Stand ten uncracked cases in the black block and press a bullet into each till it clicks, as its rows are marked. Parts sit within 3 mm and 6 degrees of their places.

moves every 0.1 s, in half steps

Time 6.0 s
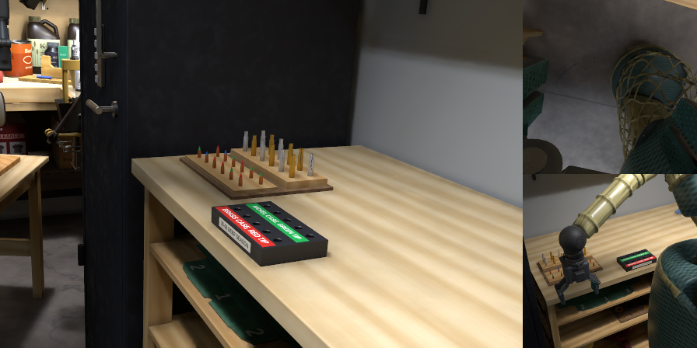C516 R376532547500600500540500408112e454435463

hold
Re511510506
Re529528513
Re539542520
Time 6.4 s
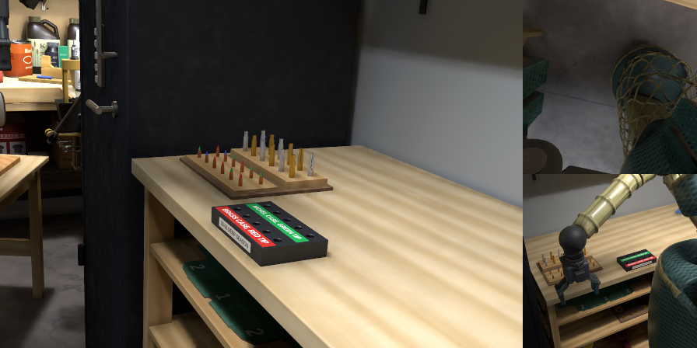C516 R376532547500600500540500408112e457437465

Re541546521
R498500499e538548522
Re536550521
Re534548522
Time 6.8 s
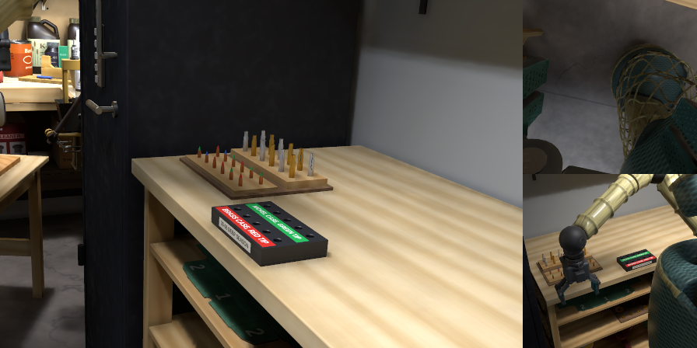C516 R376532546500600500540500408112e465448469

hold
hold
hold
R500500500
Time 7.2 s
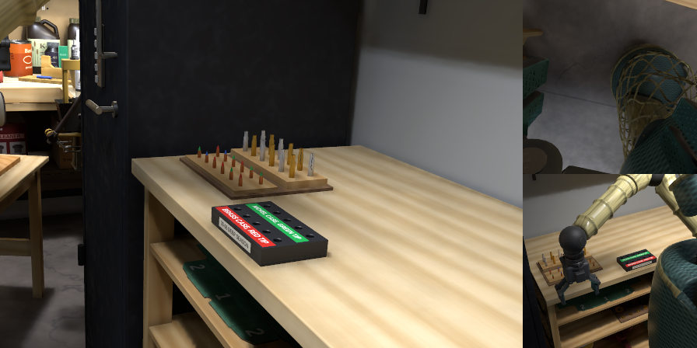C516 R376532546500600500540500408112e467451471

hold
hold
B501500503
B506500514
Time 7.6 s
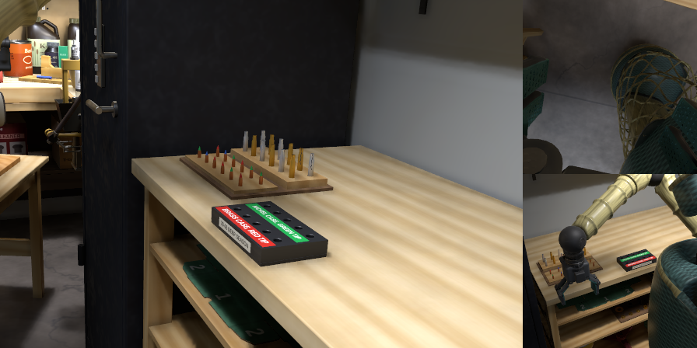C516 R376532547500600500541500409112e467451471

B513500532
R500502504 B518501546
B519501551
B517501544
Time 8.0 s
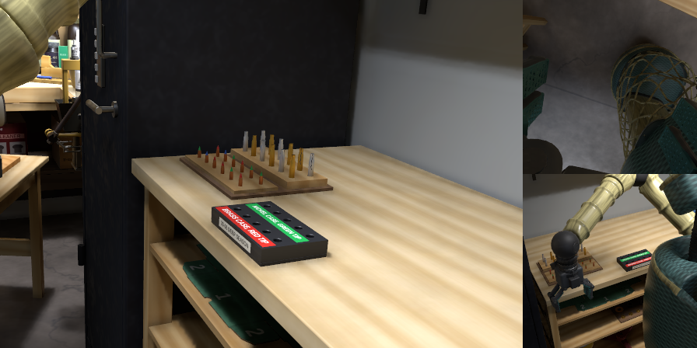C516 R368533552500600500553500415112e468451488

B512500529
hold
R502498497
hold
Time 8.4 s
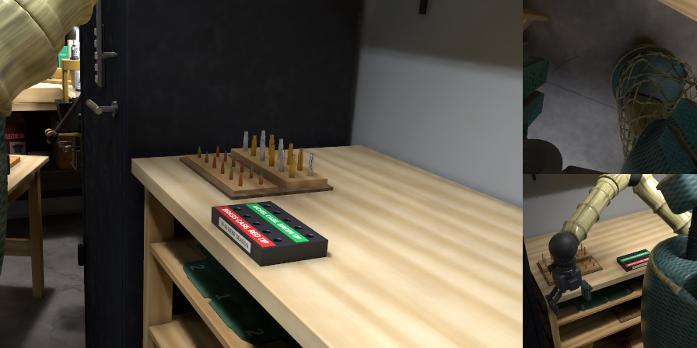C516 R366532552500600500555500417112e469451494

R500500500
hold
hold
hold
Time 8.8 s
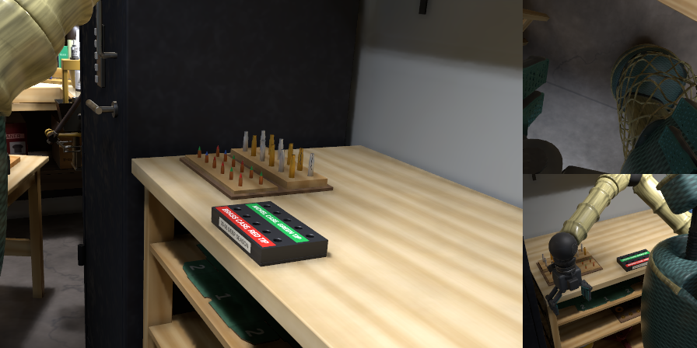C516 R366533553500600500555500417112e469451494

R524498501
R552498505
R580498504500502500500
R598498504
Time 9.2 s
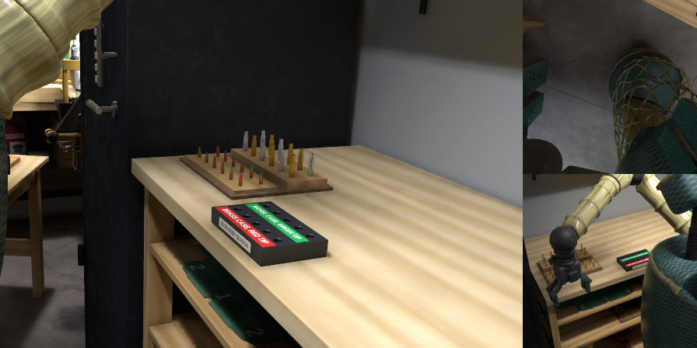C516 R379532554500600501555501416112e476453490

R604496506500504500500
R606496506e563512450
R606496506e559512450
R604496506498502499500e557514453
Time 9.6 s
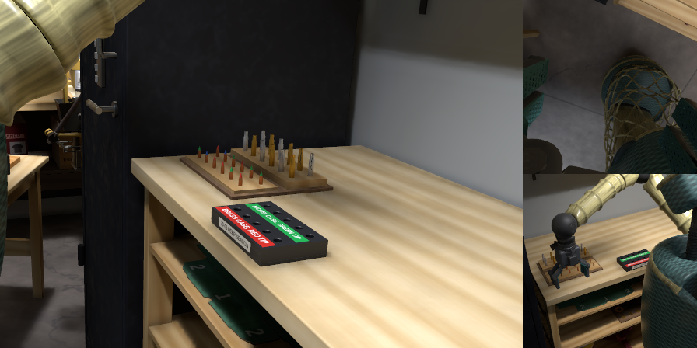C516 R402531556499600501553501415112e492456480

R604496506498504499500
R605496508
R605496508501502498500
R606496506501502498500
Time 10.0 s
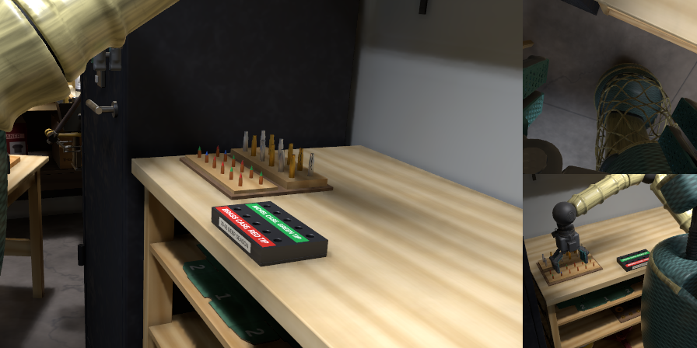C516 R425530558499600501552501414112e504461470

R605498508498504499500
R605496508
R605496508
R605496508501502498500
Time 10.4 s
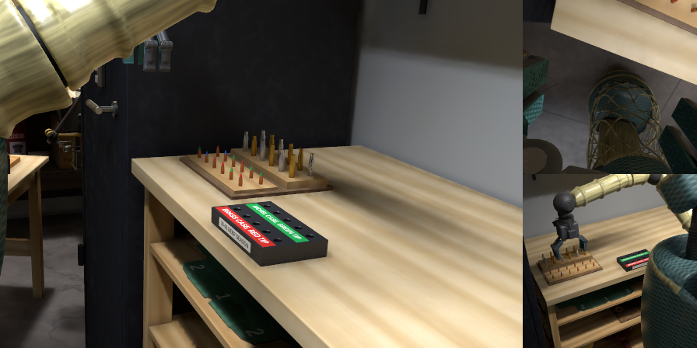C516 R448530560499600500550500414112e513466461

R604496506501504498500
R604496506
R604498506
R598498507500502497500
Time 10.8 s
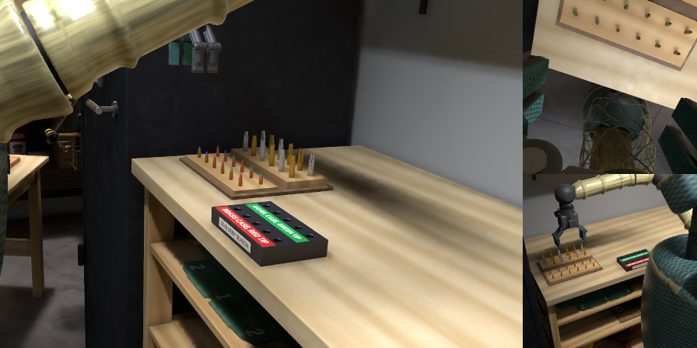C516 R471529562499600500549500413112e519470453

R578496507
R555498504500502500500
R529500502
hold
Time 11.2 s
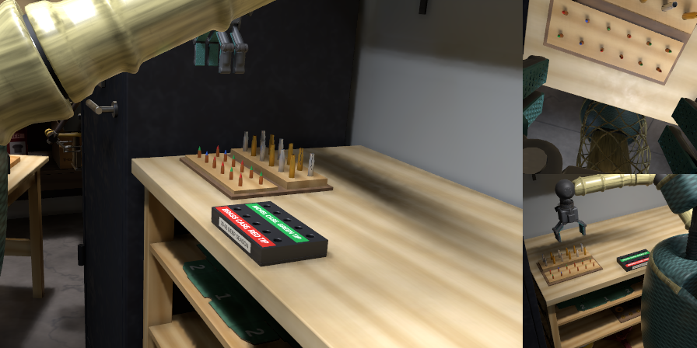C516 R482529563499600500548501412112e522473450

R497498500500500497500
hold
R500500503500500500460
R512510517500500500460
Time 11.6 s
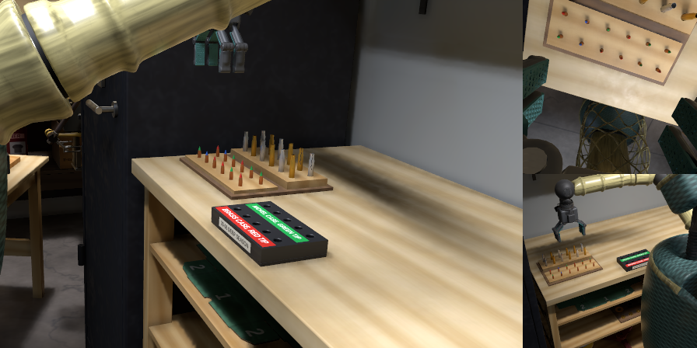C516 R482529564500600500548500412112e522472450

R523518535500500500460
R533528556500502500500
R543536569
R551540575501502498460
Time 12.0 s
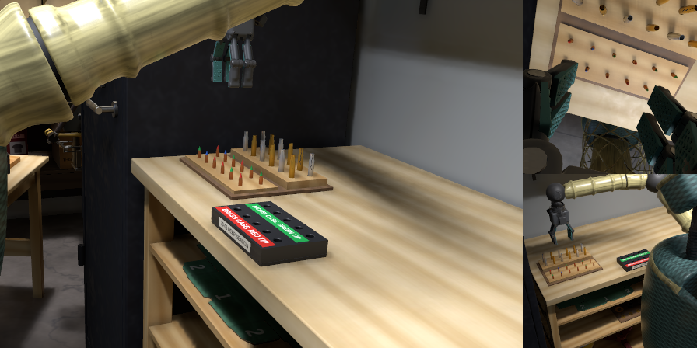C516 R490535577499600499547500412072e520477459

R553540576501502498460
R550540576501502498460
R550540576502502497475
R551540577
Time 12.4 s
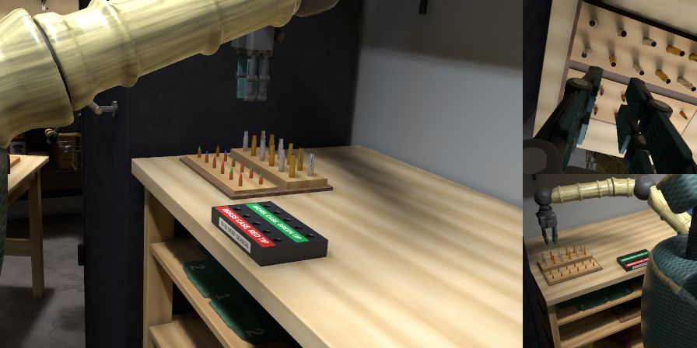C516 R501544594500600499545500411027e516485473

R550540576
R546548571501502498500
R541554562
R527554541
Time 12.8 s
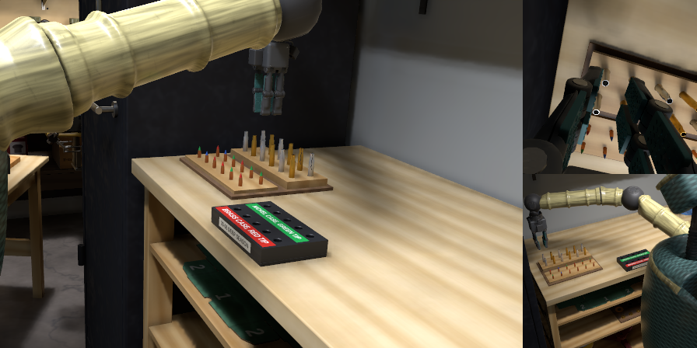C516 R510555608499600499545499410027e509495487

R513546520
R504526505
R500508500
hold
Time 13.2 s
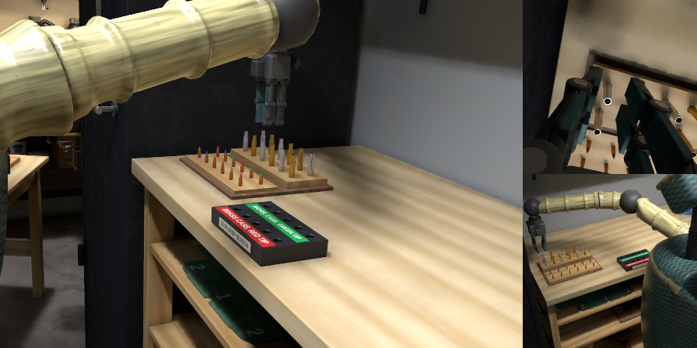C516 R511560610500600500544500410027e509499489

hold
R500514497500502500500
R500530497
R500546497
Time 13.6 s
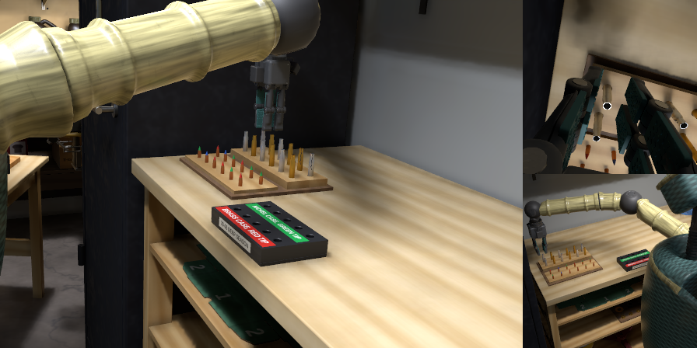C516 R511564609500600500544500410027e509501489

R500550497
R498542499
R498526499
R500512500
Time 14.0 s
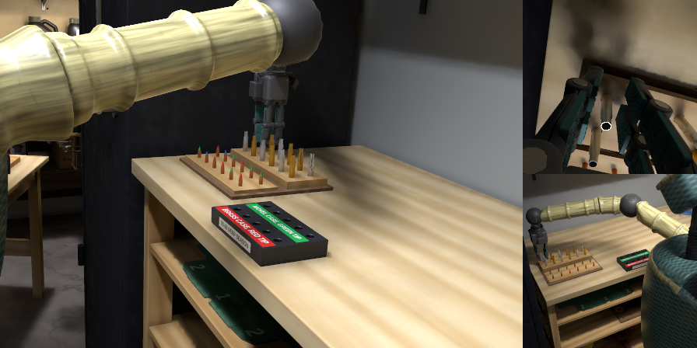C516 R510572609500600500544500410027e510505489

R500504500
R500502500
R500500500500500500482
hold
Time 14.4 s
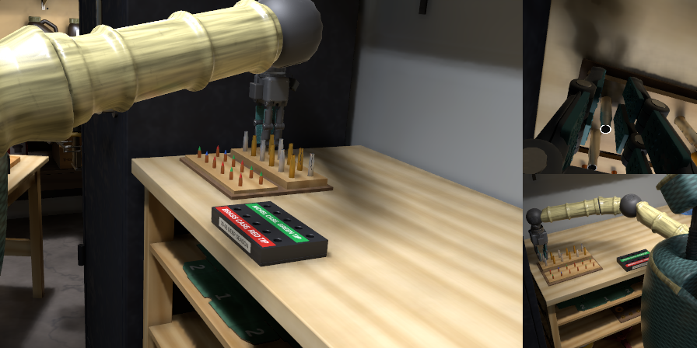C516 R511572609500600500544500410013e510505489

hold
hold
hold
R498500499500500500497
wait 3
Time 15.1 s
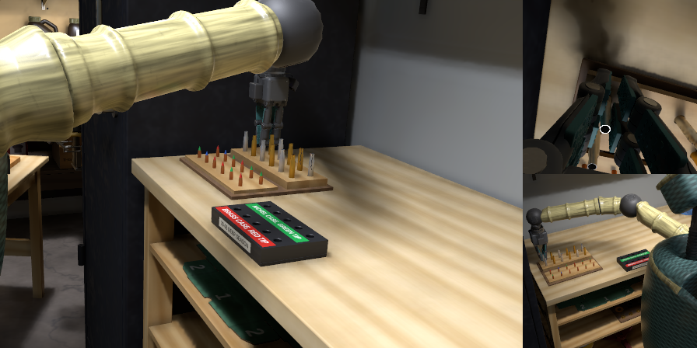C516 R510572609500600500544500410011e511505489

R500472500
R500442500
R500414497
R497402488
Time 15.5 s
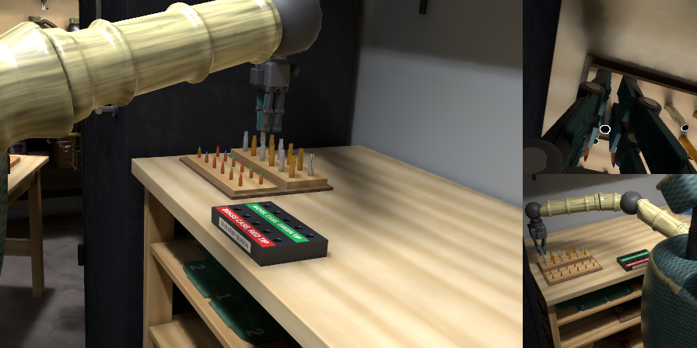C516 R510561609500600500544500410011e510500488

R494402468
R491412445
R490430424e530444425
R488446407
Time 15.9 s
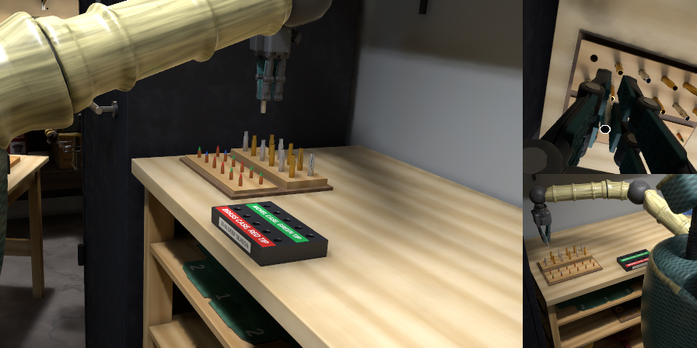C516 R509543598501600500544500410011e514488477

R485462398499498502500
R484472397
R483482394
R483488394499500502500
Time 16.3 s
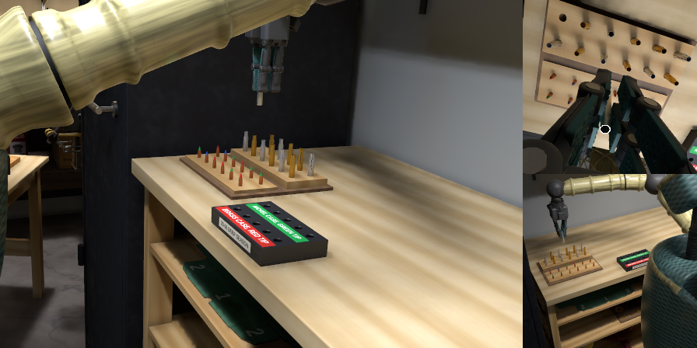C516 R506536575501600501545500410011e523480456

R483492391
R483496391
R483500391
R485500392
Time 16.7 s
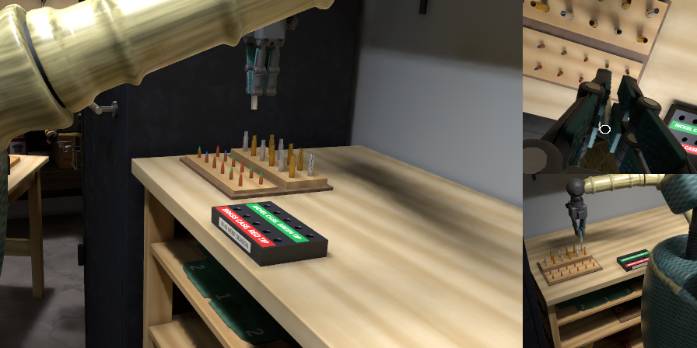C516 R503534552501600501545501410011e529477434

R483502391
R483502391499498502500
R483500391
R483500391
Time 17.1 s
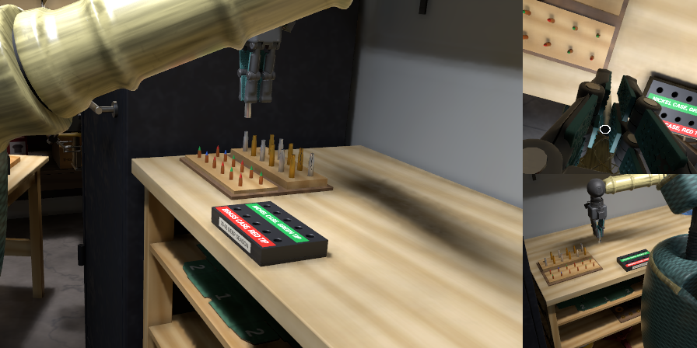C516 R501534528501600502545501411011e532477411

R483502391
R483502391
R483502391
R484500397
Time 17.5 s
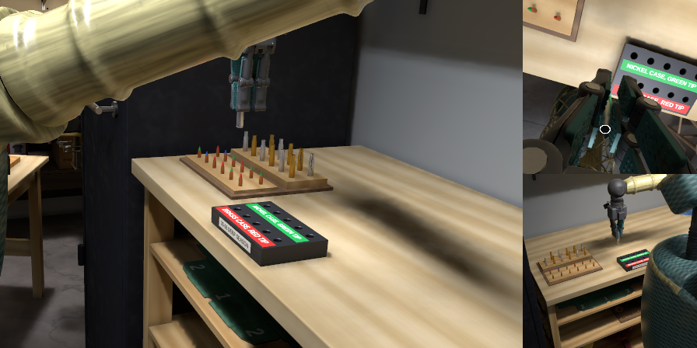C516 R498535505501600502545501411011e532479389

R486500416
R489502439e493518444
R494502468496498502500
hold
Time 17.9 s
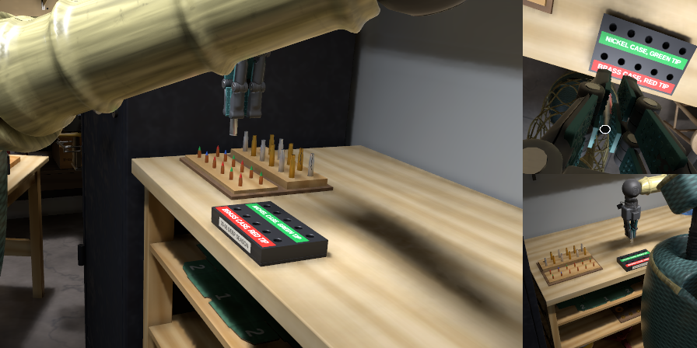C516 R496535491501600501546500411011e530482375

R499500502499500502500
hold
R502502501
R513516510
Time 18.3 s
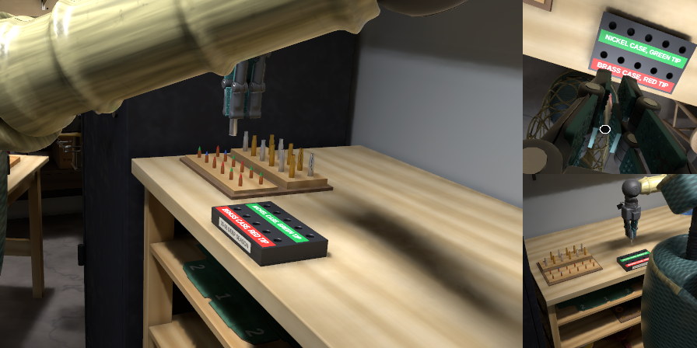C516 R496535491500600500546500411011e530482375

R527530521
R541546532
R554560539
R554570541
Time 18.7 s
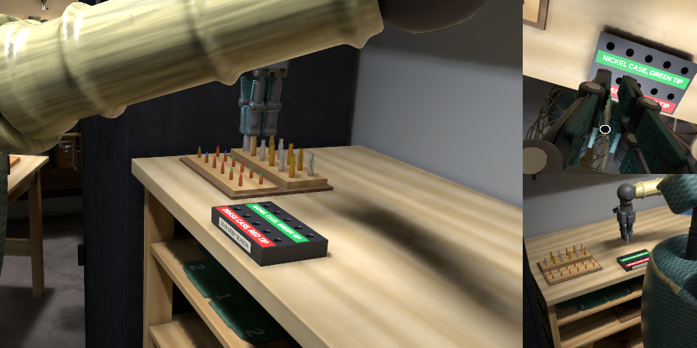C516 R505544497500600500546500411011e533486380

R548574537
R532574524
R514572511e514538511
R505558504
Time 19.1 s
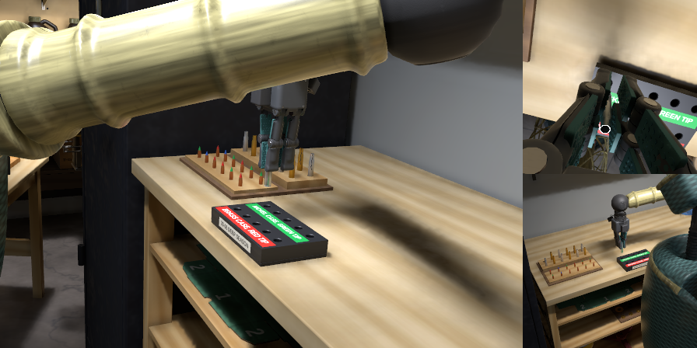C516 R512560503500600500546500411011e537493385

R502544501
R499530502
R497524500
R497522500
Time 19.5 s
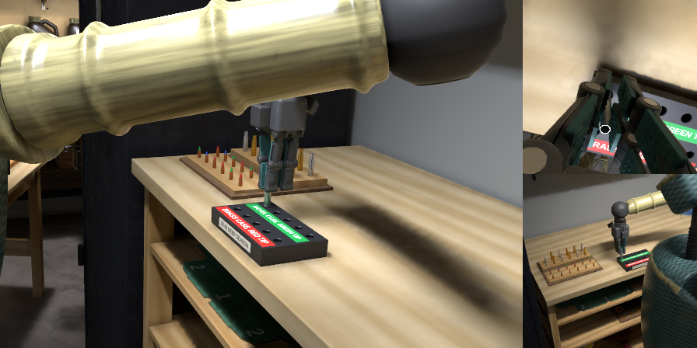C516 R512568503500600500546500411011e538497386

R500526500
R500524500
R498516499
R497508500
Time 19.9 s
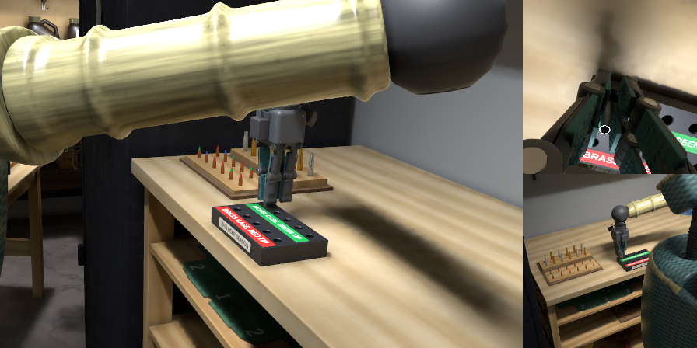C516 R512573503500600500546500411011e538499387

hold
hold
R500502500500500500509
hold
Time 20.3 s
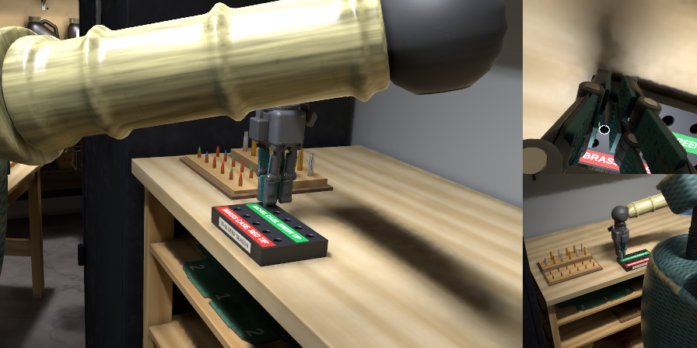C516 R512573503500600500546500411015e538499387

hold
hold
hold
hold
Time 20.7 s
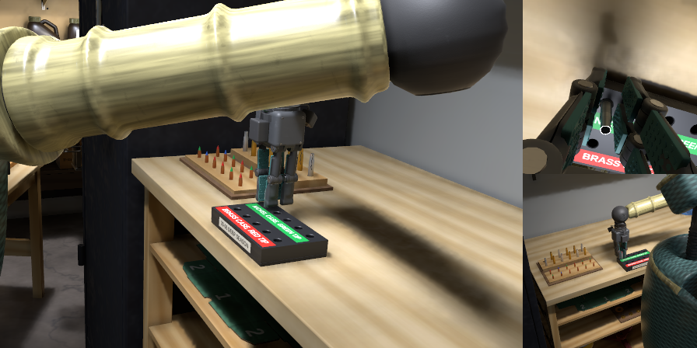C516 R512573503500600500546500411020e538499387

hold
hold
R499474502
R499446504500500500506
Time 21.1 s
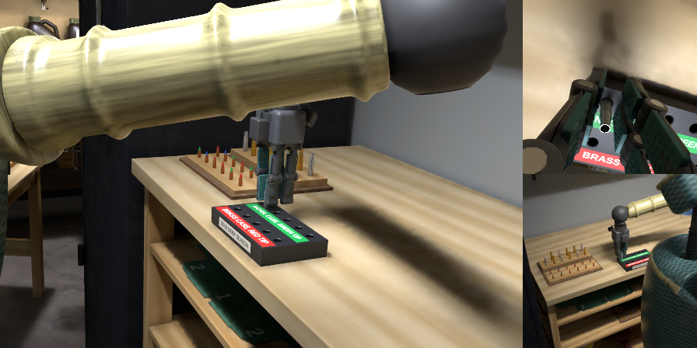C516 R512571503500600500546500411020e538498386

R499428522
R496428545e497468543
R494450574e502474572
R491476594e504480596
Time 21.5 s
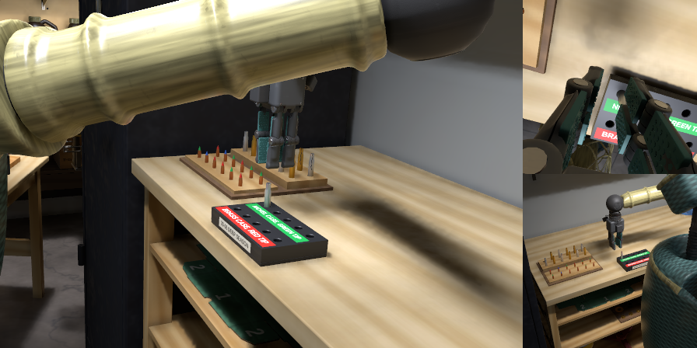C516 R511557512500600500546500411026e537491395

R491490604e501486610
R489498605500502500500e498492607
R490502605e496498603
R491502604e492500602
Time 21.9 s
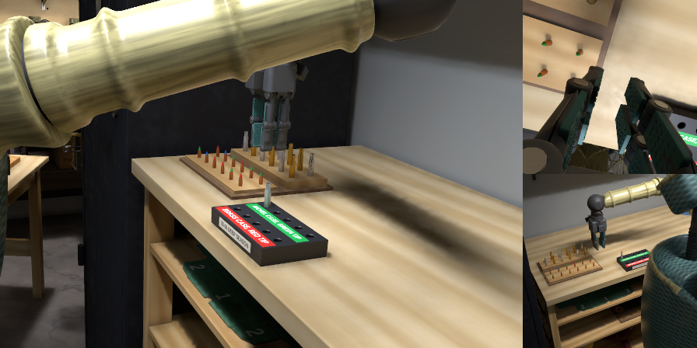C516 R508556534499600500545500411026e536489418

R491500607501500498500e488500601
R491500607
R490500605
R491502604501502498500
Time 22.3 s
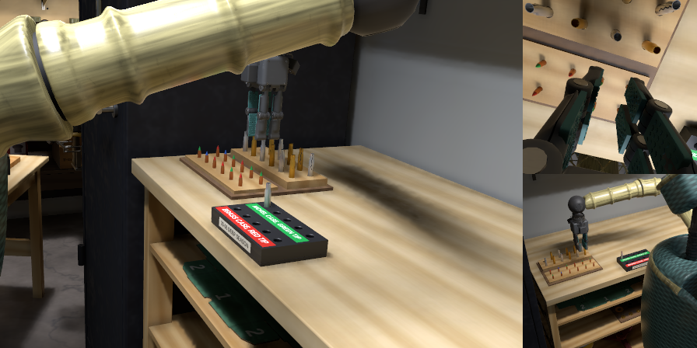C516 R506556557500600499545500411026e532489441

R491502604
R491502604
R491502607
R492504605
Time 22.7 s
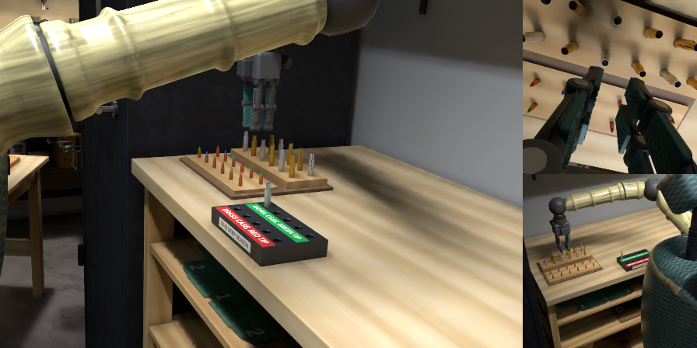C516 R503556580500600499544499410026e524491462

R491510604
R493514598
R495516579
R495516556
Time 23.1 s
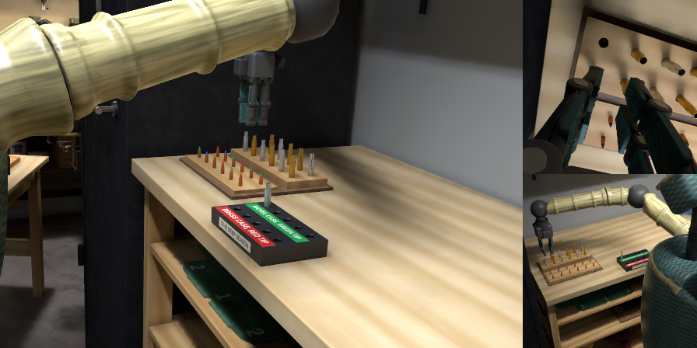C516 R501559600499600499544499410026e514496481

R498510529
hold
hold
R501500498501502498500
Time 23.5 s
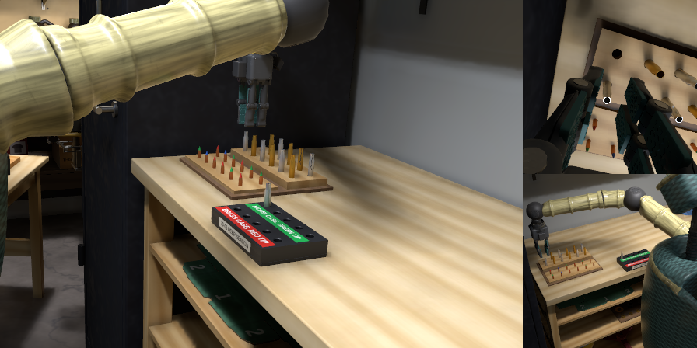C516 R500560604500600500544500410026e512497485

hold
hold
R500514500
R500530500
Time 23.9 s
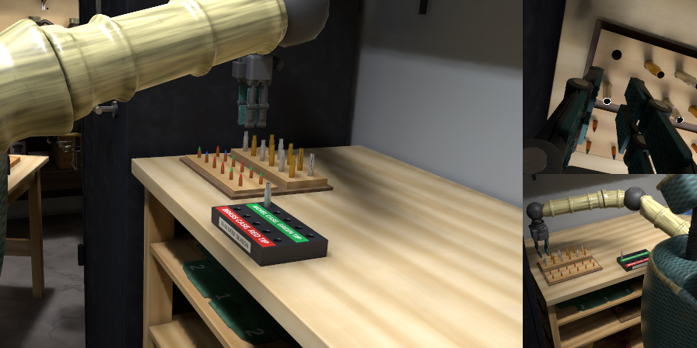C516 R500561604501600500544500410026e512497485

R500544500
R500548500
R500538500
R500524500
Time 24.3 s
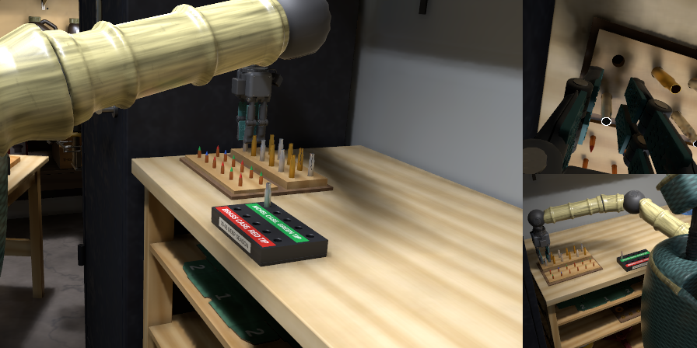C516 R501570604500600500544500410026e513502485

R500514500
hold
R500502500
R498500499502500501482
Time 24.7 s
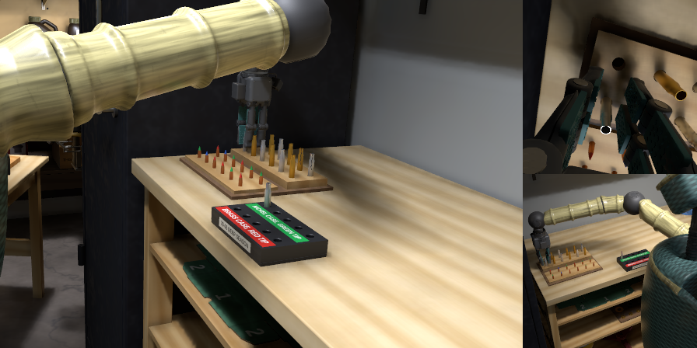C516 R501572604500600500544500410026e513503485

hold
R500500500500500500500
hold
hold
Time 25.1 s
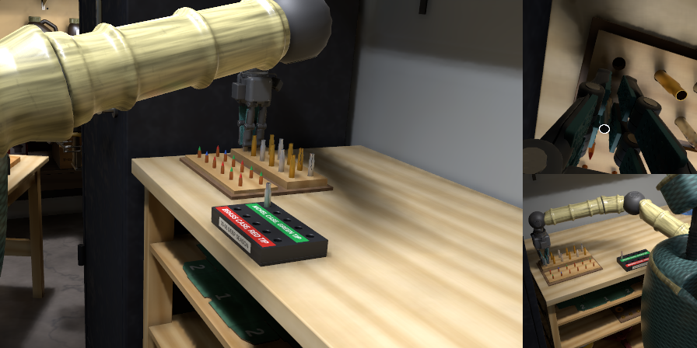C516 R501572604500600500544500410011e513503485

hold
R500474500
R500446497
R500420490
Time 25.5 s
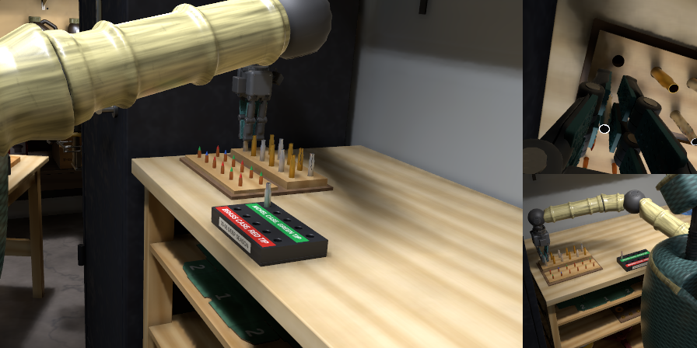C516 R501567604500600500544500410011e513500484

R501412478
R507428448
R509456416
R512480399
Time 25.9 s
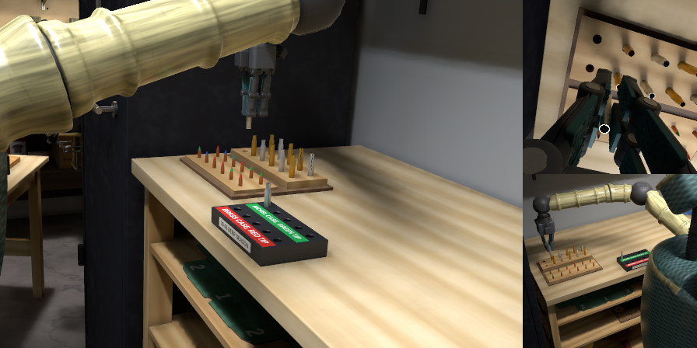C516 R502552593501600501544500410011e518491473

R513492394
R512498396
R510500395
R512500393
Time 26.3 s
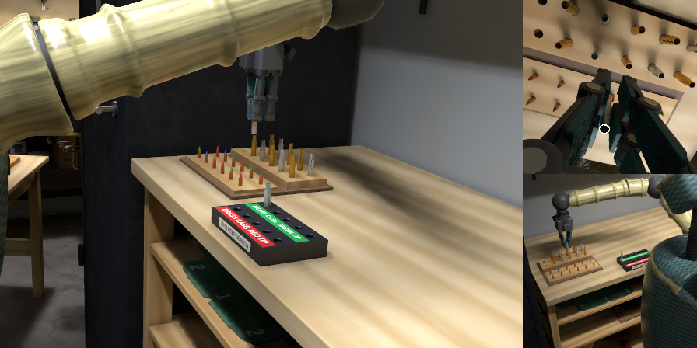C516 R505551571501600501544501410011e528488452

R512500393
R512502396
R512502396
R512500393
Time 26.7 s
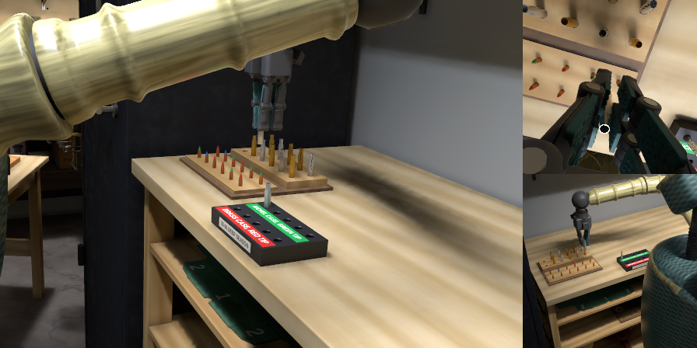C516 R508551548501600501544501410011e534486430

R512500393
R510502395
R512502396
R512500396e503516394
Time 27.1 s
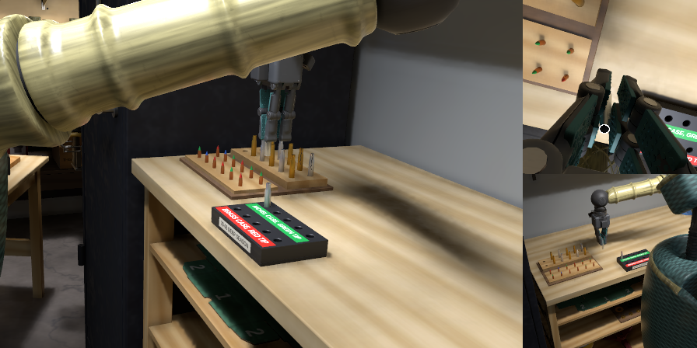C516 R512551525501600501544501410011e536487407

R510502395498500503500
R510508395
R511512400
R508514420
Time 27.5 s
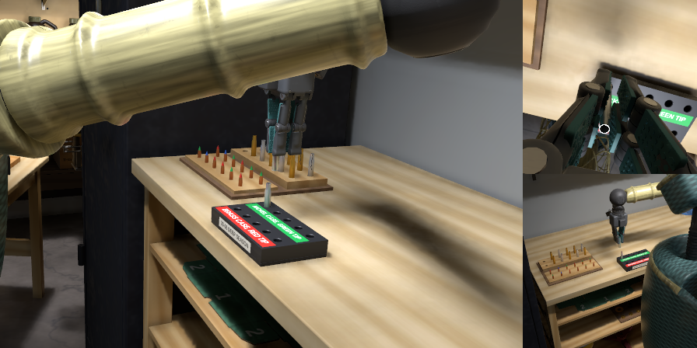C516 R515552503500600501544501410011e536491384

R505514444
R502510471
R502504491
hold
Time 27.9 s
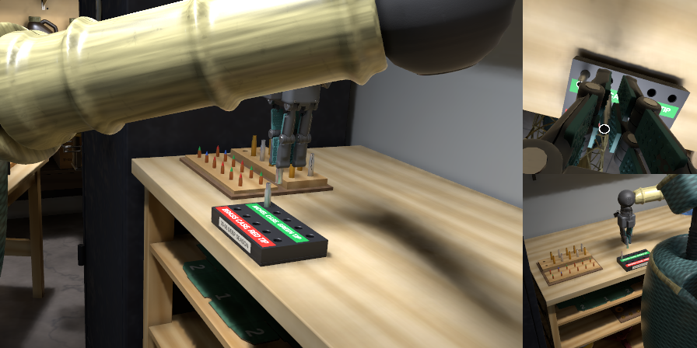C516 R516554495500600501544501410011e535493376

hold
R500522500
R500544500
R500554500
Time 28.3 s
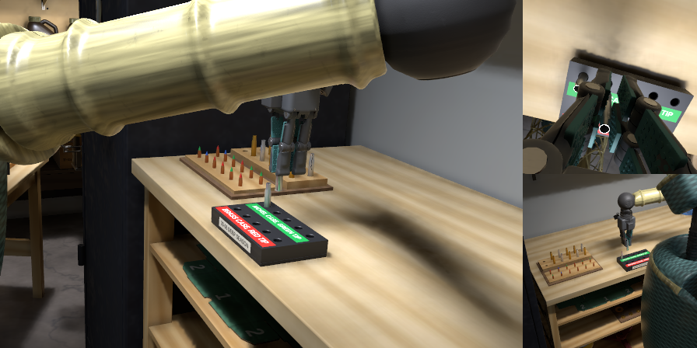C516 R516559495500600500544500410011e535495376

R500550500e508526503
R497536500e506522502
R499526502
R500524500
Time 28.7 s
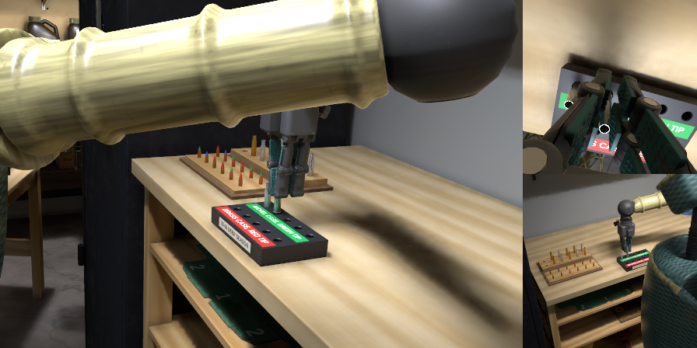C516 R516568495500600500544500410011e536499377

R500526500
R500522500
R497516500
R497508500
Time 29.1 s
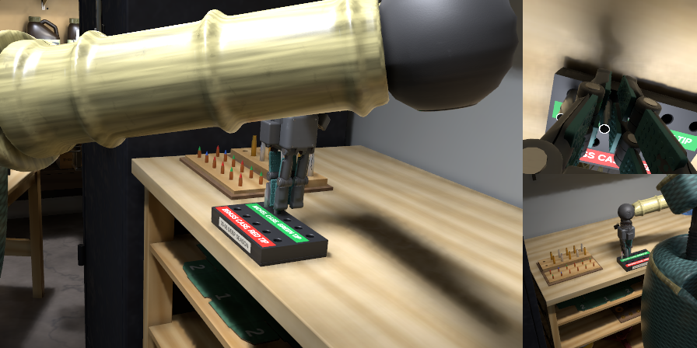C516 R516573495500600500544500410011e537501377

hold
hold
R500500500500500500509
hold
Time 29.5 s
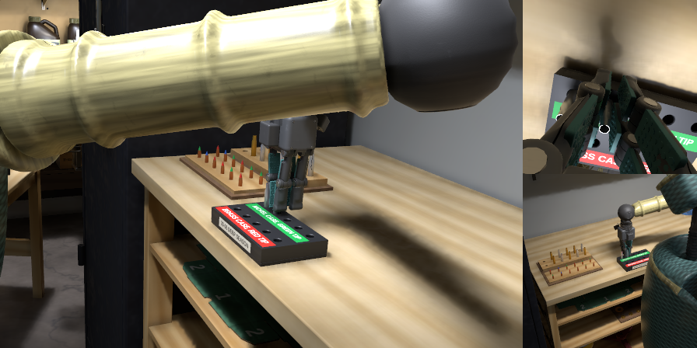C516 R516573495500600500544500410014e537501377

hold
hold
hold
hold
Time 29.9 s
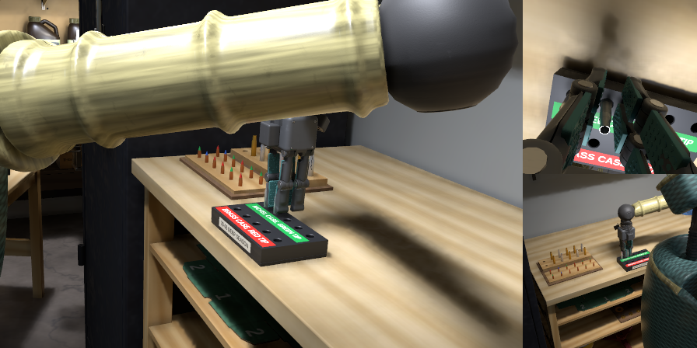C516 R516573495500600500544500410020e537501377

hold
hold
R499472502
R499446504500500500506
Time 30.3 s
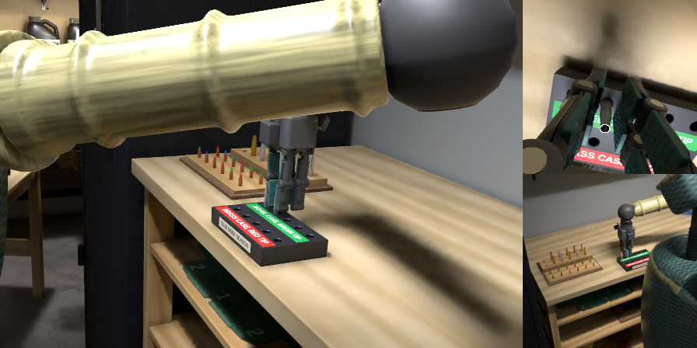C516 R516571495500600500544500410020e537500377

R499430524
R502430550
R503450578e509474577
R501476597e513484598
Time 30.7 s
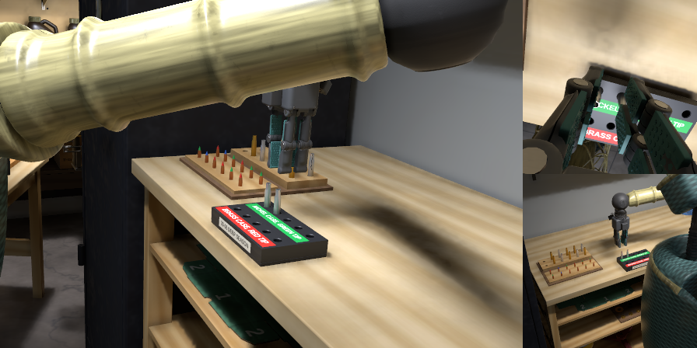C516 R516557505500600500544500410026e537493386

R501492607e511488607
R503498608501500498500e505490608
R501502607e502494605
R501502607e498498604
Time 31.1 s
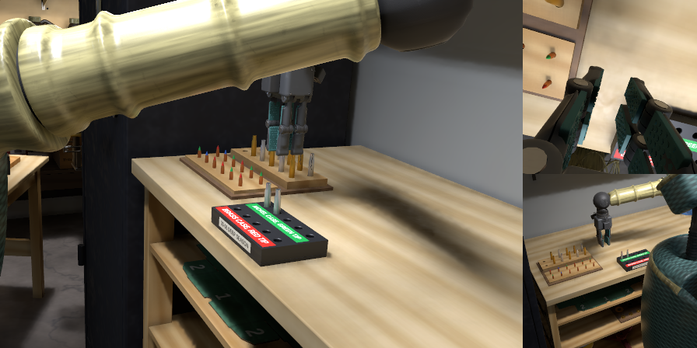C516 R516556528500600500544500410026e537491410

R503502608e494500604
R503502608e490502605
R501500607501500498500e486504603
R501500607
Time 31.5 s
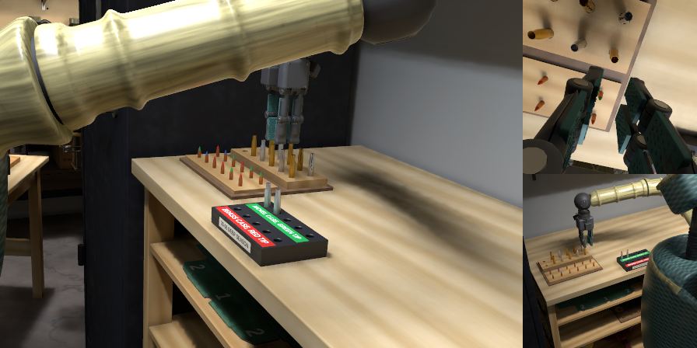C516 R516556551499600499544500410026e535491433

R503502608
R503502608
R503502608
R502504605
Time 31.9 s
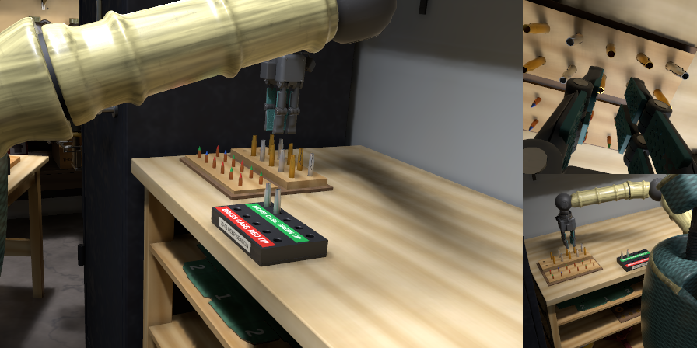C516 R516556574499600499544500410026e528493455

R502510605
R503516601
R502518582
R502516557
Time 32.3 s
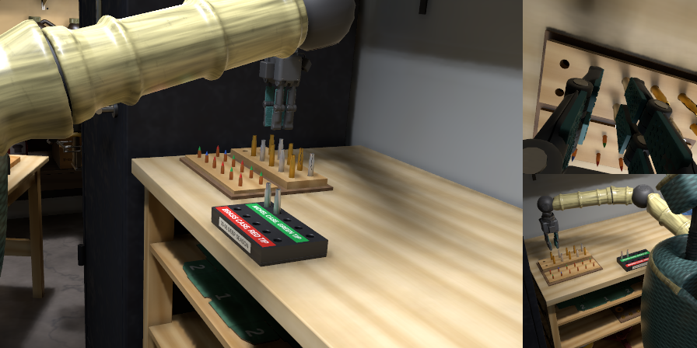C516 R515559595499600499544500410026e519497475

R502510527
R501504508
hold
hold
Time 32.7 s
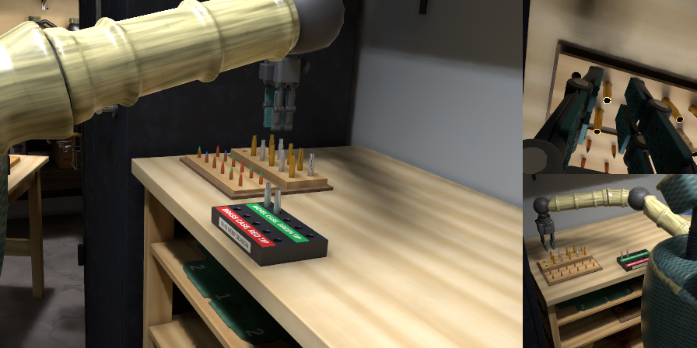C516 R515560599500600500544500410026e517499479

R500514500
R503530500
R503544500
R500546500
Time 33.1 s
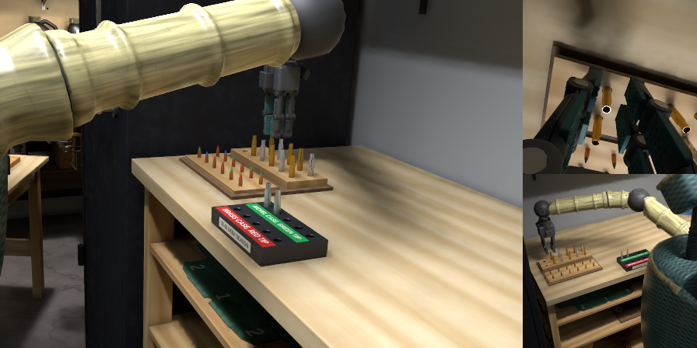C516 R516566599500600500544500410026e517501479

R498538499
R498526499
R500514500
R500506500
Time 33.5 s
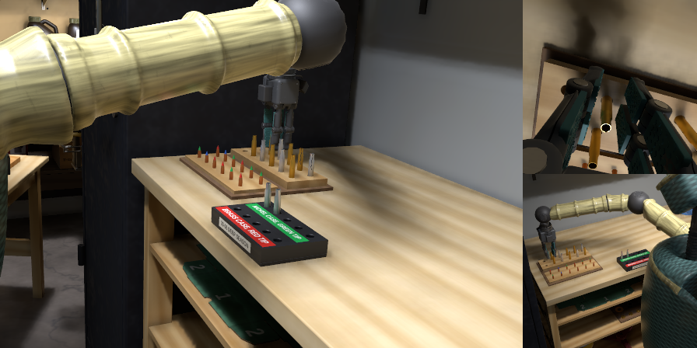C516 R516572599500600500544500410026e518505479

hold
R500500500500500500482
hold
hold
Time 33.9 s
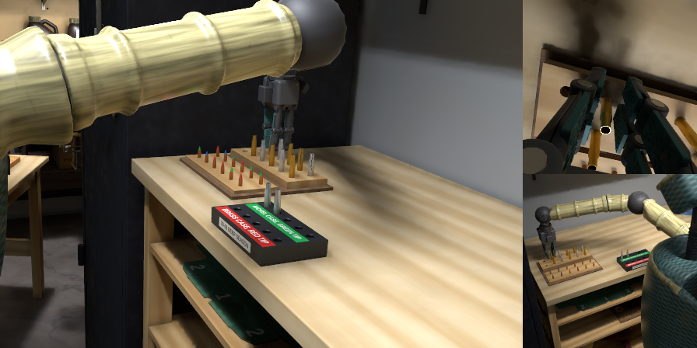C516 R516572599500600500544500410012e518505479

hold
hold
hold
R498472499
R500442497
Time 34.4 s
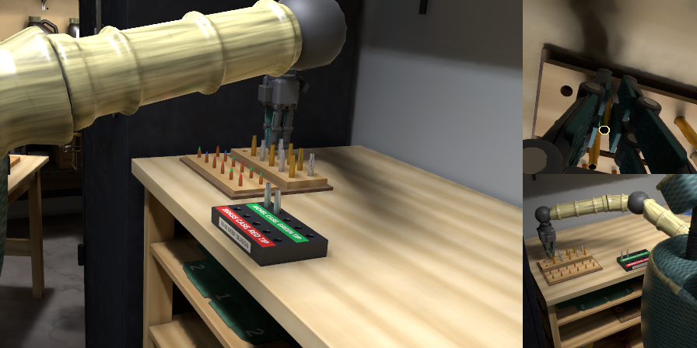C516 R516571599500600500544500410011e518504479

R497416488
R494412472
R490430441
R484460412
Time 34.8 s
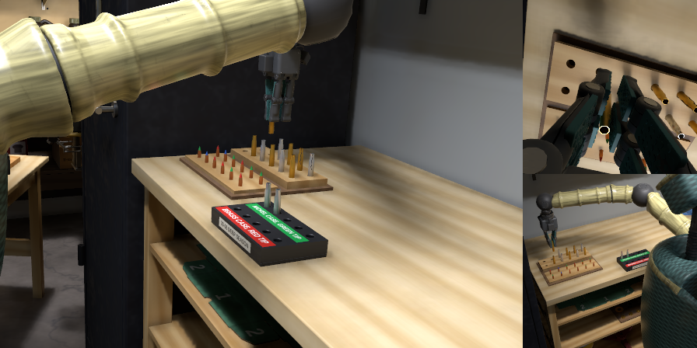C516 R514554592500600500544500410011e520494472

R482482395
R480494391
R479500393
R479500393
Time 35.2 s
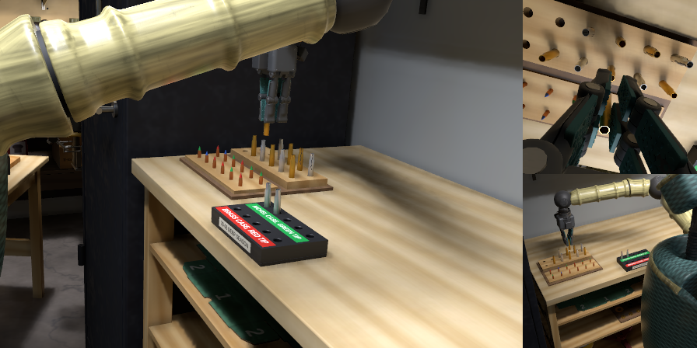C516 R511551569501600501544501410011e529489450

R480500391
R480500391
R479502390
R477500392
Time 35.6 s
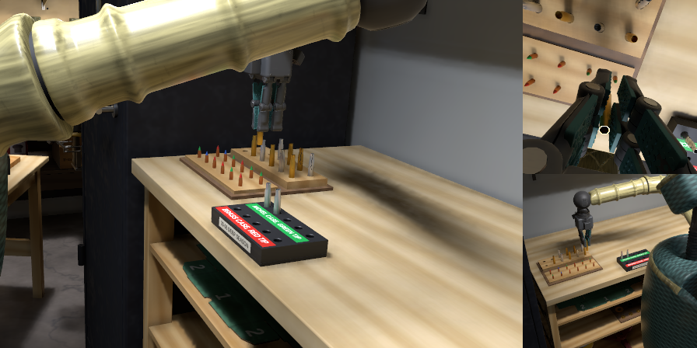C516 R507551546501600501544501410011e534487428

R479500393
R480502391
R480502391
R480502391e500510402
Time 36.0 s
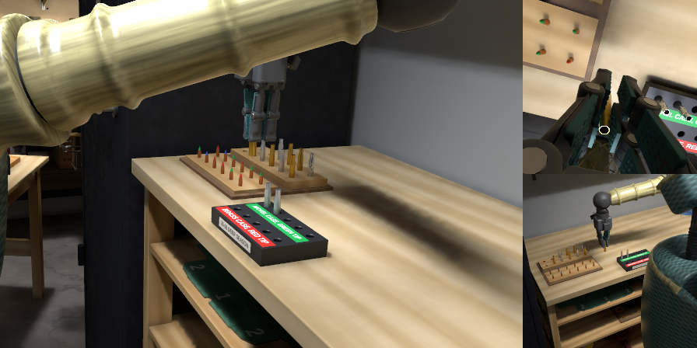C516 R504551522501600501544501410011e536486406

R479508393e498516400
R480514399e495518405
R483516417
R488514440
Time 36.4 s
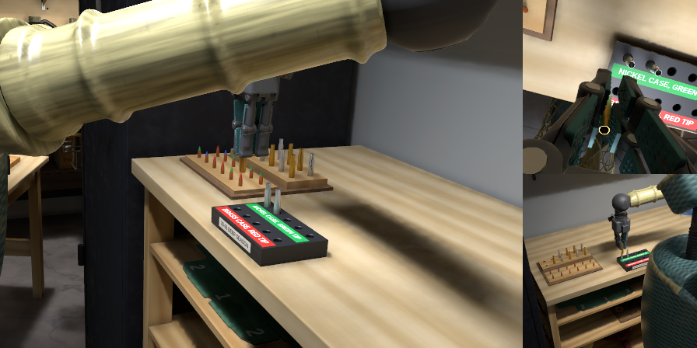C516 R500553501501600501544501410011e536490386

R493508470
hold
hold
hold
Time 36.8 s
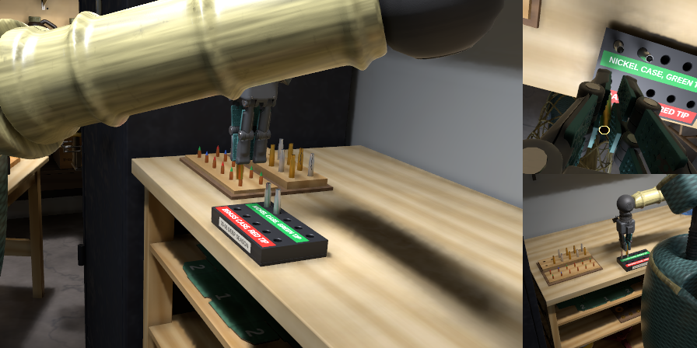C516 R500554497500600500544500410011e535490382

R500524500
R500546500
R499554502
R499550502
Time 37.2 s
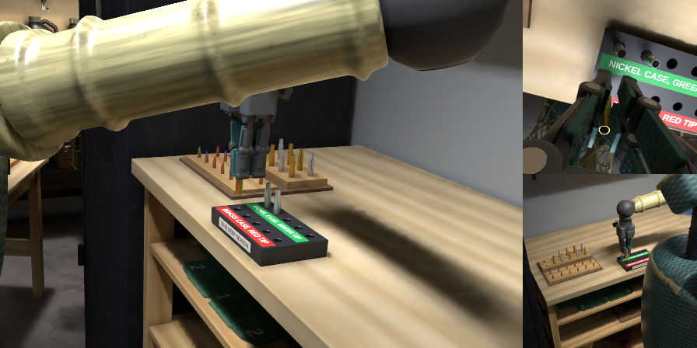C516 R500562497500600500544500410011e536493383

R499536502
R500526500
R498524499
R498526499
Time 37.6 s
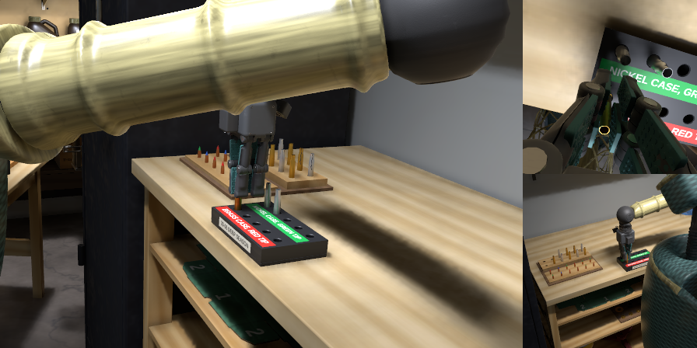C516 R500569497500600500544500410011e537496384

R500522500
R499516502
R497508500
hold
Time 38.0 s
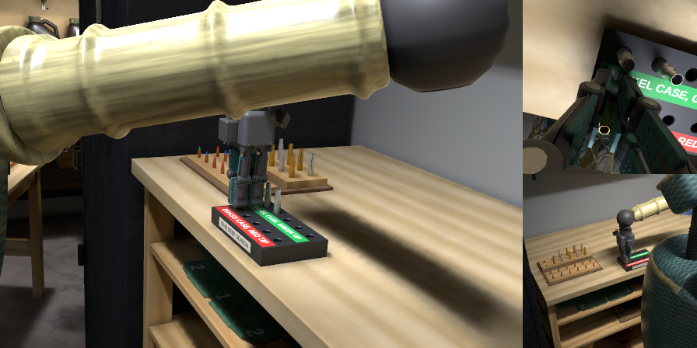C516 R500573497500600500544500410011e538498384

R500500500
hold
R500500500500500500509
hold
hold
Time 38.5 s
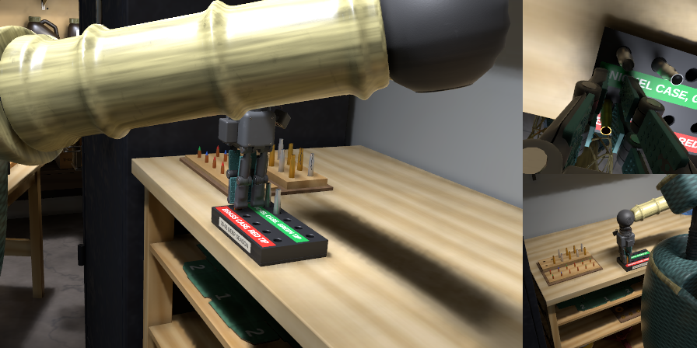C516 R500573497500600500544500410020e538498384

hold
hold
hold
hold
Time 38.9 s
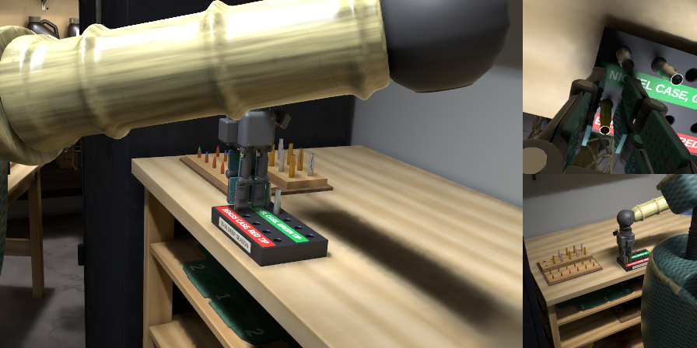C516 R500573497500600500544500410020e538498384

hold
R499472502e498496496
R501442506500500500506
R502426527
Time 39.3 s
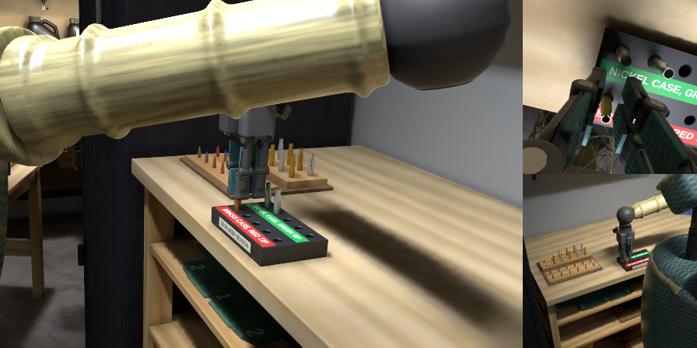C516 R500567497500600500544500410020e537496384

R504428554
R507452583
R509478603
R510496611
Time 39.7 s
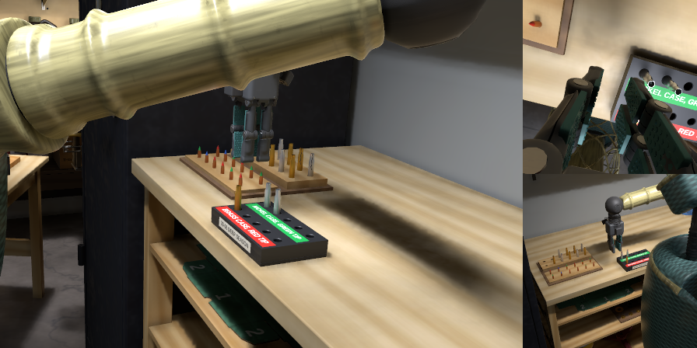C516 R501556513500600500544500410026e537489399

R509500613e503500611
R507500612e499504610
R510502611
R510502611
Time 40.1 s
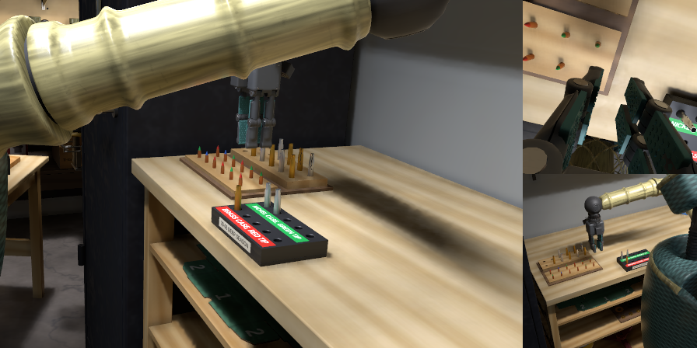C516 R502556538500600499544500410026e536489423

R509502613
R507502612
R509502610
R510502611
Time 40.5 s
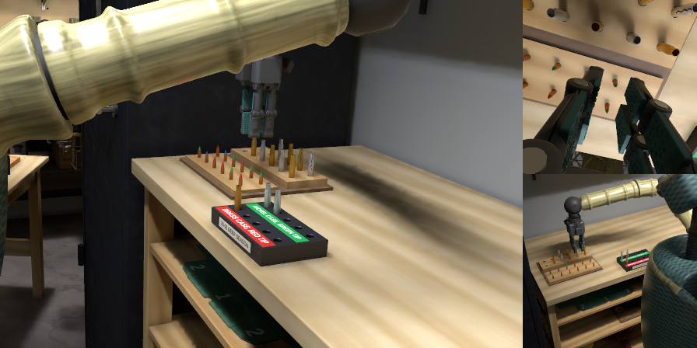C516 R503556562499600499544500410026e531490445

R510504611
R510510611
R510516606
R509520587
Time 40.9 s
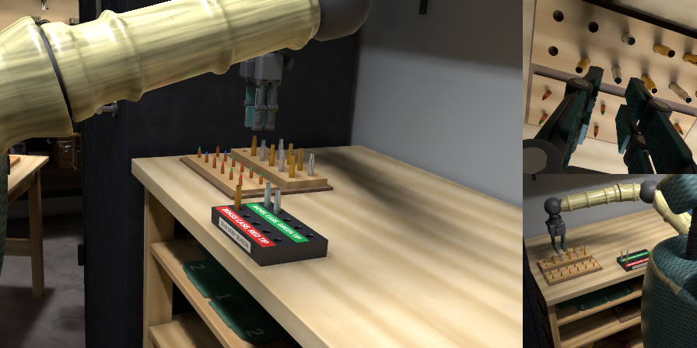C516 R505558586499600499544500410026e522493467

R506518560502500497500
R504512531
hold
hold
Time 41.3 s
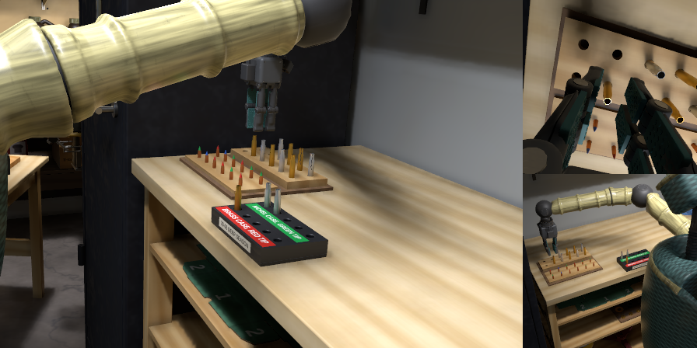C516 R505560594500600500544500410026e518496475

hold
R500514500
R500530500
R500544500
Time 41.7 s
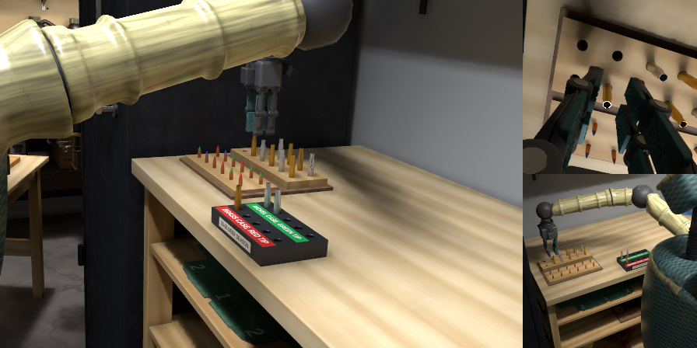C516 R505563594500600500544500410026e519497475

R500546500
R498538499
R500526500
R500514500
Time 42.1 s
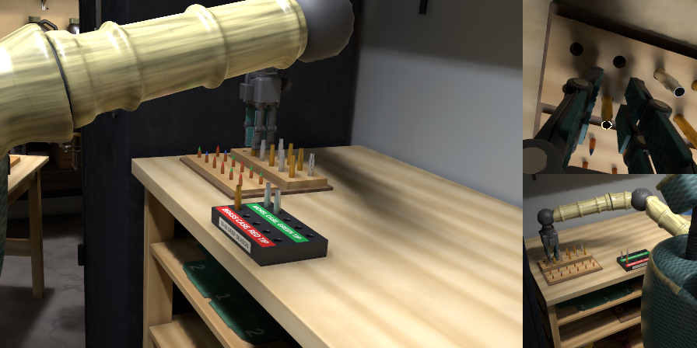C516 R505571594500600500544500410026e520501475

R500506500
hold
R500500500500500500482
hold
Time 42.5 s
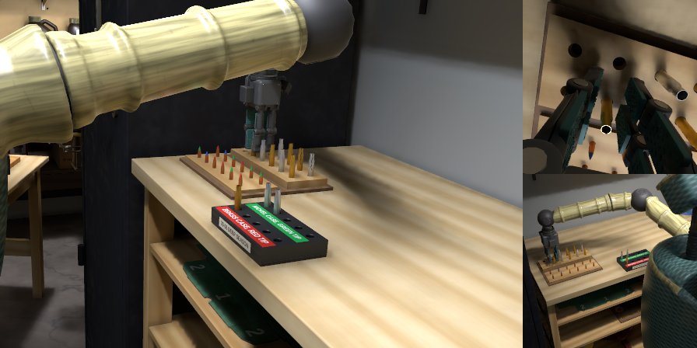C516 R505572594500600500544500410025e520502475

hold
hold
hold
hold
R500472500
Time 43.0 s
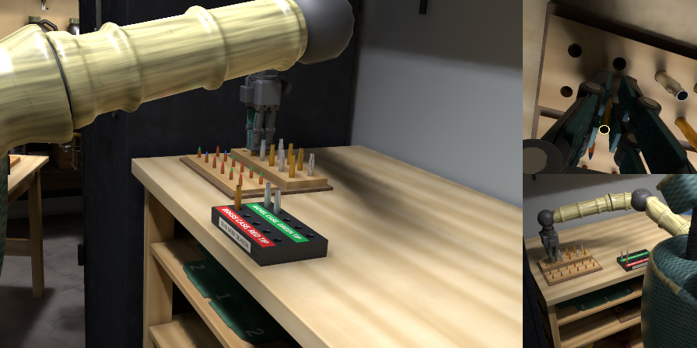C516 R505572594500600500544500410011e520502475

R500442497
R498416486
R498410470
R498430438
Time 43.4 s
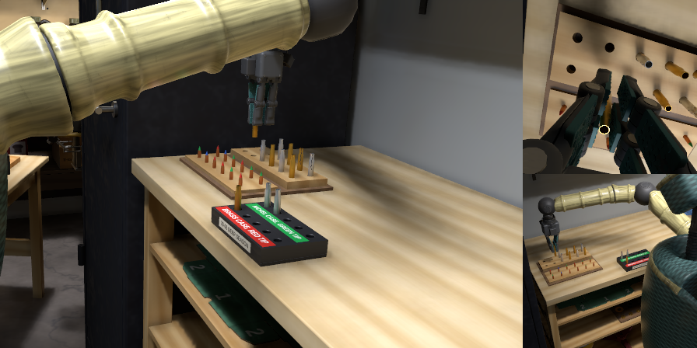C516 R505555589500600501544500410011e520494471

R495460408
R497482392
R495494388
R494500390
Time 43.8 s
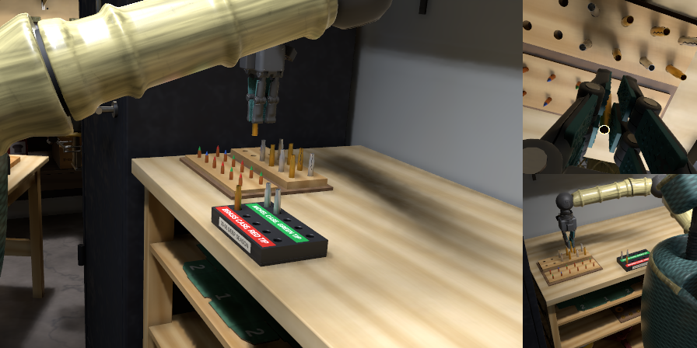C516 R505551566501600501544501410011e528488451

R494500390
R493502388e526502397
R493502388
R494500390
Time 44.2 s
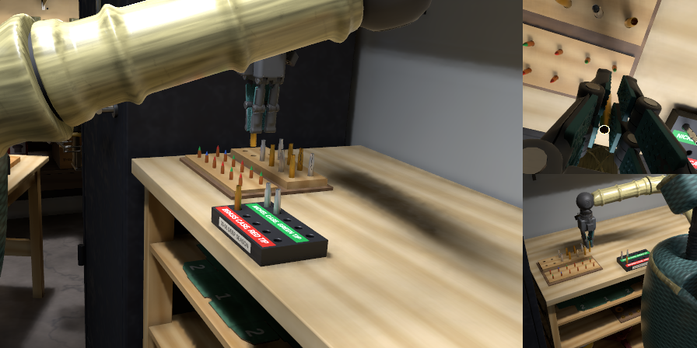C516 R505551542501600501544501410011e534487428

R494498390
R493500388
R494502387
R495502388
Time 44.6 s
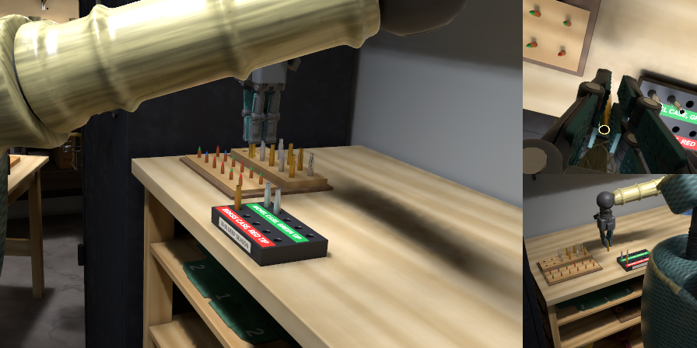C516 R504551518501600501544501410011e536487405

R494504390e497518389
R494508390
R495512395
R496514414
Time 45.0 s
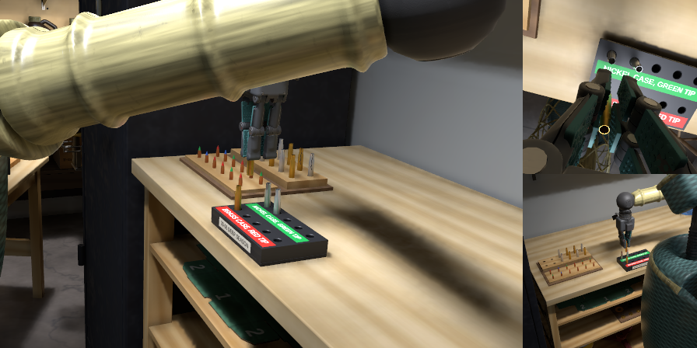C516 R504553495501600501544501410011e535491381

R495514438
R497510468
hold
R499502502499500502500
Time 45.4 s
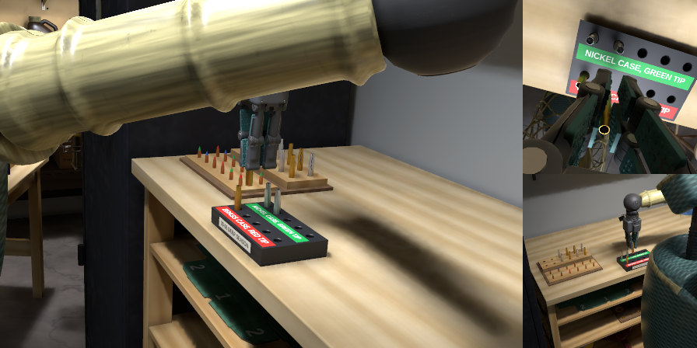C516 R504554489501600501544500410011e533493372

R499500502499500502500
hold
R500504500
R499524502
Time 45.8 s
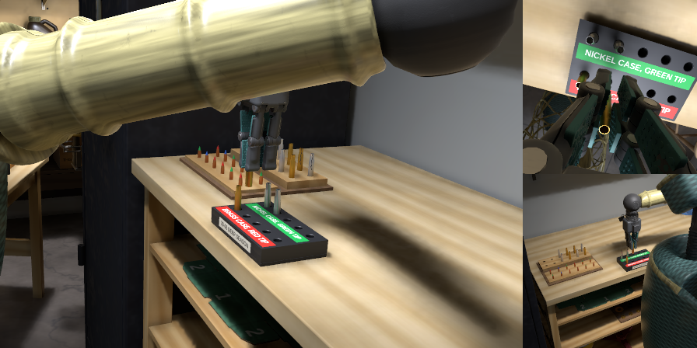C516 R504555489500600500544500410011e534493372

R500544500
R498552499
R498548499e508526503
R500536500e506522502
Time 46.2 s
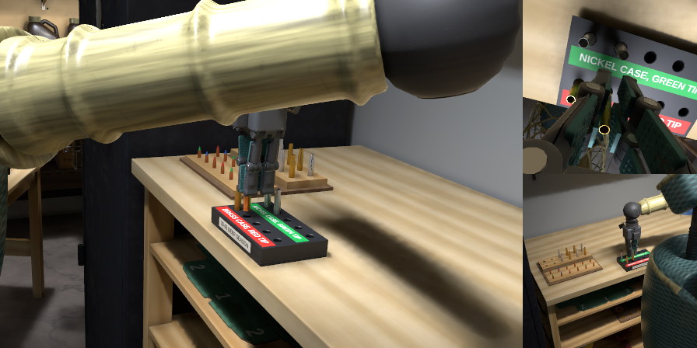C516 R504566489500600500544500410011e535497373

R500526500e503514502
R497524500e503512502
R499526502
R500522500
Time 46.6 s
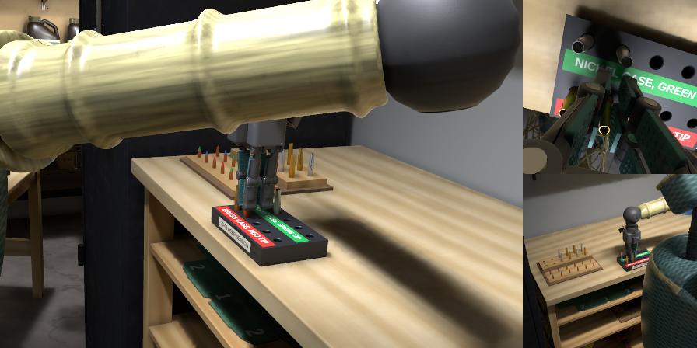C516 R504572489500600500544500410011e536500374

R500516500
hold
R499502502
hold
hold
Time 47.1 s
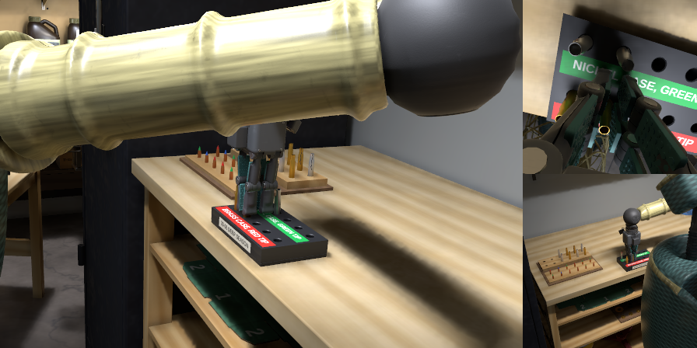C516 R504573489500600500544500410011e536501374

R498500499500500500509
hold
hold
R499500502
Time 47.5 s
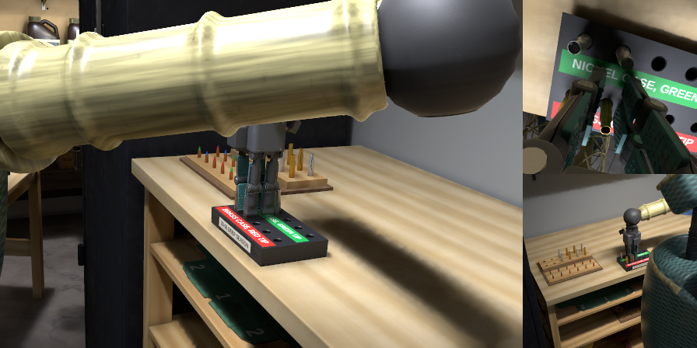C516 R504573489500600500544500410020e536501374

hold
hold
hold
hold
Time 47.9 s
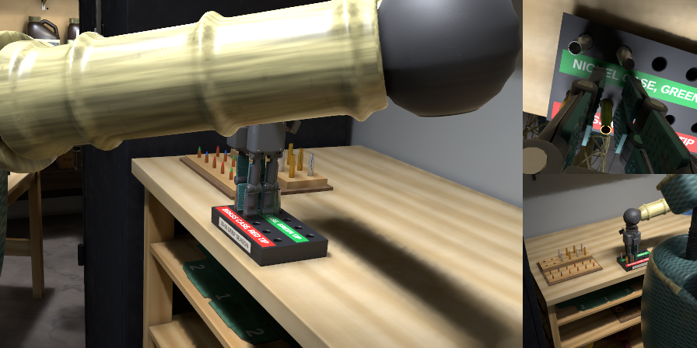C516 R504573489500600500544500410020e536501374

hold
R500474500
R502448504500500500506
R504428521
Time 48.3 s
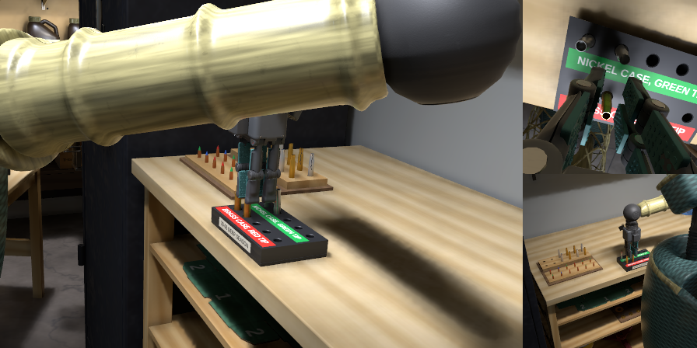C516 R504566489500600500544500410026e535499373

R507428543
R512448573e509472570
R519474593
R522494603
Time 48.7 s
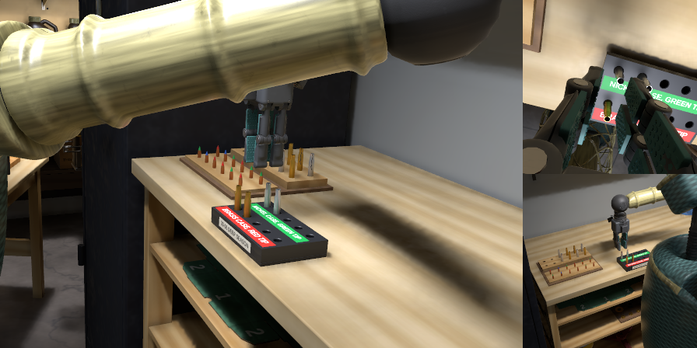C516 R507556506500600500544500410026e536492387

R521498604
R518500605
R518502605
R521502604
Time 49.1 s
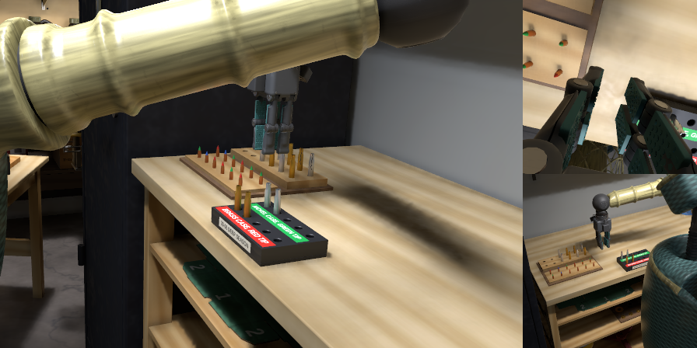C516 R510556528499600499544500410026e537490409

R522502603e497504596
R521500604e494510596
R521502604
R521502604
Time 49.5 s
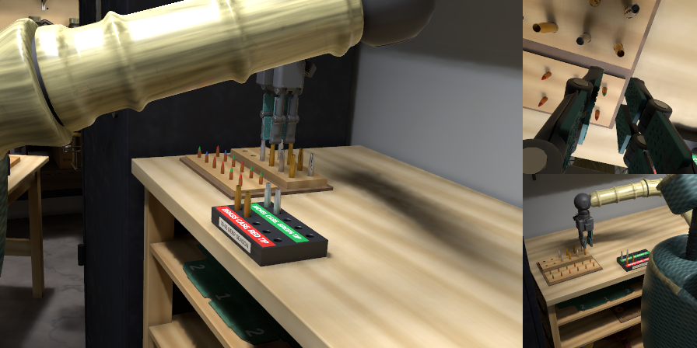C516 R514556551499600499544500410026e535491430

R521502604
R521502604
R522506603
R520512601
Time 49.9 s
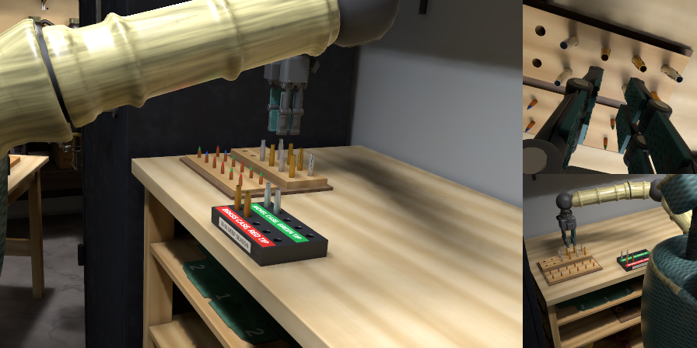C516 R518557573499600499544500410026e530493451

R520516596
R516518578
R511516554502500497500
R506510528
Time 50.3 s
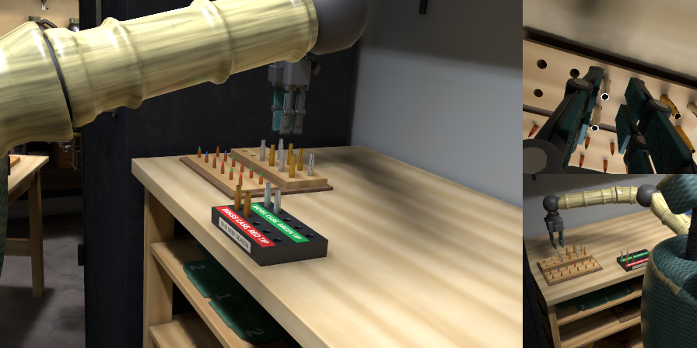C516 R520560589499600500544500410026e523498468

R504504508
hold
hold
R500514500
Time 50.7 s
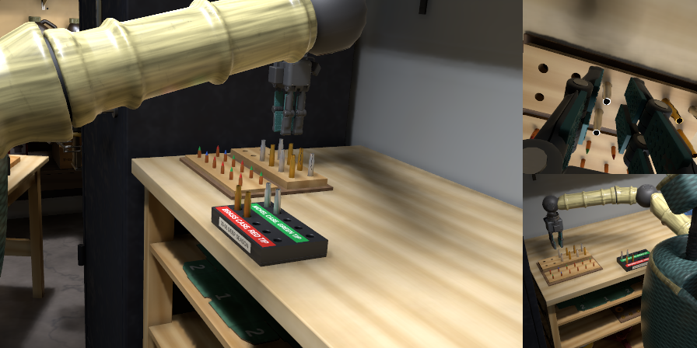C516 R521560589500600500544500410026e523498468

R500530500
R500544500
R500548500
R498538499
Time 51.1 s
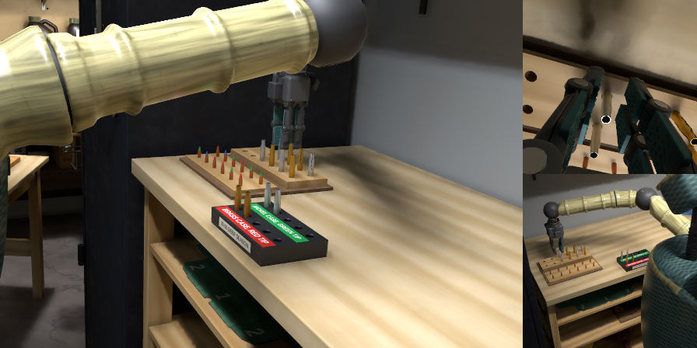C516 R521570589500600500544500410026e524502469

R498524499
R500514500
hold
R500502500
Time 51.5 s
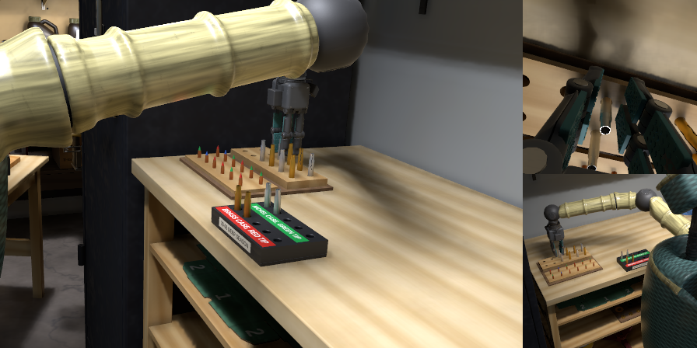C516 R521572589500600500544500410026e524504469

R498500499500500500482
hold
hold
hold
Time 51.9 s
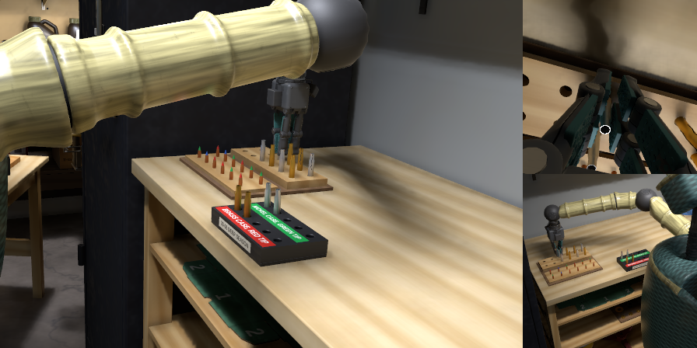C516 R521572589500600500544500410011e524504469

hold
hold
R499472502
R500442500
R499418489
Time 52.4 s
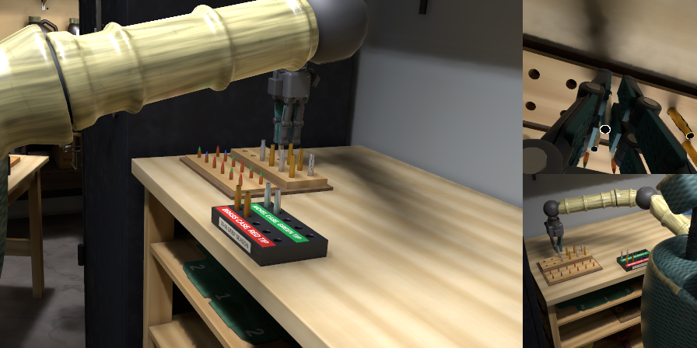C516 R521564589500600500544500410011e524501469

R498412473
R500430442
R498460410
R498482395
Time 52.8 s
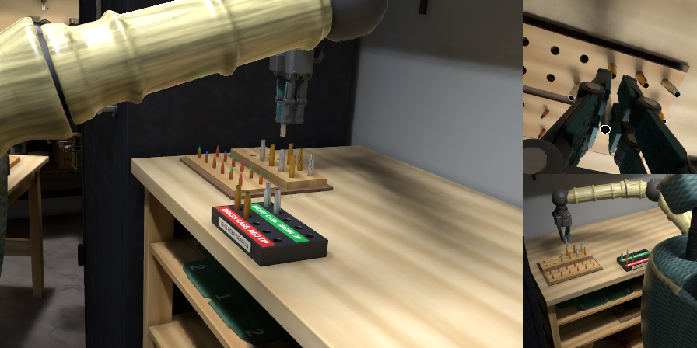C516 R521552574501600501544501410011e527492456

R496492391
R496500391
R496502391
R496500391
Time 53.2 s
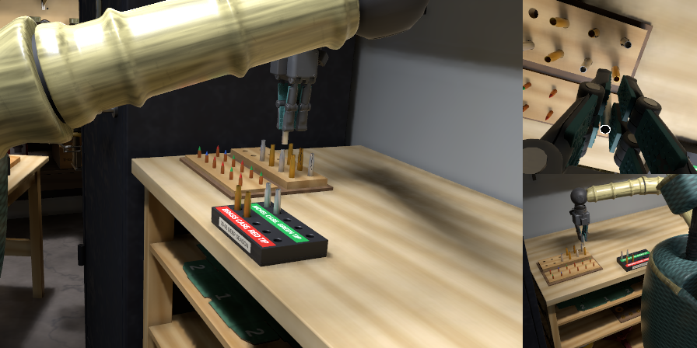C516 R520551550501600501544501410011e534489433

R496500391
R496502391e514510397
R496502391
R496502391
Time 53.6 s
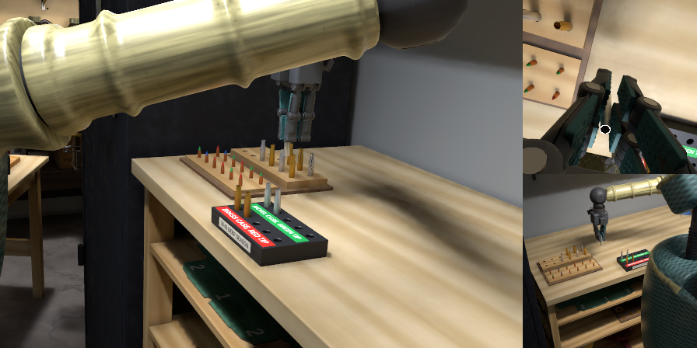C516 R520551527501600501544501410011e537490410

R496500391
R496500391
R496504391
R496508394
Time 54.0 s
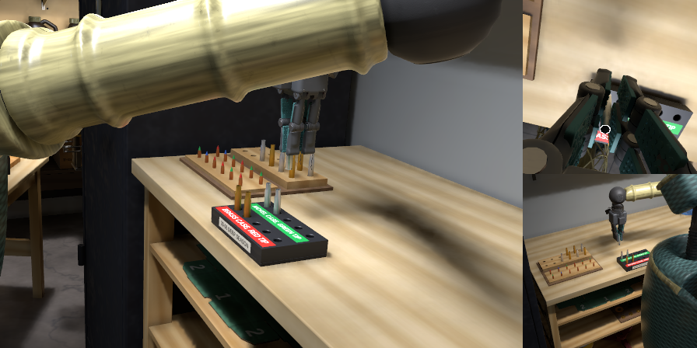C516 R520552503501600501544501410011e536492386

R495512398
R496516416e483524417
R498516440e488524443
R499510469
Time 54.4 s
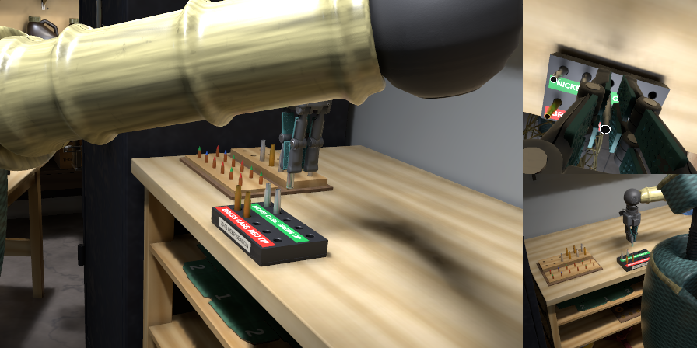C516 R520555487501600501544501410011e533496368

R499504492
hold
hold
R500524500499500502500
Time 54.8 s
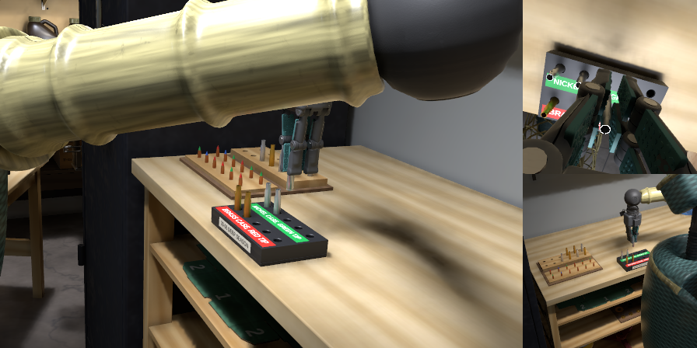C516 R520555487500600501544500410011e533497367

R500546500
R499554502
R499548502
R499536502
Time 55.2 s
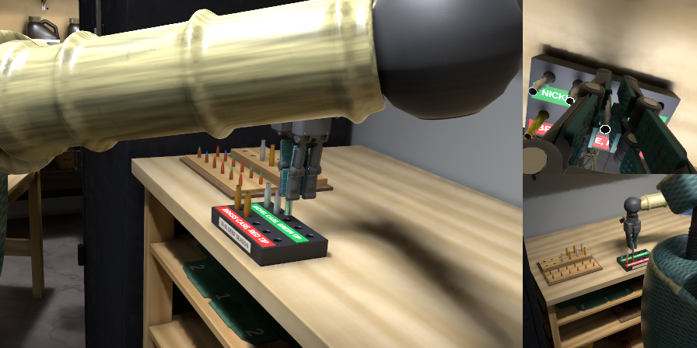C516 R520566487500600500544500410011e534501367

R500526500
R500522500
R497526500
R497522500
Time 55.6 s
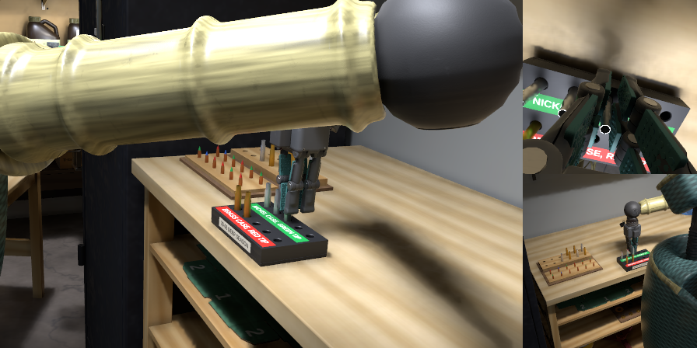C516 R520572487500600500544500410011e535503368

R500518500
hold
hold
R499502502500500500510
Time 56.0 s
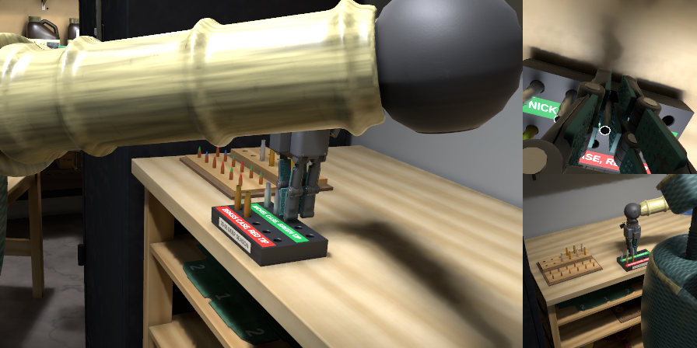C516 R520573487500600500544500410011e535503368

R499502502500500500509
hold
R500498500
hold
hold
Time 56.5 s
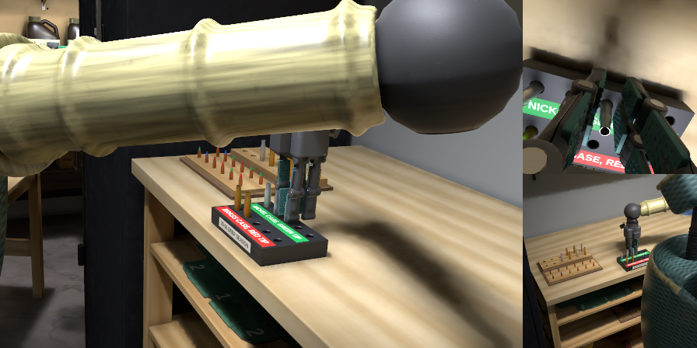C516 R520574487500600500544500410020e535504368

hold
R499470502e498494499
R499442504500500500506e496482502
R498426526e500468523
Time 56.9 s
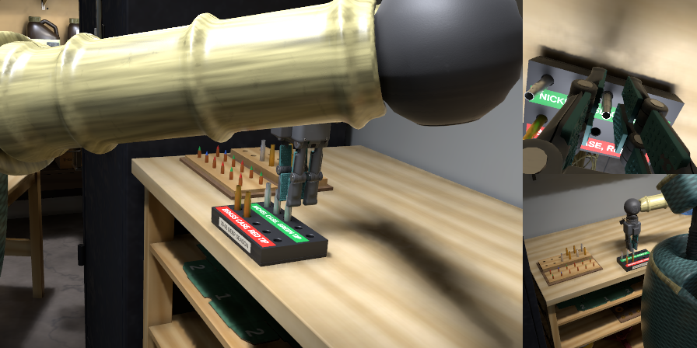C516 R520565487500600500544500410025e535502368

R495428552e507464553
R494450584498500499500
R492476602
R492494612
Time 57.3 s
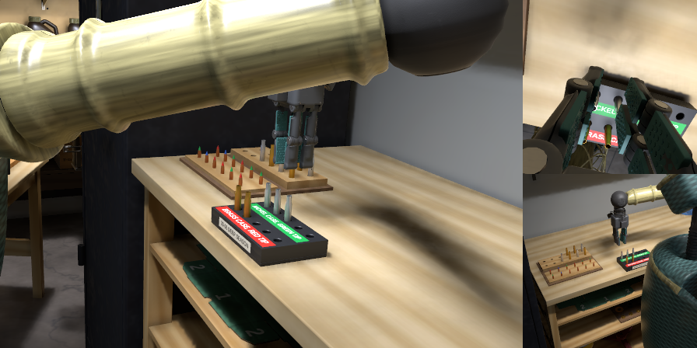C516 R518556506500600500544500410026e537494384

R492500612
R490502611
R489500613e504498609
R491500614
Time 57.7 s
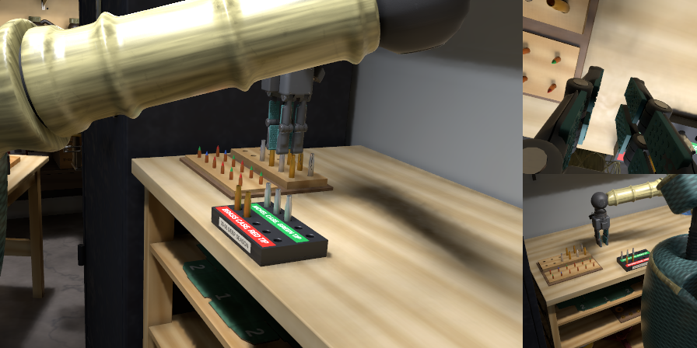C516 R516556530500600499544499410026e538492410

R492502612
R492502612
R492502612
R492502612
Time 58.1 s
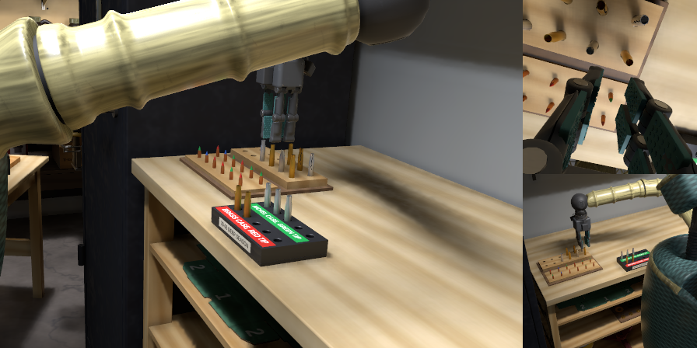C516 R513556555499600499544499410026e534491434

R492504612
R492508612
R492514605
R494518586
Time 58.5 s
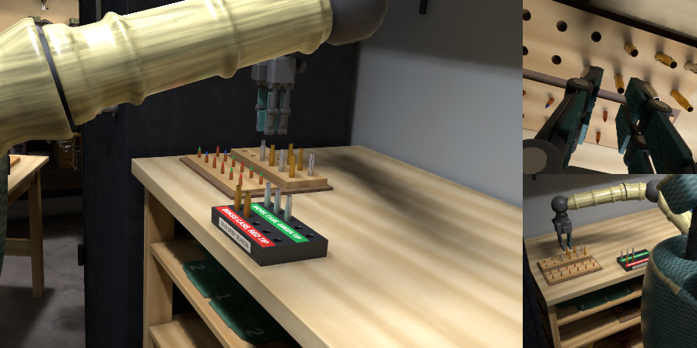C516 R511558578499600499544499410026e527493457

R495518562
R498512532
hold
hold
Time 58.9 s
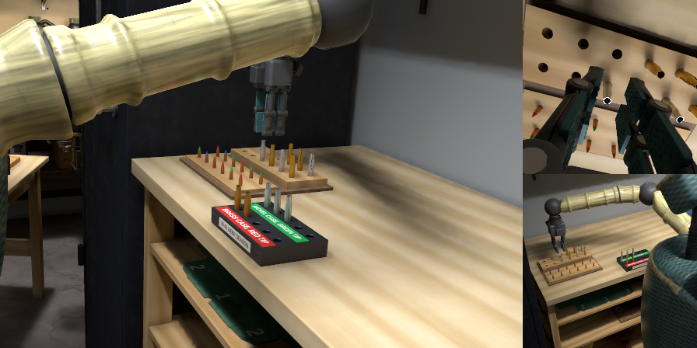C516 R510560584500600499544500410026e524495465

R501500498
R500502500
R500514500
R500528500
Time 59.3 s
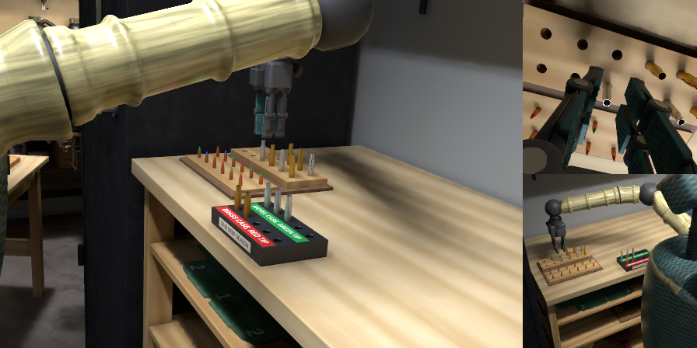C516 R510562584500600500544500410026e524496465

R500542500
R500548500
R498540499
R498526499
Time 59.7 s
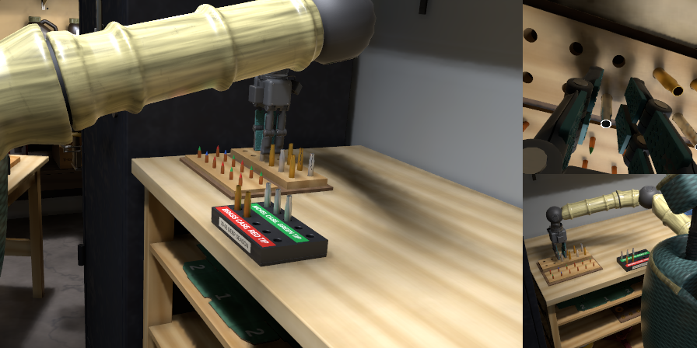C516 R510571584500600500544500410026e525500465

R500512500
R500506500
hold
R500500500501500498482
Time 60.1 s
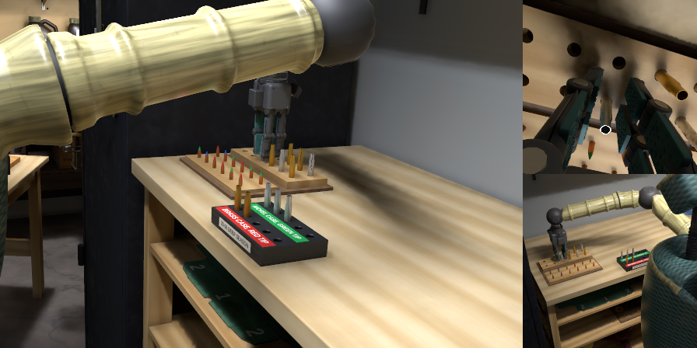C516 R510572584500600500544500410026e526501465

hold
R500498500500500500500
hold
hold
hold
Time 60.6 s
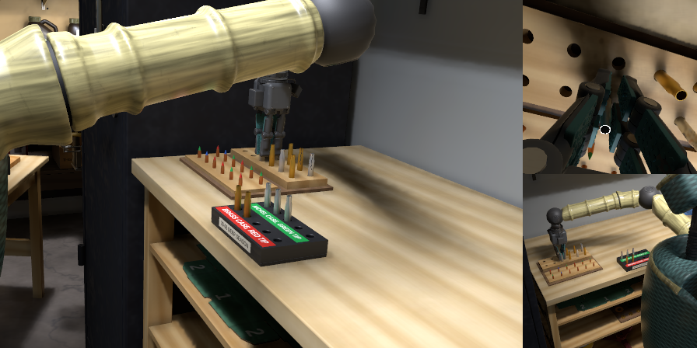C516 R511572584500600500544500410011e526501465

R498472499
R500442497
R501416488
R502410471
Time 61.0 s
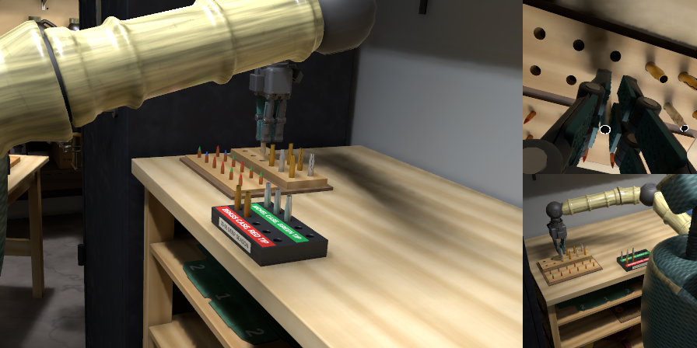C516 R511562583500600500544500410011e525496463

R508430438
R509460406e529480409
R511484390
R513496389
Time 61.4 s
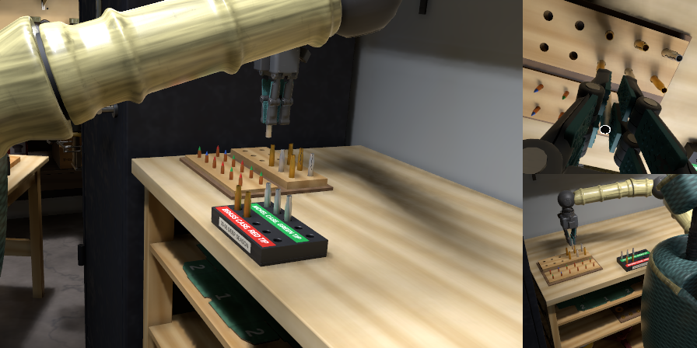C516 R513551565501600501544500410011e531490446

R510498389
R510498389
R511500387
R511502387
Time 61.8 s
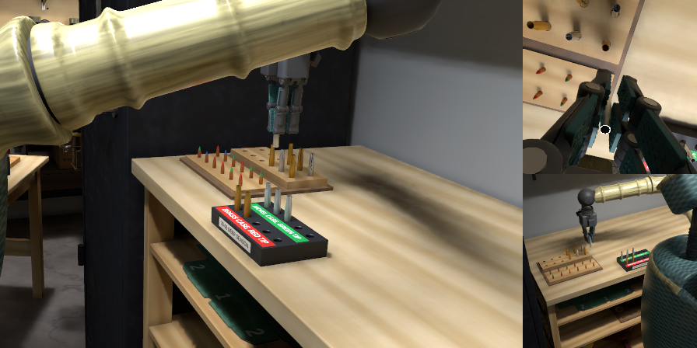C516 R516551541501600501544501410011e536489422

R511502387
R510500389e505514392
R511502387
R513504389
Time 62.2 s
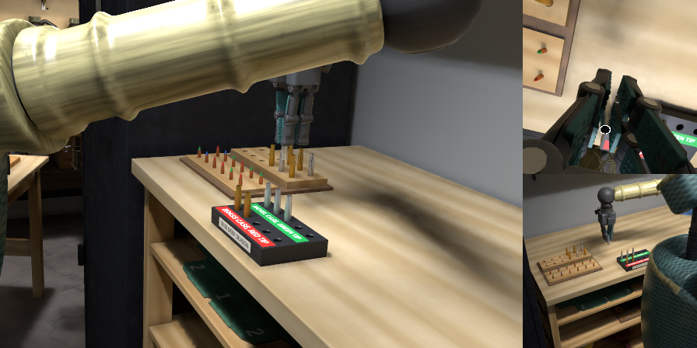C516 R519551517501600501544501410011e537491397

R510502389
R510502389
R510508389
R510514395e476532396
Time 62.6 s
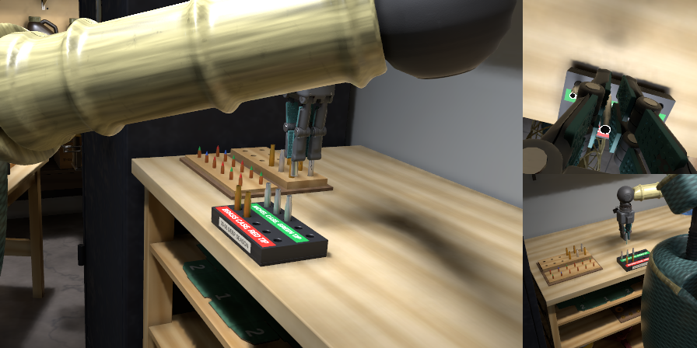C516 R522552493501600501544501410011e534494373

R509516413
R506516439
R502510468
hold
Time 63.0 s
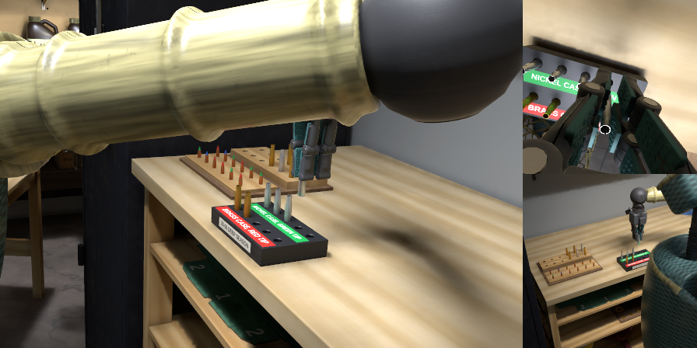C516 R524555479501600501544500410011e531499358

R500500500499500502500
hold
R500504500
R497522500
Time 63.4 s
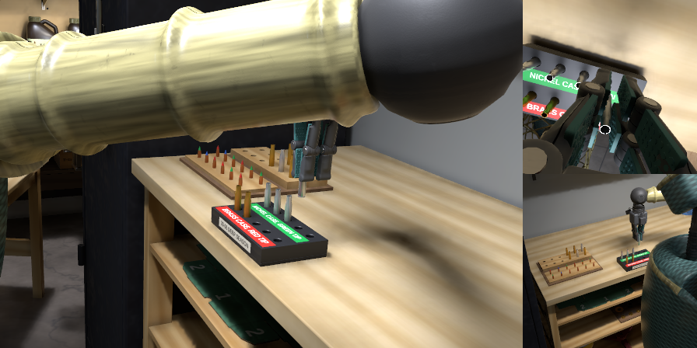C516 R524555478500600500544500410011e531500358

R497544500
R500552500
R500548500
R500536500
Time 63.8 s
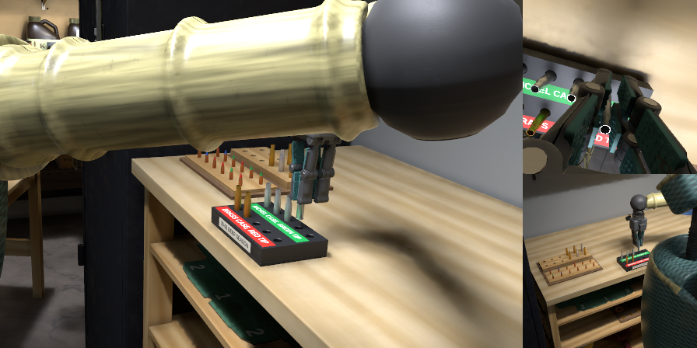C516 R524565478500600500544500410011e531503358

R499526502
R499524502
R498526499
R500522500
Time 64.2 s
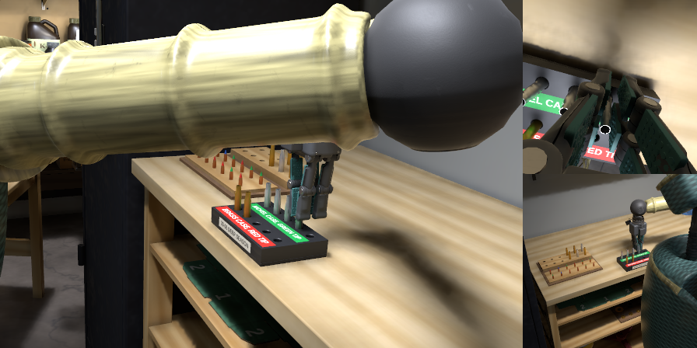C516 R524571478500600500544500410011e532505359

R499516502
R497508500
hold
hold
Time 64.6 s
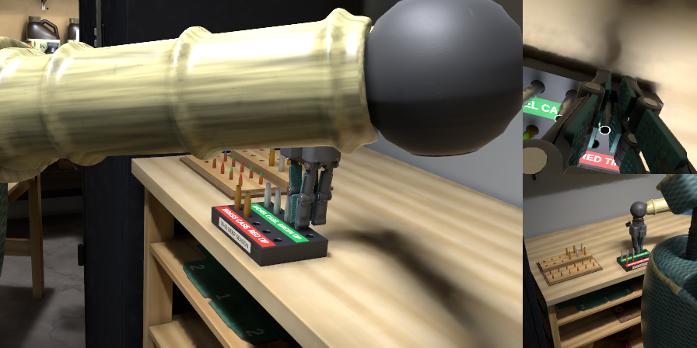C516 R524573479500600500544500410011e532506359

R500502500500500500509
Re502508501
hold
hold
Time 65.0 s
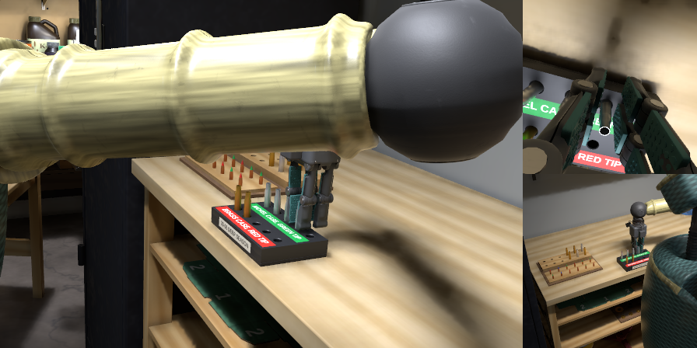C516 R524574478500600500544500410020e532507359

hold
hold
hold
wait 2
R499474502
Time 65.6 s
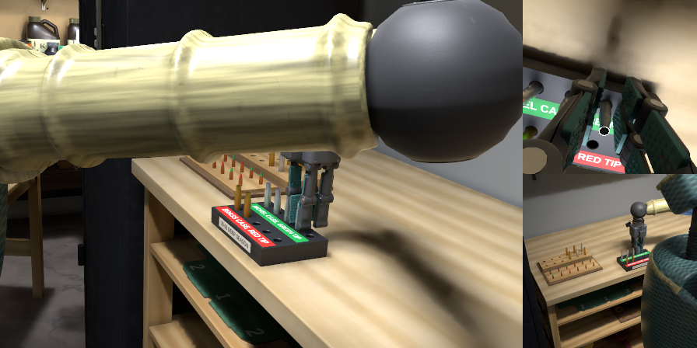C516 R524574478500600500544500410020e532507359

R499446504500500500506
R500428520
R501426541
R504448571e519468570
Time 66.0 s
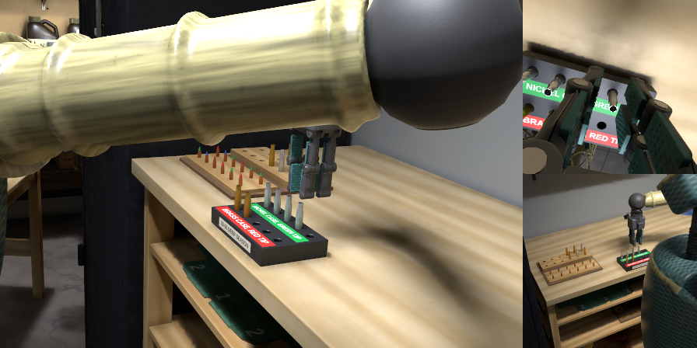C516 R524560483500600501544501410026e532500362

R504474594e526478594
R504492604
R504498604
R504500604
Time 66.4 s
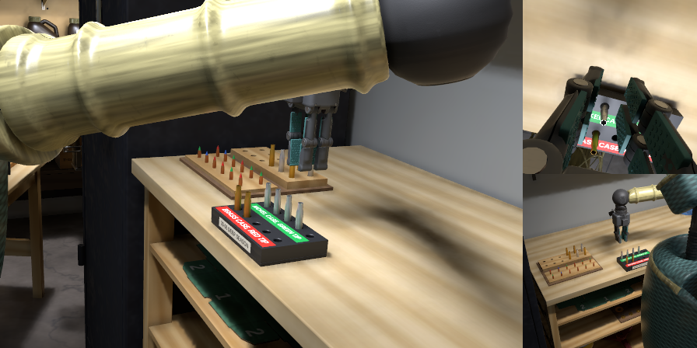C516 R525556504500600500544500410026e537495384

R504500604
R504502604
R504500604501500498500e505498605
R504500604e502502602
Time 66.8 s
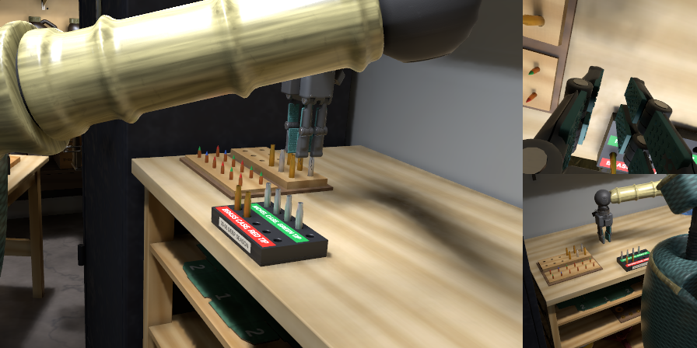C516 R525556526500600500544500410026e538493407

R504502606e496500603
R505502605501500498500e492502602
R504500604
R504502604
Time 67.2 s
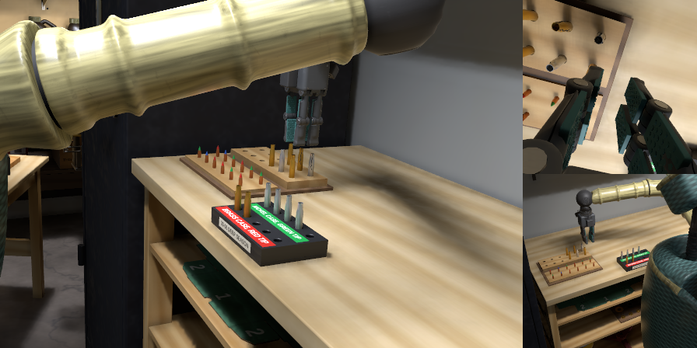C516 R525556549500600499544500410026e536494430

R504506604
R505512602
R506514598
R505516579
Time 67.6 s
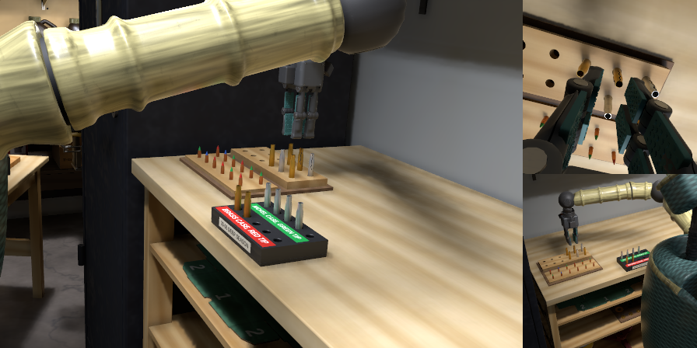C516 R525558571499600499544500410026e530496451

R503516555
R502510527
R502504507
hold
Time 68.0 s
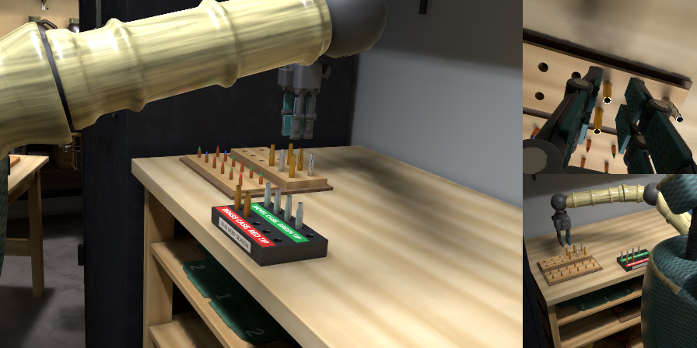C516 R525560579500600500544500410026e528498459

hold
R500514500
R500530500
R500544500
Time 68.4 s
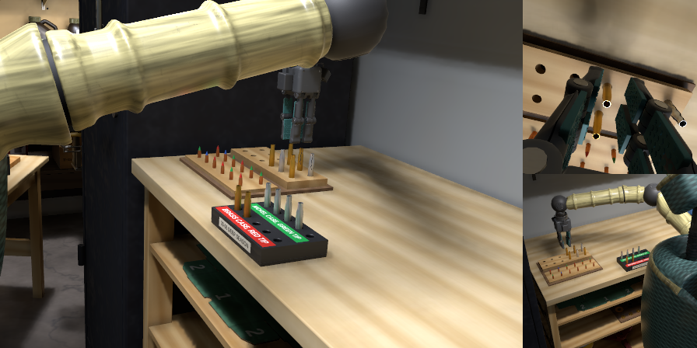C516 R525563579500600500544500410026e528499459

R500548500
R500538500
R498524499
R498514499
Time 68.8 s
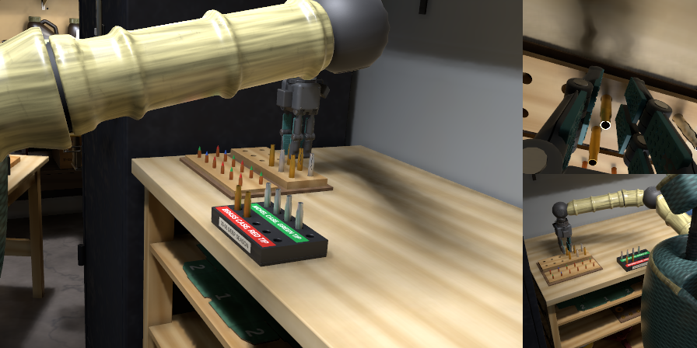C516 R525571579500600500544500410026e529503459

hold
R499502502
R499500502500500500482
hold
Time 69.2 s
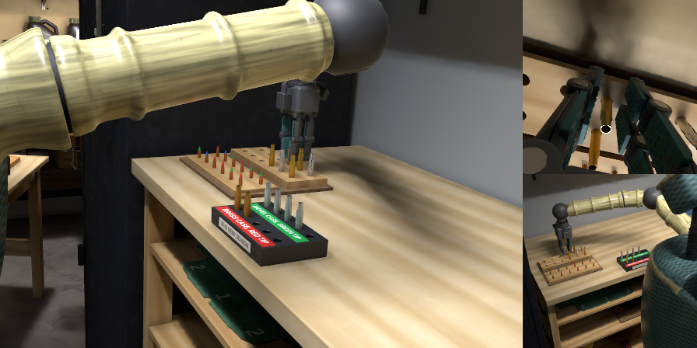C516 R525572579500600500544500410021e529503459

hold
hold
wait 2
R500474500
R500444497
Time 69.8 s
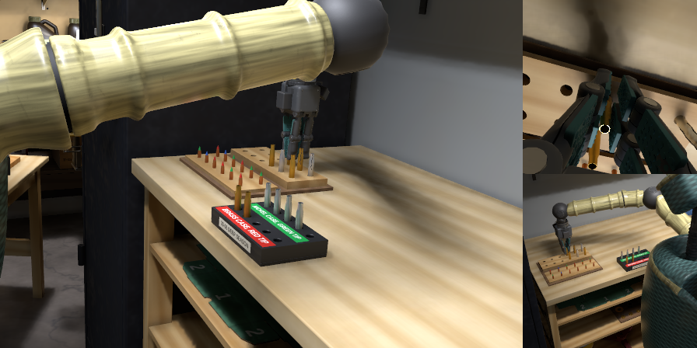C516 R526571579500600500544500410011e529503459

R497418490
R494412478
R487430447
R483458417
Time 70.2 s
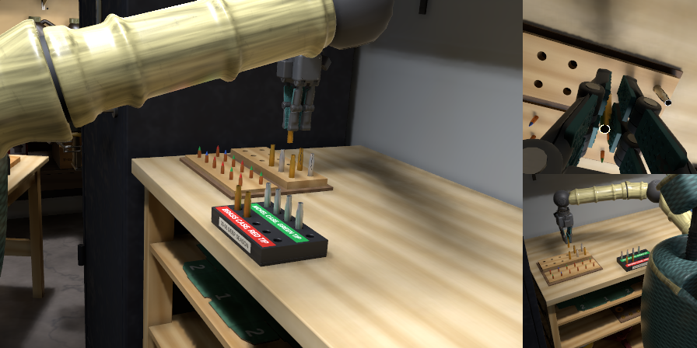C516 R524554573500600500544500410011e529493452

R482480398
R479490396
R476498396
R478500395e518502401
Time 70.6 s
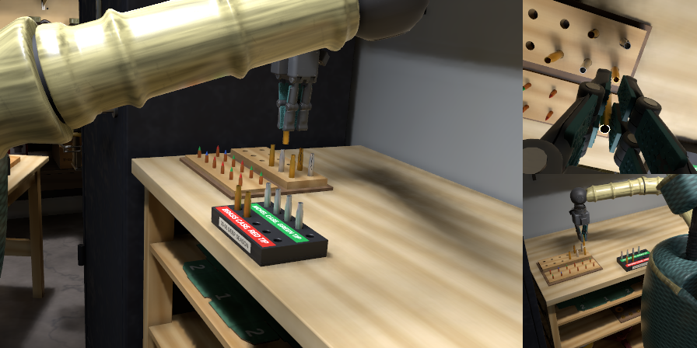C516 R520551551501600501544500410011e535490431

R479502393
R478502395
R476500396
R476500396
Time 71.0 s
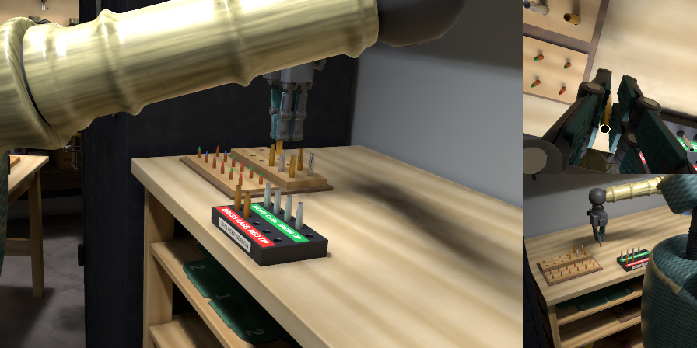C516 R516551528501600501544500410011e537490409

R478500395
R478500395
R478502395
R476504396e487520399
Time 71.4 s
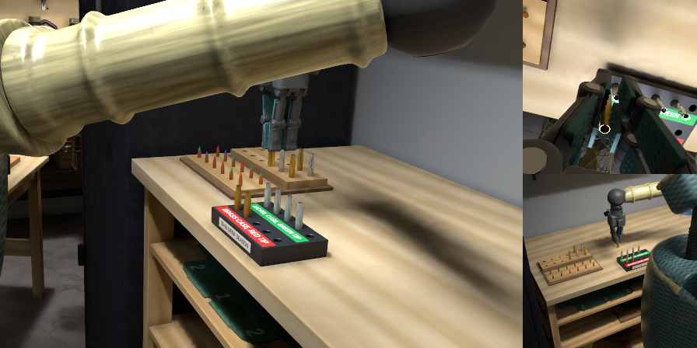C516 R512551505501600501544500410011e536491387

R478508397
R480514401
R484516419
R487514442
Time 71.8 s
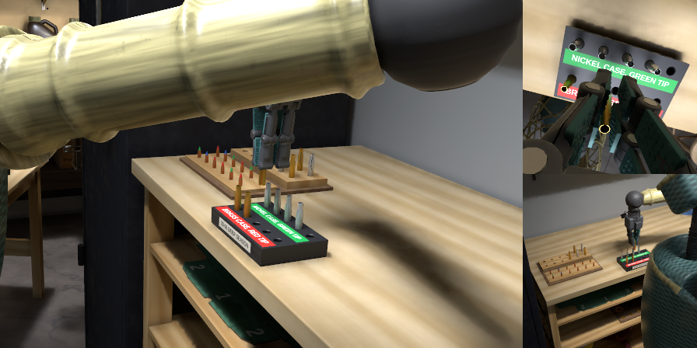C516 R508553484501600501544500410011e532496366

R492508471
hold
R500500500499500502500
hold
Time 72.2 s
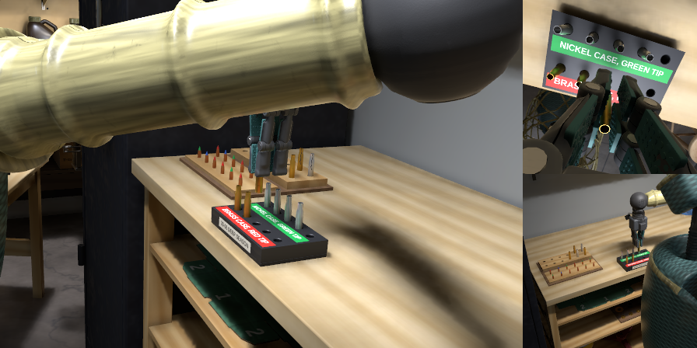C516 R508555480500600500544500410011e531497362

R500504500
R499524502
R499544502
R499552502
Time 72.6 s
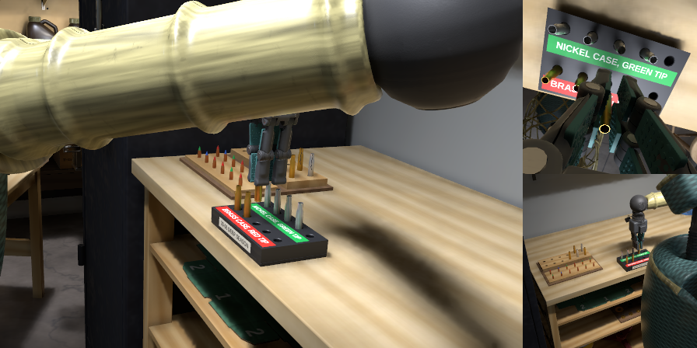C516 R508560480500600500544500410011e532498363

R500548500
R497536500
R497526500e504518501
R499524502
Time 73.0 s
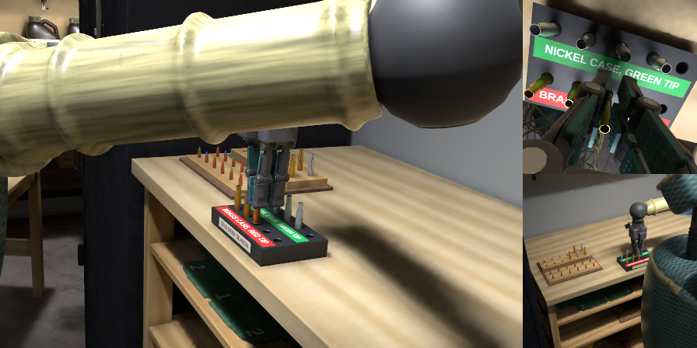C516 R507568480500600500544500410011e533502363

R500526500
R500522500
R498518499
hold
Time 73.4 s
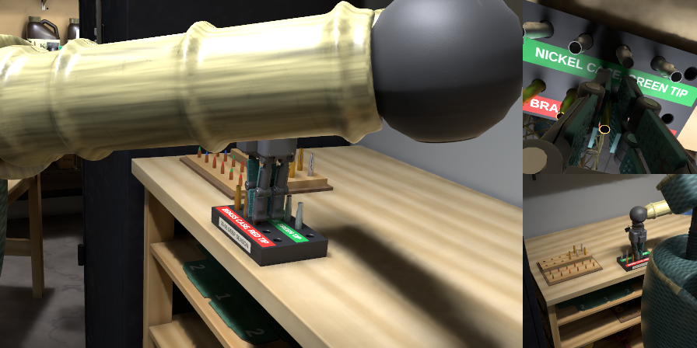C516 R508573480500600500544500410011e534504364

hold
hold
R499500502500500500509
hold
hold
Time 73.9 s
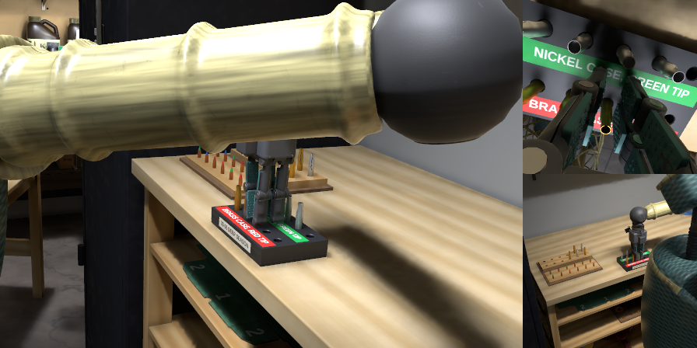C516 R507573480500600500544500410020e534504364

hold
hold
hold
hold
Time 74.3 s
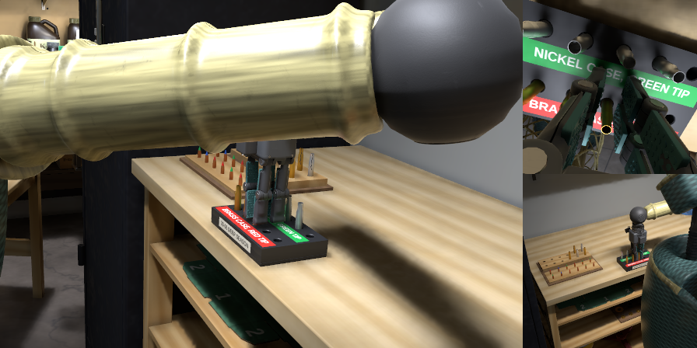C516 R507573480500600500544500410020e534504364

hold
R502472501
R501446506500500500506
R502428524
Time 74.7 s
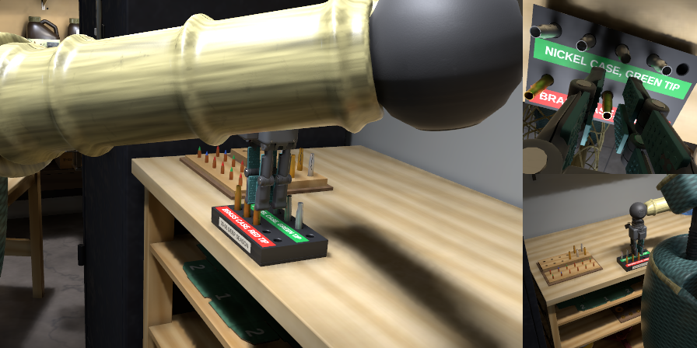C516 R508566481500600500544500410026e533502363

R505428546
R509450577e517470576
R511476597e523480601
R511494607e521484610
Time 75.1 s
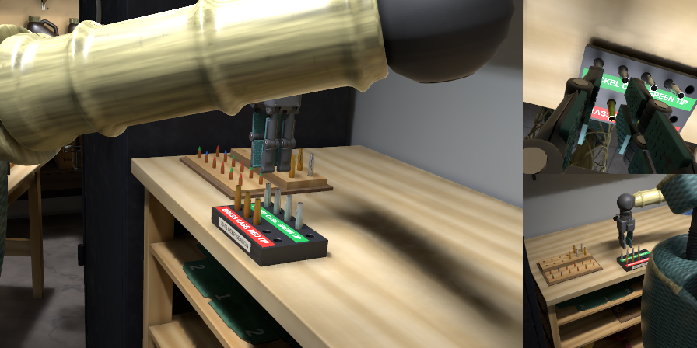C516 R509556499500600500544500410026e536495379

R510498609e517486609
R510500609
R513502608
R513504608
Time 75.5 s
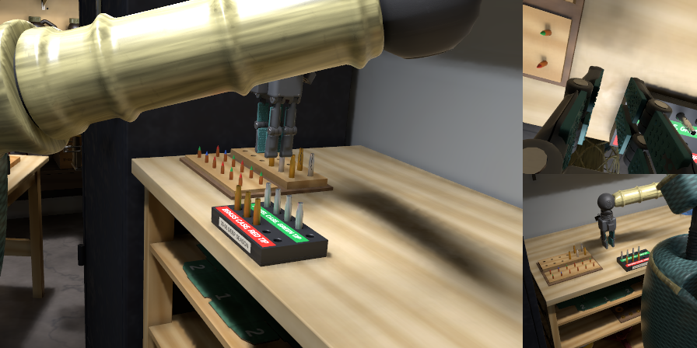C516 R511556522499600499544500410026e538492402

R511502607
R511500607
R513502608
R513504608e489510603
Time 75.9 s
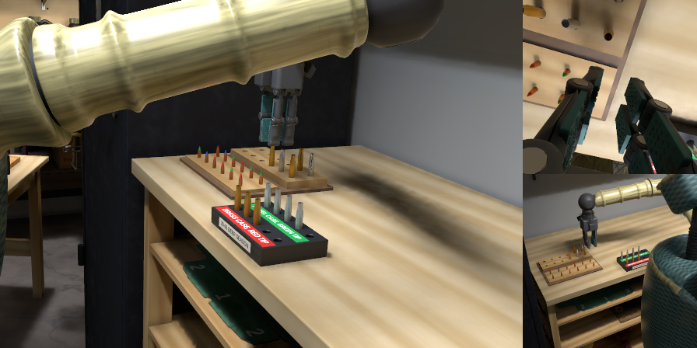C516 R513556546499600499544500410026e536491425

R513506608e485512602
R513510608e480512601
R512516603e478516597
R509518583502500497500e481516577
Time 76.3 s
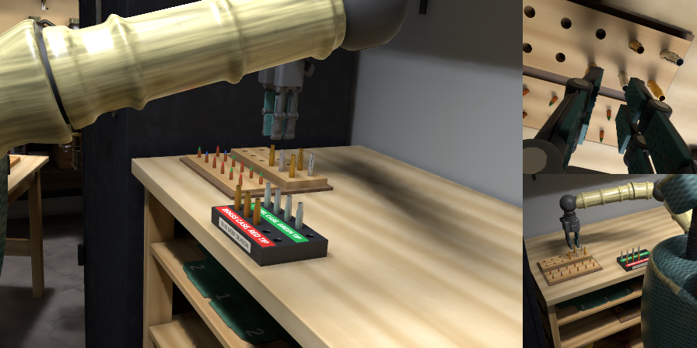C516 R515558568499600499544500410026e532494447

R506518558
R504512528
R502504507501500498500
hold
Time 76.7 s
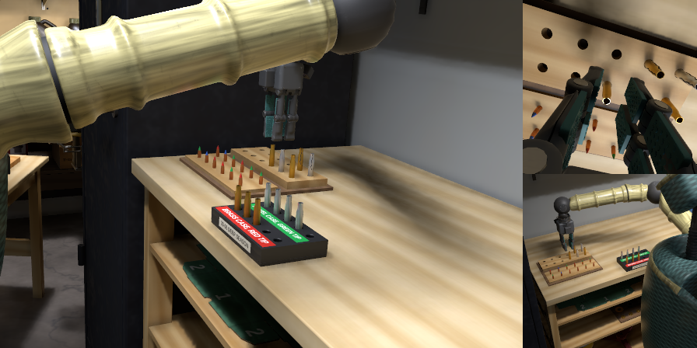C516 R515560574500600500544500410026e529496454

R500500500
hold
hold
R500514500
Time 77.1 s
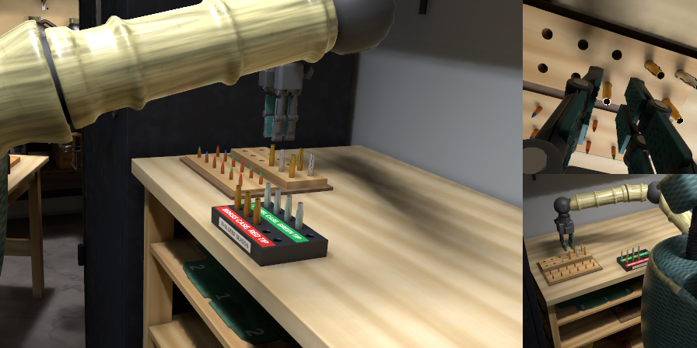C516 R515560574500600500544500410026e529496454

R500528500
R500542500
R500548500
R498540499
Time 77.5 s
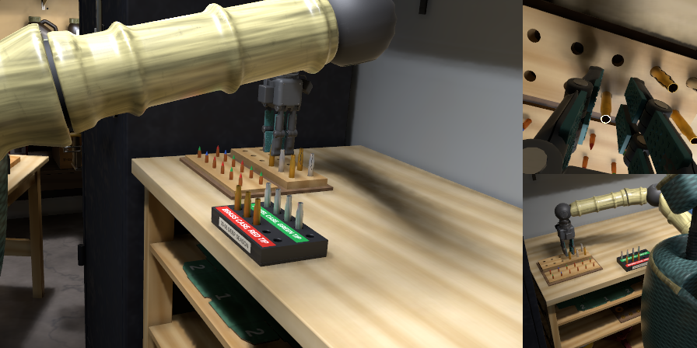C516 R515570574500600500544500410026e530500455

R497526500
R499512502
R500506500
hold
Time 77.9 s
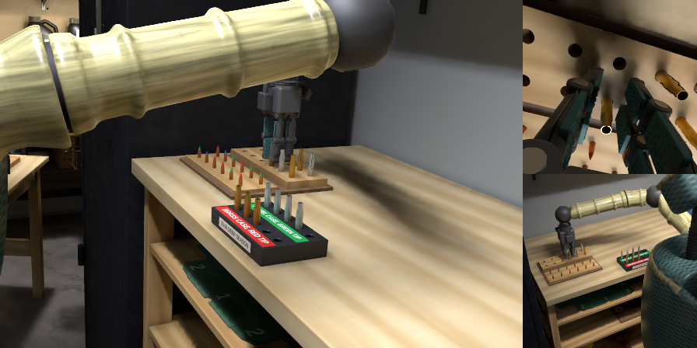C516 R515572574500600500544500410026e531502455

R500500500500500500482
hold
hold
R498500499
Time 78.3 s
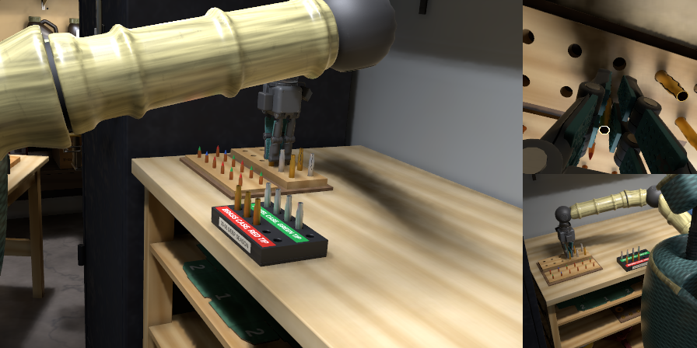C516 R515572574500600500544500410011e531502455

hold
hold
hold
R500474500
R500444500
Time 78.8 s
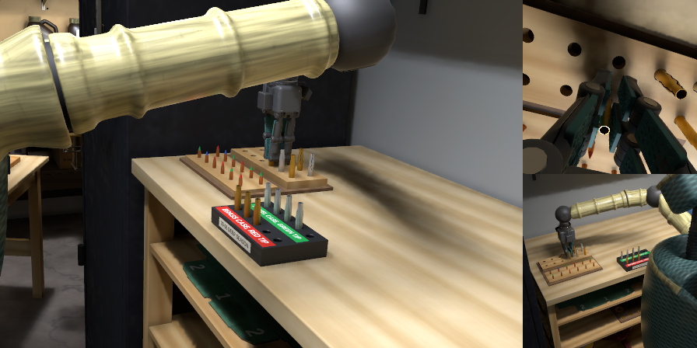C516 R515571574500600500544500410011e530501455

R499418492
R497410475
R497430442
R494458412
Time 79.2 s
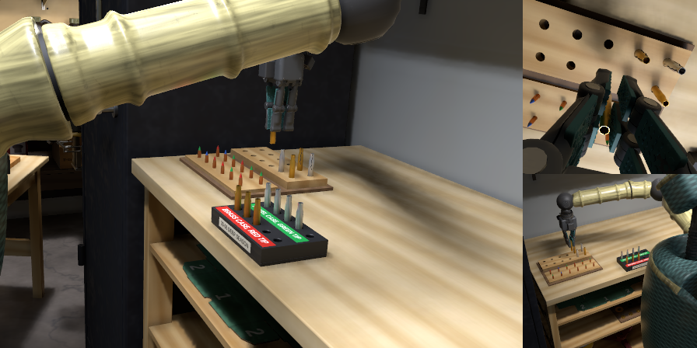C516 R515554568500600500544500410011e531492448

R495480395
R493492391
R492498393
R492500393e515506398
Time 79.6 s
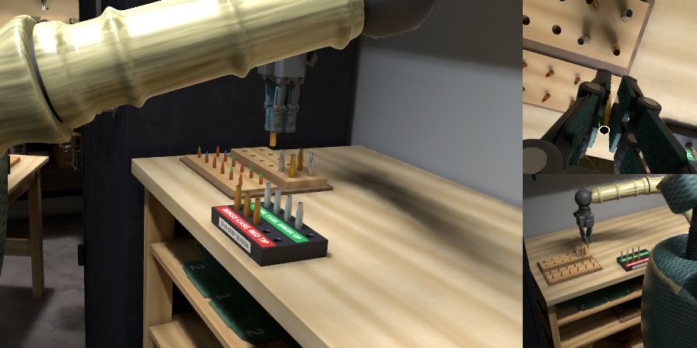C516 R514551545501600501544501410011e535489426

R493502391
R494502390
R493500391
R492498393
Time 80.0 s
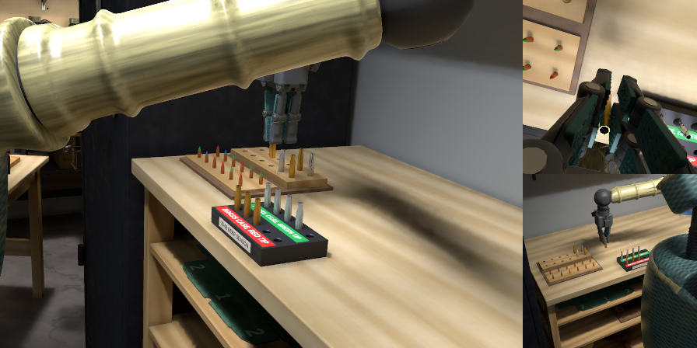C516 R513551521501600501544501410011e537490403

R492500393
R493502391e489518393
R491502390e485522392
R493504391e479522390
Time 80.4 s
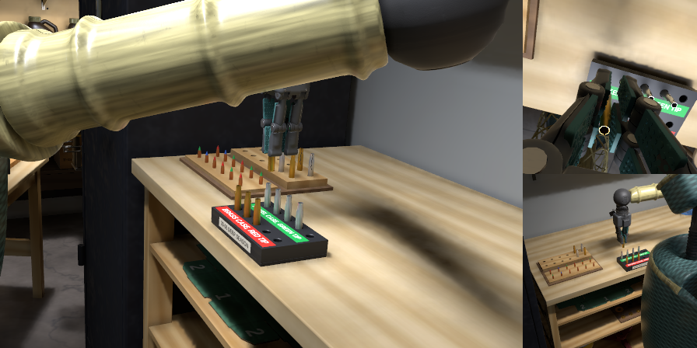C516 R512551498501600501544500410011e535493379

R492508393e473524394
R491512397e471528397
R493514417
R495516441
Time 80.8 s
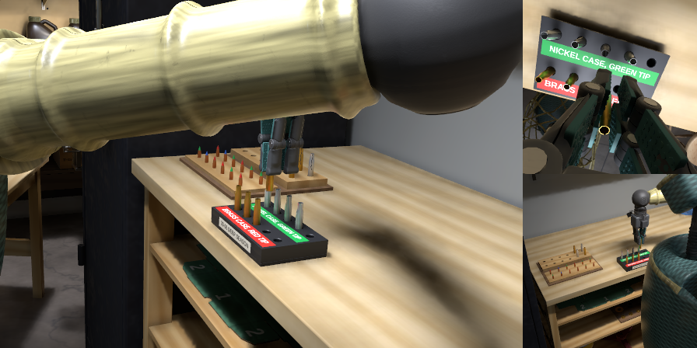C516 R512553476501600501544501410011e530499357

R498512470
hold
R499500502499500502500
R499498502
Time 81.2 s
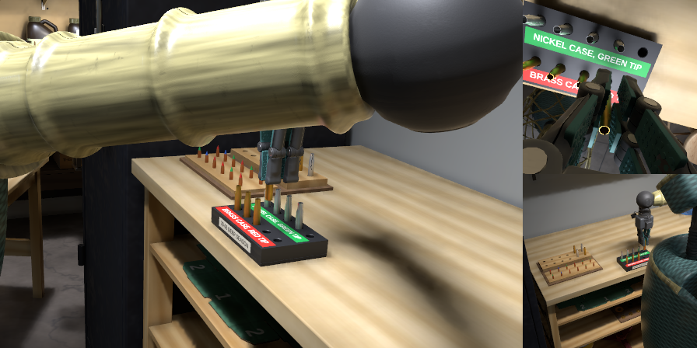C516 R511555472500600500544500410011e529500353

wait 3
R499500502
hold
hold
R499522502
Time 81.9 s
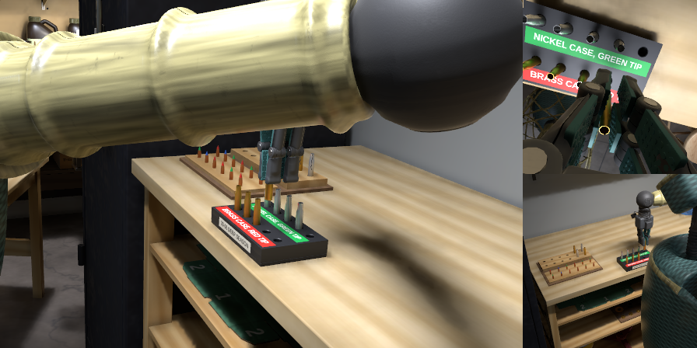C516 R511555472500600500544500410011e529500353

R500544503
R502552501
R500550500
R498538499
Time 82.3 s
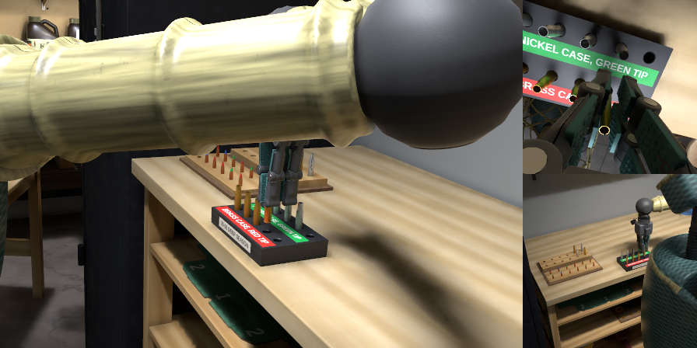C516 R512565473500600500544500410011e530504354

R499526502
R499524502
R500526500e503516500
R500522500e503516500
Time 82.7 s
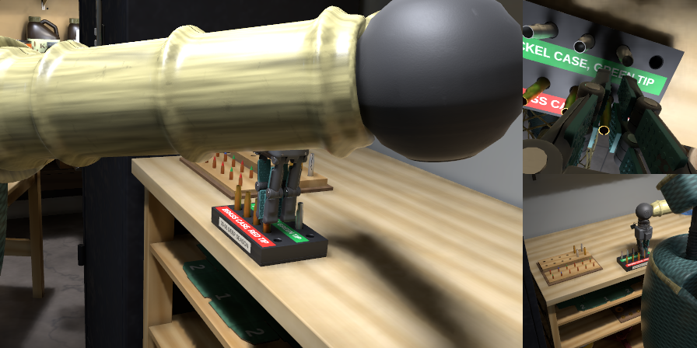C516 R512571473500600500544500410011e530506354

R499516502
R497508500
hold
hold
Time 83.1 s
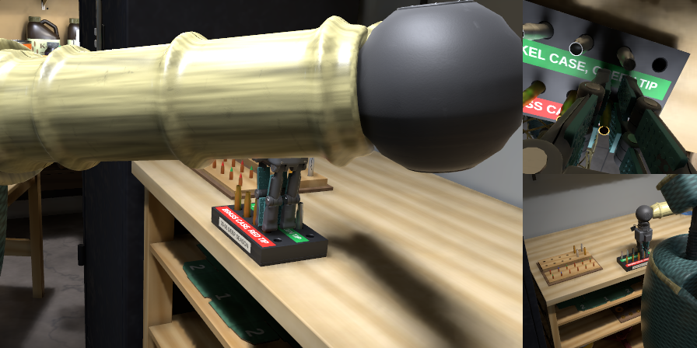C516 R512573473500600500544500410011e531507354

hold
R500500500500500500509
hold
hold
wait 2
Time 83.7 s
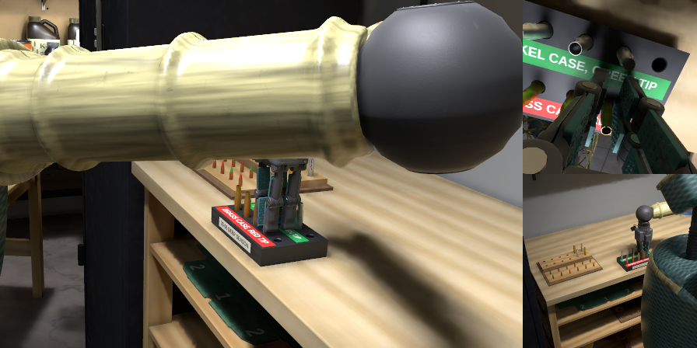C516 R512573472500600500544500410020e530507354

hold
R499498502
hold
hold
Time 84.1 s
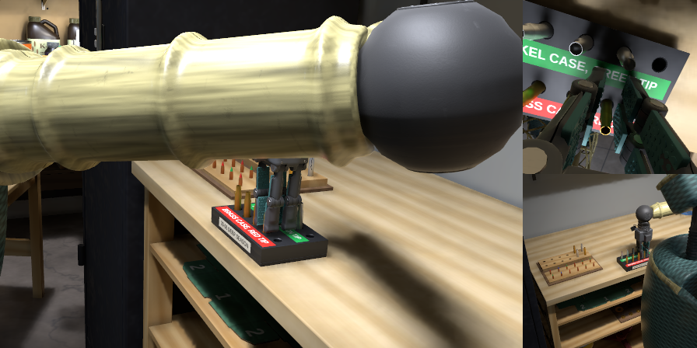C516 R512573473500600500544500410020e531507354

hold
hold
hold
R499474502
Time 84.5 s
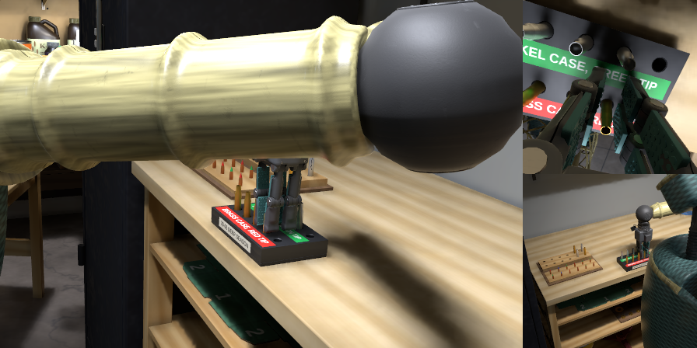C516 R512573473500600500544500410020e531507354

R499446504500500500506
R503428522
R506428545
R510450576e523466578
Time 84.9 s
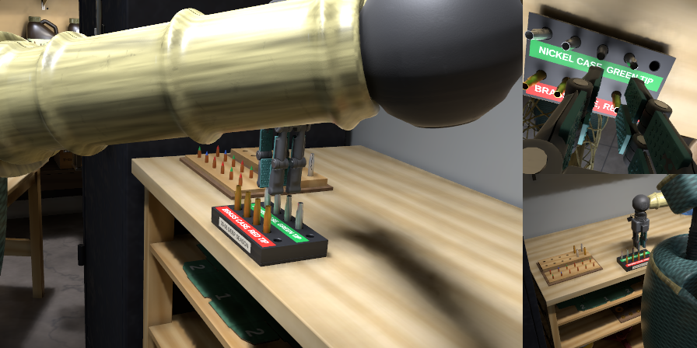C516 R512558479500600501544501410026e531500358

R512476595e530474599
R512492605e530480609
R512498605e524482607
R512500605e519486606
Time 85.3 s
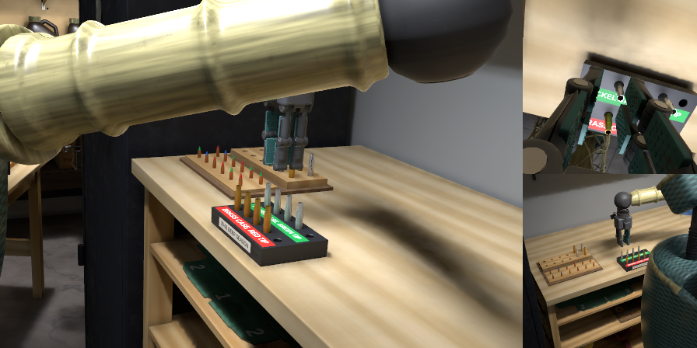C516 R514556502499600500544500410026e536495381

R511502607e515490608
R513502608501500498500e512494605
R514502607
R512502605
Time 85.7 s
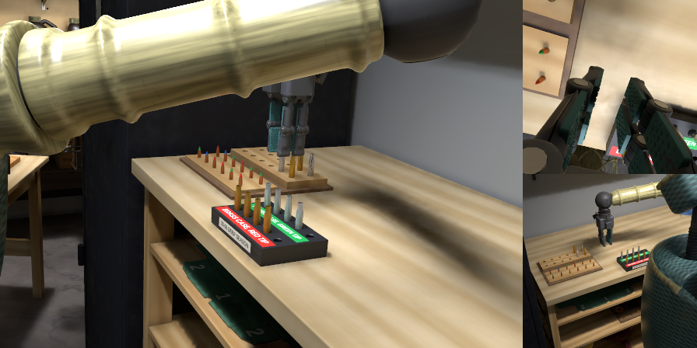C516 R517556525500600500544500410026e538493404

R512502605
R514504607
R514506607
R514510604
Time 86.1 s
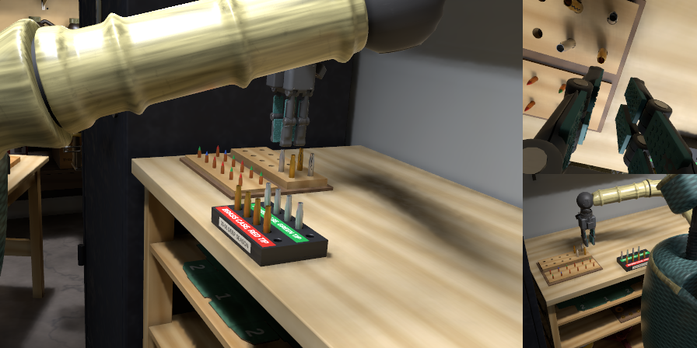C516 R519556548499600500544500410026e536493427

R512516600
R509520580
R507518556
R505510526
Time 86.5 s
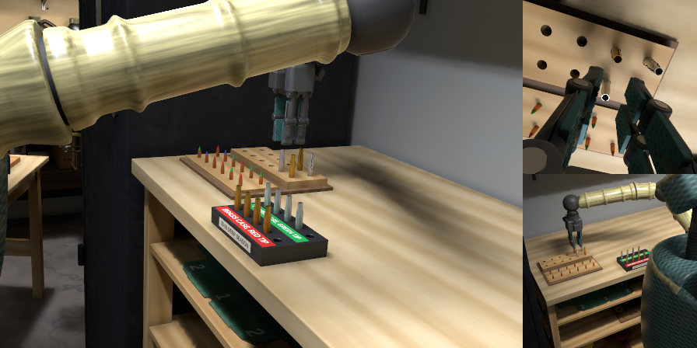C516 R520560564499600500544500410026e533495444

R501504508
hold
hold
hold
R501502498
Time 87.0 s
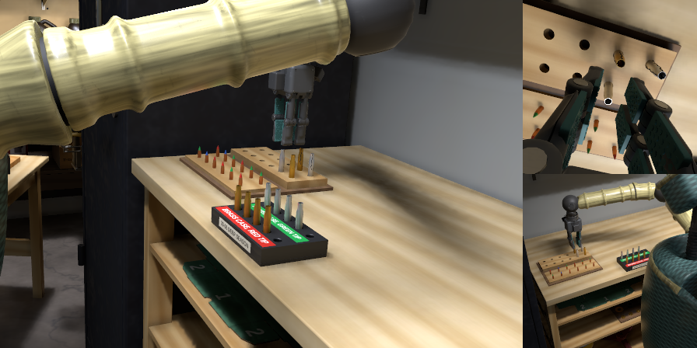C516 R520560564500600500544500410026e533496445

hold
hold
hold
R500514500
R501528498
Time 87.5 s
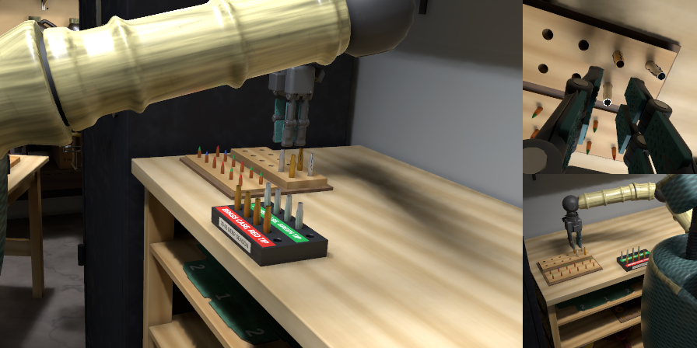C516 R520561564500600500544500410026e533496444

R501542498
R500546500
R497538500e505526504
R497526500
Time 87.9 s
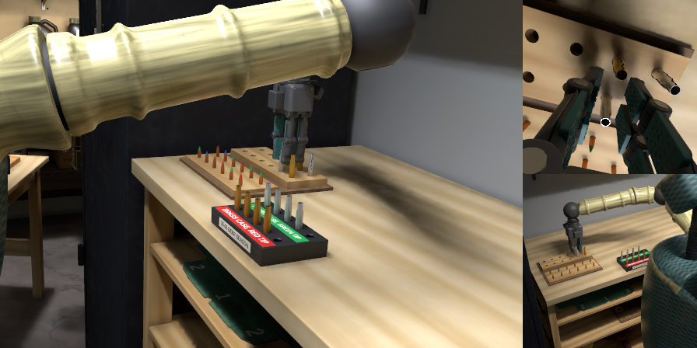C516 R520570564500600500544500410026e534501445

R500514500
R500504500
hold
R500500500500500500482
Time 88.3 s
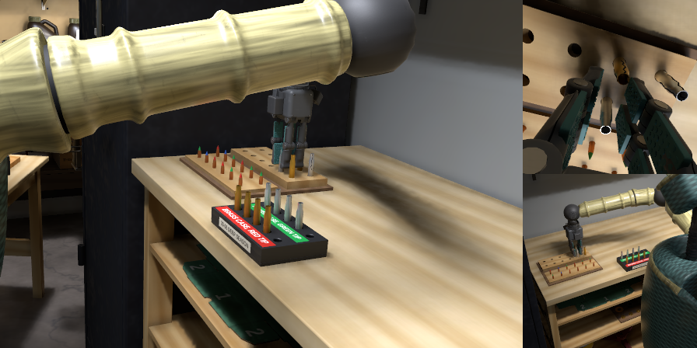C516 R520572564500600500544500410026e534502445

hold
hold
hold
hold
hold
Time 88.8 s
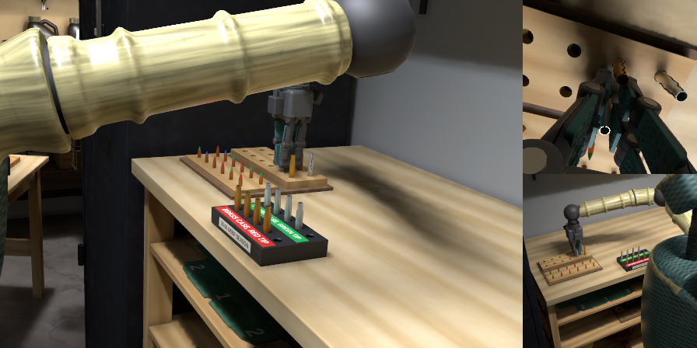C516 R521572564500600500544500410011e534502445

R500472500
R500440497
R500416487
R499410472
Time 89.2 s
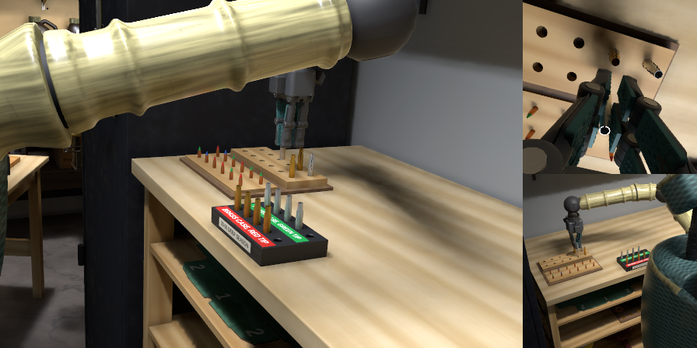C516 R521559562500600500544500410011e534497443

R504430440
R505460408
R506484391
R507494386
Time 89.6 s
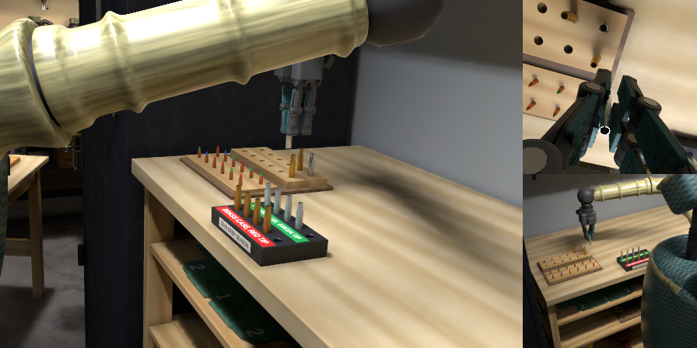C516 R522551542500600501544501410011e536491425

R505500388
R505500388e506510394
R507502389e502514393
R507502389e496514391
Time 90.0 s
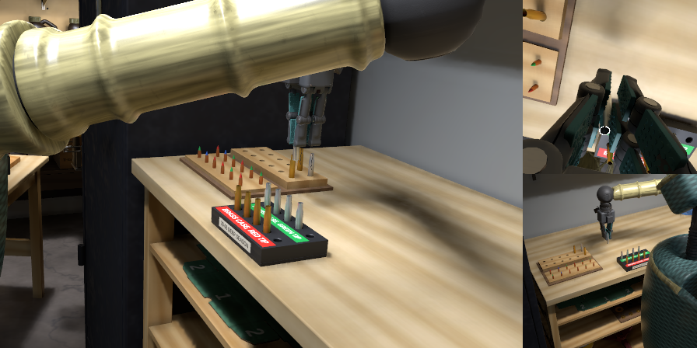C516 R524551518500600501544501410011e538492401

R505500388e490514391
R504500387
R505502388
R505504388
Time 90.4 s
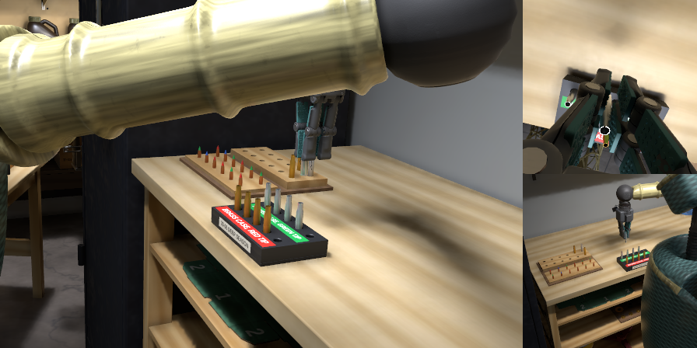C516 R526551494500600501544501410011e535495376

R505508388
R505514392
R503516414e472532418
R504516440
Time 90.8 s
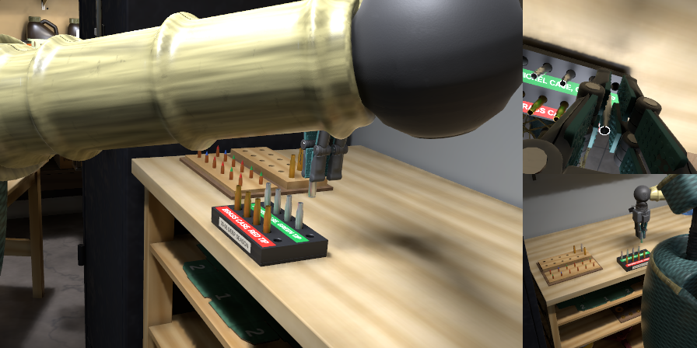C516 R528554473500600501544501410011e529501354

R502510468
hold
R499500502
hold
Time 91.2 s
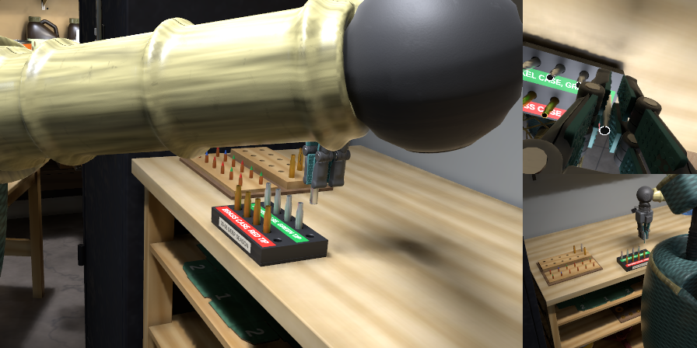C516 R528555470500600500544500410011e528503350

hold
hold
R497522500
R497546500
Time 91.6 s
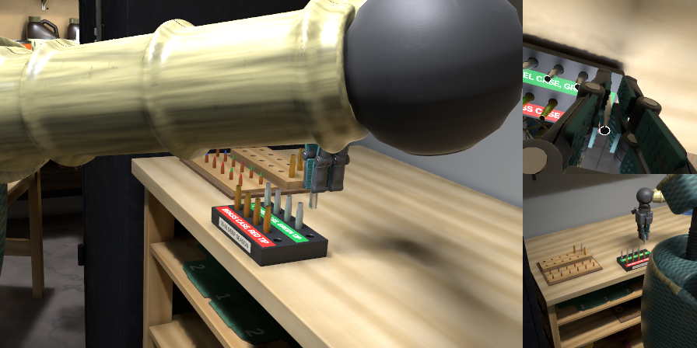C516 R528558470500600500544500410011e528503350

R500554500
R500548500
R499536502
R499526502
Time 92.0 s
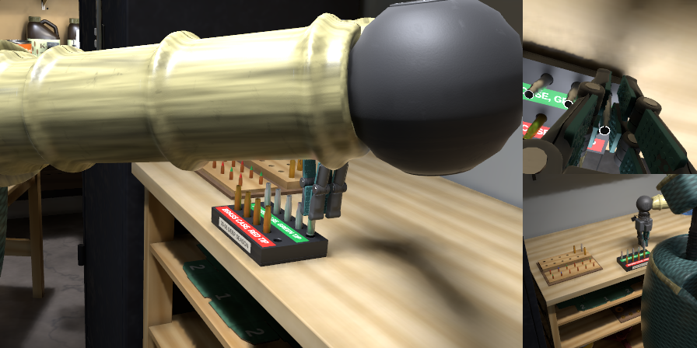C516 R528568470500600500544500410011e529507350

R500524500
R498526499
R497522500
R499516502
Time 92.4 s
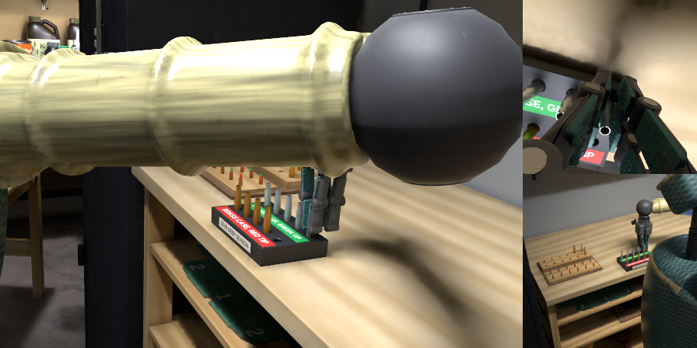C516 R528573470500600500544500410011e529508350

R500508500
R500502500
hold
hold
R500502500500500500509
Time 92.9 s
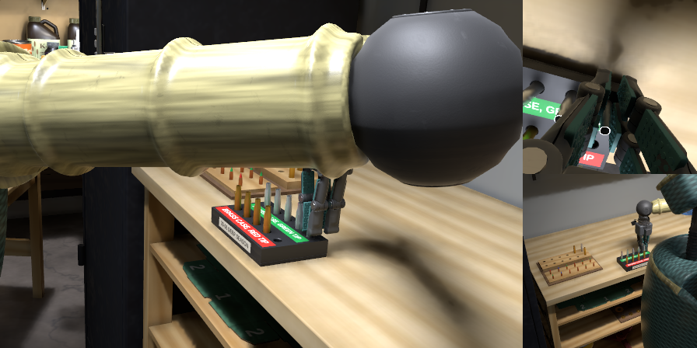C516 R528573470500600500544500410011e529509350

hold
hold
hold
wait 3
R499472502e500498500
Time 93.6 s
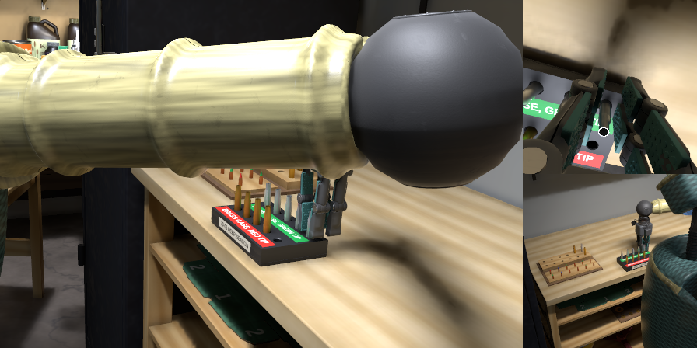C516 R529574470500600500544500410020e529509350

R499442504500500500506
R499426524
R498426549
R499448580
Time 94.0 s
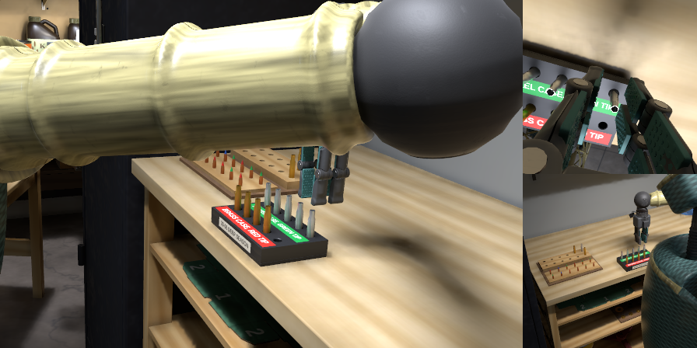C516 R528559475500600501544501410026e530503355

R499476600
R499494610e533478614
R499498613e530488612
R499500610
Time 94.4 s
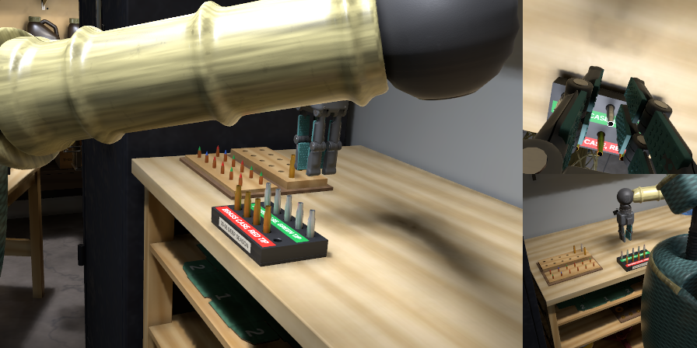C516 R527556498500600500544500410026e536498378

R499500610
R499502610
R497502612
R499502610501500498500
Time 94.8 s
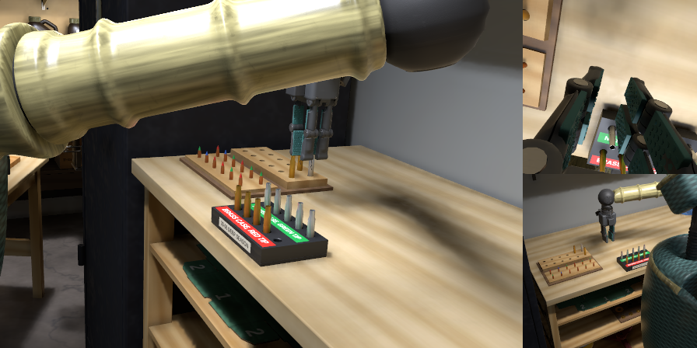C516 R527556522499600500544500410026e539495402

R499504610
R499510610e497508609
R500516606e495514602
R501520584
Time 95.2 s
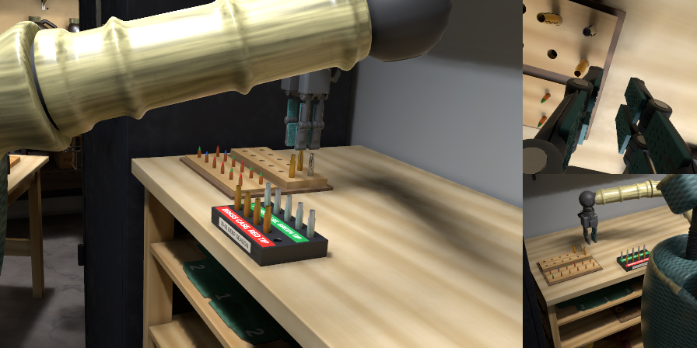C516 R526558546499600499544500410026e537495426

R500516558
R501510528
R501504508
R500502500
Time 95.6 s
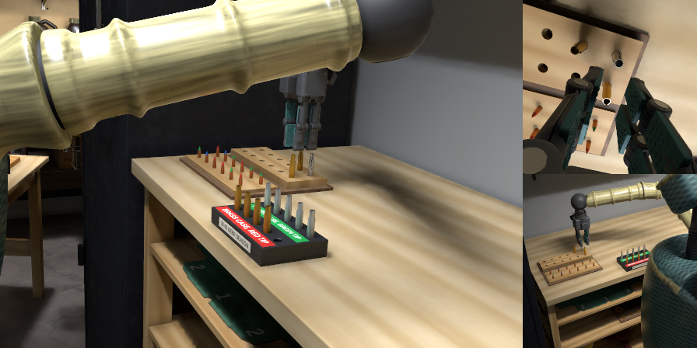C516 R525560554500600500544500410026e536496434

hold
R500502500
R500514500
R500528500
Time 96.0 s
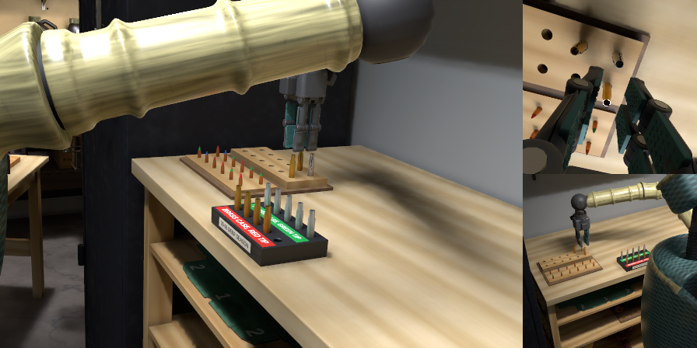C516 R525561554500600500544500410026e536497434

R500542500
R500546500
R498538499
R498526499
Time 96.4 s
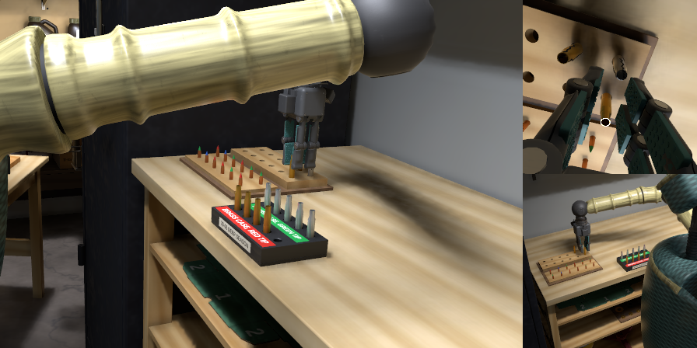C516 R525571554500600500544500410026e537501434

R500514500
hold
R500500500
R498500499500500500482
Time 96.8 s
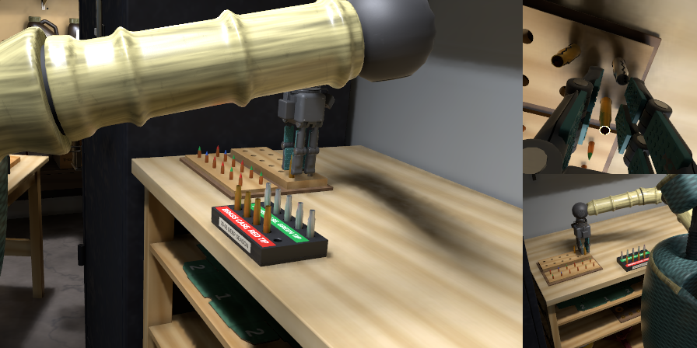C516 R526572554500600500544500410026e537502434

hold
hold
hold
hold
hold
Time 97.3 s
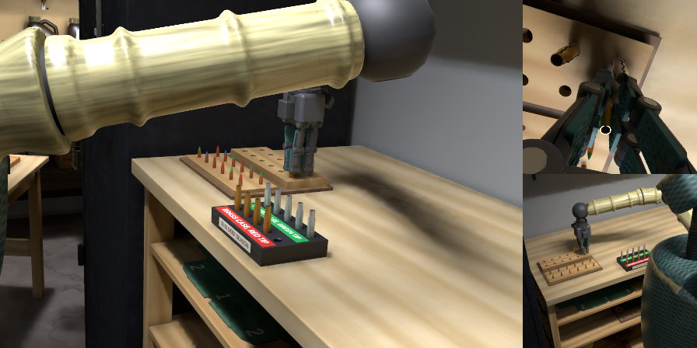C516 R525573553500600500544500410011e537502434

R499472502
R500442500
R499418492
R495412476
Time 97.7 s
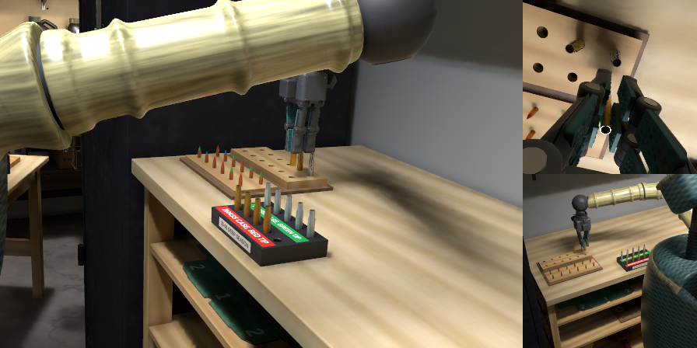C516 R525559552500600500544500410011e536497433

R491430443e500470444
R487458412e506484416
R486482396e507494402
R486492393e505500398
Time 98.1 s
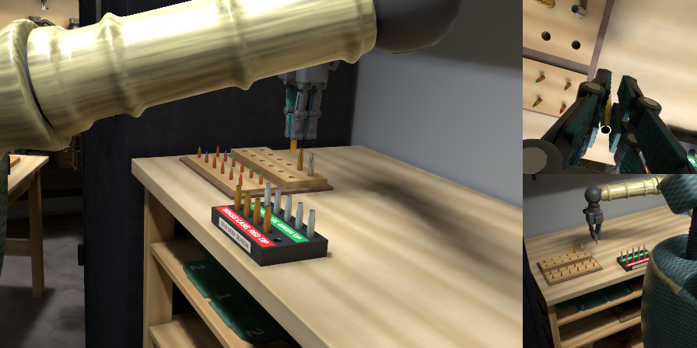C516 R523551533500600501544501410011e537492416

R483498394
R483500391
R483502391
R485500392
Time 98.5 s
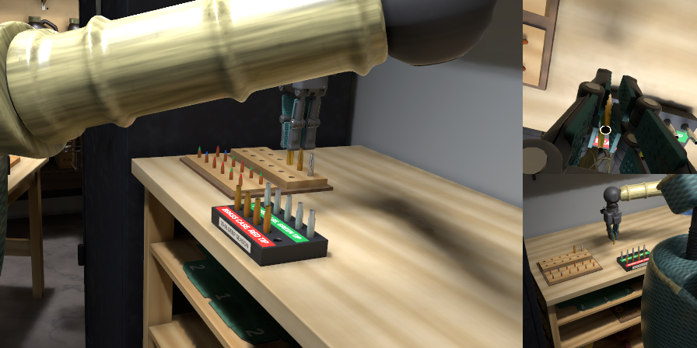C516 R521551510501600501544501410011e537493393

R485500392
R485502392
R485502392e476524396
R483504394
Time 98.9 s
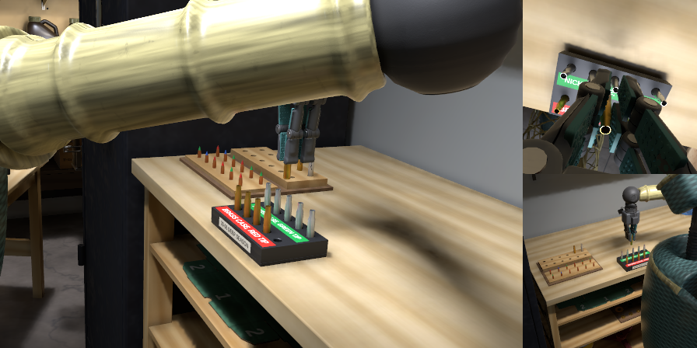C516 R518551486501600501544501410011e534496369

R483510394
R482512398
R486516416
R491516443
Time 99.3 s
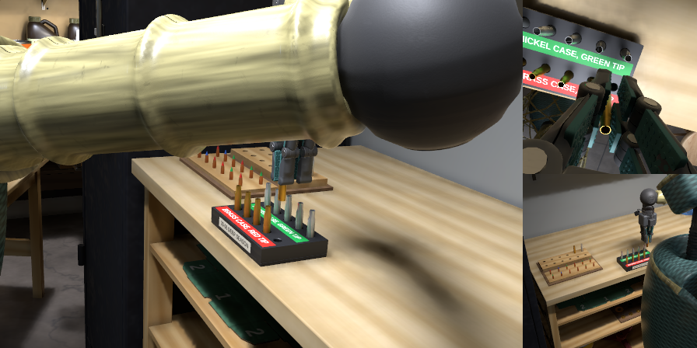C516 R516554466501600501544501410011e526502348

R496512472
hold
R498500499
hold
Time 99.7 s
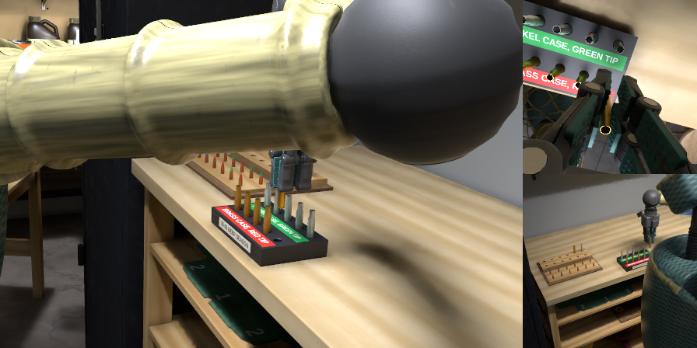C516 R516555464500600500544500410011e525503344

hold
hold
R499522502
R499544502
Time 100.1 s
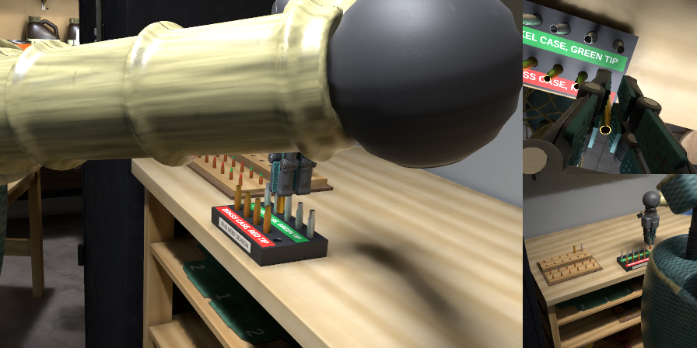C516 R516558464500600500544500410011e525504344

R499552502
R500548500e504524501
R497538500
R499526502
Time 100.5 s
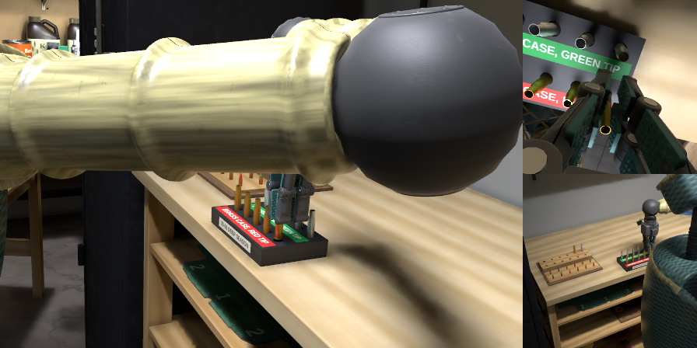C516 R516568464500600500544500410011e526508344

R499522502
R499524502
R498524499
R498518499
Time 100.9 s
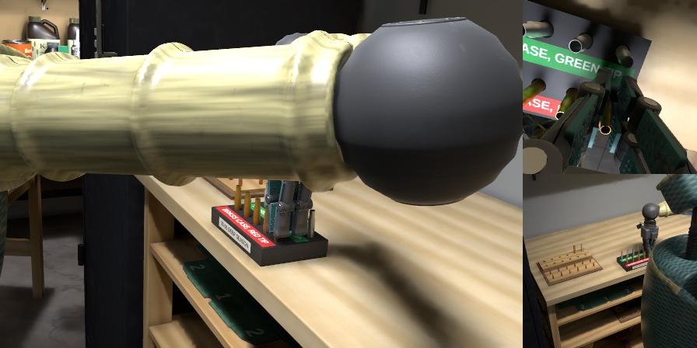C516 R516573464500600500544500410011e526510344

hold
R499502502
hold
hold
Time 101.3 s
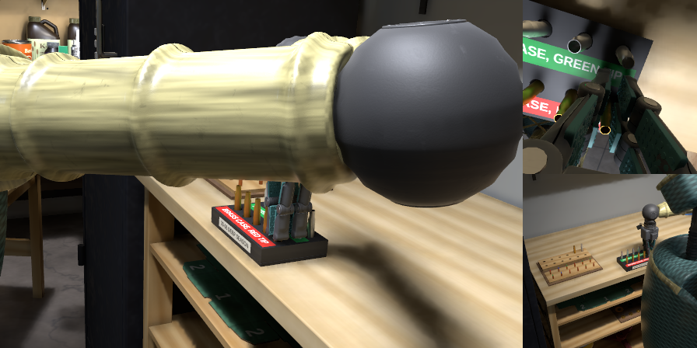C516 R516573464500600500544500410011e526510344

R500500500500500500509
hold
hold
hold
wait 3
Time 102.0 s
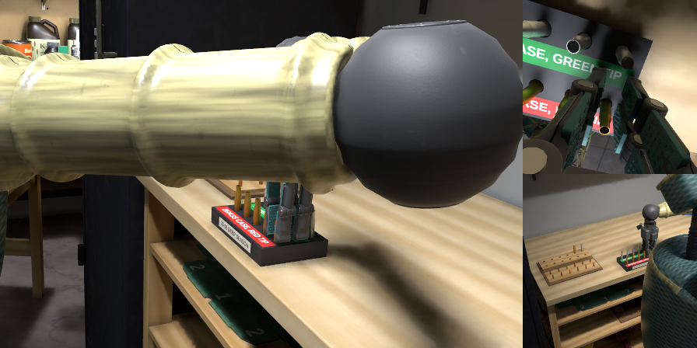C516 R516574464500600500544500410020e526510344

R499472502
R499444504500500500506
R495426524
R490426545
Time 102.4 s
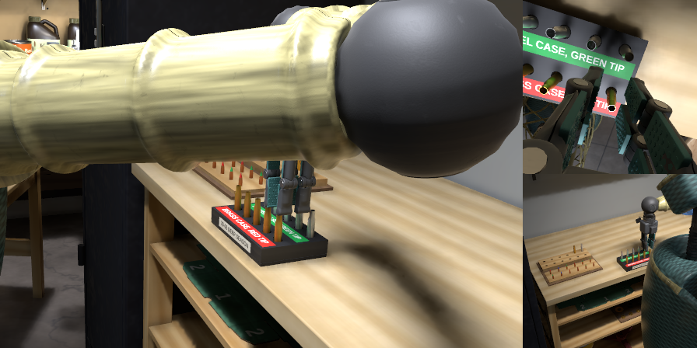C516 R515561467500600500544500410026e526506346

R487448576e532462580
R481476597e539466606
R478494607e539470616
R478498607e532474616
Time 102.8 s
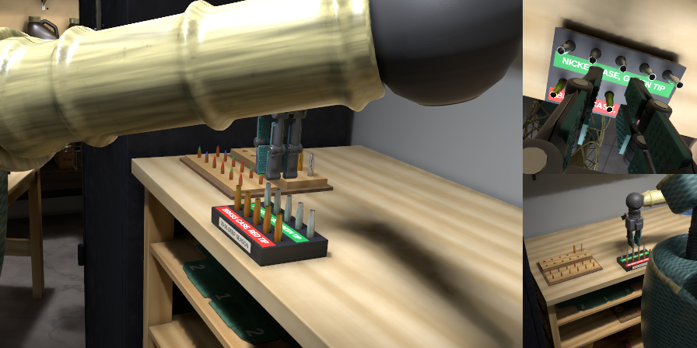C516 R510556488500600500544500410026e533498367

R478500607e527478616
R478500607e521480614
R478500607e515482615
R477502609e511486614
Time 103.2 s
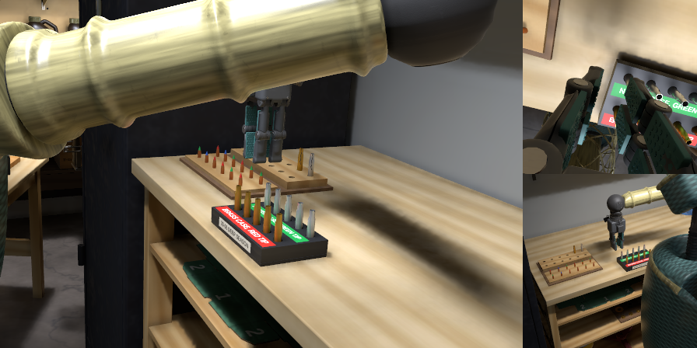C516 R505556511500600499544500410026e537493392

R478502607e506490613
R478502607e500492611
R478500607e494490609
R478500607e490496611
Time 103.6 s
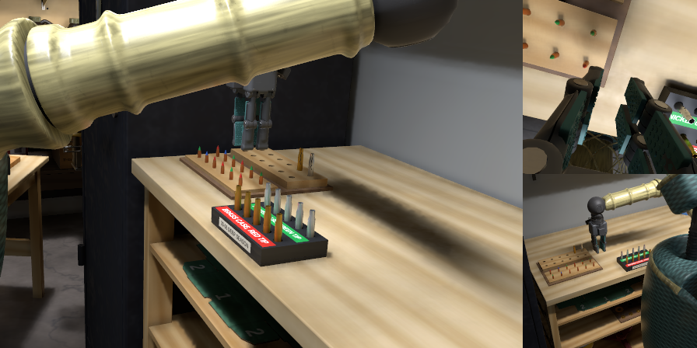C516 R499556534500600499544500410026e537490417

R478500607e487500609
R478502607
R480502608
R480500608501500498500
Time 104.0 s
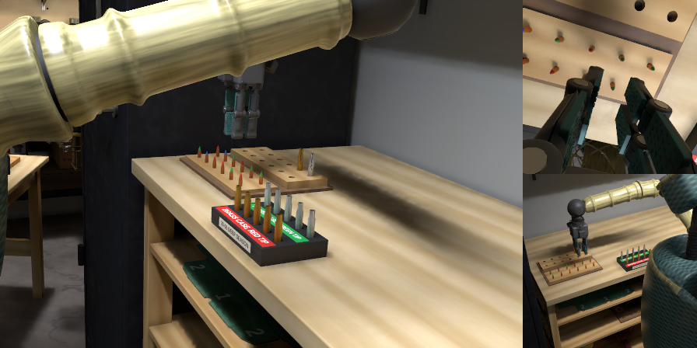C516 R494556557499600499544500410026e532490441

R480500608
R480502605
R480502605
R480504605
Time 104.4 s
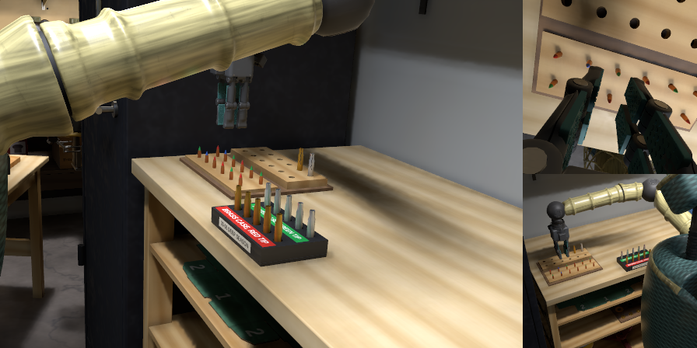C516 R489556580499600499544499410026e524491463

R481516604
R483530591
R490544558
R498548526
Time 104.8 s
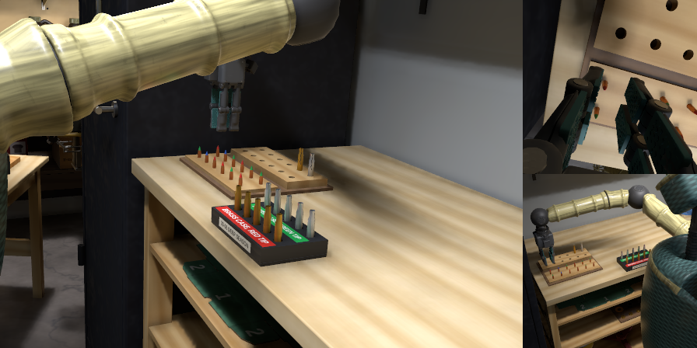C516 R485563596499600499544499410026e515496480

R502532507
hold
hold
hold
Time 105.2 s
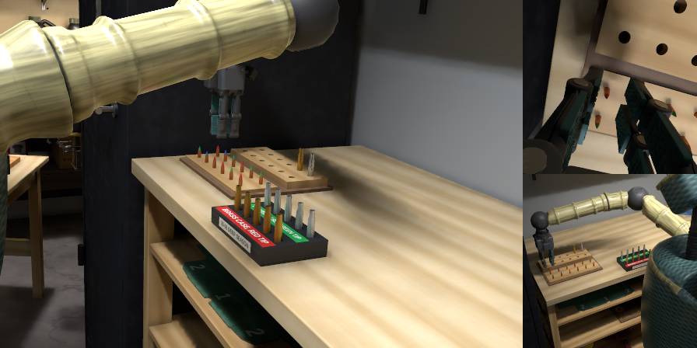C516 R485566597500600500544500410026e515498481

R500514500
R498528499
R498542499
R498544499
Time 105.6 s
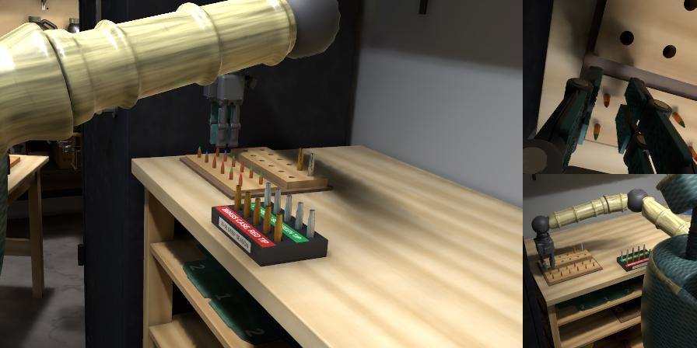C516 R485572597500600500544500410026e516501481

R498538499
R498524499
R500512500
R500506500
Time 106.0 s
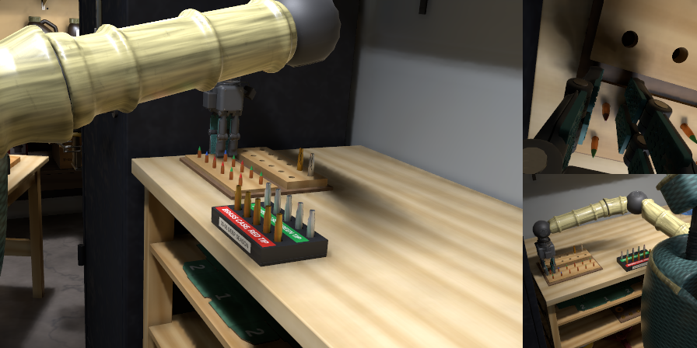C516 R485577596500600500544500410026e516504481

hold
hold
R500498500500500500474
hold
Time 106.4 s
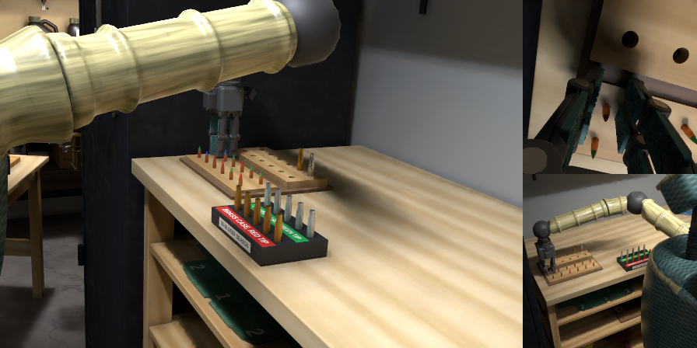C516 R485577596500600500544500410018e516504481

hold
hold
hold
hold
R500474500
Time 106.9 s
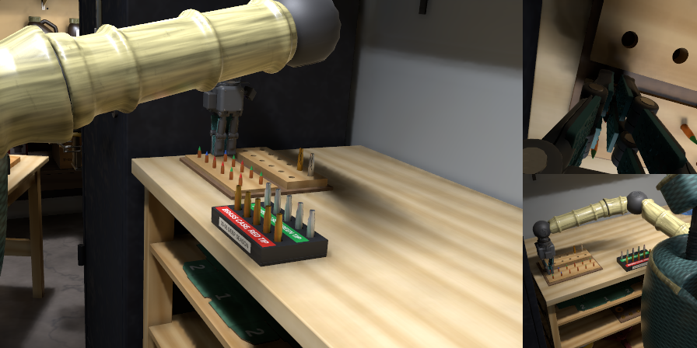C516 R485577596500600500544500410007e516504481

R500444497
R501418488
R504410472
R507422445
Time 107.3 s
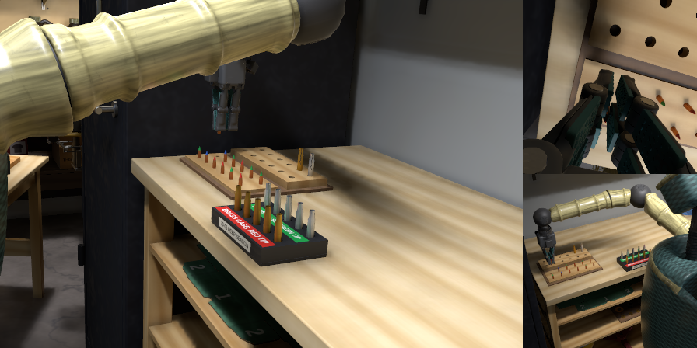C516 R485560592500600500544500410007e517495477

R511444417
R514466400
R516478394
R514490393
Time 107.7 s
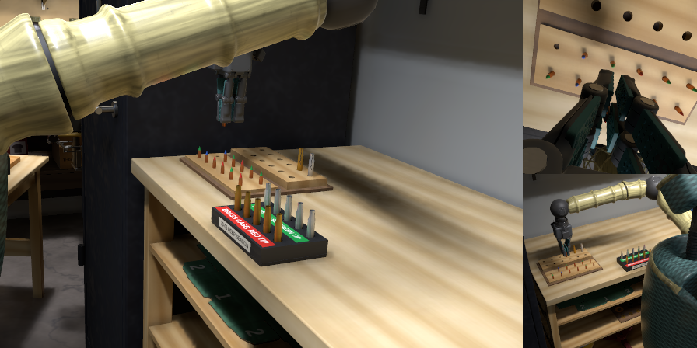C516 R489553571500600501544501410007e525489459

R513494391e537498400
R513498391
R515500393
R515502393
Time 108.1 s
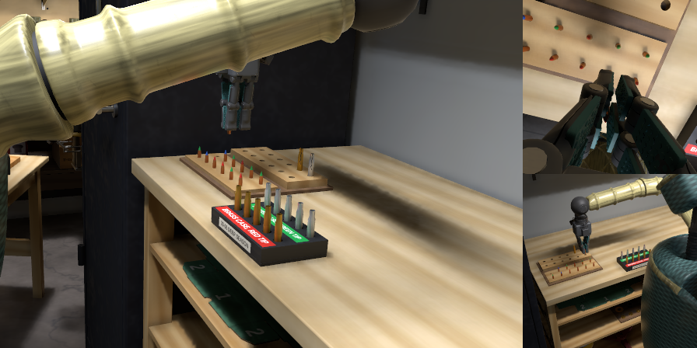C516 R493552547500600501544500410007e533488437

R513502391
R513500391
R515500393
R515502393e509514390
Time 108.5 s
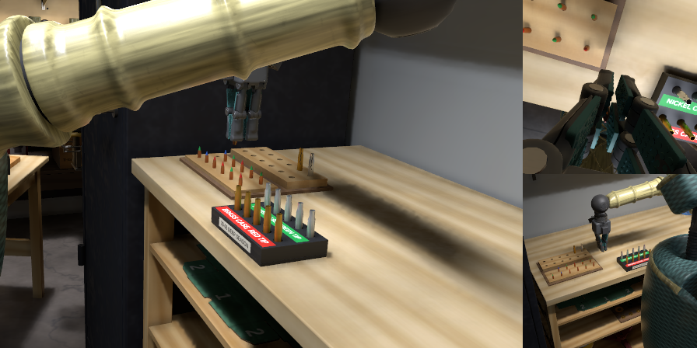C516 R497552524501600501544500410007e536488414

R516502391e504518390
R515502393e498516388
R512500396e492516393
R510500415
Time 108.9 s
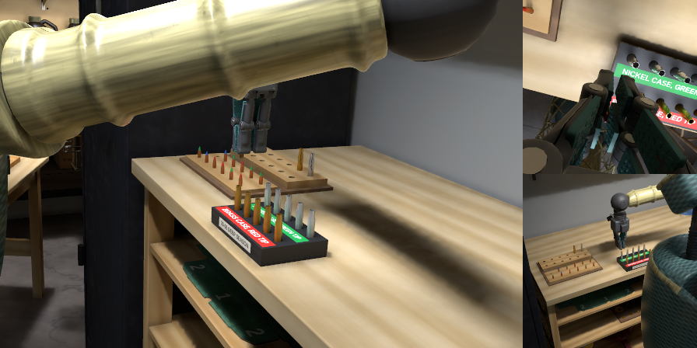C516 R500552501500600501544500410007e537491389

R509502439
R503502470
hold
hold
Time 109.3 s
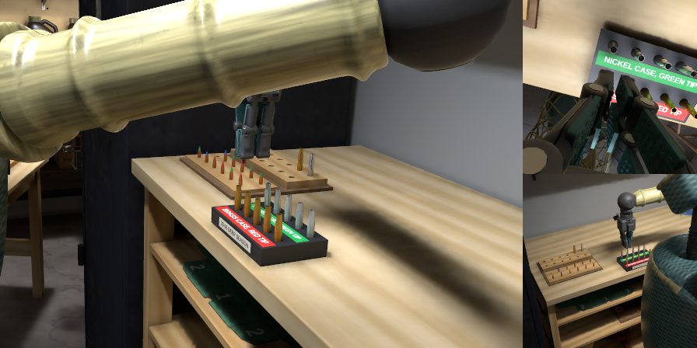C516 R501552496500600500544500410007e535493380

R500502500
R500504500
R495516504
R490530507
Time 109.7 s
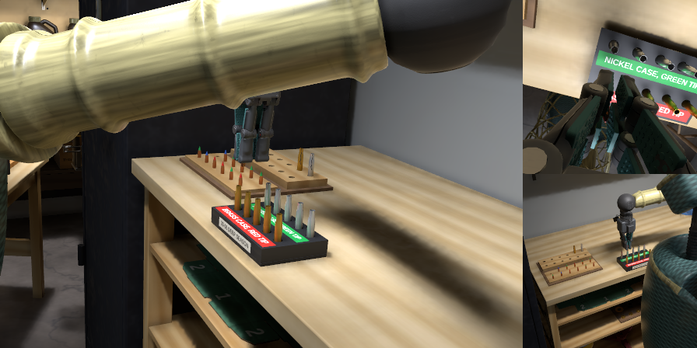C516 R501555496500600500544500410007e536493381

R492540507
R495538504
R497528500
R499516502
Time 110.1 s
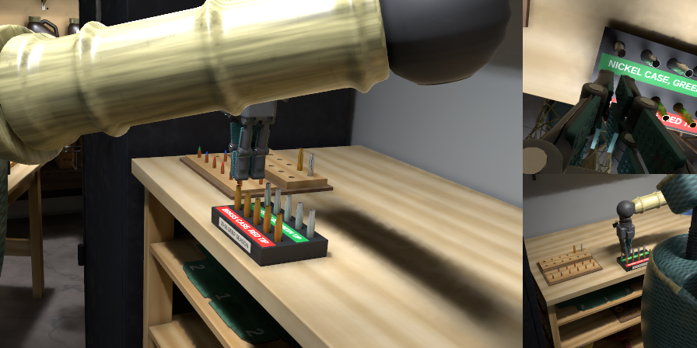C516 R500562497500600500544500410007e537496383

R499508502
R499506502
R500504500
hold
hold
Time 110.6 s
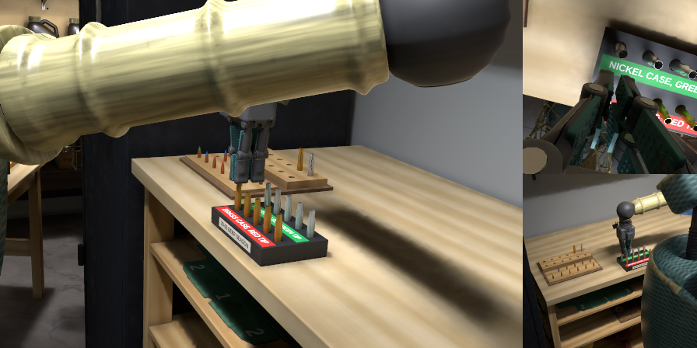C516 R500563497500600500544500410007e537496383

R500508500
R500514500
R500516500
R500516500
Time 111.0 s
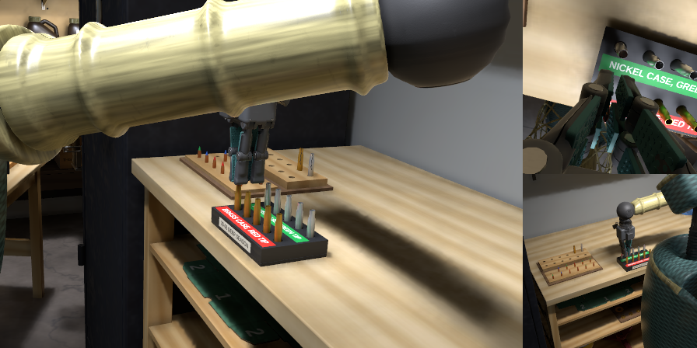C516 R500563497500600500544500410007e537497383

R500510500
R500500500
hold
hold
hold
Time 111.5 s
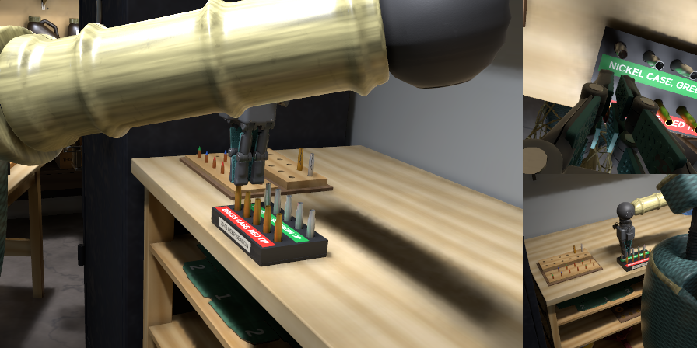C516 R500564497500600500544500410007e537497383

R500498500500500500510
hold
hold
R499500502
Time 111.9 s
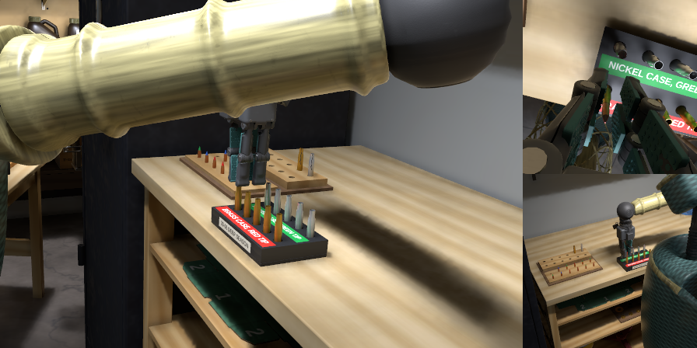C516 R500563497500600500544500410017e537496383

hold
hold
hold
hold
hold
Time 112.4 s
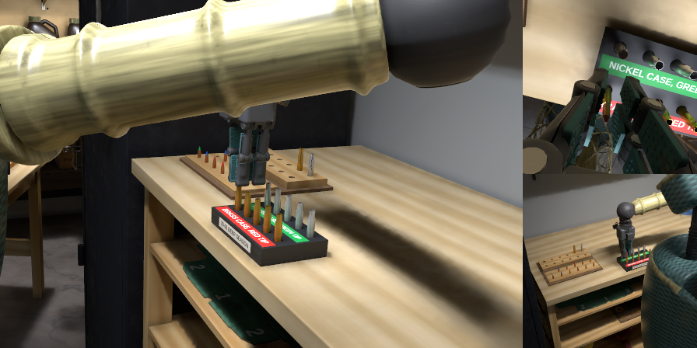C516 R500563497500600500544500410017e537496383

R500472500e497494498
R500446507500500500509e496482502
R492436537
R482444569
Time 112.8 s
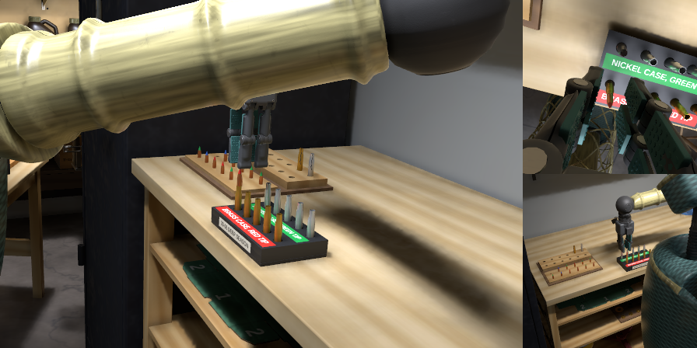C516 R499554500500600500544500410026e536493386

R478466594
R475486604
R474498606e501488614
R474500606e496494613
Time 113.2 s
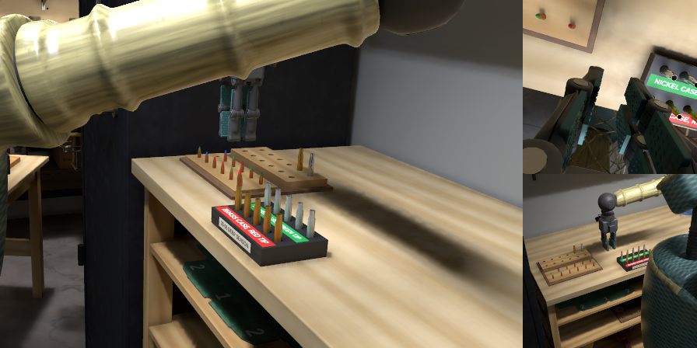C516 R493549521500600499544500410026e536487409

R475502607e491492610
R476500607e487494609
R474502606e483498608
R474502609e478500607
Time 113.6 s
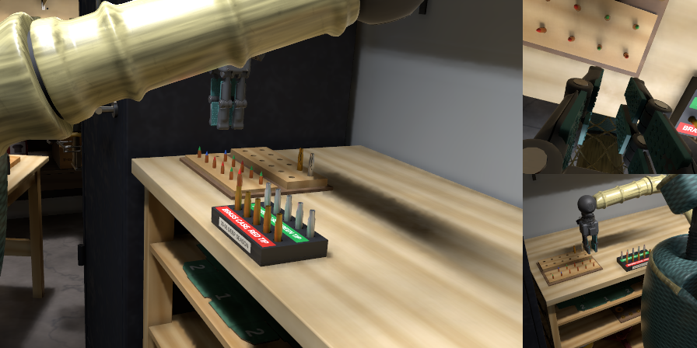C516 R487549544500600499544499410026e533485433

R474502609e474500603
R474502606e470504601
R474502606
R475502607
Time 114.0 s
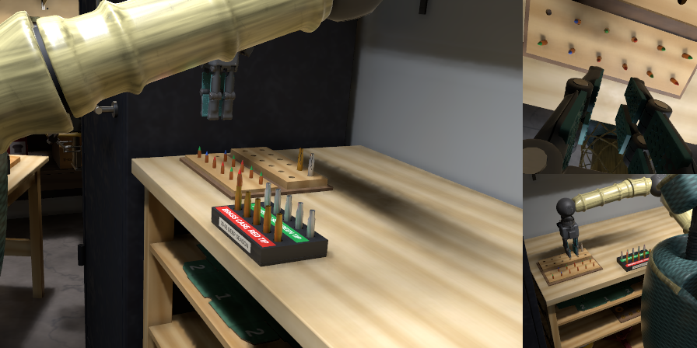C516 R481549567499600499544499410026e525486456

R475504607
R476514603
R482544579
R489572554
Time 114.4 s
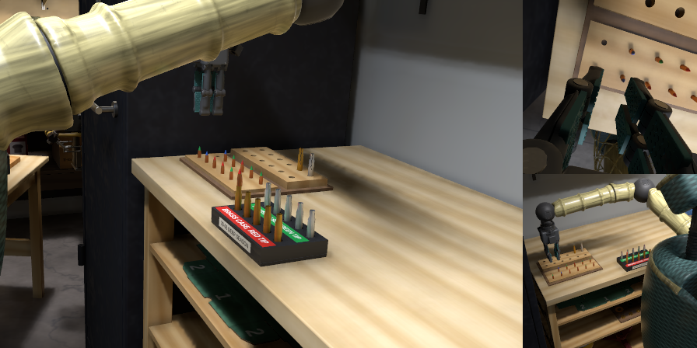C516 R475553588499600499544499410026e516489475

R495576526
R500560507
R501534498
R501512498
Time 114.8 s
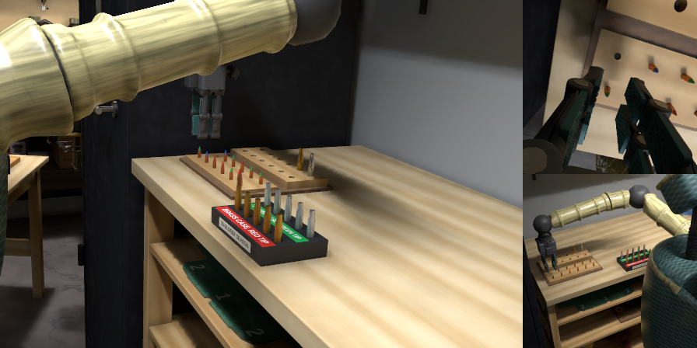C516 R475566592500600500544500410026e515496479

R500500500501500498500
hold
R500502500
R501514498
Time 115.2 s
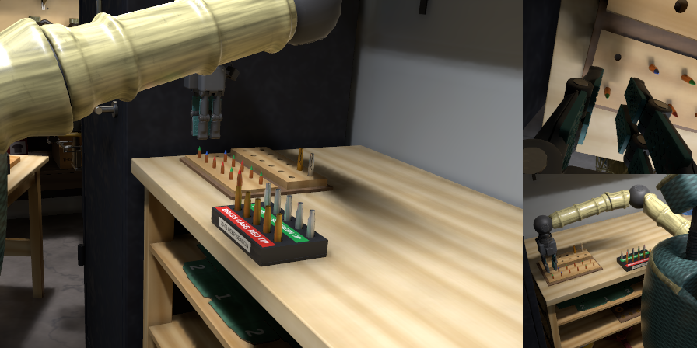C516 R475566592500600500544500410026e515496479

R501526498
R498538499
R497544500
R500538500
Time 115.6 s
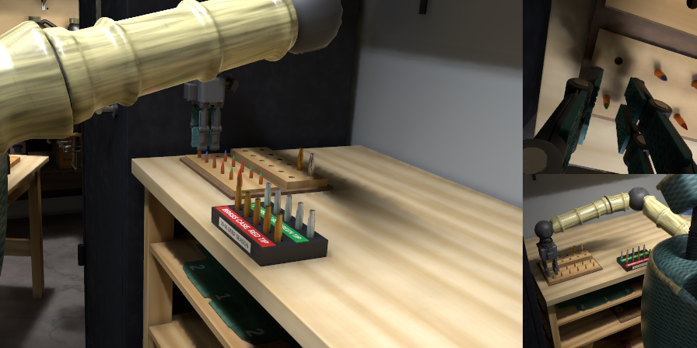C516 R474574592500600500544500410026e516499480

R500524500
R500512500
hold
R500502500
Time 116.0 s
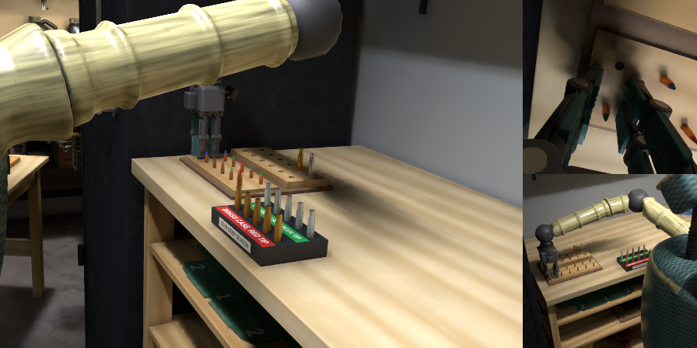C516 R475577592500600500544500410026e516501480

R500500500500500500474
hold
hold
hold
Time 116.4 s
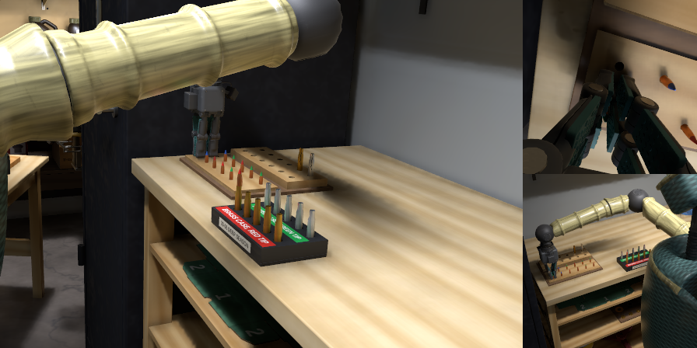C516 R475577592500600500544500410007e516501480

hold
hold
R500474500
R501446498
R502418491
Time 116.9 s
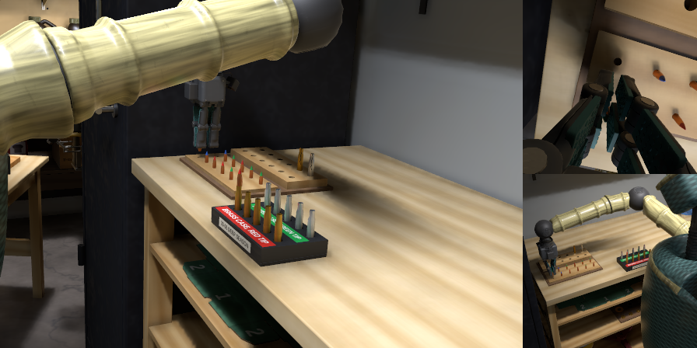C516 R475570591500600500544500410007e516498479

R506408479
R520418455
R529436429
R536456414
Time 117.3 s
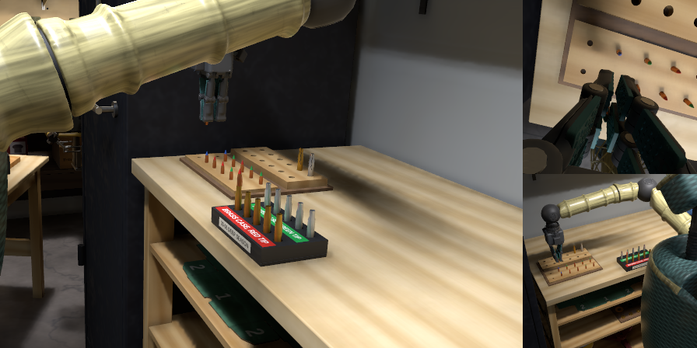C516 R480553580501600501544501410007e520489469

R538470405
R539482404
R540488402
R540494399
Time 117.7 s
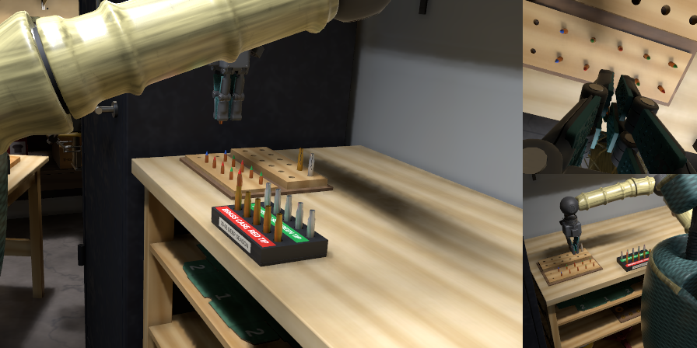C516 R489549559501600501544501410007e528486449

R540498399
R540500399e528512398
R541500400
R541502400
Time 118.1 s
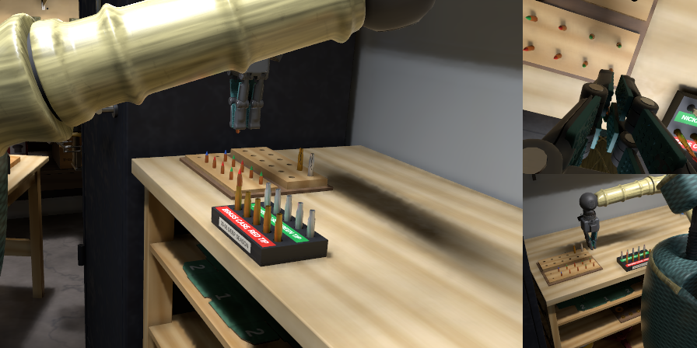C516 R498549538501600501544501410007e535487426

R538502401
R538502401
R538504401
R540508402
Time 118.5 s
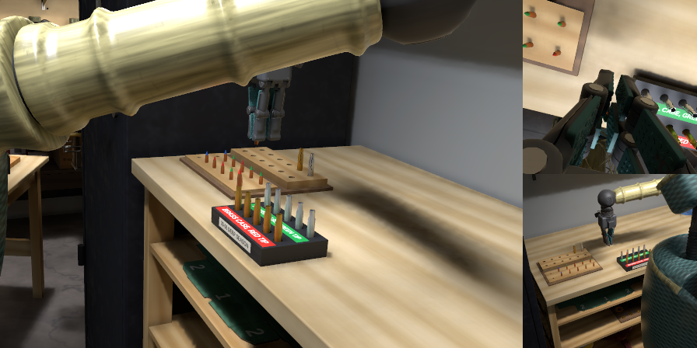C516 R507550517501600501544500410007e537489403

R538512405e497526399
R530514425499500502500
R521512446
R511506473
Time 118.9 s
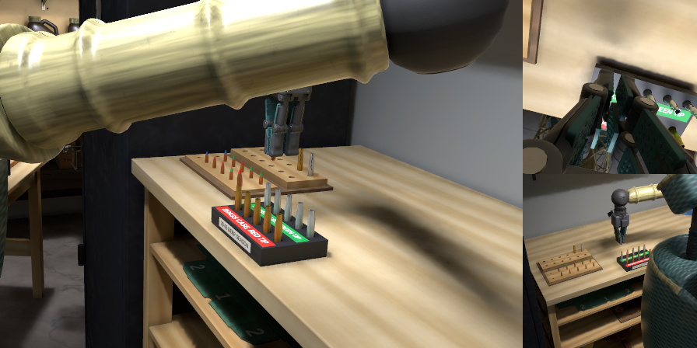C516 R514552502500600501544501410007e536494385

hold
R499500502
hold
R500502500
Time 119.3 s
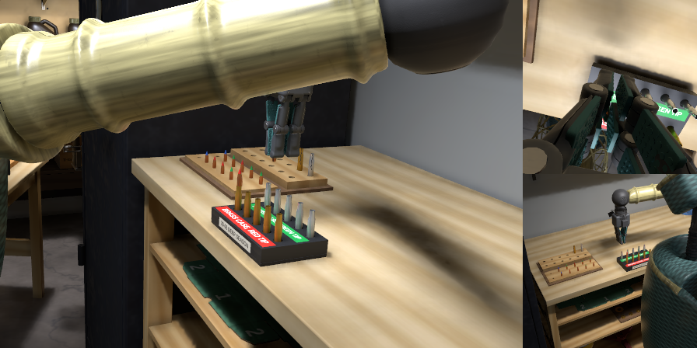C516 R514552502500600500544500410007e536494384

R495516504
R491532505
R491540505
R495540504
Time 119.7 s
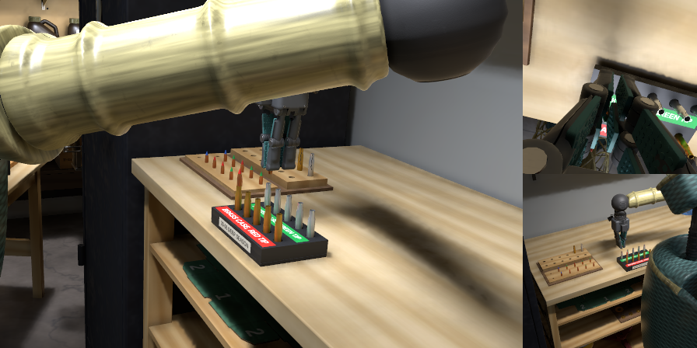C516 R512559503500600500544500410007e537496385

R499528502
R499516502
R499508502
R499506502
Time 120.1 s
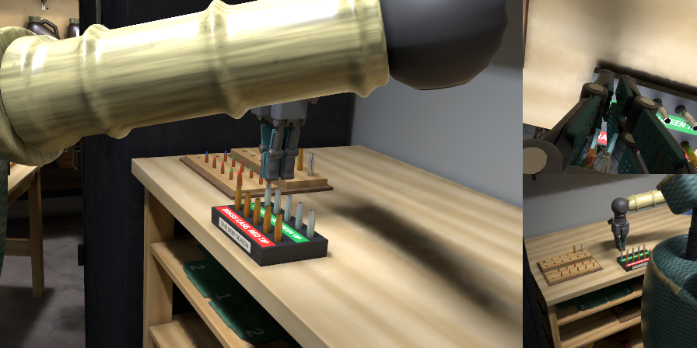C516 R512563503500600500544500410007e538497385

R500504500
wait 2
R500508500
R500514500
R500518500
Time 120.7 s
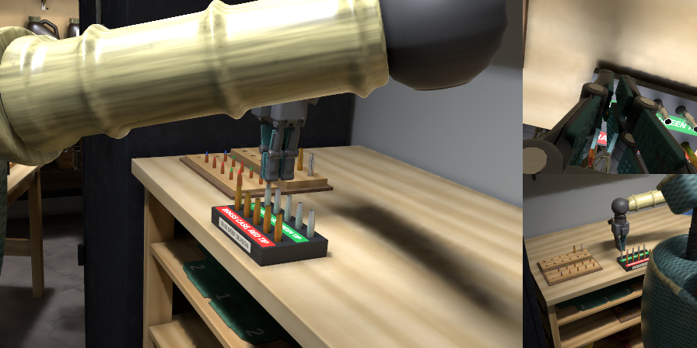C516 R512563503500600500544500410007e538498385

hold
R500510500
R500502500
R500500500
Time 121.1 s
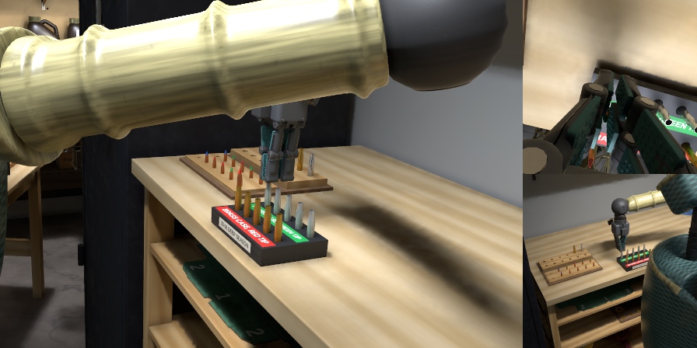C516 R512563503500600500544500410007e538498385

hold
hold
R500500500500500500510
hold
hold
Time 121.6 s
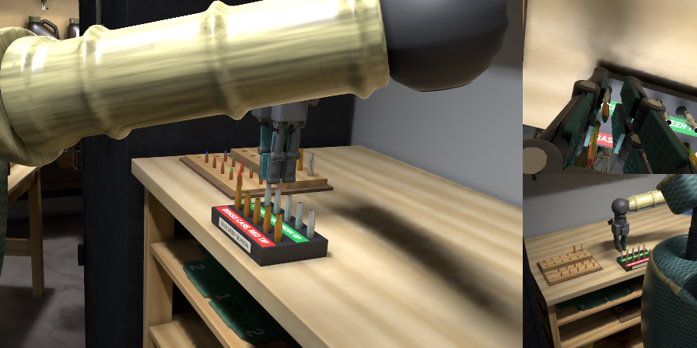C516 R512563503500600500544501410017e538498385

hold
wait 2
R499472502e499494502
R497444508498500499509e497480508
R491436538
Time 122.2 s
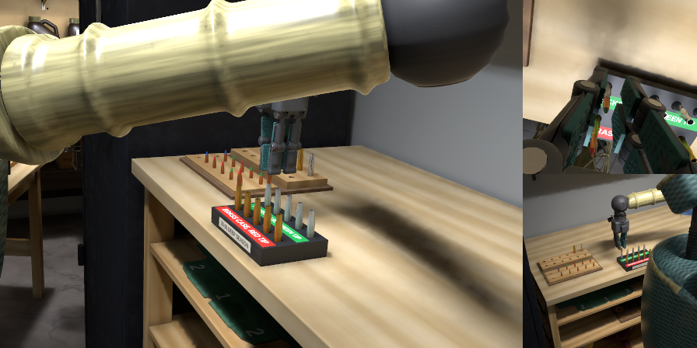C516 R512558503500600500544500410023e537496386

R485446572
R481466597500500500500
R477486606
R475496607
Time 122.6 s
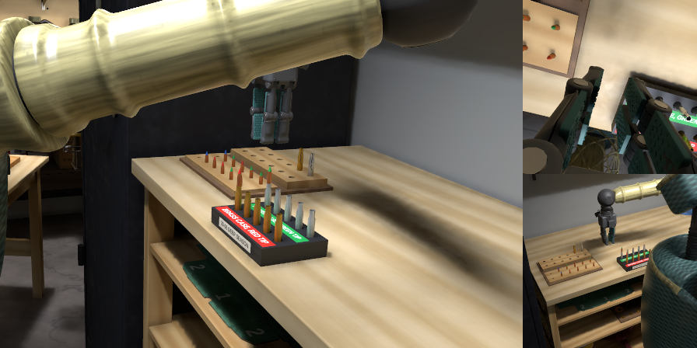C516 R508549522500600500544500410026e537489405

R477500609e496496610
R476502610e491500610
R476502610e487500609
R477500609
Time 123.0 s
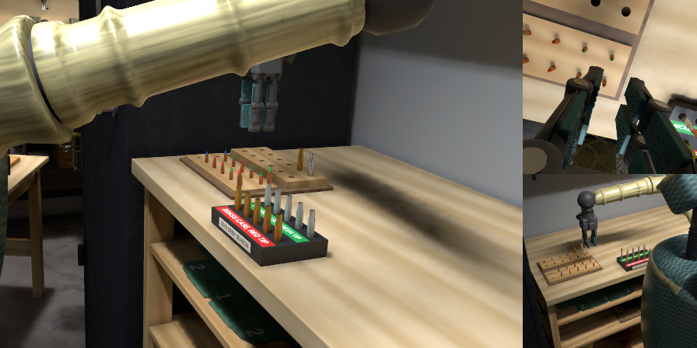C516 R502549545500600499544499410026e534488430

R479502610
R477504609
R478512604
R481542584
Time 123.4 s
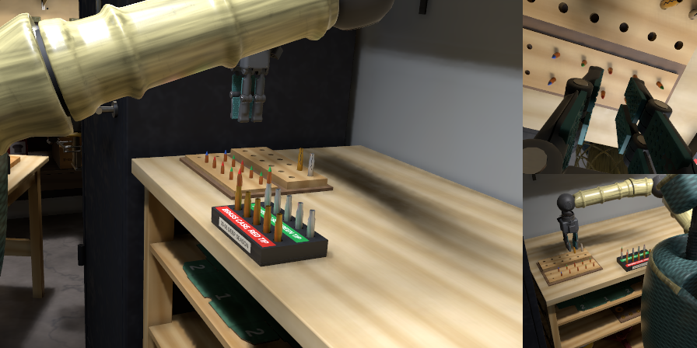C516 R497550568500600499544499410026e528488453

R489572557
R496576528
R500562507
R501534498
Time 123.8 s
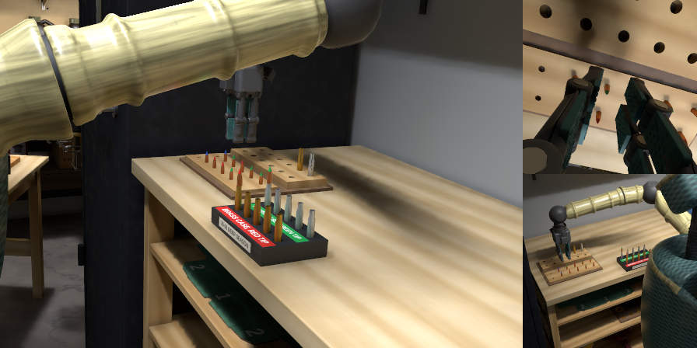C516 R495565576500600499544500410026e526495461

hold
R500500500
hold
R500502500
R501514498
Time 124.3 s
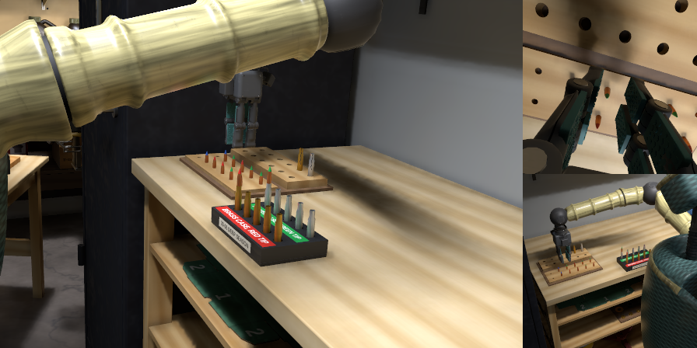C516 R495566576500600500544500410026e527496461

R501526498
R500538500
R497544500
R497538500
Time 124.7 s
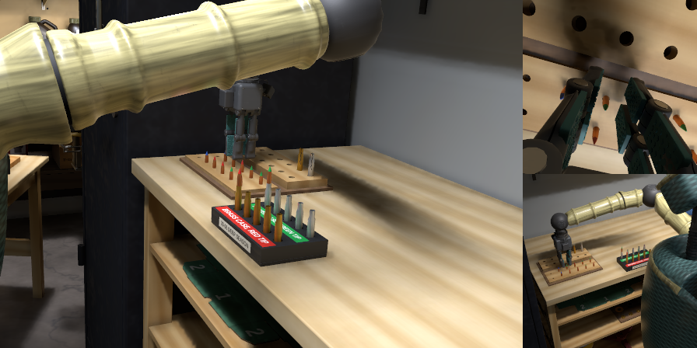C516 R495574576500600500544500410026e527500462

R500524500
R500510500
R500504500
R500502500
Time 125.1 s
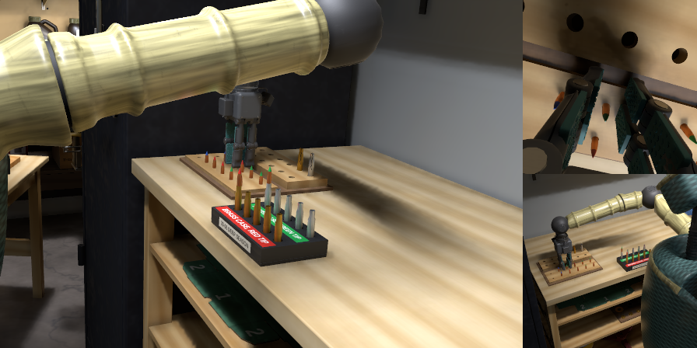C516 R495577576500600500544500410026e527502462

R500502500500500500474
hold
hold
hold
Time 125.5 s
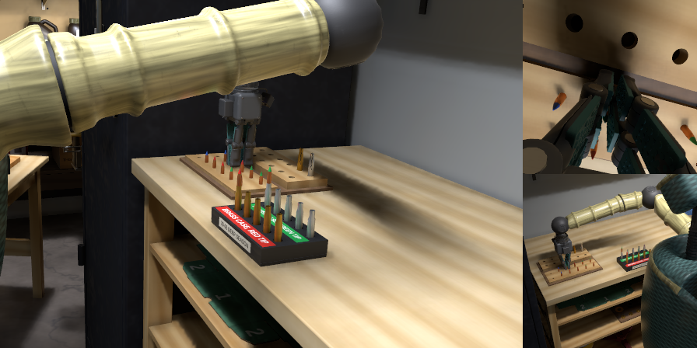C516 R495577576500600500544500410007e528502462

hold
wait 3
R500472500
R498444499
R502418491
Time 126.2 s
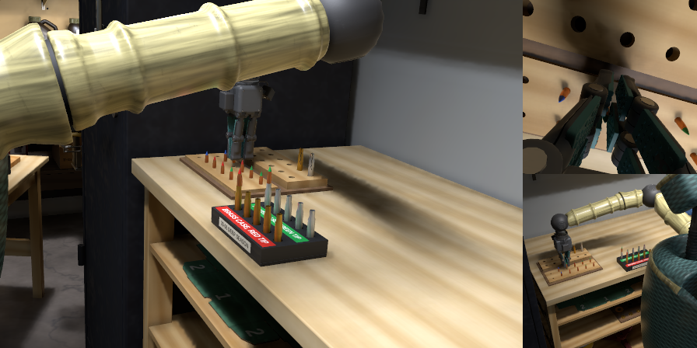C516 R495572576500600500544500410007e527499461

R505408481
R511416456
R516434429e519472426
R523454411
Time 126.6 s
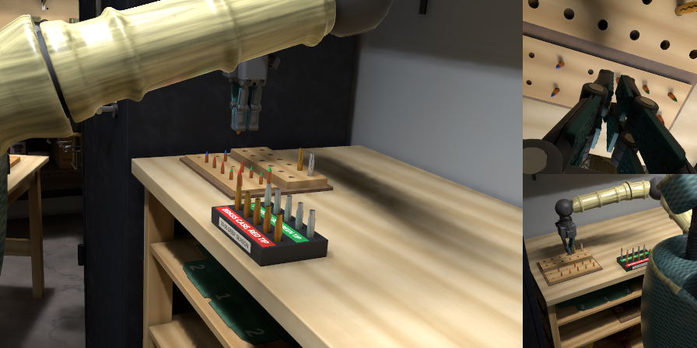C516 R497554567500600501544500410007e529490451

R526472401
R525484398
R525490398
R526496397
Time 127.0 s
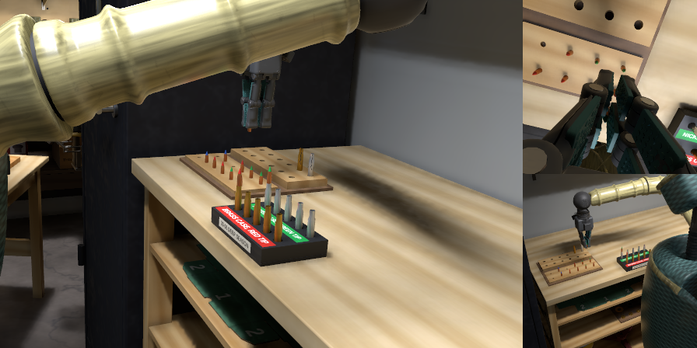C516 R503550546500600501544501410007e534488429

R525498396
R525500396e509510396
R525502395e506516396
R525504398e502516396
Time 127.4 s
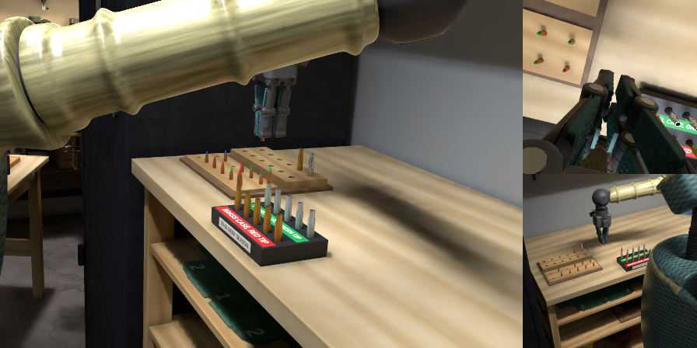C516 R510549523500600501544501410007e537489406

R525504398e496516394
R525508398e492520395
R524510403
R521512420
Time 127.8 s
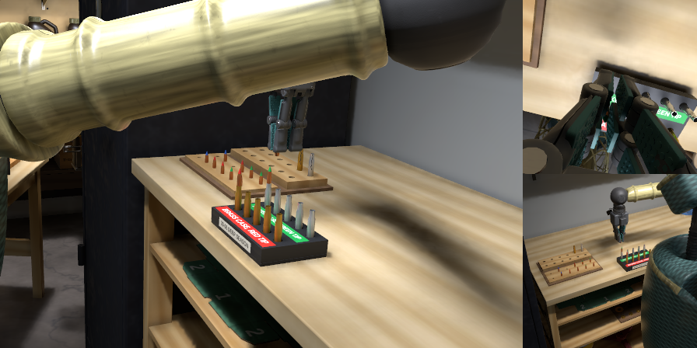C516 R516551502500600501544501410007e536493383

R513512444
R506508472
hold
R500500500
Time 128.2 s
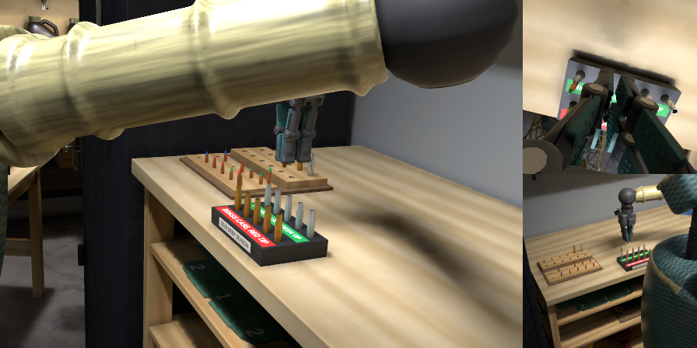C516 R518552494500600500544500410007e535495375

hold
R497502500
R495516504
R491530505
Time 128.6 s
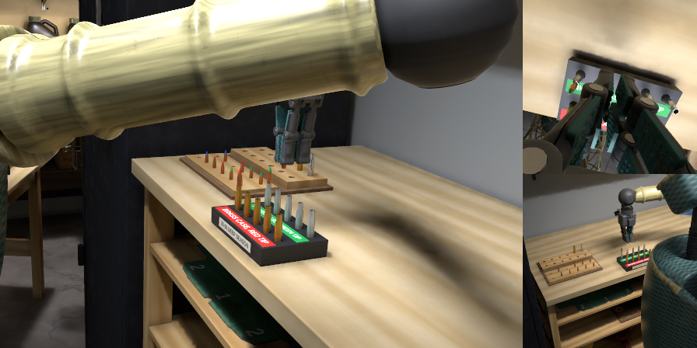C516 R517554494500600500544500410007e535496375

R492538504
R495540504
R496530502
R499516502
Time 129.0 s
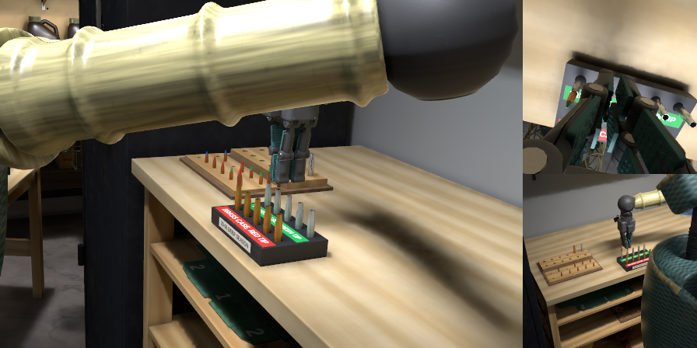C516 R516562495500600500544500410007e536498376

R500508500
R500506500
hold
hold
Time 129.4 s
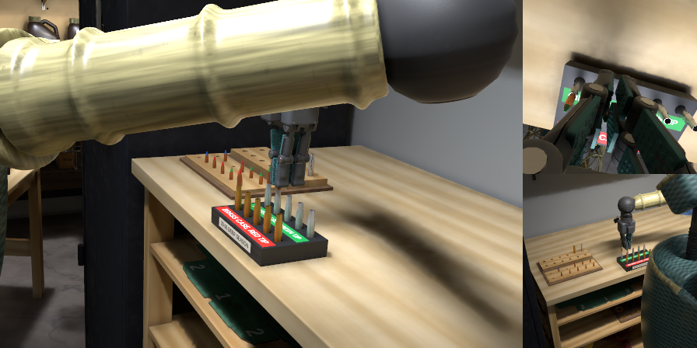C516 R516563495500600500544500410007e536499376

R500508500
R500514500
R500516500
R500516500
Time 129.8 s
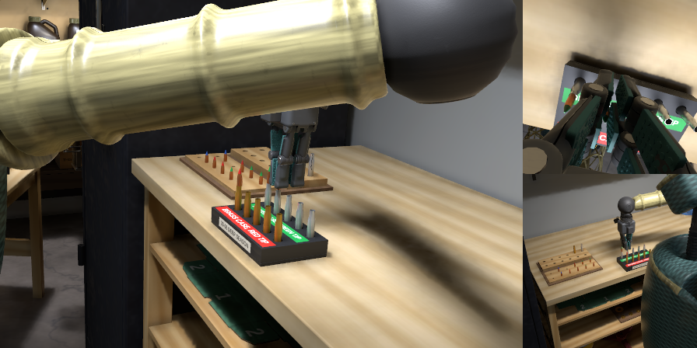C516 R516563495500600500544500410007e536499376

R500510500e503510500
R500502500
R500500500
hold
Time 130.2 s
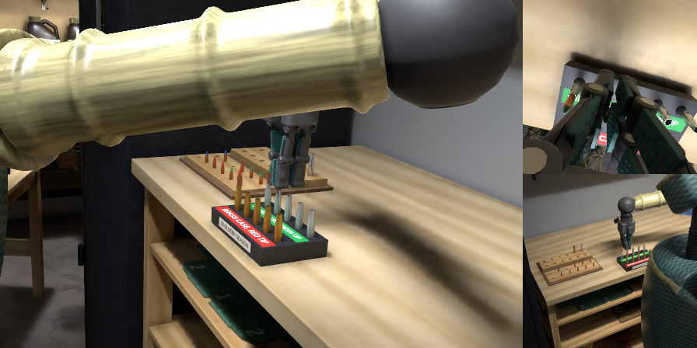C516 R516563495500600500544500410007e536500376

hold
R500500500500500500510
hold
hold
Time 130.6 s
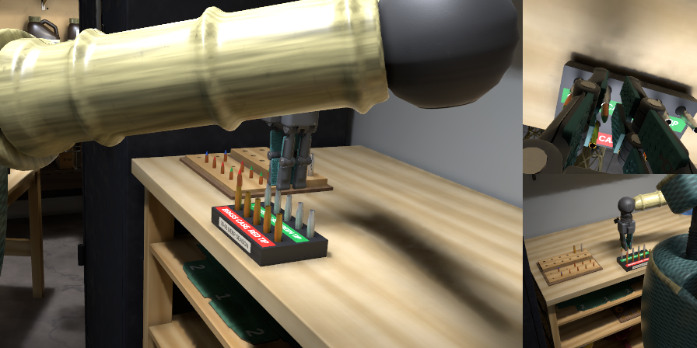C516 R516563495500600500544500410017e536500376

hold
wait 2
R499494502
R499474502
R498450506500500500509
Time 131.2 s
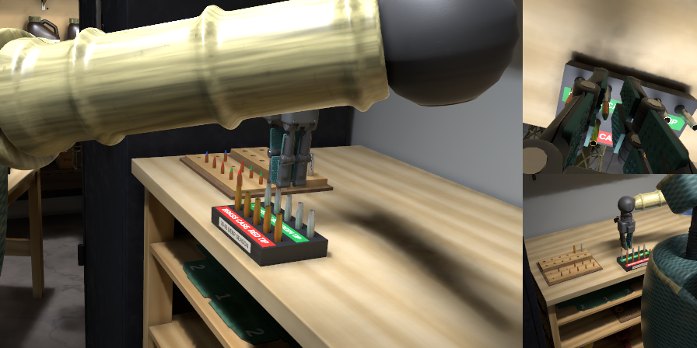C516 R516561495500600500544500410017e536499376

R488438531
R475442562
R467466586e509470593
R463484598e509480606
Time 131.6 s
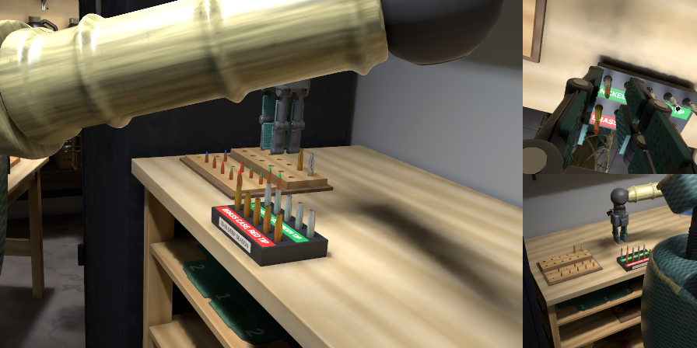C516 R512550506500600500544500410026e537491388

R463496600e507484609
R462498599e501484610
R462500599e497484606
R462502599e492488605
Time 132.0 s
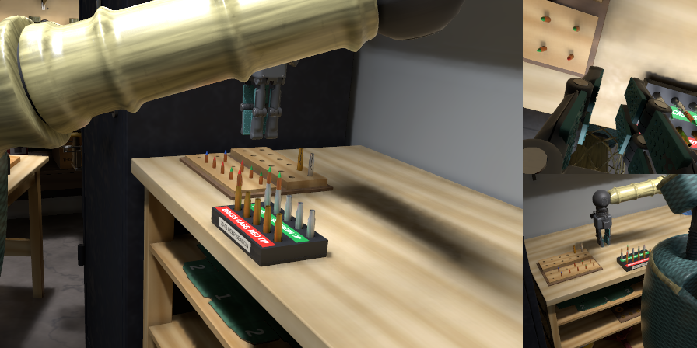C516 R503549528500600499544500410026e536488412

R462502599e490494605
R462500599e485496605
R463500600e480496605
R463500600e476498603
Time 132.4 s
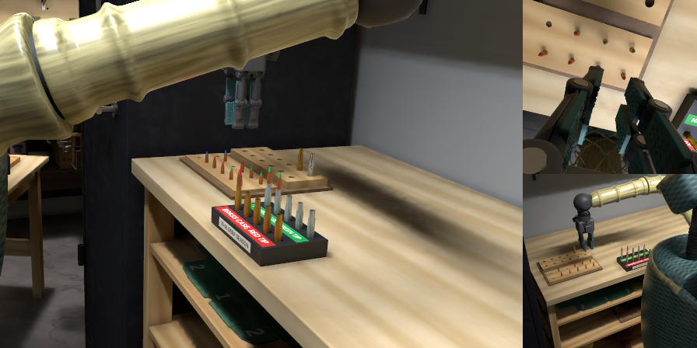C516 R494549549500600499544499410026e532486436

R462504599e473502600
R465514594e472508595
R471544574e480522575
R482572547e491534551
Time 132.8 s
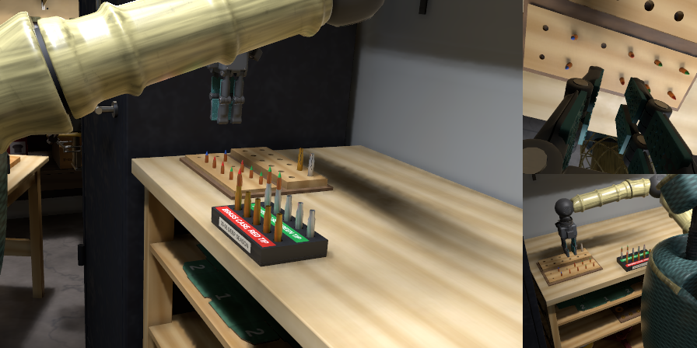C516 R486553568500600499544499410026e526488456

R493574522e502536524
R499558504e505530509
R501532498e506516499
R500510497501500498500e503508500
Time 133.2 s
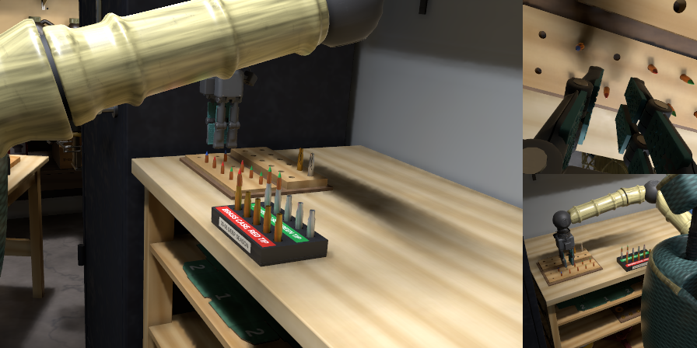C516 R485566571500600500544500410026e527494459

Re501500498
R500500500
R502500501
R500514500
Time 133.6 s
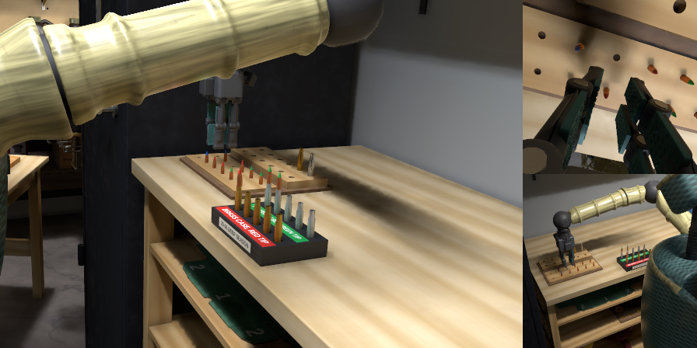C516 R485566571500600500544500410026e527494459

R500526500
R500540500
R498544499
R498536499
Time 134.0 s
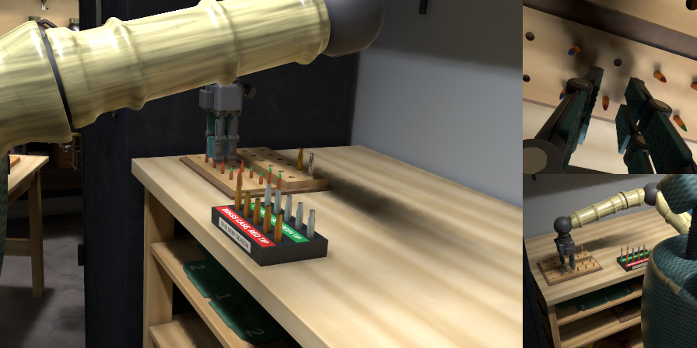C516 R485574571500600500544500410026e527498460

R500522500
R500512500
R500506500
R500502500
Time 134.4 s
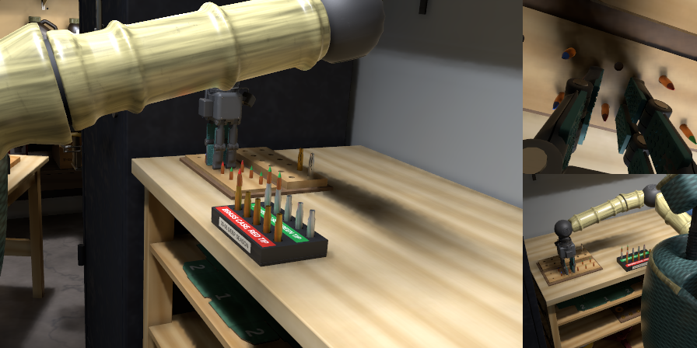C516 R485577571500600500544500410026e528500461

R500500500500500500474
hold
hold
hold
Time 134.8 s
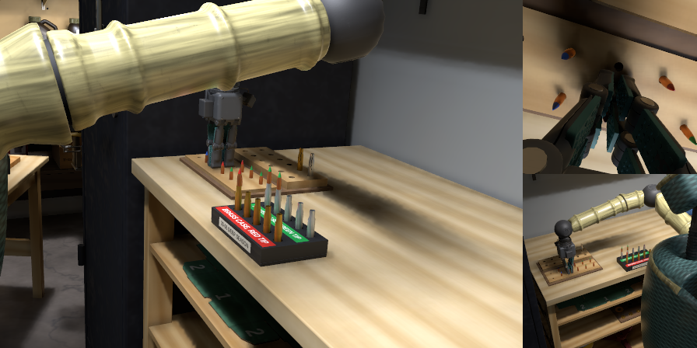C516 R485577571500600500544500410007e528500461

hold
hold
R500474500
R498444499
R500418493
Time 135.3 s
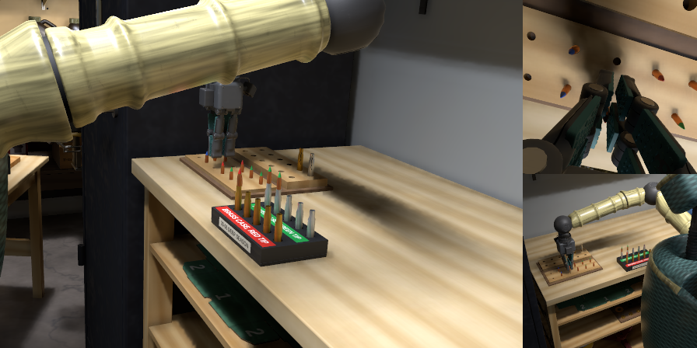C516 R485570571500600500544500410007e527497460

R505408481
R510416455
R515432428
R519454409
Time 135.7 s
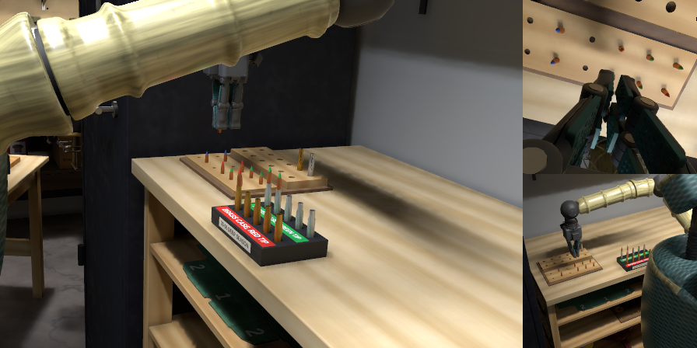C516 R488553559501600501544501410007e529487449

R521470400
R522484399e524500400
R522490396
R522496396
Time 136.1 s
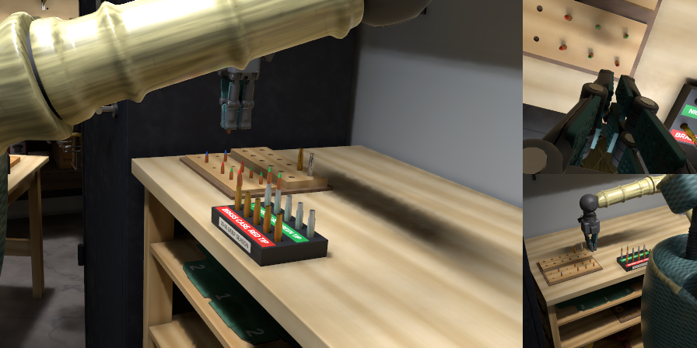C516 R493549537501600501544501410007e534486427

R522498396
R521502395
R520502395
R522502396e500520392
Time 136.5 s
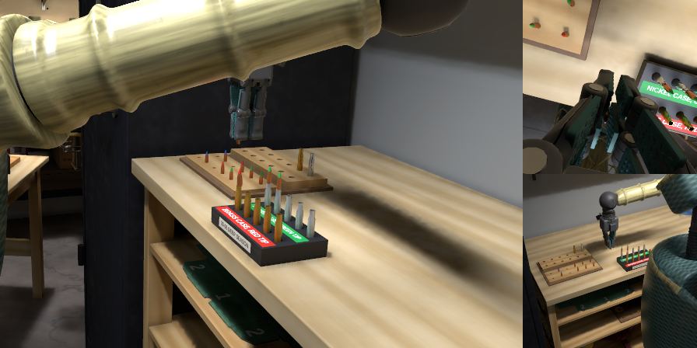C516 R499549515501600501544501410007e536487403

R522504396
R522508396
R520510402
R517514419
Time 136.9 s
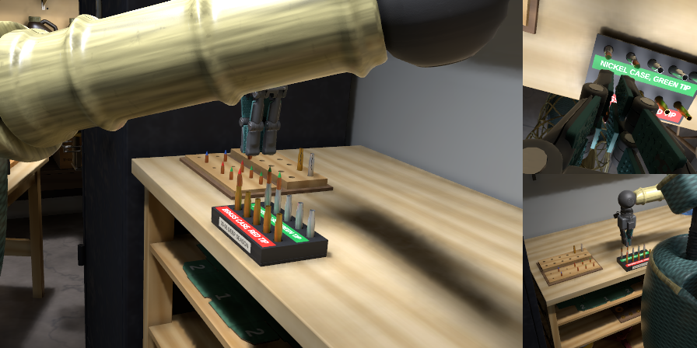C516 R504551493501600501544501410007e535492379

R511514443
R505508471
R502502491499500502500
hold
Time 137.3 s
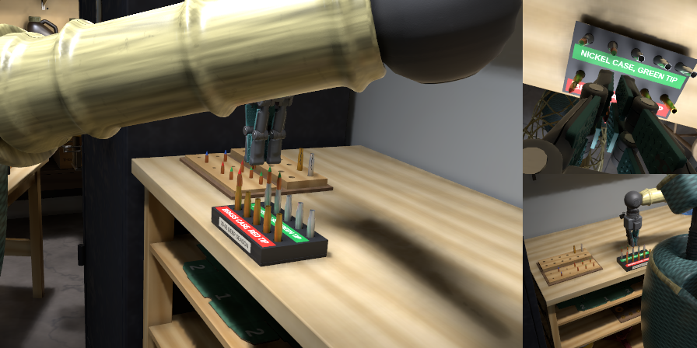C516 R505552488500600500544500410007e533494370

hold
R495516504
R490532507e507516513
R491540505e508520509
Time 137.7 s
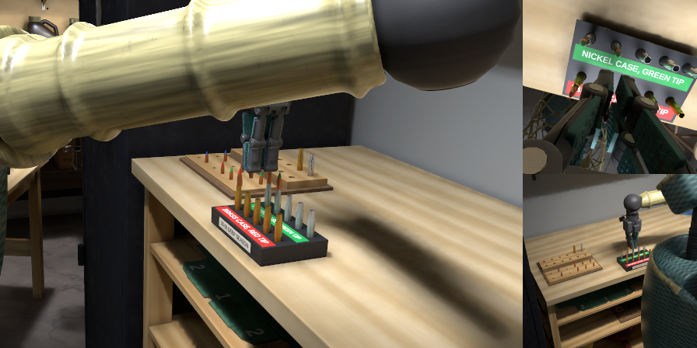C516 R504557488500600500544500410007e534496372

R495540504e507520508
R497528500
R497516500
R499508502
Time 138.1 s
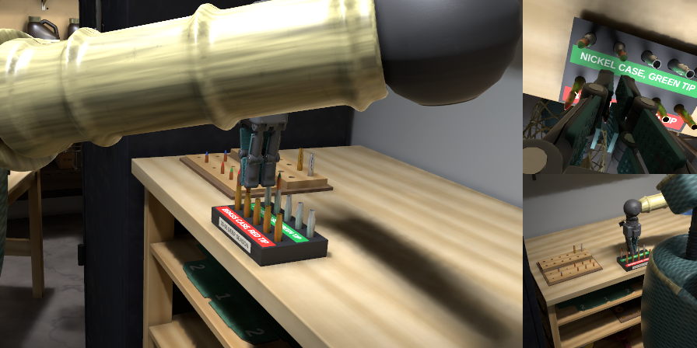C516 R504562488500600500544500410007e535499372

R499506502
R500504500
hold
hold
hold
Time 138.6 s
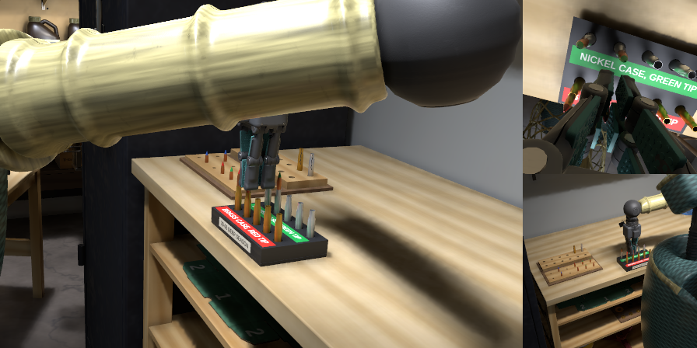C516 R504563488500600500544500410007e535499372

R499508502
R499514502
R500516500
R500516500
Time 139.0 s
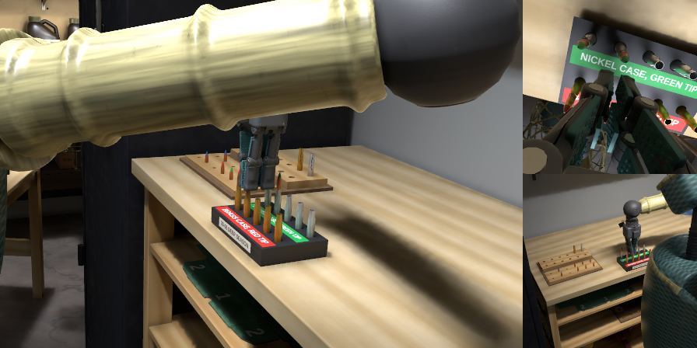C516 R504563489500600500544500410007e535499373

R500508500
R500500500
hold
R500498500
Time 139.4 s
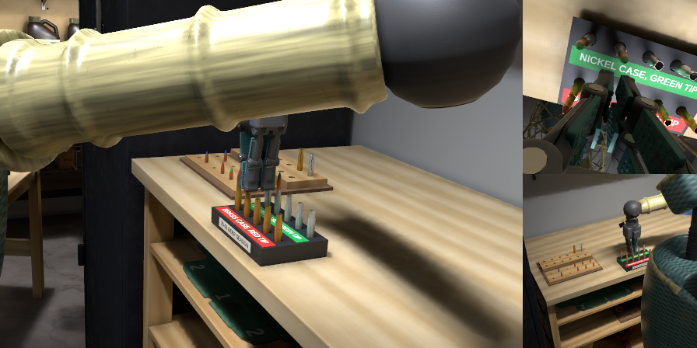C516 R504564488500600500544500410007e535499372

hold
hold
R499500502500500500510
hold
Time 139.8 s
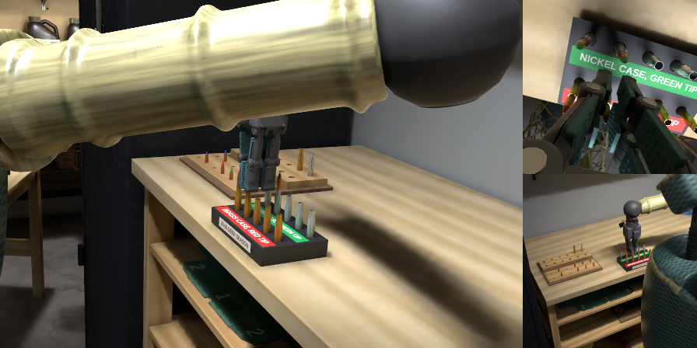C516 R504564489500600500544500410016e535499372

hold
hold
hold
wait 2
R500494500
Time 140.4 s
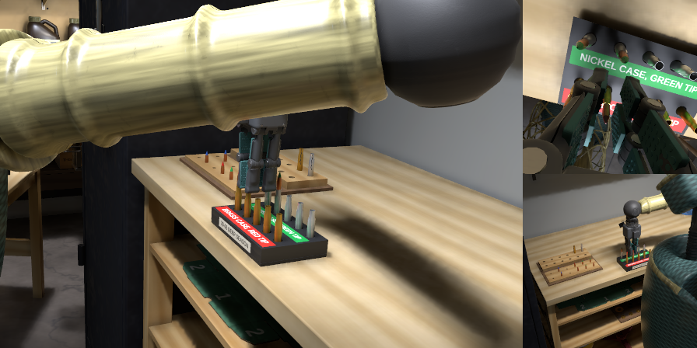C516 R504564489500600500544500410017e535499372

R500470500
R500446507498500499509
R497438540
R499446577500500500500
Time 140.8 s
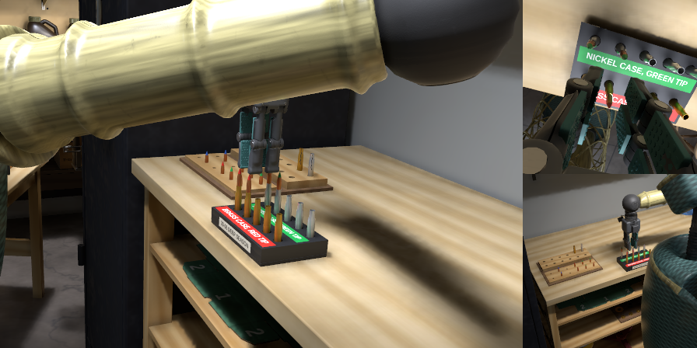C516 R504554492500600500544500410026e535494376

R499468603e515474602
R496486610e515484612
R497498612e509488616
R496502613e505490615
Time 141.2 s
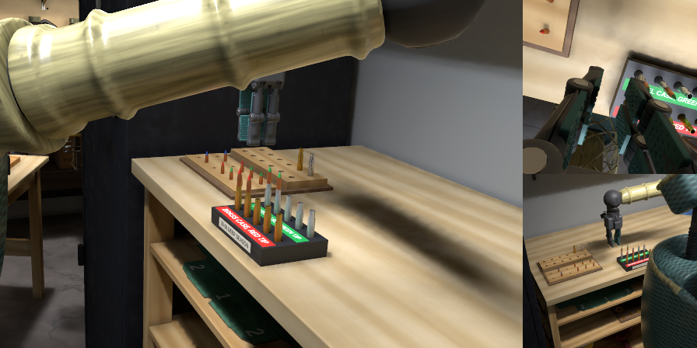C516 R503549515500600500544500410026e537489400

R498502614e499492616
R498502614501500498500e495496612
R496502613
R496502613
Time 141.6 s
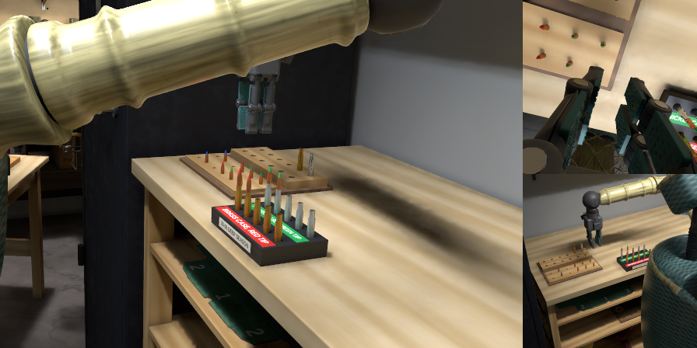C516 R501549539500600499544499410026e535487424

R498504614
R499512610
R497542589
R498572562
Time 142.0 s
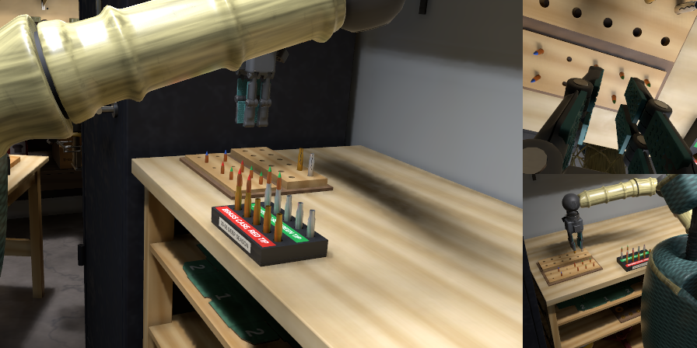C516 R500553562500600499544499410026e530489446

R500578530
R501562508
R501536498
hold
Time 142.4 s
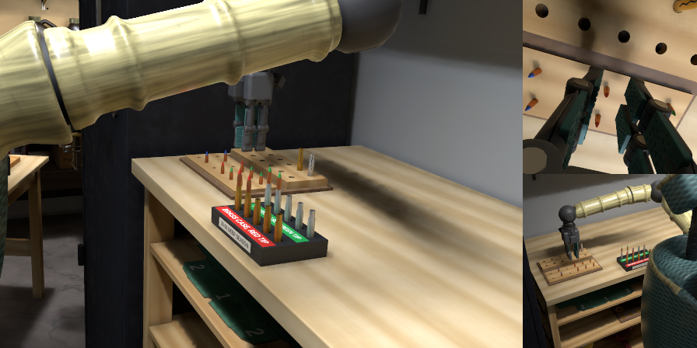C516 R500566566500600500544500410026e531495451

hold
hold
R498512499
R498528499
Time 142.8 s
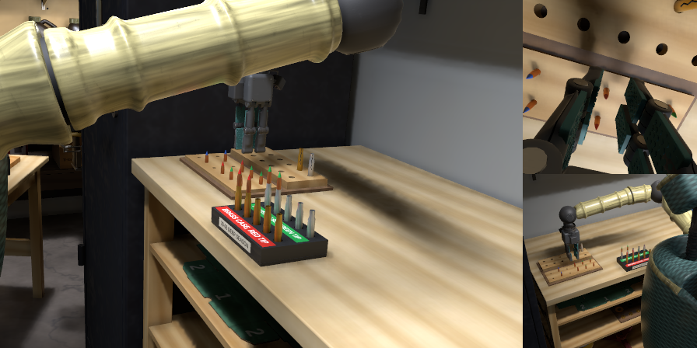C516 R500567566500600500544500410026e531496451

R500540500
R499544502
R499536502
R500524500
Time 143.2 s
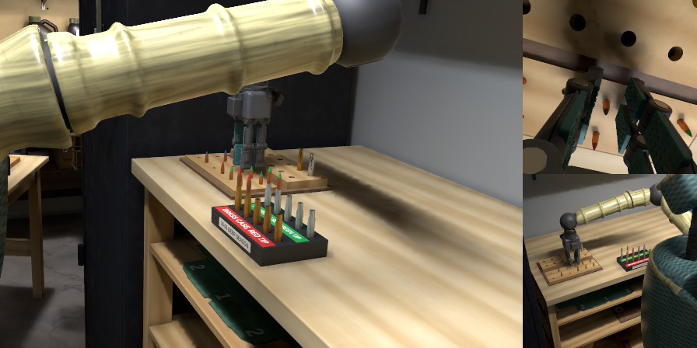C516 R500576566500600500544500410026e531500452

R500512500
R498506499
hold
hold
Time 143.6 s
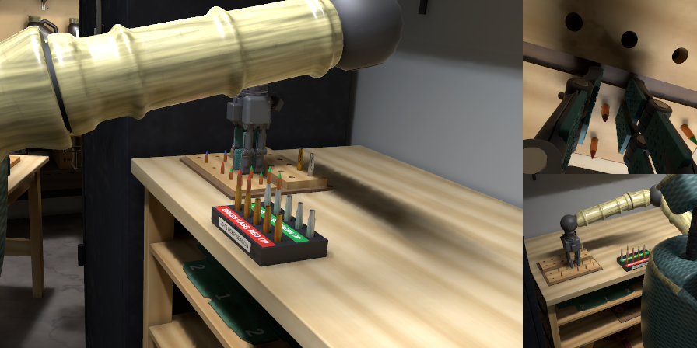C516 R500578566500600500544500410026e532501452

R500498500500500500474
hold
hold
hold
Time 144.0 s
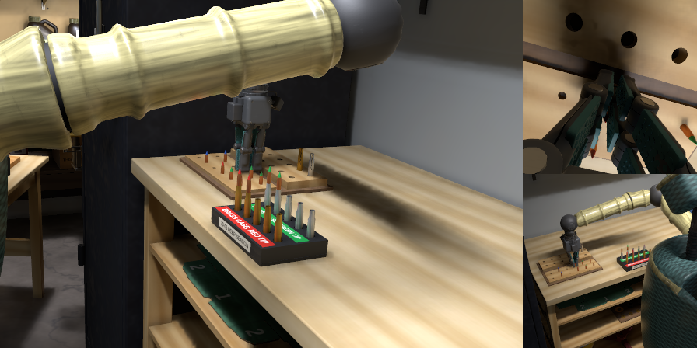C516 R500577566500600500544500410007e532501452

hold
hold
R500474500
R500444500e498480493
R500416493
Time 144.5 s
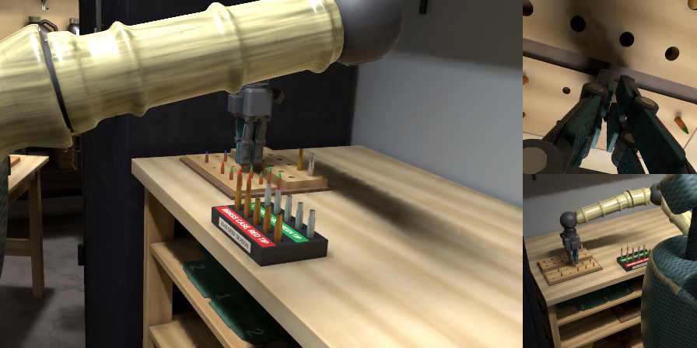C516 R500571566500600500544500410007e531499451

R501408478
R504416452
R504434425
R508454405
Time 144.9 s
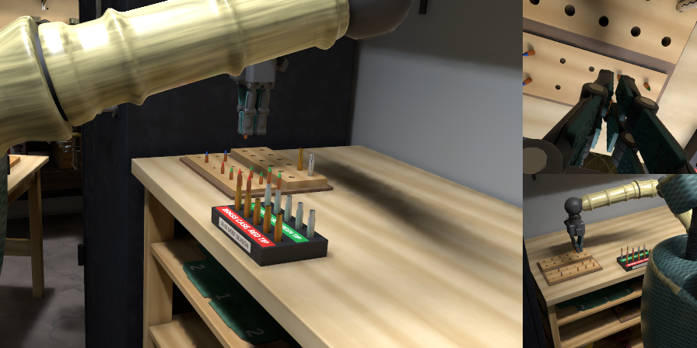C516 R501554556500600501544500410007e532490440

R510470399
R508484395
R507490392
R509496390e509508393
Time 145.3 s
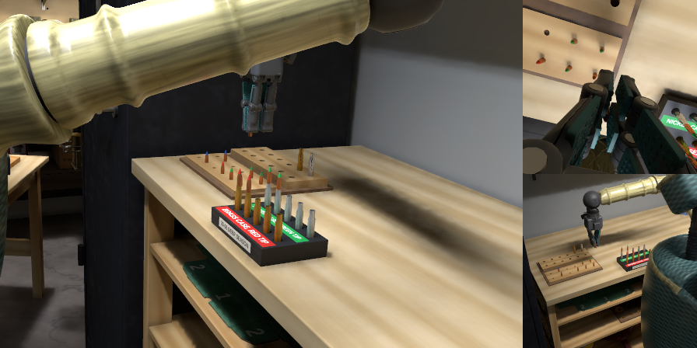C516 R503549534501600501544501410007e536487418

R509500390e506514394
R509502393e502514393
R507500392
R507502392
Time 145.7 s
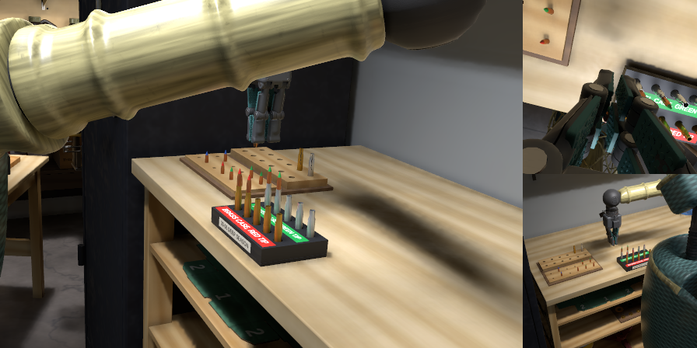C516 R506549510501600501544500410007e537490394

R507504392
R507508392
R508512398
R505512418e481530413
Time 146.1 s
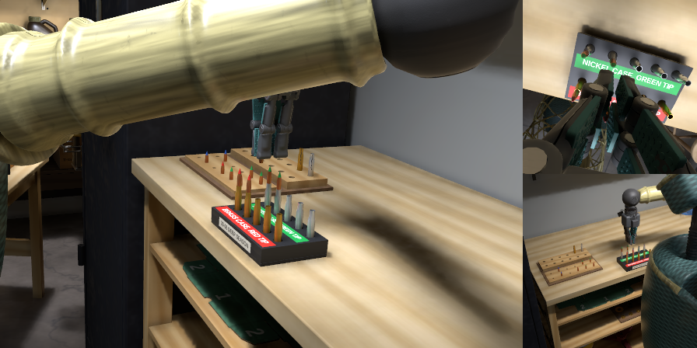C516 R508550487501600501544500410007e533494369

R502512441
R503510470
hold
hold
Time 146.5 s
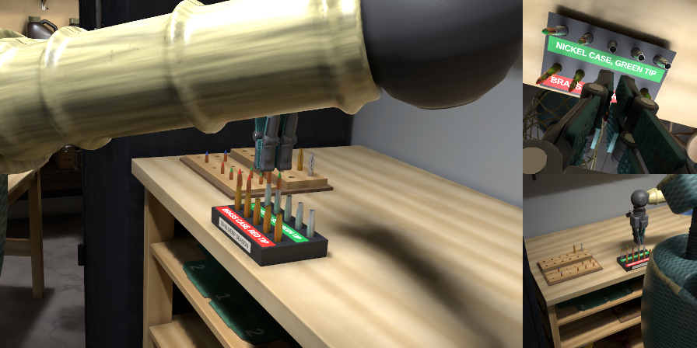C516 R509552479500600500544500410007e531497361

hold
R495514504
R491530505
R491540505
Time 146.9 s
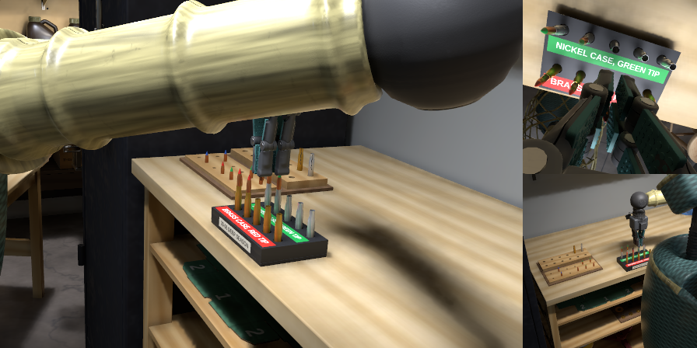C516 R508555480501600500544500410007e532498362

R495540504
R497530500
R497516500
R499508502
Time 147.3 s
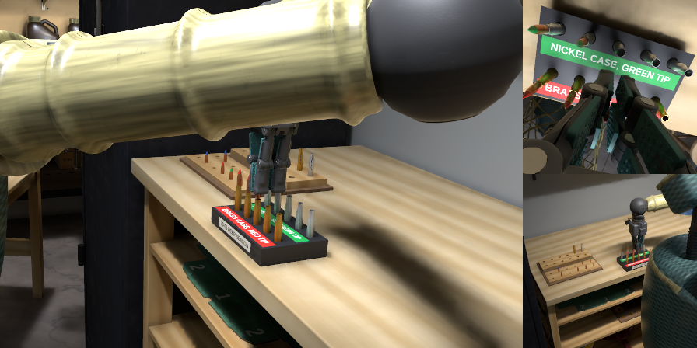C516 R508562480500600500544500410007e532500363

R499506502
hold
hold
hold
R500508500
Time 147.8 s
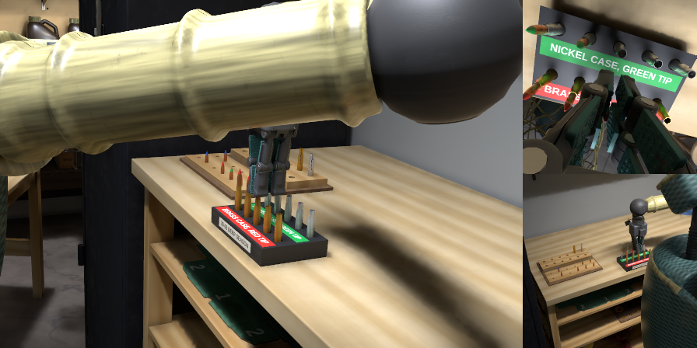C516 R508563480500600500544500410007e533500363

R500514500
R500516500
R500516500
R500510500
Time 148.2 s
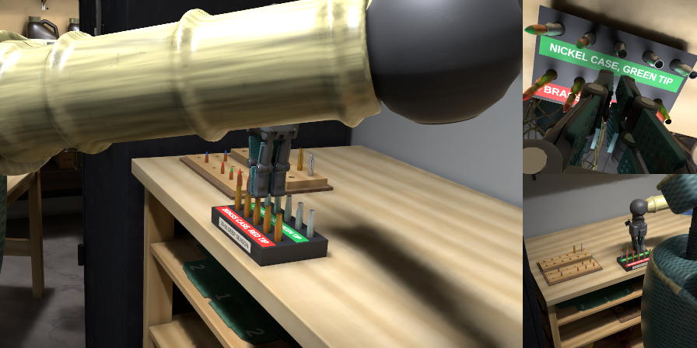C516 R508563480500600500544500410007e533501363

R500502500
R500500500
hold
hold
R499498502500500500510
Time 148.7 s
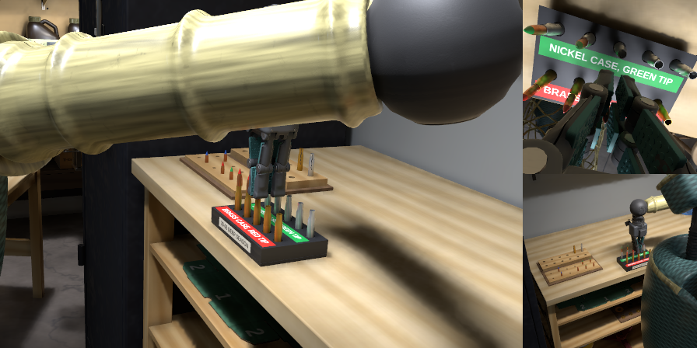C516 R508563480500600500544500410007e533501363

hold
R500500500
hold
hold
hold
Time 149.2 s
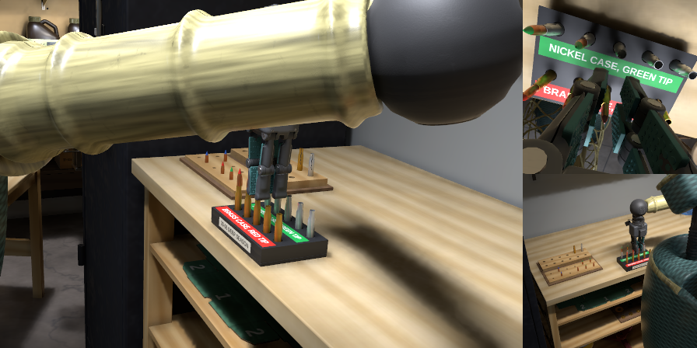C516 R508563480500600500544500410017e533501363

R499472502
R498446506500500500509e496482505
R492438534e506474535
R487444566
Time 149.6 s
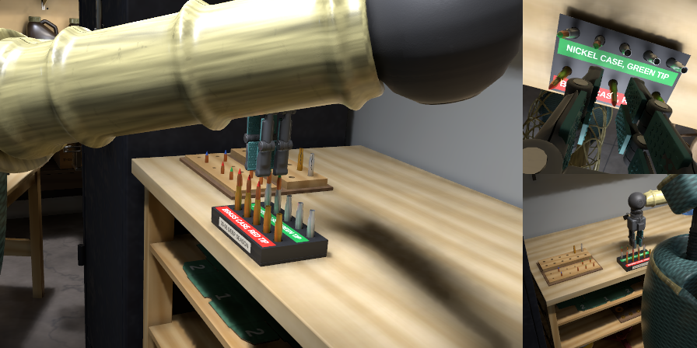C516 R507553485500600500544500410026e533497365

R485464592
R480484601
R478496604
R479500605
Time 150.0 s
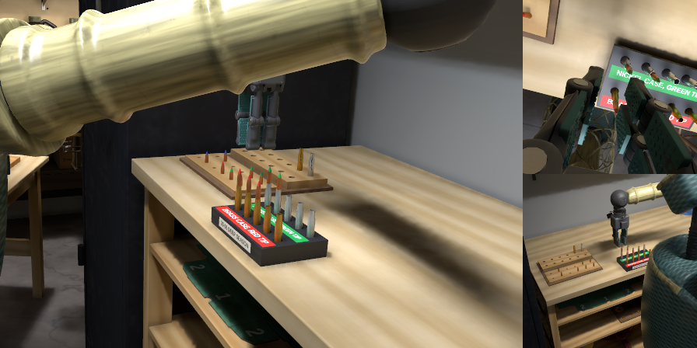C516 R502549506500600500544500410026e536489388

R480500605e509488610
R480500605e504494609
R480502605e500494608
R481502607e494492606
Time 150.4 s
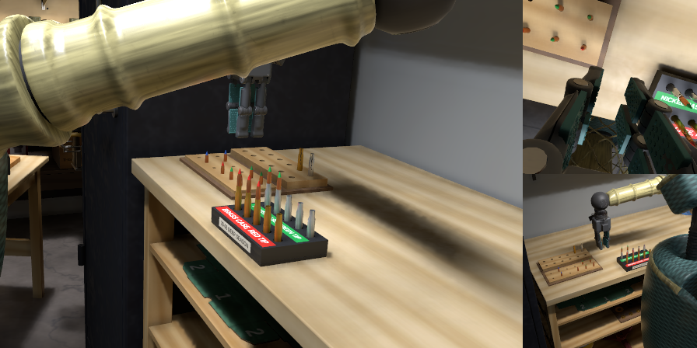C516 R497549529500600499544500410026e536487413

R481502607e490494605
R480502605501500498500e485498605
R481504604
R482514599
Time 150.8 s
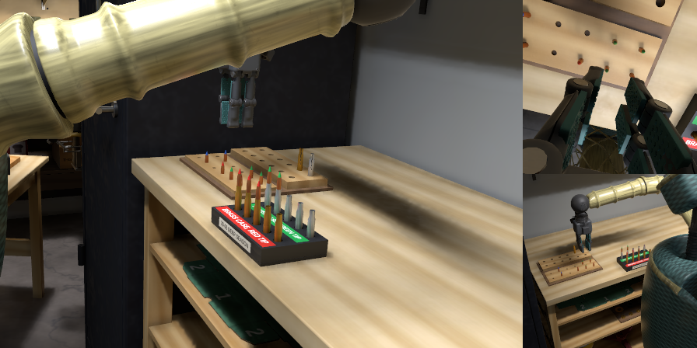C516 R492550552500600499544499410026e532486436

R486544577
R489572550
R497576523
R501560506
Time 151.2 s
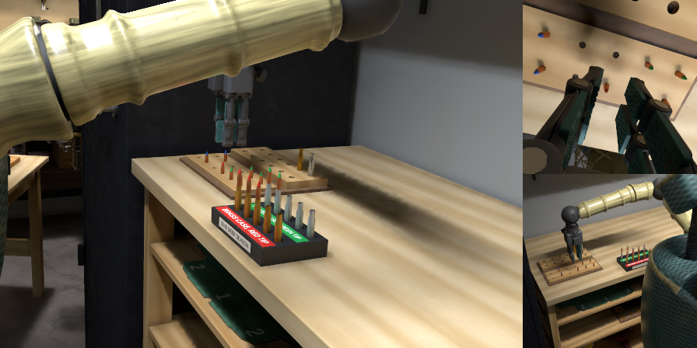C516 R490563561500600499544499410026e530492449

R498532499
R500510497
hold
hold
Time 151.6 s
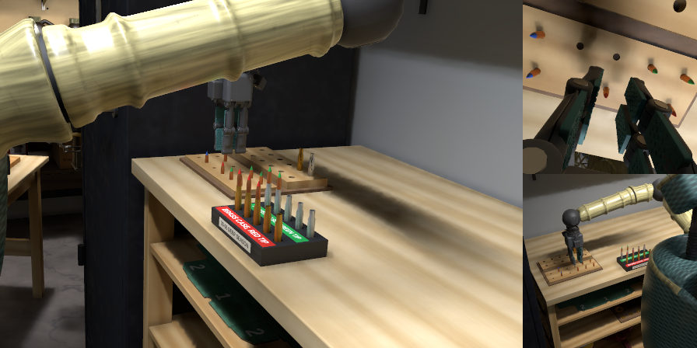C516 R490566561500600500544500410026e531493449

R500514500
R500528500
R500540500
R500544500
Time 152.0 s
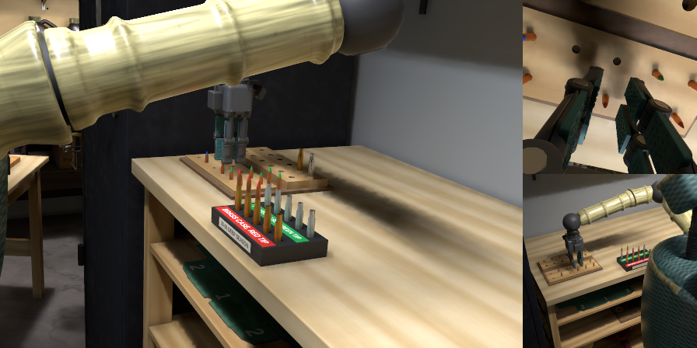C516 R490573561500600500544500410026e531496450

R497536500
R497524500
R498512499
R500506500
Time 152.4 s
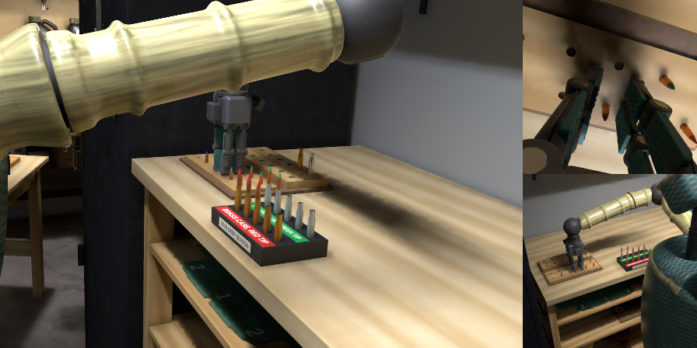C516 R490577561500600500544500410026e532499450

hold
hold
R498498499500500500474
hold
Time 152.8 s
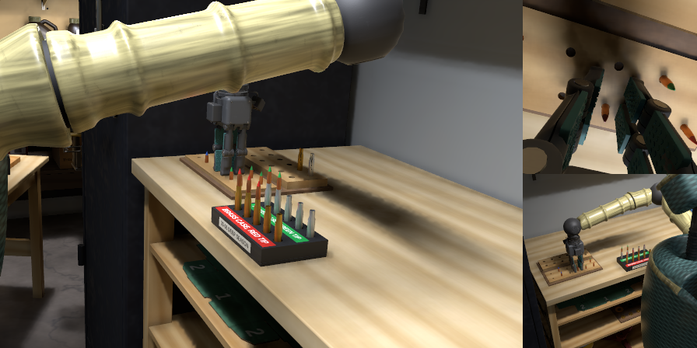C516 R490577561500600500544500410018e532499450

hold
hold
hold
hold
R500472500
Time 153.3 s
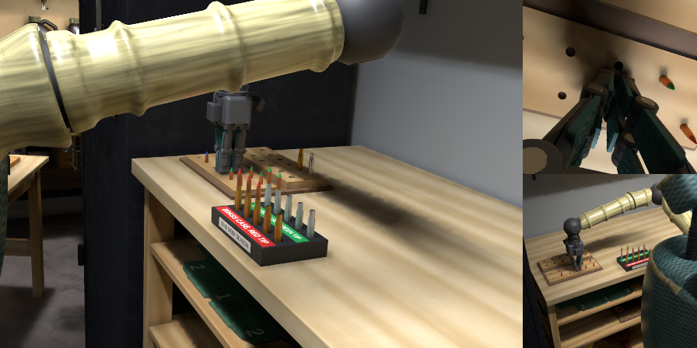C516 R490577561500600500544500410007e532499450

R500440500
R503412490e496462479
R507404475e500460464
R514416445
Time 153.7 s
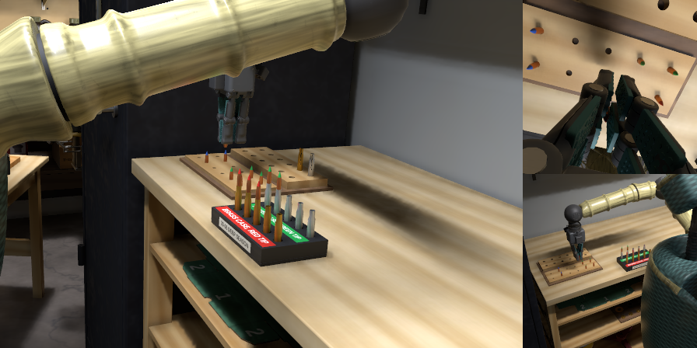C516 R491558557500600500544500410007e531491446

R518436418
R523458401
R525474395
R524486393
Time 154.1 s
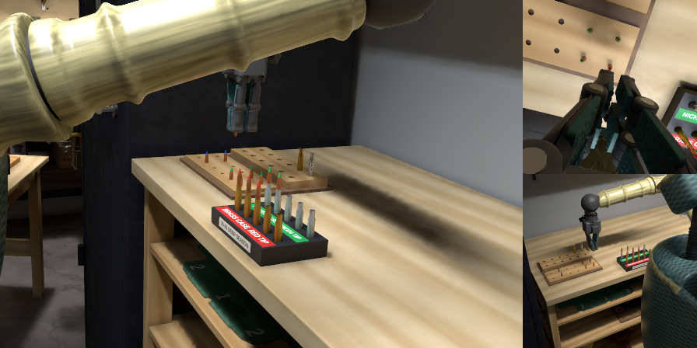C516 R496550536500600501544501410007e535486425

R524492390
R525496388e506512384
R527500390e503520384
R527502390
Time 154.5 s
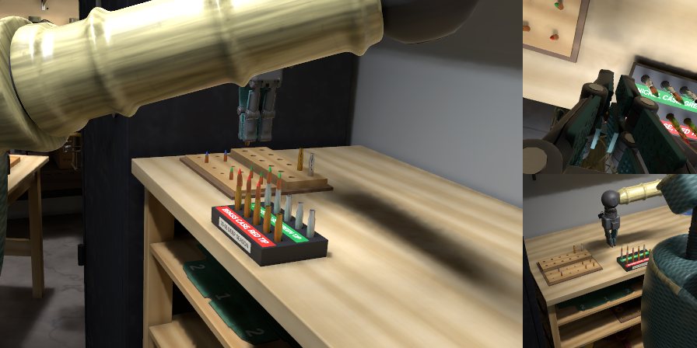C516 R503549512500600501544501410007e537488399

R524502390
R523502389
R524502390
R526506391e475534382
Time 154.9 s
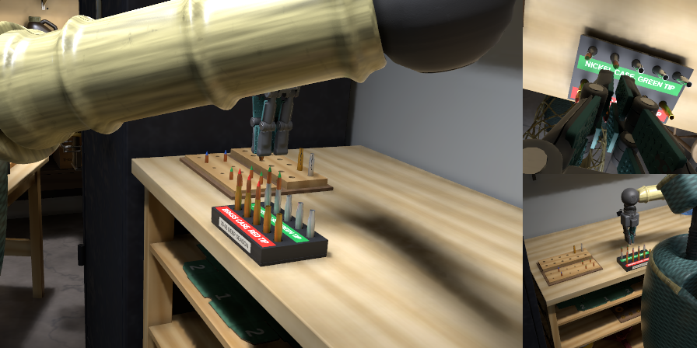C516 R509549488501600501544500410007e534492373

R525512395e471540390
R519514413
R513512437
R506510469
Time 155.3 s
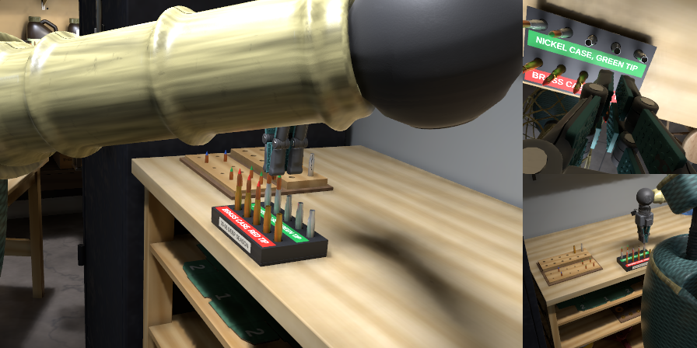C516 R513552472500600501544500410007e528499353

hold
hold
hold
R495514504
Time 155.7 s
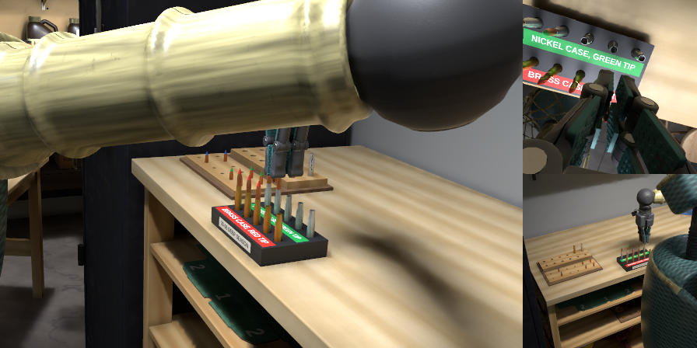C516 R513553471501600500544500410007e528500352

R491532505
R491540505
R495538504
R496528502
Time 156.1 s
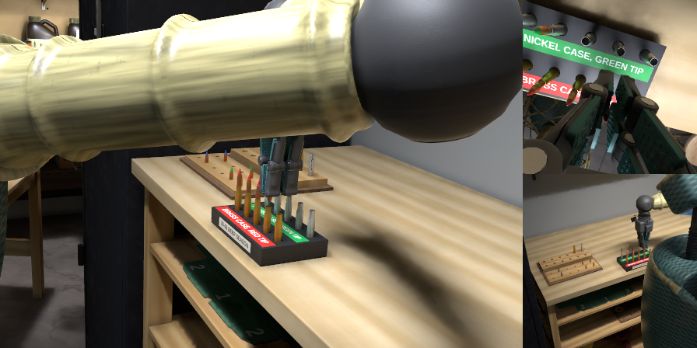C516 R512561472500600500544500410007e529502353

R499516502
R499508502
R500506500
R500504500
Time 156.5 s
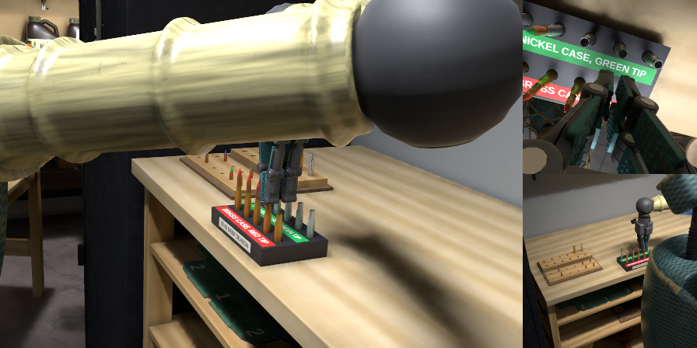C516 R512563472500600500544500410007e529503354

hold
hold
R499508502
R497514500
R500514500
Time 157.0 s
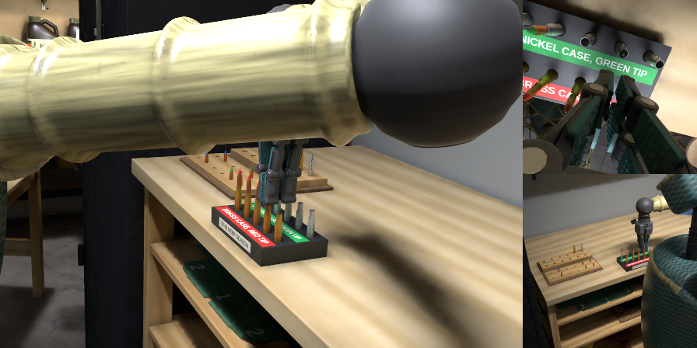C516 R511563472500600500544500410007e529503354

R500514500
R500508500
R500500500
hold
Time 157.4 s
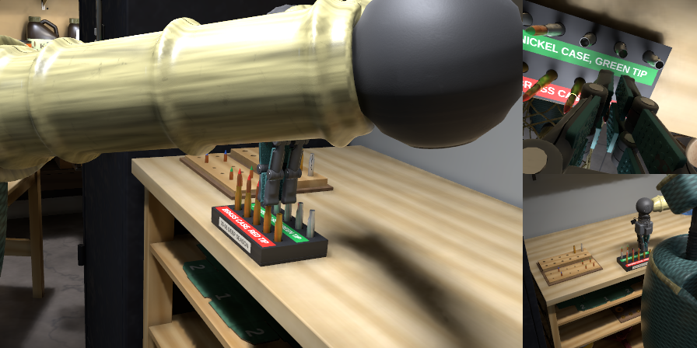C516 R512563472500600500544500410007e529503354

hold
hold
R499500502500500500510
hold
hold
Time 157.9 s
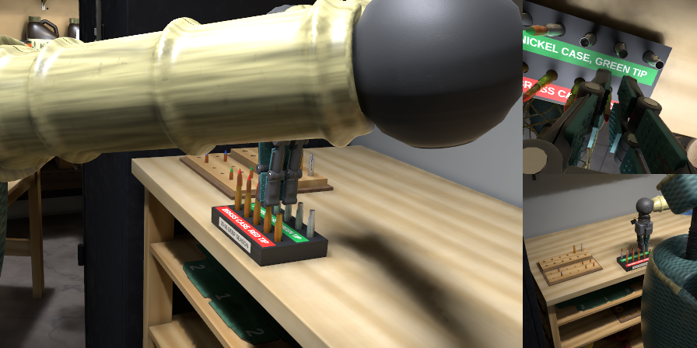C516 R512563472500600500544500410017e529503354

R500498500
hold
hold
hold
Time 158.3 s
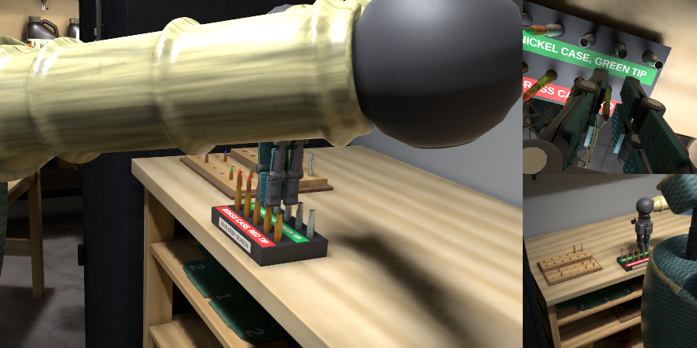C516 R512563472500600500544500410017e529503353

R499474502e500498497
R500446507500500500509
R498438536
R495444569
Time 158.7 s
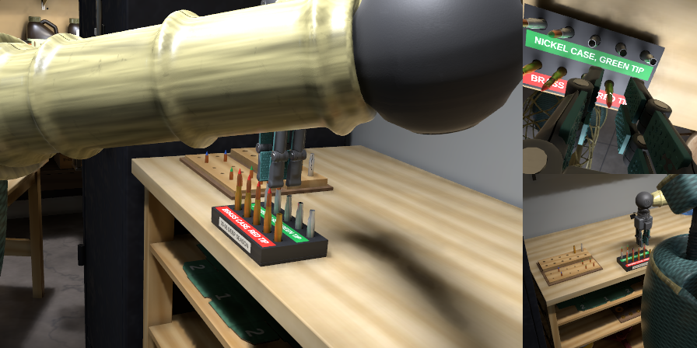C516 R511554475500600501544500410026e530499356

R495466592
R494484604
R494496606e527480612
R494500609e523486611
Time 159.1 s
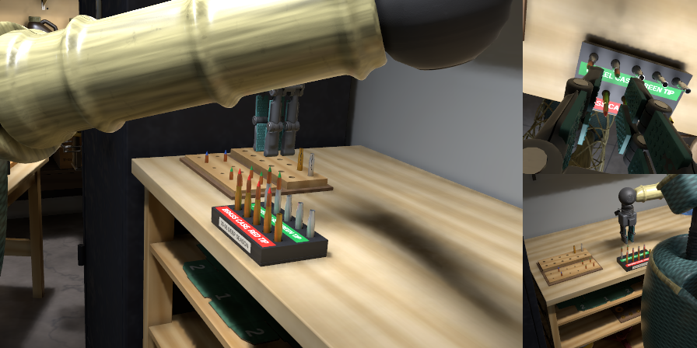C516 R510549496500600499544499410026e535492379

R494502609e517488609
R493502608
R493502608
R496502608
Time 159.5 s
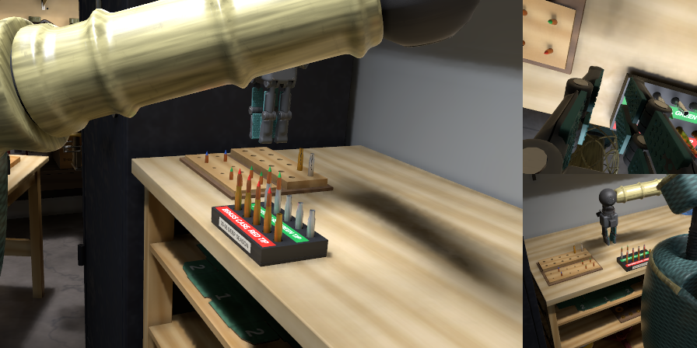C516 R508549520500600499544499410026e537489404

R496502608
R494502609
R494506609
R495514602
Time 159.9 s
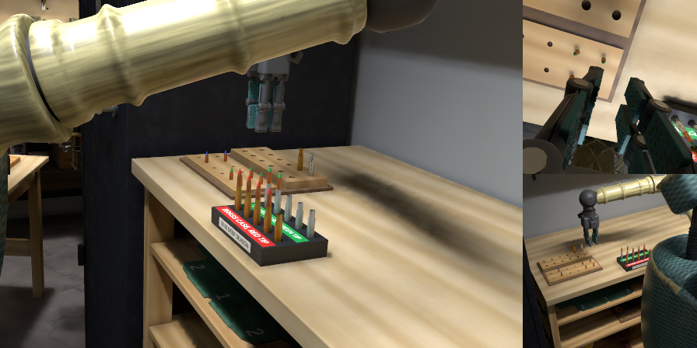C516 R506549543500600499544500410026e535487427

R497544579e494528576
R498572552
R499576524
R500558507
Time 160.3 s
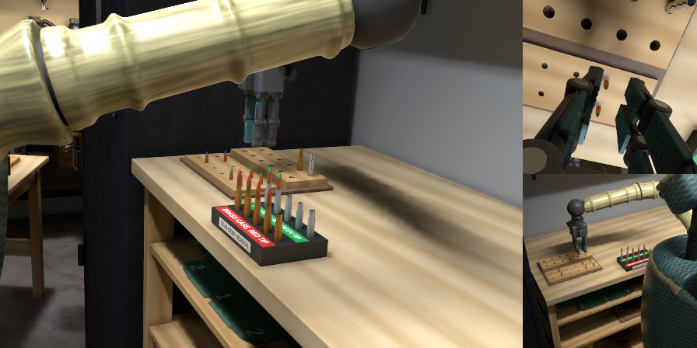C516 R505562556500600499544500410026e534494440

R498534499
R501512498
hold
hold
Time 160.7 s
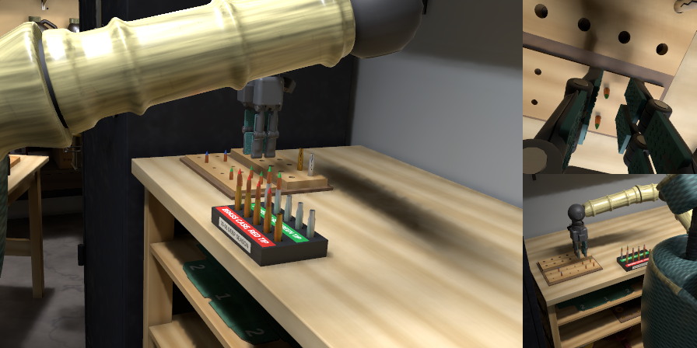C516 R505566556500600500544500410026e534496440

R500512500
R500528500
R500540500
R498544499
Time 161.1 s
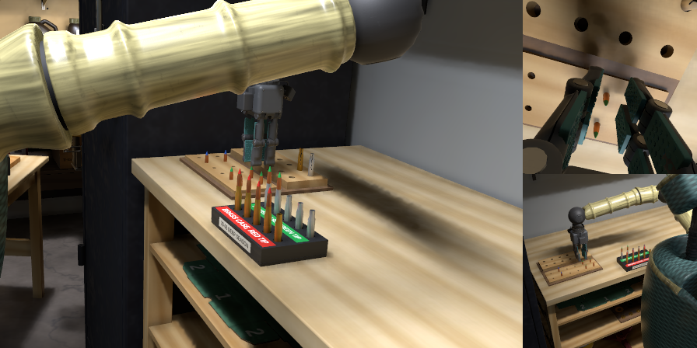C516 R505571556500600500544500410026e535498441

R498536499
R498524499
R500512500
R500506500
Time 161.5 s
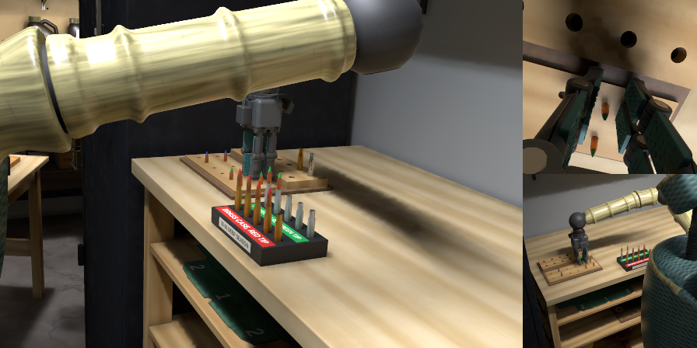C516 R505577556500600500544500410026e535501441

hold
R500500500500500500474
hold
hold
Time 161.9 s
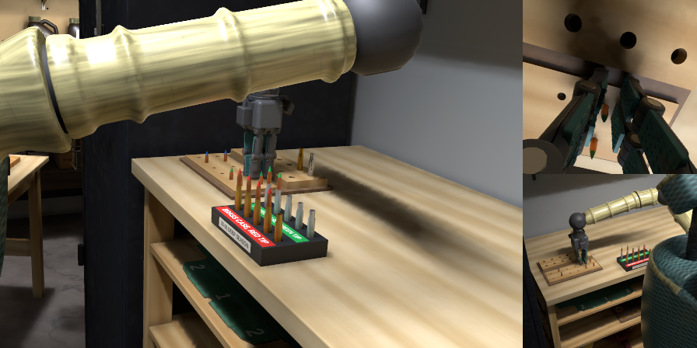C516 R505577556500600500544500410007e535501441

hold
hold
hold
R499474502
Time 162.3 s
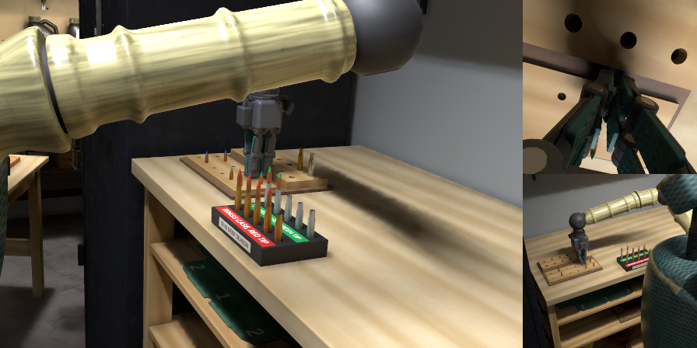C516 R505577556500600500544500410007e535501441

R500446500
R499418494
R502408484
R508414460e500464454
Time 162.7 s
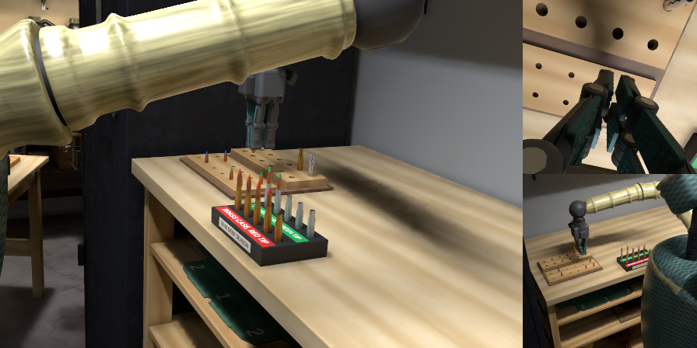C516 R506559553500600500544500410007e534493438

R514428435e506474429
R520450412
R522468403
R521486400
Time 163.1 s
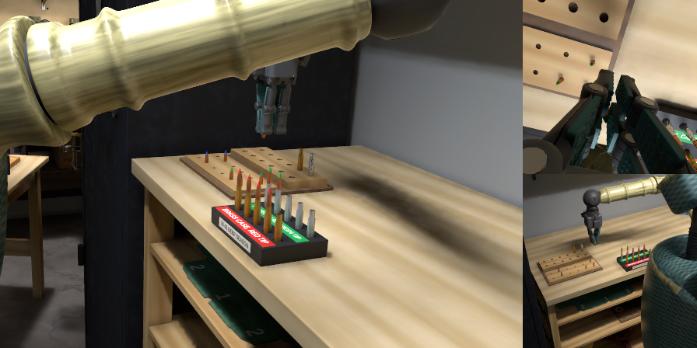C516 R510550535500600501544501410007e536489419

R521494397
R522498396
R522500396e499516393
R521502397e495520395
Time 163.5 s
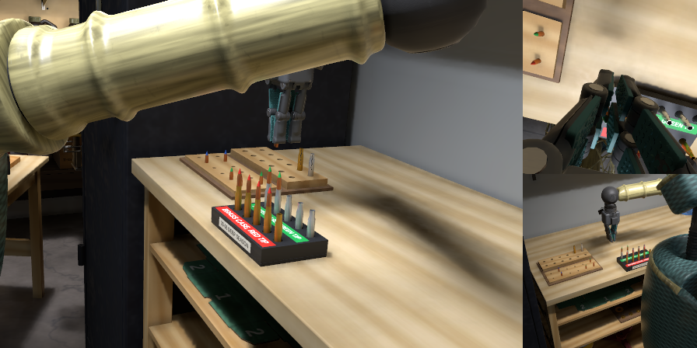C516 R516549512500600501544501410007e537490396

R521504397e489520396
R522506399e485522395
R522510403
R515514421
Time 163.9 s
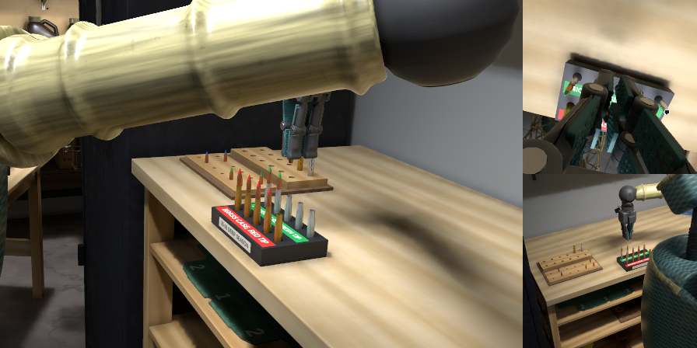C516 R521551491500600501544501410007e534495374

R510512445
R506508472
hold
hold
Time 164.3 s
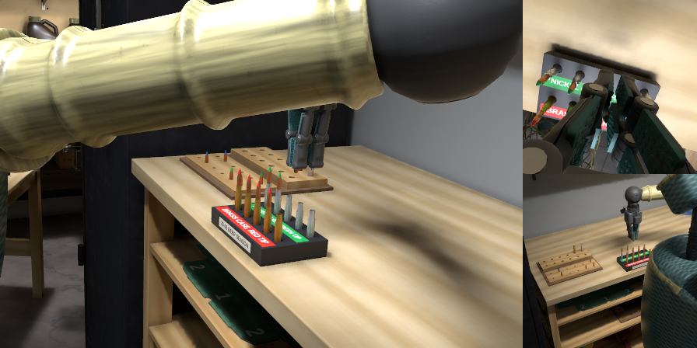C516 R522552486500600500544500410007e533497366

hold
R493516502
R489532504
R491540505
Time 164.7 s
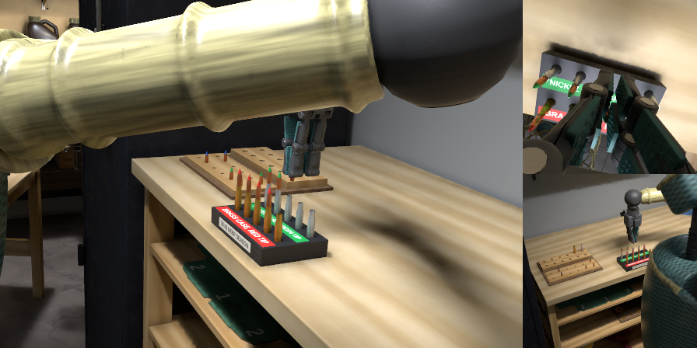C516 R521557486500600500544500410007e533498366

R495538504
R496528502
R497516500
R499510502
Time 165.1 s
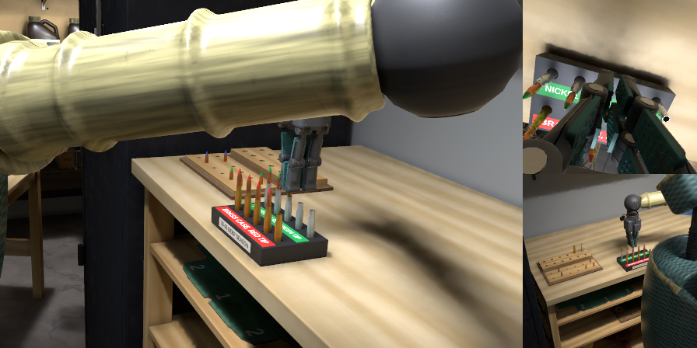C516 R520562486500600500544500410007e534500367

R499506502
R500504500
hold
hold
hold
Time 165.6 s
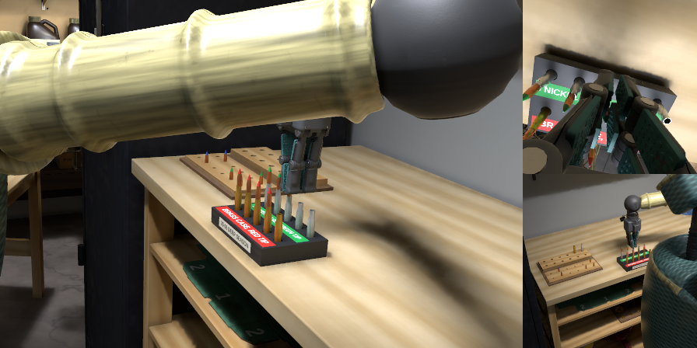C516 R520563486500600500544500410007e534500367

R499508502
R499514502
R500516500
hold
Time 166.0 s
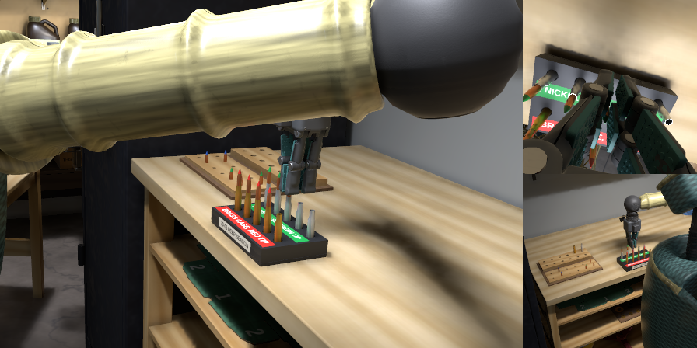C516 R520563487500600500544500410007e534501367

R500508500
R500500500e502510497
Re501506498
hold
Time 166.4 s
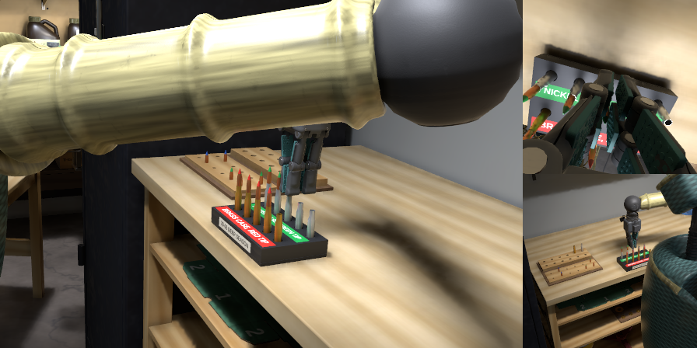C516 R520563487500600500544500410007e534502367

hold
hold
R500498500500500500510
hold
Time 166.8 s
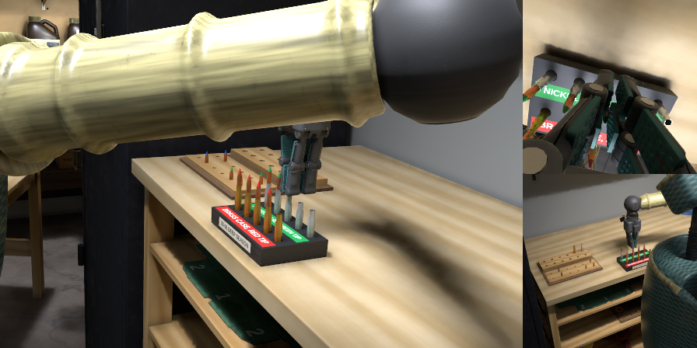C516 R520563487500600500544500410010e534501367

hold
hold
hold
hold
hold
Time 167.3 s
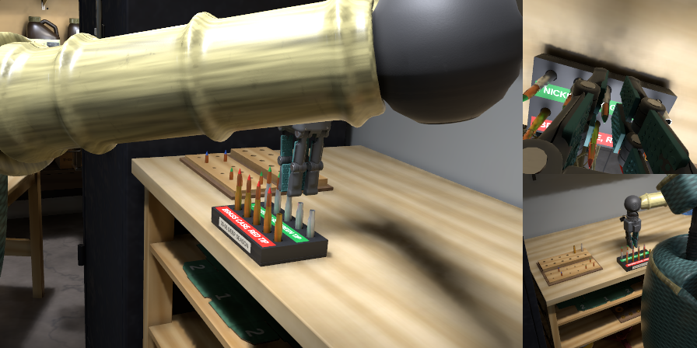C516 R520563487500600500544500410017e534501367

R499474502
R498450506500500500509
R487438530
R478444559
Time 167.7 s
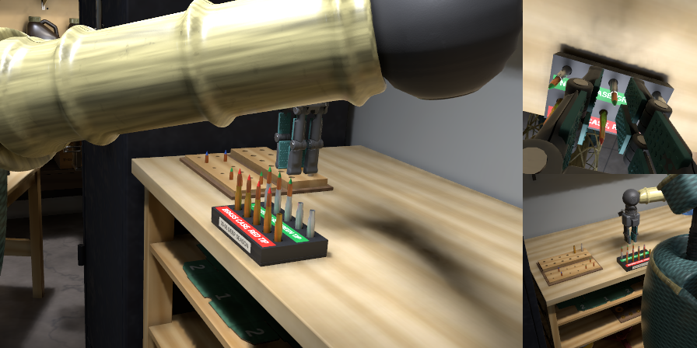C516 R519553491500600501544500410026e534497369

R471462584e516468588
R464484596e519478600
R464496599
R464500599
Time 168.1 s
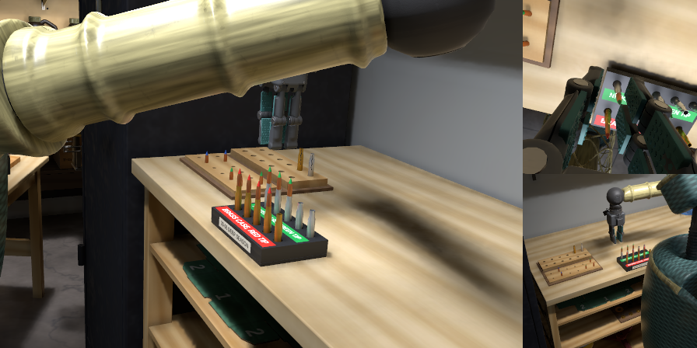C516 R511549511500600500544500410026e537491391

R464500599
R464500599
R464500599
R464500599e494496604
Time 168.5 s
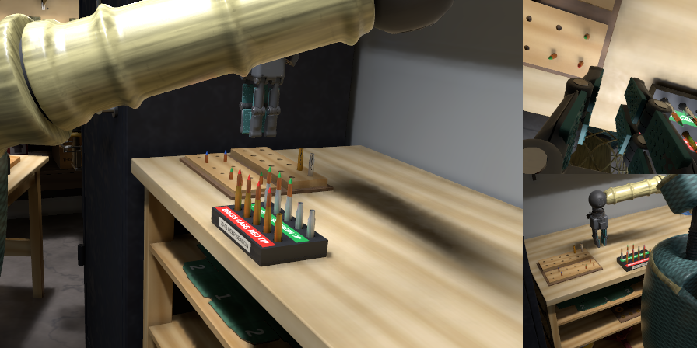C516 R502549532500600500544500410026e536487414

R464504599e491502604
R466516593
R474546570
R484572543
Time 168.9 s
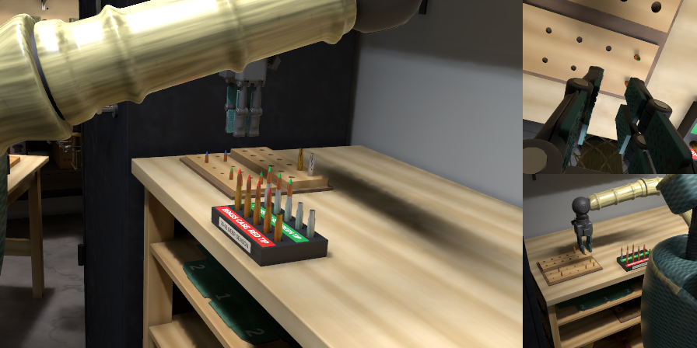C516 R495556550500600499544499410026e533488435

R494574518
R499556504
R498530499
hold
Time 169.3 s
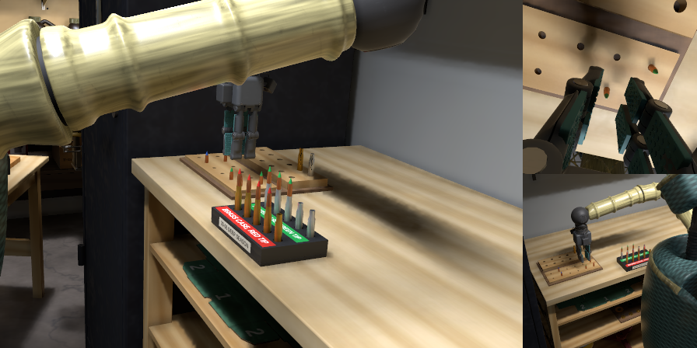C516 R495566551500600500544500410026e534494438

hold
R500500500
R500502500
R500512500
R498526499
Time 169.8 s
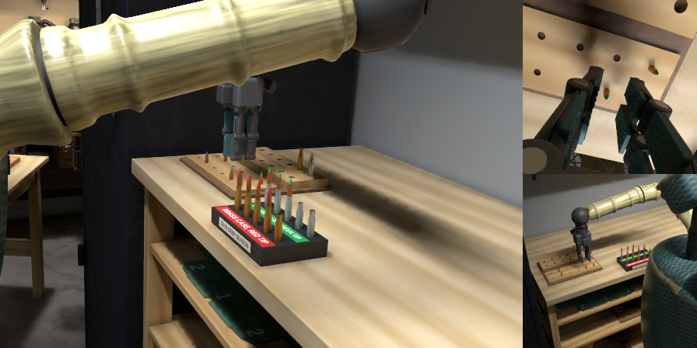C516 R495567551500600500544500410026e534494438

R498540499
R500544500
R500536500
R499524502
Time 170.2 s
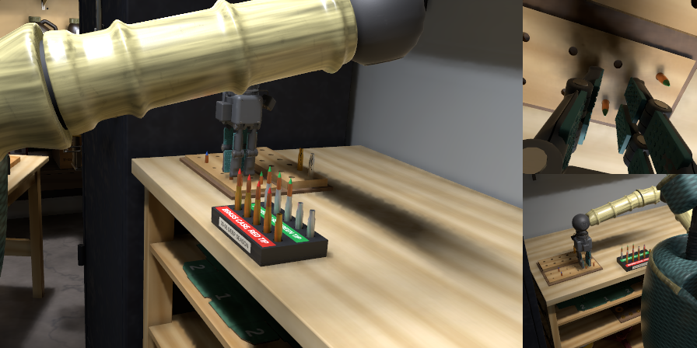C516 R495576551500600500544500410026e535498439

R499512502
hold
R500502500
R498500499500500500474
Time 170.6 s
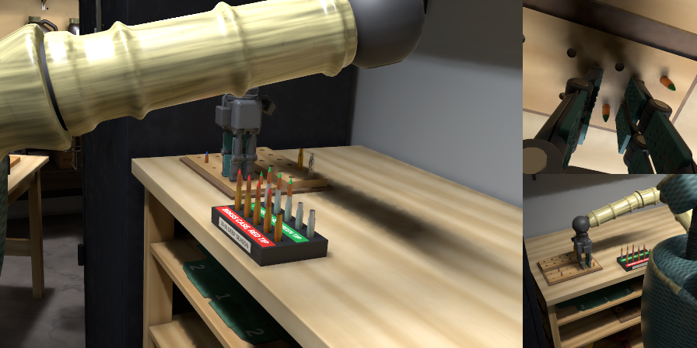C516 R495577551500600500544500410026e535499440

hold
hold
hold
hold
hold
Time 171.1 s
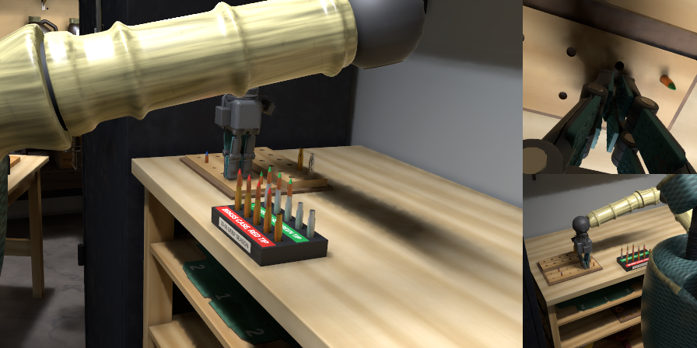C516 R495577551500600500544500410007e535499440

R500472500
R501440498
R503412492e495464481
R509404479e496460466
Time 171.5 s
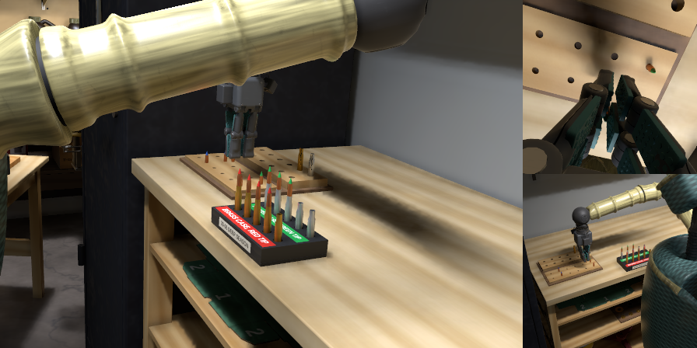C516 R495563550500600500544500410007e534494437

R519414452e500462442
R529434424e506474416
R536456407e508488400
R540474399e508498390
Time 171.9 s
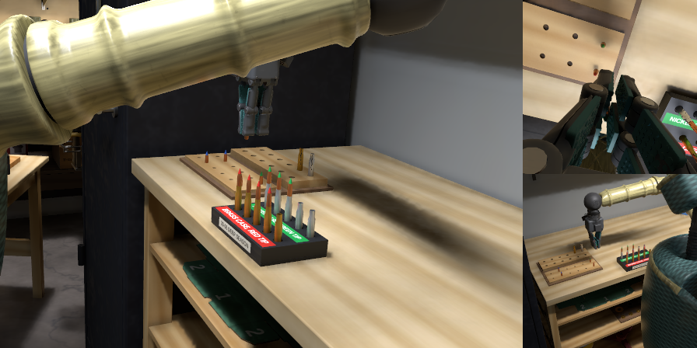C516 R502550533500600501544501410007e536488420

R539488396e506506391
R540494395e501510390
R540500395e497516389
R539502394e493518388
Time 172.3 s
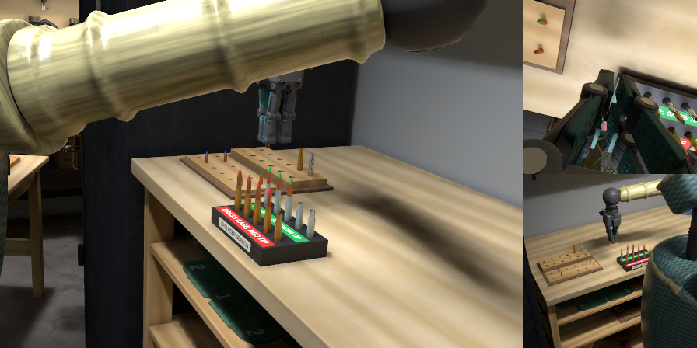C516 R512549511500600501544501410007e537490396

R541502395e487518389
R540502395e483524391
R539508396
R538512401
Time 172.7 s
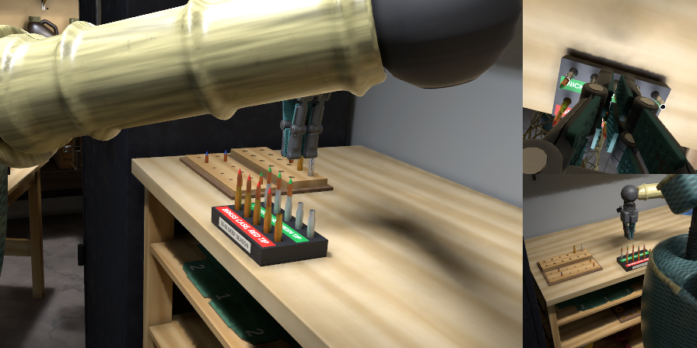C516 R521550488500600501544501410007e534495371

R531514418
R521512440
R510508470
hold
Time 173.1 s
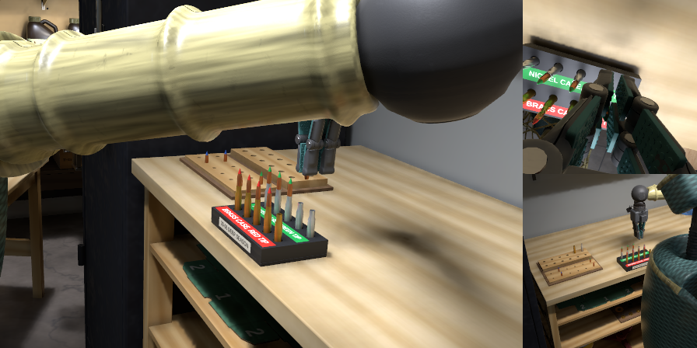C516 R526552477500600500544500410007e530499357

hold
hold
hold
hold
R495514504
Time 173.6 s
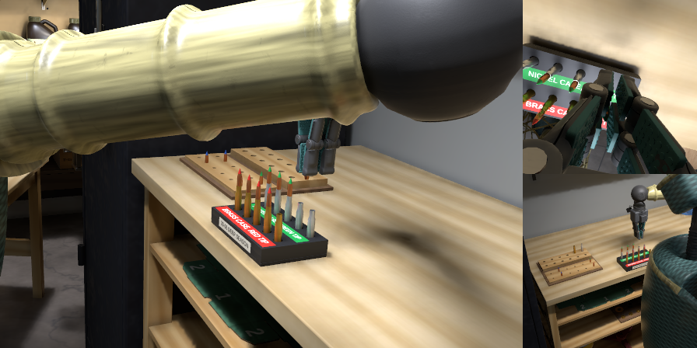C516 R526552477500600500544500410007e530499357

R492530507
R494540505
R493542502e506520502
R494530501e504518501
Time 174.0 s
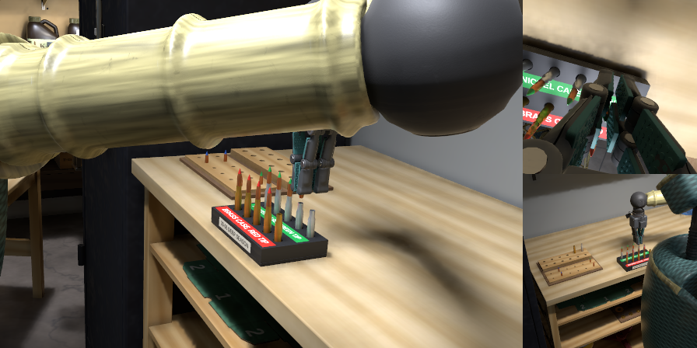C516 R524561478500600500544500410007e531502358

R499516502
R499508502
R500506500
hold
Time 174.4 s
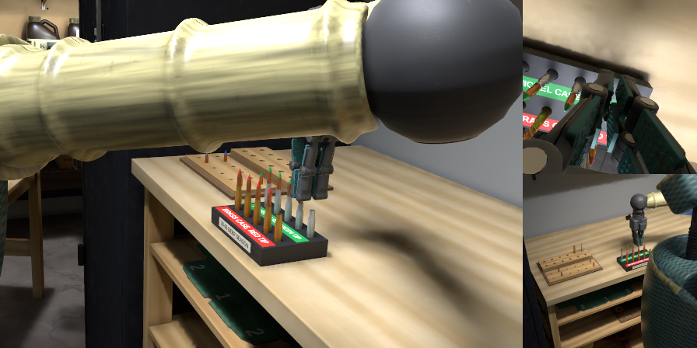C516 R524563478500600500544500410007e531503358

hold
hold
R499508502
R499514502
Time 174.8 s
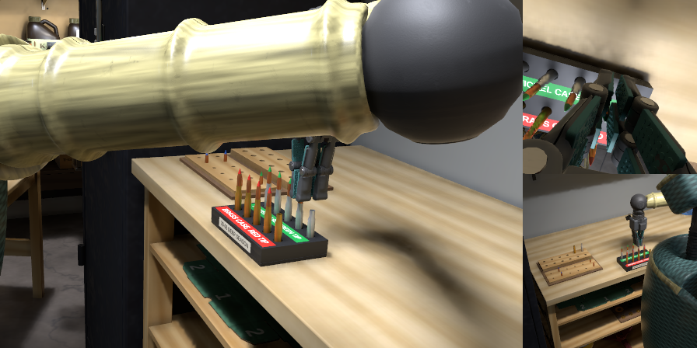C516 R524563478500600500544500410007e532503358

R500514500
R500514500
R500508500
R500502500
R500500500
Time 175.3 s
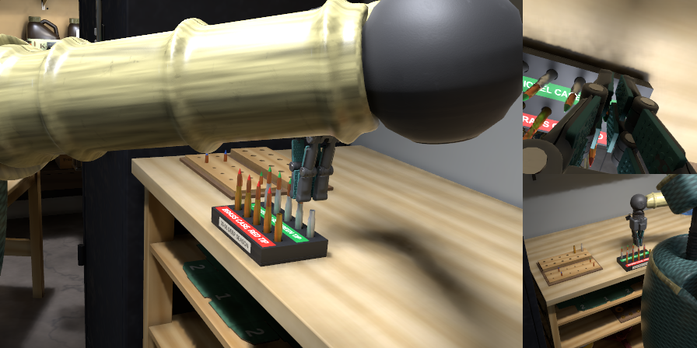C516 R524563478500600500544500410007e532503358

hold
hold
R499500502500500500510
hold
hold
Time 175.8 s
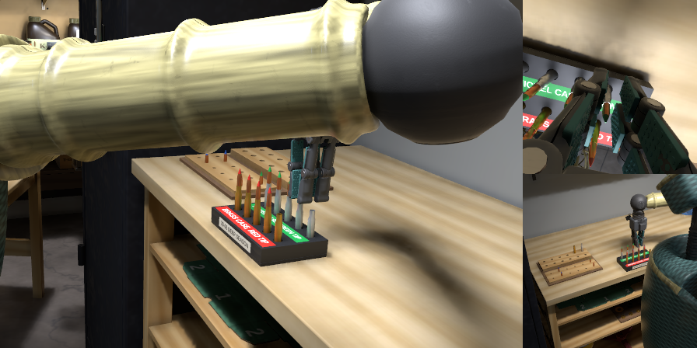C516 R524563478500600500544500410017e531503358

hold
hold
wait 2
R500474500
R498448506500500500509
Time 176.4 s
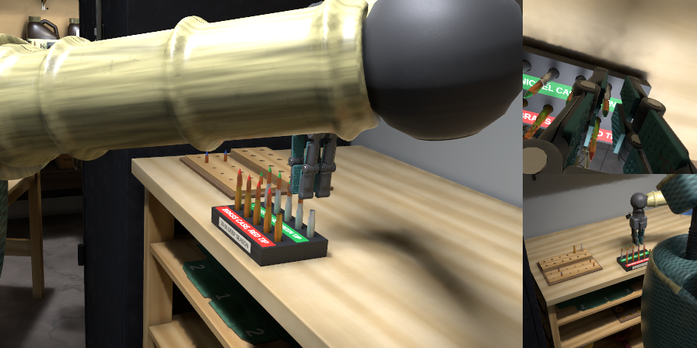C516 R524560478500600500544500410017e531502358

R493438532
R490444563
R486464587498500499500e525472590
R482484599e525474602
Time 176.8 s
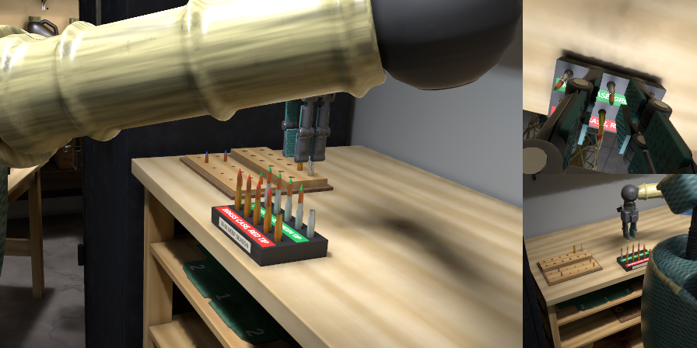C516 R521550493500600500544500410026e534495370

R480496601e521478607
R479498603
R479502603
R481502604
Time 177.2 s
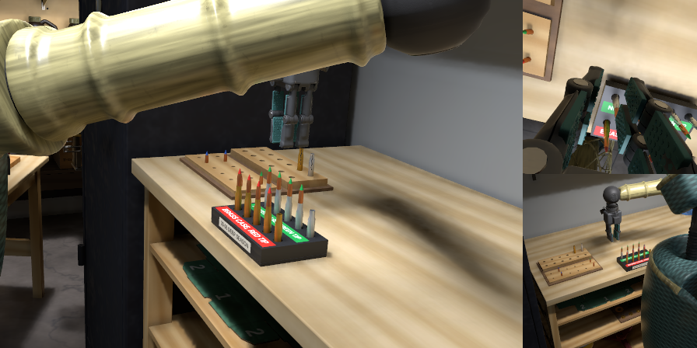C516 R516549515500600499544499410026e537491394

R481500604
R482500602
R480506601e499502600
R481516597
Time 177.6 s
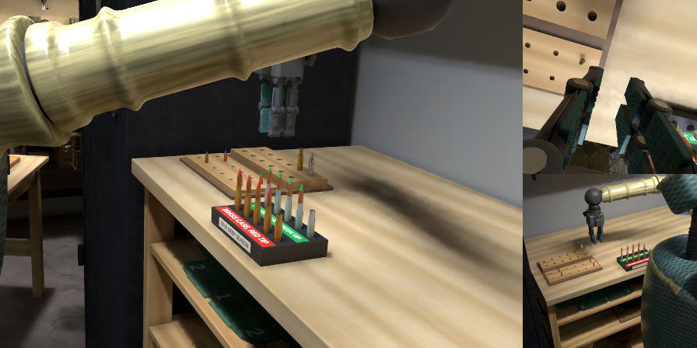C516 R512550537500600499544499410026e536489417

R487546573
R492572547
R497574520
R501556506
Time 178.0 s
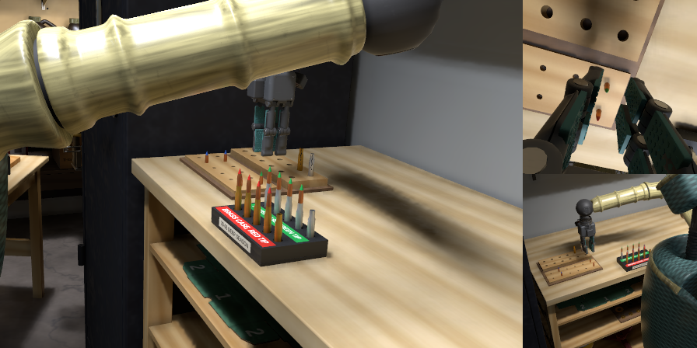C516 R510564546500600499544499410026e536494429

R498530499
R498510499
hold
hold
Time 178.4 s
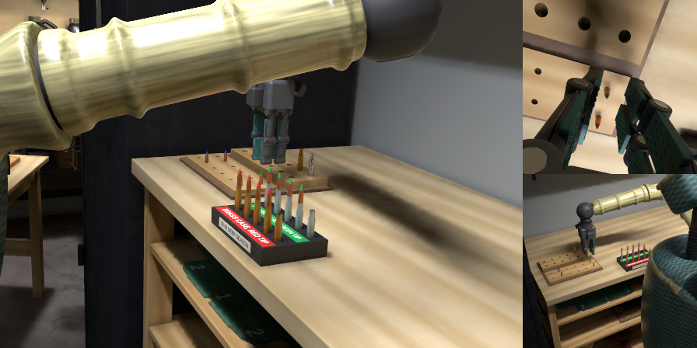C516 R510566546500600500544500410026e537496429

R500512500
R500526500
R500540500
R500546500
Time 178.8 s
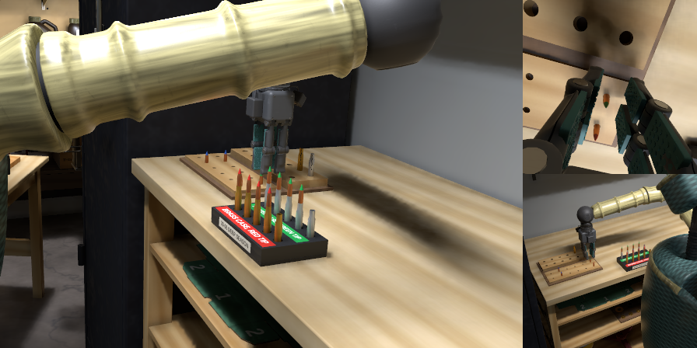C516 R510573546500600500544500410026e537498430

R500538500
R500522500
R498510499
R498506499
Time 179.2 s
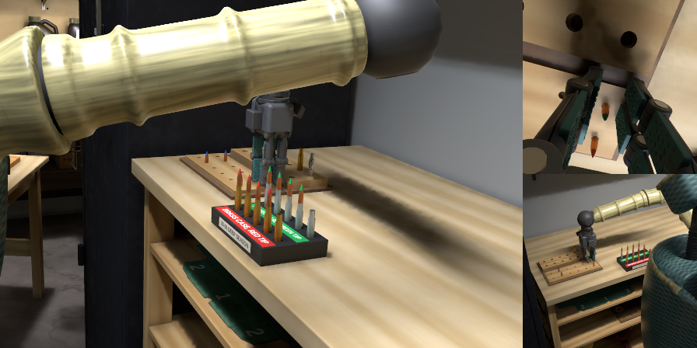C516 R510577546500600500544500410026e538501430

hold
hold
R499500502500500500474
hold
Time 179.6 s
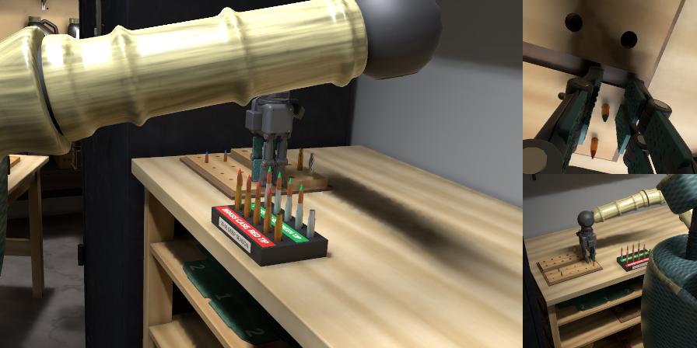C516 R510578546500600500544500410020e538501430

hold
hold
hold
hold
R500470500
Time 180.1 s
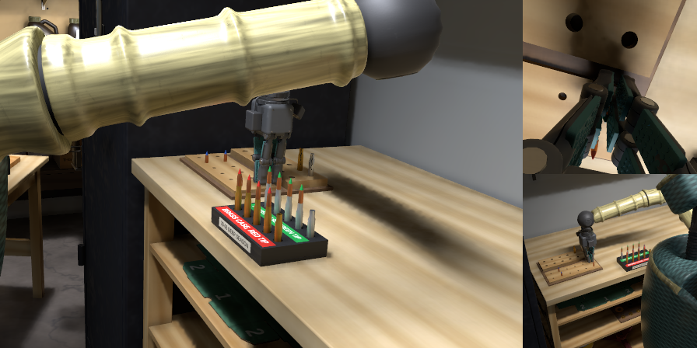C516 R510577546500600500544500410007e538501430

R501440498e496478492
R502412491
R504404478
R511414450
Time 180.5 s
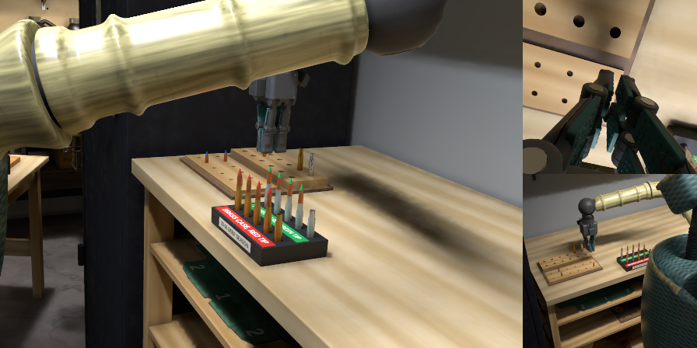C516 R511558542500600501544500410007e537493426

R517434422
R524456403
R525472395
R523486394e499510393
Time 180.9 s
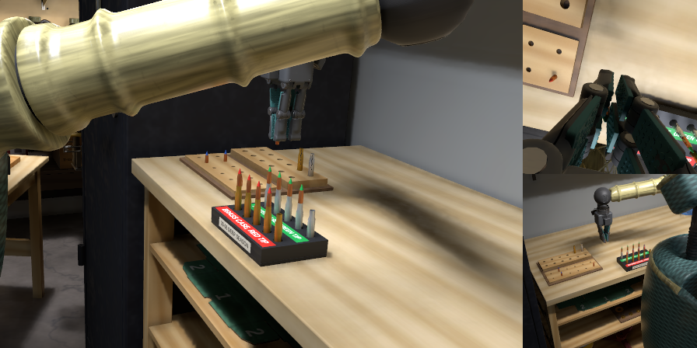C516 R516550521500600501544501410007e537489405

R524494393
R526500391
R524500390
R524500390
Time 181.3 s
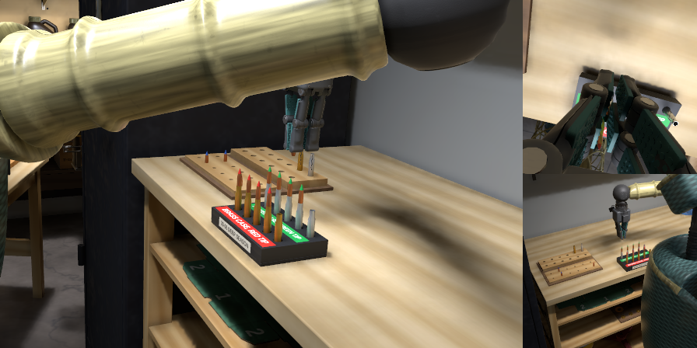C516 R522549498500600501544501410007e536493381

R526502391e477530389
R525508393
R525514395
R519514416
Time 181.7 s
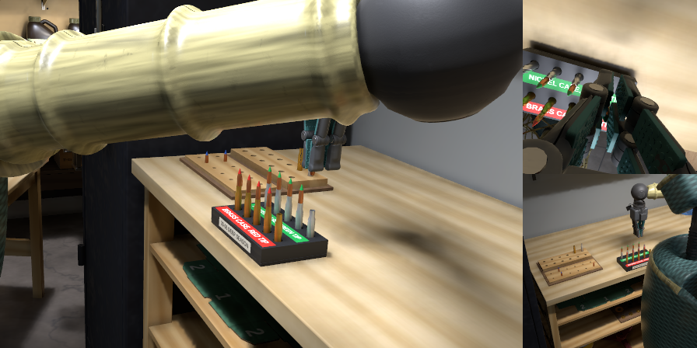C516 R528551475500600501544501410007e530499357

R512512439
R506508469
hold
hold
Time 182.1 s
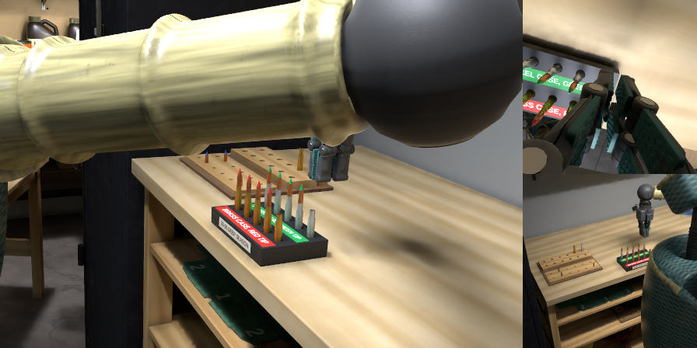C516 R530552469500600500544500410007e527502349

hold
R500500500
hold
R496508502
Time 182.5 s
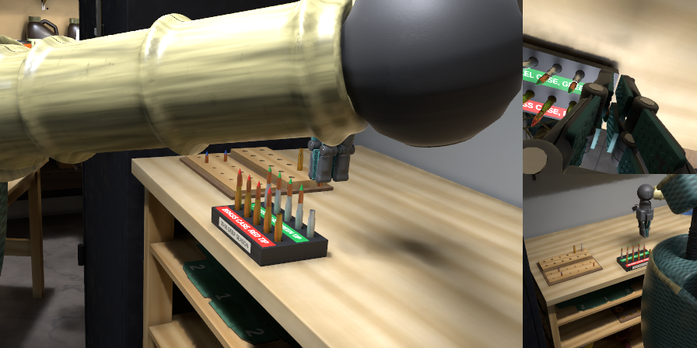C516 R530553469500600500544500410007e527502349

R492522504
R491534505
R494540505
R496536502
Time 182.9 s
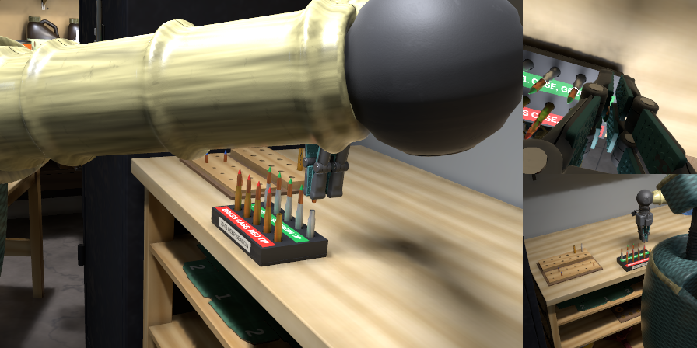C516 R528560470500600500544500410007e528503350

R497522500
R499510502
R499506502
R500506500
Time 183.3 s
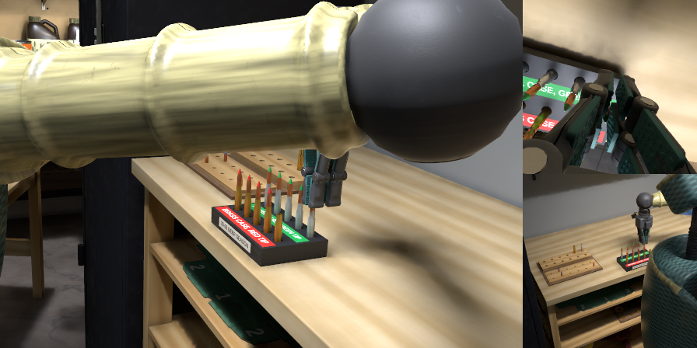C516 R528563470500600500544500410007e528505350

hold
hold
hold
R499508502
R499514502
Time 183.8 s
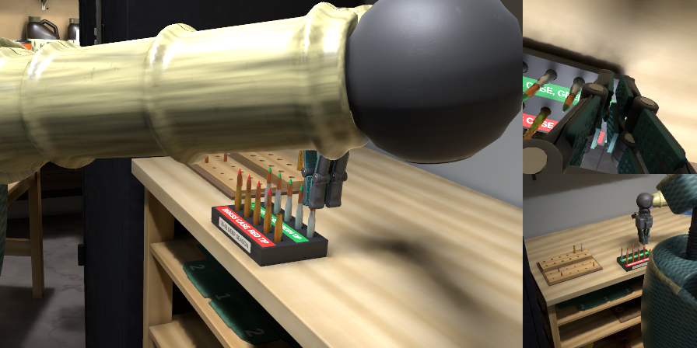C516 R528563470500600500544500410007e528505350

R500516500
hold
R500508500e501510498
R500502500
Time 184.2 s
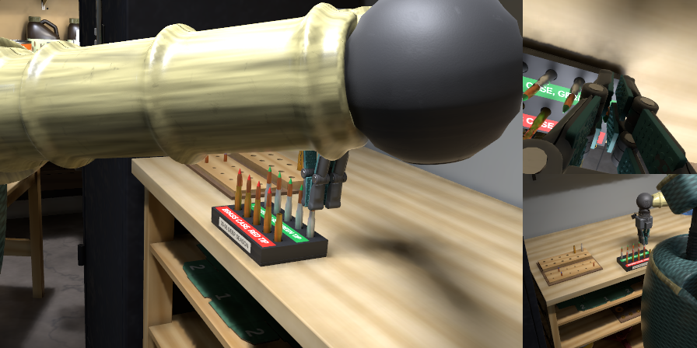C516 R528563470500600500544500410007e528505350

R500500500
hold
hold
R500500500500500500510
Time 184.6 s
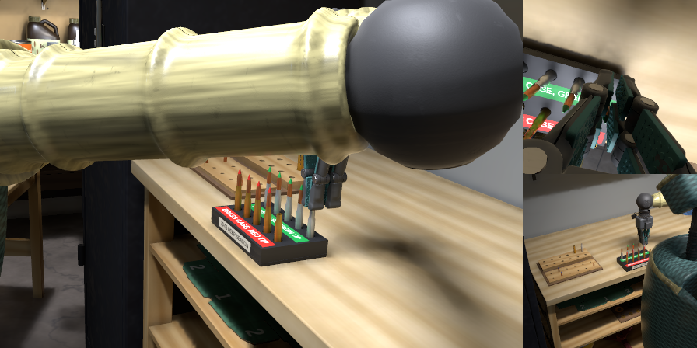C516 R528563470500600500544500410007e528506350

hold
hold
hold
hold
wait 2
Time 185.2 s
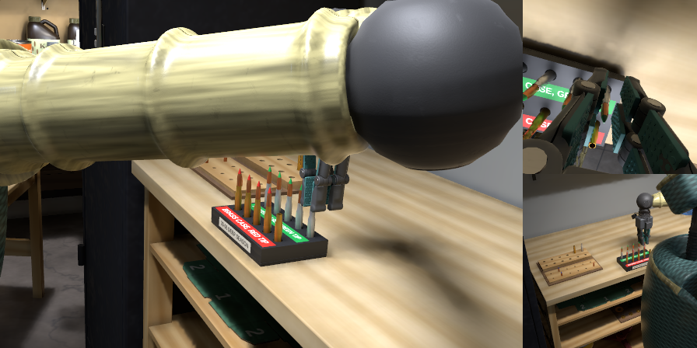C516 R528563470500600500544500410017e528506350

R499472502
R497444508500500500509
R486434537
R474444570
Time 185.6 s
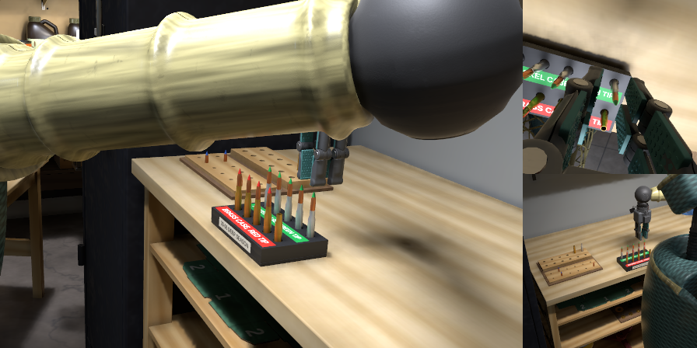C516 R526552475500600501544500410026e529501353

R465466594e531464594
R462486602e532472603
R461496604e528474608
R462500605e523474611
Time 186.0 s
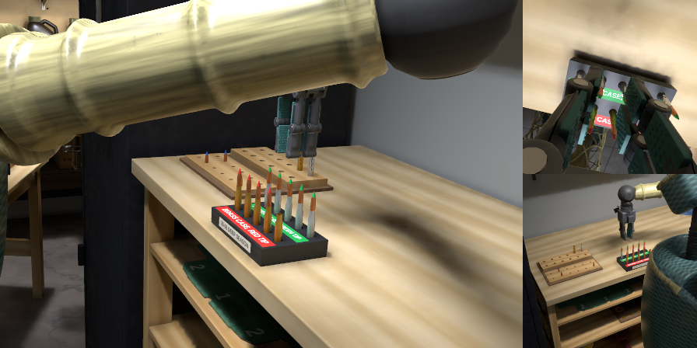C516 R518549497500600500544500410026e535494375

R461500606e519478610
R460500605e513482611
R460500605
R461500604
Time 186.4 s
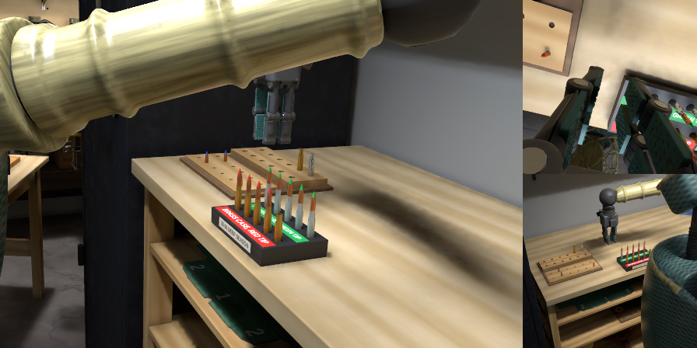C516 R508549520500600499544500410026e537489400

R462502605
R463512600
R471542581
R480572555
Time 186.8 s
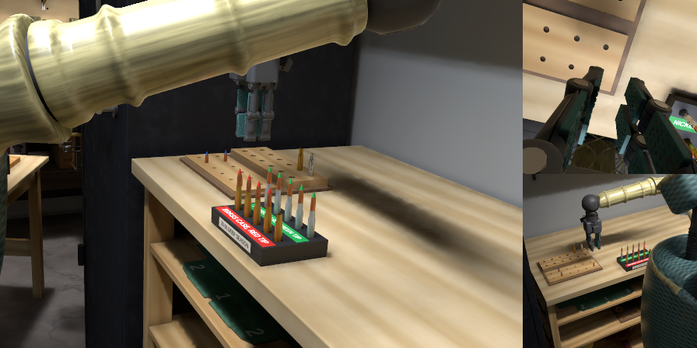C516 R500555539500600499544499410026e535488423

R490576525e508540532
R498562506e510536510
R500534497
hold
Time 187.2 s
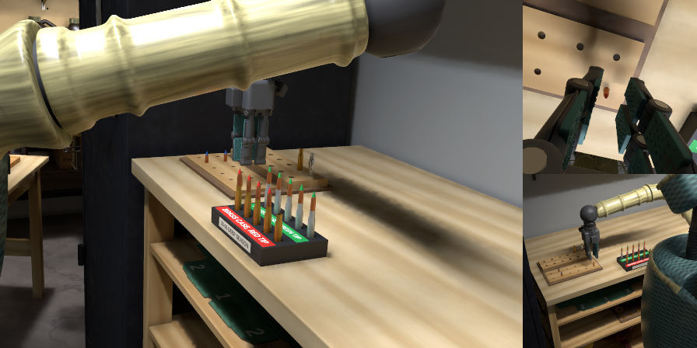C516 R500566541500600500544500410026e537494427

hold
R500500500
R500502500
R500514500
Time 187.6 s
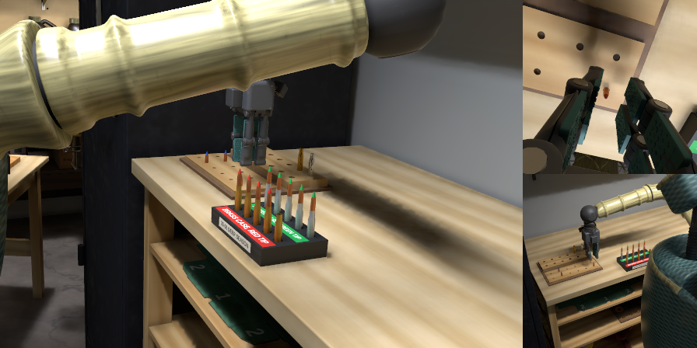C516 R500567541500600500544500410026e537494427

R499526502
R499538502
R498544499
R500538497
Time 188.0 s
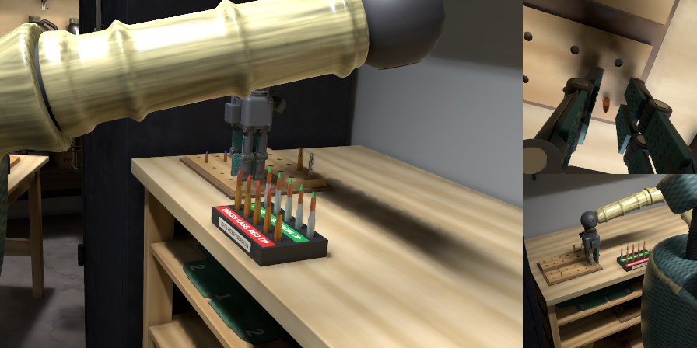C516 R500575541500600500544500410026e538498428

R500524500
R500512500
hold
R500500500
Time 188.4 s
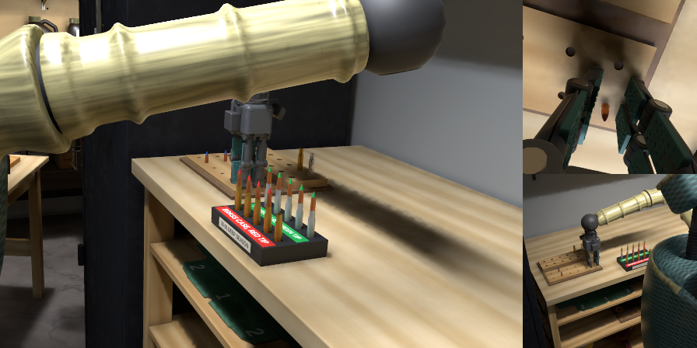C516 R500577541500600500544500410026e538499428

R500500500500500500474
hold
hold
hold
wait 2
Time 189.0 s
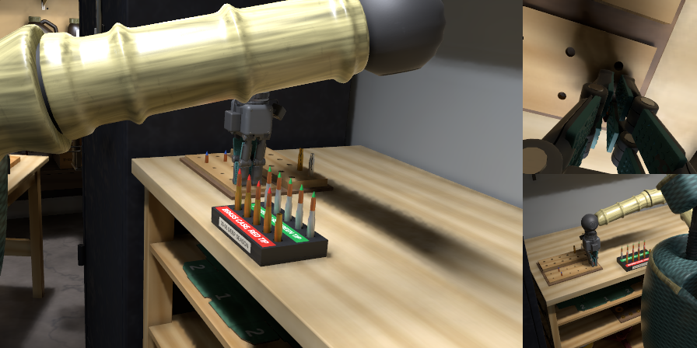C516 R500578541500600500544500410007e538499428

R499470502
R500440500
R502412491
R503404477e492460468
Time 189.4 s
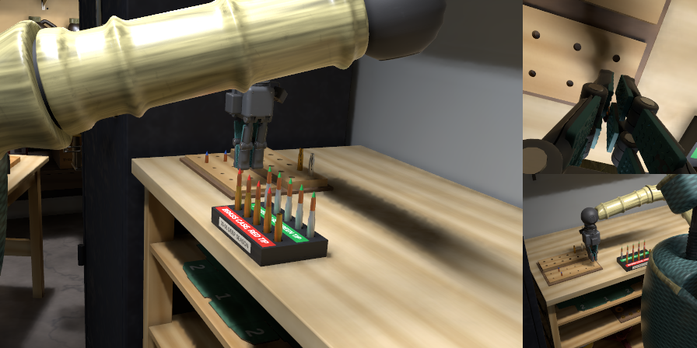C516 R500566540500600500544500410007e537494426

R509414449e496468439
R515434421e499476416
R520456402e500488399
R520474395e499500390
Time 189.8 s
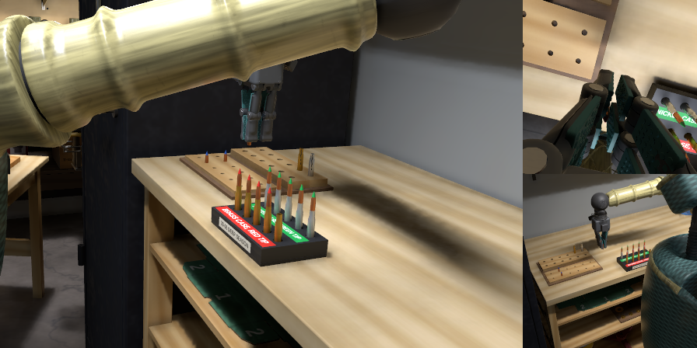C516 R503551525500600501544501410007e537488409

R520488392
R521494390
R521498390
R520500389
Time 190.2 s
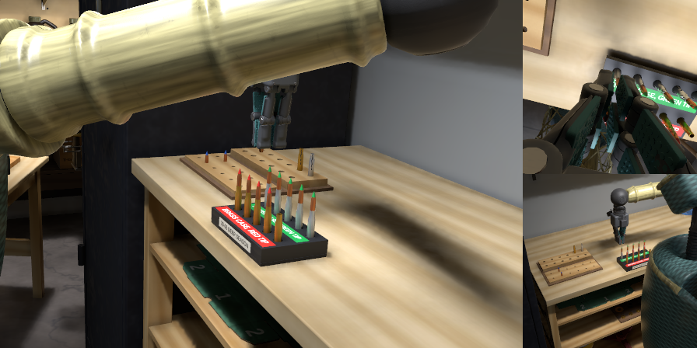C516 R509549501500600501544501410007e535490383

R520502389e477528386
R520504389e472534385
R521508390e465536388
R520510395e462538392
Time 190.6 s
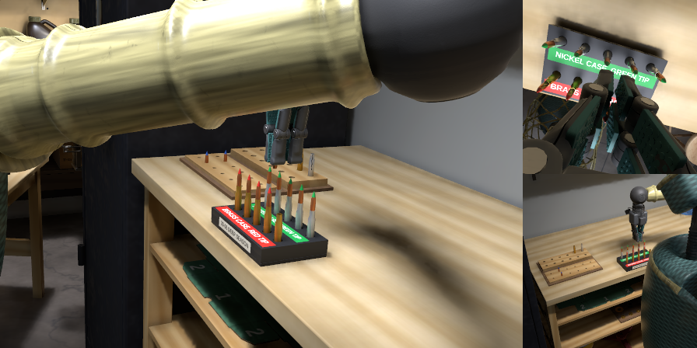C516 R514550477500600501544501410007e530497358

R516514414
R512514439
R507510468
hold
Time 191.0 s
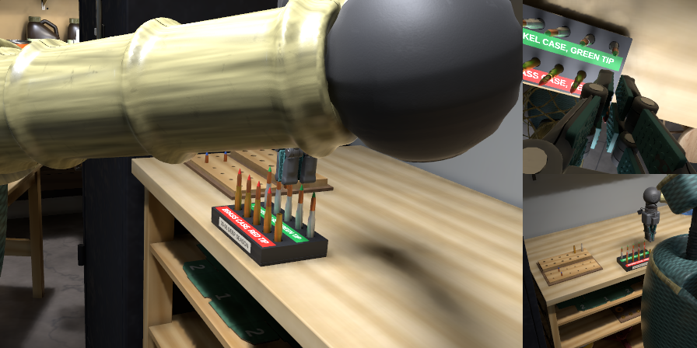C516 R517552463500600501544501410007e524503343

hold
hold
hold
hold
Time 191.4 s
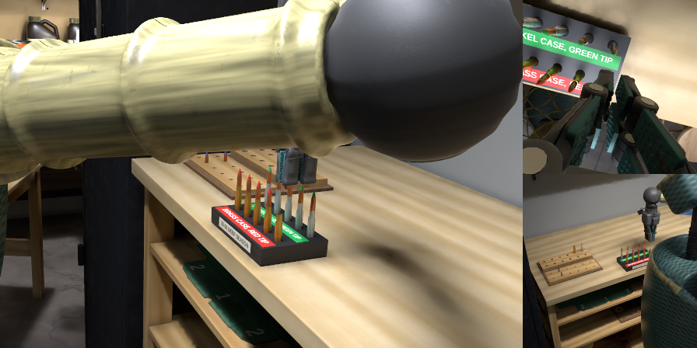C516 R517552463500600500544500410007e524503343

R493516502
R488530506
R491540505
R495540504
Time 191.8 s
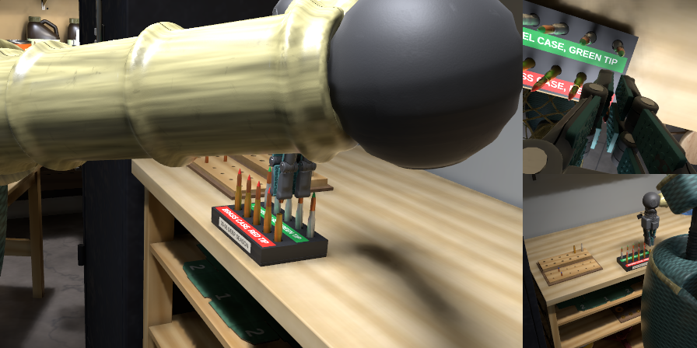C516 R516559464500600500544500410007e525504344

R496528502
R499514502
R500508500
R500508500
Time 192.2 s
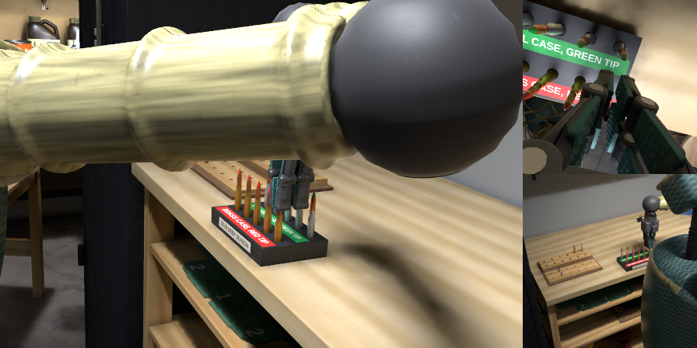C516 R516563464500600500544500410007e525505344

hold
hold
R497508500
R497514500
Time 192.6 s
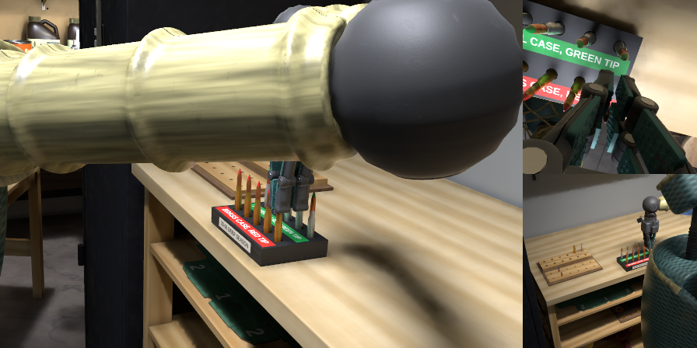C516 R515563464500600500544500410007e525506344

R499516502
hold
R500508500
R500500500
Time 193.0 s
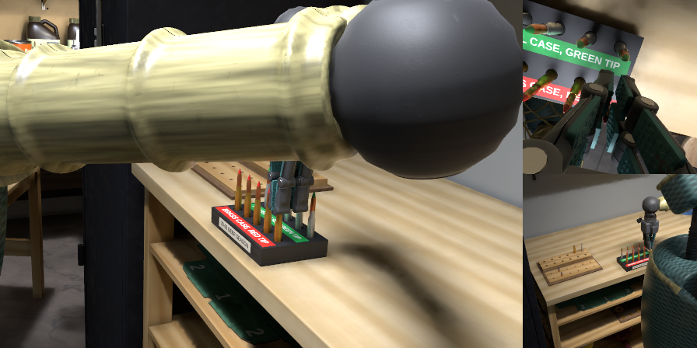C516 R516564464500600500544500410007e525506344

hold
hold
hold
R500498500500500500510
hold
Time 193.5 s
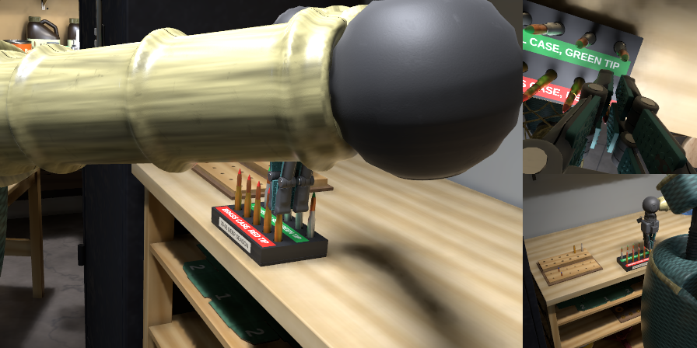C516 R516564464500600500544500410013e525506344

hold
hold
R499500502
hold
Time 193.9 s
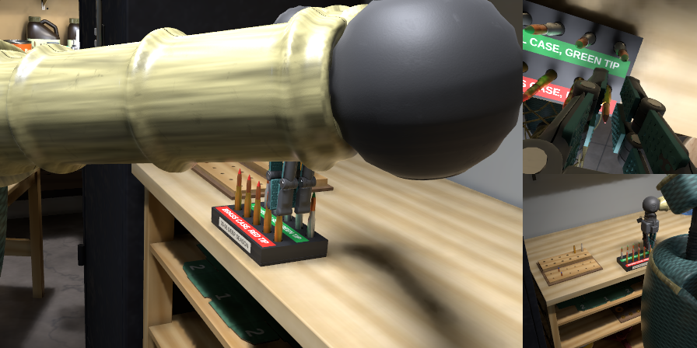C516 R516564464500600500544500410017e525506344

hold
hold
hold
R499476502
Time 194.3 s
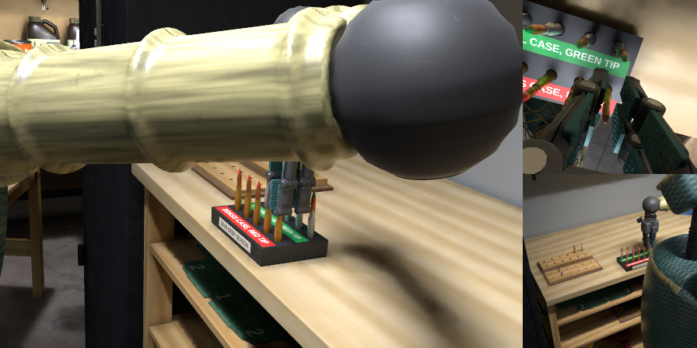C516 R516563464500600500544500410017e525506344

R497448500500500500540
R492422501500500500540e496478502
R482408501500500500540e495470504
R453420499498500499540e495466509
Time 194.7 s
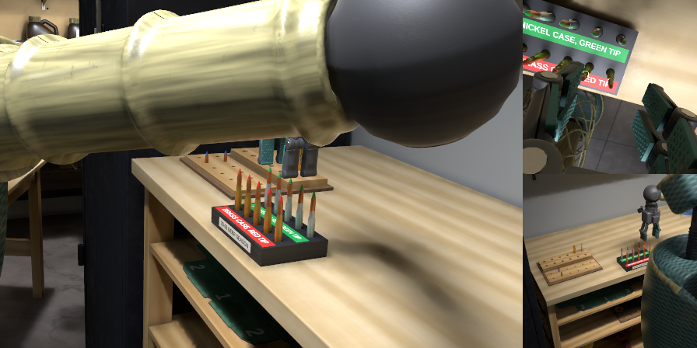C516 R513546464500600501544501410065e524501344

R423440499498500499540
R404460500500500500539
R397470499
R396476498
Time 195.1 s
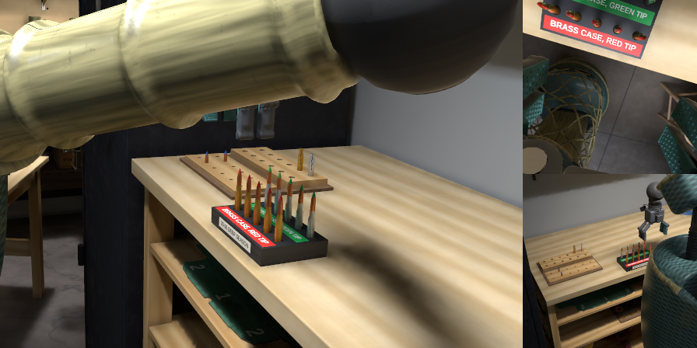C516 R492538463501600501544500410112e523493347

R400478499
R420482499
R443488499
R470496500
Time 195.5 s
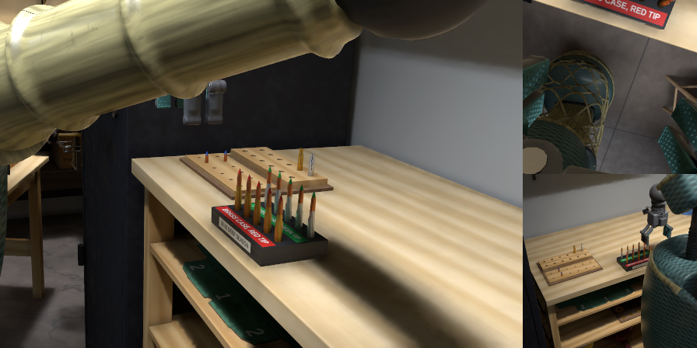C516 R477534462501600501544500410112e523485351

hold
hold
hold
hold
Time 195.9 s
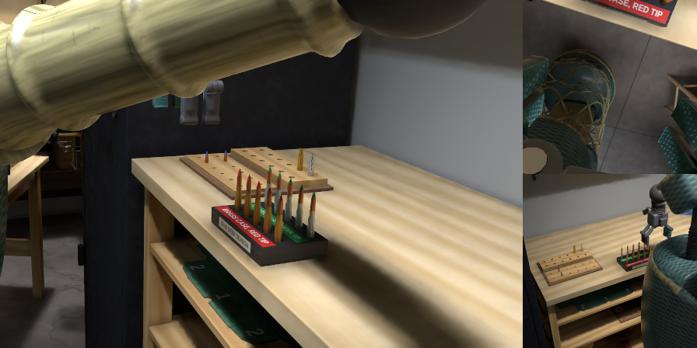C516 R476534462501600500544500410112e523485351

hold
hold
hold
hold
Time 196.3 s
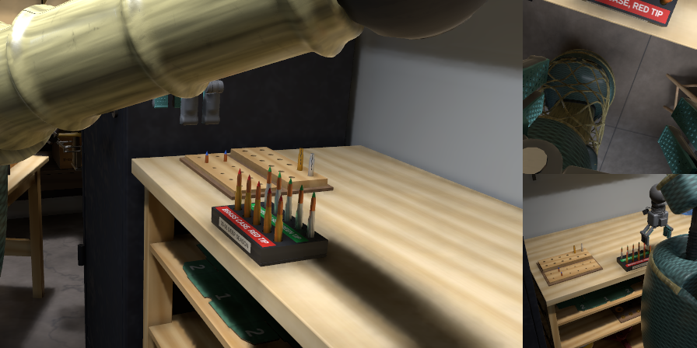C516 R476534462500600500544500410112e523485351

hold
hold
hold
hold
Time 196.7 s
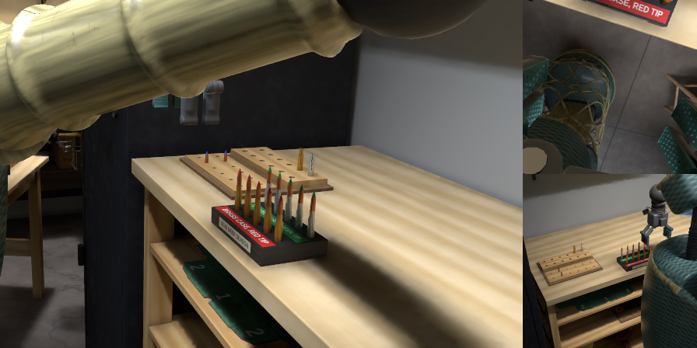C516 R476534462500600500544500410112e523485351

done
